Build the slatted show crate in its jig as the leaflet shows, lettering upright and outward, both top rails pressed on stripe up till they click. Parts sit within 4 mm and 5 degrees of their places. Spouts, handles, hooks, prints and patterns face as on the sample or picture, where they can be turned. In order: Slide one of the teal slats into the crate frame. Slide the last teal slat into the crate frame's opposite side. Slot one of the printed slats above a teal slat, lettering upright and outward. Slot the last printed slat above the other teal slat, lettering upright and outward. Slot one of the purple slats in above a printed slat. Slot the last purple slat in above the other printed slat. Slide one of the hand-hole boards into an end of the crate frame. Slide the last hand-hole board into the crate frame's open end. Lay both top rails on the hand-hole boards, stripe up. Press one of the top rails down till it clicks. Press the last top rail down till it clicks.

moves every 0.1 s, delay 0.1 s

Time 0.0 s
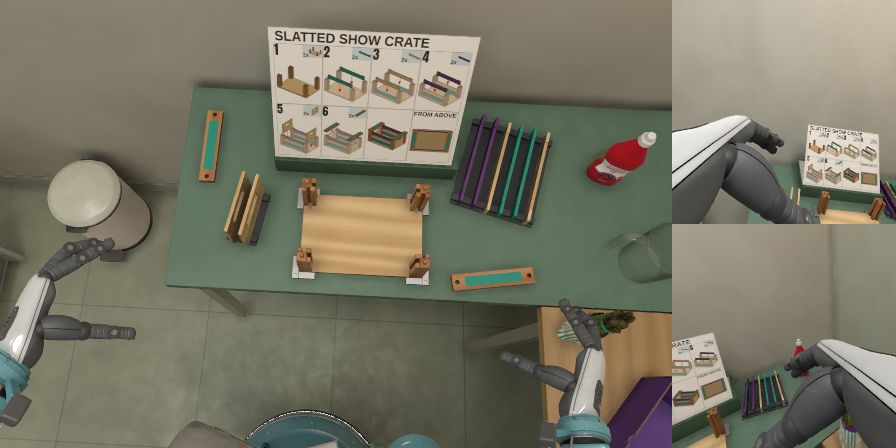C573 R578698271458561567579488561096t515488623i521606624m504606625e598732186 L432667283573560532530514406096t515512623i521394624m504394625e356697238

hold
Lm500502500
Li498500500m500519499
Li496500500m500544485
Li495500500m501555462
Lm502541456
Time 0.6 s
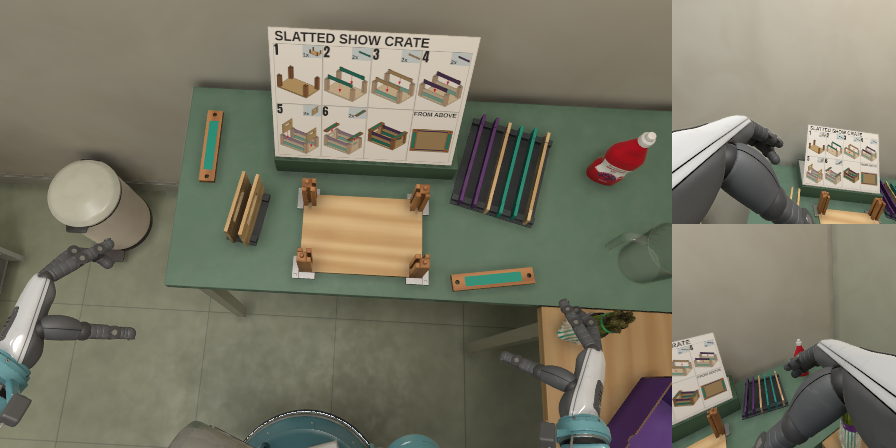C573 R578698271458561567579488561096t515488623i521606624m504606625e598732186 L432667283573560532530514406081t515512623i518394624m504439609e356697238

Li498500500m502518469
Lm501504487
Lm500501494
Lm500500495
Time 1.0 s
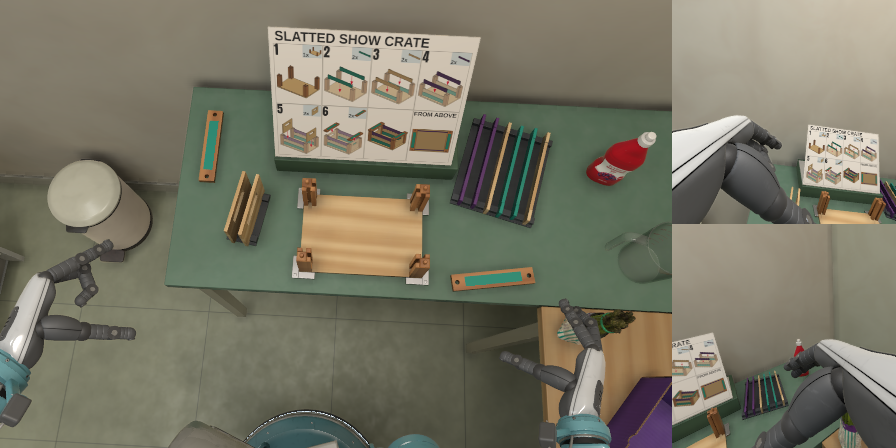C573 R578698271458561567579488561096t515488623i521606624m504606625e598732186 L432667283573560532530514406072t515512623i516395624m506456578e356697238

Rm500498500
Ri498500500m500481499
Ri496500500m500456485
Ri495500500m501445462
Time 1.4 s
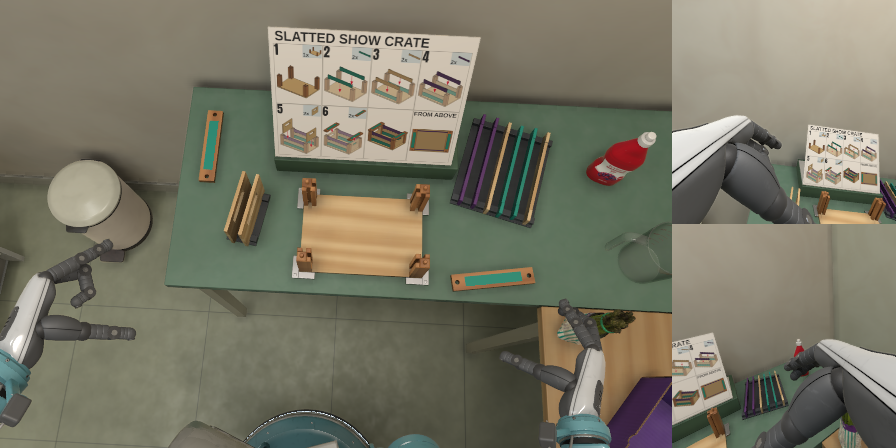C573 R578698271458561567579488561091t515488623i519605624m504584623e598732186 L432667283573560532530514406072t515512623i516395624m506456574e356697238

Rm502459456
Ri498500500m502482469
Rm501496487
Rm500499494
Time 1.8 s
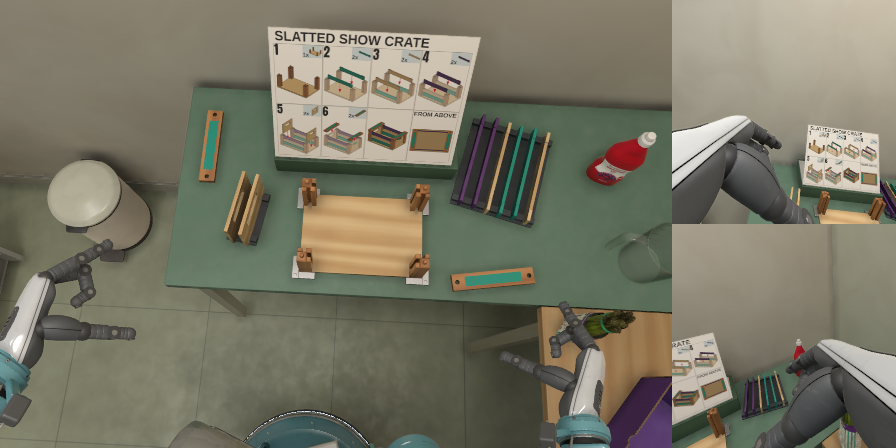C573 R578698271458561567579488561071t515488623i516605624m506544579e598732186 L432667283573560532530514406072t515512623i516395624m506456574e356697238

Rm500500495
R500499500 L500498500
R500495499e501495498 L500494499e502496500
R500490498e502489497 L501489498e503492499
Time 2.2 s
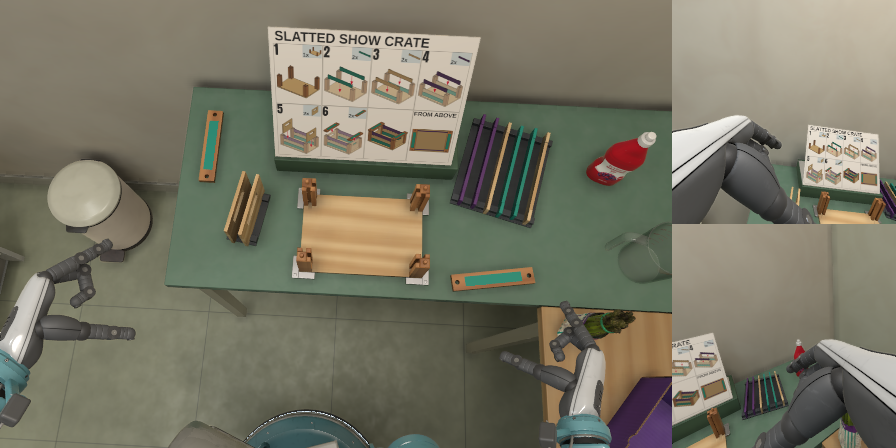C573 R578697271458561567579488561072t515488623i516605624m506544574e598731186 L432666283573560532530514406072t515512623i516395624m506456574e356696238

R501485498e503483496 L501484497501500500500e503487496
R500481499e504479496 L500482499e503484495
R500477500501500500500e506475498 L500477500e504480495
R500473500e508473501 L500473499e506477496
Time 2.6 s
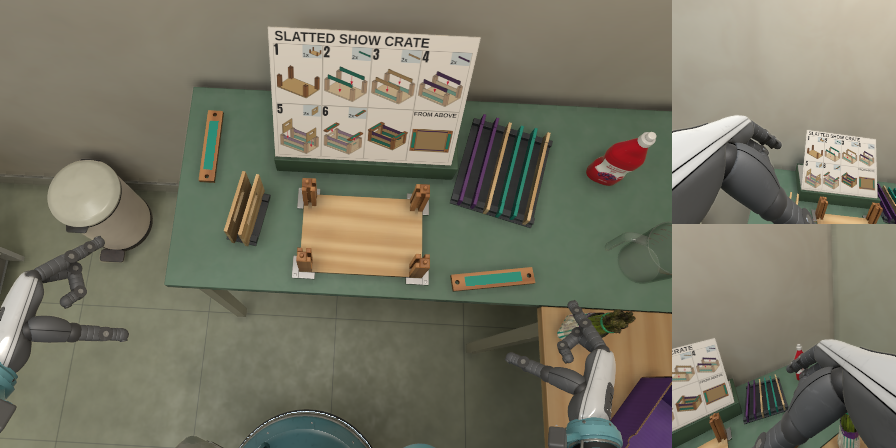C573 R578689270458561567579488561072t515488623i516605624m506544574e600722185 L432658282573560532530515406072t515512623i516395624m506456574e358689236

R500473499e508472502 L500472499e505476495
R500478499e506476501 L500478500e504481495
R500479500e506477501 L500480500e504481495
R500478500e506476501 L500478500e503480494
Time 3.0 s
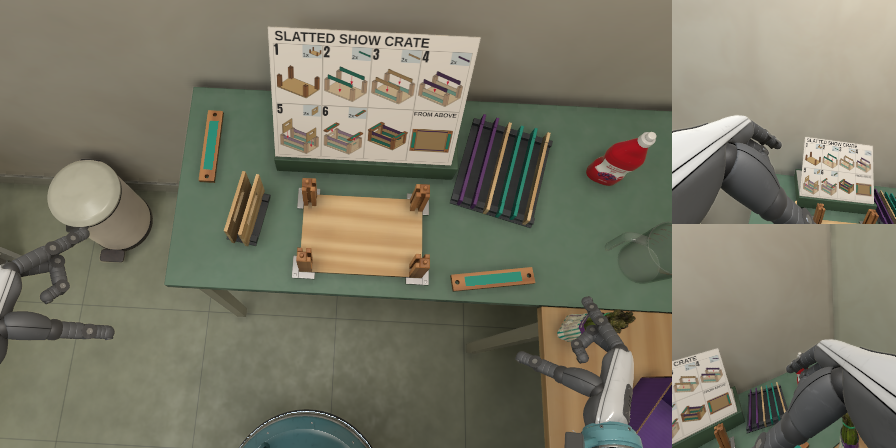C573 R578678270458561567579488561072t515488623i516605624m506544574e603711185 L432647282573560532530515406072t515512623i516395624m506456574e360680234

R500480500e505478501 L500479500e503481495
R500483501e504481501 L500483500e503484496
R500481501e505480502 L500482501e503484496
R500480500e505479503 L500480500e503482495
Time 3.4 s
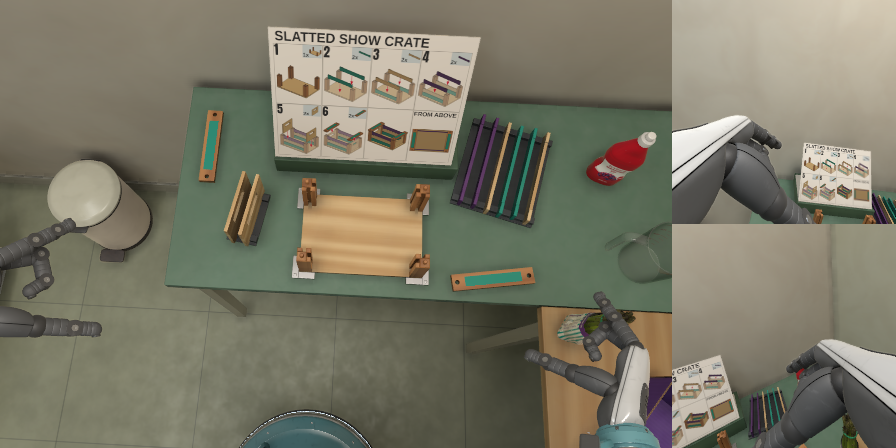C573 R578670270458561567578488561072t515488623i516605624m506544574e605702186 L432639282573560532529515406072t515512623i516395624m506456574e361672232

R500481499e504480502 L500481500e503482495
R500480500e504479502 L500480500e503481495
R500480500e504478502 L500480500e503481495
R500481500e504480503 L500481500e503482496
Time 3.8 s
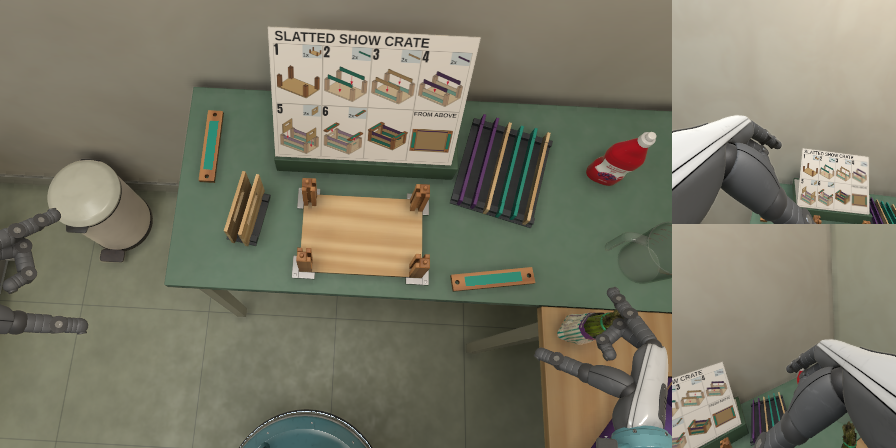C573 R578661270458561567579488561072t515488623i516605624m506544574e607693187 L432630282573560532530515406072t515512623i516395624m506456574e362664230

R500483501e503482503 L500483501e502484497
R500485501e503484503 L500485501e503485496
R500483500e503483504 L500483501e503485496
R500480500e503481505 L500480500e503482497
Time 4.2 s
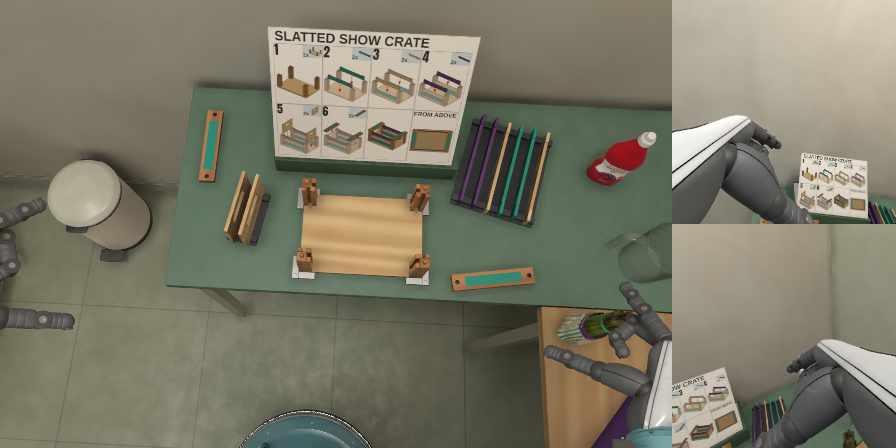C573 R578654270458561567579488561072t515488623i516605624m506544574e608686188 L432623282573560532530515406072t515512623i516395624m506456574e363657229

R500481500e503481504 L500481500e503483497
R500484501e502483504 L500484501e502485497
R500484501e502483505 L499484501e503485497
R500483500e502484506 L499483500e503485498
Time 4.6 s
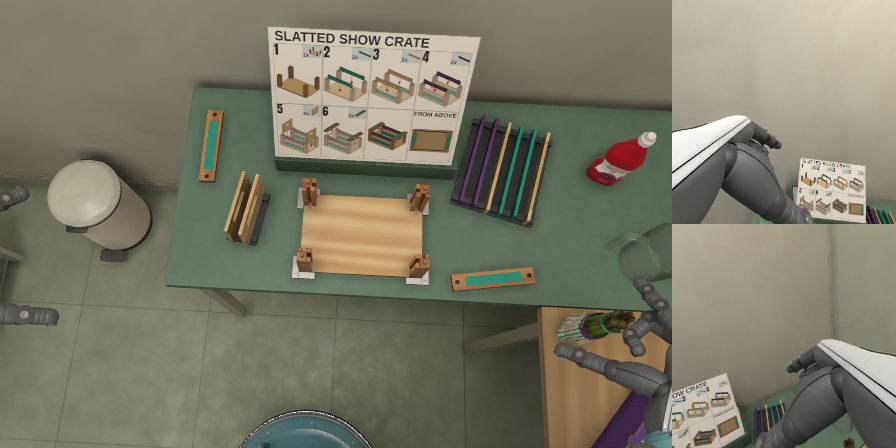C573 R578646270458561567579488561072t515488623i516605624m506544574e609678190 L432615282573560532529515406072t515512623i516395624m506456574e364650228

R500484500e502485506 L500484500e503486498
R499486501499500500500e501486505 L500487501e502487499
R500484501e501484505 L500485501e503485498
R500483500e500484504 L500483501e502484497
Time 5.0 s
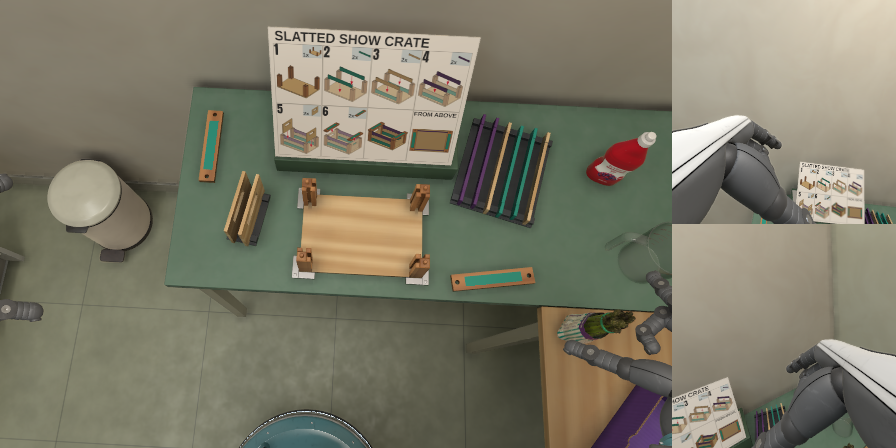C573 R578639270458561567579488561072t515488623i516605624m506544574e610672192 L432609282573560532530515406072t515512623i516395624m506456574e366644227

R500487500e500488503 L500487501e502486498
R500492501e500494506 L500492501499500500500e502492500
R499496501e500499509 Le503497501
Re500501507 L500499501
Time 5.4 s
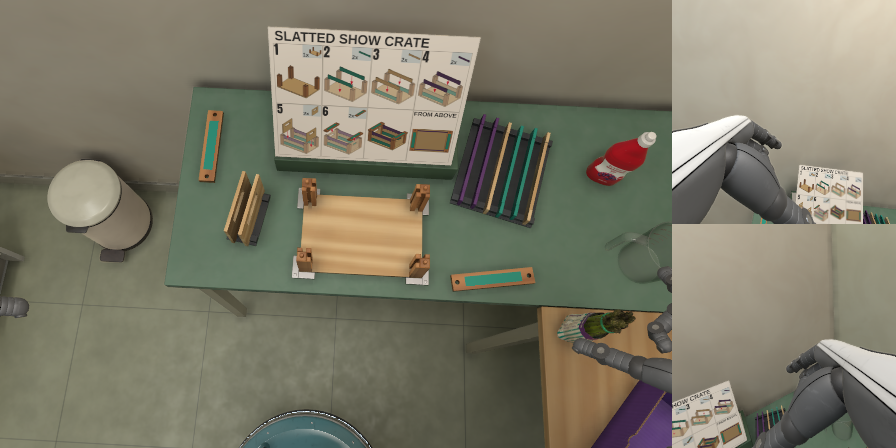C573 R578635270458561567579488561072t515488623i516605624m506544574e610669195 L432605283573560532530514405072t515512623i516395624m506456574e366640227

R500499500
hold
hold
R506506504t500502500i500499500 L498506499500503502500t500498500i500501500
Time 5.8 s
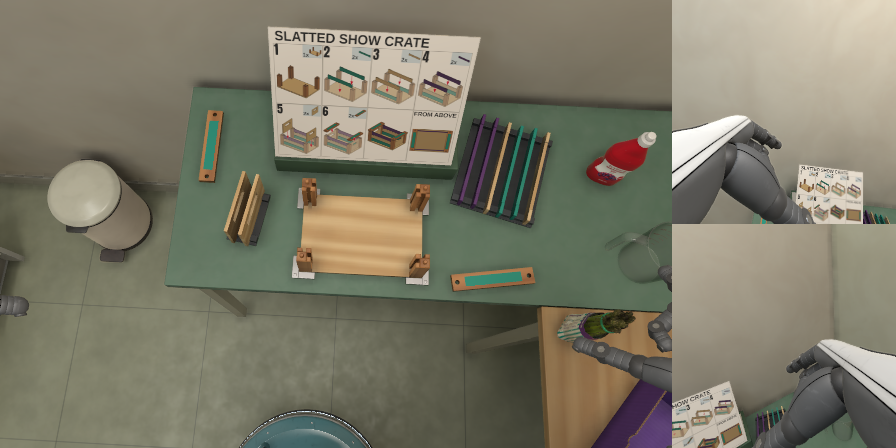C573 R577635270458561567579488561072t515488623i516605624m506544574e610669195 L432605283573560532530514406072t515512623i516395624m506456574e366641227

R513513509t500507502i499493502 L496515498499506505500t500493502i499507502
R520522514t500512501i500489501 L494525497499509507500t500488501i500511501
R525529518499501500500t500515501i500485501 L493532495499512509500t500485501i500515501
R529534520499502499500i500488500 L491538494499514511500i500512500
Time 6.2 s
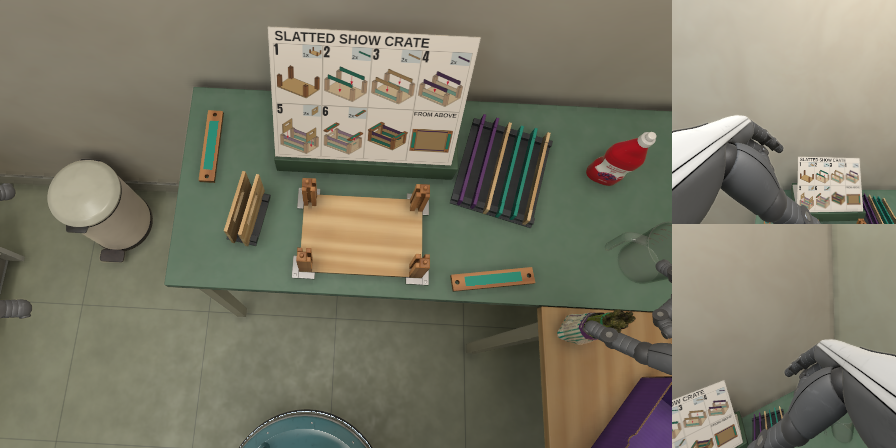C573 R585644276458562566579489561054t515500625i515593626m506544574e607676190 L430615281570568522516515403054t515500625i515407626m506456574e363647224

R529536521499503499500t500510500i500489500 L491540494499515512500t500490500i500511500
R527538522499503499500t500511500i500488500 L491540494499515512500t500489500i500512500
R526540523499504499500t500511500i500489500e493509489 L491540494500515513500t500489500i500511500
R524541522499505499500t500510500i500488500 L492540494501515513500t500490500i500512500
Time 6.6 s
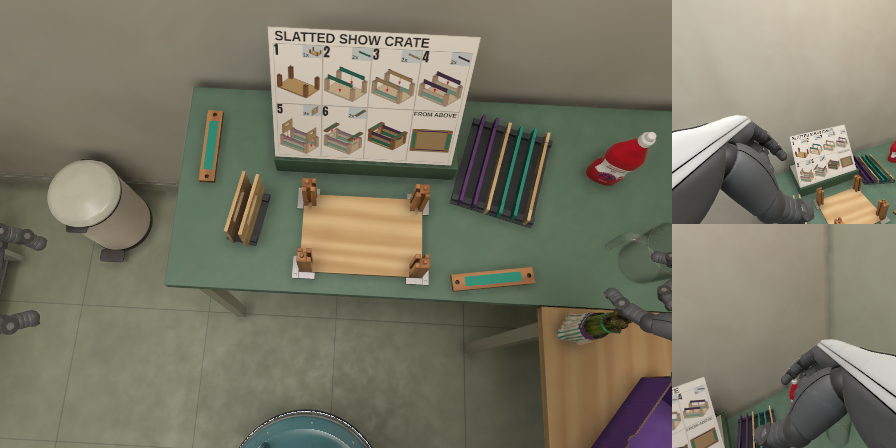C573 R597660286461564567581489558033t515513625i515579626m506544574e604682184 L425633278560580508492516402033t515487625i515421626m506456574e360656219

R521541522498506498500t500509500i500488500 L492541494501514512500t500491500i500512500
R518542522497507498500t500509500i500488500 L492541494501514512500t500491500i500512500
R515543523497507498500t500510500 L491541494502515512500t500490500
R512545522496508498500t500511500i500494500e500504509 L492541493503515512500t500489500i500506500
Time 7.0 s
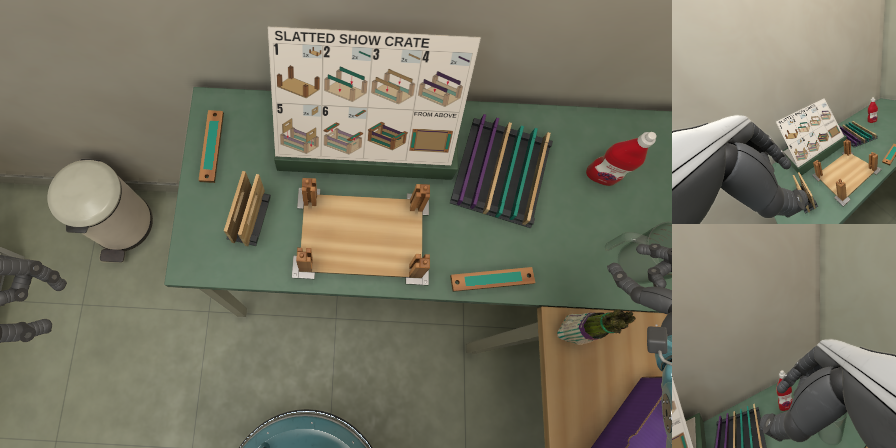C573 R606679295469567567586489551015t515524625i515565626m506544574e602685185 L421651275546589498468515406016t515476625i515435626m506456574e358663214

R509546522495510498500t500504499i500494499e502502513 L492542493504514512500t500496499i500506499
R506546521495511498500t501516495i503481494m500500498 L491542493504514512500t501484495i503519494m500500498
R502546521494512497500t500504500i500499500m500499500 L491542493504515512500t500496500i500501500m500500501
R498547520493514498500t501508498i501494498m500500499 L491542492505515512500t501492498i501506498m500500499
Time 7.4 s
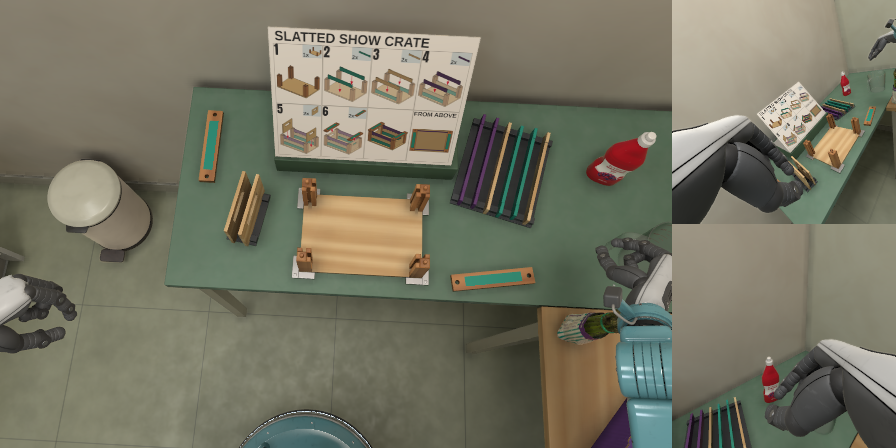C573 R609699304481573566592490538000t516537622i517552623m506544573e602686192 L417669272529596496446513416000t516463622i517448623m506456573e356670208

R494547520492515498500t499494502i498509503m500500501e498505534 L491543492506514511500t499506502i498491503m500500501
R490547519492515499500t500497501e496505538 L492543492507514511500t500503501
R487546517492515499500 L492543492507514510500
R485544515491516500500 L491543491507514510500
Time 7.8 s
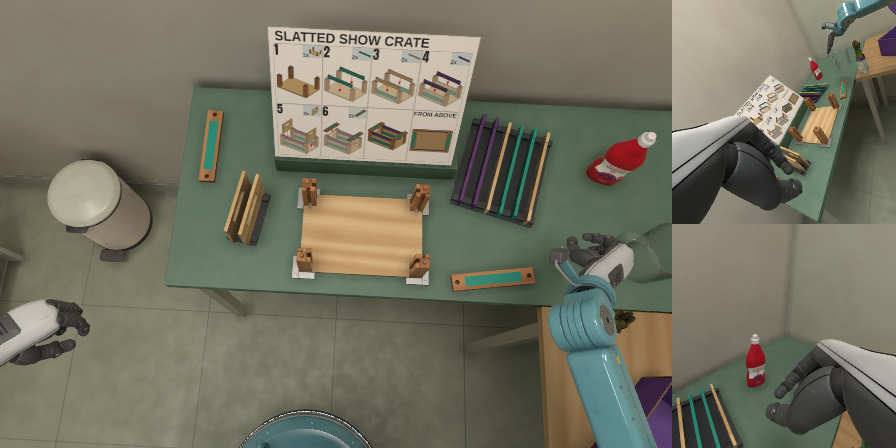C573 R606719312497580559598491517004t515533624i516560626m506544574e600690208 L413688269513599502429510431004t515467624i516440626m506456574e354676199

R482542514491516501500 L490543491508514510500
R479540514491516501500 L491544491509515509500
R478538513491516502500 L491544491509514509500
R476535512492515502500 L490544491510514509500
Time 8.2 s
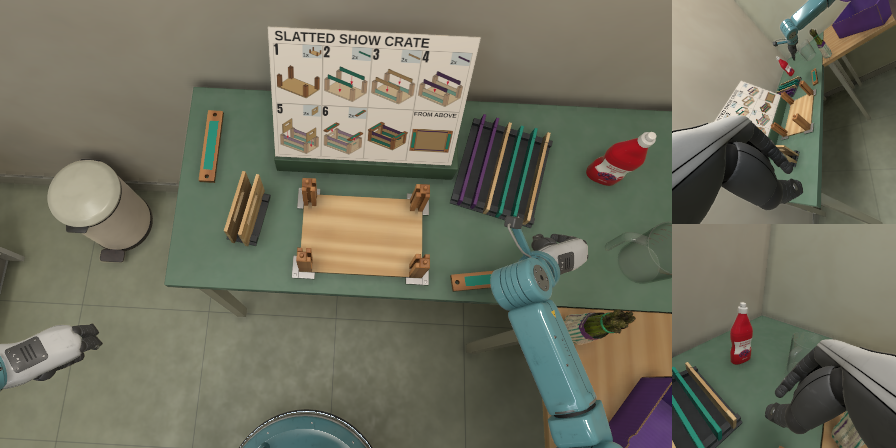C573 R599737317508588548600494494004t516533624i515560626m506544574e586700225 L408707265501599513415507448004t516467624i515440626m506456574e353680189

R476534511492515503500 L490544490510514508500
R476531510492515503500 L491542490510513507500
R477528508493514503500 L491539492510512506500
R482521506495511503500 L493531494508510504500
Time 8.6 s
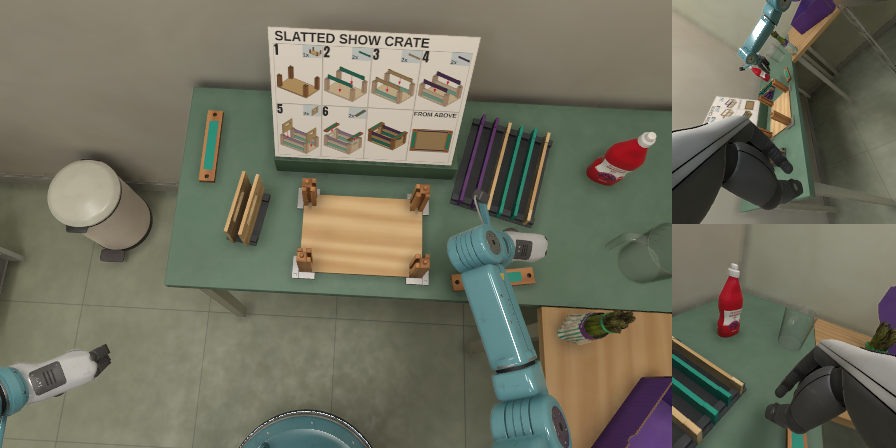C573 R589750321514593535596496473004t516533624i515560626m506544574e569705239 L404724262494596528406504467004t516467624i515440626m506456574e352682179

R488514504497507502500 L495522495506507503500
R495507502 L498511497
R498503500500501500500 L499503499501501501500
hold
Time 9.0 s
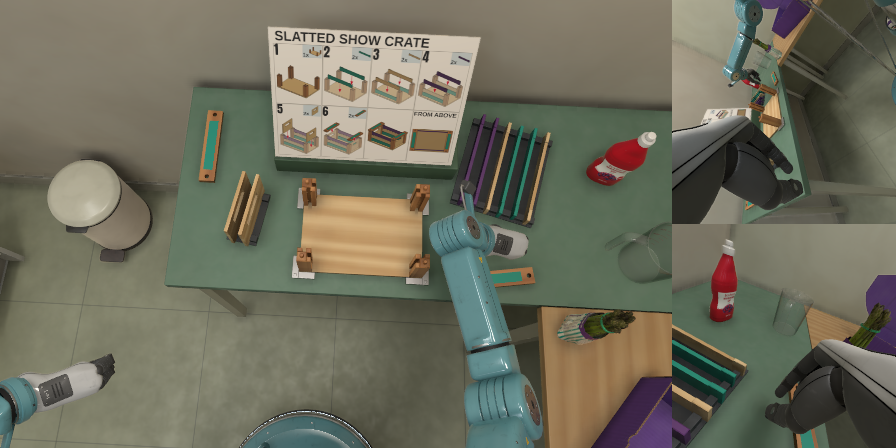C573 R586754322514594532594497467004t516533624i515560626m506544574e564704243 L402730261494594534404503473004t516467624i515440626m506456574e352682177

hold
B501499500
L501500500 B506495500
B515487500
B526478500
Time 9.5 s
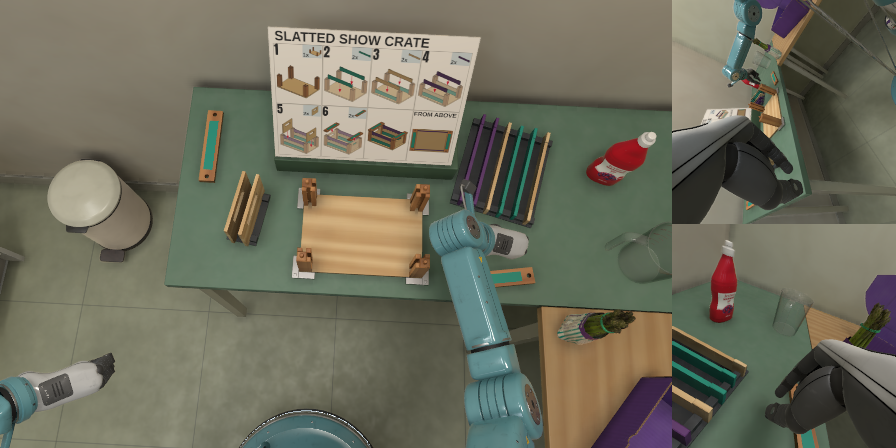C573 R587754324514594532594497467004t516533624i515560626m506544574e566704247 L403730263494594534404503473004t516467624i515440626m506456574e354682180

B536471501
B542466501
B544463500
B543463500
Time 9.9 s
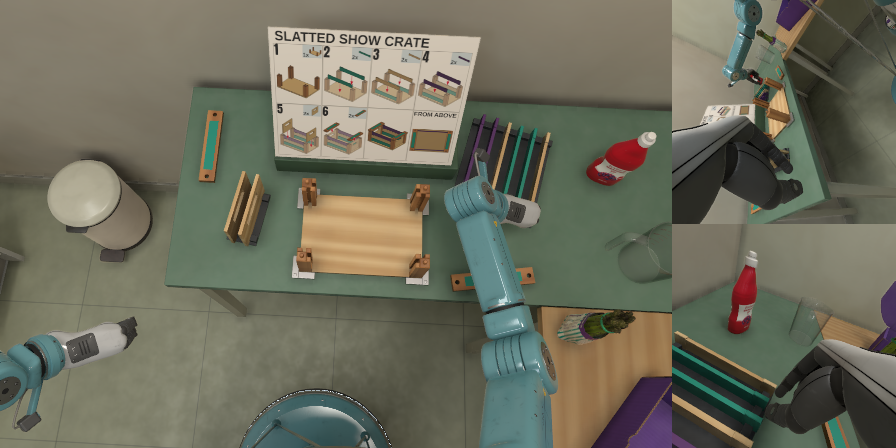C573 R596754344514594532594497467004t516533624i515560626m506544574e576704267 L413730282494594534404503473004t516467624i515440626m506456574e364682200

B540466501
B534472501
B525479500
R499498498500500500500 B515488500
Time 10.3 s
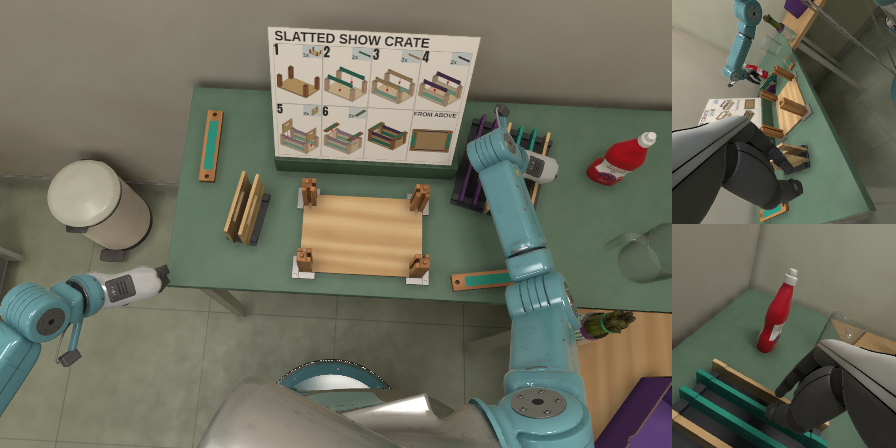C573 R607755364514594532594497467004t516533624i515560626m506544574e585704286 L424730302493594534404503473004t516467624i515440626m506456574e374682218

R500498498
hold
hold
hold
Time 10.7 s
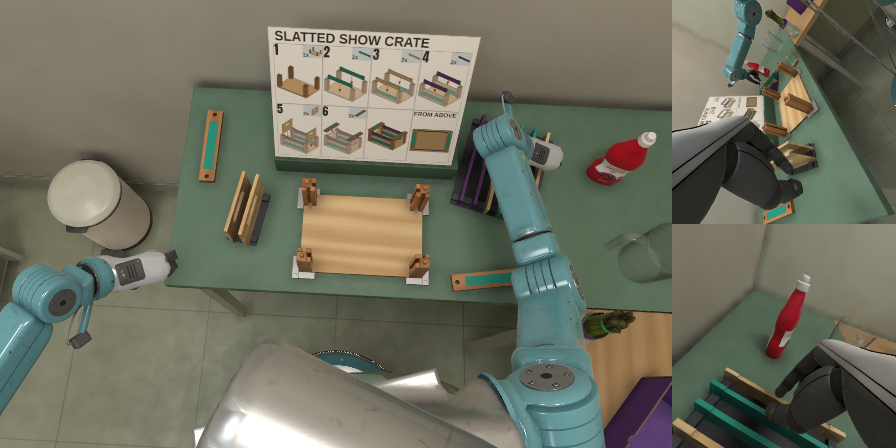C573 R608754366514594532594497467004t516533624i515560626m506544574e586704287 L424730304493594534404503473004t516467624i515440626m506456574e374682219

hold
hold
hold
R501509496
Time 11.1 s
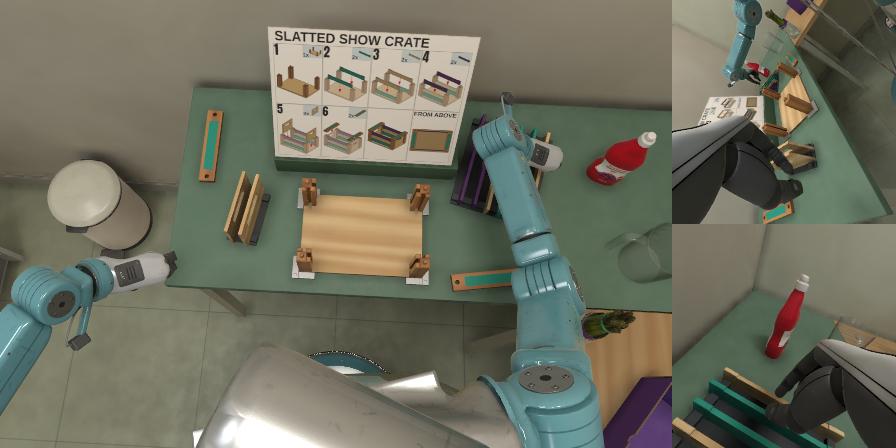C573 R608754366514594532594497467004t516533624i515560626m506544574e586704287 L425730304493594534404503473004t516467624i515440626m506456574e374682220

R502519494
R501522494
R501521495
R500519497
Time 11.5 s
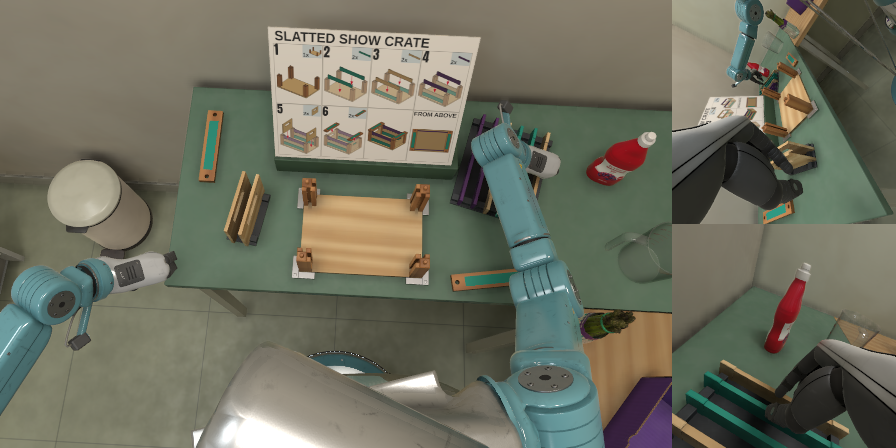C573 R608761364514594532594497467004t516533624i515560626m506544574e585706285 L425730304493594534404503473004t516467624i515440626m506456574e374682220

R500515499
R500508501500501500500
hold
hold
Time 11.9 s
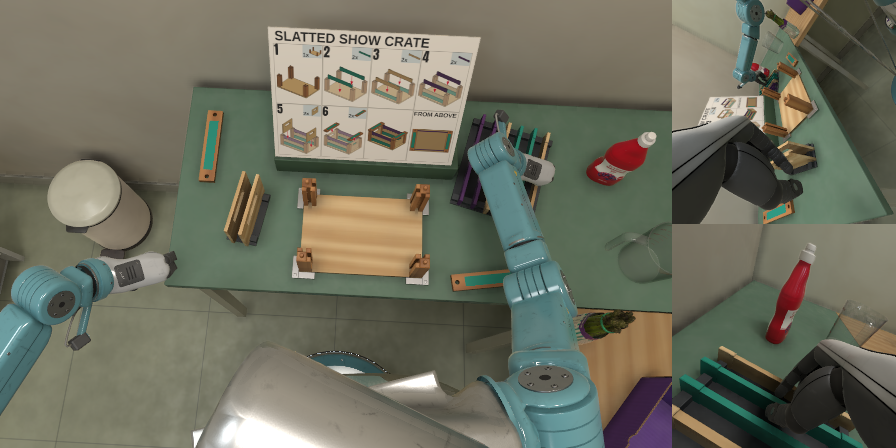C573 R608767364514594531594497466004t516533624i515560626m506544574e583706286 L425730304493594534404503473004t516467624i515440626m506456574e374682220

Rt500503500i501496500
Rt500505500i501494500
Ri501494500
Rt499504500i500494500
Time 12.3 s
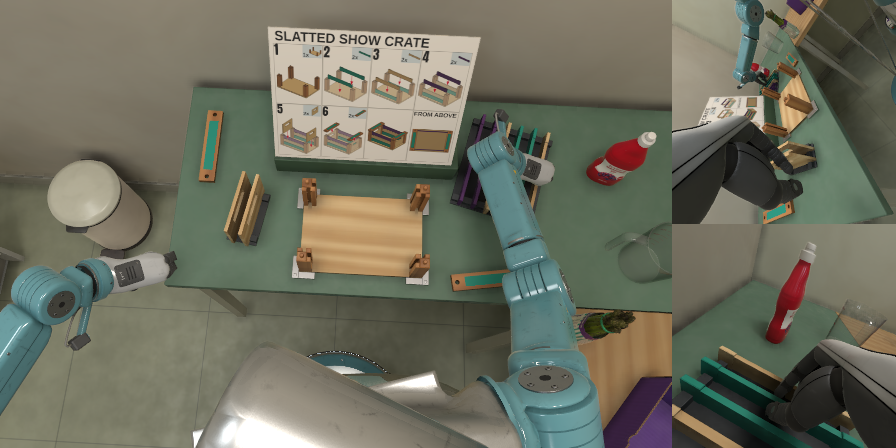C573 R608767364514594531594497466000t516536624i516557626m506544574e583706286 L425730304493594534404503473004t516467624i515440626m506456574e374682220

Rt499501500i500497499
Rt500505498i501493497m500500498
Rt501507497i501493497m500500497
Rt501509498i501492498m500500497
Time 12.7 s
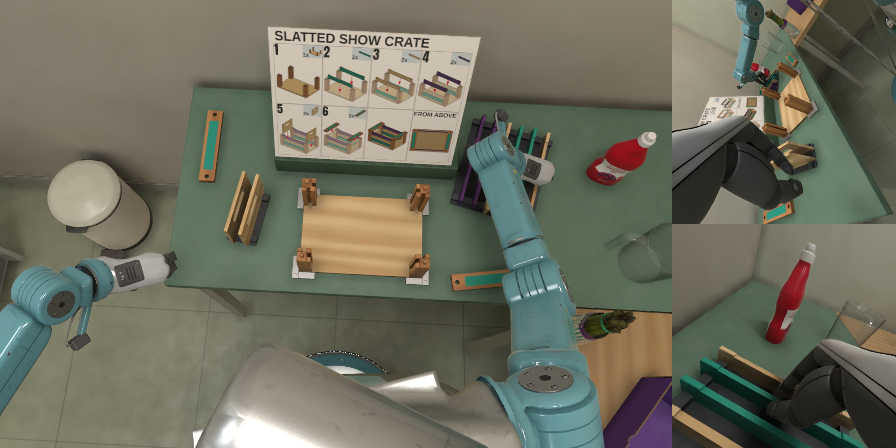C573 R608767363514594531594497466000t515536625i516554626m506544573e583706286 L425730304493594534404503473004t516467624i515440626m506456574e374682220

Rt501508498i501493498m500500497
Rm500500497
Rm500500497
R500499500
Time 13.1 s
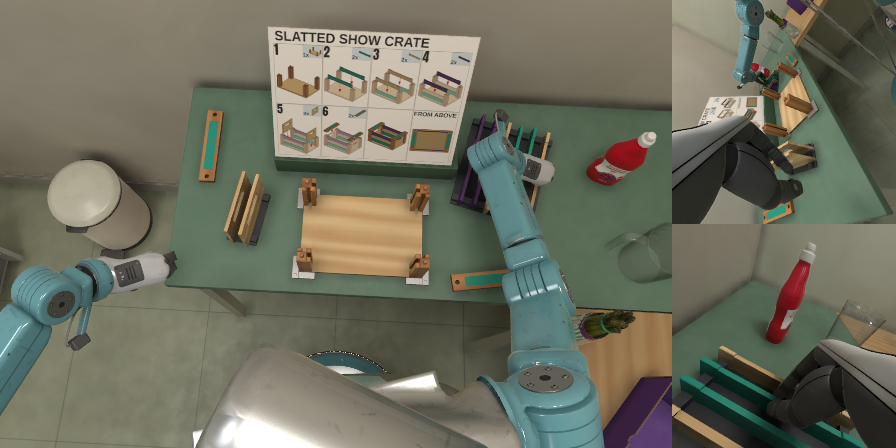C573 R608767363514594531594497466000t515537625i516554626m506544569e583706286 L425730304493594534404503473004t516467624i515440626m506456574e374682220

R500490499m500500497
R501480499
R502472498500498500500
R502467497500496500500m500501498
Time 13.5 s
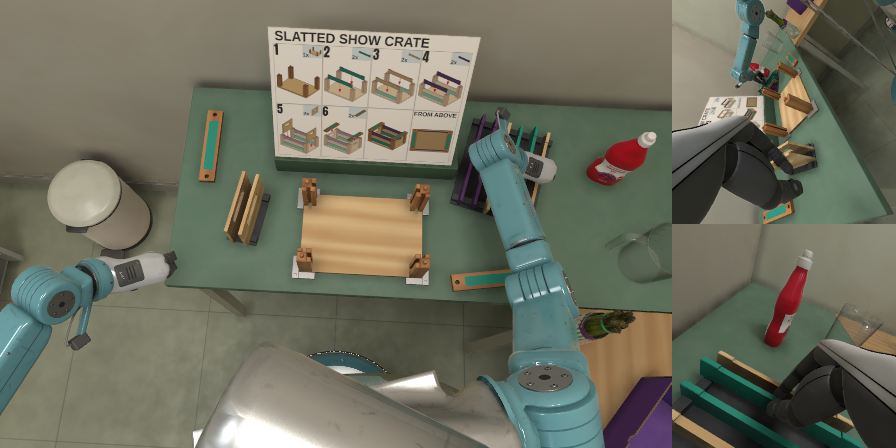C573 R608761363514594531594497467000t515537625i516555626m506544566e586706284 L425730304493594534404503473004t516467624i515440626m506456574e374682220

R503464491500490500500e528498482
R503462486500484500500e536496475
R498462483499481500500e535494473
R491464483499480500500e530492476
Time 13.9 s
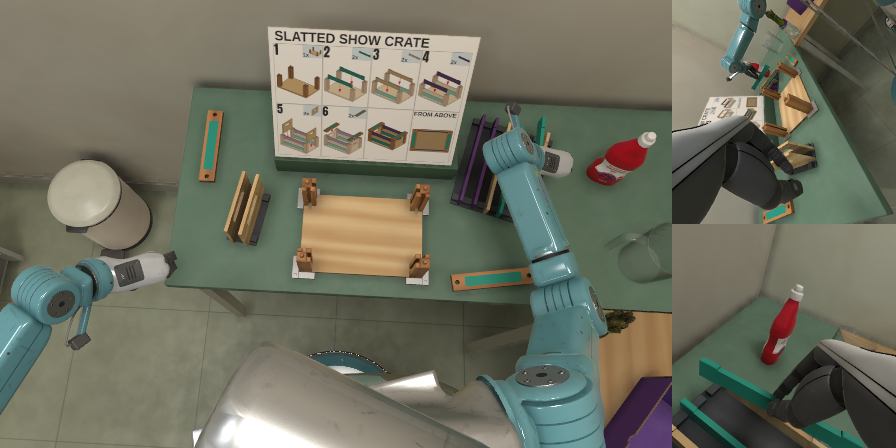C573 R609745359509594533599497483000t515537624i516555626m506545565e599705275 L425730304494594534404503473004t516467624i515440626m506456574e374682220

R483468483499480500500e525492479
R476471484499480500500e520492483
R471475485500481500500e515493487
R466478485500481500500e511494491
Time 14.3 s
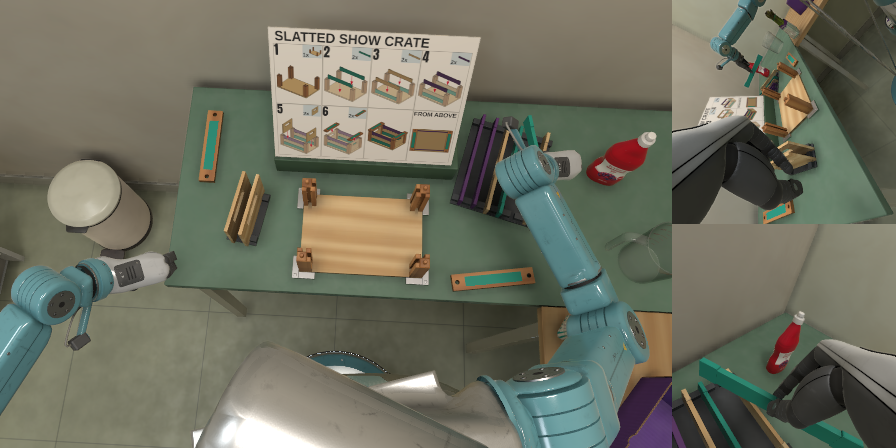C573 R601732352499594534599496513000t515537624i516555626m506545565e608702267 L425730304493594534404503473004t516467624i515440626m506456574e374682220

R462482486499480500500
R458484488499480500500
R455487489499480500500
R453490490500480500500
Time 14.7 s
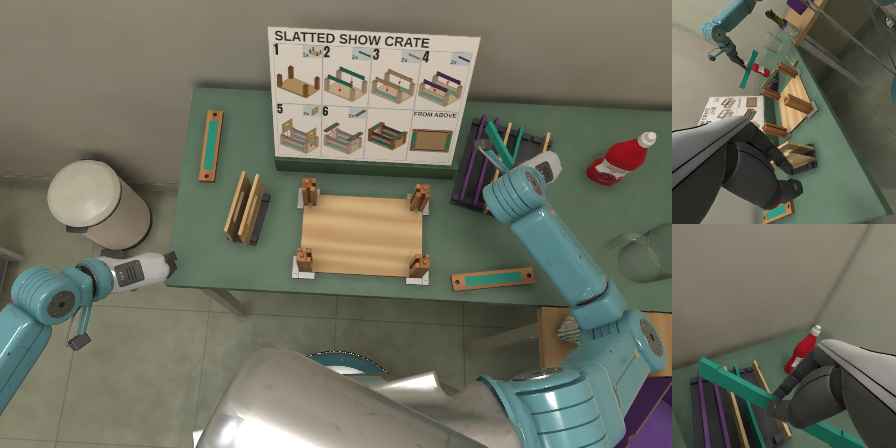C573 R583724346490594532591496541000t515537624i516555626m506545565e609701266 L425730304493594534404503473004t516467624i515440626m506456574e374682220

R451494491500480500500e493503508
R450497493500480500500e490504511
R450499495499481500500e486506512
R450501497499481501500e484507512
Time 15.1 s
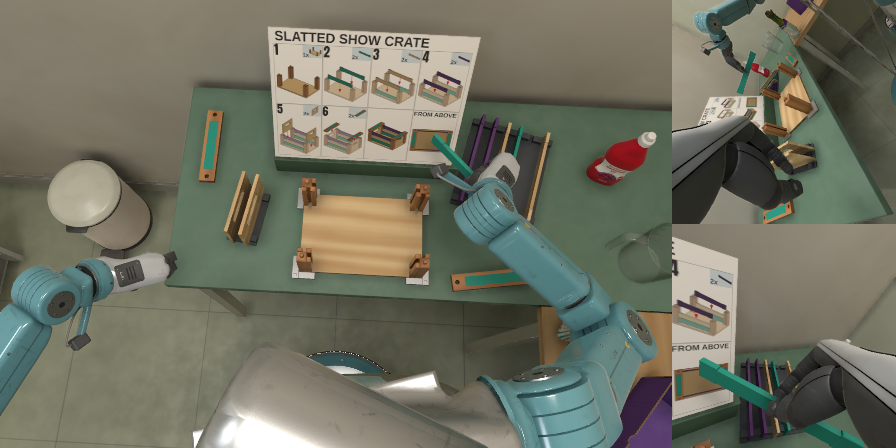C573 R562722342482595527575495566000t515537624i516555626m506545565e604703270 L425730304493594534404503473004t516467624i515440626m506456574e374682220

R451504498500480501500
R452507500500480500500
R455509502500480500500
R458511505500480500500
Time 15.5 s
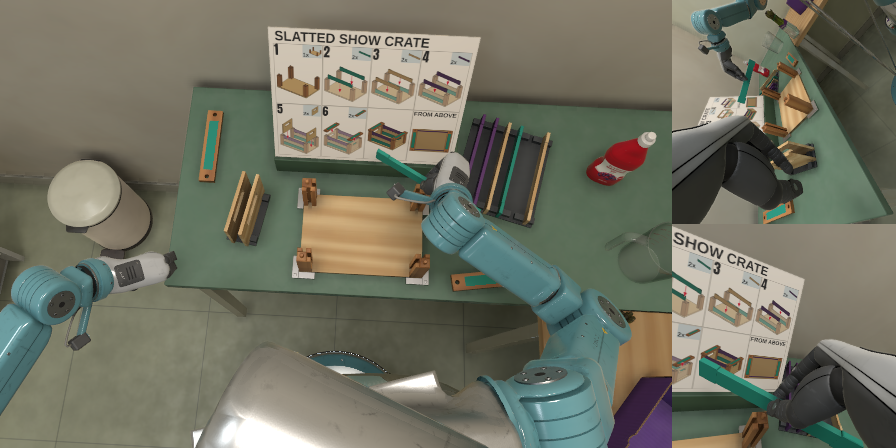C573 R541724342476595520553495584000t515537624i516555626m506545565e597706275 L425730304493594534404503473004t516467624i515440626m506456574e374682220

R462513507500480500500
R467515509500480500500
R473517511500481501500e497497508
R478519512500483501500e499496508
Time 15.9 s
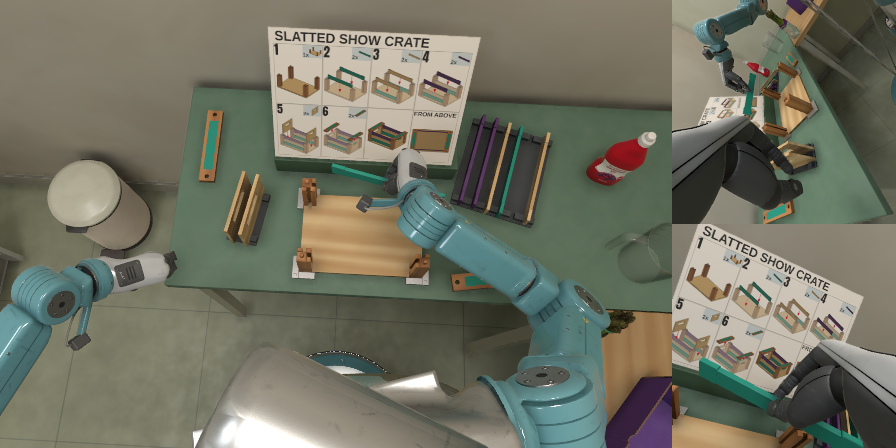C573 R525730345472595512526495596000t515537624i516555626m506545565e593707279 L425730304493594534404503473004t516467624i515440626m506456574e374682220

R487520509500488500500
R494519505500494500500
R499512502501498501500
hold
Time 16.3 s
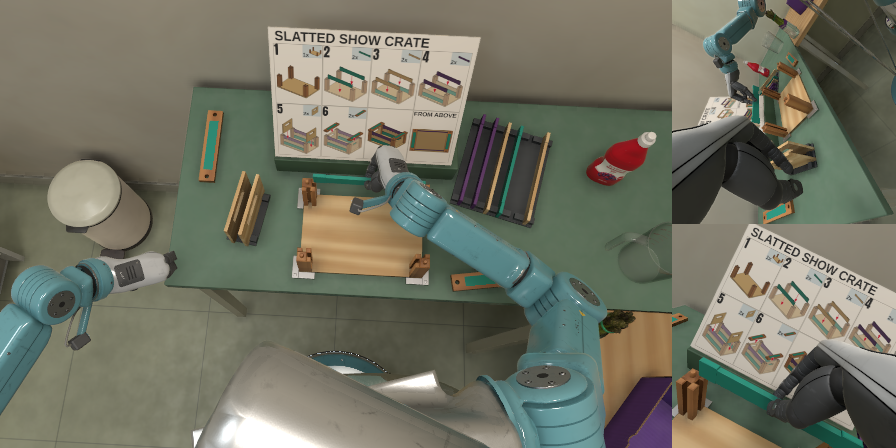C573 R520738348470595508512495599000t515537624i516555626m506545565e592707279 L425730304493594534404503473004t516467624i515440626m506456574e374682220

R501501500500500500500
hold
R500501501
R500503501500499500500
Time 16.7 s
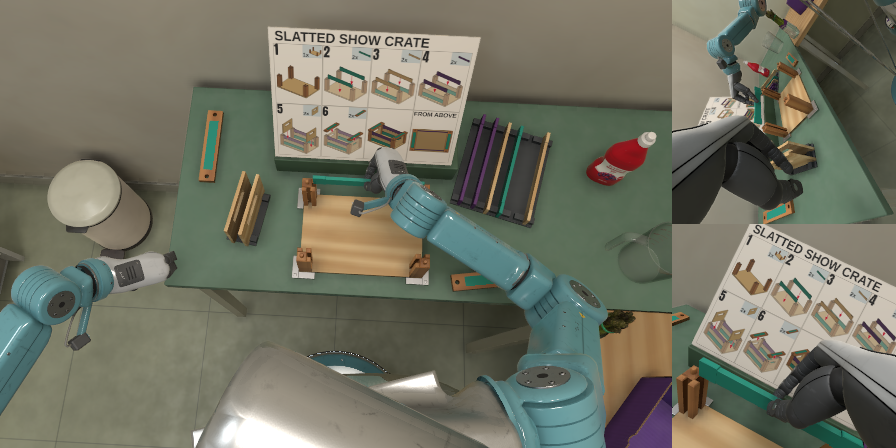C573 R520739348470595508511495599000t515537624i516555626m506545565e592707279 L425730304493594534404503473004t516467624i515440626m506456574e374682220

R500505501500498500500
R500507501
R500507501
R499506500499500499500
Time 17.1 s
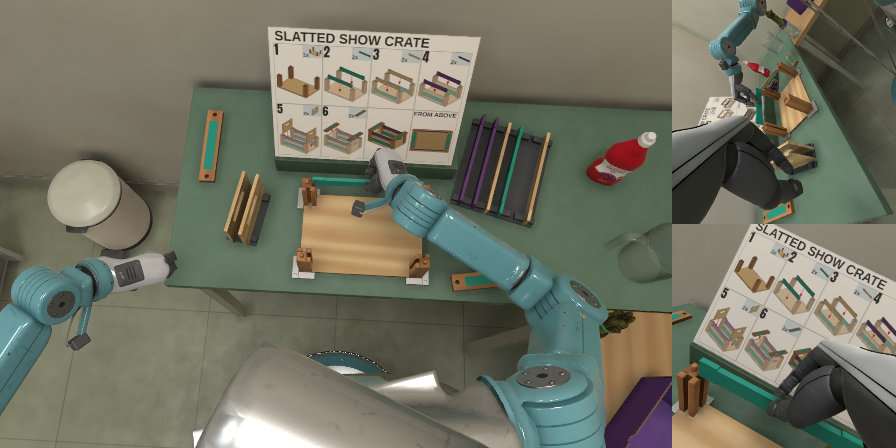C573 R520741349470595508510495599000t515537624i516554626m506545565e592707279 L425730304493594534404503473004t516467624i515440626m506456574e374682220

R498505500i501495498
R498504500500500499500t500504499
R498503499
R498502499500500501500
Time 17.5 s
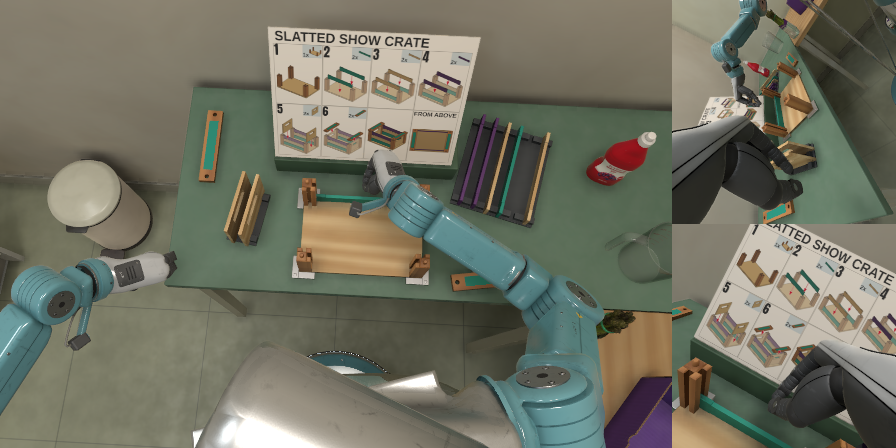C573 R519743348471595507510496599000t516540624i517551625m506545564e591707279 L425730304493594534404503473004t516467624i515440626m506456574e374682220

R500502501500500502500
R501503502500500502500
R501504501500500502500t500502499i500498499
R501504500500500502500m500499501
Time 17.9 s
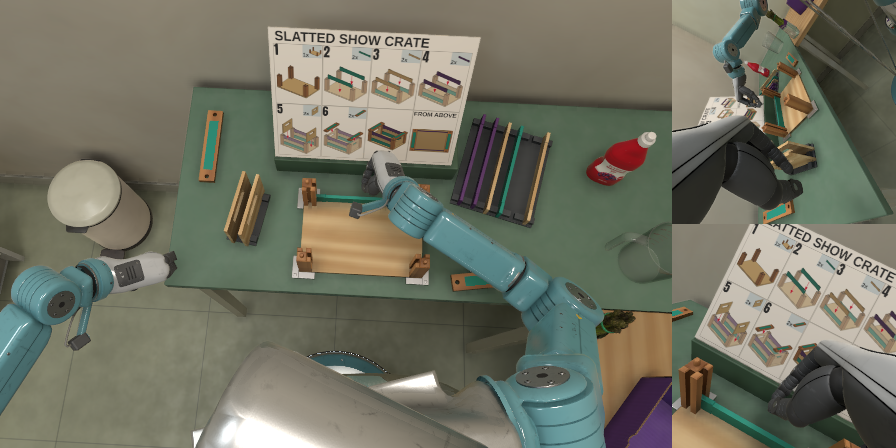C573 R519744349469595507510496599000t516540624i517551625m506545564e592708278 L425730304493594534404503473004t516467624i515440626m506456574e374682220

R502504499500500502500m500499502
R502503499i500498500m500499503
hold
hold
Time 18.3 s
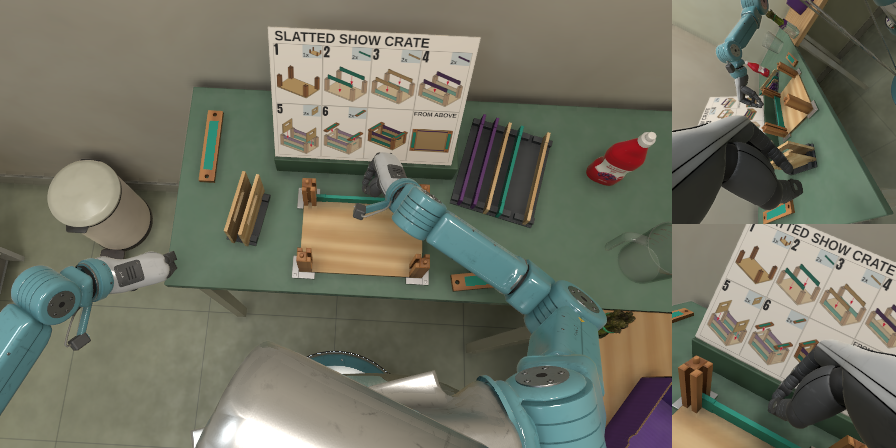C573 R520746348466594507510496599000t516540624i517552625m506544567e593708277 L425730304493594534404503473004t516467624i515440626m506456574e374682220

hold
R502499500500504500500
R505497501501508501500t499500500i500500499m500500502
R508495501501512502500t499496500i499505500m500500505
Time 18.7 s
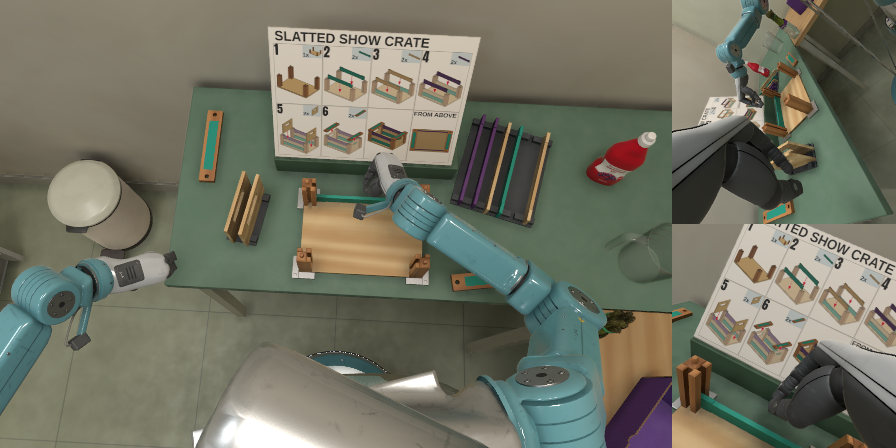C573 R520745349467594508514496599000t516540624i517552625m506544568e592709276 L425730304493594534404503473004t516467624i515440626m506456574e374682220

R512494501500516502500t500494500i499509500m500500506
R515494502500518502500t500494501
R519495503501519502500e497504494
R522496503501520502500m500500501
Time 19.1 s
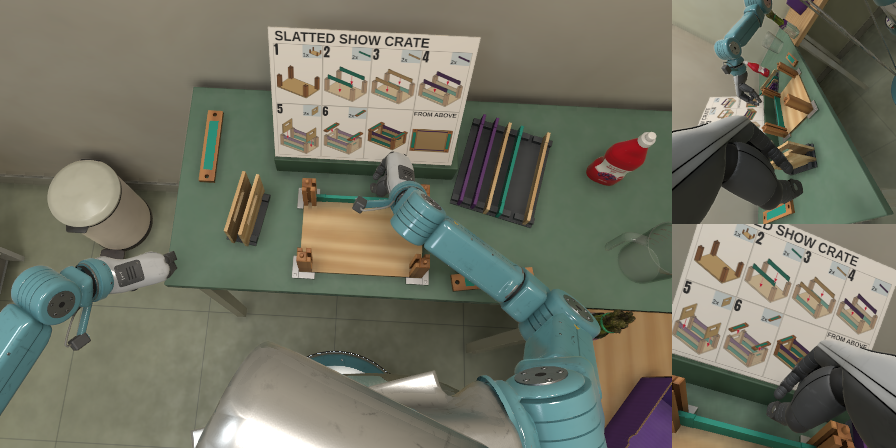C573 R526743350466593517536496593003t515534624i516559625m506544574e590711273 L425730304493594534404503473004t516467624i515440626m506456574e374682220

R524496504501520502500
R525498504501519502500
R527498505501519502500
R529499506501519501500
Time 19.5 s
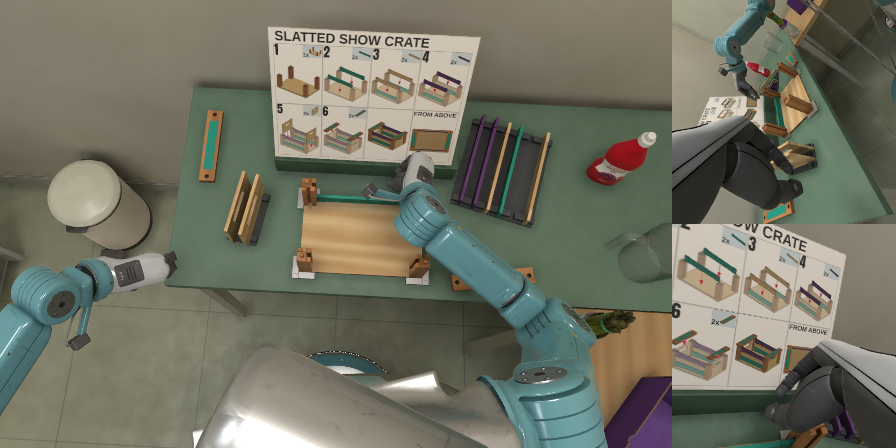C573 R537741352470591528561496579004t515532625i516560625m506544574e589713270 L425730304493594534404503473004t516467624i515440626m506456574e374682220

R530500506502519501500e500501496
R532502506502519501500e501501497
R534503506502520501500e500502497
R534504506502520501500e499502497
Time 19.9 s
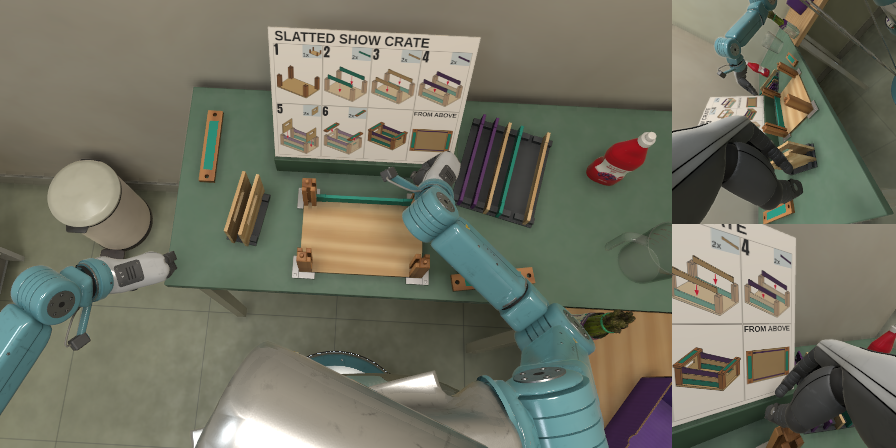C573 R550741354477590537581496558004t515532625i516560625m506544574e589714268 L425730304493594534404503473004t516467624i515440626m506456574e374682220

R534505506502519501500
R535506507502519501500
R535507507502519501500
R535509507502519501500
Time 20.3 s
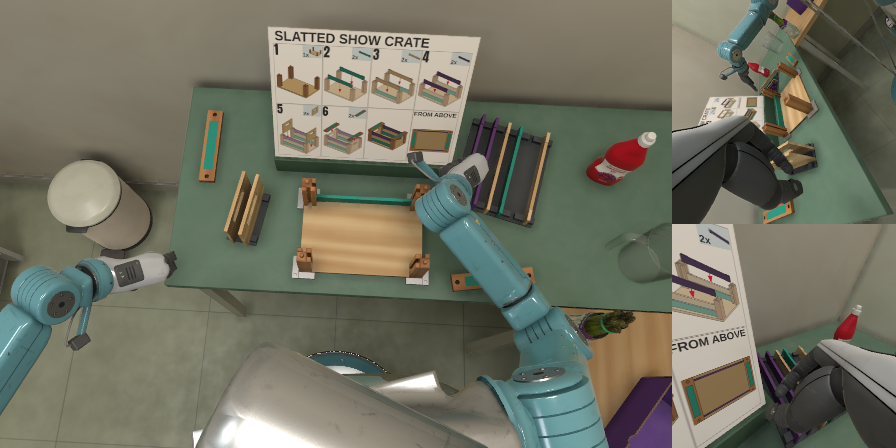C573 R566744357487588545594497533004t515532625i516560625m506544574e588714267 L425730304493594534404503473004t516467624i515440626m506456574e374682220

R535510507503519500500
R534512507503520500500e495499507
R534513507502520500500
R534515507502519500500
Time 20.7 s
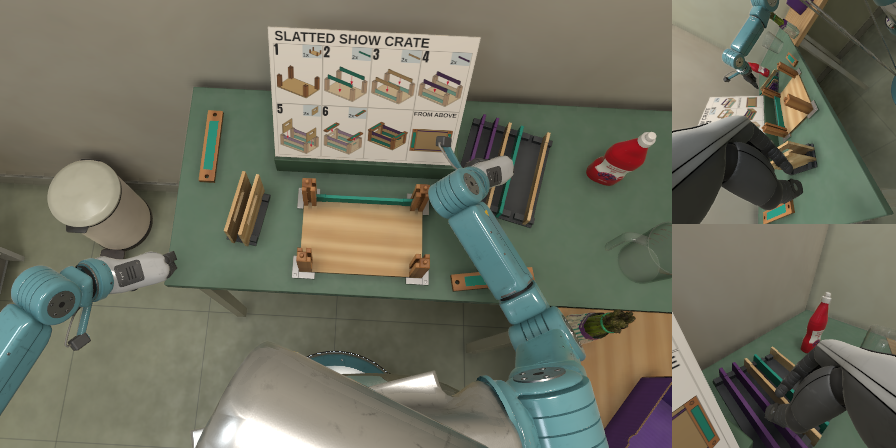C573 R581748360500586550600497504004t515532625i516560625m506544574e586714270 L425730304493594534404503473004t516467624i515440626m506456574e374682220

R532516507502519499500
R530517507503518499500
R527517506503517499500
R522514504502514500500
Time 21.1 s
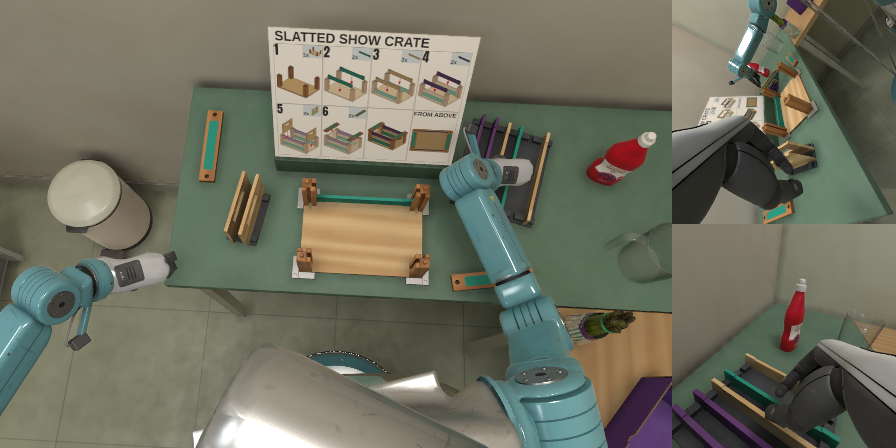C573 R595755363515585551597497477004t515532625i516560625m506544574e581714275 L425730304493594534404503473004t516467624i515440626m506456574e374682220

R514510503501509500500
R507505502500505500500
hold
hold
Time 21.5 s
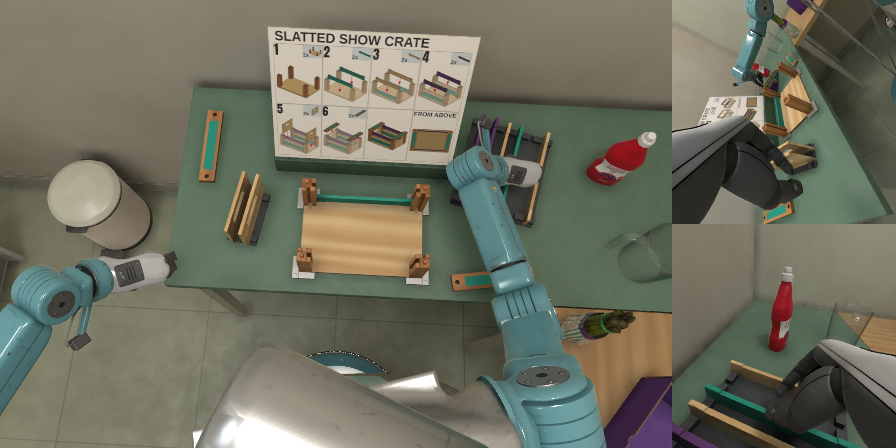C573 R601759364521584550594497465004t515532625i516560625m506544574e579713278 L425730304493594534404503473004t516467624i515440626m506456574e374682220

hold
R500506499
R500512499
R500514500
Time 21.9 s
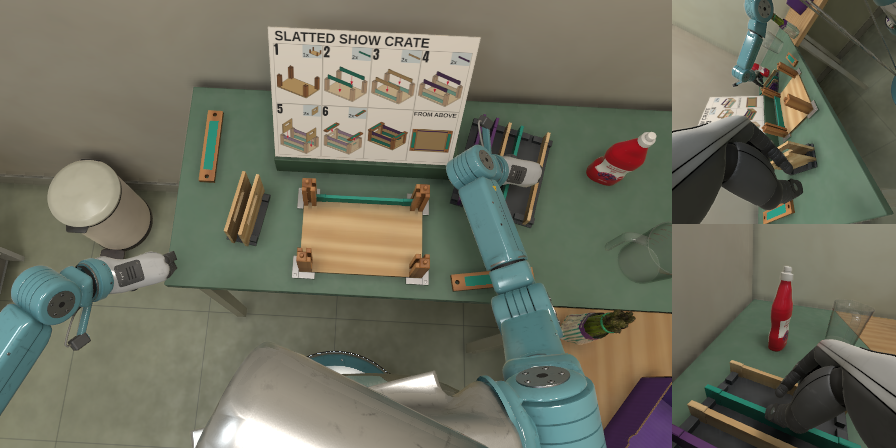C573 R601761364521584550594497465004t515532625i516560625m506544574e579713278 L425730304493594534404503473004t516467624i515440626m506456574e374682220

R500513501
R499512500
R500511500
R500507500
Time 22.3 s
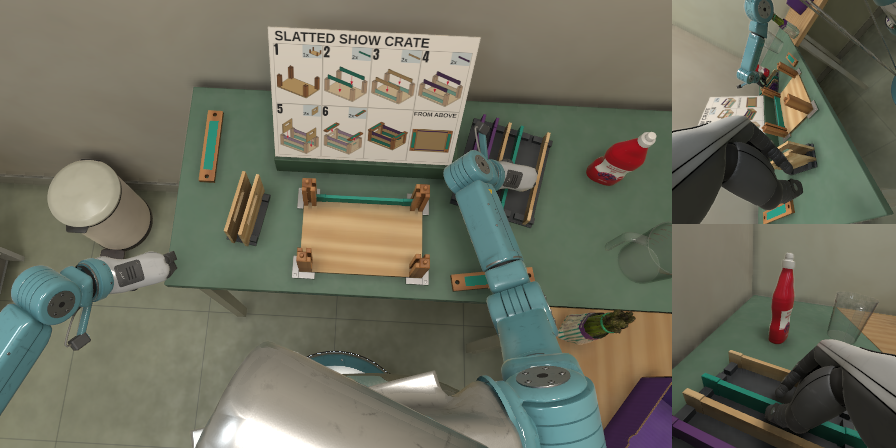C573 R600766364521584550594497466004t515532625i516560625m506544574e577713279 L425730304493594534404503473004t516467624i515440626m506456574e374682220

hold
hold
Rt500504499i500498500
Rt500507500i500496501
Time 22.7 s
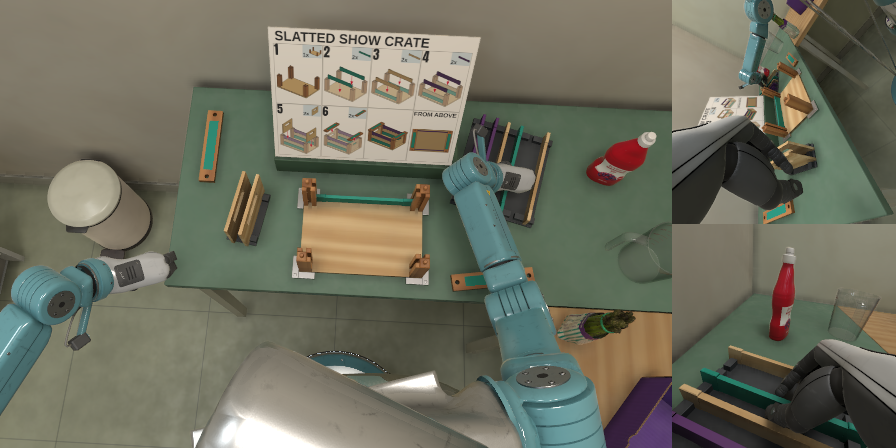C573 R601767364521584550594497465004t515533625i516560625m506544574e577713279 L425730304493594534404503473004t516467624i515440626m506456574e374682220

Rt500506500
Rt500505500i501494500
Ri501493499
Rt500505498i501493498m500500499
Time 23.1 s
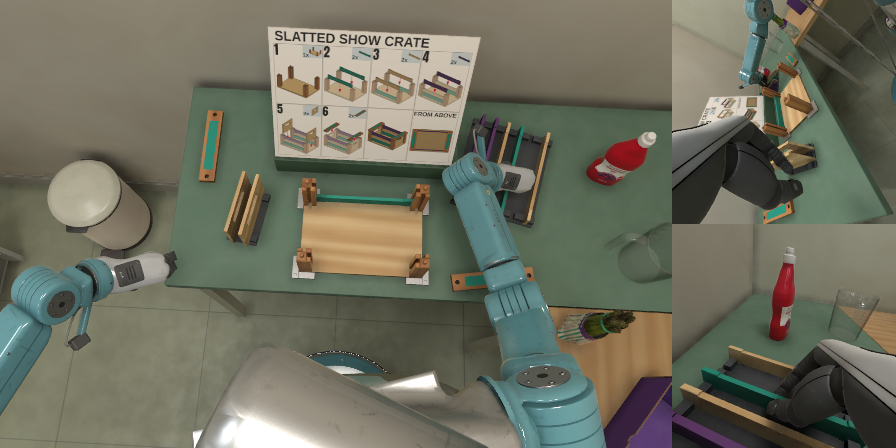C573 R601767364521584550594497465000t515538625i516557626m506544574e577713279 L425730304493594534404503473004t516467624i515440626m506456574e374682220

Rt501508497i501492497m500500497
Ri501493497
Rm500500497
R500498500m500500497
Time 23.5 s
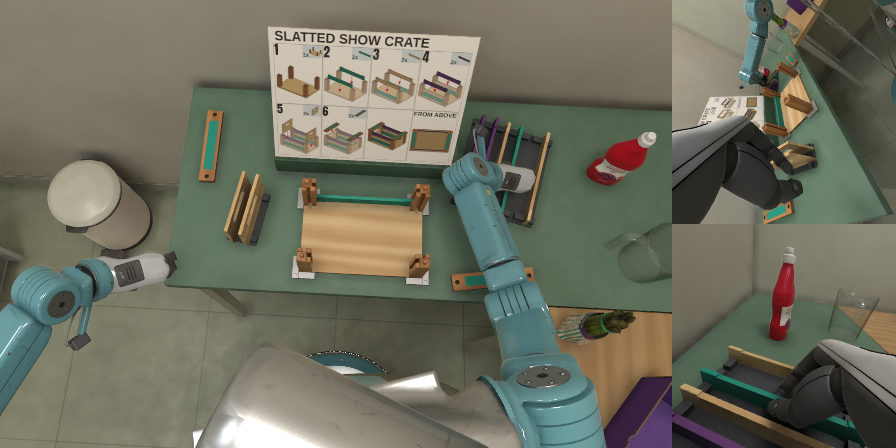C573 R601767364521584550594497465000t515538624i516556626m506544572e577713279 L425730304493594534404503473004t516467624i515440626m506456574e374682220

R500490500t500506498m500500497
R501481500e510499497
R502473499500498500500m500500497
R503469497500496500500
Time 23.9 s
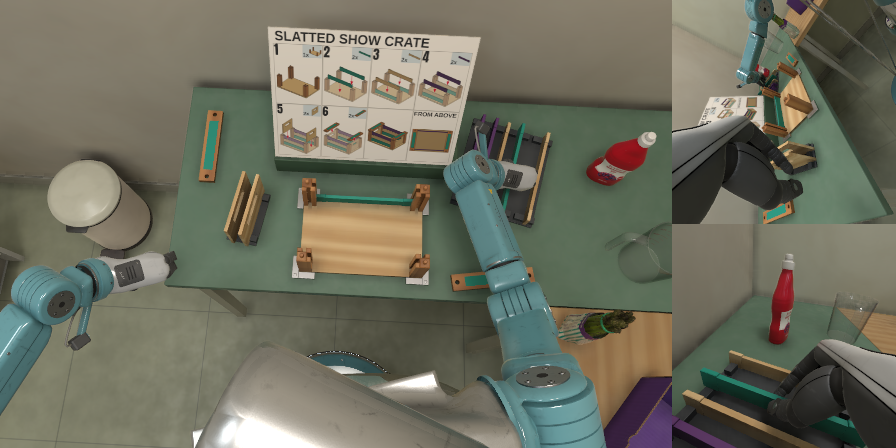C573 R601762364521584550594497466000t515538624i516556626m506544569e580713278 L425730304493594534404503473004t516467624i515440626m506456574e374682220

R505468494500491500500
R506469491500485500500t501507498m500500497
R505470488500482499500
R502471487500481500500e535492474
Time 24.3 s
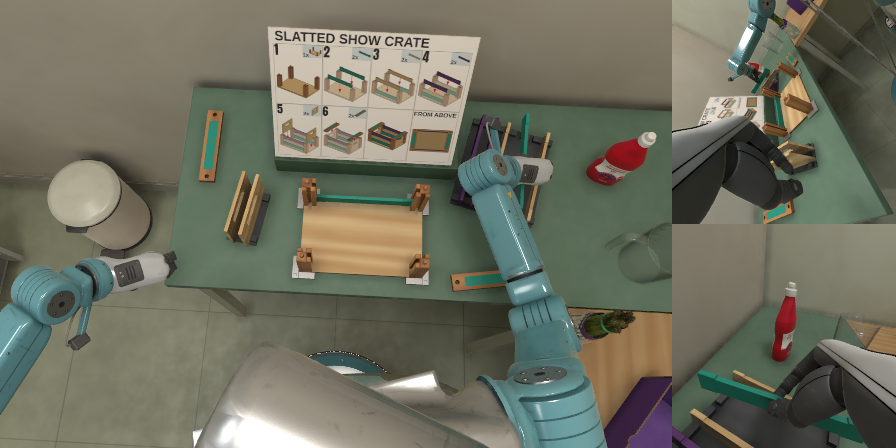C573 R602748361512584553598497482000t515538624i516556626m506544565e592712269 L425730304493594534404503473004t516467624i515440626m506456574e374682220

R498473487500480500500e534489476
R495476486500480500500e531487476
R492479485499481500500e528487477
R489481485499481500500e526486478
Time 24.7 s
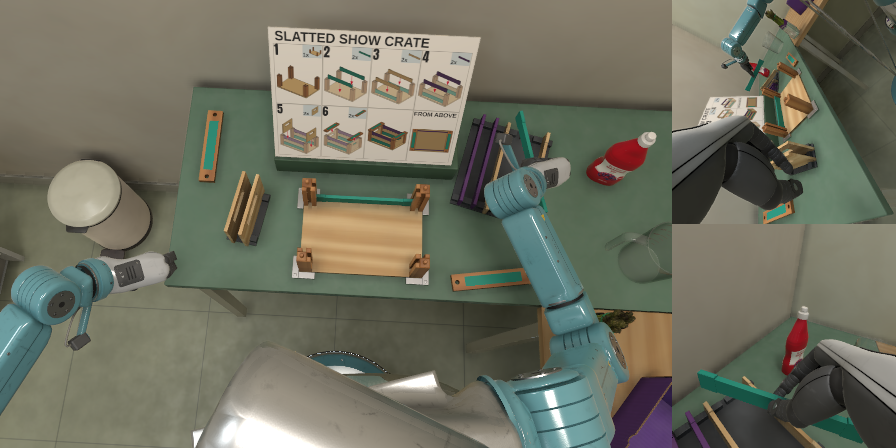C573 R600737355497584554599497511000t515538624i516556626m507544564e605707258 L425730304493594534404503473004t516467624i515440626m506456574e374682220

R485484484500481500500e523485479
R482486483500481500500
R479489482500481500500
R476491482500481500500
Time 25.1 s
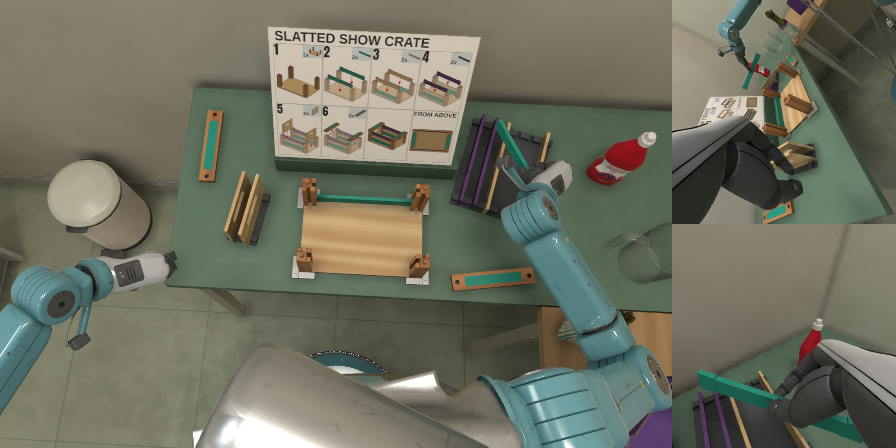C573 R593731348482584551592497538000t515538624i516556626m507544564e614701249 L425730304493594534404503473004t516467624i515440626m506456574e374682220

R473493482500481500500
R470495481500480500500e513485488
R466497480500480500500e511486491
R462499479499481500500e508491493
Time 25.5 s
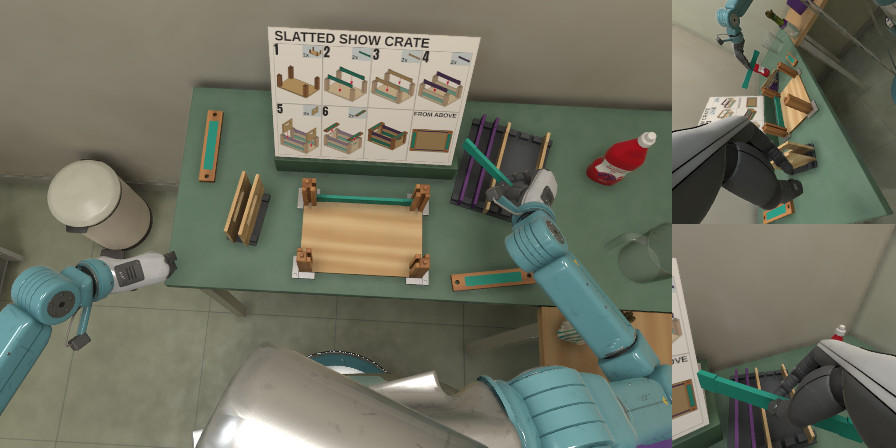C573 R580728340469584544578496563000t515538624i516556626m507544564e619695243 L425730304494594534404503473004t516467624i515440626m506456574e374682220

R458501478500481500500e504495496
R456502478500481500500e501498499
R454504478500481500500e498502502
R452505478500481500500e494507504
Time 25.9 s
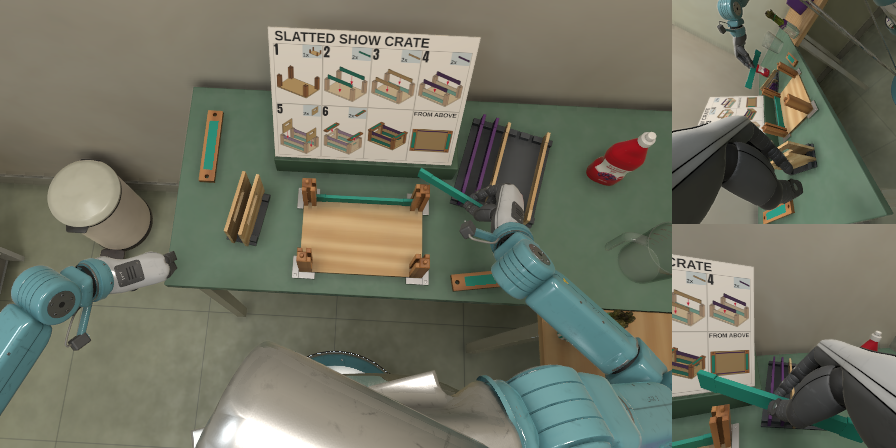C573 R562728330459585533557496582000t515538624i516556626m507544564e619695243 L425730304493594534404503473004t516467624i515440626m506456574e374682220

R451507478500482500500t502507498i501494498m500501500e490512506
R450507478500483500500e486516507
R450508479500484500500e482519507
R450508480500484500500
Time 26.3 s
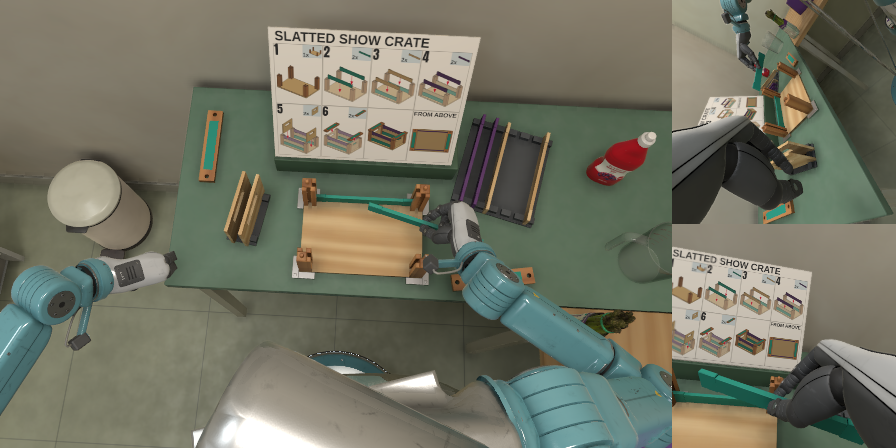C573 R540731321452585522534495594000t515538624i516556626m507545564e613702245 L425730304493594534404503473004t516467624i515440626m506456574e374682220

R452509481500485500500
R456510482499487500500
R470513488499491501500
R486515494
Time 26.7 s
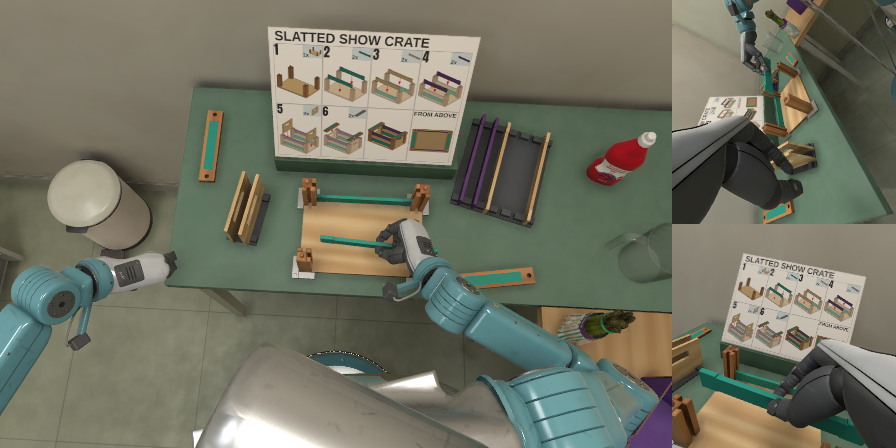C573 R520736313449585511515496599000t515538624i516556626m507545564e604710247 L425730304493594534404503473004t516467624i515440626m506456574e374682220

R496511498500499500500
hold
R500500500
hold
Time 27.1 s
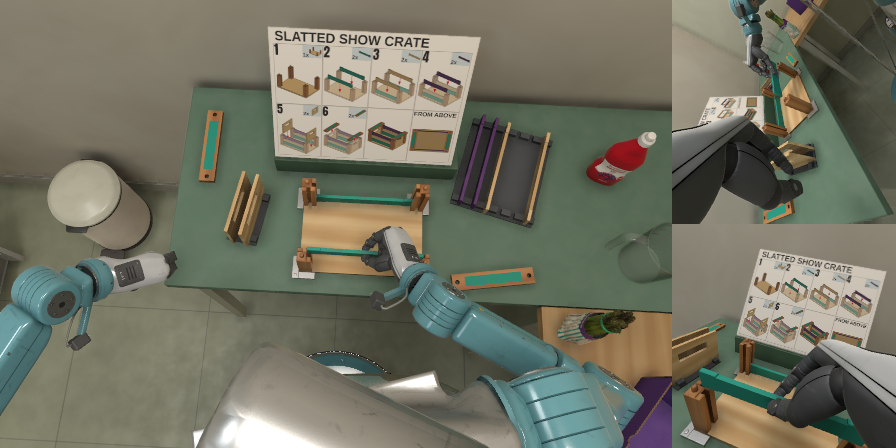C573 R518739312449585510513496599000t515538624i516556626m507545564e603711246 L425730304493594534404503473004t516467624i515440626m506456574e374682220

hold
R501503500499499500500
R501507500498498500500
R501508500499499499500
R500507500
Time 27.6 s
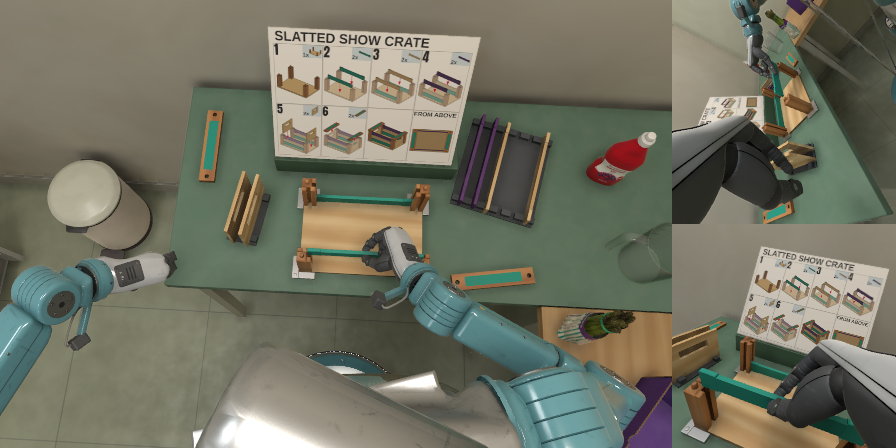C573 R519741312449586508511497599000t515538624i516556626m507545564e604710246 L425730304493594534404503473004t516467624i515440626m506456574e374682220

R499506500500500499500
R499505500500500499500
R498503500
R497502499
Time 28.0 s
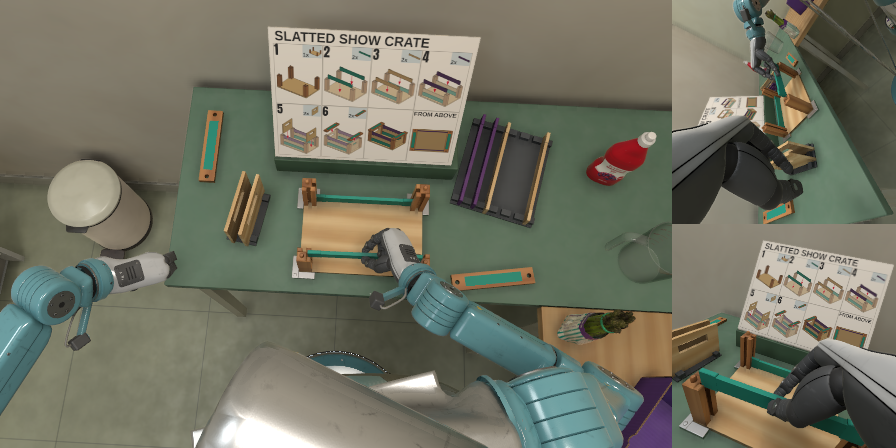C573 R518743312450586508511497599000t515538624i516556626m507545564e603711246 L425730304493594534404503473004t516467624i515440626m506456574e374682220

R498502500500500501500
R500503501500500502500e504497501
R501503501500500502500
R501503501500500502500
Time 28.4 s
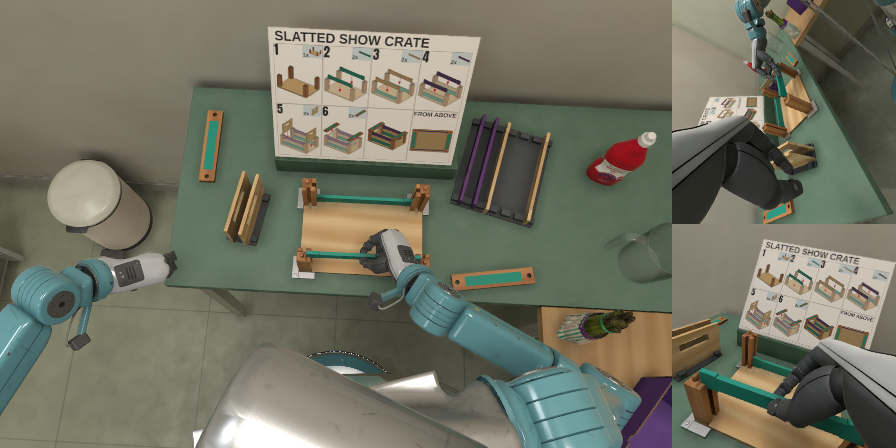C573 R518744312449586508511497599000t515538624i516556626m507545564e603710246 L425730304493594534404503473004t516467624i515440626m506456574e374682220

R501504500500500502500
R502505500500500502500
hold
hold
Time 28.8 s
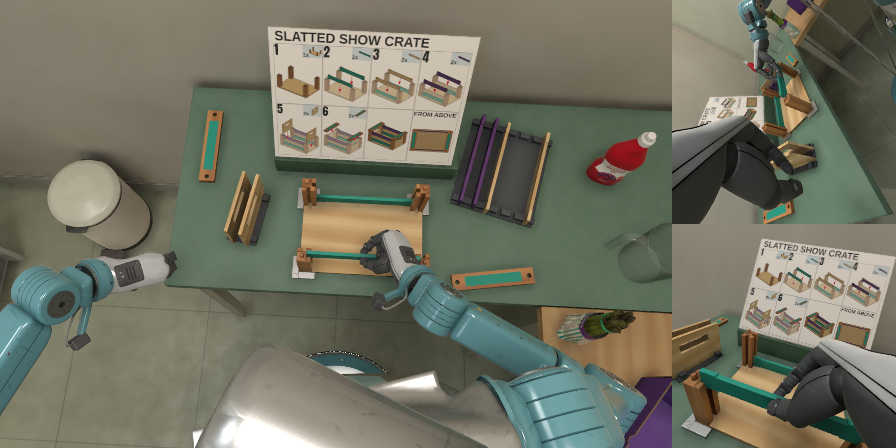C573 R518746312446584508511497599000t515538624i516556626m507545564e604710245 L425730304493594534404503473004t516467624i515440626m506456574e374682220

R500500499
hold
R500501500
R500508500
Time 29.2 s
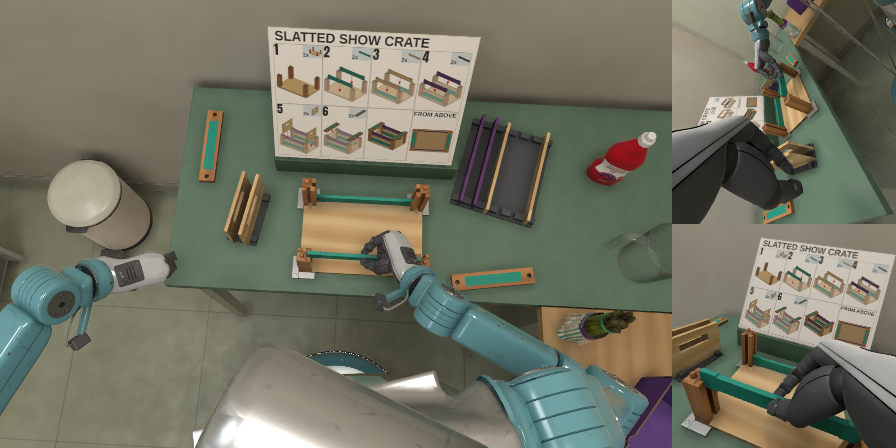C573 R518746311446584508511497599000t515538624i516556626m507545564e604710245 L425730304493594534404503473004t516467624i515440626m506456574e374682220

R500516500
R500525500501500500500
R499530500
R500532499
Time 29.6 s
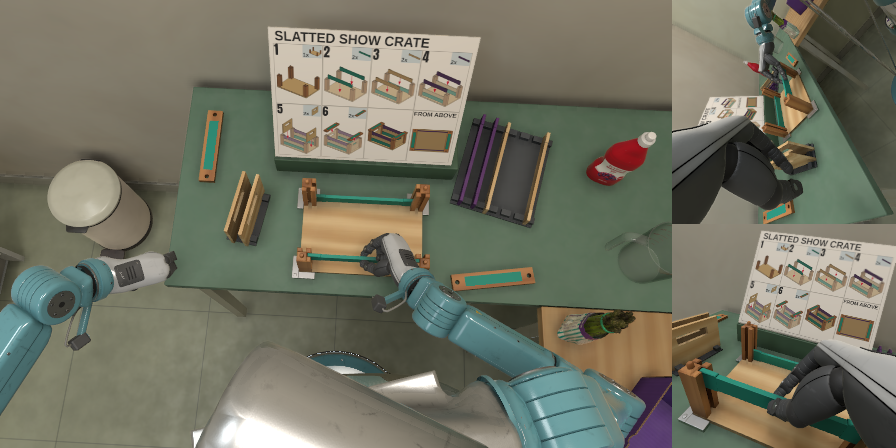C573 R518754312446584509511497599000t515538624i516556626m507545564e602711242 L425730304493594534404503473004t516467624i515440626m506456574e374682220

R500529499
R500522500
R500515500t501506498i501495498e497502500
Rt500502500i500498500
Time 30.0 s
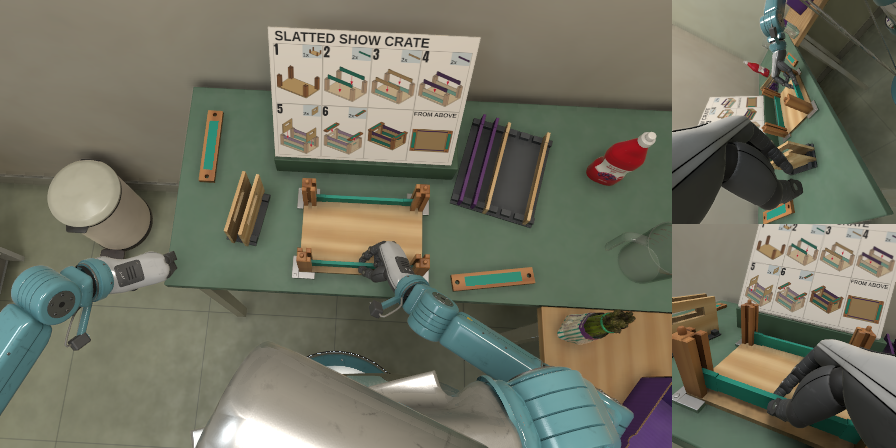C573 R518765311446584509511496599000t515538624i516556626m507545564e599713240 L425730304493594534404503473004t516467624i515440626m506456574e374682220

R500502500t500499500i500501500
Rt500498500i500501500
Rt500498500i500502500
Rt500497500i499502500
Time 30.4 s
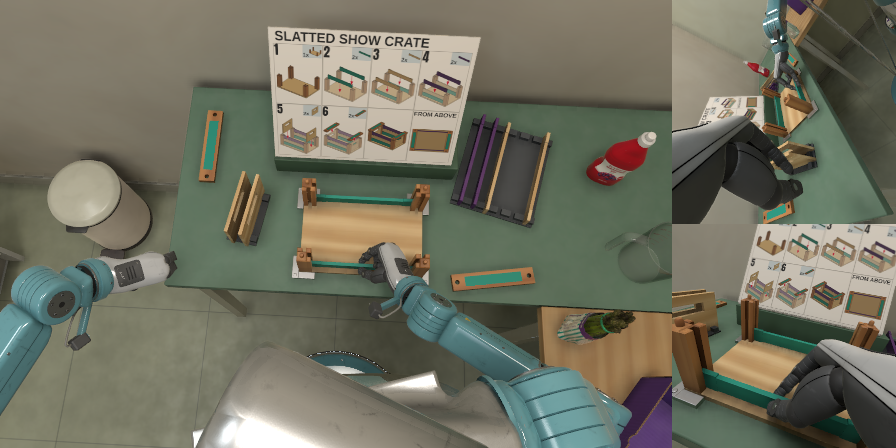C573 R518766311446584509511496599000t515537624i516557626m507545564e599713240 L425730304493594534404503473004t516467624i515440626m506456574e374682220

Rt500496500i499504500
Rt500497500m500500502
Ri500502500m500497504
Rm500498505
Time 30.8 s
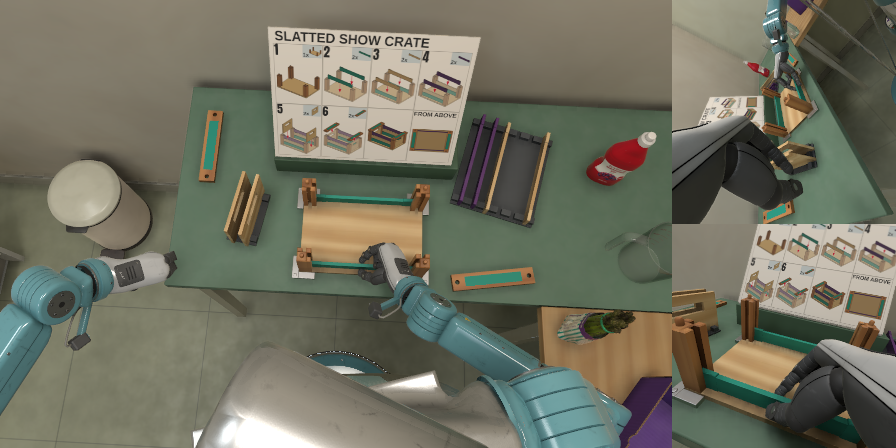C573 R518766311446584509511496599005t515533625i515561626m507545566e599713240 L425730304493594534404503473004t516467624i515440626m506456574e374682220

Rm500500503
Rm500500502
Rm500500502
Rm500500502
Rm500500502
R500499500m500500502
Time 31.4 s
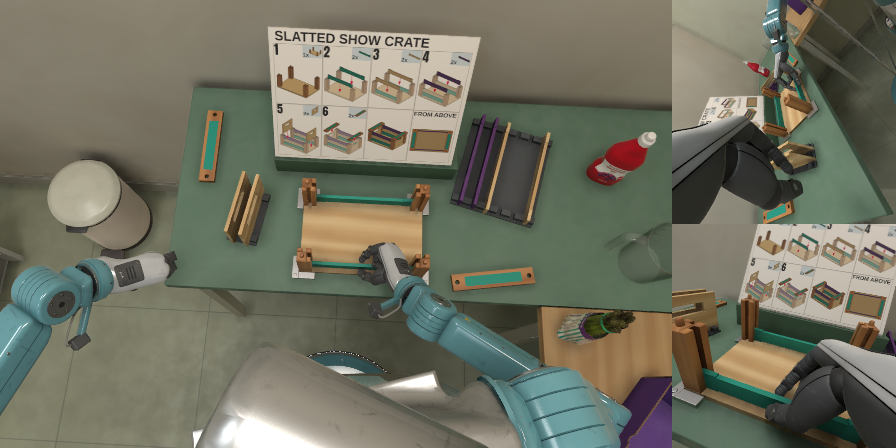C573 R518766311446584509511496599004t515533625i516561626m507543571e599713240 L425730304493594534404503473004t516467624i515440626m506456574e374682220

R501491500m500500502
R502482501500501500500m500500502
R507480505500506501500
R514482510500513501500
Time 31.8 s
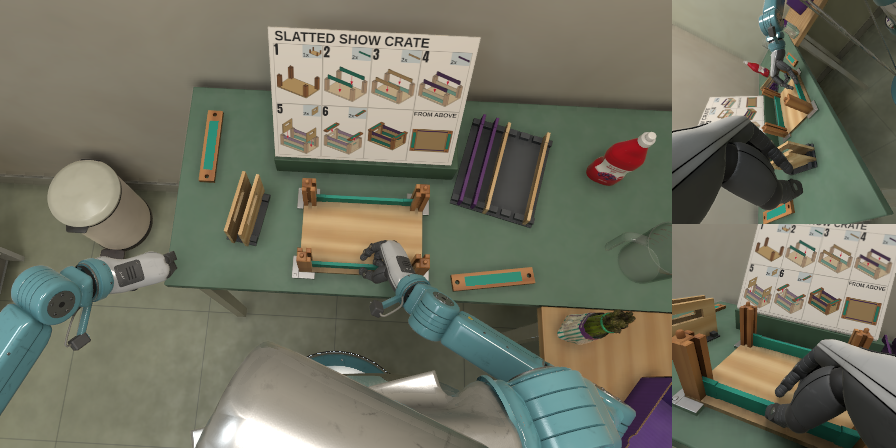C573 R519760312446584511515496599004t515533625i516561626m507543574e600712240 L425730304493594534404503473004t516467624i515440626m506456574e374682220

R521485514501517502500
R526488516501518502500
R530490517501518502500e498500490
R533491519501519502500e498500493
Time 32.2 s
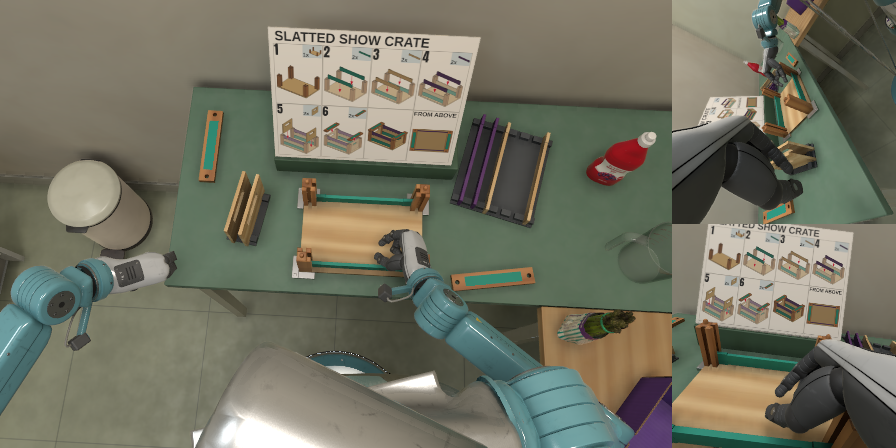C573 R530755319449582525539496592004t515533625i516561626m507543574e599713234 L425730304493594534404503473004t516467624i515440626m506456574e374682220

R535492520501519502500e497501494
R537493521501519502500e496502495
R540495522501519501500e496502498
R542496522501518501500e496502500
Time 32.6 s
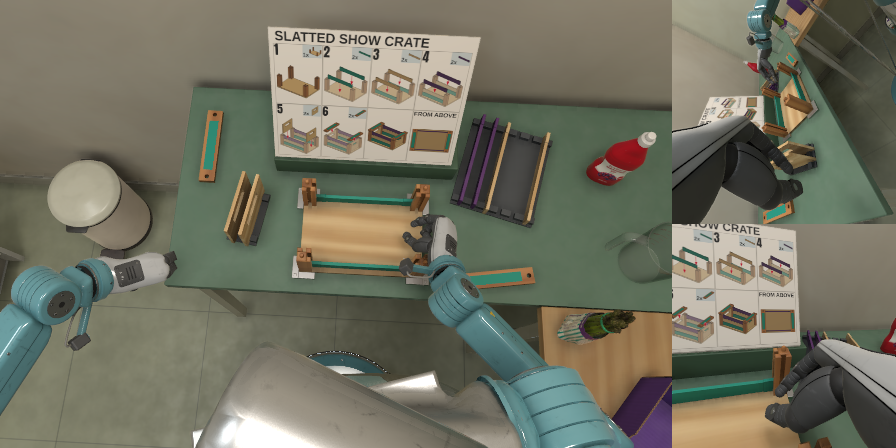C573 R546752329455580540563497577004t515533625i516561626m507543574e598713233 L425730304493594534404503473004t516467624i515440626m506456574e374682220

R543496522502518501500e496503502
R543497522502519501500e494504504
R543498523502519501500e493505507
R543500523502519501500e492505510
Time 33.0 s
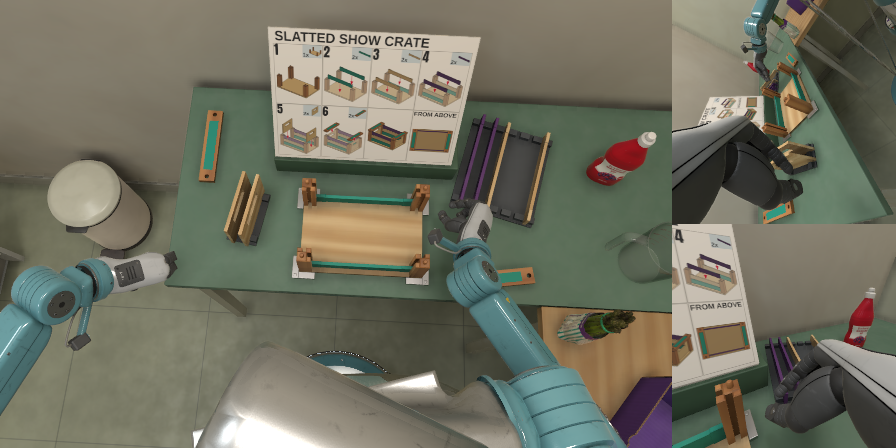C573 R565750339466578553582497557004t515533625i516561626m507543574e596714234 L425730304493594534404503473004t516467624i515440626m506456574e374682220

R544501522502519501500e492506512
R543501521502519501500e491506514
R542502520502519501500
R540503520502519501500
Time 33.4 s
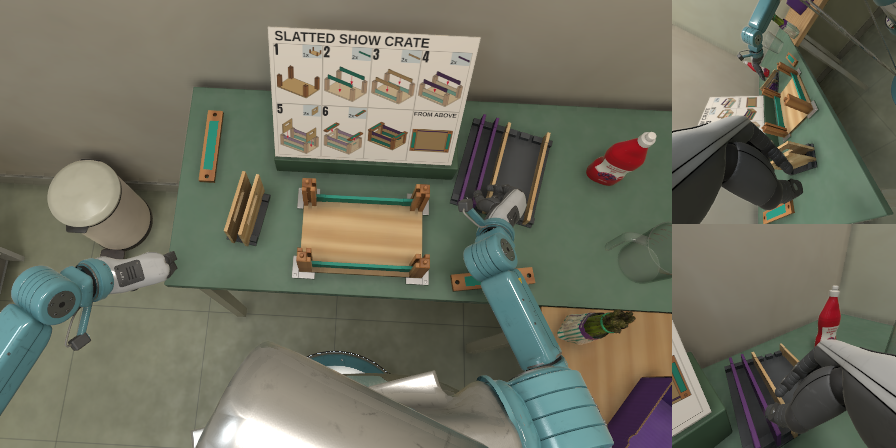C573 R585751348481576562595497533004t515533625i516561626m507543574e592717240 L425730304493594534404503473004t516467624i515440626m506456574e374682220

R538505518502518500500
R536506517502518500500e488504522
R533506515502519500500e488503524
R530507514502519500500
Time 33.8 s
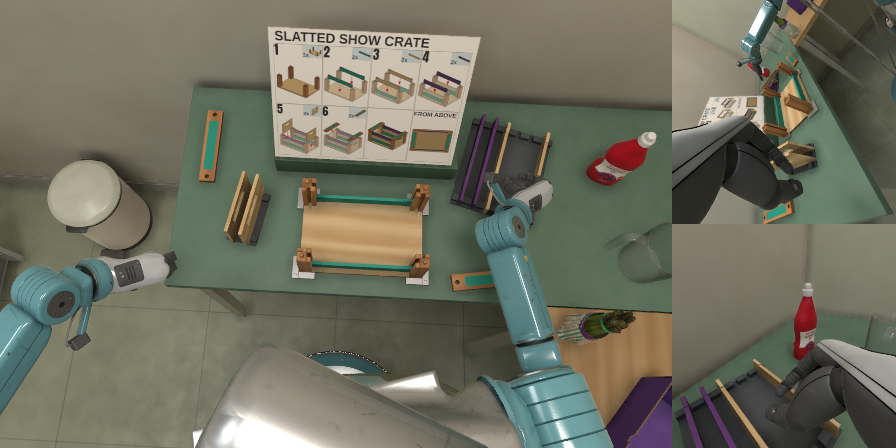C573 R601753355498574567600498506004t515533625i516561626m507543574e587719249 L425730304493594534404503473004t516467624i515440626m506456574e374682220

R526509511502519500500
R523509509502518499500
R518510507502518499500
R514510505502517500500
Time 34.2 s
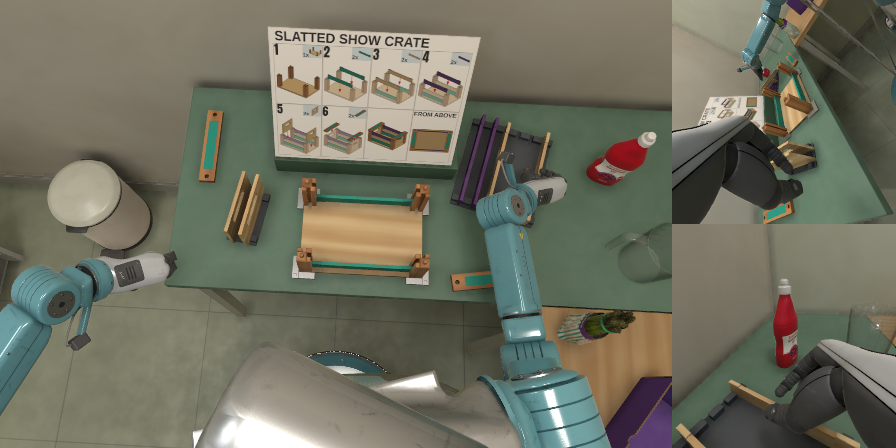C573 R612757359517572568598498479004t515533625i516561626m507543574e580720260 L425730304493594534404503473004t516467624i515440626m506456574e374682220

R509508502502513500500
R505505501501509499500
R502503500
R501501500500501500500
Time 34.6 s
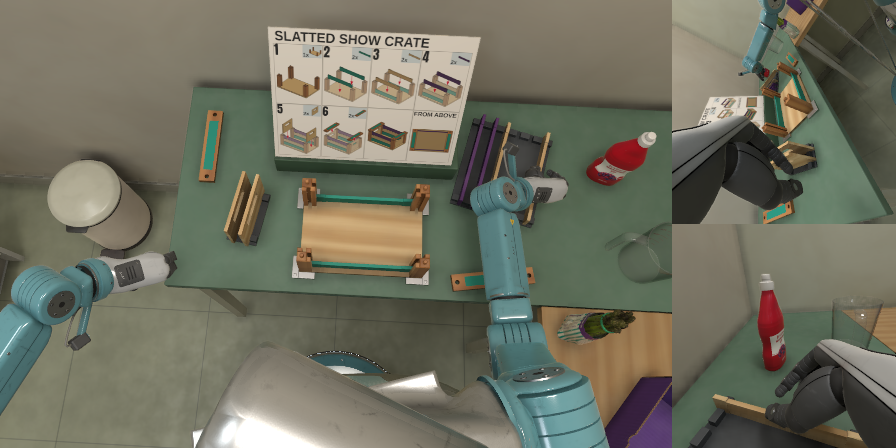C573 R615759360526570566594498465004t515533625i516561626m507543574e576719265 L425730304493594534404503473004t516467624i515440626m506456574e374682220

hold
R500500500
R500501500
R499506500
R499512500
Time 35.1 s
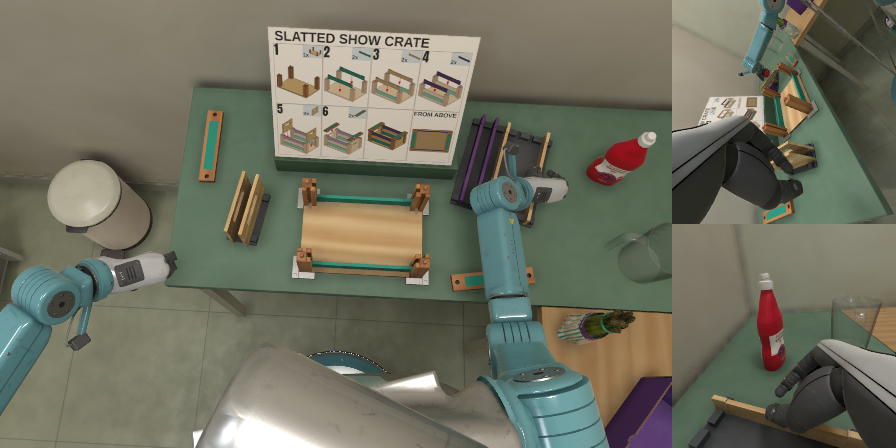C573 R615760360526571566594498465004t515533625i516561626m507543574e576719265 L425730304493594534404503473004t516467624i515440626m506456574e374682220

R500514500
R500513500
R500512500
R500511500
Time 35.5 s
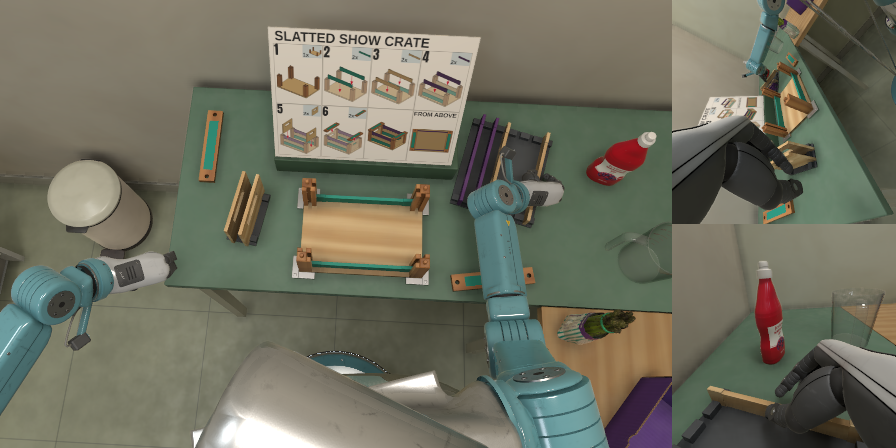C573 R615766360526571566594498465004t515533625i516561626m507543574e575719266 L425730304493594534404503473004t516467624i515440626m506456574e374682220

R500507500
hold
hold
Rt500503500i500495500
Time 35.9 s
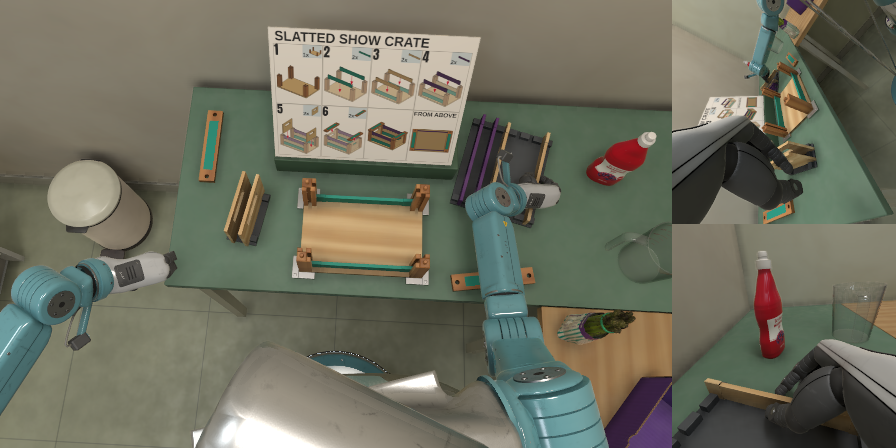C573 R615768360526570566594498465004t515533625i516561626m507543574e575719267 L425730304493594534404503473004t516467624i515440626m506456574e374682220

R500500500t500506500i501493500
Ri501493500
Rt500505500i501493499
Rt500502499i501495498
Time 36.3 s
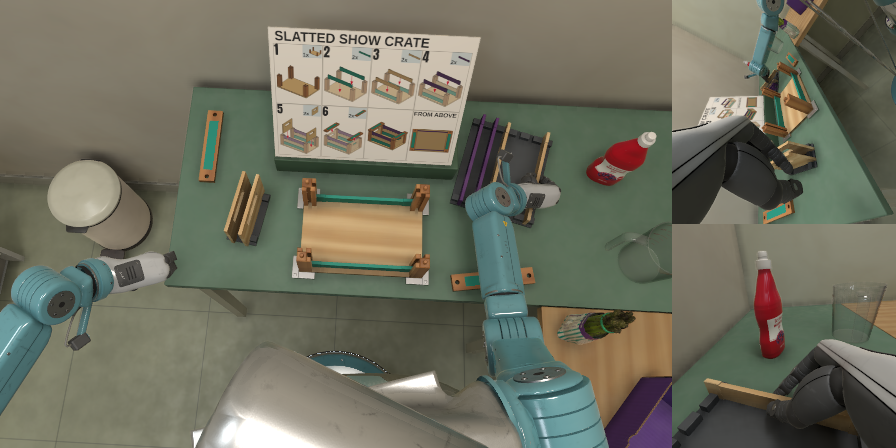C573 R615768360526571566594498465000t515537625i516556627m507543574e575719267 L425730304493594534404503473004t516467624i515440626m506456574e374682220

Rt500507498i501492497m500501498
Rt501508497m500500497
Rt501509497i501492498m500500497
Rm500500497
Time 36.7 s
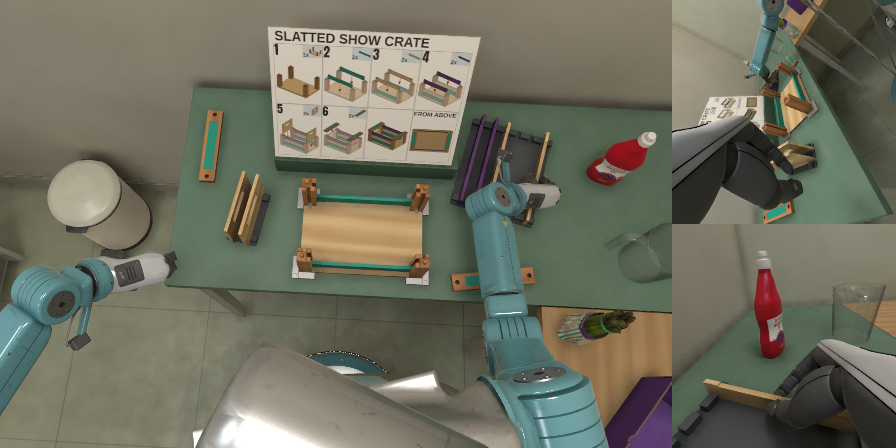C573 R615768360526571566594498465000t515537625i516555626m507543571e575719267 L425730304493594534404503473004t516467624i515440626m506456574e374682220

Rm500500497
hold
R500498500t501507498m500500497
R500490500
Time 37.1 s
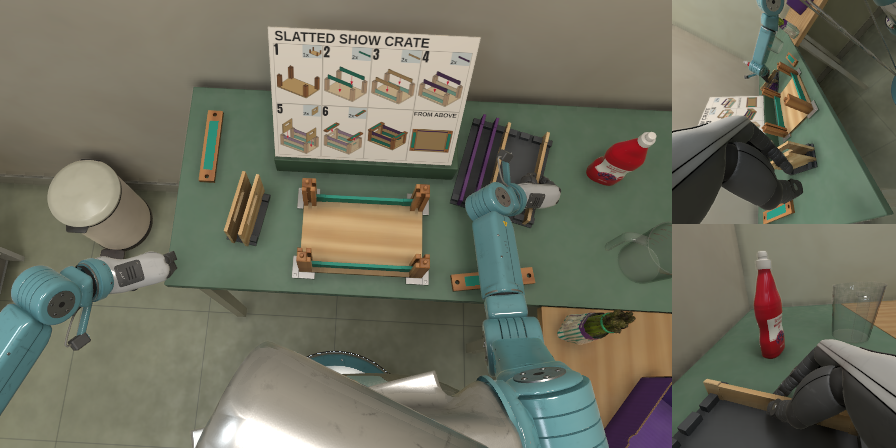C573 R615768360526571566594498465000t515537624i516554626m507543568e575719267 L425730304493594534404503473004t516467624i515440626m506456574e374682220

R500481499e507501494
R496471497500496500500m500501498
R492464494500491500500
R486458489500486500500
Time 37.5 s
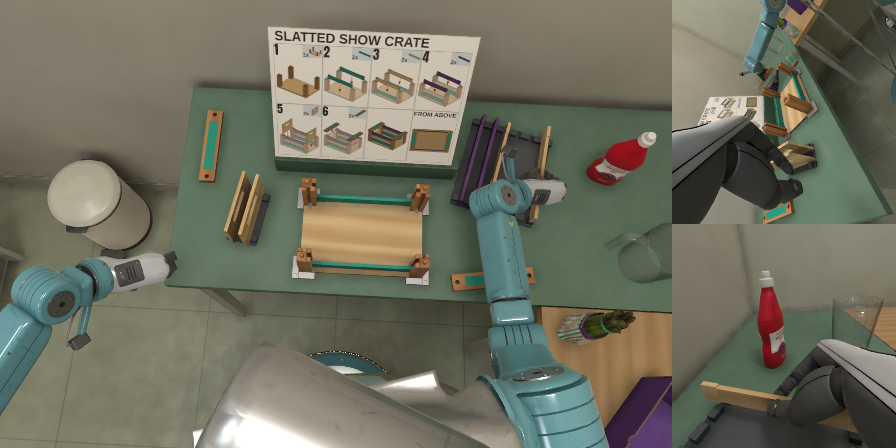C573 R613756359522571567596498471000t515537625i516554626m507544565e578720261 L425730304493594534404503473004t516467624i515440626m506456574e374682220

R481454487500483500500
R476454487500481500500e520497473
R473457488500481499500e522495477
R471463488500481499500
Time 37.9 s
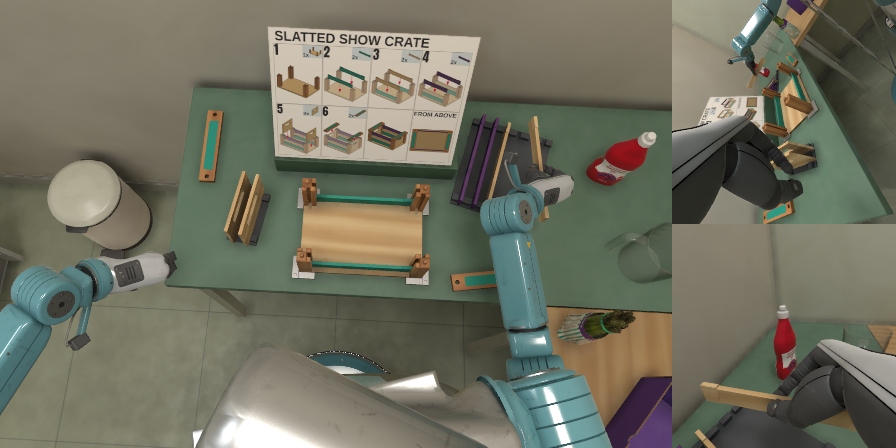C573 R603737353504571570600497497000t515537625i516554626m507544565e586719249 L425730304493594534404503473004t516467624i515440626m506456574e374682220

R468467489500480500500
R466471490499480500500
R465474491500480500500e516492493
R464479492500481500500e516492495
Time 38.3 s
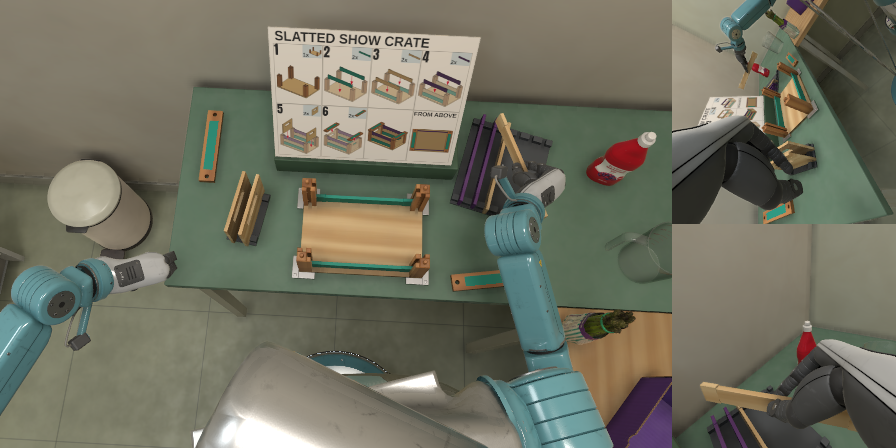C573 R587725349484571568597497526000t515537625i516554626m507544565e592717244 L425730304493594534404503473004t516467624i515440626m506456574e374682220

R464483493500481500500
R462487494500481500500
R461490495500480500500
R461493496500480500500e510494504
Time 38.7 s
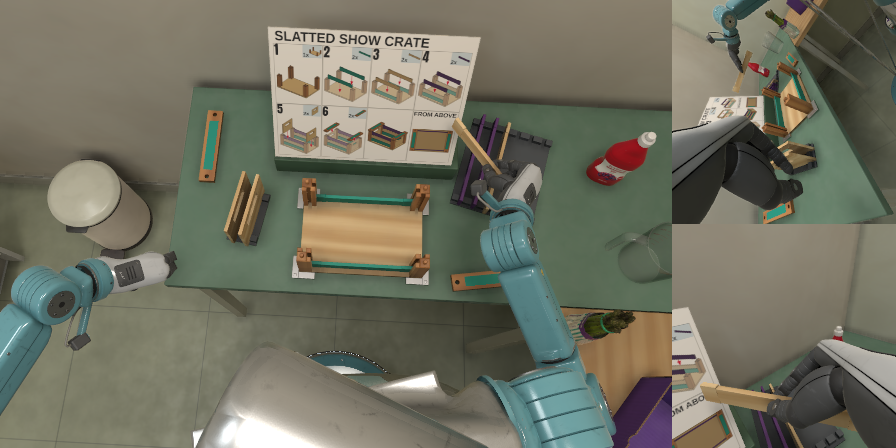C573 R571719346466572561586496552000t515537625i516554626m507544565e597715243 L425730304493594534404503473004t516467624i515440626m506456574e374682220

R461497497500481500500e510494507
R460501498500481500500
R460504499500480500500
R461507500500480500500
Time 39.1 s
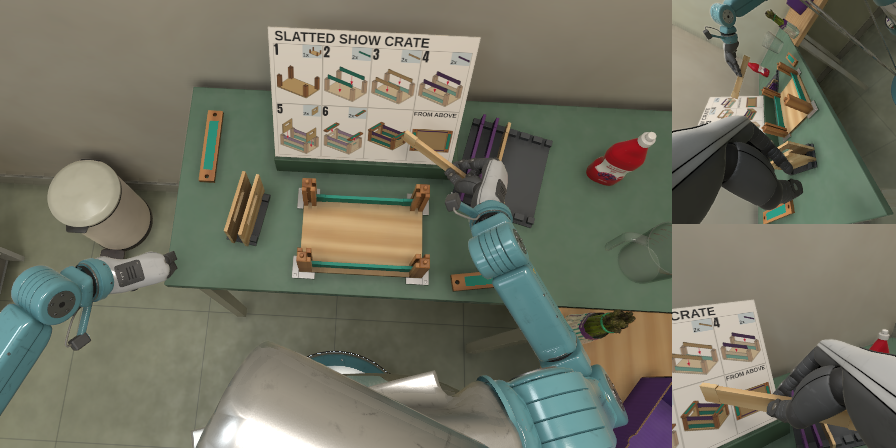C573 R553719345451572549567496574000t515537625i516554626m507544565e599713247 L425730304493594534404503473004t516467624i515440626m506456574e374682220

R462510501500481500500
R463513503500481500500
R464516504500481500500e504495517
R466519505500481500500
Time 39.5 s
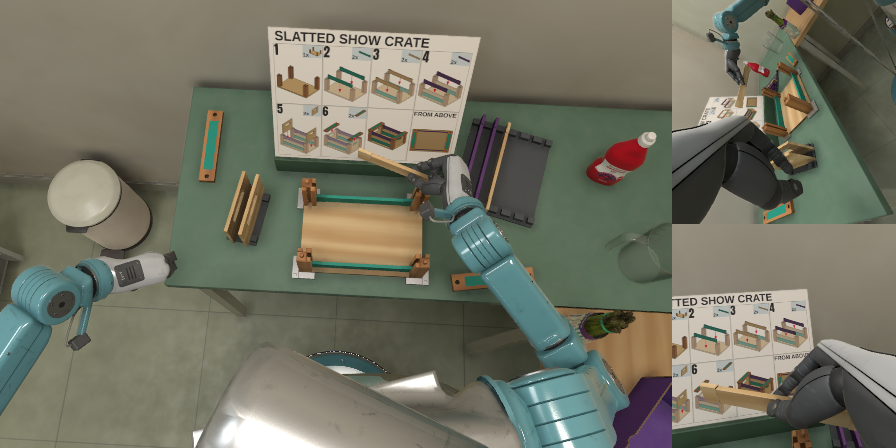C573 R536724345440572533544496590000t515537625i516554626m507544565e600712253 L425730304493594534404503473004t516467624i515440626m506456574e374682220

R467521506500480500500
R470523508500481500500
R474525508500483500500
R483524506500489500500
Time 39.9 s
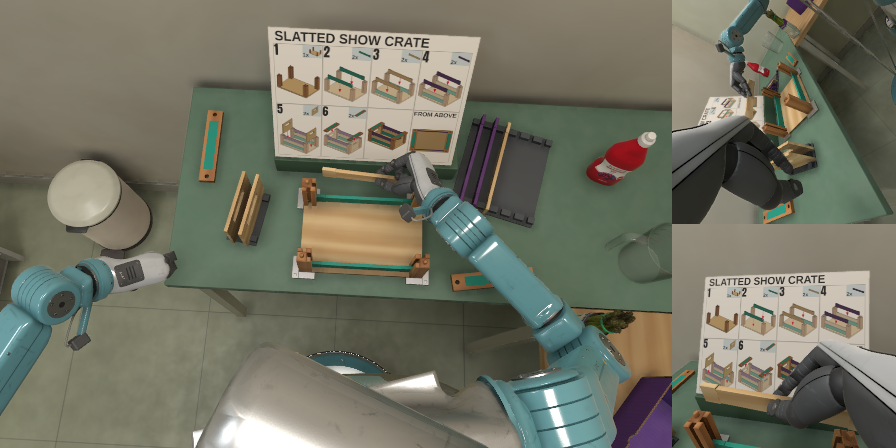C573 R523734347433573516518496598000t515537625i516554626m507544565e600710262 L425730304493594534404503473004t516467624i515440626m506456574e374682220

R492520503500494500500
R498512501
hold
R500501500
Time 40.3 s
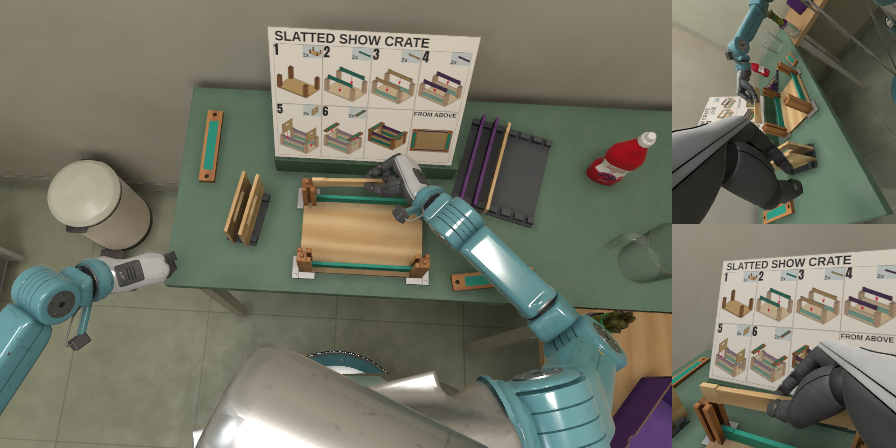C573 R521740348432573512513495599000t515537625i516554626m507544565e599710263 L425730304493594534404503473004t516467624i515440626m506456574e374682220

hold
R500501500
R500503501501501500500
R500507501502502500500
R500508500
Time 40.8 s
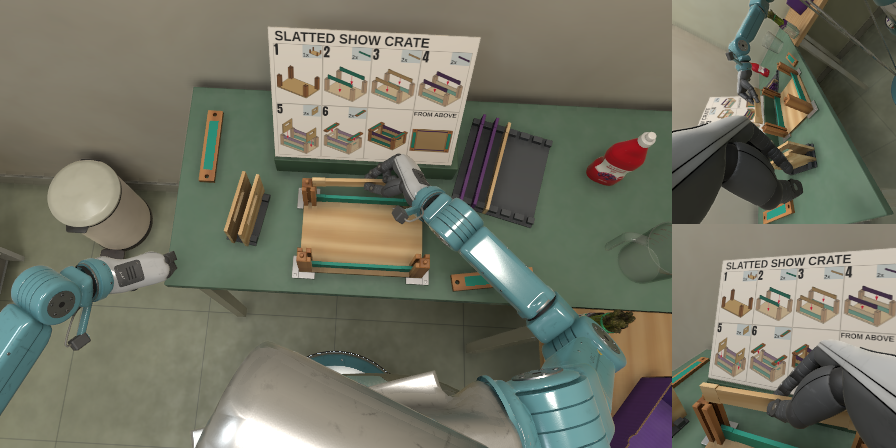C573 R521741348432573513514495599000t515537625i516554626m507544565e598711262 L425730304493594534404503473004t516467624i515440626m506456574e374682220

R500507500
R500506500500501499500
R499505500
R498503499
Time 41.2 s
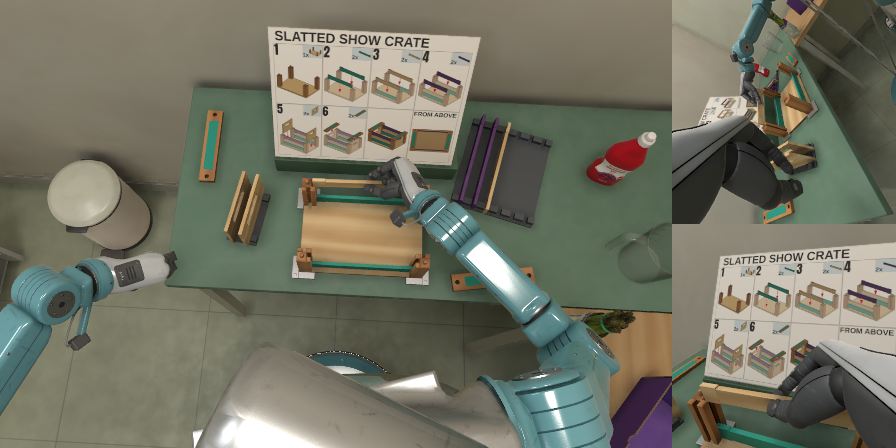C573 R521744348433573515515494599000t515537625i516554626m507544565e596712261 L425730304493594534404503473004t516467624i515440626m506456574e374682220

R497502499
R498503500500500501500
R500503501500500502500
R500503501500500502500
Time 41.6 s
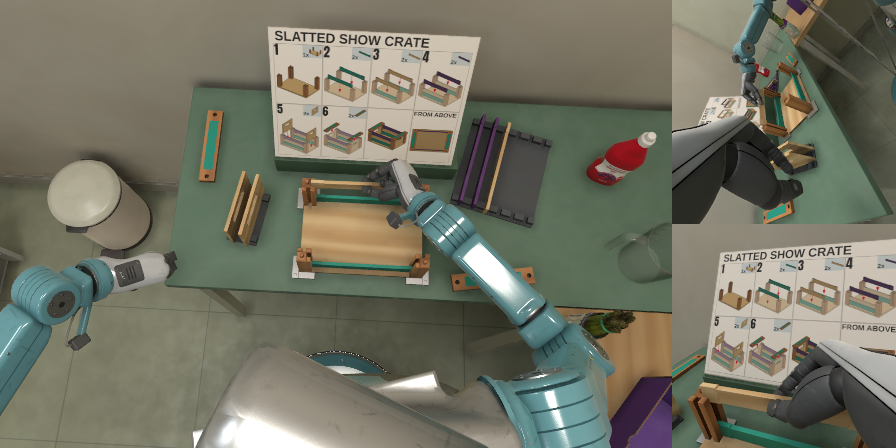C573 R520745348433572515516494599000t515537625i516554626m507544565e596713261 L425730304493594534404503473004t516467624i515440626m506456574e374682220

R500503502500500502500
R501504501500500502500
R501504500
R501504499500500501500
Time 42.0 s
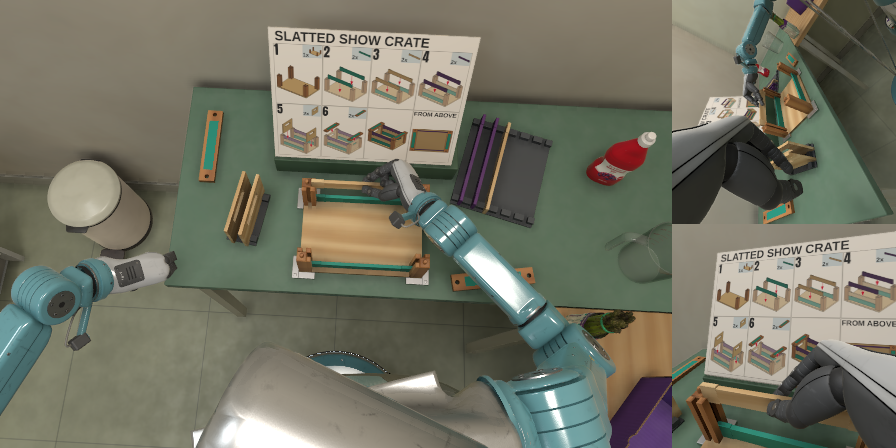C573 R520746348431570515516494599000t515537625i516554626m507544565e596713260 L425730304493594534404503473004t516467624i515440626m506456574e374682220

hold
hold
hold
R501507500
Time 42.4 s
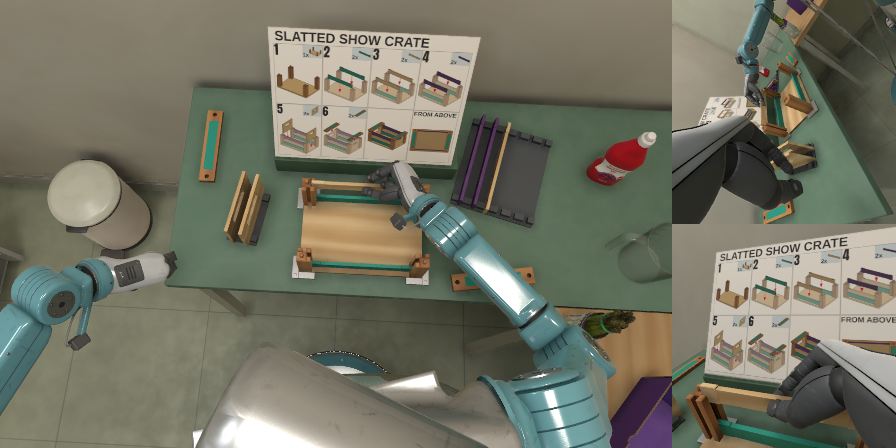C573 R520747348430570515516494599000t515537625i516554626m507544565e596713260 L425730304493594534404503473004t516467624i515440626m506456574e374682220

R501515500
R500522499501500500500
R500525499
R500521499
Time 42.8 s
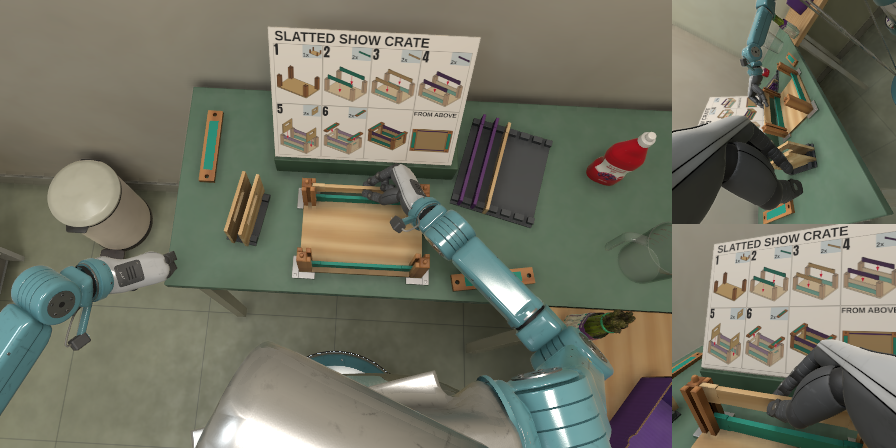C573 R521754348430570516516494599000t515537625i516554626m507544565e594714259 L425730304493594534404503473004t516467624i515440626m506456574e374682220

R500514500t501506499i501494498
Rt500502499i500498499
R500502500t500499500i500501500
Ri500501500
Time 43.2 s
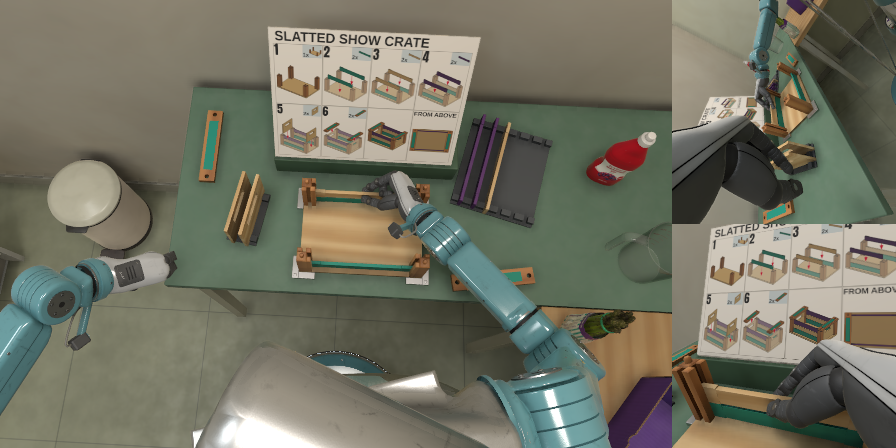C573 R521759348430570516516493599000t515537625i516555626m507544565e593715259 L425730304493594534404503473004t516467624i515440626m506456574e374682220

Rt500498500i500502500
Rt500497500i500502500
Rt500494500i499507500m500500501
Rt500496500i499505500m500500502
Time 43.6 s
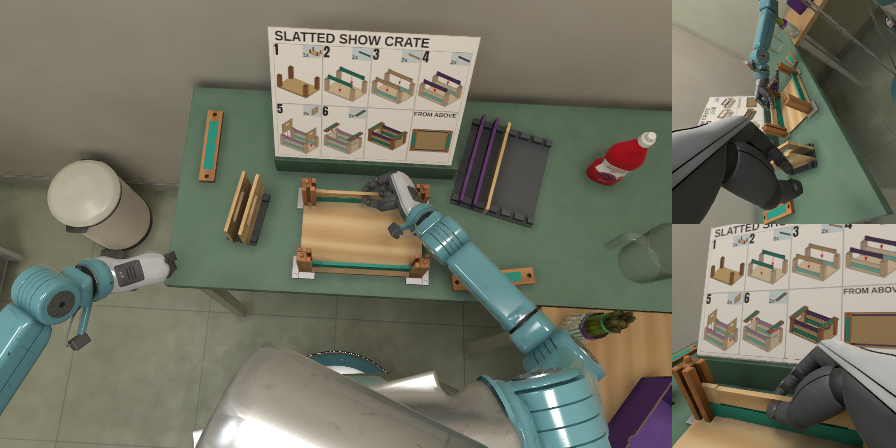C573 R521759348430570516516493599002t515534625i516557626m507545565e593715259 L425730304493594534404503473004t516467624i515440626m506456574e374682220

Rt500499500i499503499m500497505
Rt500502500i500500499m500498505
Rm500499504
hold
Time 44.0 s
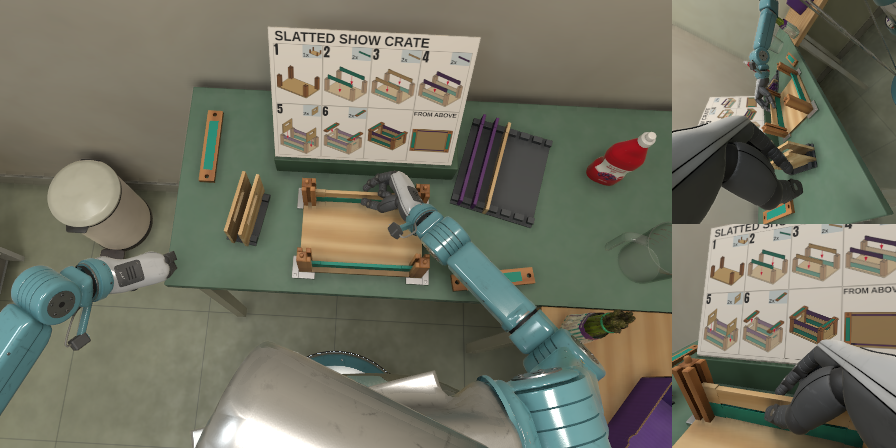C573 R521759348430570516516493599004t515532625i516561625m507542571e593715259 L425730304493594534404503473004t516467624i515440626m506456574e374682220

Rm499500502
Rm499500502
hold
R500498500m500501502
R500490500
R499480500500499499500
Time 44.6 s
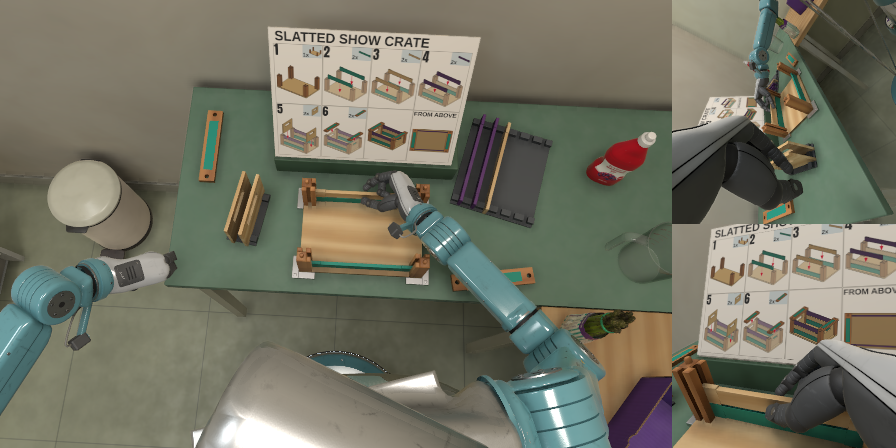C573 R521757348430570516516493599004t515533625i516561625m506543574e593715259 L425730304493594534404503473004t516467624i515440626m506456574e374682220

R493473500500494495500e513489516
R488470500499489491500
R490471500499486489500
R495474500500485488500
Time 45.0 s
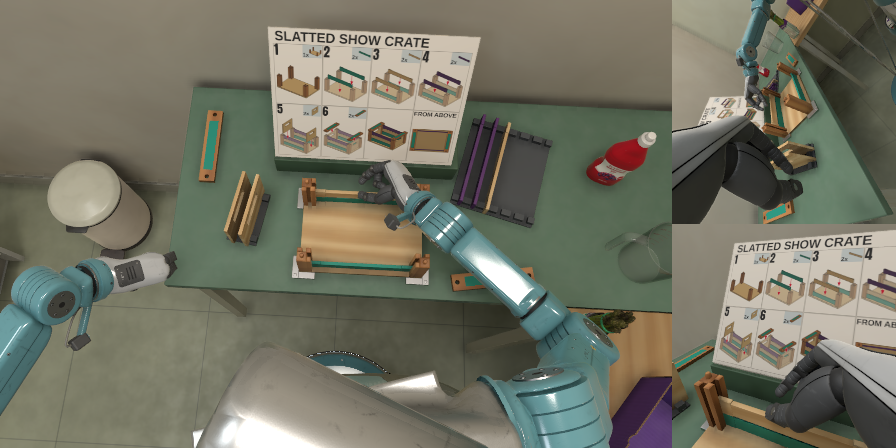C573 R517746348437577506502493600004t515533625i516561625m506543574e599708268 L425730304493594534404503473004t516467624i515440626m506456574e374682220

R503477502501485488500
R510479505501485488500
R517482507502485488500
R523484508503485488500
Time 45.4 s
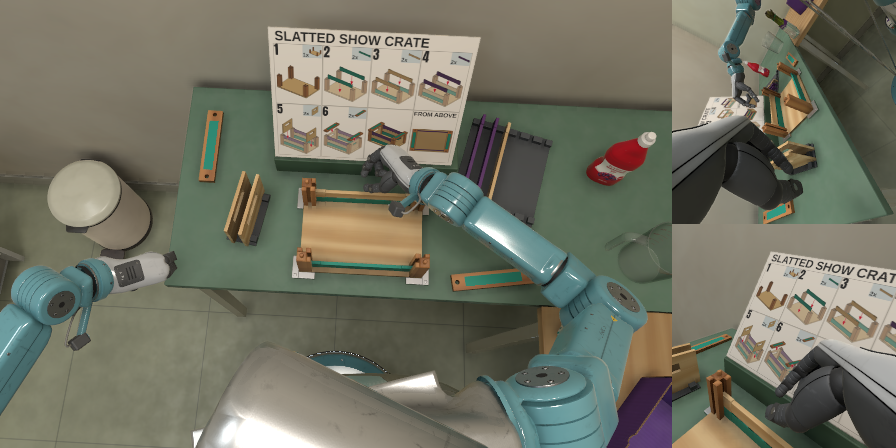C573 R521737349452588496479493597004t515533625i516561625m506543574e605697279 L425730304493594534404503473004t516467624i515440626m506456574e374682220

R529487509503485488500
R533490510504485488500
R536494510505485488500
R540497511505485489500
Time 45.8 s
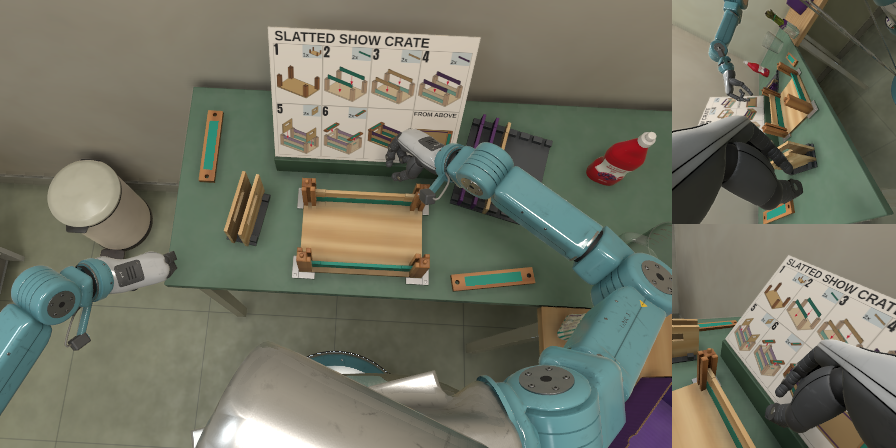C573 R536733353470595493457493590004t515533625i516561625m506543574e612685283 L425730304493594534404503473004t516467624i515440626m506456574e374682220

R543499512505485489500
R545502512506485489500
R545505512507485489500
R546508511508485490500
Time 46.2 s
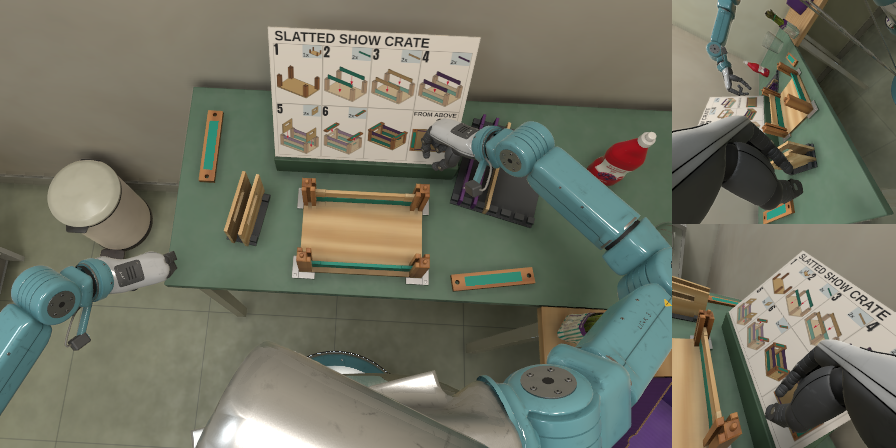C573 R555734358487599496437494578004t515533625i516561625m506543574e617678282 L425730304493594534404503473004t516467624i515440626m506456574e374682220

R546511511509485490500
R545515511509485490500
R543518510509485491500
R540520509510485492500
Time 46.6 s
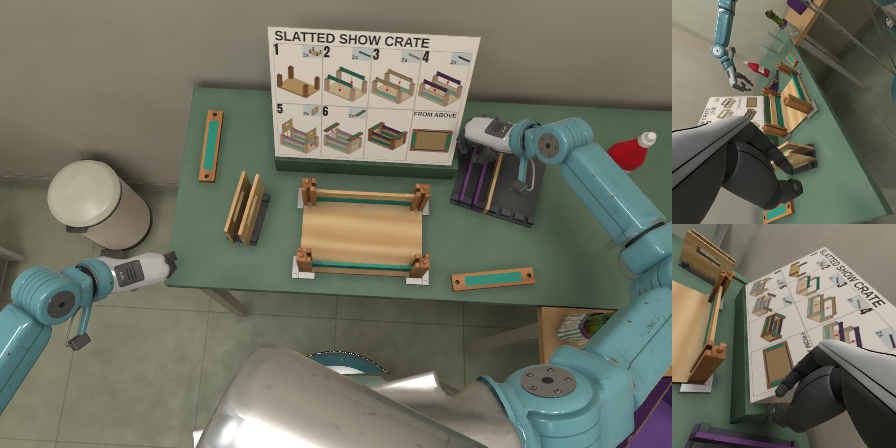C573 R575740363500600508421495562004t515533625i516561625m506543574e619677281 L425730304493594534404503473004t516467624i515440626m506456574e374682220

R537524508511485492500
R533527507511485492500
R528530505511485493500
R522530503510486494500
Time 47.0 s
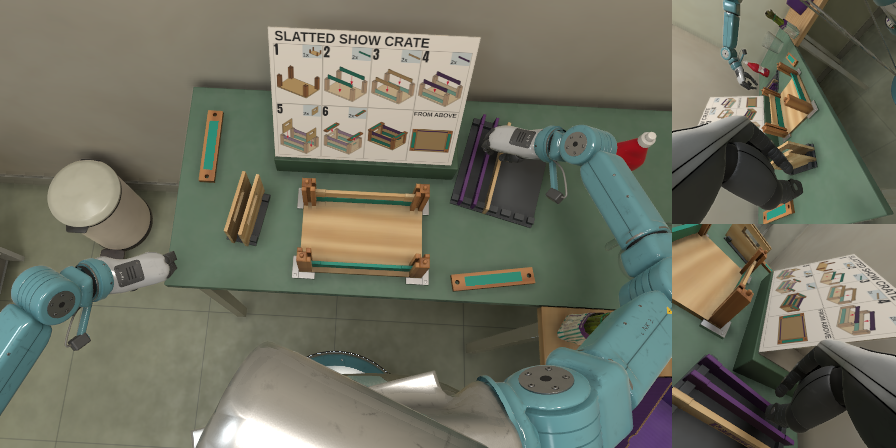C573 R590751366506597523410496542004t515533625i516561625m506543574e616682280 L425730304493594534404503473004t516467624i515440626m506456574e374682220

R515524502509489495500
R509517501506493496500
R504509501503496498500
hold
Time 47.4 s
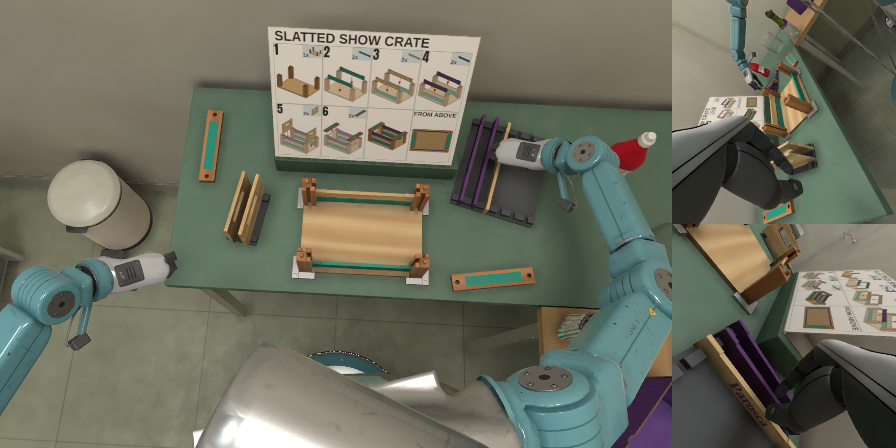C573 R594759367508594533405497531004t515533625i516561625m506543574e613687281 L425730304493594534404503473004t516467624i515440626m506456574e374682220

hold
hold
R499506500
R499512500
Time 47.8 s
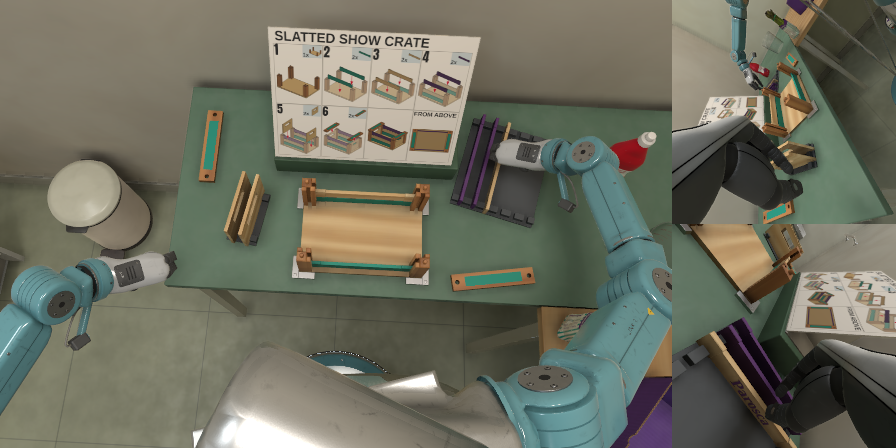C573 R594760367508594533405497531004t515533625i516561625m506543574e612688281 L425730304493594534404503473004t516467624i515440626m506456574e374682220

R499514501
R500513501501500500500
R500513500
R500512499
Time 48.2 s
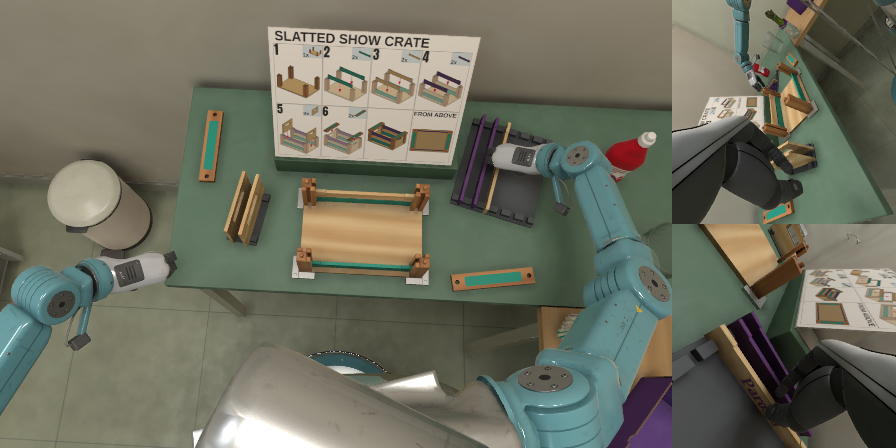C573 R594765367508594534405497531004t515533625i516561625m506543574e608691282 L425730304493594534404503473004t516467624i515440626m506456574e374682220

hold
R500502500
hold
Rt500506500i500496500
hold
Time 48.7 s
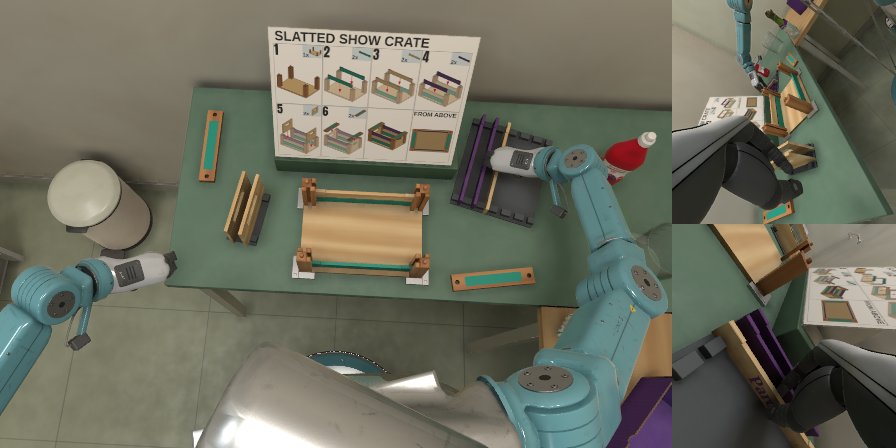C573 R594767367508594534405497531003t515534625i516560625m506543574e607692283 L425730304493594534404503473004t516467624i515440626m506456574e374682220

Rt500506500i500495500
Rt500506499i501495500
Rt500503499i500498499
Rt501506498i501494498m500500498
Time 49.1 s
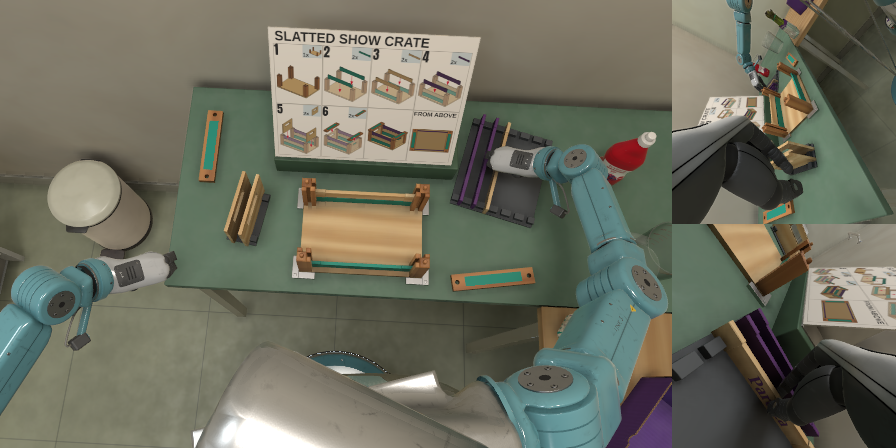C573 R594767367508594534405497531000t515538625i516557626m506543574e607692283 L425730304493594534404503473004t516467624i515440626m506456574e374682220

Rt501507497i501493497m500500497
Rt501508498m500500497
Ri501493498m500500497
Rm500500497
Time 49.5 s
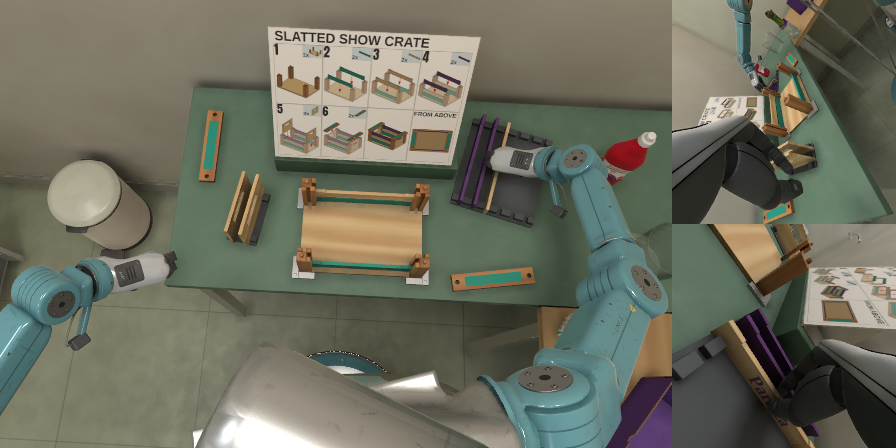C573 R594767367508594534405497531000t515539625i516557625m506544571e607692283 L425730304493594534404503473004t516467624i515440626m506456574e374682220

Rm500500497
R500495500
R500486500m500500497
R499477500500501500500
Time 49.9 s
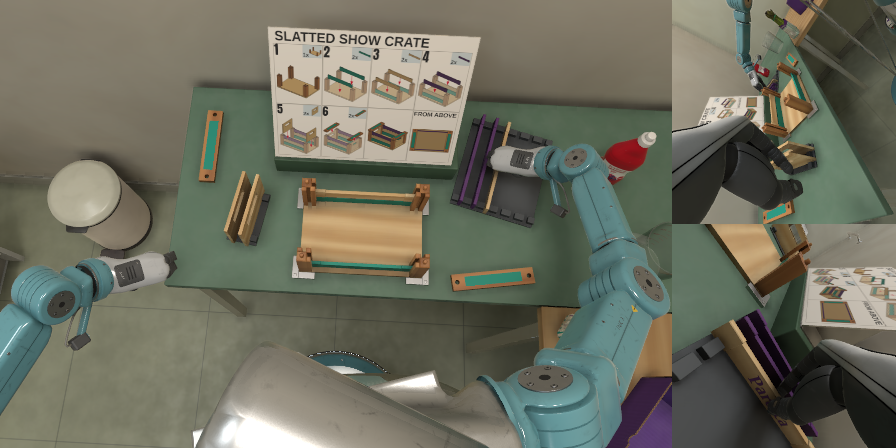C573 R594764367508594534405497531000t515539625i516557626m506544568e609691282 L425730304493594534404503473004t516467624i515440626m506456574e374682220

R499471500e518482494
R496465499500503500500m500501498e522477492
R490458497500507500500e525472489
R483454494500511501500e525467488
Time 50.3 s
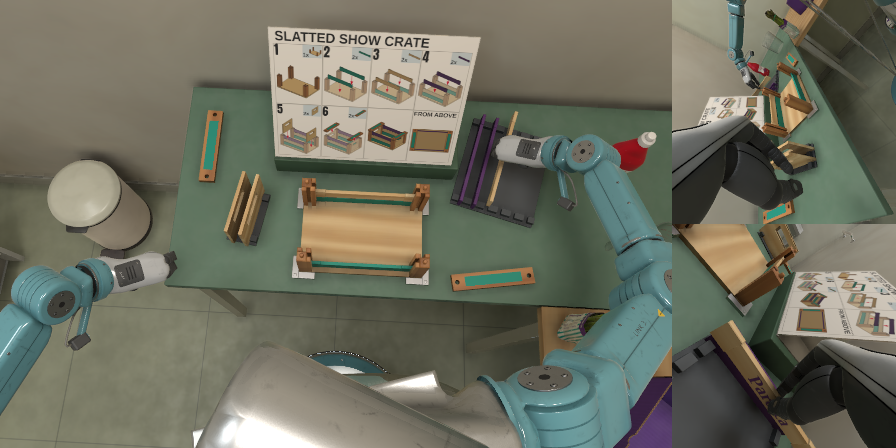C573 R592750367510594533407497536000t515539625i516557626m506545565e618681278 L425730304493594534404503473004t516467624i515440626m506456574e374682220

R479452492500513501500
R475452489500513501500
R472454487500514501500
R469457484500515501500
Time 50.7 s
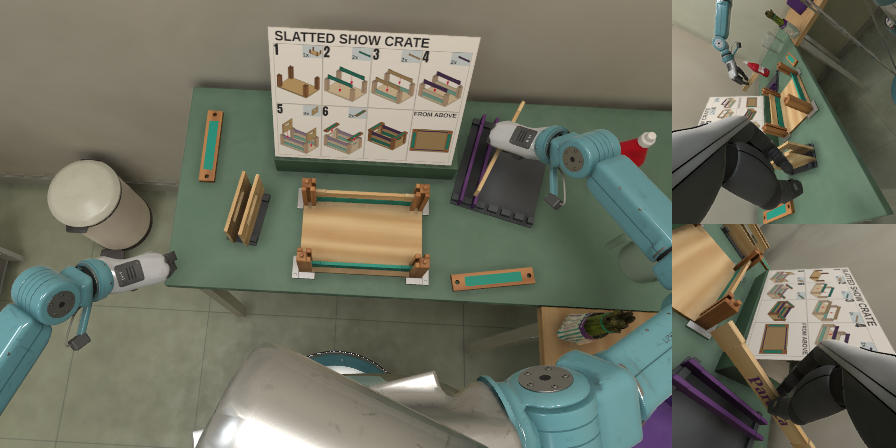C573 R582730362516594531416497553000t515539625i516557626m506545565e626667274 L425730304493594534404503473004t516467624i515440626m506456574e374682220

R466461482500516501500
R463465479500517500500
R461471476500518500500
R459476474501518501500
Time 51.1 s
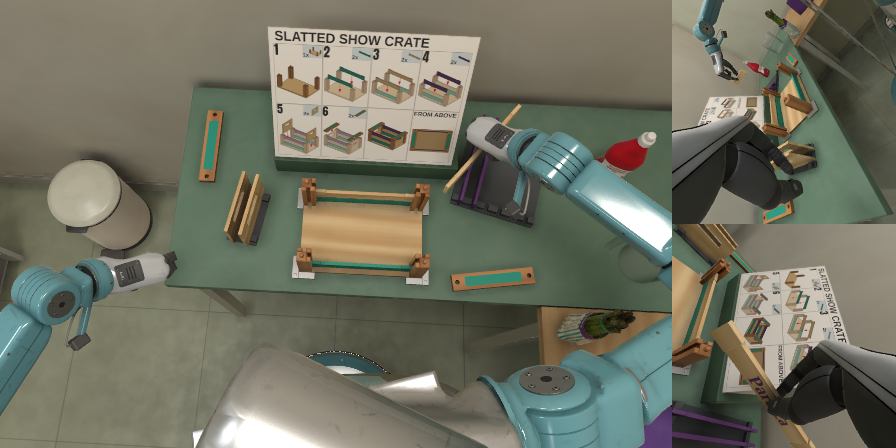C573 R567715353524593527431497572000t515539625i516557626m506545565e626666275 L425730304493594534404503473004t516467624i515440626m506456574e374682220

R457482472501518501500
R456490470500519500500
R456497469500519499500
R457504468500519499500
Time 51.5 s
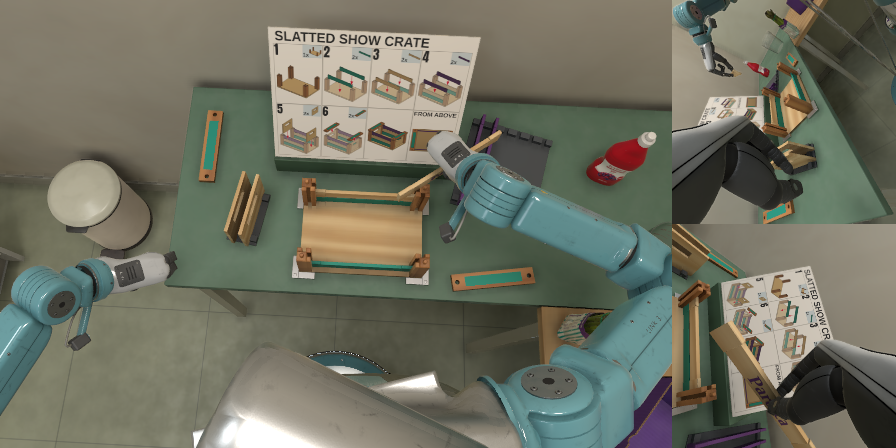C573 R548710340530593521453495588000t515539625i516557626m506545565e613681285 L425730304493594534404503473004t516467624i515440626m506456574e374682220

R459511467500518499500
R466513471500516499500
R474512479500511500500e465512516
R481511485499507500500e485477528
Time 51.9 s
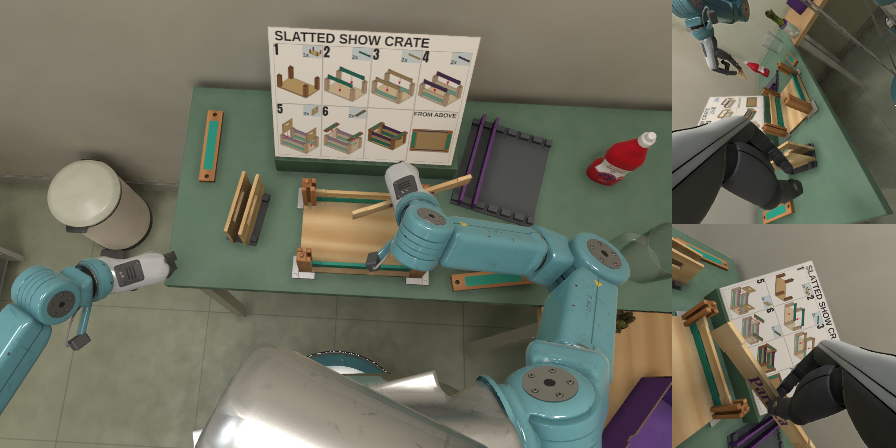C573 R533714329533593514473495596000t515539625i516557626m506545565e593694294 L425730304493594534404503473004t516467624i515440626m506456574e374682220

R486511488499506500500e491452538
R489511489499507500500e485448537
R486516485499509500500e471454533
R479524479499513500500e450460532
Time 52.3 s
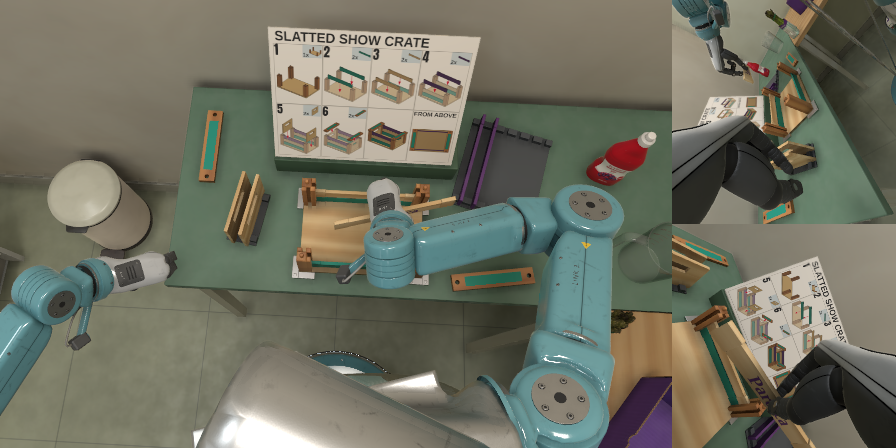C573 R527720323535593511483495598000t515539625i516557626m506545565e586674309 L425730304493594534404503473004t516467624i515440626m506456574e374682220

R476531476500515499500e437473525
R477535476500515499500e440491513
R481534479500513500500e452504503
R489529487499508501500e470505499
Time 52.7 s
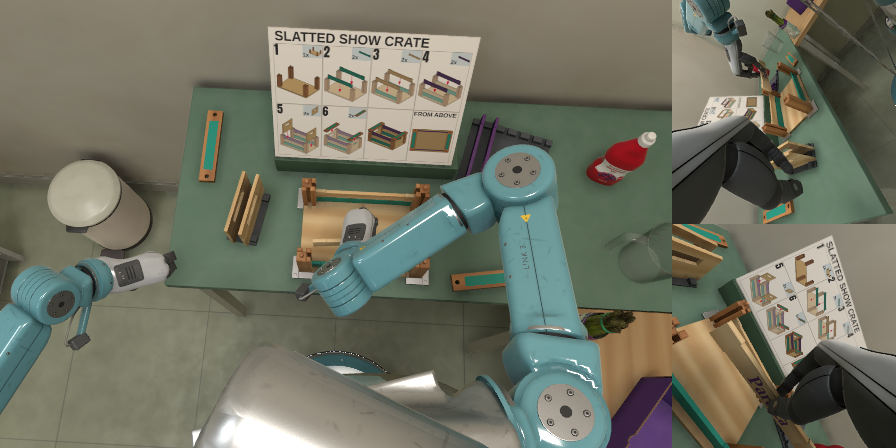C573 R518734313538593504504495600000t515539625i516557626m506545565e561669316 L424730304493594534404503473004t516467624i515440626m506456574e374682220

R496520495e485501499
R499509499500501500500e494499500
hold
hold
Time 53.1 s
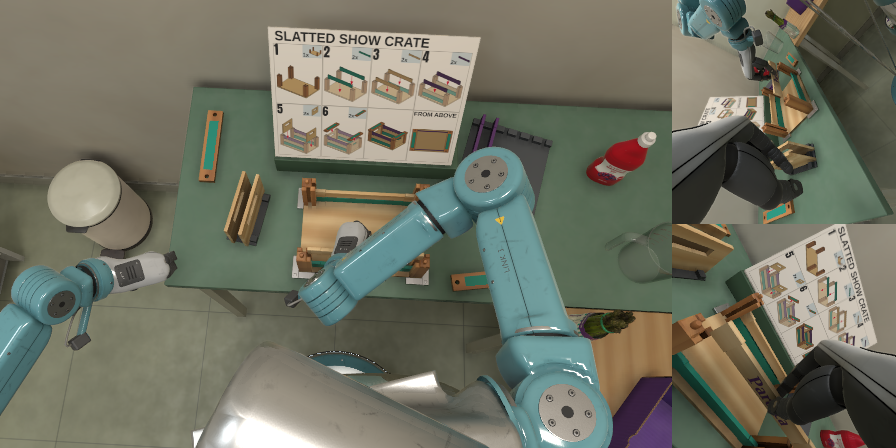C573 R517739312538593502507495600000t515539625i516557626m506545565e557669316 L425730304493594534404503473004t516467624i515440626m506456574e374682220

hold
R500503500
R500506499500499500500e496498501
R500508499e493496501
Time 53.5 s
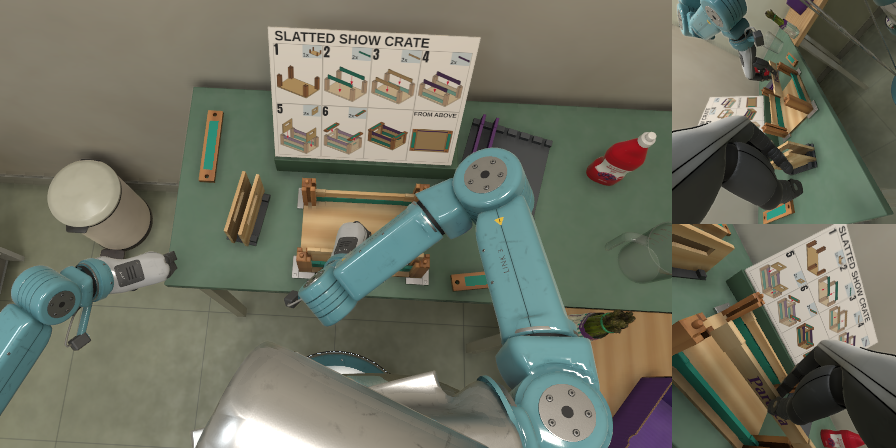C573 R517740311538593502507495600000t515539625i516557626m506545565e556669316 L425730304493594534404503473004t516467624i515440626m506456574e374682220

R500507500e494495501
R499506500500500499500
R499505500
R498504500
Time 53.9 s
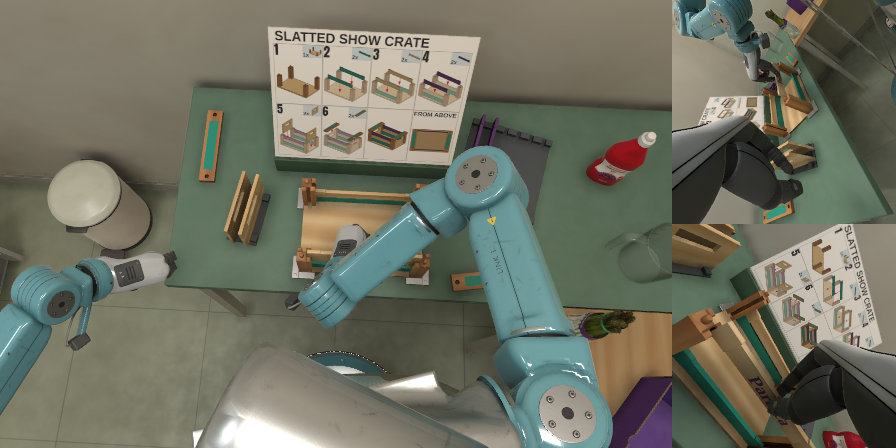C573 R517743311539592502506495600000t515539625i516557626m506545565e554668316 L425730304493594534404503473004t516467624i515440626m506456574e374682220

R497502499
R498502499500500501500
R500502500501500502500
R501503501
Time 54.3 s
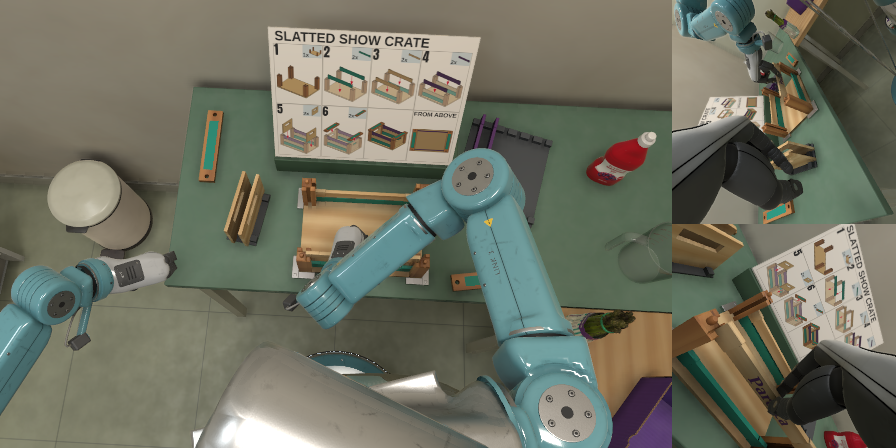C573 R516744311537593503506494600000t515539625i516557626m506545565e554669316 L425730304493594534404503473004t516467624i515440626m506456574e374682220

R501503502500500502500
R501504501500500502500
R502504499500500502500
R501503499
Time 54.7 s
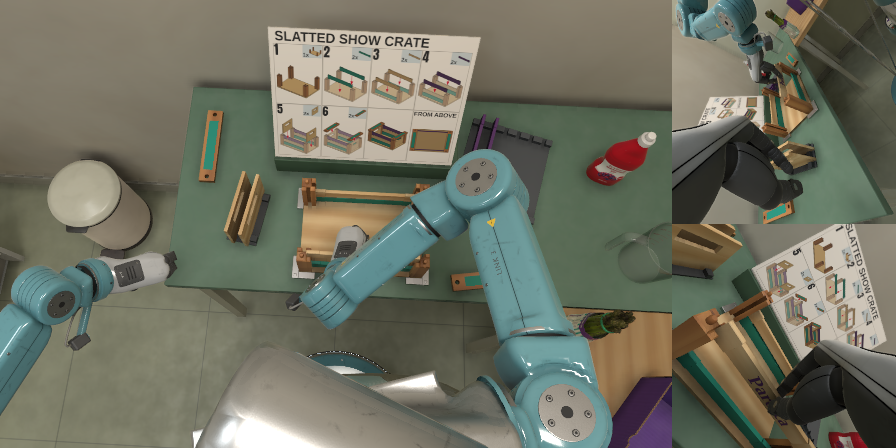C573 R516746312535594503506494600000t515539625i516557626m506545565e555670316 L425730304493594534404503473004t516467624i515440626m506456574e374682220

hold
R500500500
hold
R500501500
R500507500
R500515500
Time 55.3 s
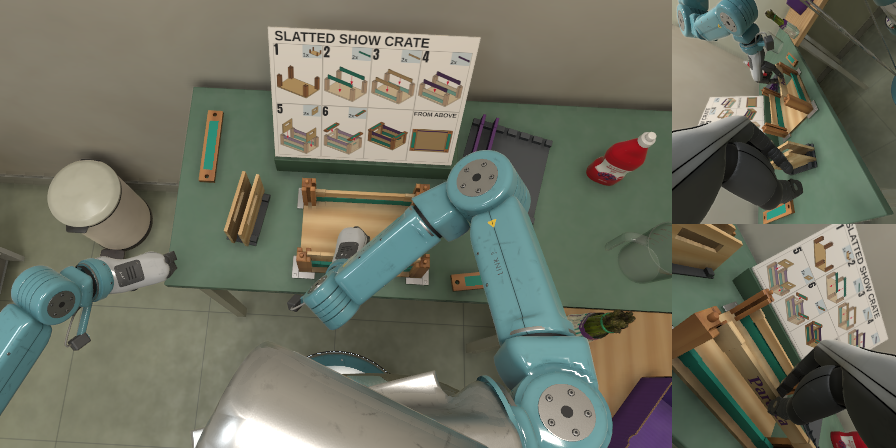C573 R516746311535594503507494600000t515539625i516557626m506545565e555671315 L425730304493594534404503473004t516467624i515440626m506456574e374682220

R500522500
R500525500501500500500e494512495
R500520500
R500514500t501505498i501494498
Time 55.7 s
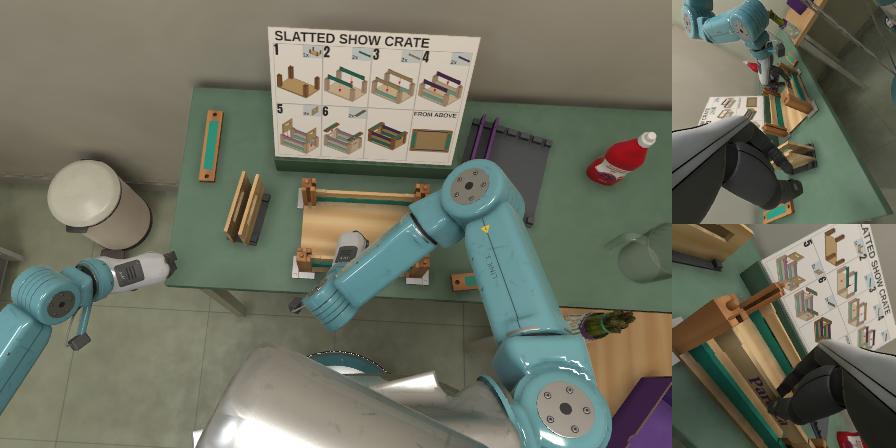C573 R516756312535594504507494600000t515539625i516557626m506545565e553676313 L425730304493594534404503473004t516467624i515440626m506456574e374682220

R500507500t500502499i500498499
Rt500499500i500501500
R500500500t500499500i500502500
Rt500498500i500502500
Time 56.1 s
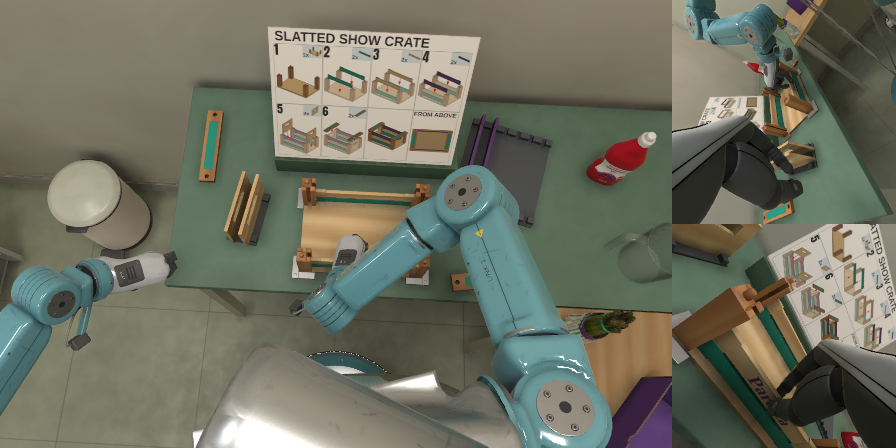C573 R516758312535594504507493600000t515538625i516558626m506545565e553677313 L425730304493594534404503473004t516467624i515440626m506456574e374682220

Rt500498500i499502500
Rt500494500i499504500m500500501
Rt500496500i499503500m500498504
Ri500501500m500499503
Rm500500502
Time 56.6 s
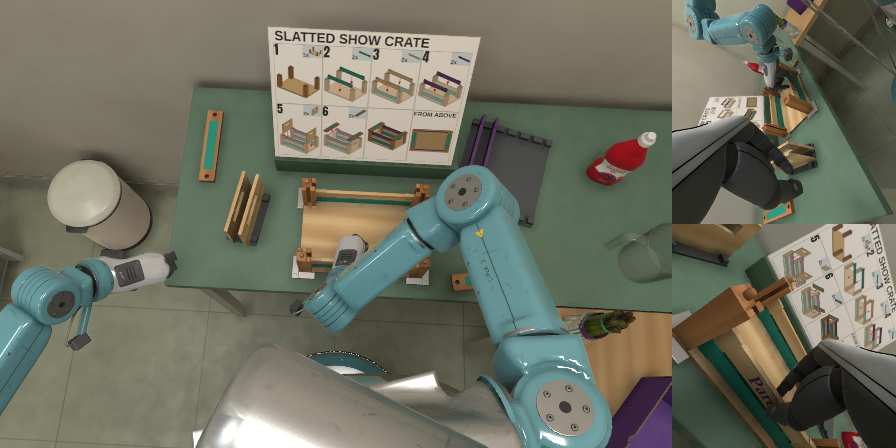C573 R516758312535594504507493600004t515533625i515561626m506544567e553677313 L425730304493594534404503473004t516467624i515440626m506456574e374682220

Rm500499504
hold
Rm500499504
hold
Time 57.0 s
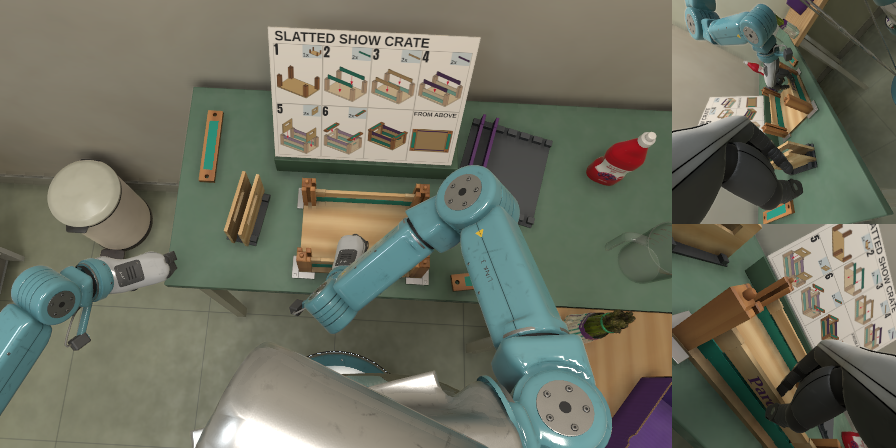C573 R516758312535594504507493600004t515533625i516561626m507542573e553677313 L425730304493594534404503473004t516467624i515440626m506456574e374682220

Rm500501502
R500498500
R500490500
R502480501500499500500
R511472506499493500500
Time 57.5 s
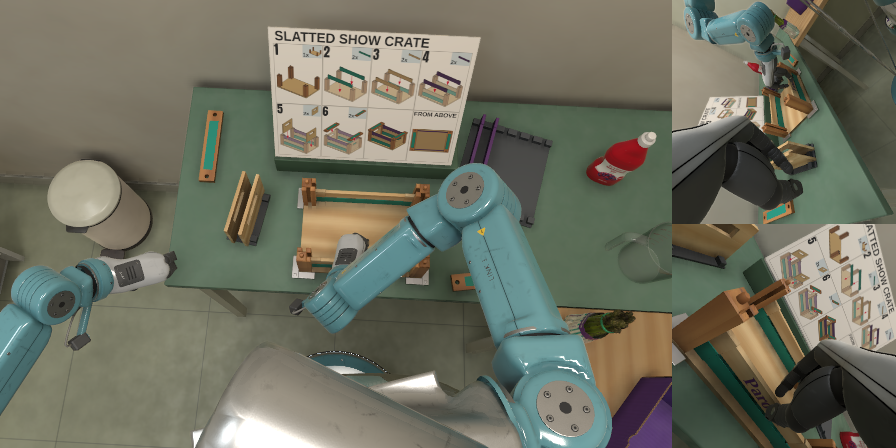C573 R517754312535594504506493600004t515533625i516561626m507543574e555675314 L425730304493594534404503473004t516467624i515440626m506456574e374682220

R521467512499487500500e529463512
R528465516500483500500
R530465517500482500500
R531467518499482500500e561466493
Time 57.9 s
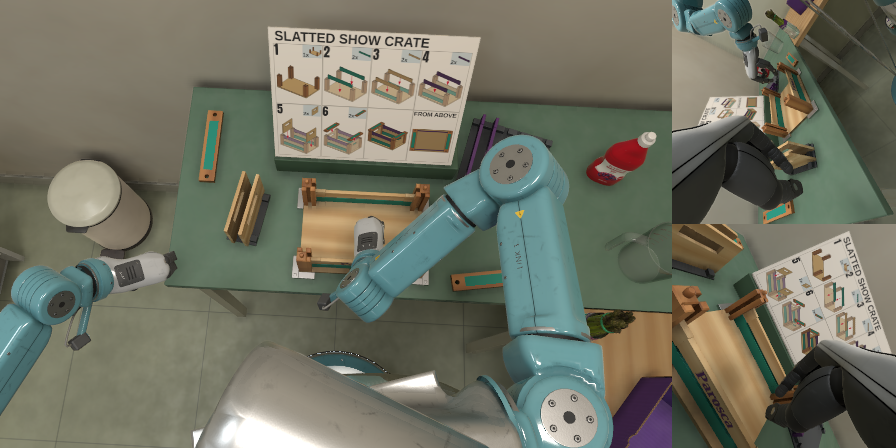C573 R527739318533594512483494598004t515533625i516561626m507543574e571658317 L425730304494594534404503473004t516467624i515440626m506456574e374682220

R531469518499481499500e574477482
R532470519499481500500e581486468
R532472520499481500500e579490457
R533474521500481500500e572495447
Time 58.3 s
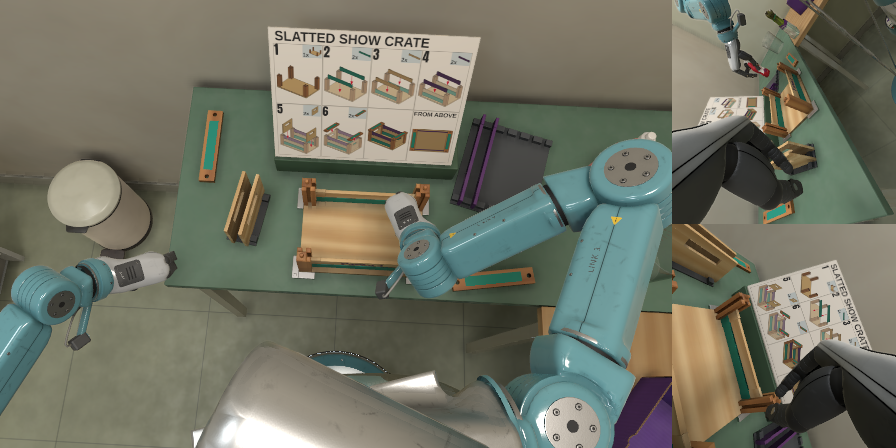C573 R540726326528594518457496590004t515533625i516561626m507543574e603650305 L425730304494594534404503473004t516467624i515440626m506456574e374682220

R533477521500481499500e563501442
R535480523500481499500e549500443
R536484524500481499500e536497449
R535488525500481500500
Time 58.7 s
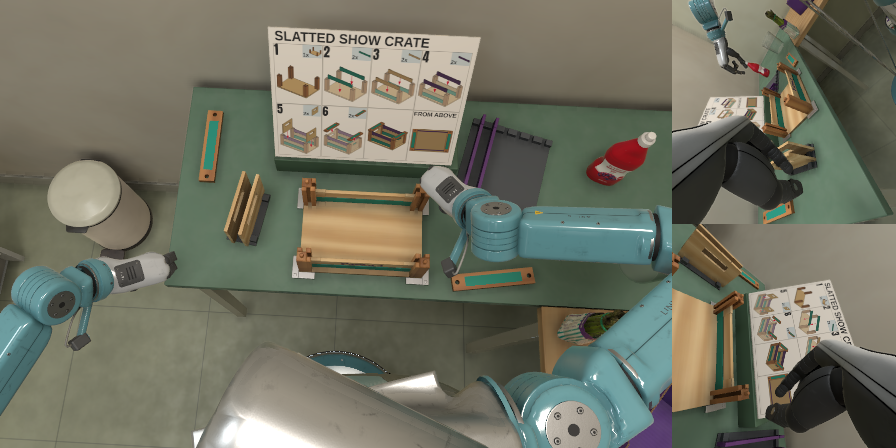C573 R555718336523594525434496575004t515533625i516561626m507543574e625649281 L425730304494594534404503473004t516467624i515440626m506456574e374682220

R534492526499481500500
R534500527500481500500
R533506528500482499500
R531515528500484499500
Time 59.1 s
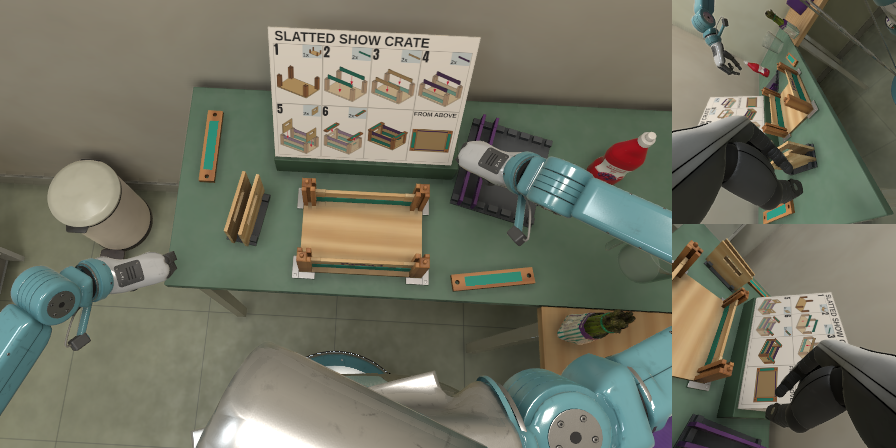C573 R569717347516594530416497554004t515533625i516561626m507543574e630650272 L425730304493594534404503473004t516467624i515440626m506456574e374682220

R529523528500485500500
R526531527500488500500
R523538526501490499500e487512523
R519544524501492499500e485520524
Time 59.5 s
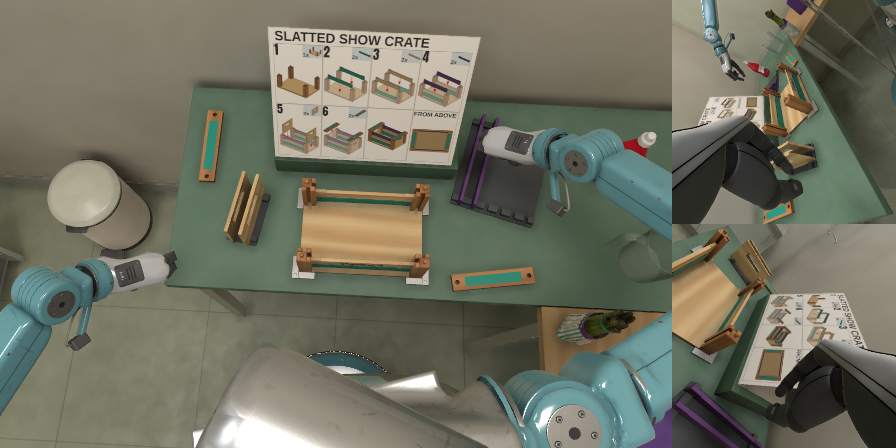C573 R580729359510594532408497538004t515533625i516561626m507543574e626651279 L425730304493594534404503473004t516467624i515440626m506456574e374682220

R516548521500494500500e482526525
R513548520500496500500
R510547518501497500500
R507541513e480537511
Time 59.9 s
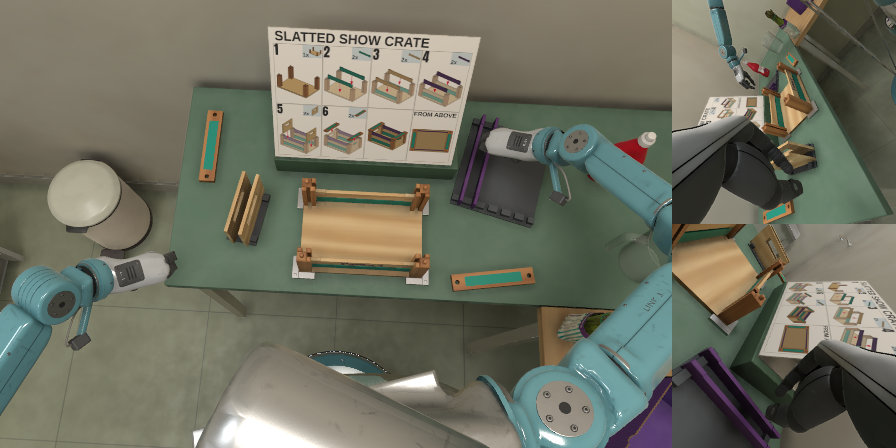C573 R586750368508594533405497532004t515533625i516561626m507543574e617664289 L425730304493594534404503473004t516467624i515440626m506456574e374682220

R505531508e484531506
R503519504e490519503
R501508502e496508501
hold
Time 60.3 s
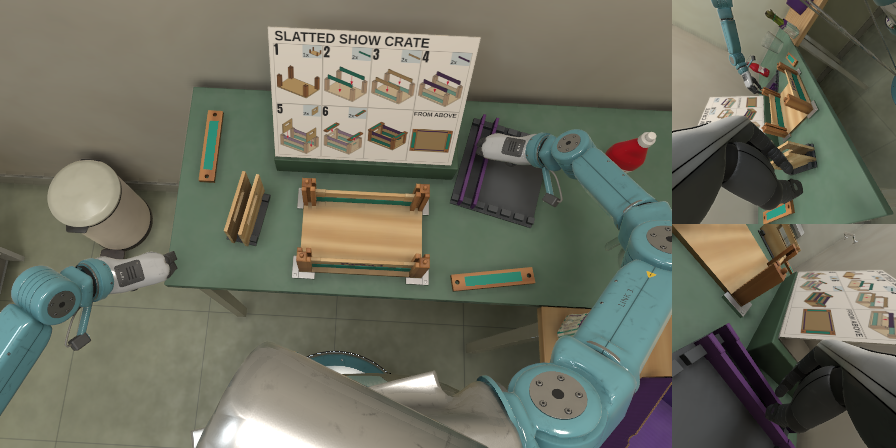C573 R587759370508594533405497532004t515533625i516561626m507543574e613674291 L425730304493594534404503473004t516467624i515440626m506456574e374682220

hold
hold
R500505500
R500511500500499500500
R500514500
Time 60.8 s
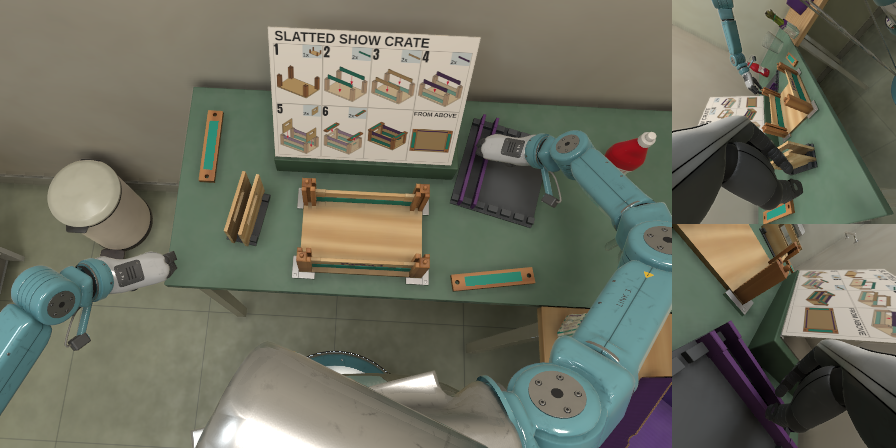C573 R587761370508594533405497531004t515533625i516561626m507543574e611675291 L425730304493594534404503473004t516467624i515440626m506456574e374682220

R500514500
R500513500e493514499
R500511500e493513498
R501507499
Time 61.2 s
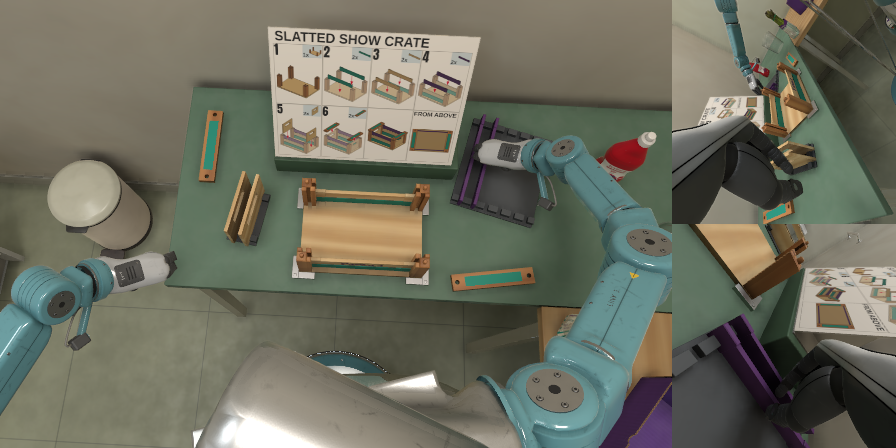C573 R588766370508594533405497531004t515533625i516561626m507543574e608681291 L425730304493594534404503473004t516467624i515440626m506456574e374682220

hold
R500501500
Rt500504500i500496500
Rt500506500i500494500
Rt501506500i501494500
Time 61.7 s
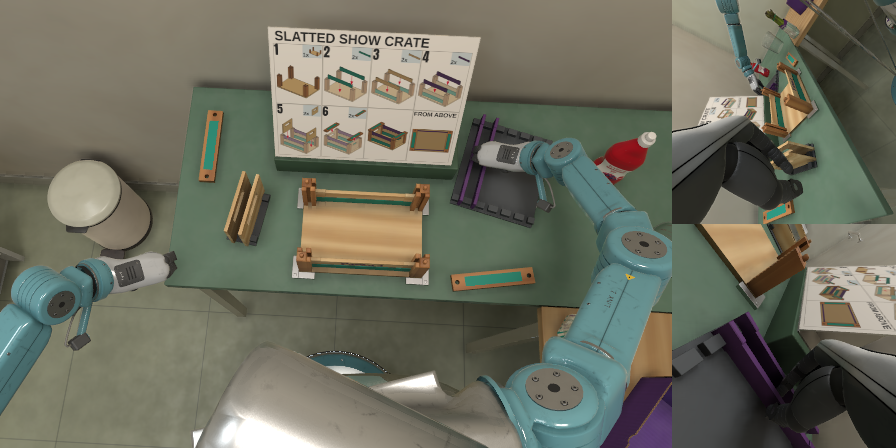C573 R588767370508594533405497531002t515535625i516559626m507543574e608681291 L425730304493594534404503473004t516467624i515440626m506456574e374682220

Rt500506500i501493500
Rt500503499i500497499
Rt501506497i501493497m500500499
Rt501508497i501492497m500500497
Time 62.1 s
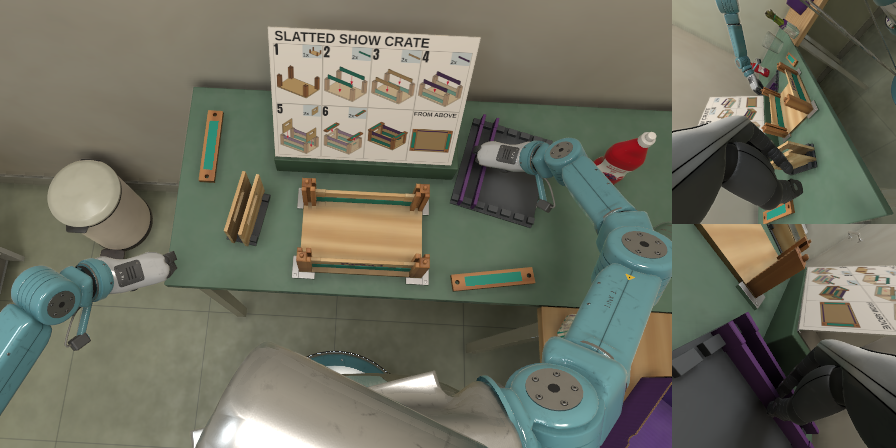C573 R587767370508594533405497531000t515538625i516556626m507543574e608681291 L425730304493594534404503473004t516467624i515440626m506456574e374682220

Rt501509497i502491497
Rm500500497
Rm500500497
Rt500508498m500500497
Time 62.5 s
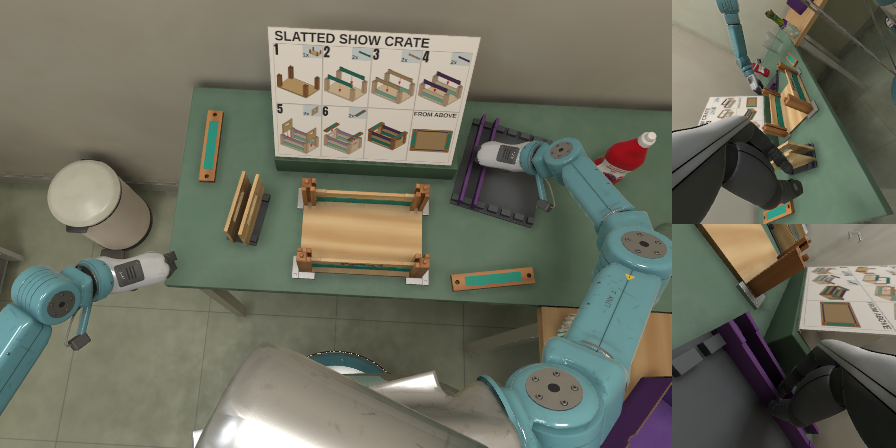C573 R588767370508594533405497531000t515539624i517556626m507544570e608681291 L425730304493594534404503473004t516467624i515440626m506456574e374682220

R500498500
R500490500m500500497
R500481500
R499474499
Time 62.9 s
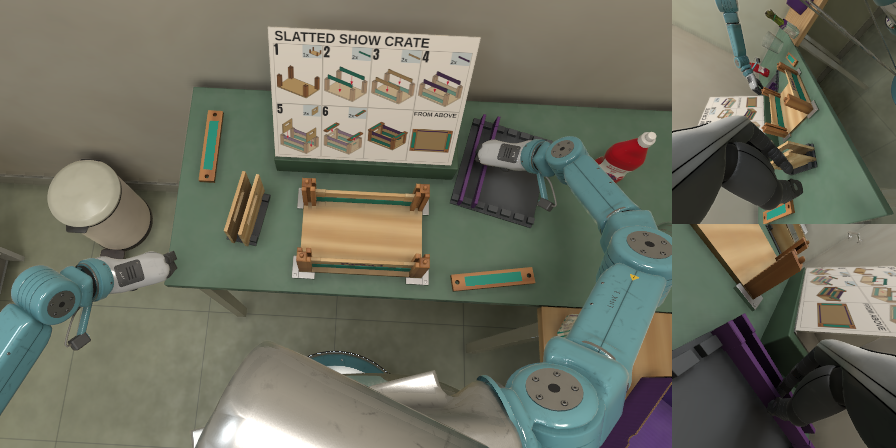C573 R588763370508594534405497531000t515539625i517556626m507544566e610678291 L425730304493594534404503473004t516467624i515440626m506456574e374682220

R498470497m500501498
R494464490500501500500
R489461482500502500500
R483459477500505500500
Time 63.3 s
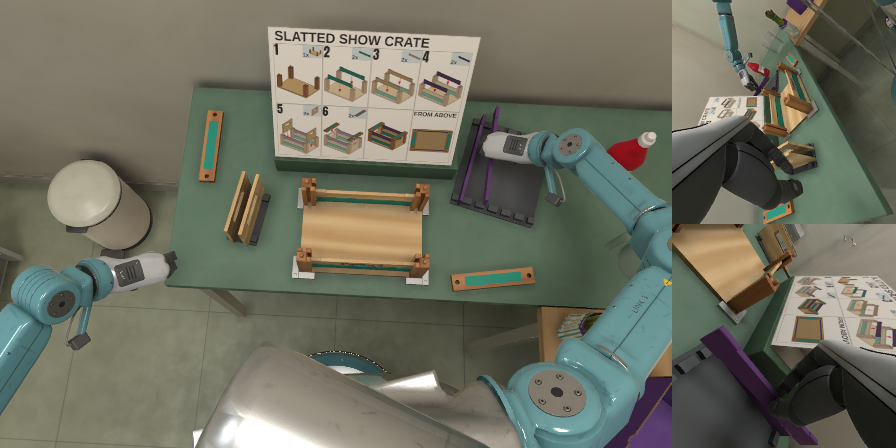C573 R585749366509594534405497533000t514539625i517556626m507545565e620667285 L425730304493594534404503473004t516467624i515440626m506456574e374682220

R477460476499507500500
R474467479499509501500t502508497
R474475482500510501500
R473479484500512500500
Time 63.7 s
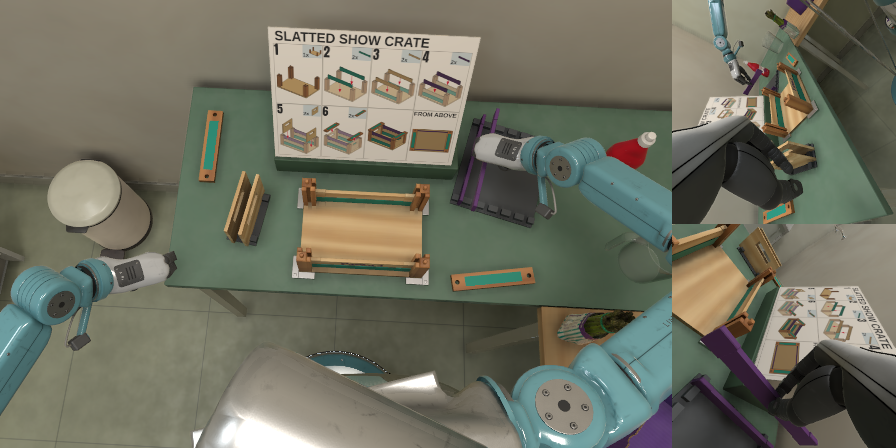C573 R575734357513594532410497544000t515539624i517556626m507545565e626657279 L425730304493594534404503473004t516467624i515440626m506456574e374682220

R472483486499514500500
R470487488500515500500
R469491490500516500500
R468494492501518500500
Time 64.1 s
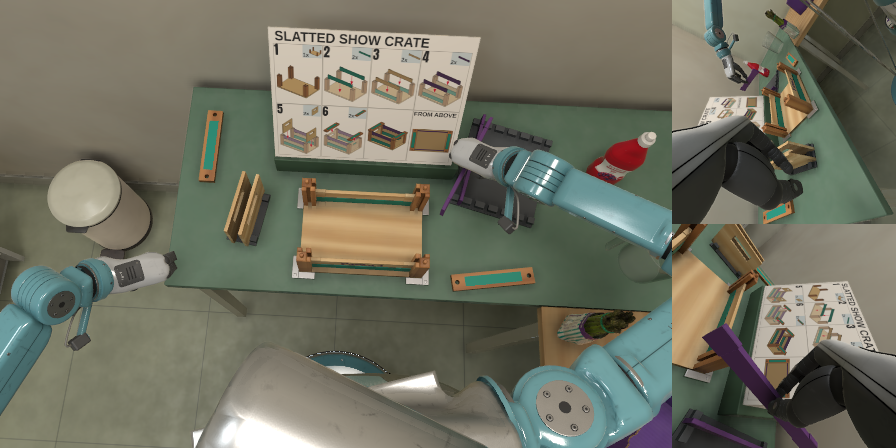C573 R563729351520594528421498562000t515539624i517556626m507545565e625657280 L425730304493594534404503473004t516467624i515440626m506456574e374682220

R467497494501519501500
R467499495501520501500
R468501496500520500500e473515530
R469503497500519500500
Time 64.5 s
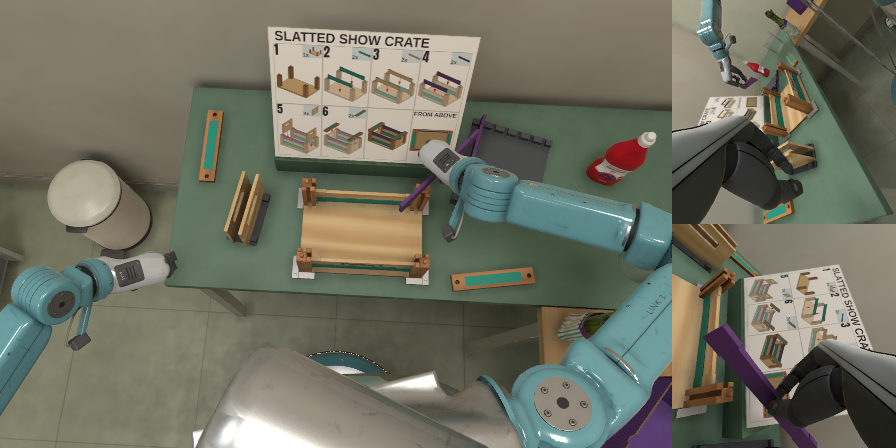C573 R549728349527594523442497581000t515539624i517556626m507545564e616664291 L425730304493594534404503473004t516467624i515440626m506456574e374682220

R469504498500519499500
R470505498500519499500
R471506499501519499500
R471507499501519499500t503508498
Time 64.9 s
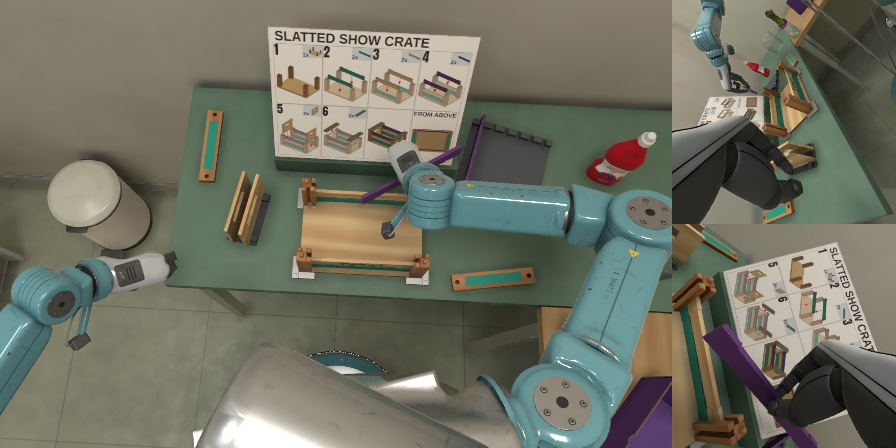C573 R537730348533593515467497594000t515539624i517556626m507545564e600672303 L425730304493594534404503473004t516467624i515440626m506456574e374682220

R471508500500518500500
R471508500500518500500e454513515
R473508501500518499500
R474508502500517499500
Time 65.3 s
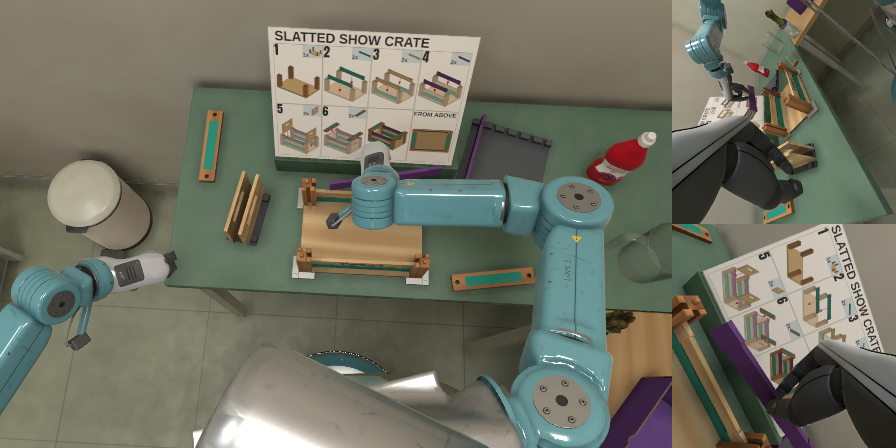C573 R525733348536593505493497600000t516538625i517556626m507545564e581678309 L425730304493594534404503473004t516467624i515440626m506456574e374682220

R481512501500513500500
R489515501500507500500
R497512500
R499505500
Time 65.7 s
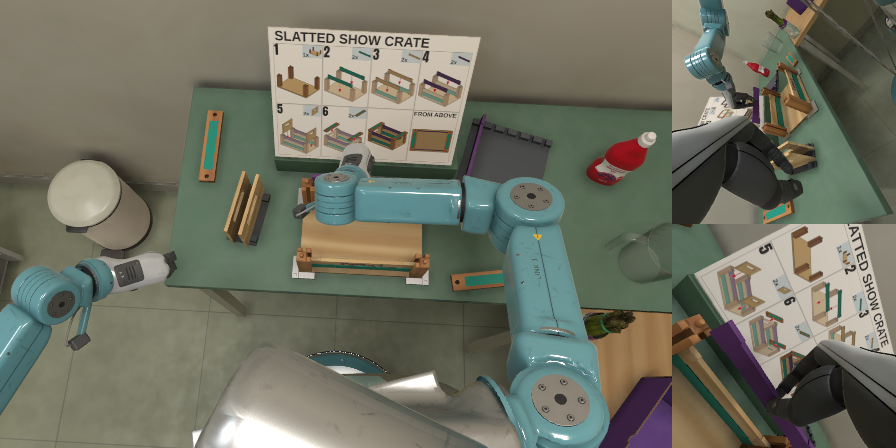C573 R519739348537593500506497600000t516538625i517556626m507545564e571682310 L425730304493594534404503473004t516467624i515440626m506456574e374682220

R500501500501500500500
hold
hold
R500502500501500499500
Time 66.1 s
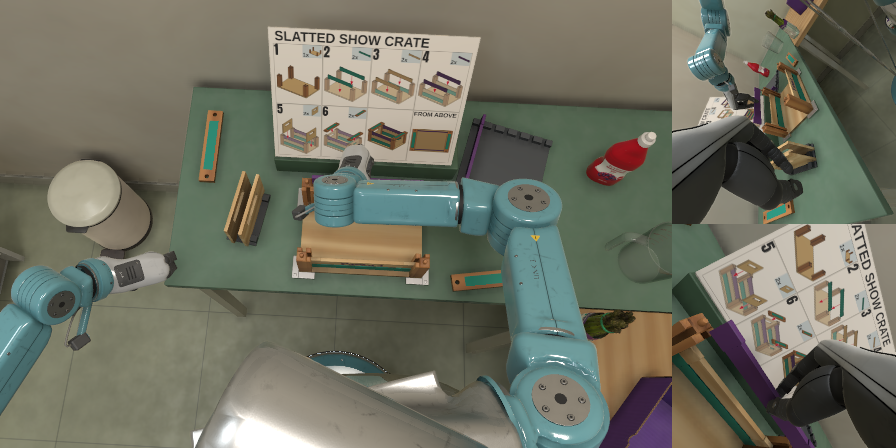C573 R519739348537593501506497600000t516538625i517556626m507545564e571682310 L425730304493594534404503473004t516467624i515440626m506456574e374682220

R500506500502500498500
R500508500
R500508500500500499500
R500507500500500499500
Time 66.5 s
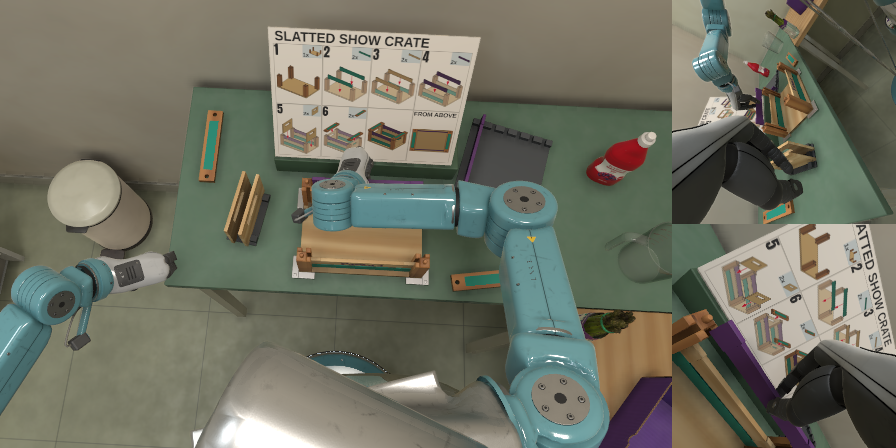C573 R519742348539592502506495600000t516538625i517556626m507545564e570684309 L425730304493594534404503473004t516467624i515440626m506456574e374682220

R499506500500500499500
R498504500
R497502499
R498502499500500501500
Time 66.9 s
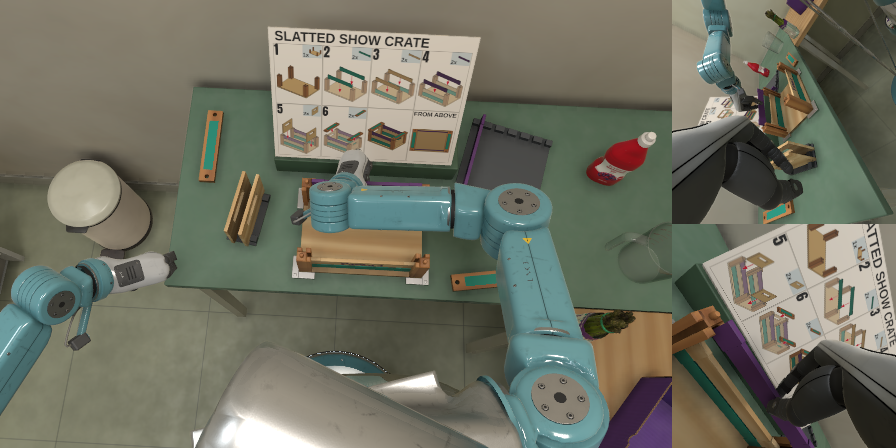C573 R518744348540592502506495600000t516538625i517556626m507545564e568685309 L425730304493594534404503473004t516467624i515440626m506456574e374682220

R499502500
R500503502500500502500
R501503502
R501503501500500502500
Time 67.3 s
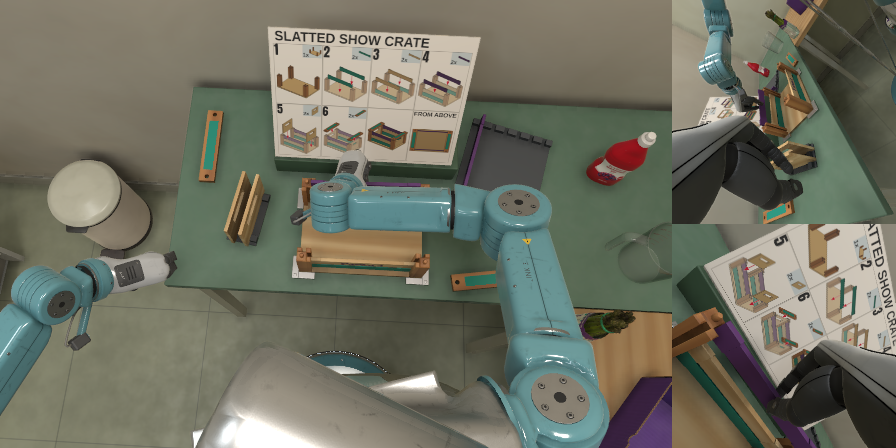C573 R518745348538593502506495600000t516538625i517556626m507545564e569685309 L425730304493594534404503473004t516467624i515440626m506456574e374682220

R502504499500500502500
R502504499
hold
hold
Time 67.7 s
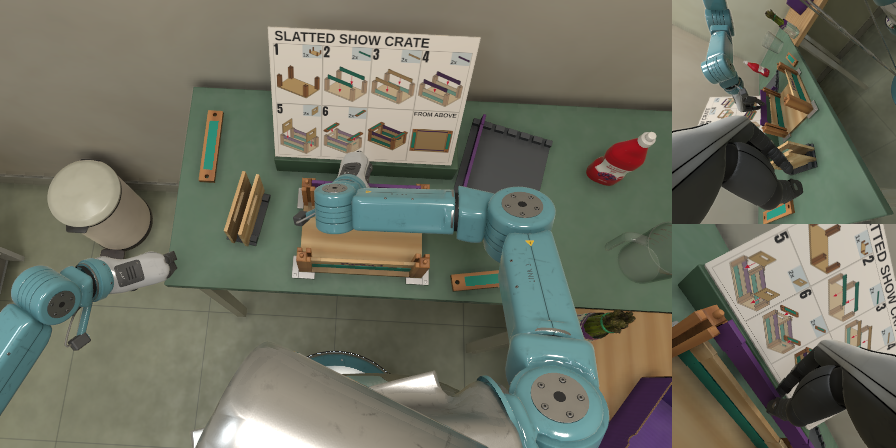C573 R519746348536593502506495600000t516538625i517555626m507545564e570686308 L425730304493594534404503473004t516467624i515440626m506456574e374682220

R500504500501500500500
R500509500
R500511500
R500509500t500506498i500494498e499501500
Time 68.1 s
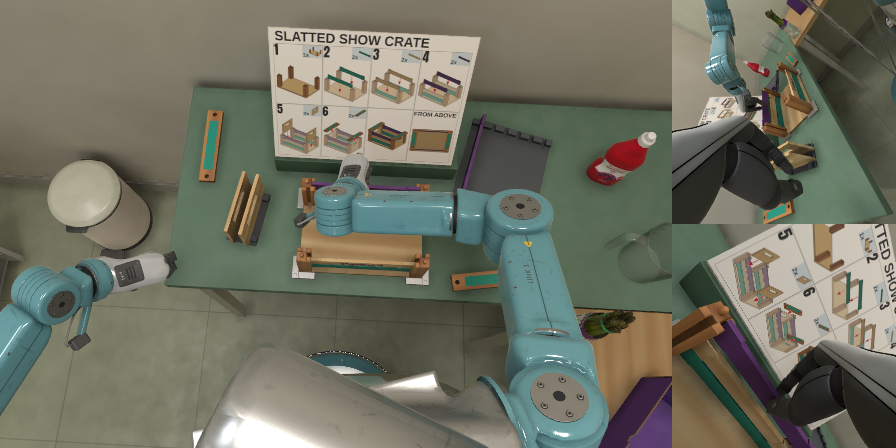C573 R519749348536593503506494600000t516538625i517555626m507545564e570687307 L425730304493594534404503473004t516467624i515440626m506456574e374682220

Rt500502499i500498499
R499501500t500499500i500501500
Rt501499500
R500500500t501498500i500502500
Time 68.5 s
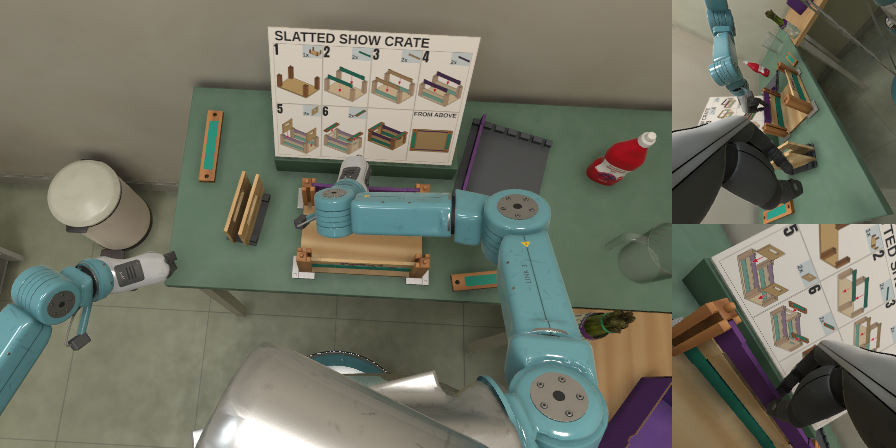C573 R519750348536593503506494600000t516537625i517557626m507545564e569687308 L425730304493594534404503473004t516467624i515440626m506456574e374682220

Rt501498500i500502500
Rt500496500i500505500m500500502
Ri499503500m500499505
Rt499498500m500500504
Rm500501504
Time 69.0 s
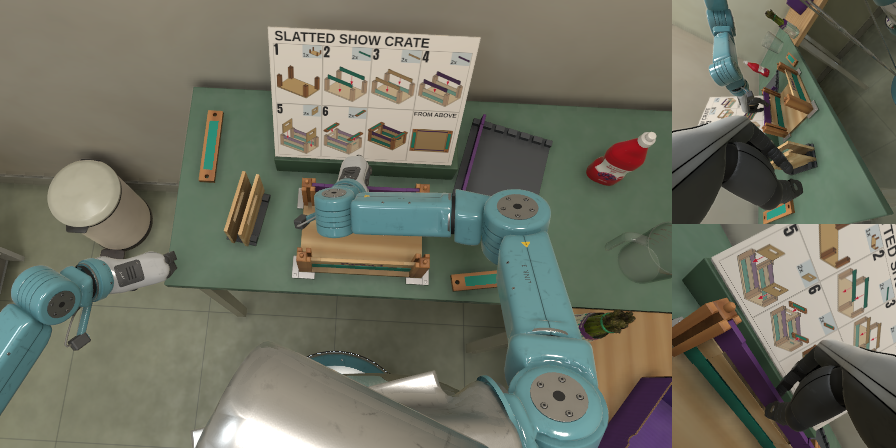C573 R519750348536593503506494600004t516533625i516561626m507544568e569687308 L425730304493594534404503473004t516467624i515440626m506456574e374682220

Rm500501503
hold
Rm500500502
hold
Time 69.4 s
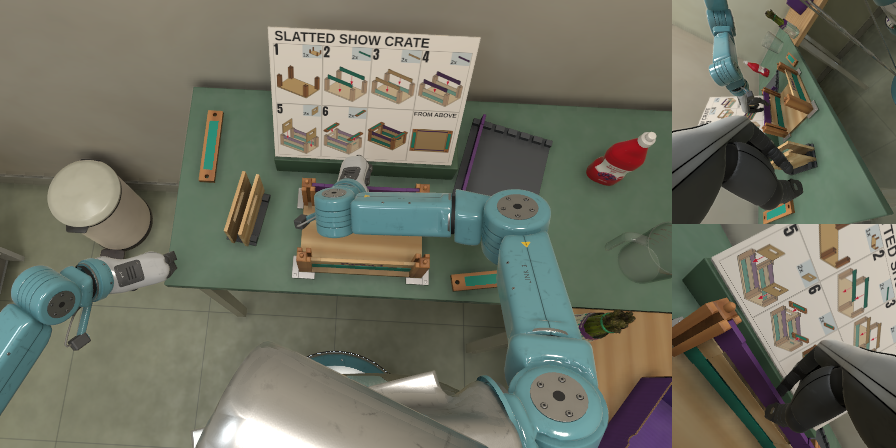C573 R519750348536593503506494600005t515533625i516561626m507545572e569687308 L425730304493594534404503473004t516467624i515440626m506456574e374682220

Rm500500502
hold
Rm500499501e502511493
R499500500e503523484
Rm500499501e501528480
Re499527479
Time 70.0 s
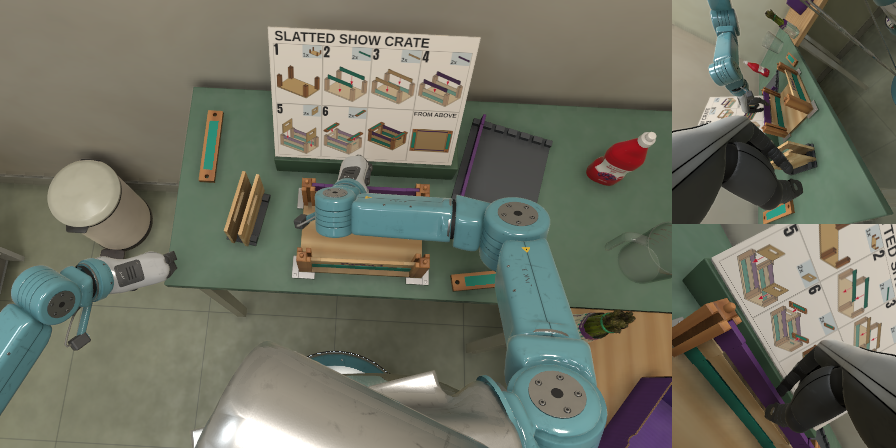C573 R519750348536593503506495600005t515533625i516561626m507544573e570695302 L425730304493594534404503473004t516467624i515440626m506456574e374682220

Re497526477
Re495525476
Re493524475
Re490523475
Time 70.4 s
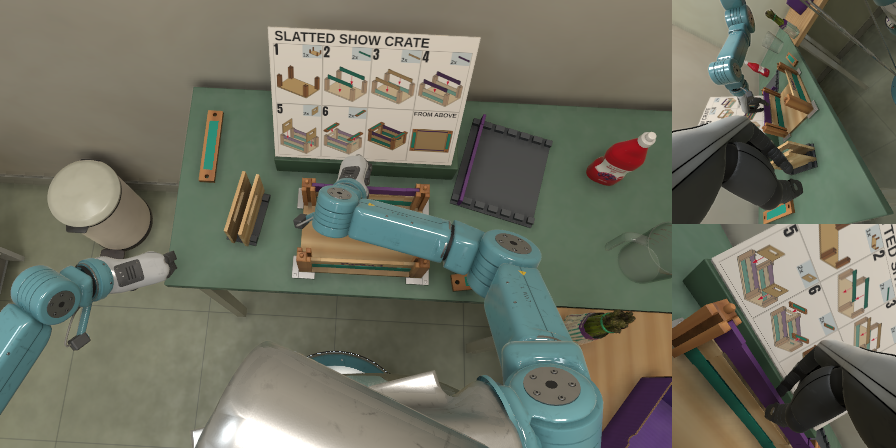C573 R519750348536593503507495600004t515533625i516561626m507544574e568704294 L425730304493594534404503473004t516467624i515440626m506456574e374682220

Re485527468
R501501499500500500500e483524468
Re487515478
hold
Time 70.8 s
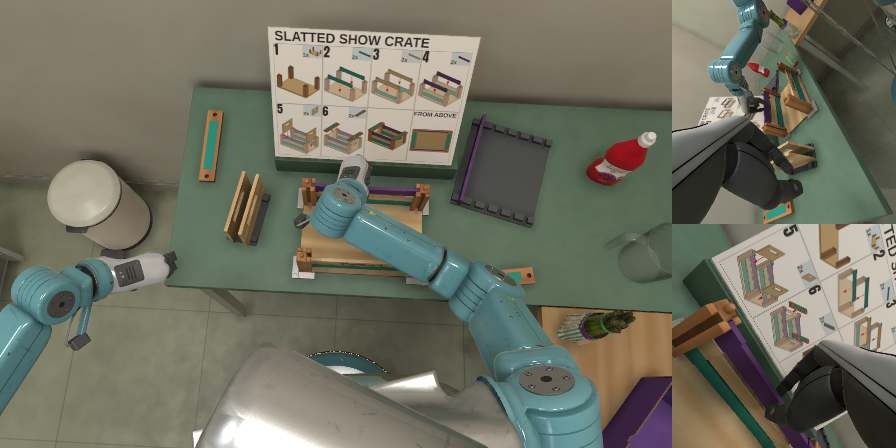C573 R519750348535593503506495600004t515533625i516561626m507544574e561713282 L425730304493594534404503473004t516467624i515440626m506456574e374682220

R500500500
hold
hold
R501491499
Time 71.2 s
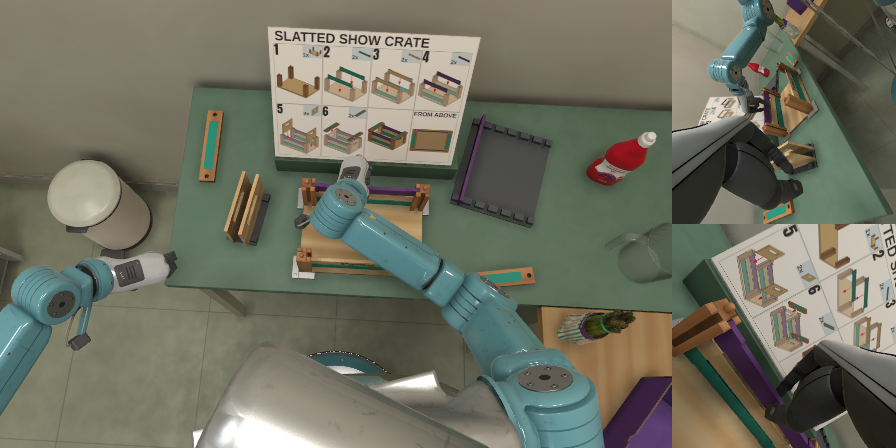C573 R519750348536593503506494600004t515533625i516561626m507544574e561714282 L425730304493594534404503473004t516467624i515440626m506456574e374682220

R504481498500499501500
R519479492500496505500
R537483484500492509500
R548486479499490512500
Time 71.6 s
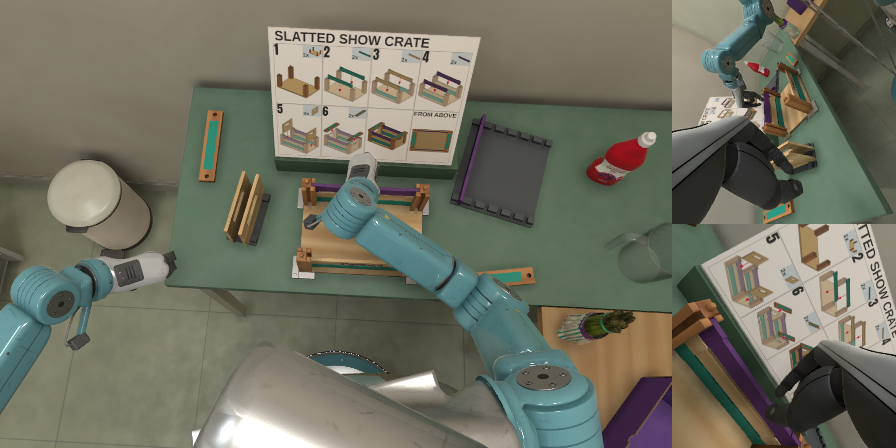C573 R526743345529596505501494600004t515533625i516561626m507544574e572714279 L424730304494594534404503473004t516467624i515440626m506456574e374682220

R551488478499489513500
R552490478498488513500
R552492478498488514500
R552494478497489514500e575453461
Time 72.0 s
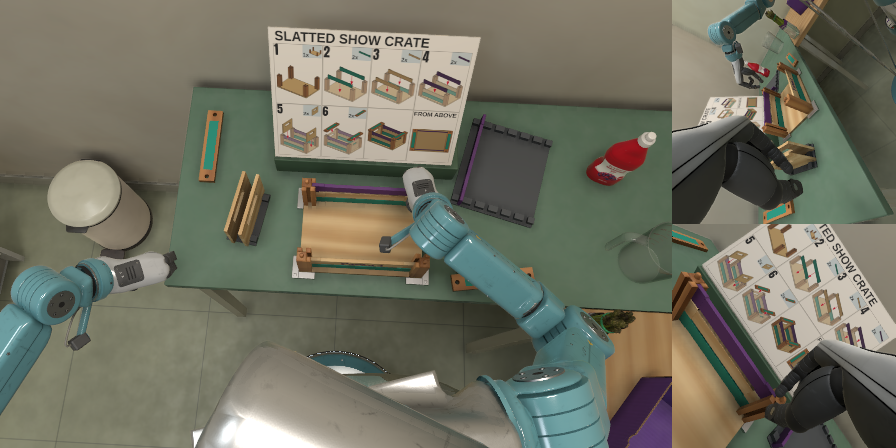C573 R548739335508599507484495599004t515533625i516561626m507544574e604707263 L425730304494594534404503473004t516467624i515440626m506456574e374682220

R552495478496489513500e570439463
R548497479496489512500e554438464
R544498481496490512500e534451463
R544500482495490511500e520465463
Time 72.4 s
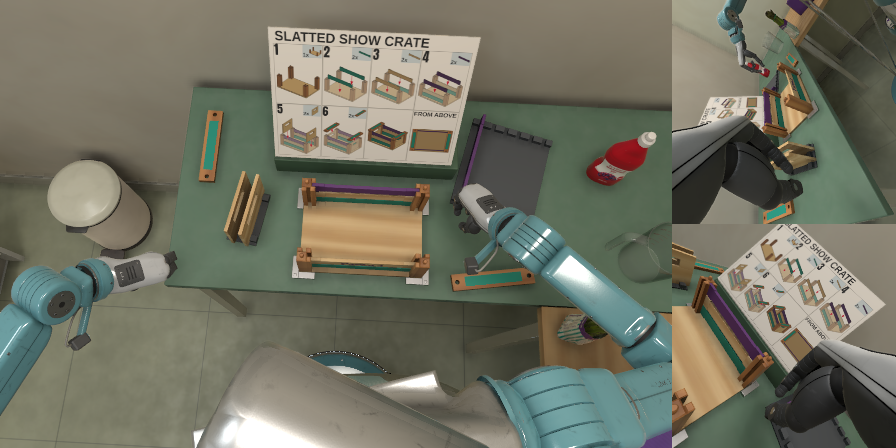C573 R567737326489599501469496595004t515533625i516561626m507544574e627683247 L425730304494594534404503473004t516467624i515440626m506456574e374682220

R547501481495490511500e514468468
R550502481494490511500e506482471
R552503481493489511500e498500476
R551505480493488512500e495509485
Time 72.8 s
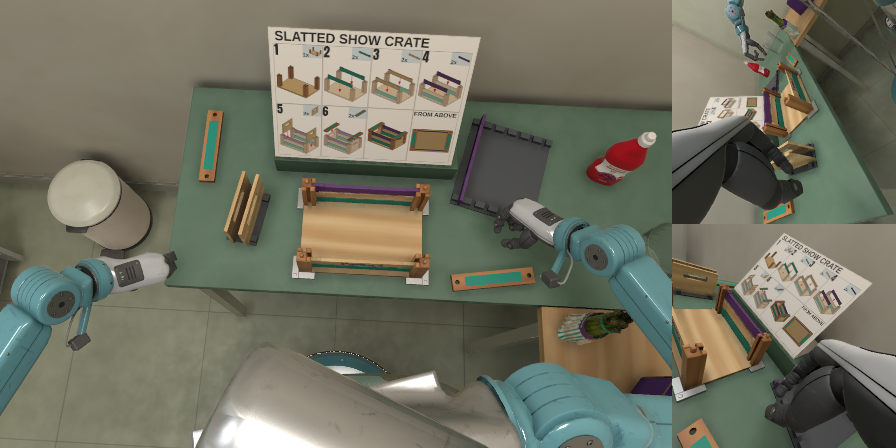C573 R588738317474596490456497590004t515533625i516561626m507544574e629676234 L425730304494594534404503473004t516467624i515440626m506456574e374682220

R550506479493488512500e496508497
R549507479492488512500e498507509
R546509480492488511500e501503520
R540509483492489509500
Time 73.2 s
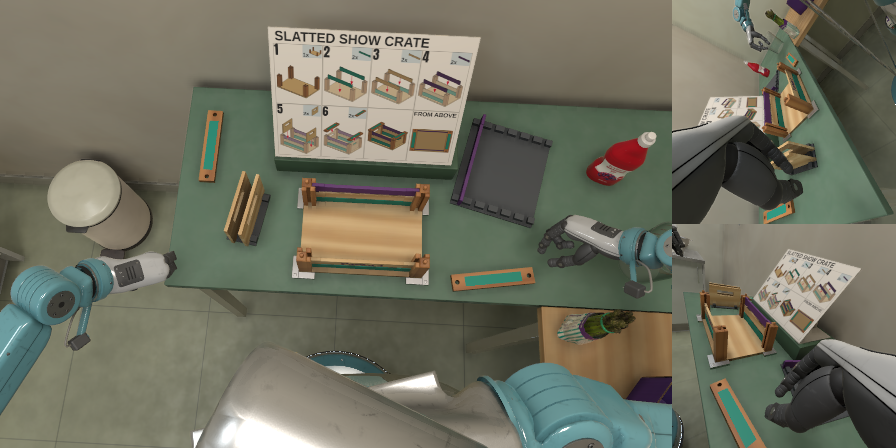C573 R608740308460588476442496582004t515533625i516561626m507544574e628679236 L425730304493594534404503473004t516467624i515440626m506456574e374682220

R530506487494491506500
R518504492496494504500
R507502496
hold
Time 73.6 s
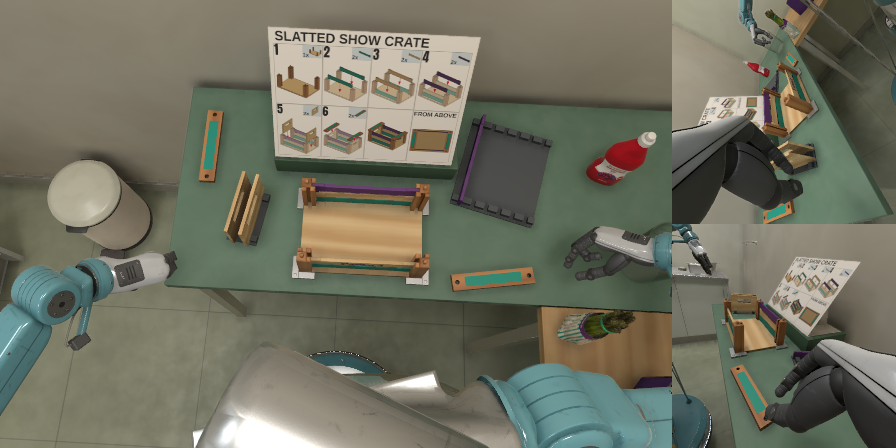C573 R617742304456584468436496577004t515533625i516561626m507544574e629679243 L425730304493594534404503473004t516467624i515440626m506456574e374682220

hold
hold
hold
hold
B501498507
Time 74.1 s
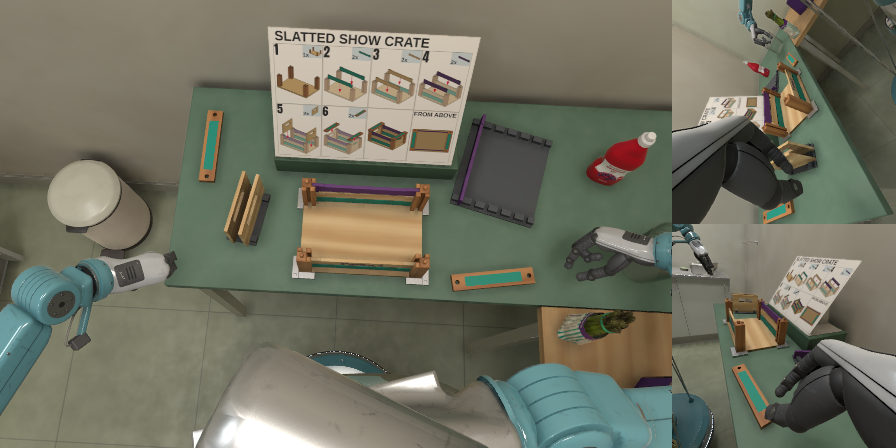C573 R617742304457584467436497576004t515533625i516561626m507544574e629679243 L425730304493594534404503473004t516467624i515440626m506456574e374682220

B503492519
B505486533
B508481546
B510477557
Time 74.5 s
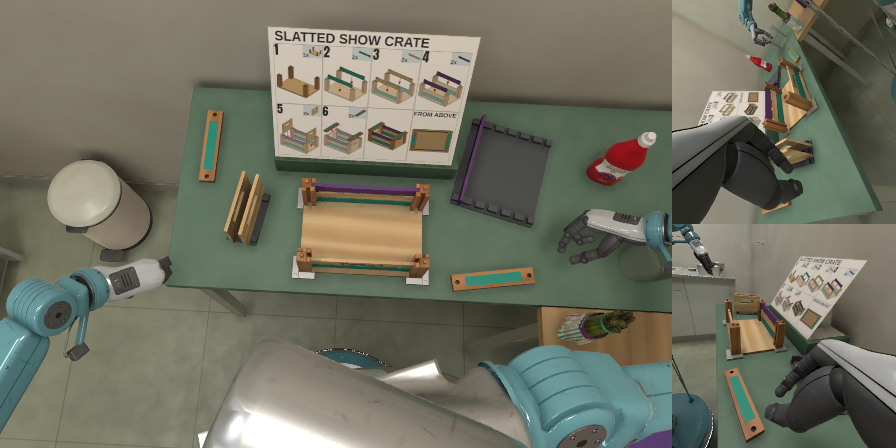C573 R613742317460584463429497570004t515533625i516561626m507544574e631679258 L422730300490594533407503464004t516467624i515440626m506456574e380682211

B512474565
B513472569
B513472571
B512473569
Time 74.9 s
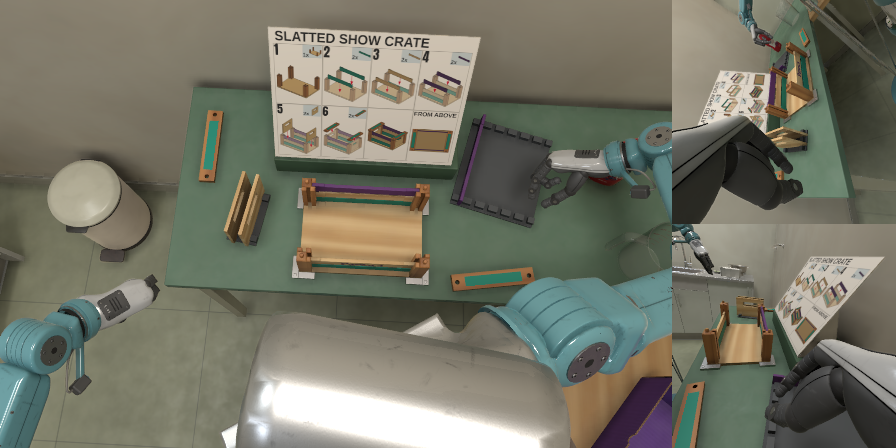C573 R600742347469584455415497553004t515533625i516561626m507544574e630679293 L417730289483594530417503445004t516467624i515440626m506456574e394682193

R500500500 B511475564
B510477556
B508481546
B506487534
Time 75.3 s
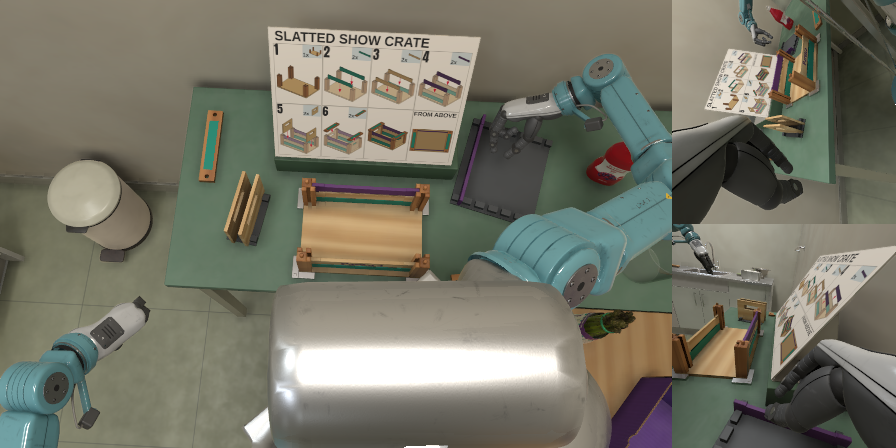C573 R584742369478584450407497537004t515533625i516561626m507544574e623679321 L414730280478594527428503431004t516467624i515440626m506456574e409682181

B504492520
B501497507
hold
hold
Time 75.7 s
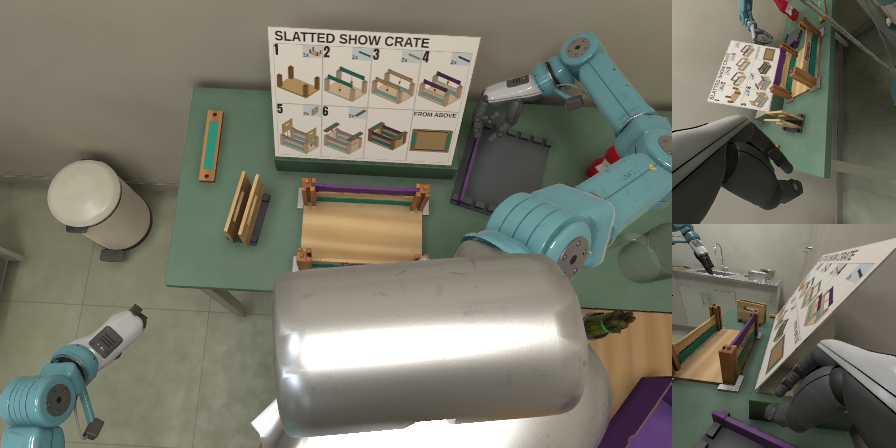C573 R581742373479584450406497534004t515533625i516561626m507544574e621679327 L414730278477594526430503428004t516467624i515440626m506456574e413682179

hold
hold
hold
hold
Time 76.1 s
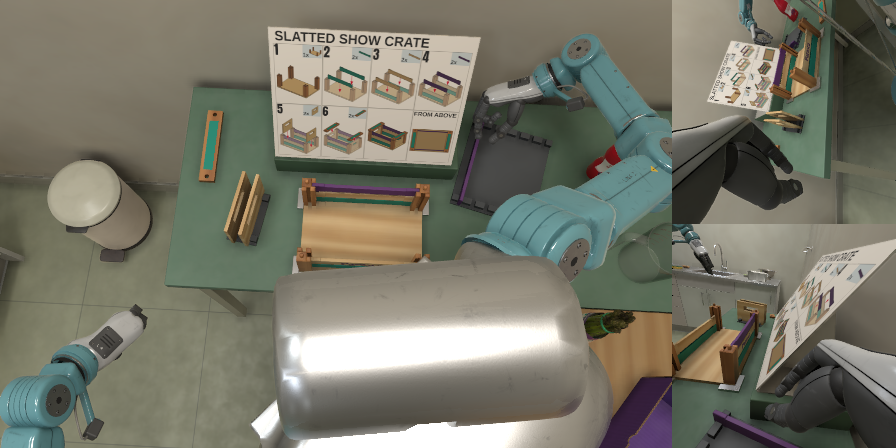C573 R581742373479584450406497534004t515533625i516561626m507544574e621679326 L414730278477594526430503429004t516467624i515440626m506456574e413682179

R500509500
R500519501
R500530501
R501535501
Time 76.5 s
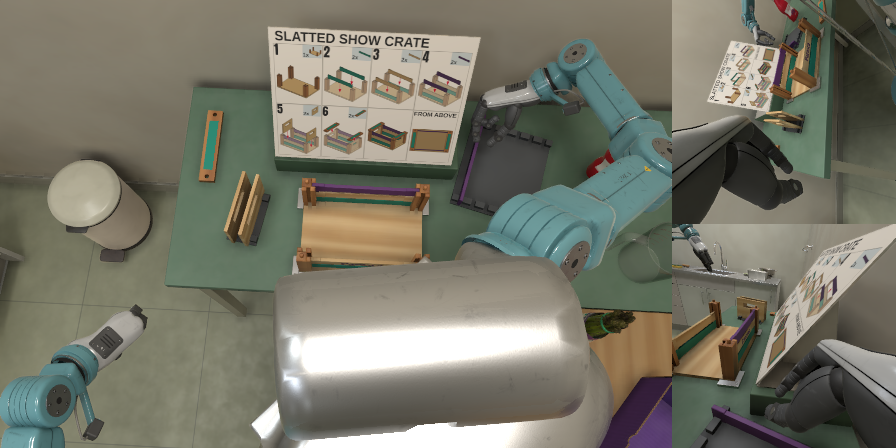C573 R581749373479584450406497534004t515533625i516561626m507544574e618683328 L414730278477594526430503429004t516467624i515440626m506456574e413682179

R500531501
R500523501500500499500
R500512501
R500504500
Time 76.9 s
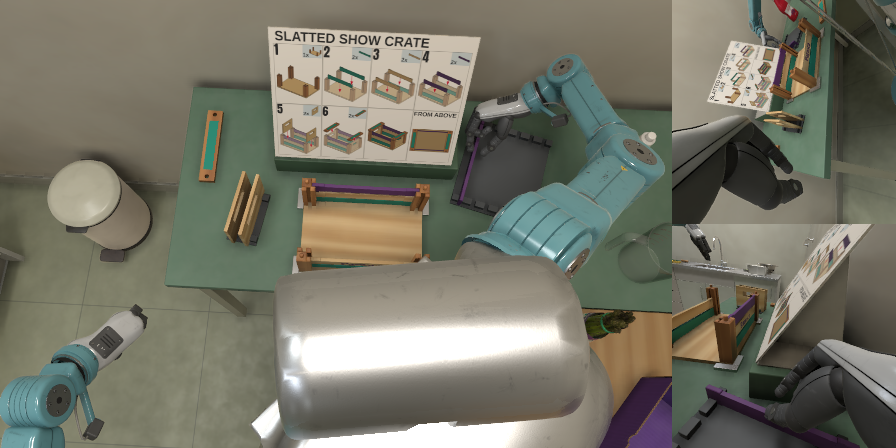C573 R581760374479584449406498534004t515533625i516561626m507544574e612689331 L414730278477594526430503429004t516467624i515440626m506456574e413682179

hold
hold
R500505500
R500511500
R500514500
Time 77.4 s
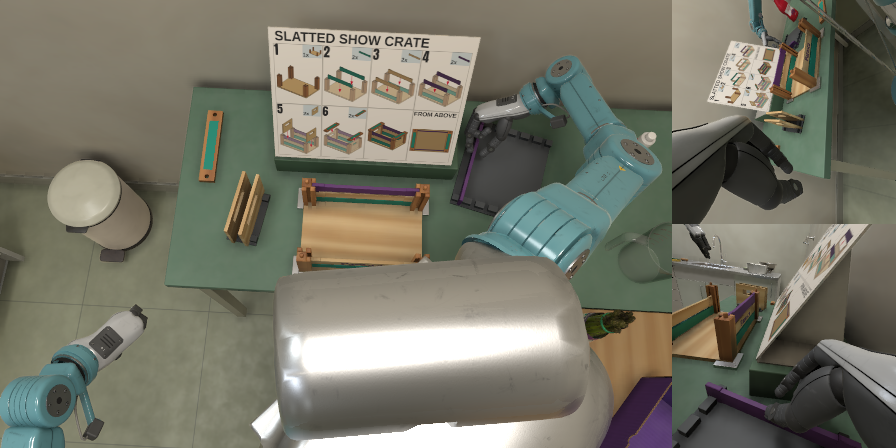C573 R581761374480584450406498534004t515533625i516561626m507544574e611690331 L414730278477594526430503429004t516467624i515440626m506456574e413682179

R500513500
R500512500
R500511500
R499507500
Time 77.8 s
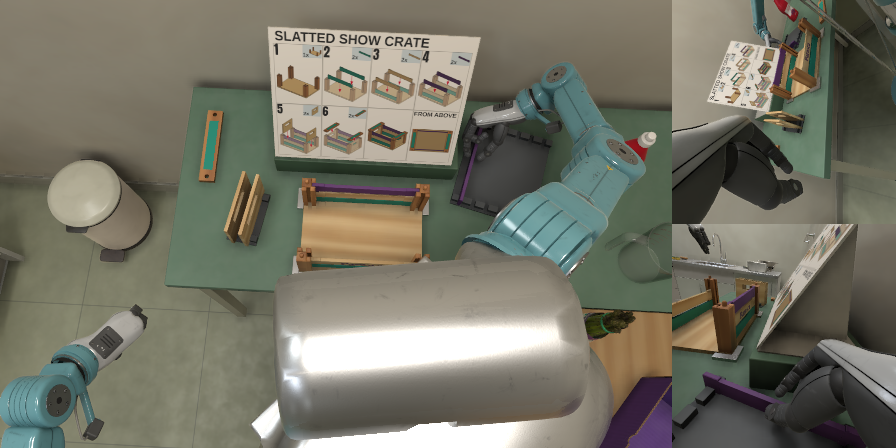C573 R581766374479584450406498534004t515533625i516561626m507544574e607693333 L414730278477594526430503429004t516467624i515440626m506456574e413682179

hold
R500500500
Rt499504500i500496500
Rt500506500i501494500
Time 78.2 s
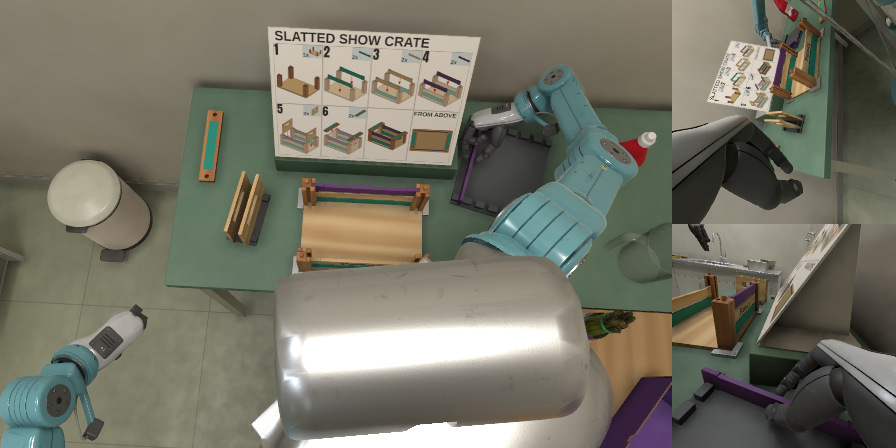C573 R581768374480584450406498534003t515533625i516560626m507544574e606693333 L414730278477594526430503429004t516467624i515440626m506456574e413682179

Rt500506500i501493500
Rt500506499i501493499
Rt500503499i500496499
Rt501507497i501493497m500500498
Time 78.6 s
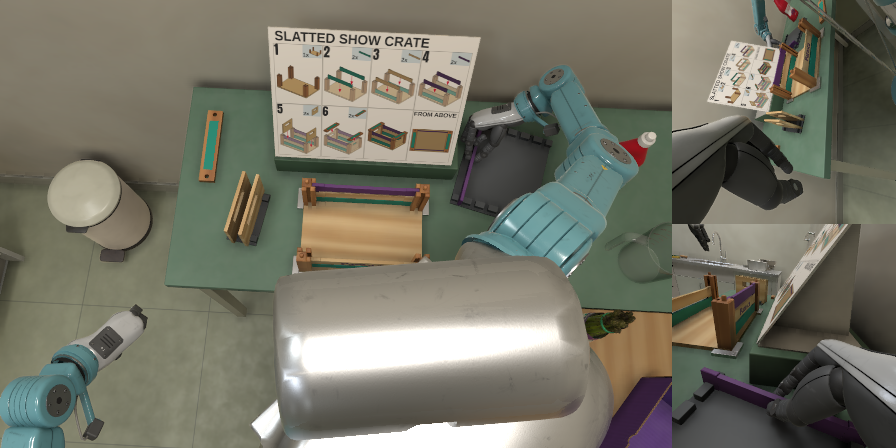C573 R581768374480584450406498534000t515537625i516555626m507544574e606693333 L414730278477594526430503429004t516467624i515440626m506456574e413682179

Rt501508497i501492497m500500497
Rt501509497m500500497
Rm500500497
Rm500500497
hold
R500499500m500500497
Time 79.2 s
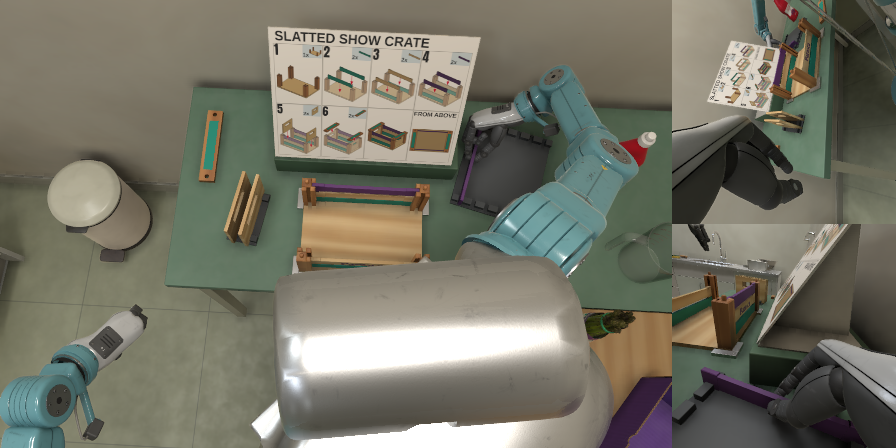C573 R581768374480584450406498534000t515538624i516555626m507544569e606693333 L414730278477594526430503429004t516467624i515440626m506456574e413682179

R500491500
R501482499m500500497
R502475491
R502471482
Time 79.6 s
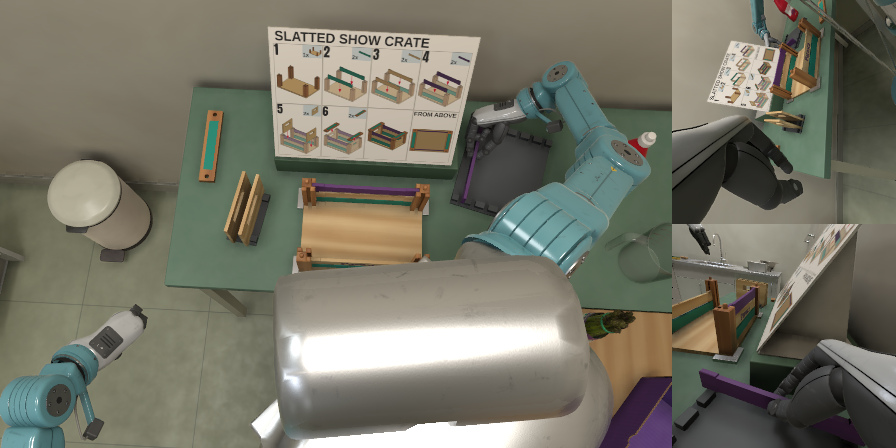C573 R581761372480584450406498534000t515538624i516555626m507544566e613690329 L414730278477594526430503429004t516467624i515440626m506456574e413682179

R499468471499501501500t501508498m500501498
R496466463499502501500e532483457
R490467459500503500500e528484453
R482470459500503500500e519493452
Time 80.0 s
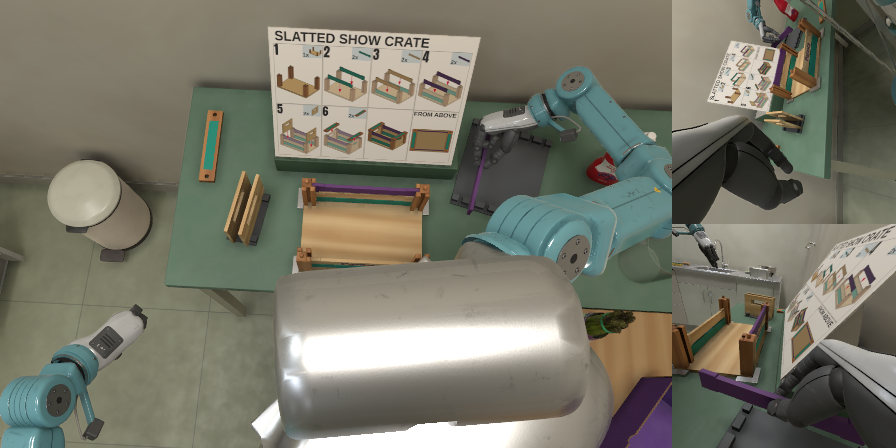C573 R579747358479584451407498537000t515538625i516555626m507545564e626681312 L414730278477594526430503429004t516467624i515440626m506456574e413682179

R473474461500504501500e509503455
R467478465500505501500e500513458
R461481469500506501500e494518462
R456485473500508501500e490520470
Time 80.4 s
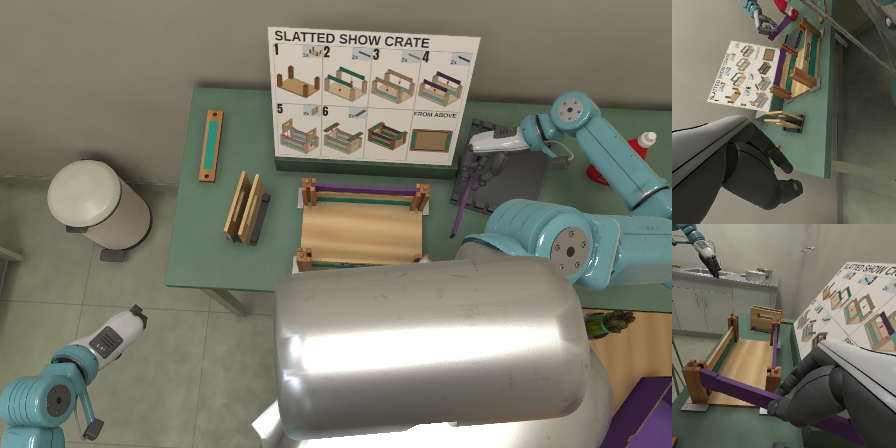C573 R565737343475585453410497543000t515538625i516555626m507545564e628685294 L414730278477594526430503429004t516467624i515440626m506456574e413682179

R452488479500509501500e491515480
R450490484500509501500
R449492489500510501500
R448495494500512501500
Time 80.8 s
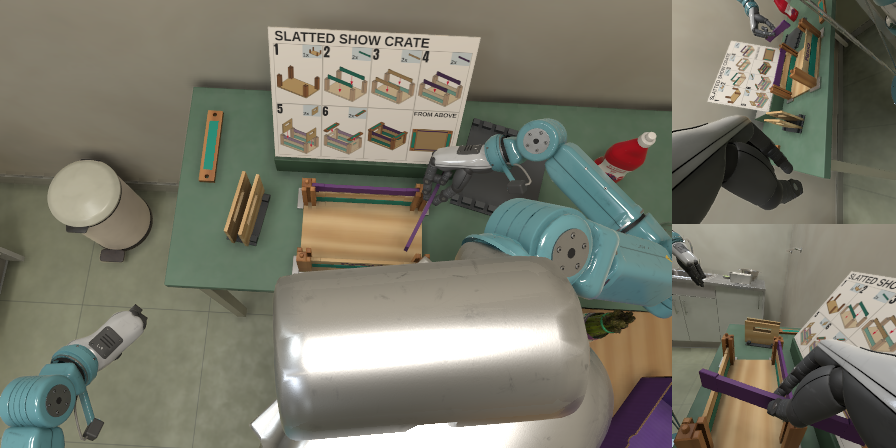C573 R544733337468585457417497555000t515538625i516555626m507545564e624691289 L414730278477594526430503429004t516467624i515440626m506456574e413682179

R447496500501513501500
R448497507501513500500e475531513
R452498513501514500500
R458499518501514501500
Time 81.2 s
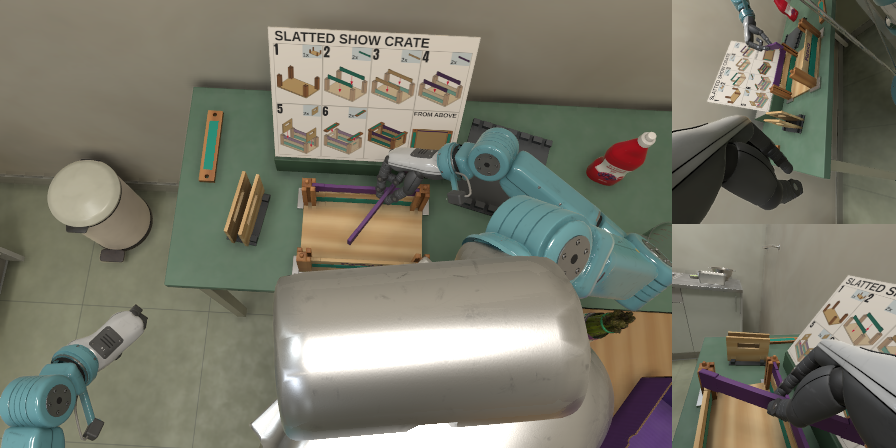C573 R522732339461585465429496570000t515538625i516555626m507545564e614703295 L414730278477594526430503428004t516467624i515440626m506456574e413682179

R468499517501512501500
R479500513500508500500
R490500507500504500500
hold
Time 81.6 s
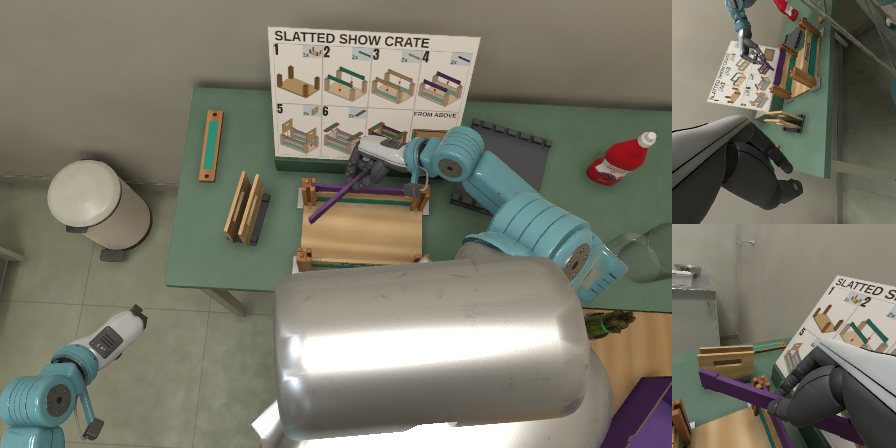C573 R512732345456585471438495578000t515538625i516555626m507545564e604710298 L414730278477594526430503429004t516467624i515440626m506456574e413682179

hold
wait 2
B500501499
B502506491
B506514476
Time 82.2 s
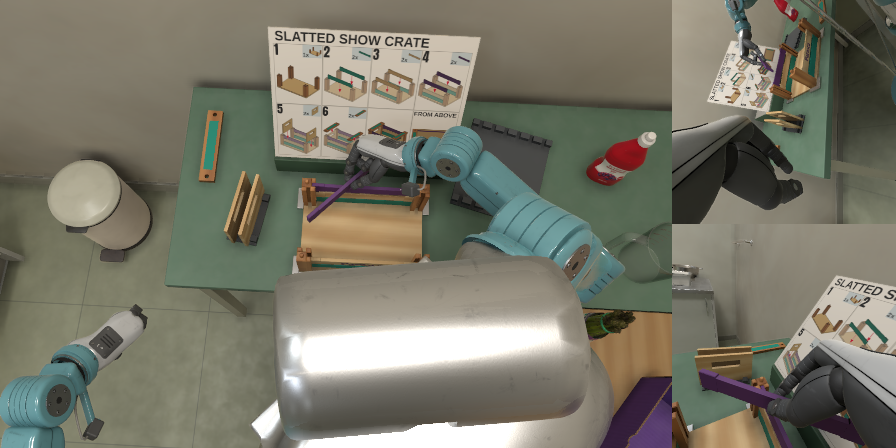C573 R512732345456585471439495579000t515538625i516555626m507545564e604710297 L414730278477594526430503429004t516467624i515440626m506456574e411682180

B510523460
B513531447
B516536439
B517539434
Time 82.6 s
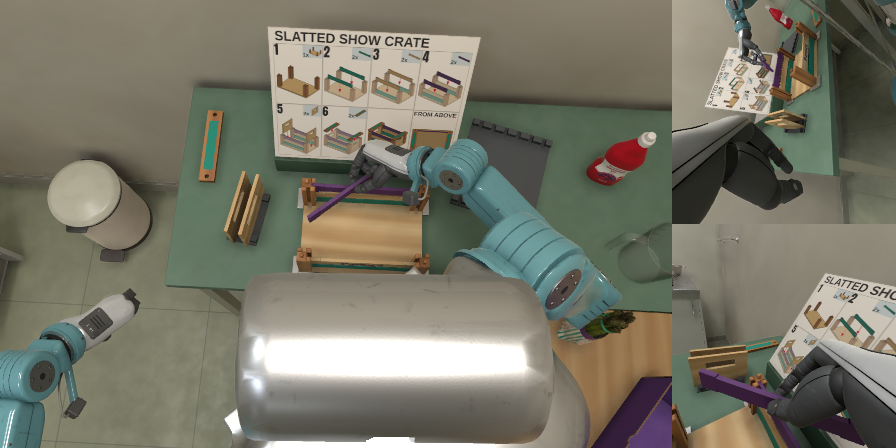C573 R514732342452585477450495586000t515538625i516555626m507545564e598710280 L408730289481594529421503439004t516467624i515440626m506456574e389682194

B517538435
B516535440
B513529449
B509521462
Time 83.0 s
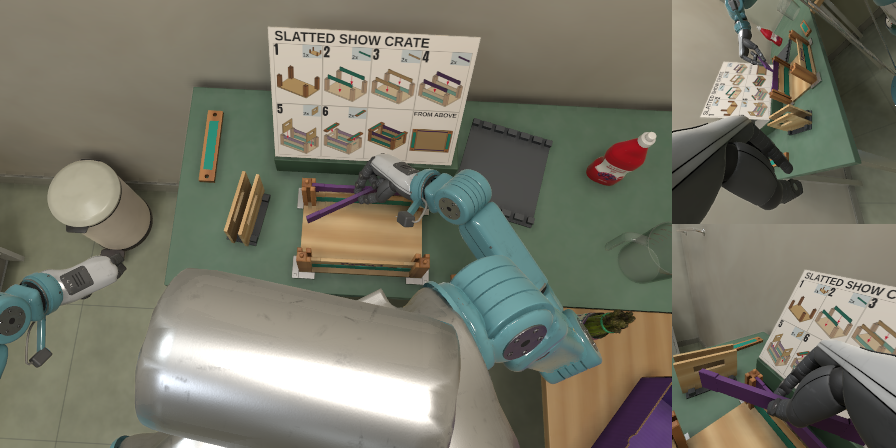C573 R516732337449585487468495594000t515538625i516555626m507545564e587710261 L401730306487594532411503455004t516467624i515440626m506456574e366682215

B505512479
B501506491
B500508488
B500516473
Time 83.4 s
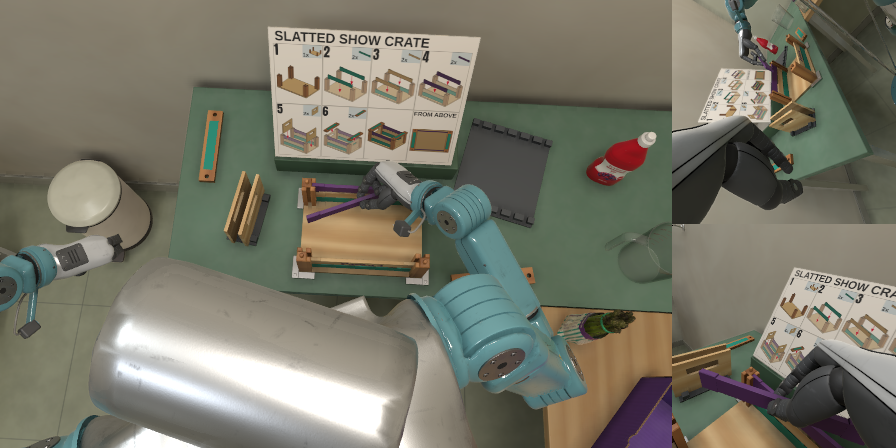C573 R517732335448585490474495596000t515538625i516555626m507545564e584710255 L401730311489594533408503461004t516467624i515440626m506456574e360682222

B500527457
B500536445
B501541437
B501542434
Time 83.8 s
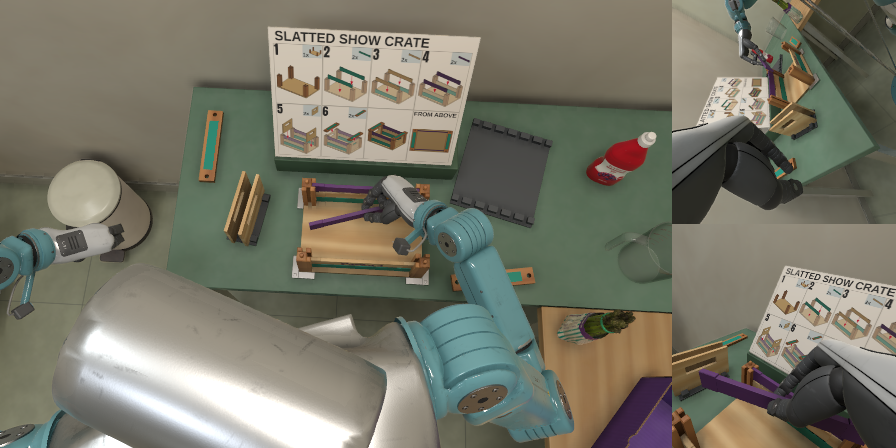C573 R519732326447585498488495599000t515538625i516555626m507545564e572710235 L400730319494594534403503475004t516467624i515440626m506456574e346682238

B501541436
B501537442
B501530452
B501521466
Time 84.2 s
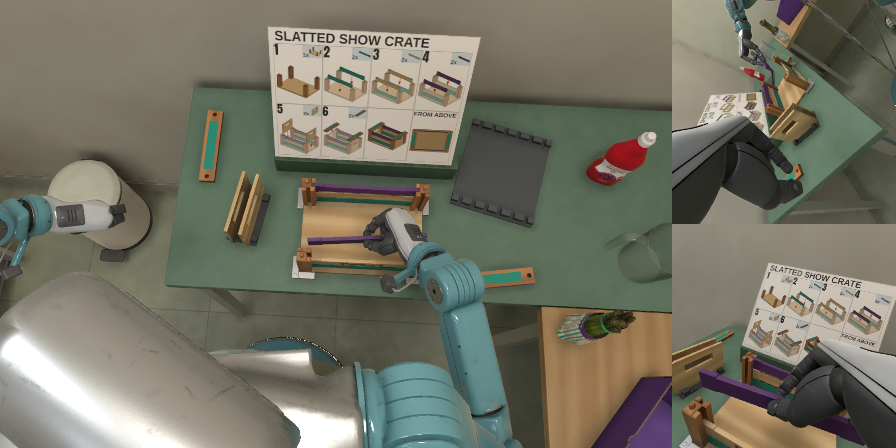C573 R518732314448585508507495600000t515538625i516555626m507545564e554710216 L400730330501594534400503494004t516467624i515440626m506456574e333682259

B500511482
hold
hold
hold
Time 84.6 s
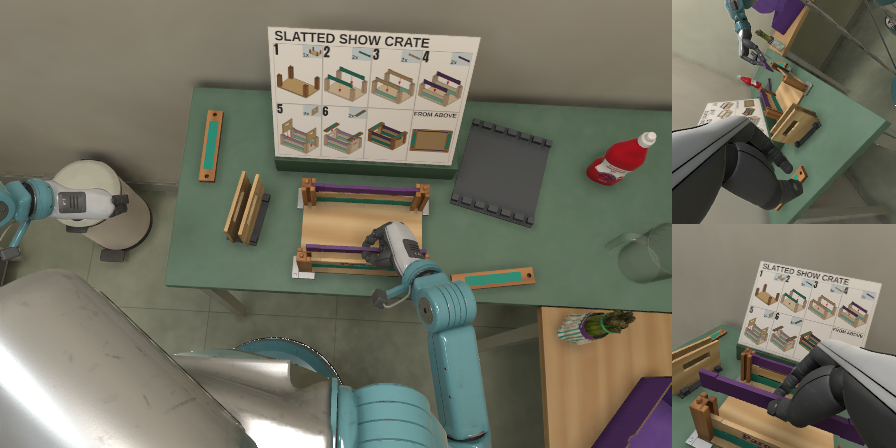C573 R518732311448585510512495599000t515538625i516555626m507545564e551710213 L401730332502594534400503499004t516467624i515440626m506456574e331682263

hold
hold
hold
hold
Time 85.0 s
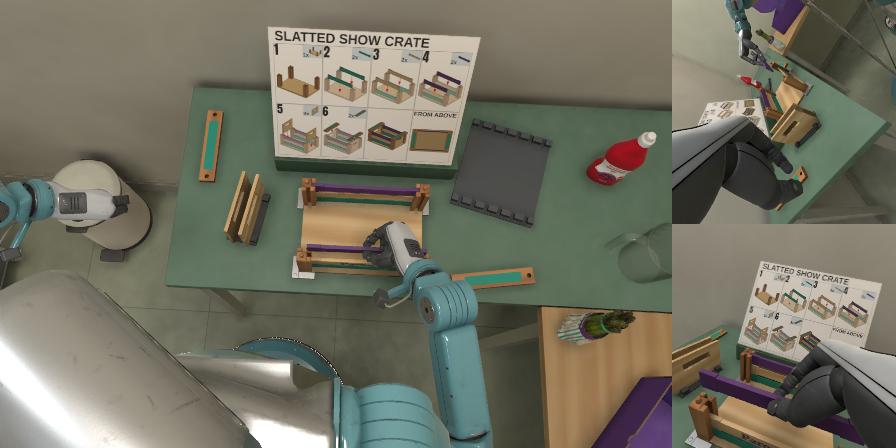C573 R518732311448585510511495599000t515538625i516555626m507545564e551710213 L401730332502594534400503498004t516467624i515440626m506456574e331682263

R500509500
R499518500499500499500
R499522500
R500521500
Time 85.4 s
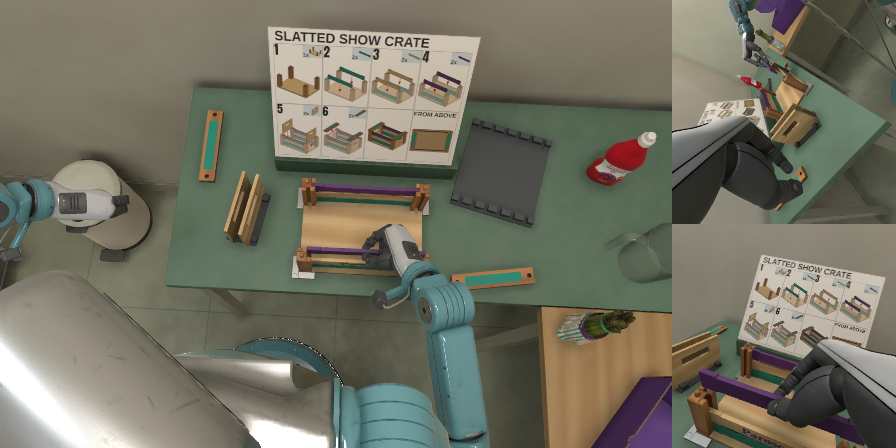C573 R518738312449585509511496599000t515538625i516555626m507545564e549711212 L401730332502594534400503498004t516467624i515440626m506456574e331682263

R500516500
R499510500499501499500
R499506500
R499504500500500499500
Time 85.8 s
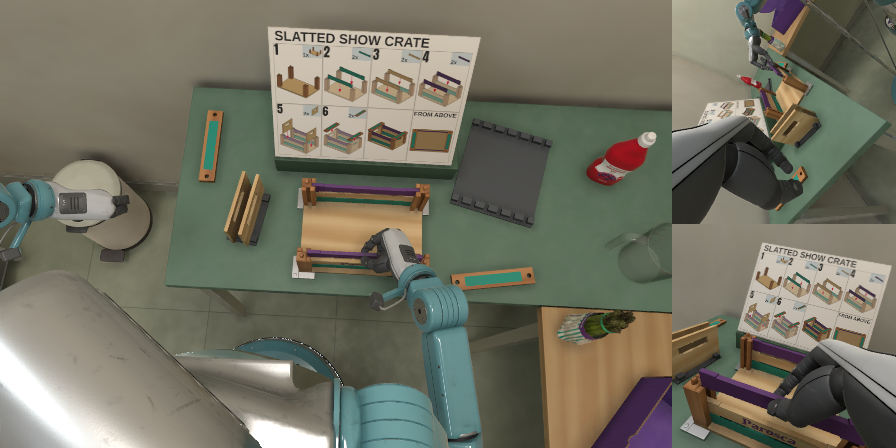C573 R518743311450586509512497599000t515538625i516555626m507545564e548711211 L401730332502594534400503498004t516467624i515440626m506456574e331682263

R498503500
R498503499
R498502500500500501500
R500503500500500502500
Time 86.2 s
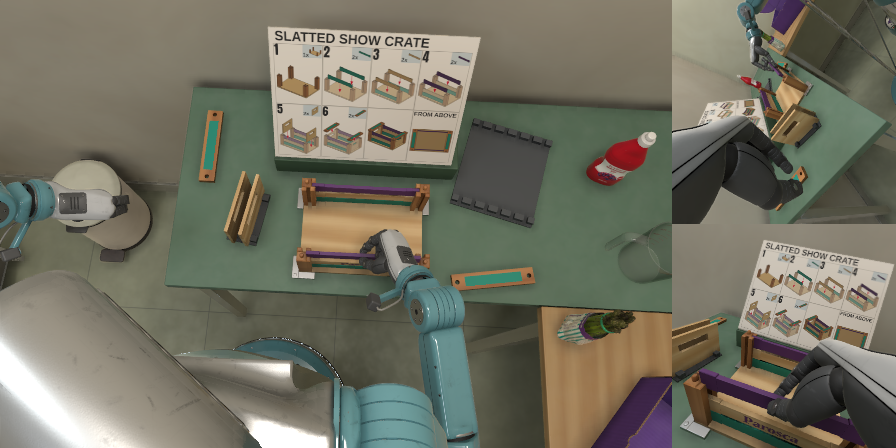C573 R517744311450586509512496599000t515538625i516555626m507545564e547712211 L401730332502594534400503498004t516467624i515440626m506456574e331682263

R501503501500500502500
R501503501500500502500
R501504501500500502500
R502504500500500502500
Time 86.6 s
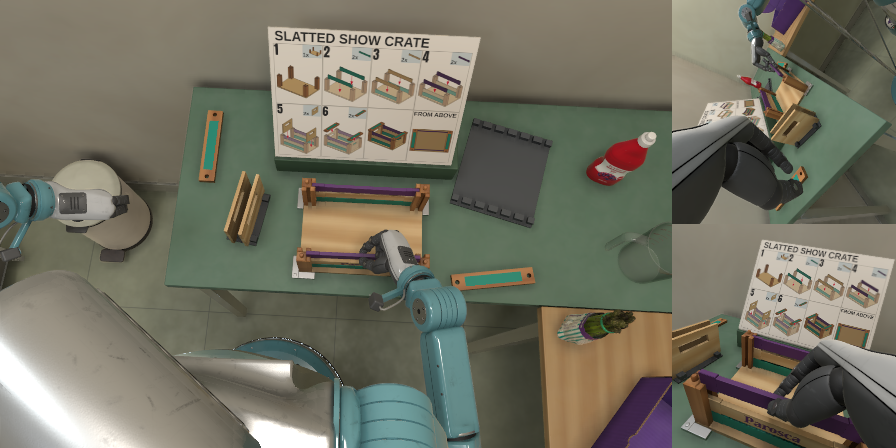C573 R518746312447584509512497599000t515538625i516555626m507545564e548711211 L401730332502594534400503498004t516467624i515440626m506456574e331682263

R501503499
hold
hold
hold
R500505500
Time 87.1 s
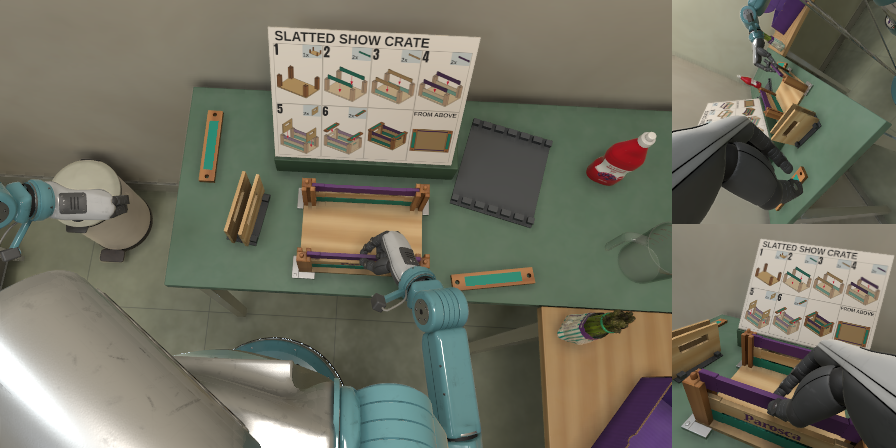C573 R518746312446584509512497599000t515538625i516555626m507545564e548711211 L401730332502594534400503498004t516467624i515440626m506456574e331682263

R500510500
R500511500
R500509500t501506498i501493498
R500505500t500502499i500498499
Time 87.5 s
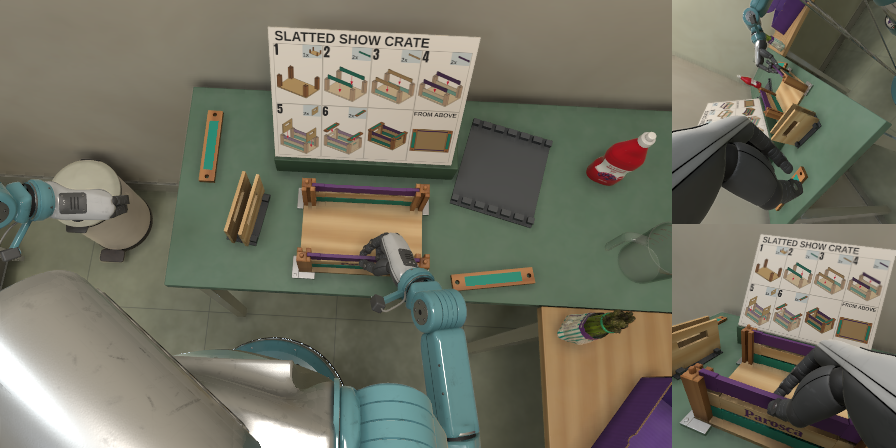C573 R518750312446584509512497599000t515538625i516555626m507545564e547711211 L401730332502594534400503498004t516467624i515440626m506456574e331682263

R500502500t500499500i500501500
Rt500499500
Rt500498500i500502500
Rt500497500i500502500
Rt500495500i499505500m500500502
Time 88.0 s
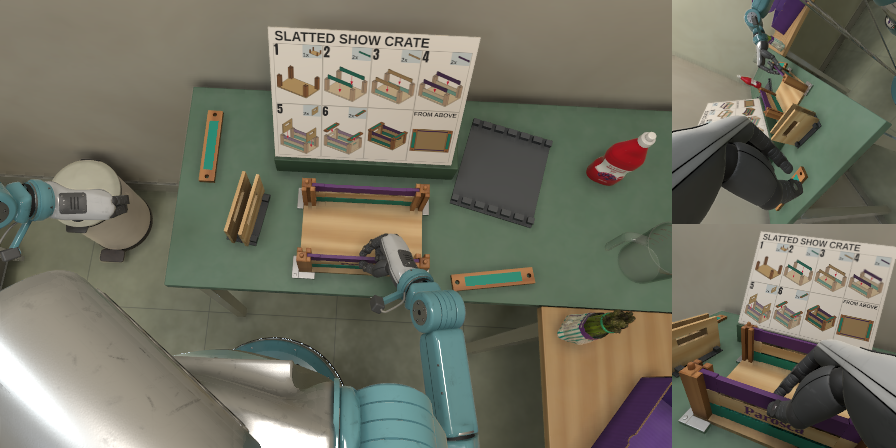C573 R518751312446584509512497599000t515536625i516557626m507545564e547712211 L401730332502594534400503498004t516467624i515440626m506456574e331682263

Rt500497500i499504500m500498504
Rm500499503
Rm500498505
Ri500500499
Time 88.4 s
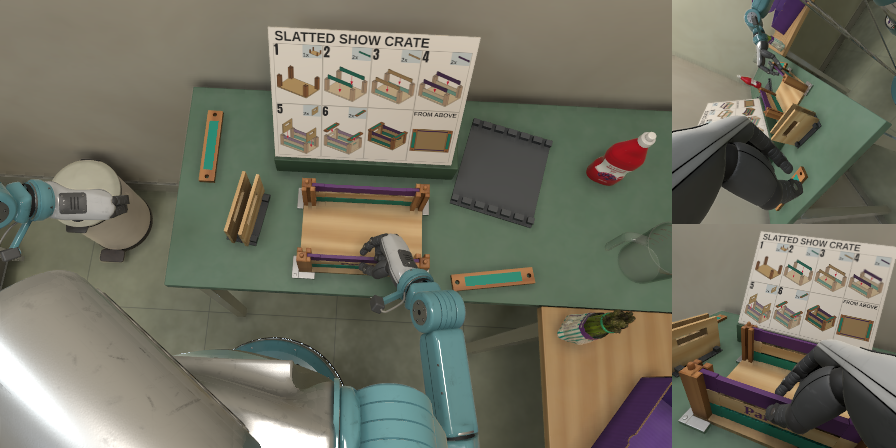C573 R518751312446584509512497599005t515532625i515561626m507544568e547712211 L401730332502594534400503498004t516467624i515440626m506456574e331682263

Rm500499504
hold
Rm499500502
Rm499501502
R500499500
R500490500
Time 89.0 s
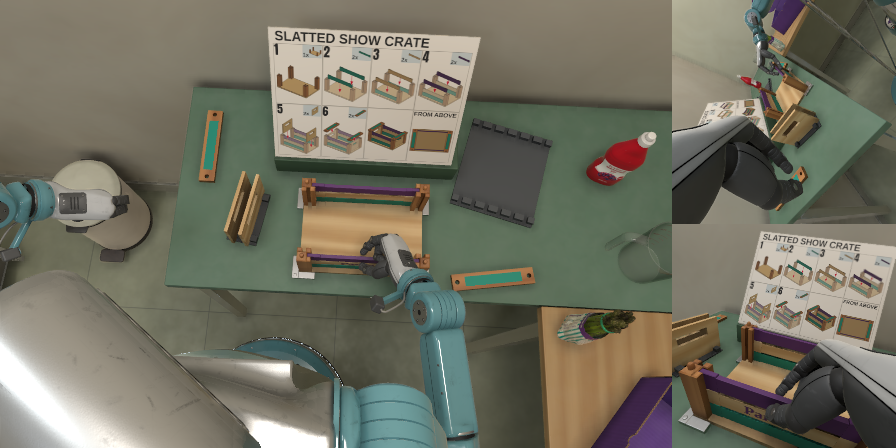C573 R518751312446584509512497599004t515532625i515561625m506543573e547712211 L401730332502594534400503498004t516467624i515440626m506456574e331682263

R500481500500499499500
R496483502500493496500
R491489503500487493500
R487494505500484492500
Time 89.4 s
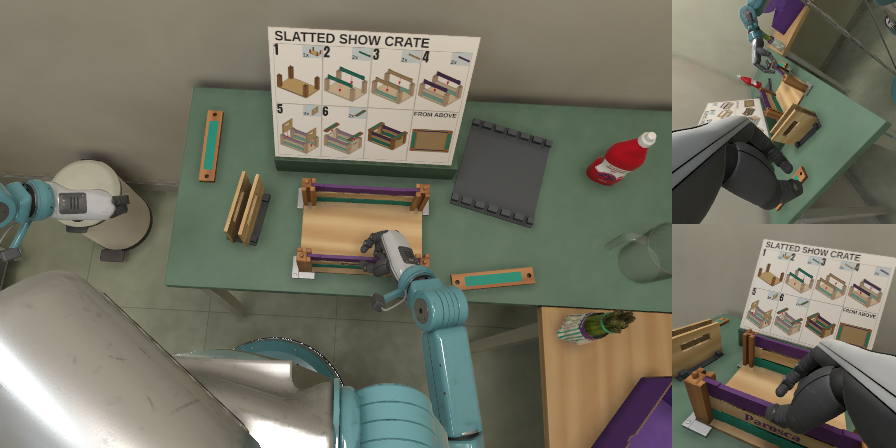C573 R517745312449586506505496600005t515532625i515561625m506543574e552711215 L401730332502594534400503498004t516467624i515440626m506456574e331682263

R484496506500483491500
R480497508501483491500
R477498510502483491500
R475498511502483491500e498507533
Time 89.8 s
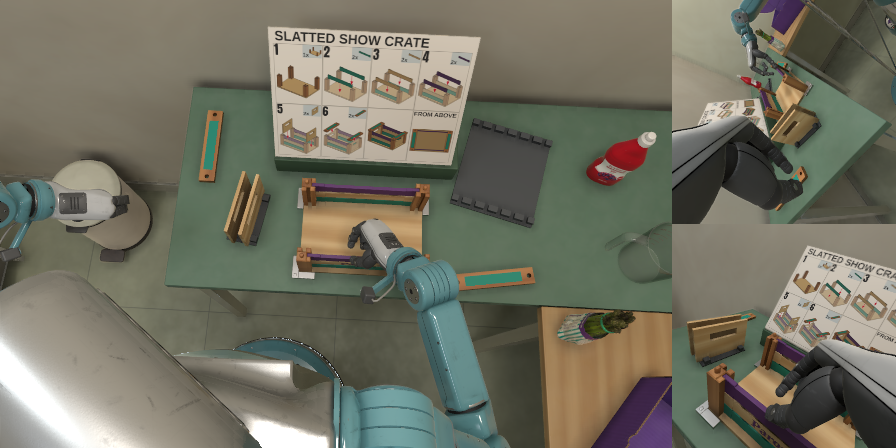C573 R510743315461592495480496598005t515532625i515561625m506543574e556711227 L401730332502594534400503498004t516467624i515440626m506456574e331682263

R473498512503483491500
R470498513504483492500
R469498514504483492500
R468498514505483492500
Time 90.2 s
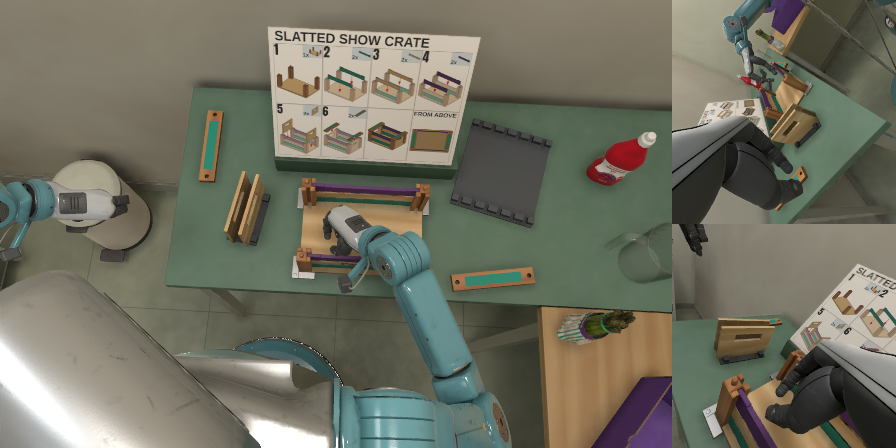C573 R498743320475597492456496590005t515532625i515561625m506543574e553714242 L401730332502594534400503498004t516467624i515440626m506456574e331682263

R468498515505483492500
R467498515506483493500
R467499515506483494500
R468499514507483494500
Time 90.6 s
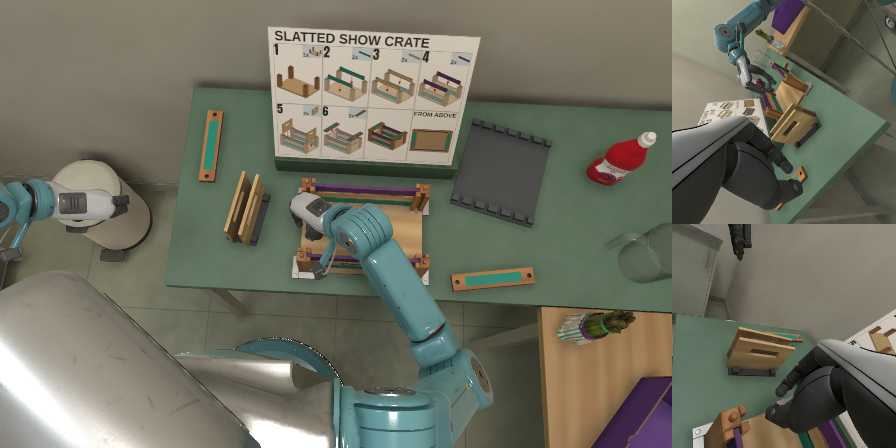C573 R485742326489599495434496575005t515532625i515561625m506543574e547715257 L401730332502594534400503498004t516467624i515440626m506456574e331682263

R469499514507483494500
R470500514507483495500
R472500514508484495500
R474499513509484496500
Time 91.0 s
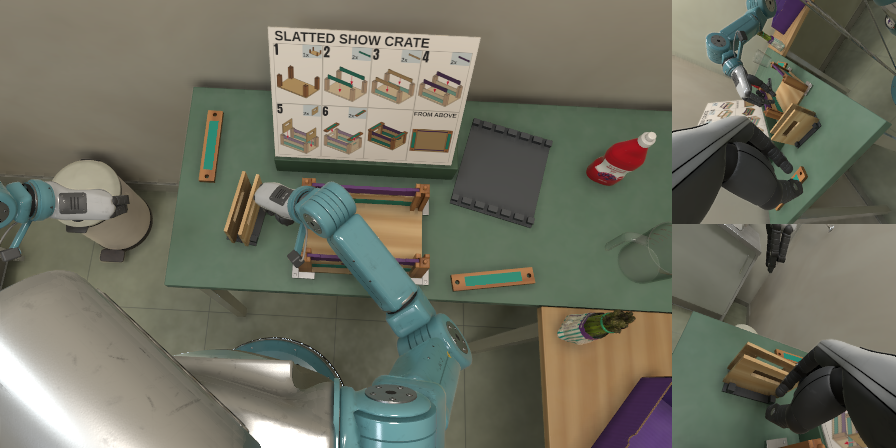C573 R472742333498600503417497556005t515532625i515561625m506543574e539714269 L401730332502594534400503498004t516467624i515440626m506456574e331682263

R477499511509483496500
R480500510508483497500
R483500509507485497500
R488500506506489498500
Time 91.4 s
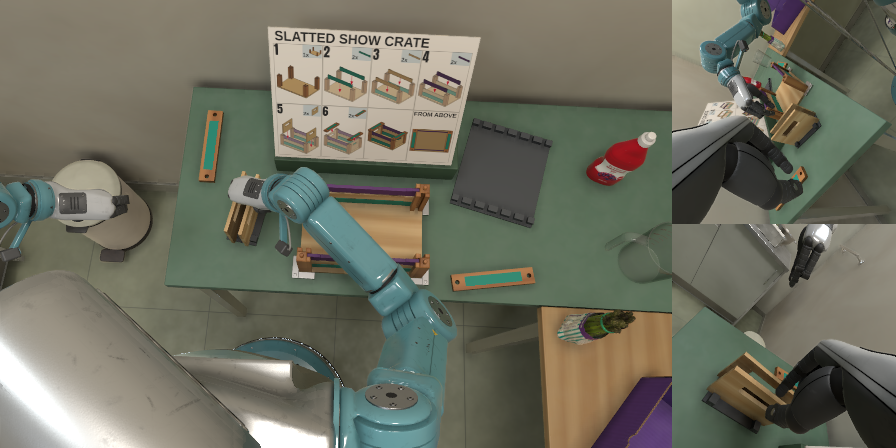C573 R463742338502599516406496534005t515532625i515561625m506543574e535711277 L401730332502594534400503498004t516467624i515440626m506456574e331682263

R493500503505492499500
R497500501
hold
hold
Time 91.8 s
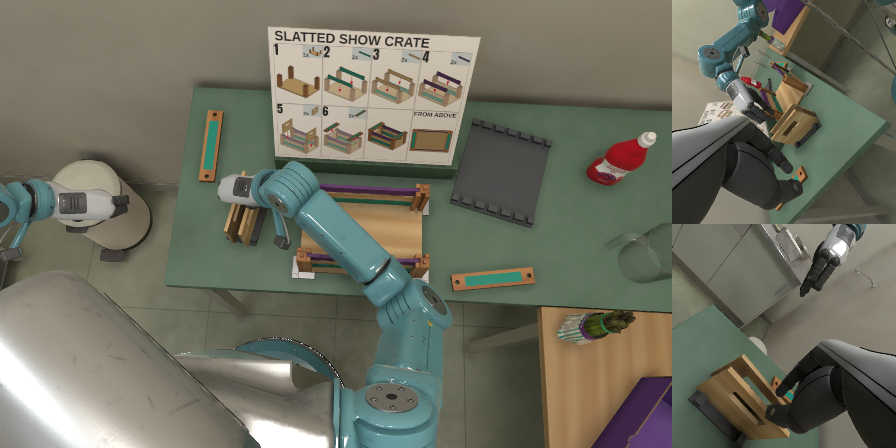C573 R460742340501598521403496524005t515532625i515561625m506543574e534710278 L401730332502594534400503498004t516467624i515440626m506456574e331682263

R500506501500500500500
R500512501
R500515500
R500514499
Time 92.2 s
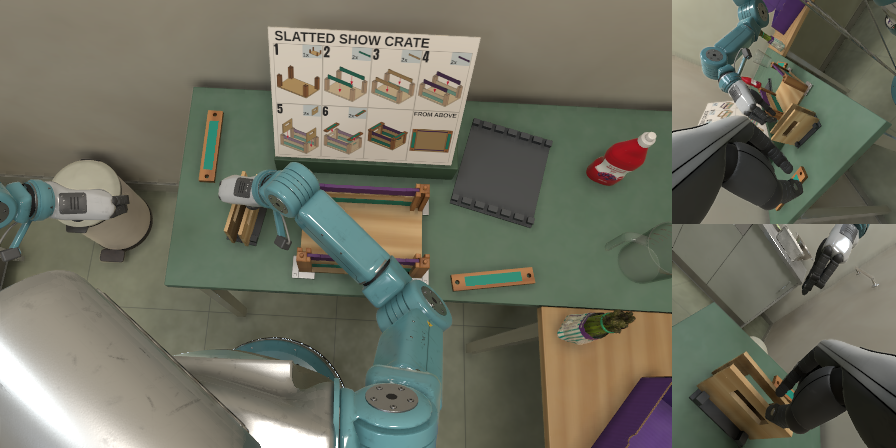C573 R460745340501598521403496524005t515532625i515561625m506543574e534711278 L401730332502594534400503498004t516467624i515440626m506456574e331682263

R500513499
R500511500500499500500
R500507500
R500502500500500500500
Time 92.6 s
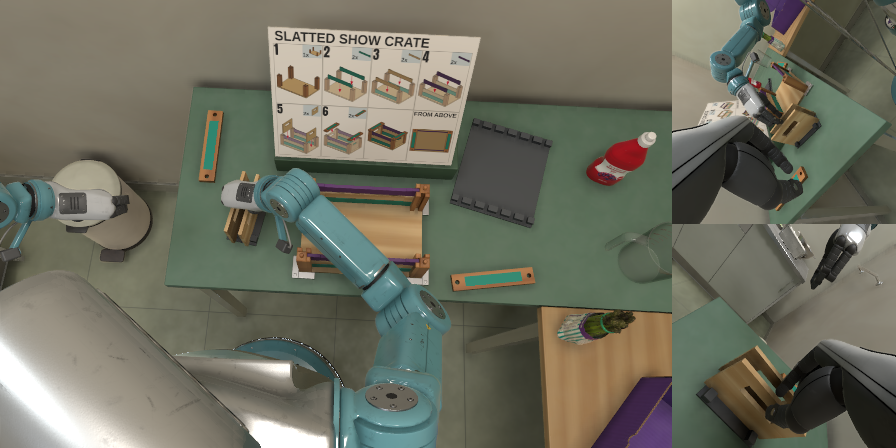C573 R460751340501598521403496523005t515532625i515561625m506543574e533712277 L401730332502594534400503498004t516467624i515440626m506456574e331682263

R500500500
Rt500503500i500499501
Rt500506500i500497501
Ri500495500
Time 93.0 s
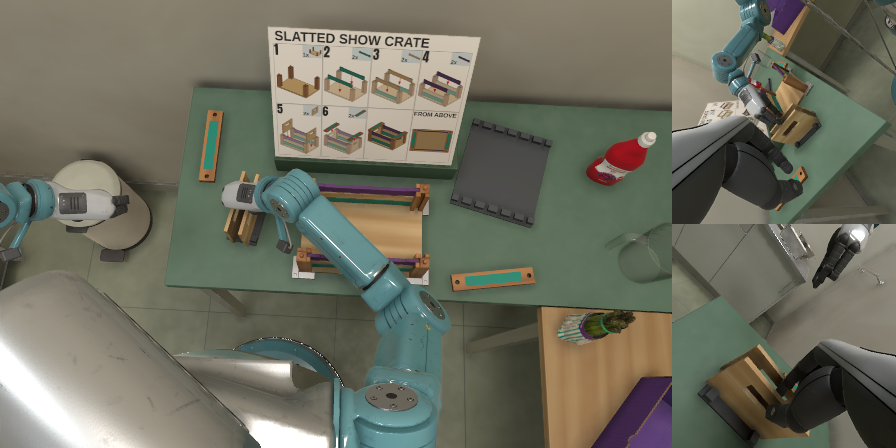C573 R460751340501598521403496523002t515535625i515560626m506543574e533712276 L401730332502594534400503498004t516467624i515440626m506456574e331682263

Rt501505500i501493500
Rt500505500i501493500
Rt500502499i500497499
Rt501506497i501494497m500500499
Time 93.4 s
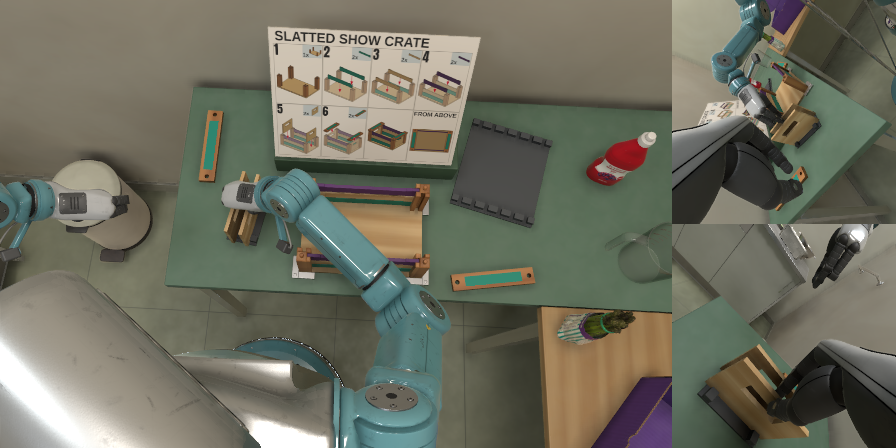C573 R460751340501598521403496523000t515538625i516556627m506543574e533712277 L401730332502594534400503498004t516467624i515440626m506456574e331682263

Rt501509496i501492496m500500497
Rt501509497i501493497
Ri502492498m500500497
Rm500500497
Rm500500497
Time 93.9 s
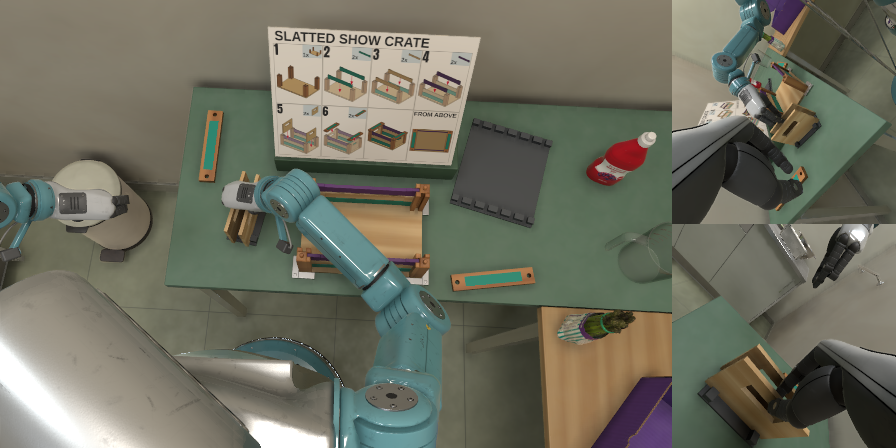C573 R460751340501598521403496524000t515539624i517556626m506543570e533712277 L401730332502594534400503498004t516467624i515440626m506456574e331682263

hold
R500498500i500492497m500500497
R500490500
R501481500m500500497
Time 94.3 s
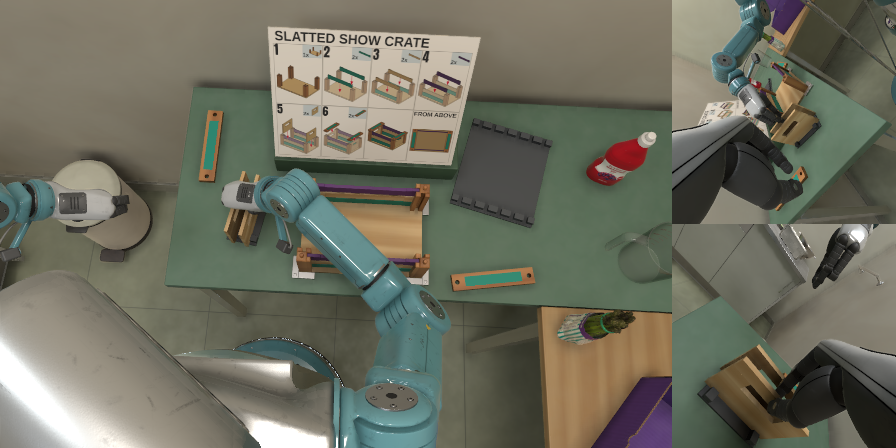C573 R460749340501598521403496523000t515538624i516556626m506544567e534711277 L401730332502594534400503498004t516467624i515440626m506456574e331682263

R505472499500499500500
R511465497501497500500m500501497e510494505
R520460494501495500500
R527458491501494499500
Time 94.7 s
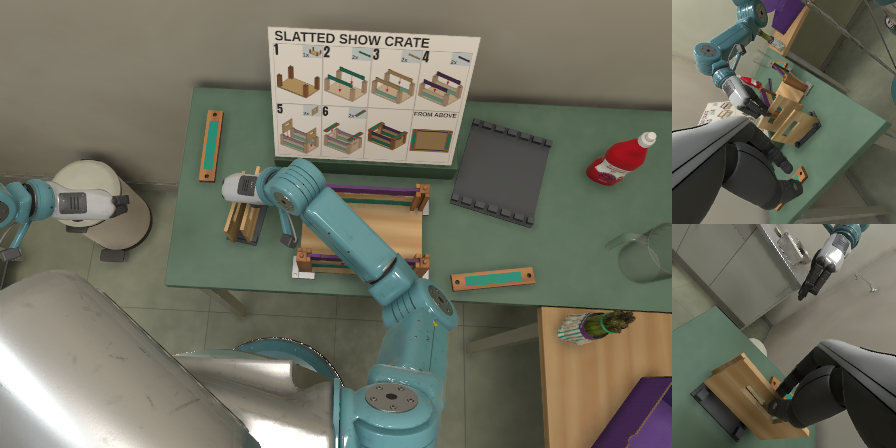C573 R465735339500597522402496520000t515538624i516556626m506545564e538709279 L401730332502594534400503498004t516467624i515440626m506456574e331682263

R535461490501494499500
R541466488502494499500
R544476487501494500500
R543486487501495500500
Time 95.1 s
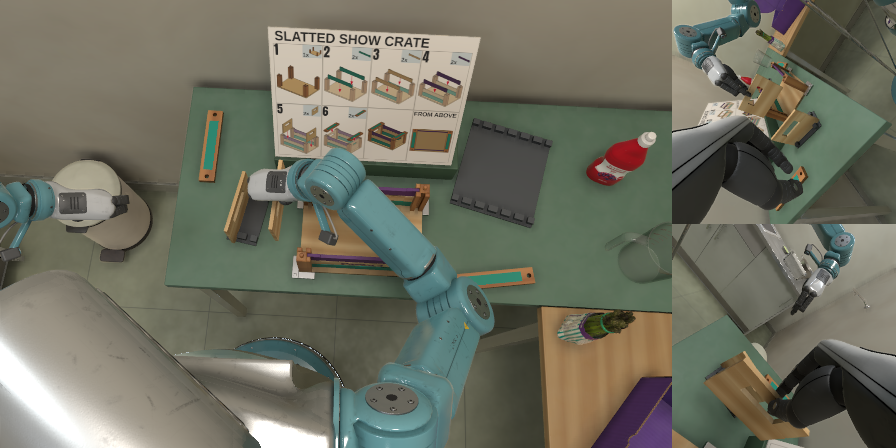C573 R481721334499597525401497511000t515538624i516556626m506545563e553702277 L401730332502594534400503498004t516467624i515440626m506456574e331682263

R530500492
R514511496
R503510499
hold
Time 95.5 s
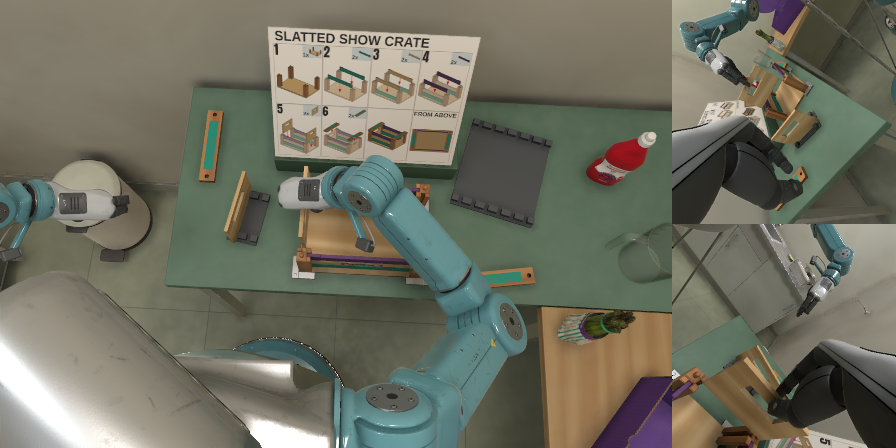C573 R489722331499597526400497509000t515538624i516556626m506545563e559701271 L401730332502594534400503498004t516467624i515440626m506456574e331682263

hold
hold
R501504501501499502500
R501507501501498503500
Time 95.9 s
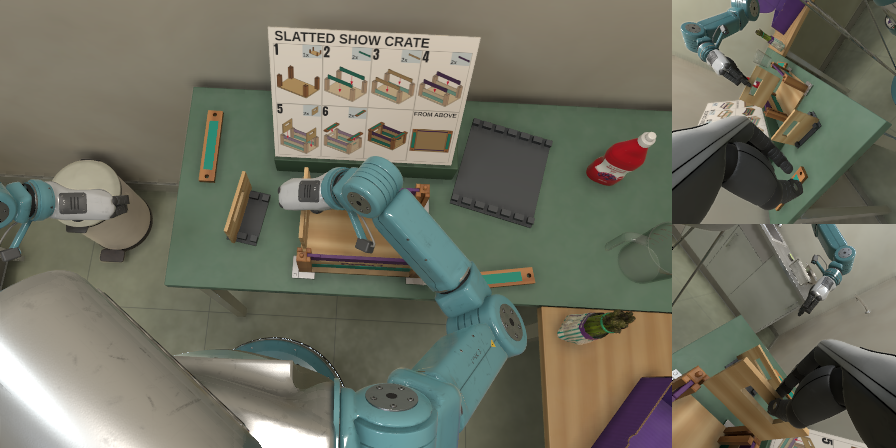C573 R489723331498597526400496508000t515538624i516556626m506545563e560701271 L401730332502594534400503498004t516467624i515440626m506456574e331682263

R501508500501499503500
R500508499502500501500
R499507498502500500500
R499505497502500500500
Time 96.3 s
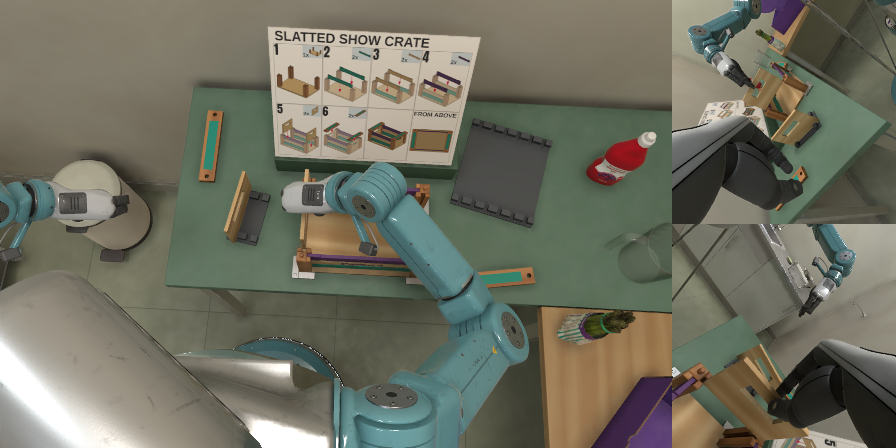C573 R489726331495596528400493507000t515538624i516556626m506545563e560703268 L401730332502594534400503498004t516467624i515440626m506456574e331682263

R500503496
R500502497500500500500
R500502500497500500500
R500503503495500500500
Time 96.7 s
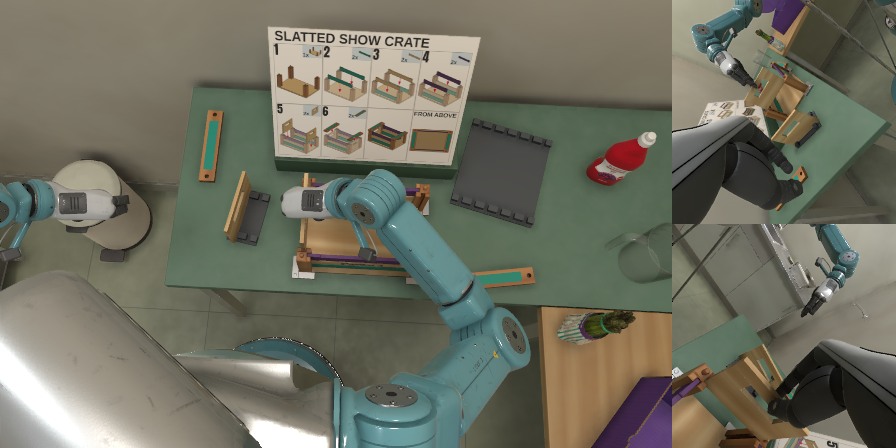C573 R489728330495596528400493507000t515538624i516556626m506545563e560703267 L401730332502594534400503498004t516467624i515440626m506456574e331682263

R500504505495499500500
R500504505496500500500
R500503504
R500501501499500500500
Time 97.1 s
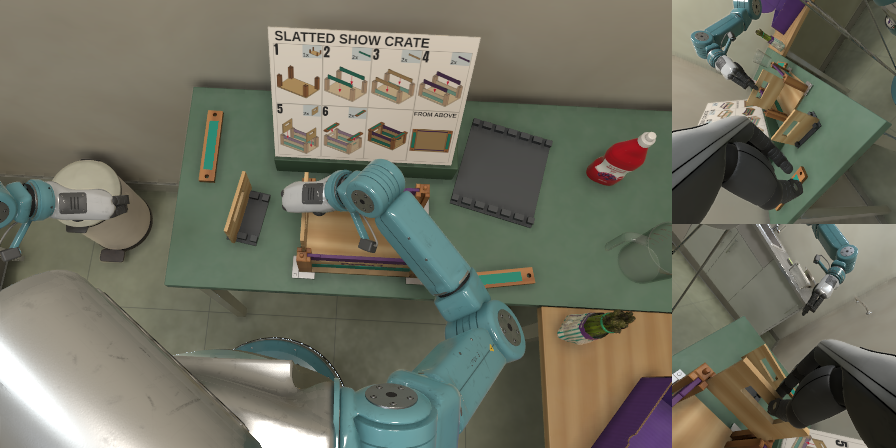C573 R489729332495597522400493507000t515538624i516556626m506545563e559703270 L401730332502594534400503498004t516467624i515440626m506456574e331682263

hold
hold
R500508500
R500517500
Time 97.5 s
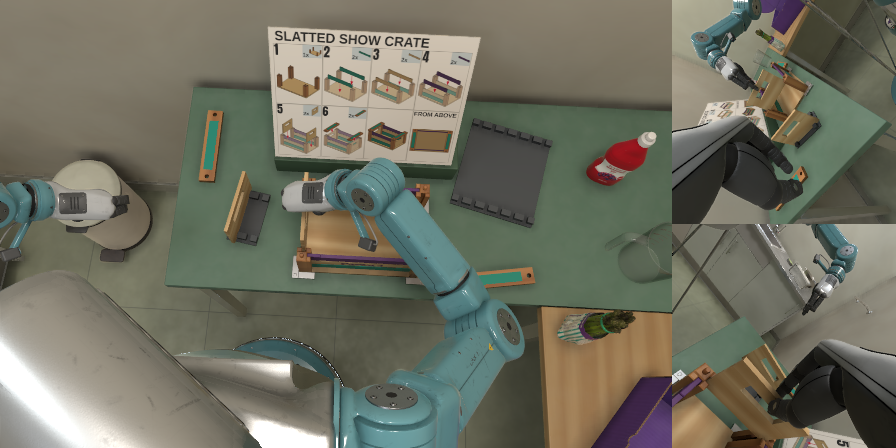C573 R489730332495597522400494507000t515538624i516556626m506545563e559703269 L401730332502594534400503498004t516467624i515440626m506456574e331682263

R500526500
R500531500
R500531500
R500529500e493509491
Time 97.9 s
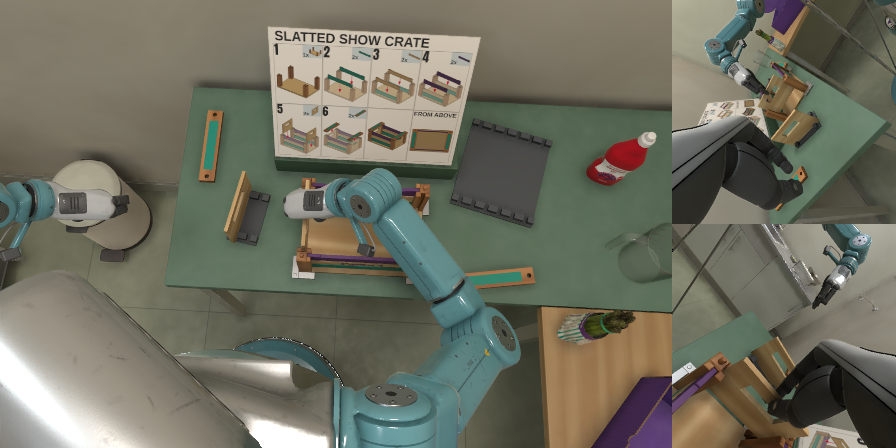C573 R489743332495598522400493507000t515538624i516556626m506545563e557706266 L401730332502594534400503498004t516467624i515440626m506456574e331682263

R500523500
R500515500t501506499i501494498
R500507500t500502499i500498499
Rt500499500i500501500
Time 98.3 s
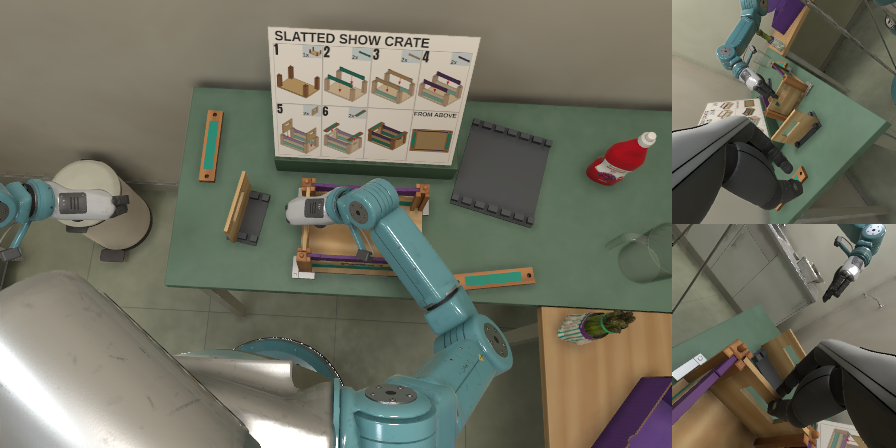C573 R489750332495597522400493507000t515538624i516556626m506545563e555708264 L401730332502594534400503498004t516467624i515440626m506456574e331682263

Ri500501500
Rt500498500i500502500
Rt500498500i499502500
Rt500496500i499504500
Rt500497500m500500502
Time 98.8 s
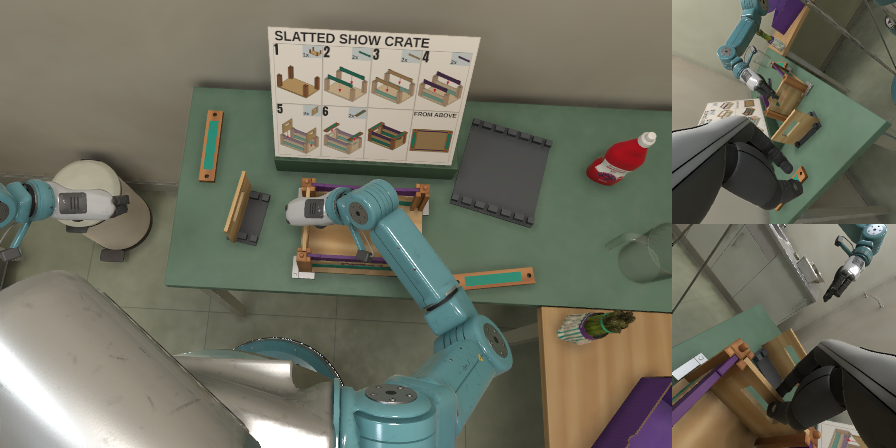C573 R489750332495597522400493507002t515535624i516559626m506545563e555708264 L401730332502594534400503498004t516467624i515440626m506456574e331682263

Rm500499505
Rm500499504
Rm500499507
Ri500499500
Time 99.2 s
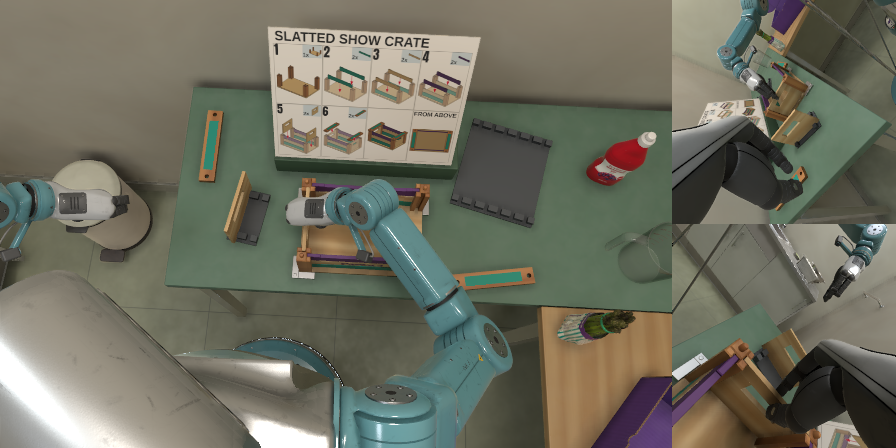C573 R489750332495597522400493507004t515533624i515562626m506543568e555708264 L401730332502594534400503498004t516467624i515440626m506456574e331682263

Rm500500505
hold
Rm500500502
R500499500
R500490500
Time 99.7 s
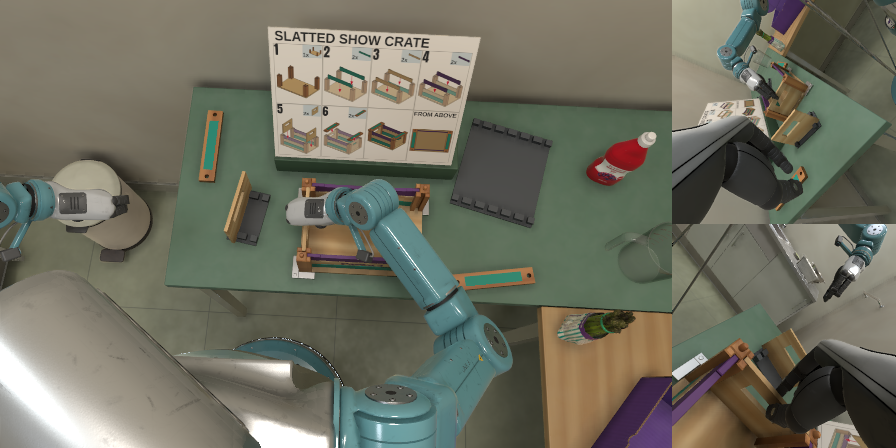C573 R489750332495597522400493507004t515533624i515561626m506543574e555708264 L401730332502594534400503498004t516467624i515440626m506456574e331682263

R497481501501500500500
R481479504505502499500
R463483508510505498500
R450489510514507497500
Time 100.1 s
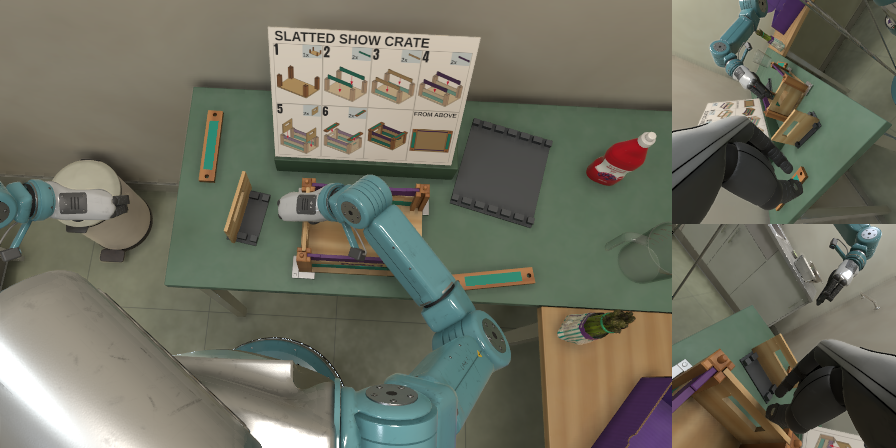C573 R482742334498596529401494510004t515533624i515561626m506543574e552709267 L401730332502594534400503498004t516467624i515440626m506456574e331682263

R446495511515507497500
R447501511515507497500
R451505510514507497500e452516498
R461507508511505497500e460512496
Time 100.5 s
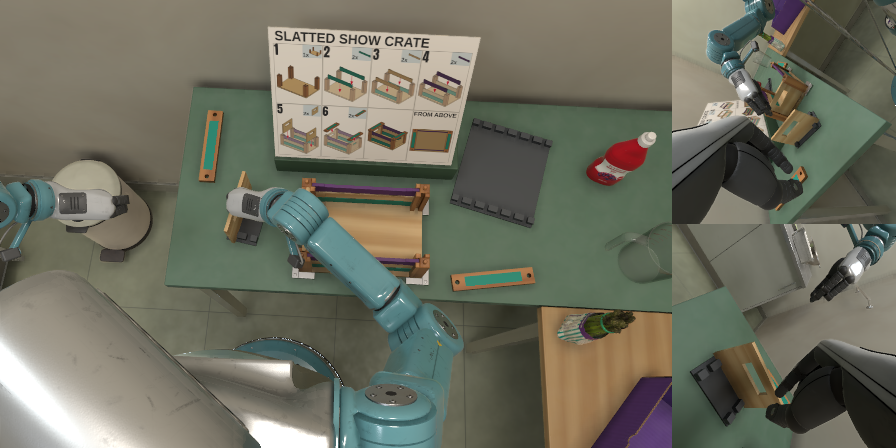C573 R460741340506587548402496519004t515533624i515561626m506543574e533716269 L401730332502594534400503498004t516467624i515440626m506456574e331682263

R473507505507503498500
R487504502504502499500
R496501501
hold
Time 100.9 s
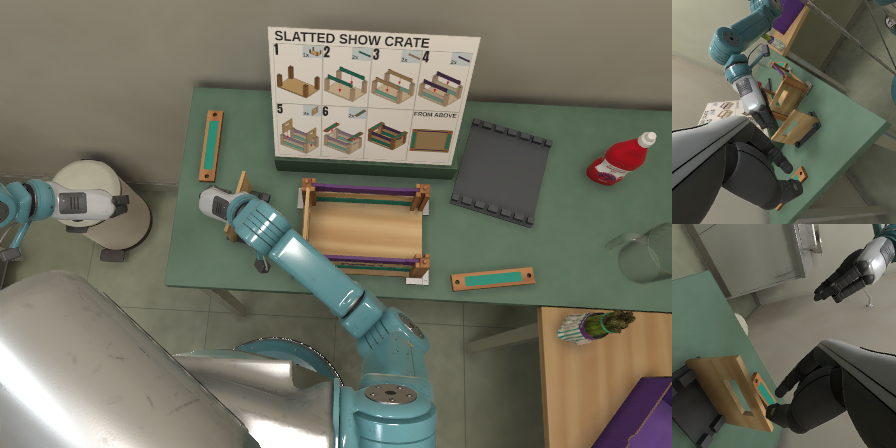C573 R453743341510584554403497523004t515533624i515561626m506543574e526718268 L401730332502594534400503498004t516467624i515440626m506456574e331682263

R500501500
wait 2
R501501499
hold
R500501500
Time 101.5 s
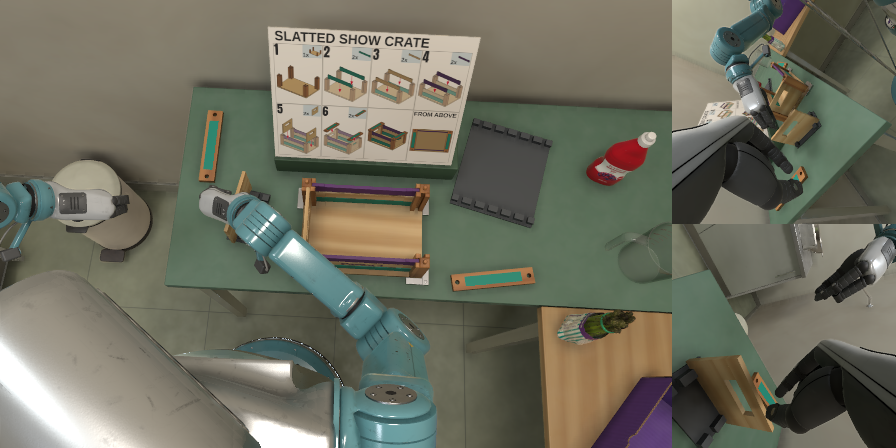C573 R453743341510584554403497522004t515533624i515561626m506543574e526718268 L401730332502594534400503498004t516467624i515440626m506456574e331682263

hold
hold
hold
R500505500
R500511500
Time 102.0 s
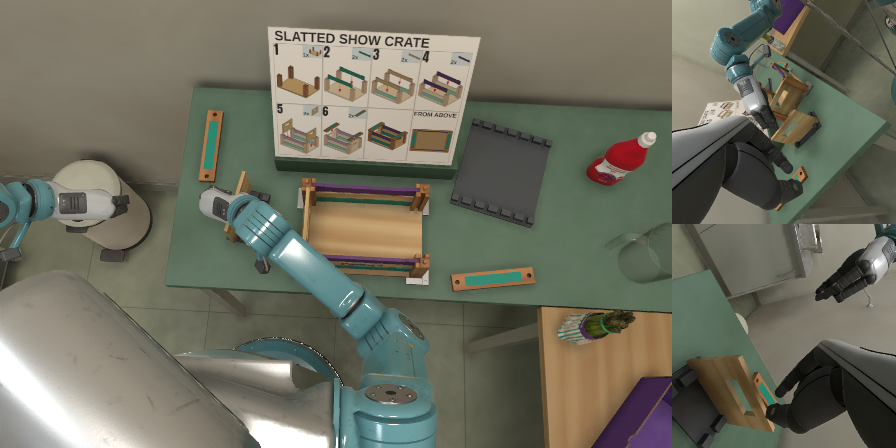C573 R453743341510584554403497522004t515533624i515561626m506543574e526718268 L401730332502594534400503498004t516467624i515440626m506456574e331682263

R500514499
R500514499
R500512500
R500511500
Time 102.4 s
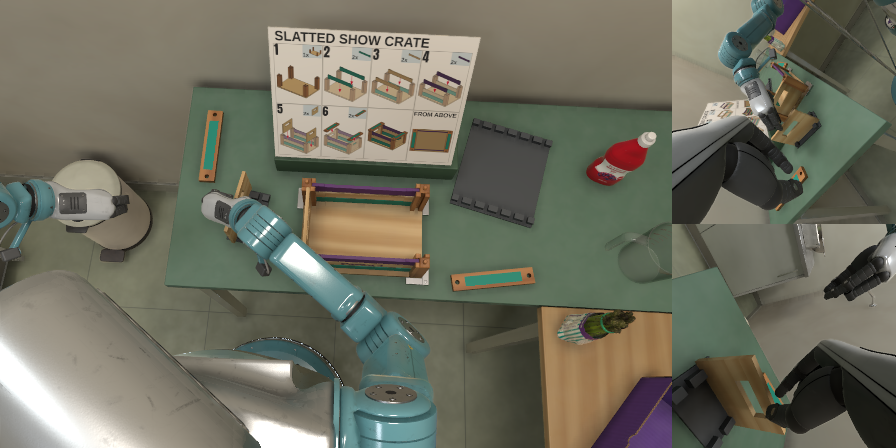C573 R453749341510584554403497522004t515533624i515561626m506543574e526718266 L401730332502594534400503498004t516467624i515440626m506456574e331682263

hold
R500502500
hold
Rt501505500i501493500
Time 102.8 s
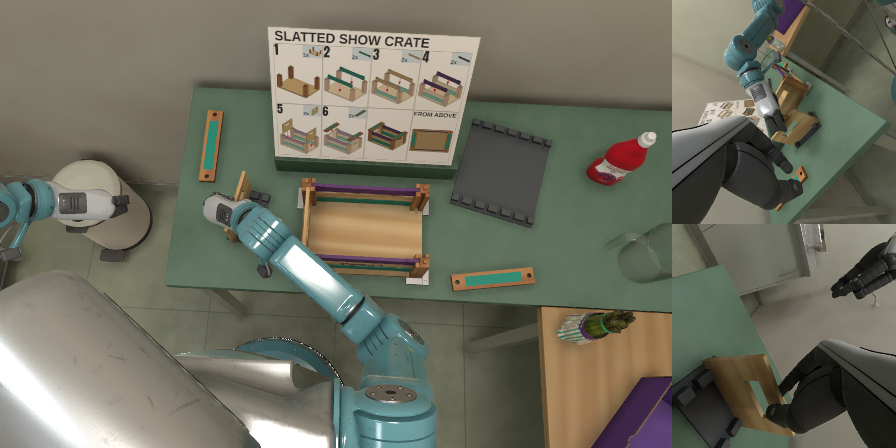C573 R453751341510584554403497522004t515533624i515561626m506543574e526718266 L401730332502594534400503498004t516467624i515440626m506456574e331682263

hold
Rt500505500i501492499
Rt500501500
Rt500504498i501494498
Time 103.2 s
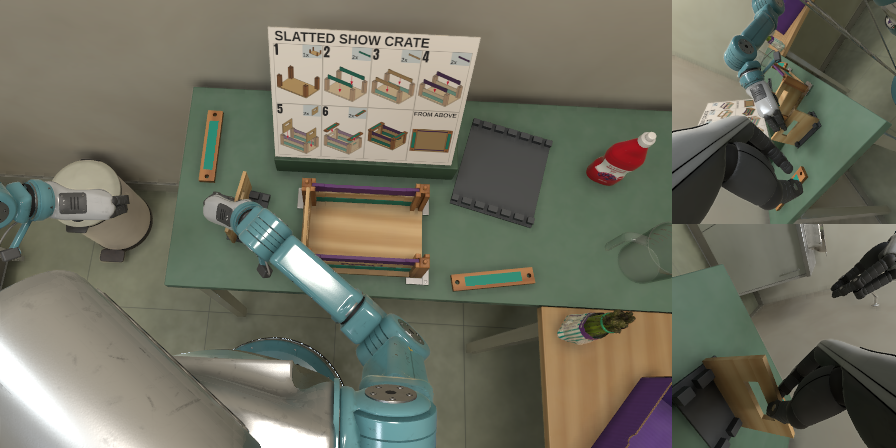C573 R453751341510584554403497522000t515536625i516555626m506543574e526718266 L401730332502594534400503498004t516467624i515440626m506456574e331682263

Rt501509497i502491497m500500497
hold
Rm500500497
Rm500500497
Rm500500497
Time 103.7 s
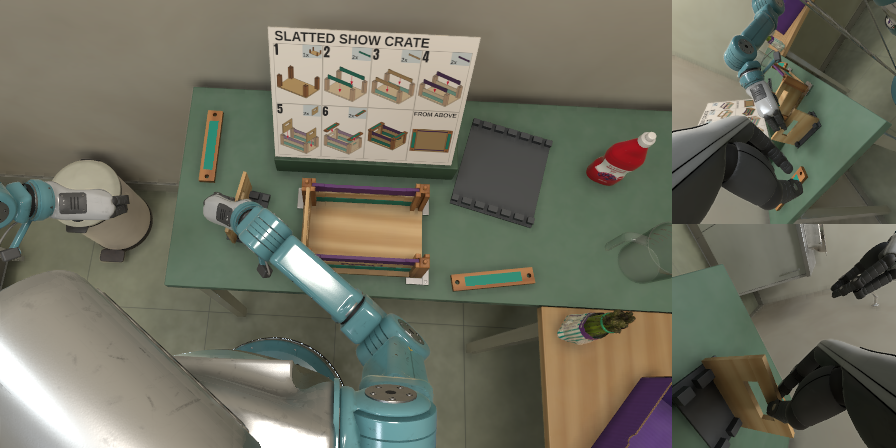C573 R453751341510584554403497522000t516537624i517554626m506543569e526718266 L401730332502594534400503498004t516467624i515440626m506456574e331682263

hold
Rm500500497
hold
R499499500m500500497
hold
Rm500501498
hold
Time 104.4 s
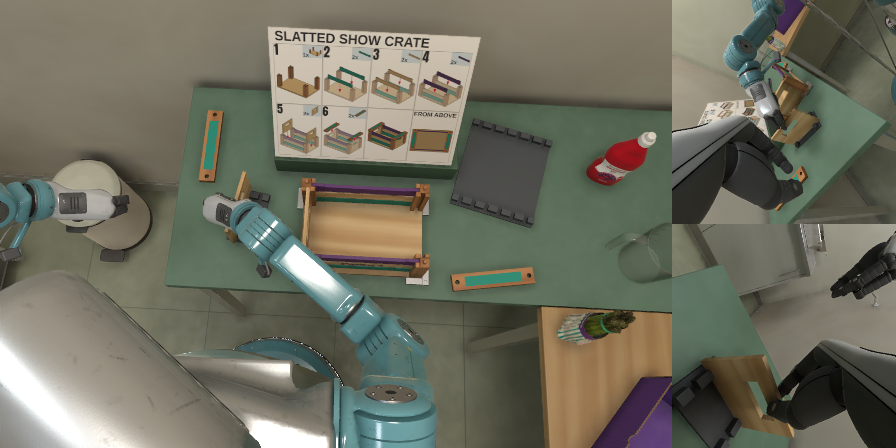C573 R453751341510584554403497522000t516537624i517554626m506544564e526718266 L401730332502594534400503498004t516467624i515440626m506456574e331682263

hold
R500490500m500501498
R502479500
R508470497500498500500
R515465493501497500500
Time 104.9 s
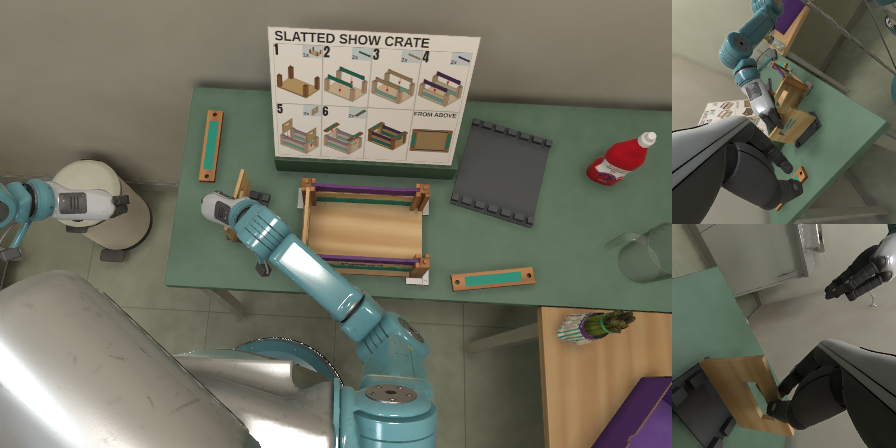C573 R453745341509584554403497522000t515537624i517554626m506545563e527718267 L401730332502594534400503498004t516467624i515440626m506456574e331682263

R525462490501497499500
R535461488501496499500
R542464488501496499500
R547469489501496500500
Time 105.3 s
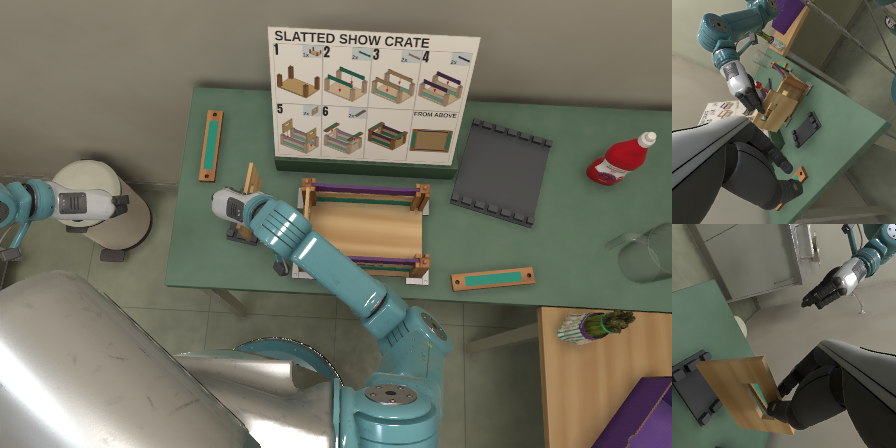C573 R465729336507583556401497517000t515537624i517554626m506545562e541714268 L401730332502594534400503498004t516467624i515440626m506456574e331682263

R550475489501496500500e546483488
R553480489501497500500
R555485491500497499500
R556488492500498499500
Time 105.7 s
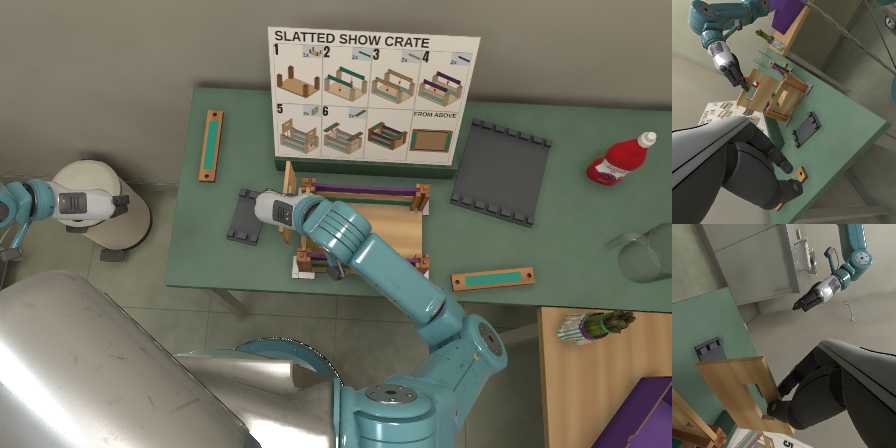C573 R486719331504582558401497511000t515537624i517554626m506545562e562704261 L401730332502594534400503498004t516467624i515440626m506456574e331682263

R556492493500498500500
R556495494501498500500t502508497e544458465
R557498495501498500500e538453464
R557500495e533448467
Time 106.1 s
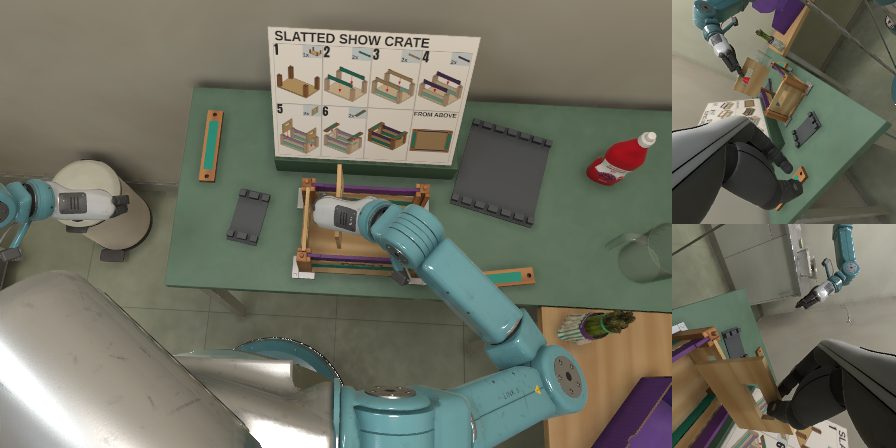C573 R510716328502581558400497508000t516537624i517554626m506545562e581686246 L401730332502594534400503498004t516467624i515440626m506456574e331682263

R557503497500499500500e526448472
R556505499e517457476
R554507500e506481478
R549510501500499499500e499503480
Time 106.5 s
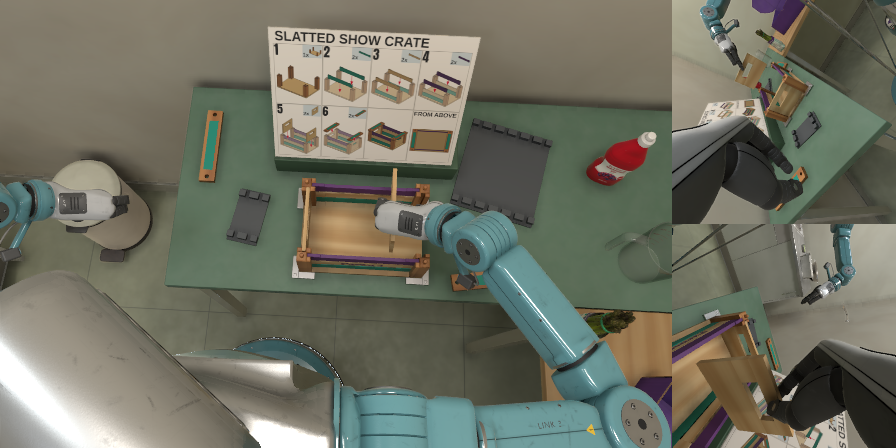C573 R534717327501581559400497506000t516537624i517554626m506545562e588670235 L401730332502594535400503498004t516467624i515440626m506456574e331682263

R534514501e496511489
R517516501e497509496
R505512500e498505499
Re499503499
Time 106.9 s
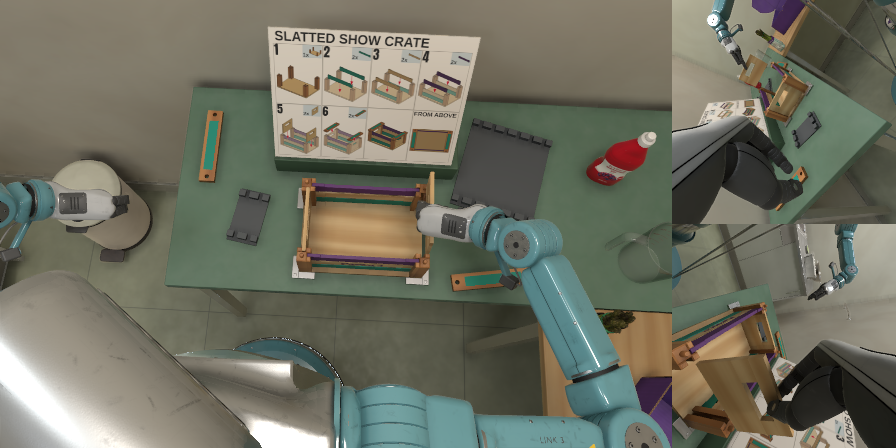C573 R547723327501581559400497505000t516537624i517554626m506545562e587674232 L401730332502594534400503498004t516467624i515440626m506456574e331682263

hold
hold
R500501500501500502500
R501503500501500504500
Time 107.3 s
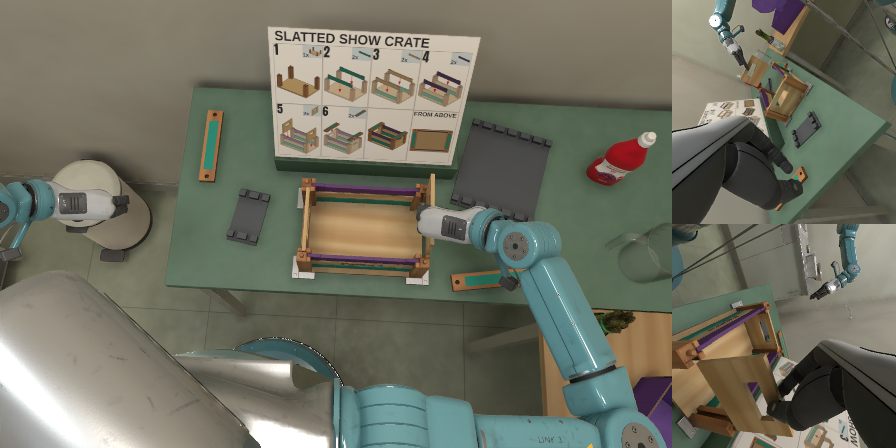C573 R547723327501581559400497505000t516537624i517554626m506545562e587675232 L401730332502594534400503498004t516467624i515440626m506456574e331682263

R501504500501499506500
R500504500501499505500
R500505499501500503500
R500507499501500501500
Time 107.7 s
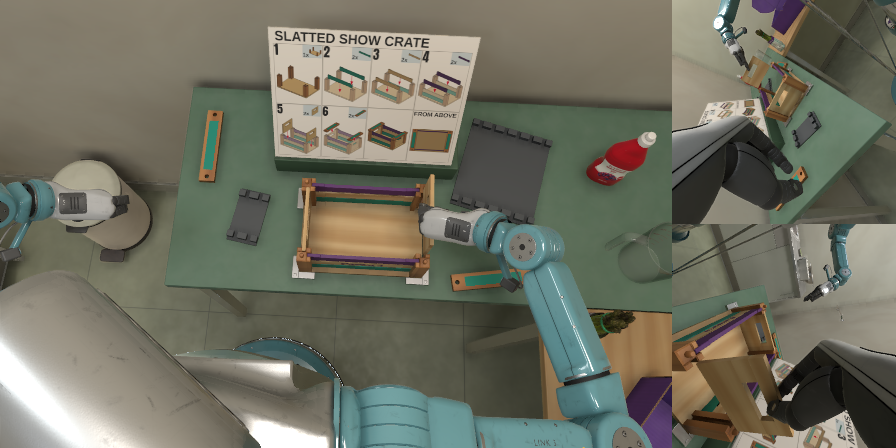C573 R546725327495580560401490505000t516537624i517554626m506545562e585679231 L401730332502594534400503498004t516467624i515440626m506456574e331682263

R500507498502500500500
R500505497
R500503497
R500502497
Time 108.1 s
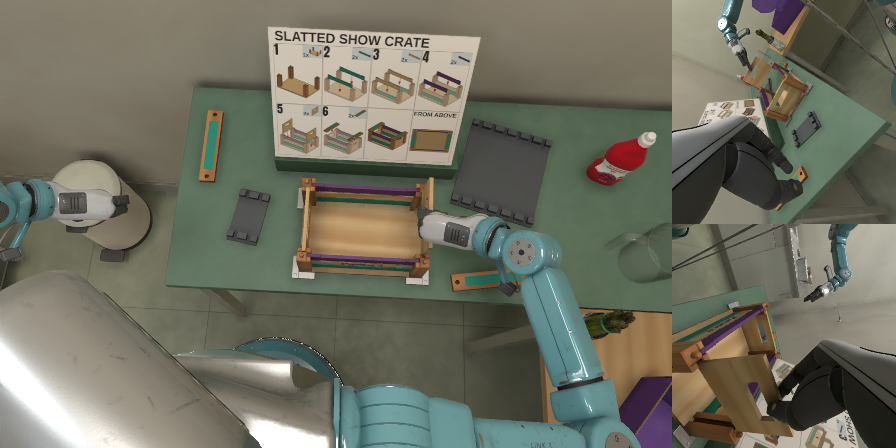C573 R547727326495579562401490504000t516537624i517554626m506545562e584681229 L401730332502594534400503498004t516467624i515440626m506456574e331682263

R500502500498500500500
R500503503495500500500
R500504506495500500500
R501504505496500500500e503495512
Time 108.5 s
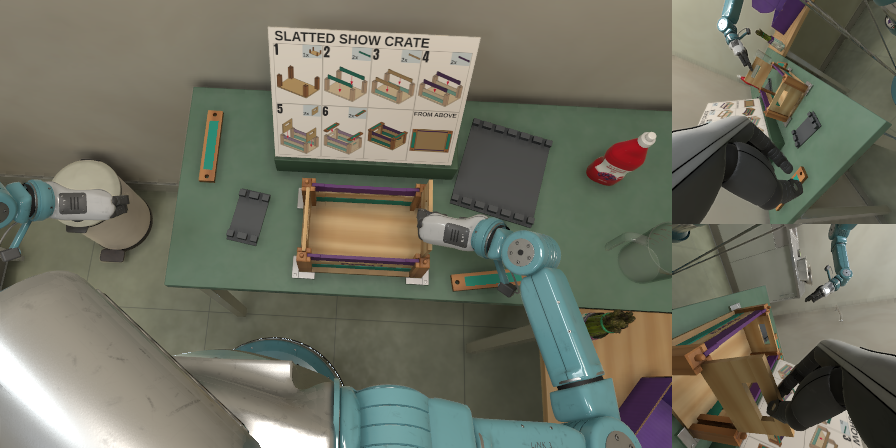C573 R547729327495581558401490505000t516537624i517554626m506545562e584680232 L401730332502594534400503498004t516467624i515440626m506456574e331682263

R500502503497500501500
hold
R500500500500500500500
hold
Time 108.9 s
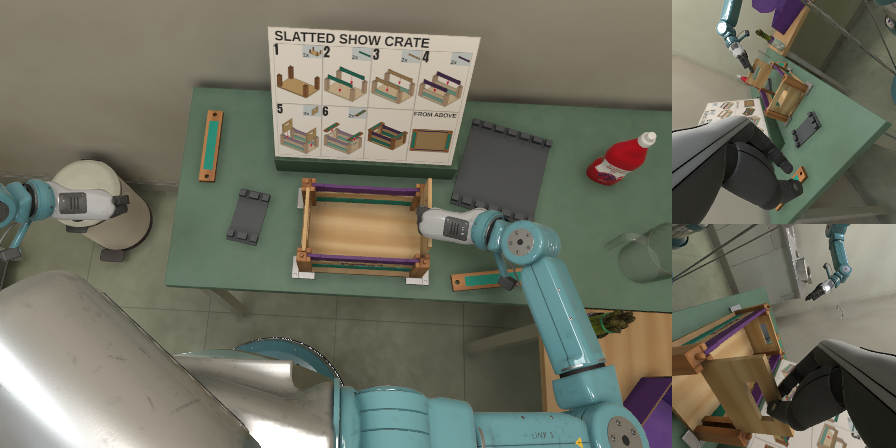C573 R547730328494583555401489505000t516537624i517554626m506545562e585679234 L401730332502594534400503498004t516467624i515440626m506456574e331682263

R500501500t503508498
R500508500
R500516500
R500525500
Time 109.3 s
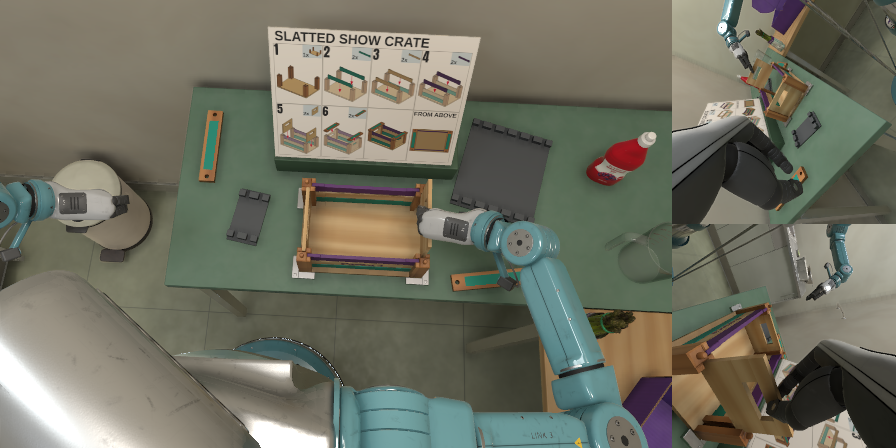C573 R547732328494583556401490505000t516537624i517554626m506545562e584682234 L401730332502594534400503498004t516467624i515440626m506456574e331682263

R500531500
R500533500
R500530499
R500523499500499500500
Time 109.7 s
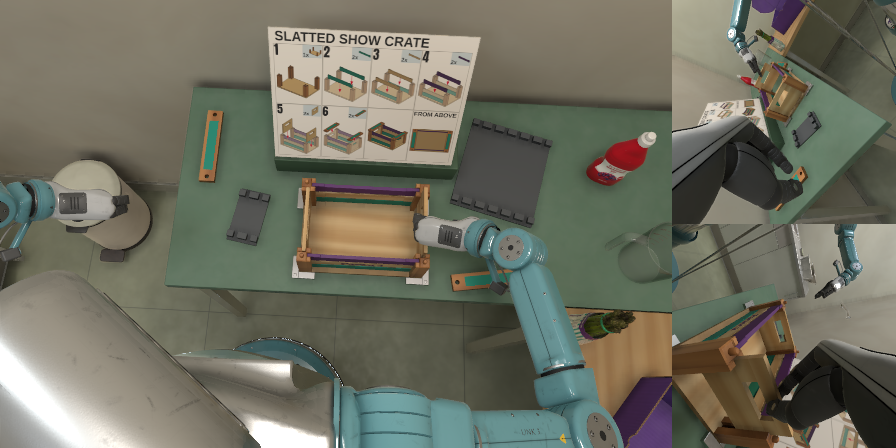C573 R547745328494583556401489505000t516537624i517554626m506545562e579690234 L401730332502594534400503498004t516467624i515440626m506456574e331682263

R500515500t501506498i500494498
R500507500500500500500t500502499i500498499
R500502500t500499500i500501500
Rt501499500
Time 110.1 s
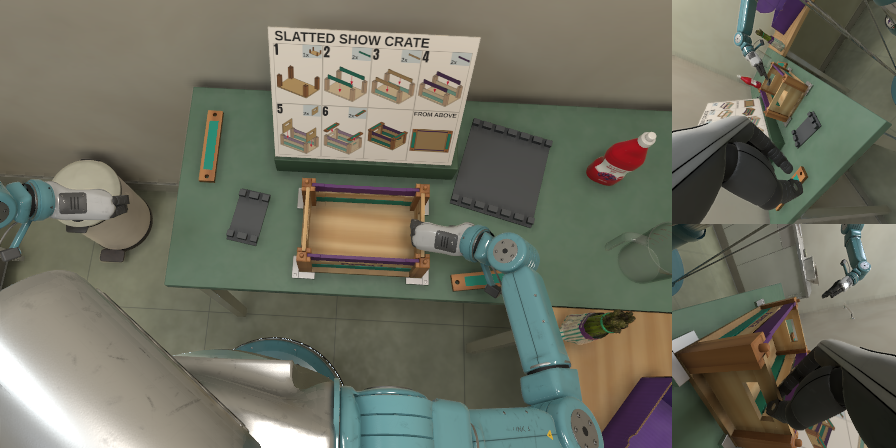C573 R547750328493583556401489504000t516536624i517555626m506545562e577692235 L401730332502594534400503498004t516467624i515440626m506456574e331682263

Rt501498500i500502500
Rt501497500i500502500
Rt500496500i500504500
Rt500498500i500505500m500500502
Rt499500500i499504499m500497504
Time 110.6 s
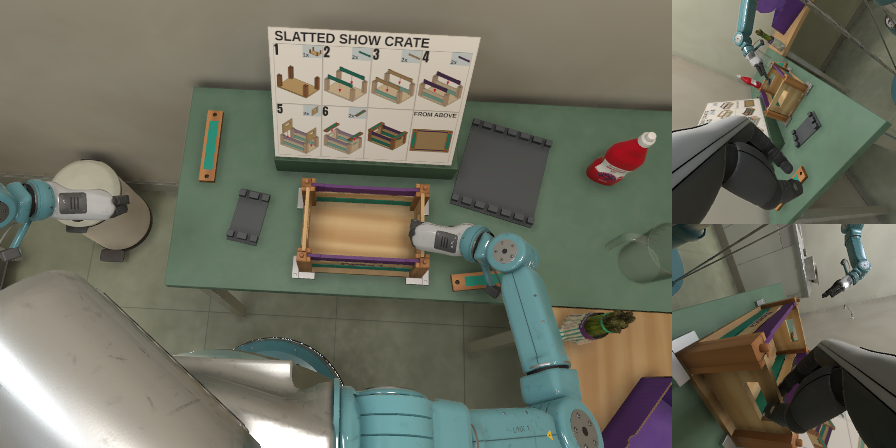C573 R547750328494583556401489504004t516532624i517558626m506545562e577692235 L401730332502594534400503498004t516467624i515440626m506456574e331682263

Rm500500505
Rm500498505
Ri499500500m500500507
Rm500500505
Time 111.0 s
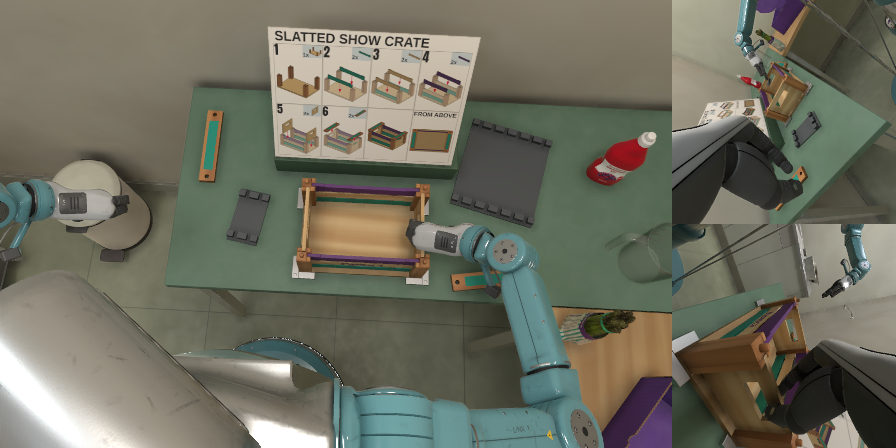C573 R547750328494583556401489505004t516533624i516561625m506543568e577692235 L401730332502594534400503498004t516467624i515440626m506456574e331682263

Rm500501504
hold
R500499500m500500502 Lt500502500i500498500
R500490500 L502502503t500508500i500492500
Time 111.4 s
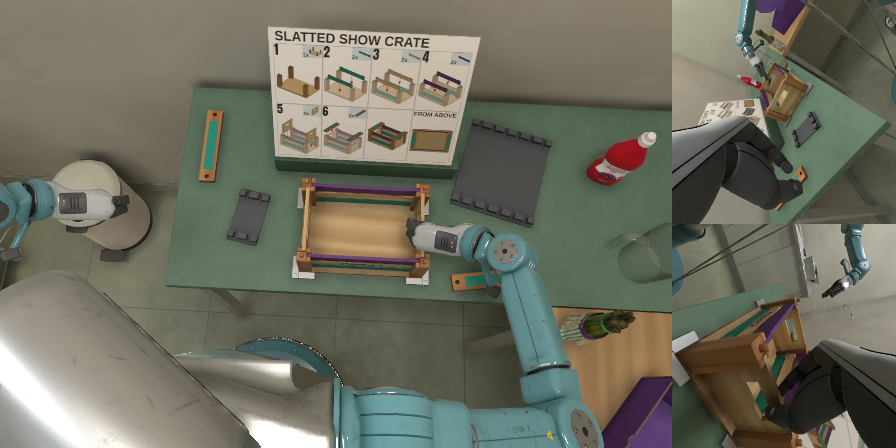C573 R547750328494583556401489504004t516533624i515561625m506544574e578692235 L401730332502594534400503498005t515467624i515439626m506456574e331682263

R500482500500501500500t500496500i500504500 L505505507501500500500t500513500i500487500
R500483501500507500500t500491500i500509500e510484494 L507508511503501500500t500516500i500484500
R499488501500514499500t500486500i500514500e510483491 L509510514504501500500
R499493500499517499500t500485500i500514500 L512513518505501501500
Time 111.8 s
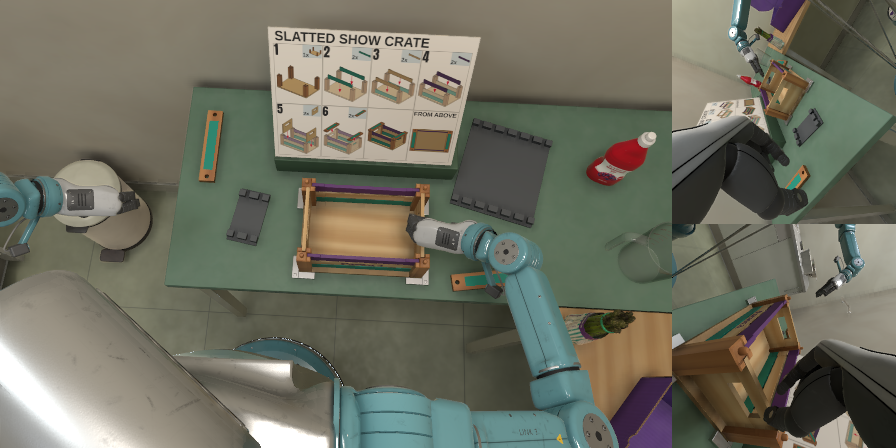C573 R547744328500583556402490515016t516525624i516569625m506543574e581686233 L404733337503593537400503499028t515483624i516423626m506456574e334686266

R501496499499518499500 L514515520507501501500
R503498498500519499500 L515516522508501500500
R504498497500519499500 L515516522508502500500
R506499496500518499500 L515516523508502500500
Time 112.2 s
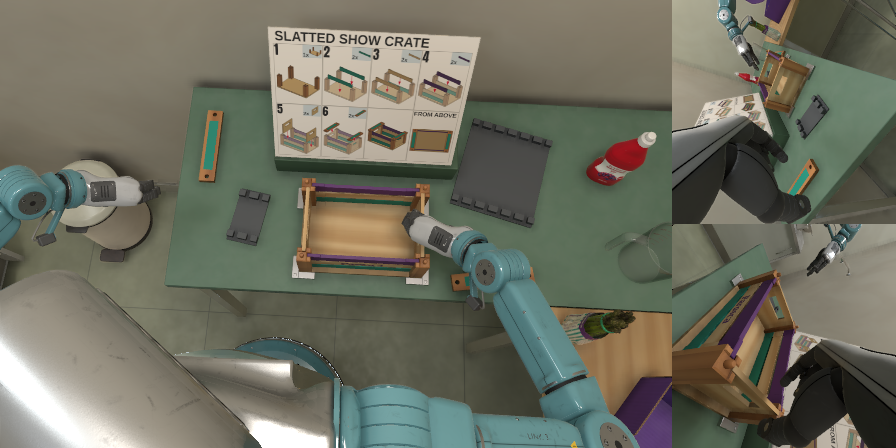C573 R549742327517583553409492541031t516515624i515578625m506543574e584681229 L411740346503588547400503502032t515485624i515421626m506456574e342694270

R508501496500519500500 L515517523508502501500
R512503494499519499500 L515517523508501501500
R515504493499519499500 L515516523508501500500
R516506492499519499500 L515517523508501500500
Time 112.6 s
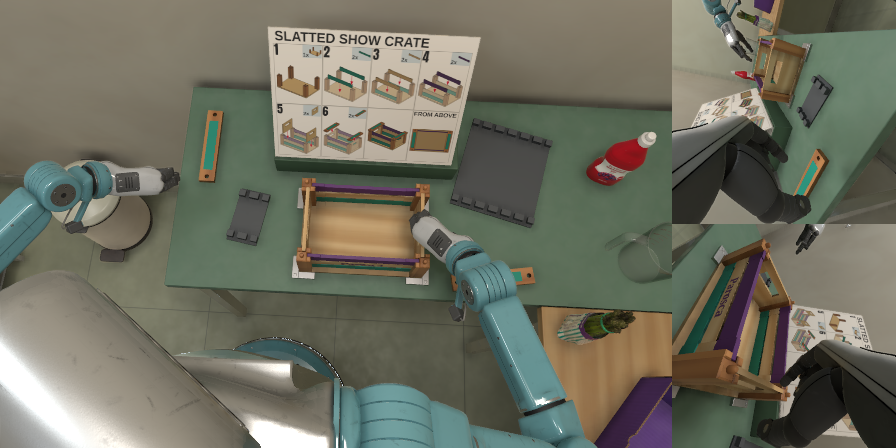C573 R554743324531583546423493564031t516514624i515578625m506543574e575692220 L417747356504582556400502504032t515485624i515421626m506456574e350700275

R518508490499519499500 L515517523508501500500
R520510489499520499500 L515516523507501500500
R522512488499519499500 L515516523506501500500
R523514487499519499500 L515517523506501500500
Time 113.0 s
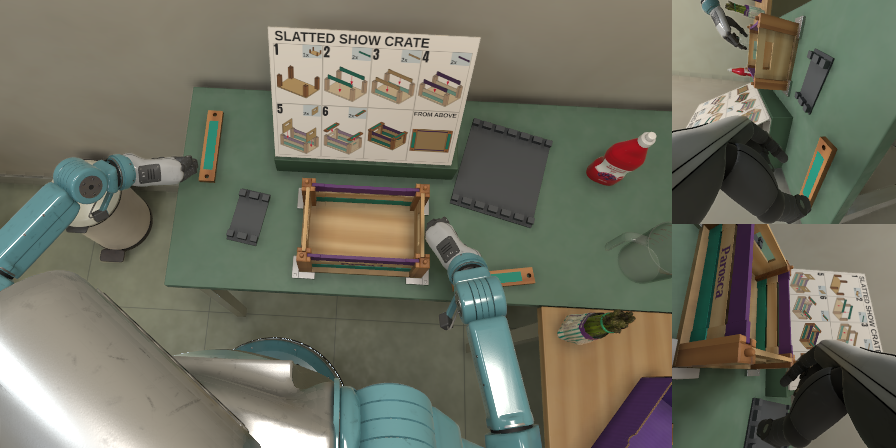C573 R562747319543584534444495583031t516514624i515578625m506543574e563702213 L424754367505576564400501506032t515485624i515421626m506456574e360704280

R526516486498519499500 L515517523505501500500
R528519485498519499500 L514516523504501500500
R530521484499518499500 L513515522504501500500
R530523483499518499500 L512513518
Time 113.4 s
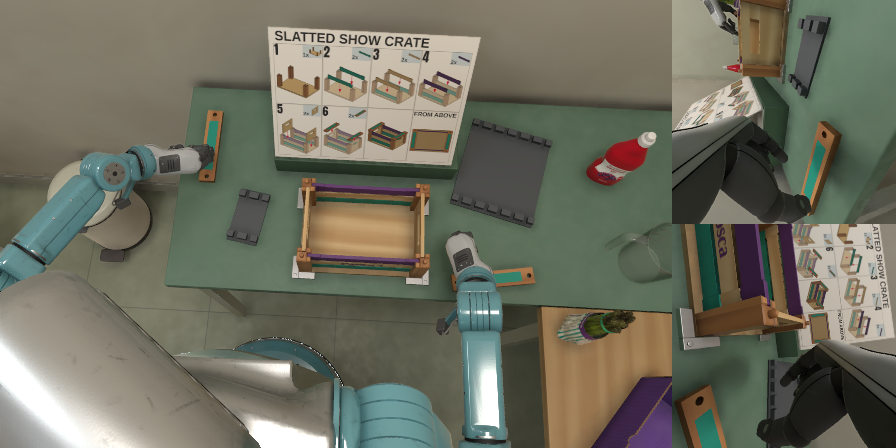C573 R575755312551584519469497595031t516514624i515578625m506543574e551709210 L430761377507572569400501508032t515485624i515421626m506456574e372705287

R529523484499517499500 L510510515502500500500
R524519487499513499500 L507507512
R517514491499509500500 L505506508
R508508495 L502503504
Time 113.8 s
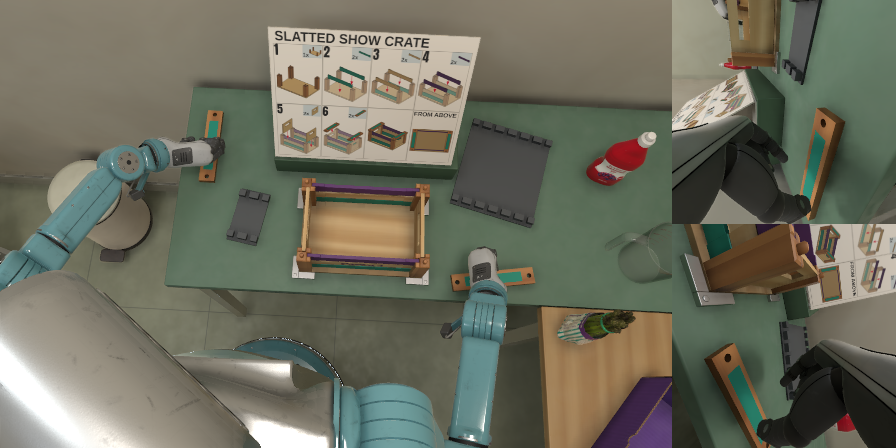C573 R585763306554584507489499599031t516514624i515578625m506543574e545712210 L434764382507571570400501508032t515485624i515421626m506456574e380705291

R503502498 L501501501
hold
hold
R499506501 L500506500
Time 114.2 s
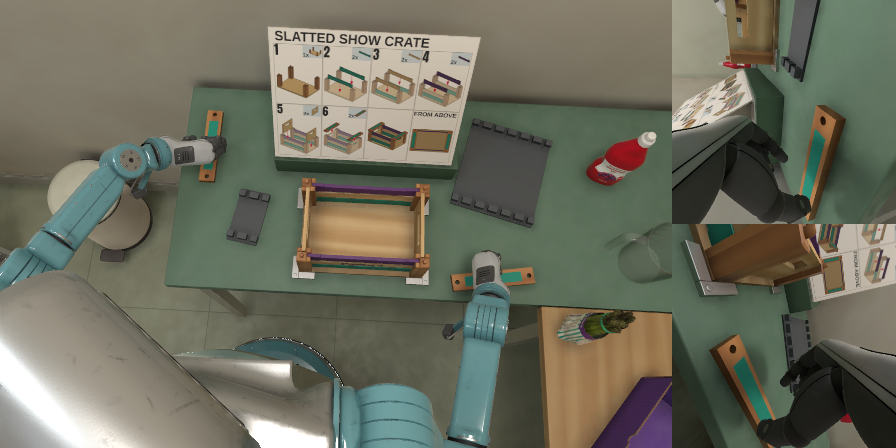C573 R586764305554584507490499599031t516514624i515578625m506543574e544712210 L434764382507571570400501508032t515485624i515421626m506456574e380705291

R499512501500501500500 L500512500500499500500
R499514501 L500514499
R499513500 L500514499
R500513500 L500513500
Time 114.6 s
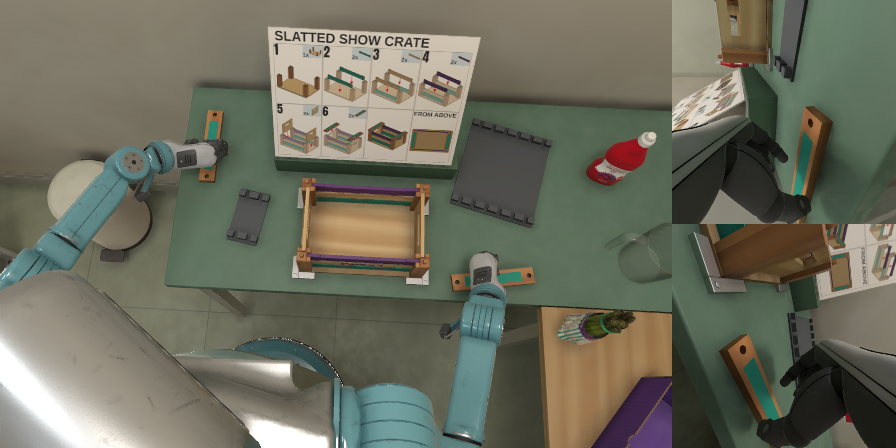C573 R585769306554584506491499600031t516514624i515578625m506543574e543714212 L434770382506571570400501508032t515485624i515421626m506456574e384706291

R500511500 L500511500
R500507500 L500506500
hold
Rt500501500
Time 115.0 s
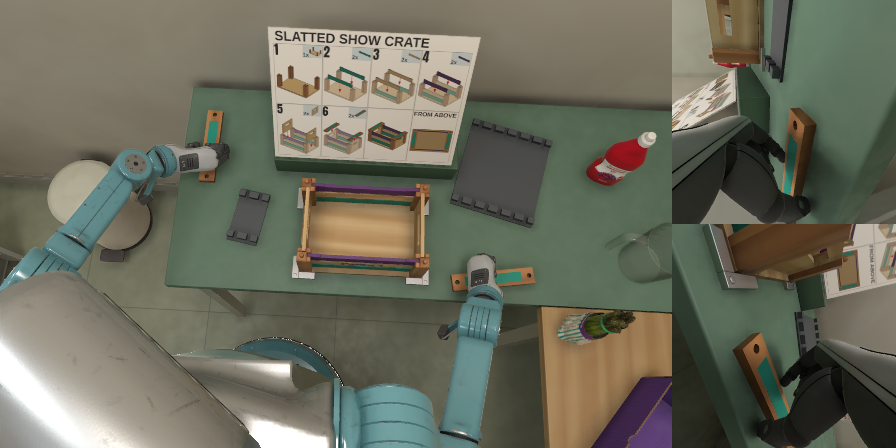C573 R585772305554584506490499600031t514514624i515578625m506543574e542714212 L434772382506571571400501508032t514485624i515421626m506456574e387706292

Rt501503500i500498500 Lt501497500i500503500
Rt501506500i500495500 Lt501494500i500505500
Rt501505500 Li500506500
Rt501505500i500496500 Lt501495500i500506500
Rt501504500i500496500 Lt501496500i500506500
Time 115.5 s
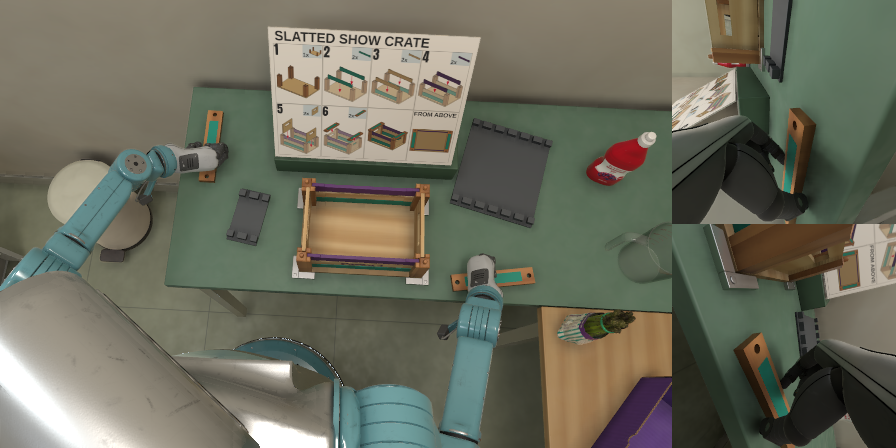C573 R585772305554584506490499600026t514518624i515574625m506543574e542714212 L434772382506571571400501508025t514481624i515426626m506456574e387706292

Rt501504500i500496500 Lt501496500i500506500
Rt501504500i500496500 Lt501496500i500507500
Rt501504500i500496500 Lt501496500i500507499
Rt501504500i500496500 Lt501495500i500503499
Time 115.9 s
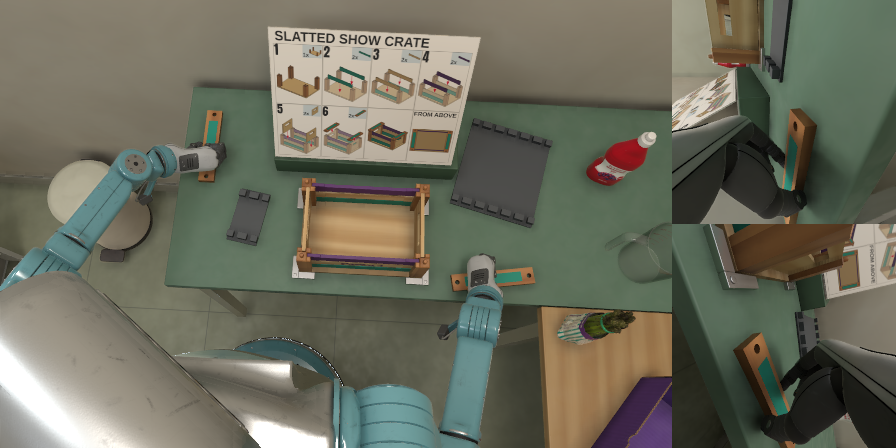C573 R585772305554584506490499600020t514521624i515570625m506543574e542714212 L434772382506571571400501508019t514478624i515432626m506456574e387706292

Rt501504500i500496500 Li501506498
Rt501501500i500499500 Lt502491498i502511497m500500497
Rt502505499i501495499m500500499 Lt502487497i502515496
Rt502510498i501490498m500500497 Lt503486497m500500497
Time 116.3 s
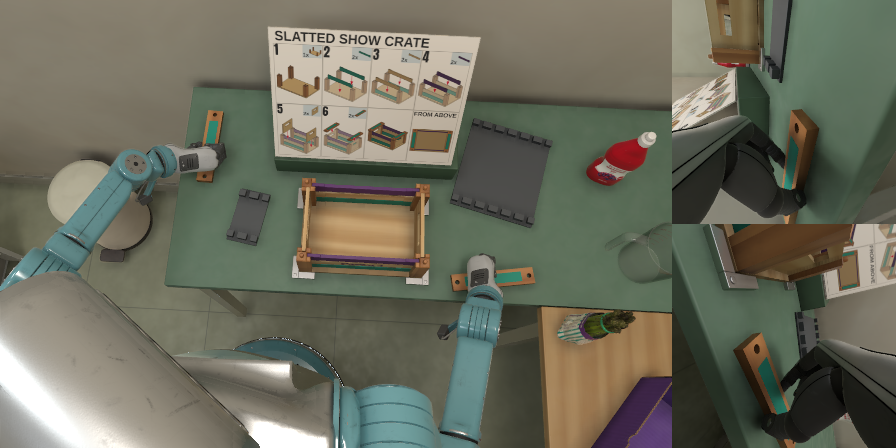C573 R585772306554584506490499600018t514522624i515569625m506543574e542714212 L434773382506571571400501508018t514477624i515433625m506456572e387706292

Rt502514497i502487497 Lm500500497
Rm500500497 Li502513497m500500497
Rt502514497i502487496m500500497 Lm500500497
Rm500500497
Ri501487497m500500497 Lm500500497
hold
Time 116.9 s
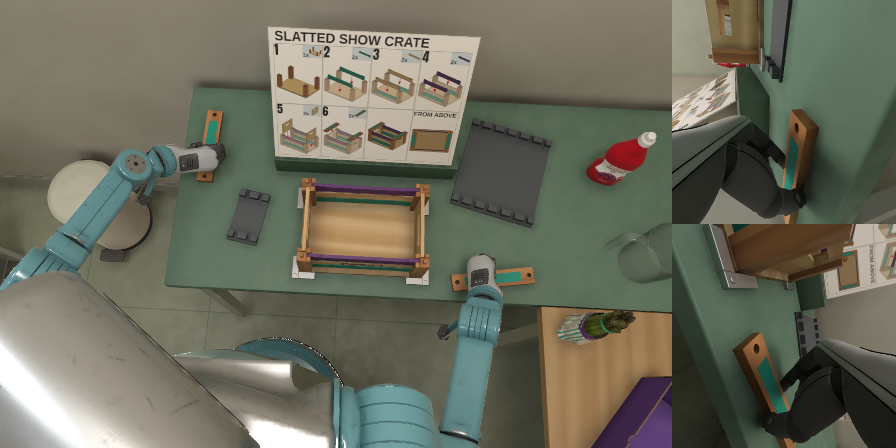C573 R585772306554584506490499600017t514523624i516567625m507544569e542714212 L434772382506571571400501508018t514478624i515433625m506456568e387706292

R500499500m500500497 L500500500
R500491501500499500500 L500495500m500500497
R500481503500497499500t502511498i502489497m500500497 L501488498t502489497i501511497
R499471509500491499500t500507499i501493498m500500497 L502483489t501492499i501507499m500499498
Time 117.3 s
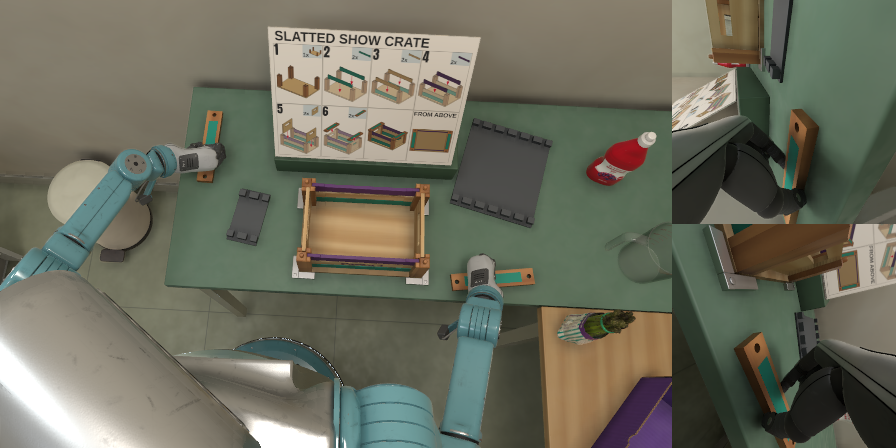C573 R585770306554584507489499599017t515523624i515567625m507544566e544713211 L434771382506571570400501507018t515478624i515433625m507456564e384706291

R497467515500486500500i501494499m500501498 L505483478t500494499i501506499
R494466518500483501500t500509498i501493498e540477502 L510482469t500492499i501507499m500499500
R490468518500481501500t500510498i501491498 L515481466t500491498i501509498
R487471518500481500500t500511498i501489497 L518481465t500489498i501511497
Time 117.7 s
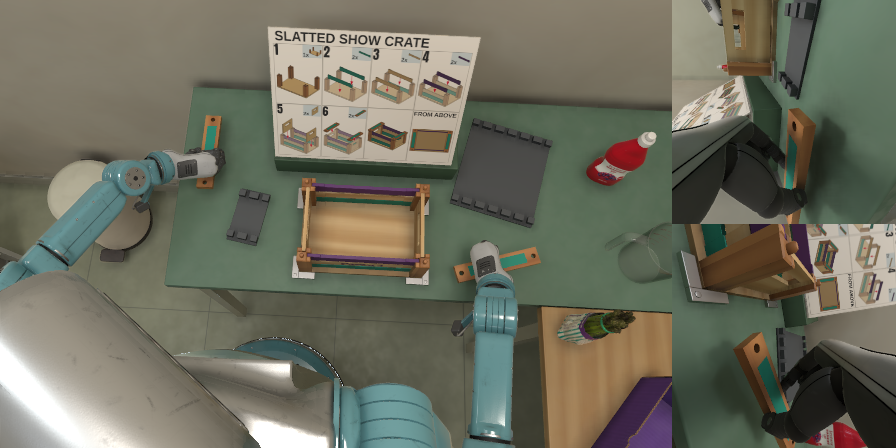C573 R583756312551584518469499595018t515523624i515568625m507544563e560704212 L437764372506571571400501507019t515478624i515433626m507455563e373709283

R485475518500481500500t501512498i502488497 L520481467t500488498i501512497
R483478518500481500500t501513497i502487496 L522482469500499500500t501487497i502513496
R482481517500481500500i502487497m500501499 L524483471i502513496
R480484515500481501500 L526483472t500486497m500500499
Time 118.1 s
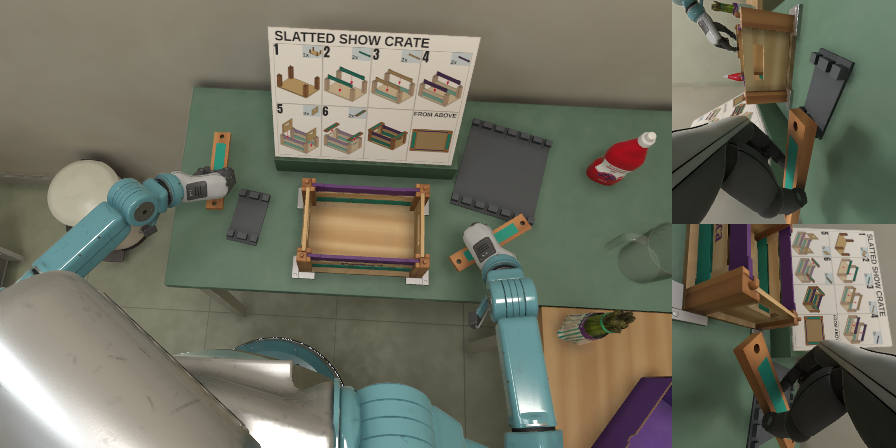C573 R576746321545584531444499583017t514523624i516567625m507545563e574692217 L445756358505571571400501507018t515477624i515433625m507455563e372714273

R479486514500481501500 L527483472
R478488513500481500500 L528483474i502513497
R478490511500481500500 L530484475
R477492509500481501500 L531485476
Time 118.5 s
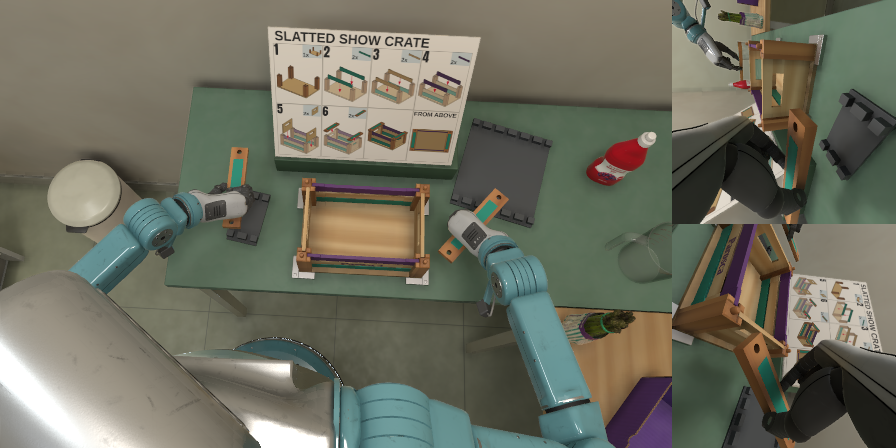C573 R567740327534584542423500564018t514524624i516568625m507545562e584679226 L457749346505571571400501506018t515477624i515433625m507455562e379718267

R478494507500482501500 L532485477500499500500
R479496504500482500500 L534485479e524505495
R480497502500481500500 L536487480e524503500
R481497500500481501500 L537488484
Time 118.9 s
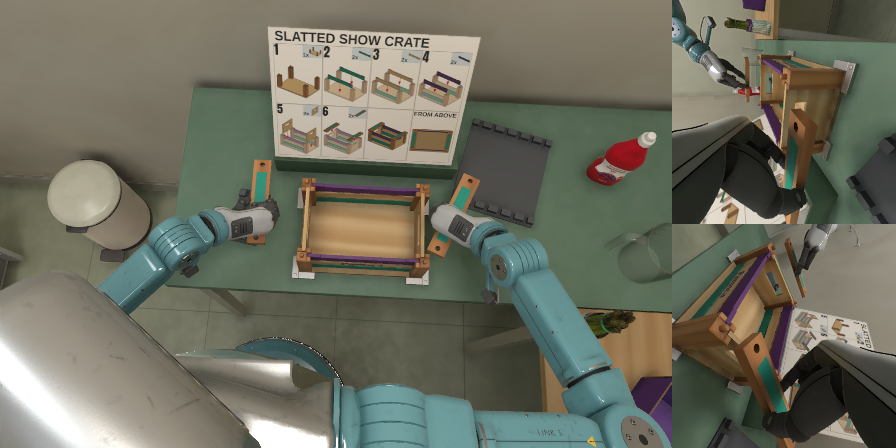C573 R557738330522584550409500541018t514524624i516568625m507545562e588672235 L470743337504570571400501505018t514477624i515433626m507455562e390721264

R482498497500481501500 L537489486
R483499494500481500500 L535492489
R486501493500483500500 L530497493
R491507494500489500500 L518504497
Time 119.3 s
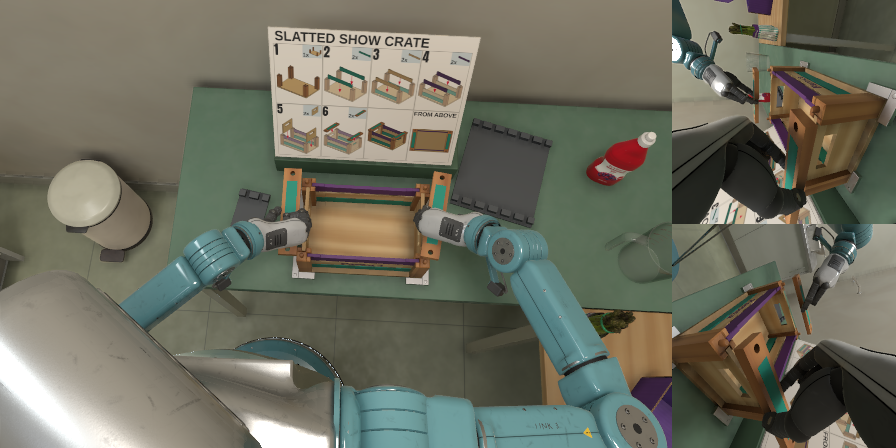C573 R549737329507584554401499514018t514524624i516568625m507545562e586676236 L486739331504571571400501505018t514477624i515433626m507455562e402721264

R495512496500494500500 L507509499
R498510498 L500508499
hold
hold
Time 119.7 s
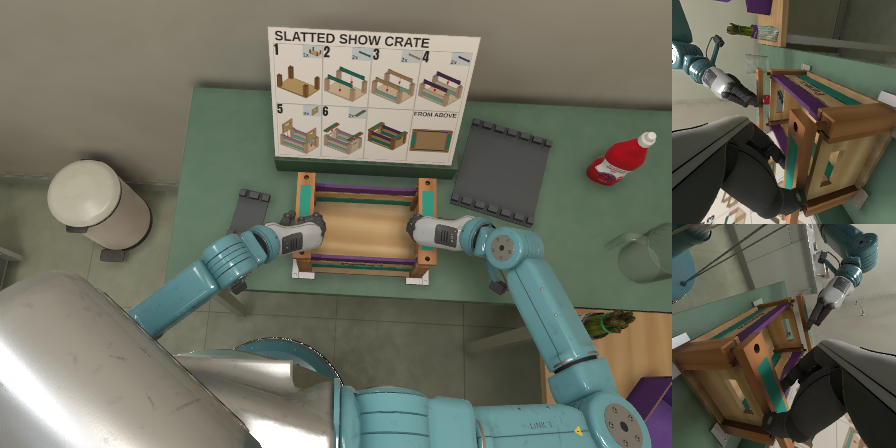C573 R547741327502584554400499506018t514524624i516568625m507545562e585679236 L489742330504571571400501505018t514477624i515433626m507455562e403721263

hold
R501503501500500501500 L500502501501500499500
R501506501 L500505501501501499500
R500506500501500501500 L499506501
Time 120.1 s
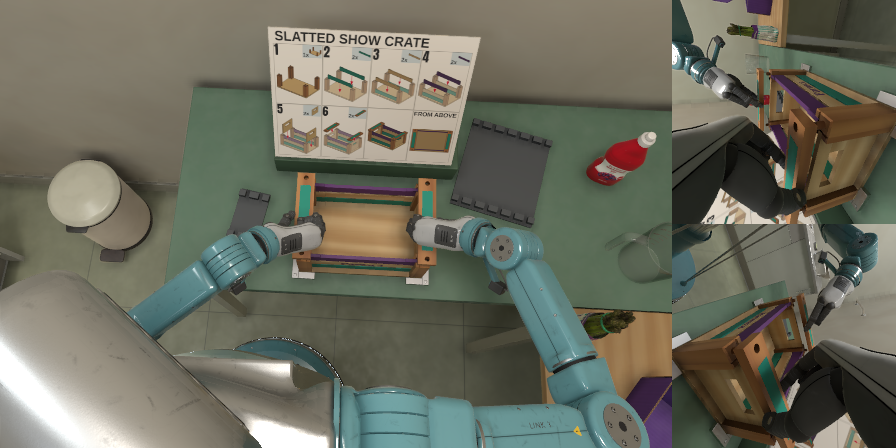C573 R548742328502584554400498506018t514524624i516568625m507545562e584681236 L489742331505570571400501505018t514477624i515433626m507455562e403721263

R500505500 L500505500
R500504500 L500505500
R500504500 L500505500
R500505500 L500504500
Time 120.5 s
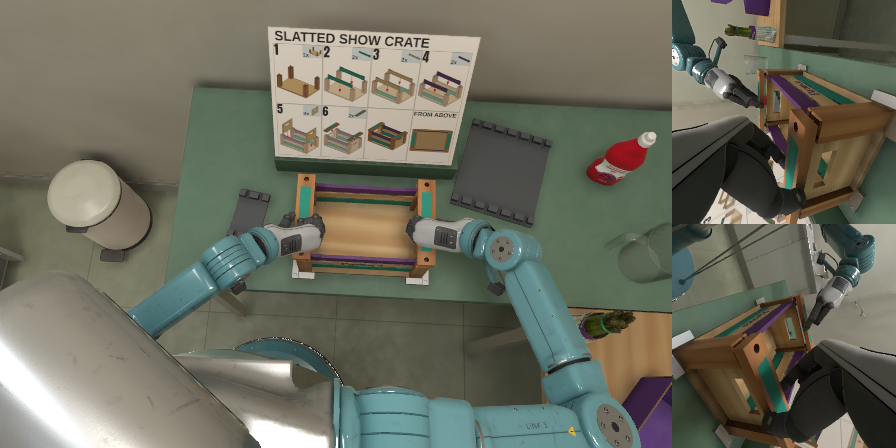C573 R547744328501583555400498506018t514524624i516568625m507545562e583683236 L489745331505570571400501506018t514477624i515433626m507455562e402721263

R500505500 L500504499
hold
L500501500
hold
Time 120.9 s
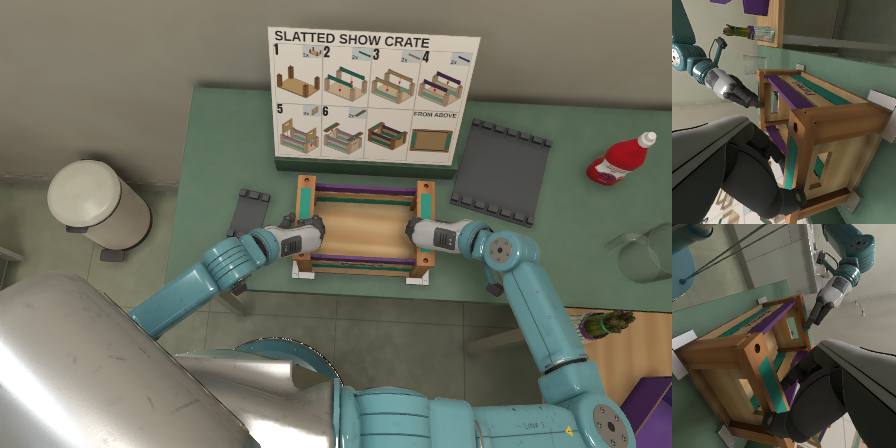C573 R547746328501583555400498506018t514524624i516568625m507545562e583684236 L489746331506570571400502506018t514477624i515433626m507455562e402721262

hold
Rt501506499i501493499 Lt501493499i501507499
Rt501500500i500499500 Lt501500500i500501500
Rt500499500i500501500 Lt500501500i500499500
Rt500499500i500502500 Lt500502500i500499500
Rt500498500i500502500 Lt500502500i500498500
Rt500497500i500502500 Lt500503500i500497500
Rt500496500i500503500 Lt500504500i500493500m500501504
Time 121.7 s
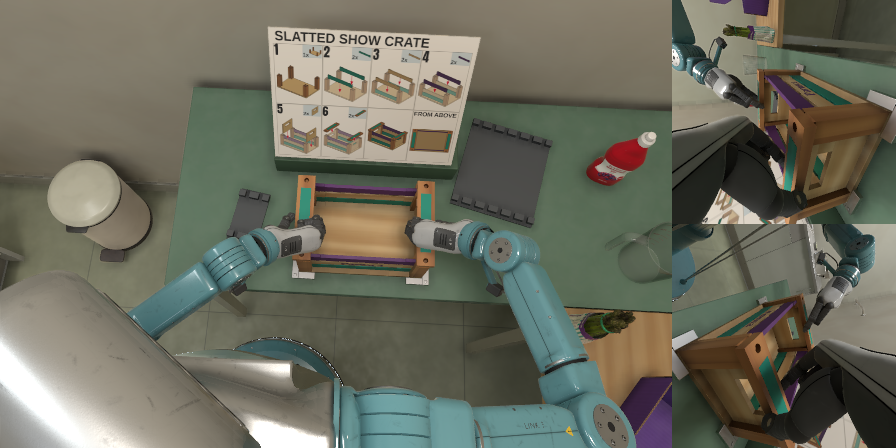C573 R548746327501584555400498506022t514521624i516571626m507545562e583684236 L489746331505570571400501506022t514480624i515430626m507455562e402721262

Rt500498500i500504500m500499504 Lt501502500i500495500m500502507
Rt501499500m500499506 Lt501500500m500501509
hold
R500498500m500500506 L500495500m500500505
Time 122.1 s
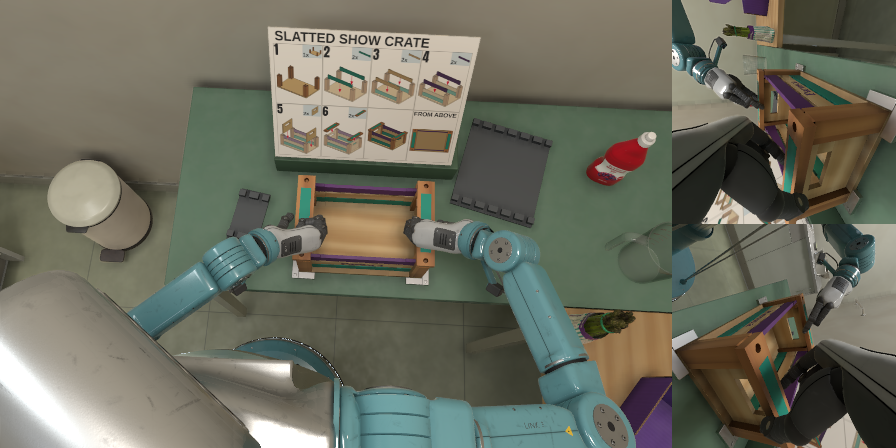C573 R548746328501583555400498506026t514519624i516575626m507544567e583684236 L489746331505570571400501506026t514482624i515425626m507457570e402721262

R500493500m500500505 L500487500
R499488500499500500500m500499505 L502484501497500500500
R497486500497500500500 L506488501490500501500e507493520
R493488501494500500500 L509493502485500502500e508489530
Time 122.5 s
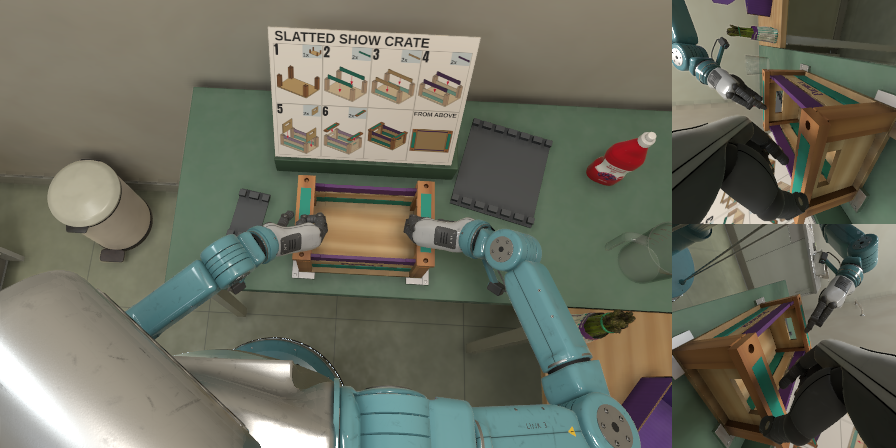C573 R547742327501584554400498506025t515519624i516575626m507544573e585681237 L489741331505572569400502506026t515482624i515425626m507457574e404720267

R490494503491500499500 L510496503483500502500e508486533
R488498503491500499500 L510498502483500501500e508485531
R489499502492500500500 L509499502484500501500i500500499e507484529
R491499501493500500500 L507499502486500501500e506485525
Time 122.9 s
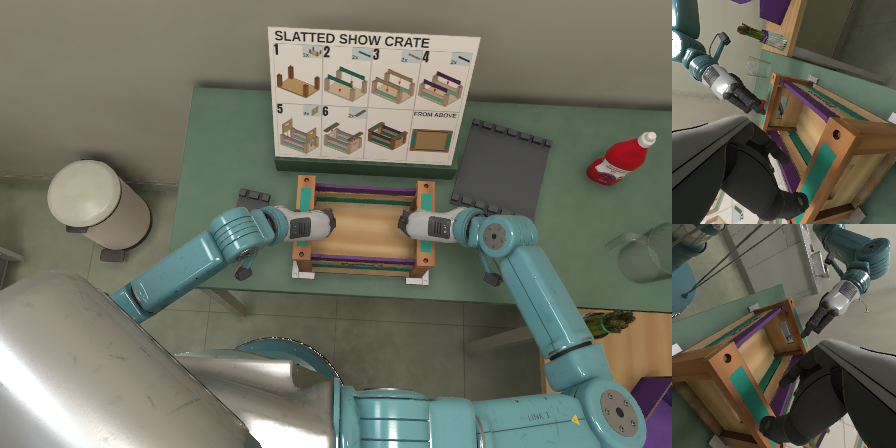C573 R543740328502590544400500506025t515519624i516575626m507543574e584681243 L493740331503587549400501506026t515482624i515425626m507457574e407714280

R494500501494500500500 L505499501490500501500e504488518
R496500501 L503499500494500500500e503493511
R498500500499500500500 L502499500497500500500
hold
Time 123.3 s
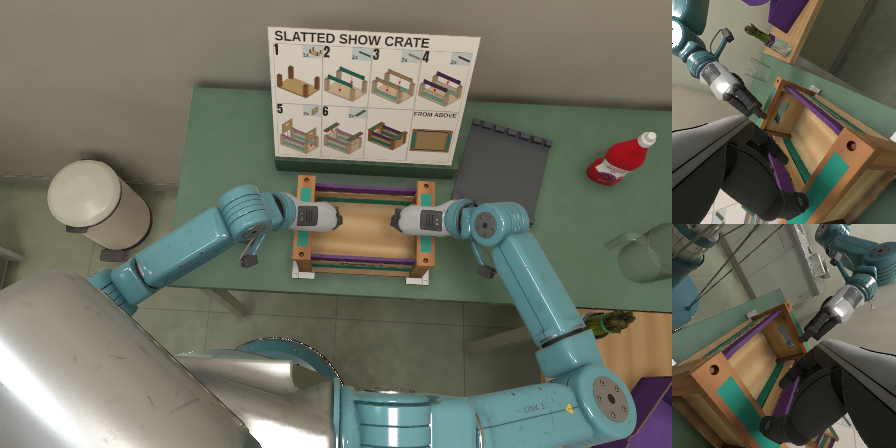C573 R541740328502593538400500506025t515519624i516575626m507543574e584682245 L495740331502593538400500506026t515482624i515425625m507457574e409710285

hold
hold
L499504501
R500499501 L499508500e495499503
L499509500e493498505
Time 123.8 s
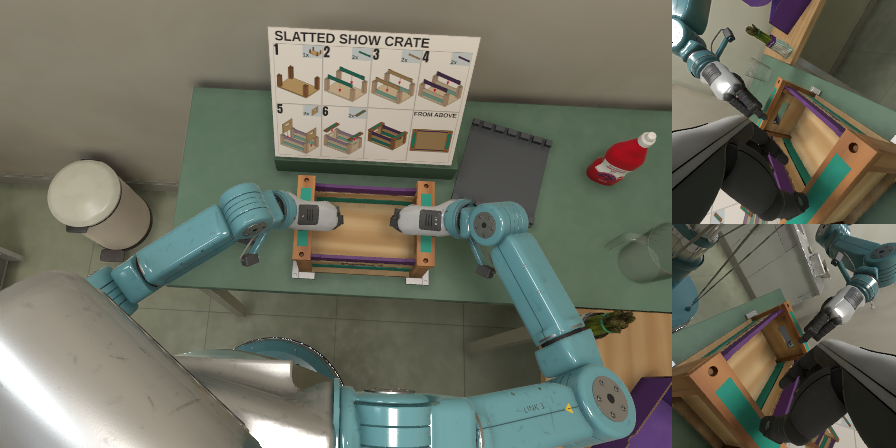C573 R541740328502593538400500506025t515519624i516575626m507543574e584682245 L495741331502593537400500506026t515482624i515425625m507457574e408710285

L499507500e494497505
L499509500e495498504
R501501500 L499512501e495499503
R501505501 L499516501t503498500e495499502
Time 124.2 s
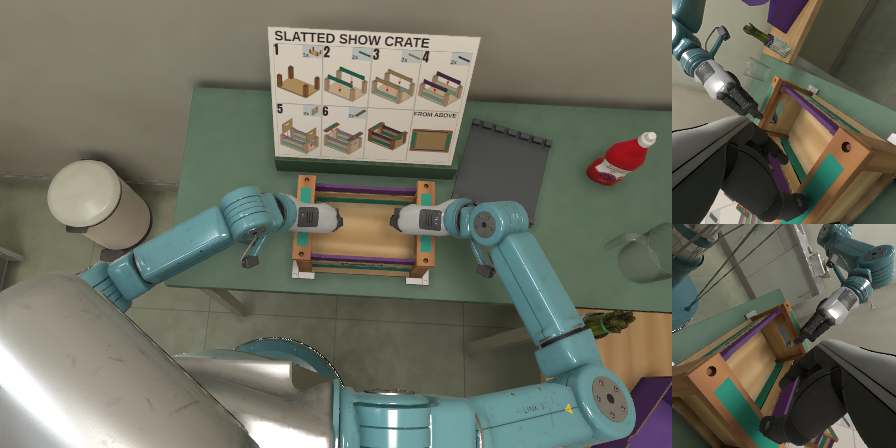C573 R540740328502593538400500506025t515519624i516575626m507543574e584682245 L495743330502592538400500506027t513483624i515425625m507457574e406709288

R500509501 L498519502e495500501
R500510501 L497519503t505496500e495501500
R501508502 L497517504t507495501
R501507503 L497509505t509494501
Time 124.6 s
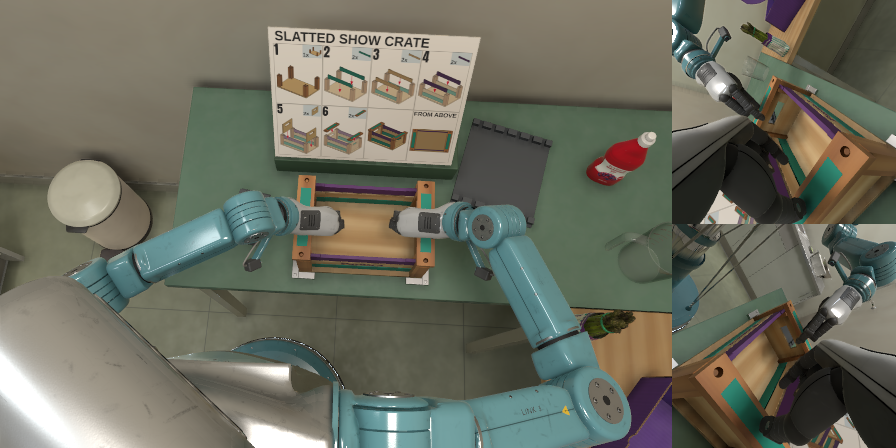C573 R540742328502593538400500506025t515519624i516575626m507543574e583684245 L496743330501592539400499505029t510485623i515425625m507457574e406708289

R501509502 L497501504t509493501
R500513502 L498494503t509494501
R501515501t500500501 L500490501t508496501
R501515501 L501491502t502500500
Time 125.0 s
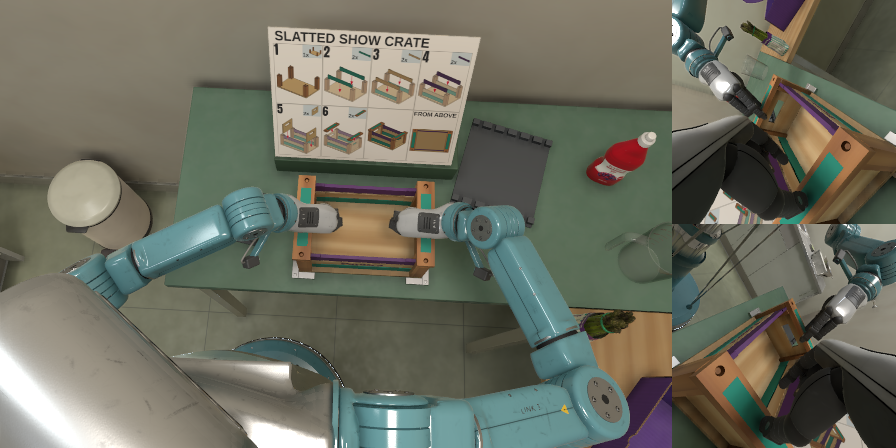C573 R540743328504592538400501507026t515518624i516575626m507543574e583684245 L495741330501593538400499506023t518479625i515425625m507457574e405707290

R501514502 Lt497503500
R501507503t502500501 Lt495503499
R501501503 Lt496502500
R501494503t502500501 Lt498501500
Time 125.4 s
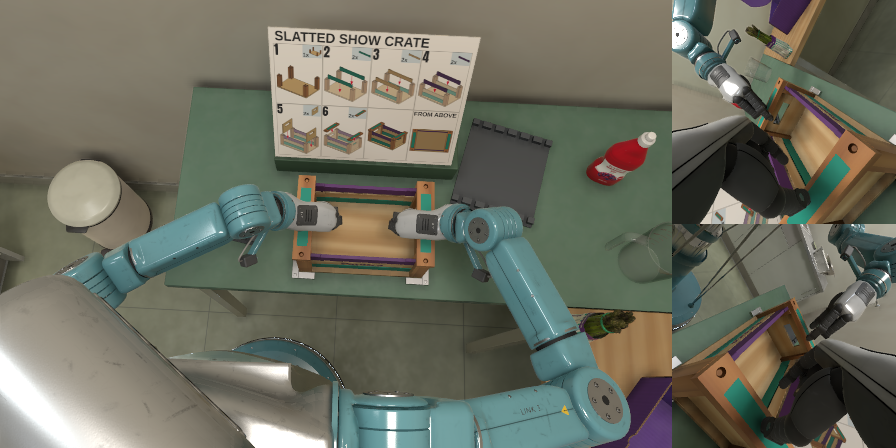C573 R540743328505592538400502507025t514519624i516575626m507543574e583683245 L495740331502593538400500506025t516480624i515425625m507457574e405707290

R500489502 L500500500
R500490500
hold
hold
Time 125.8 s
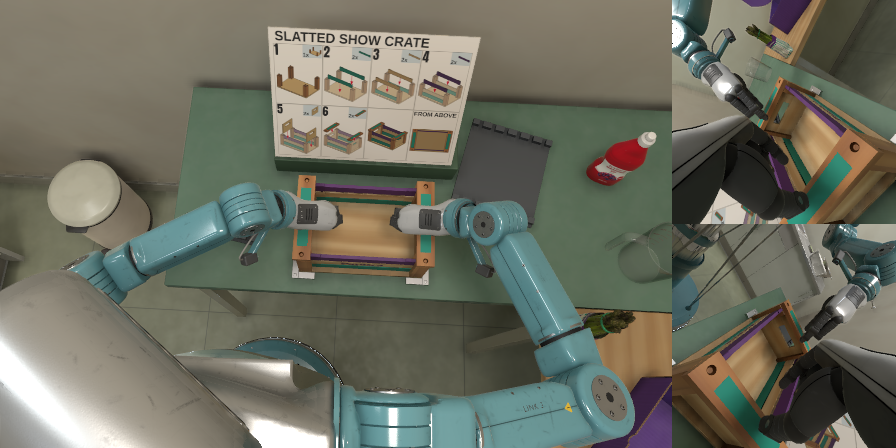C573 R541740328503593538400500506025t516519625i516575626m507543574e584682245 L495740331502593538400500506025t515481625i515425625m507457574e405707290

hold
hold
R503494500t499498500i499502500 L495496498t500503500i500497500
R508486500t499493500i499507500 L489490495t500509500i500491500
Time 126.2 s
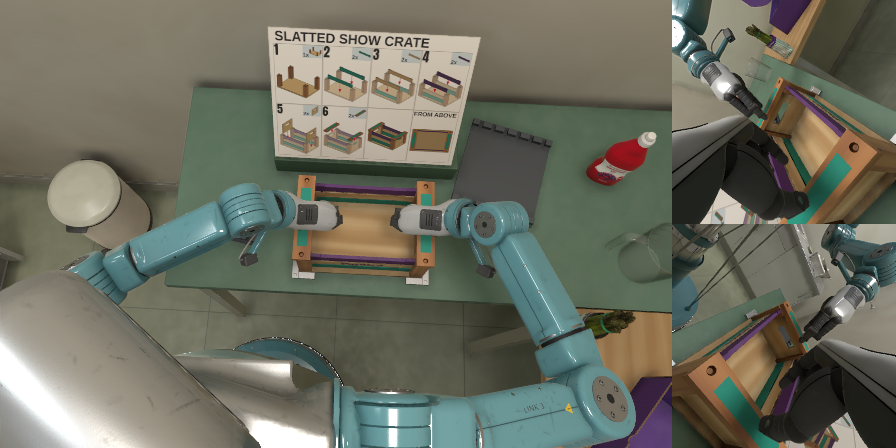C573 R541739328502593538400500506025t515519625i515575626m507543574e584681245 L494739330502593537400500506026t515482625i515424625m507457574e404707290

R514477499t500487500i500512500 L483483492t500514500i500486500
R518471499t500485500i500514500 L478478489t500514500i500487500
R520468500 L476476489
R519470500t500494499 L477478489
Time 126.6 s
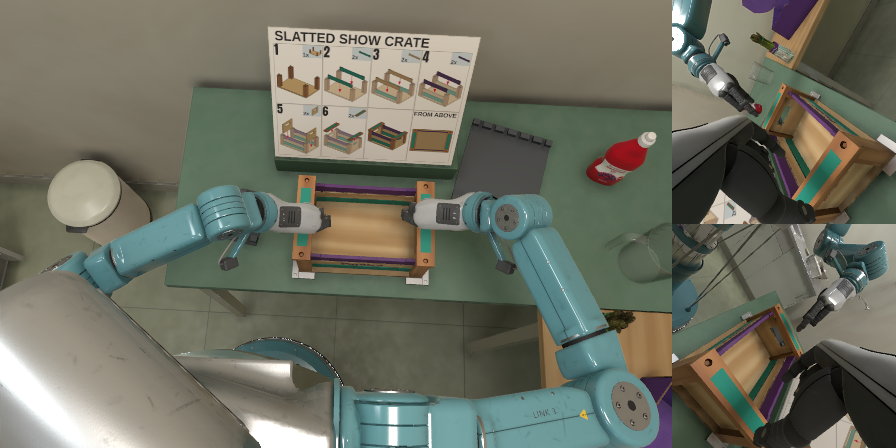C573 R548727328502593538400500506048t515504625i515590626m507543574e588672243 L486731326502593538400500506048t515497625i515410625m507457574e396707291

R515476500 L482482491
R511484500e505482498 L487488494
R506492500e503489499 L494494498
hold
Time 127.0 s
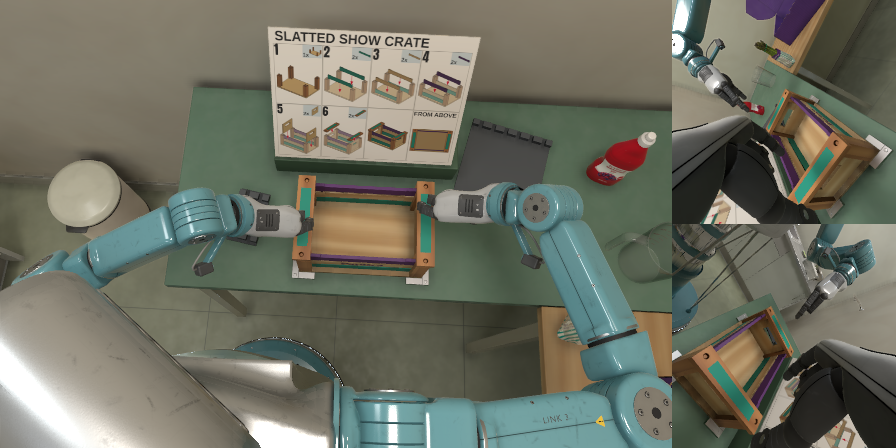C573 R553720328502593538400500506050t515502624i515591626m507543574e590665243 L480725324502593538400500506051t515498625i515409625m507457574e392707291

R500500500 L500500500
hold
hold
hold
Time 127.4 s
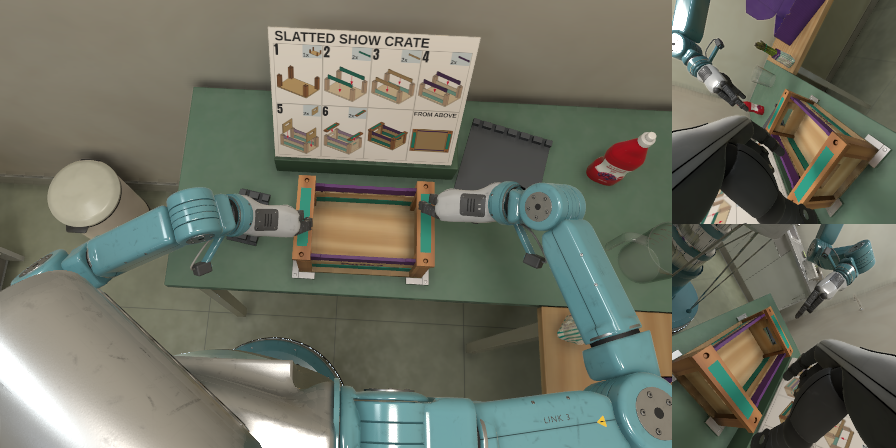C573 R553720328502593538400500506050t515502624i515591626m507543574e590665243 L480725324502593538400500506051t515498625i515409625m507457574e392707291

hold
hold
hold
hold
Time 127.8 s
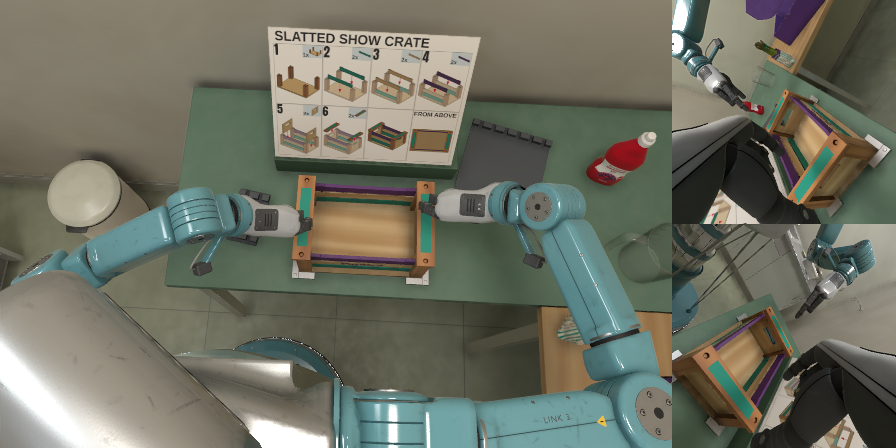C573 R553720328502593538400500506050t515502624i515591626m507543574e590665243 L480725324502593537400500506051t515498625i515409625m507457574e392707291

done
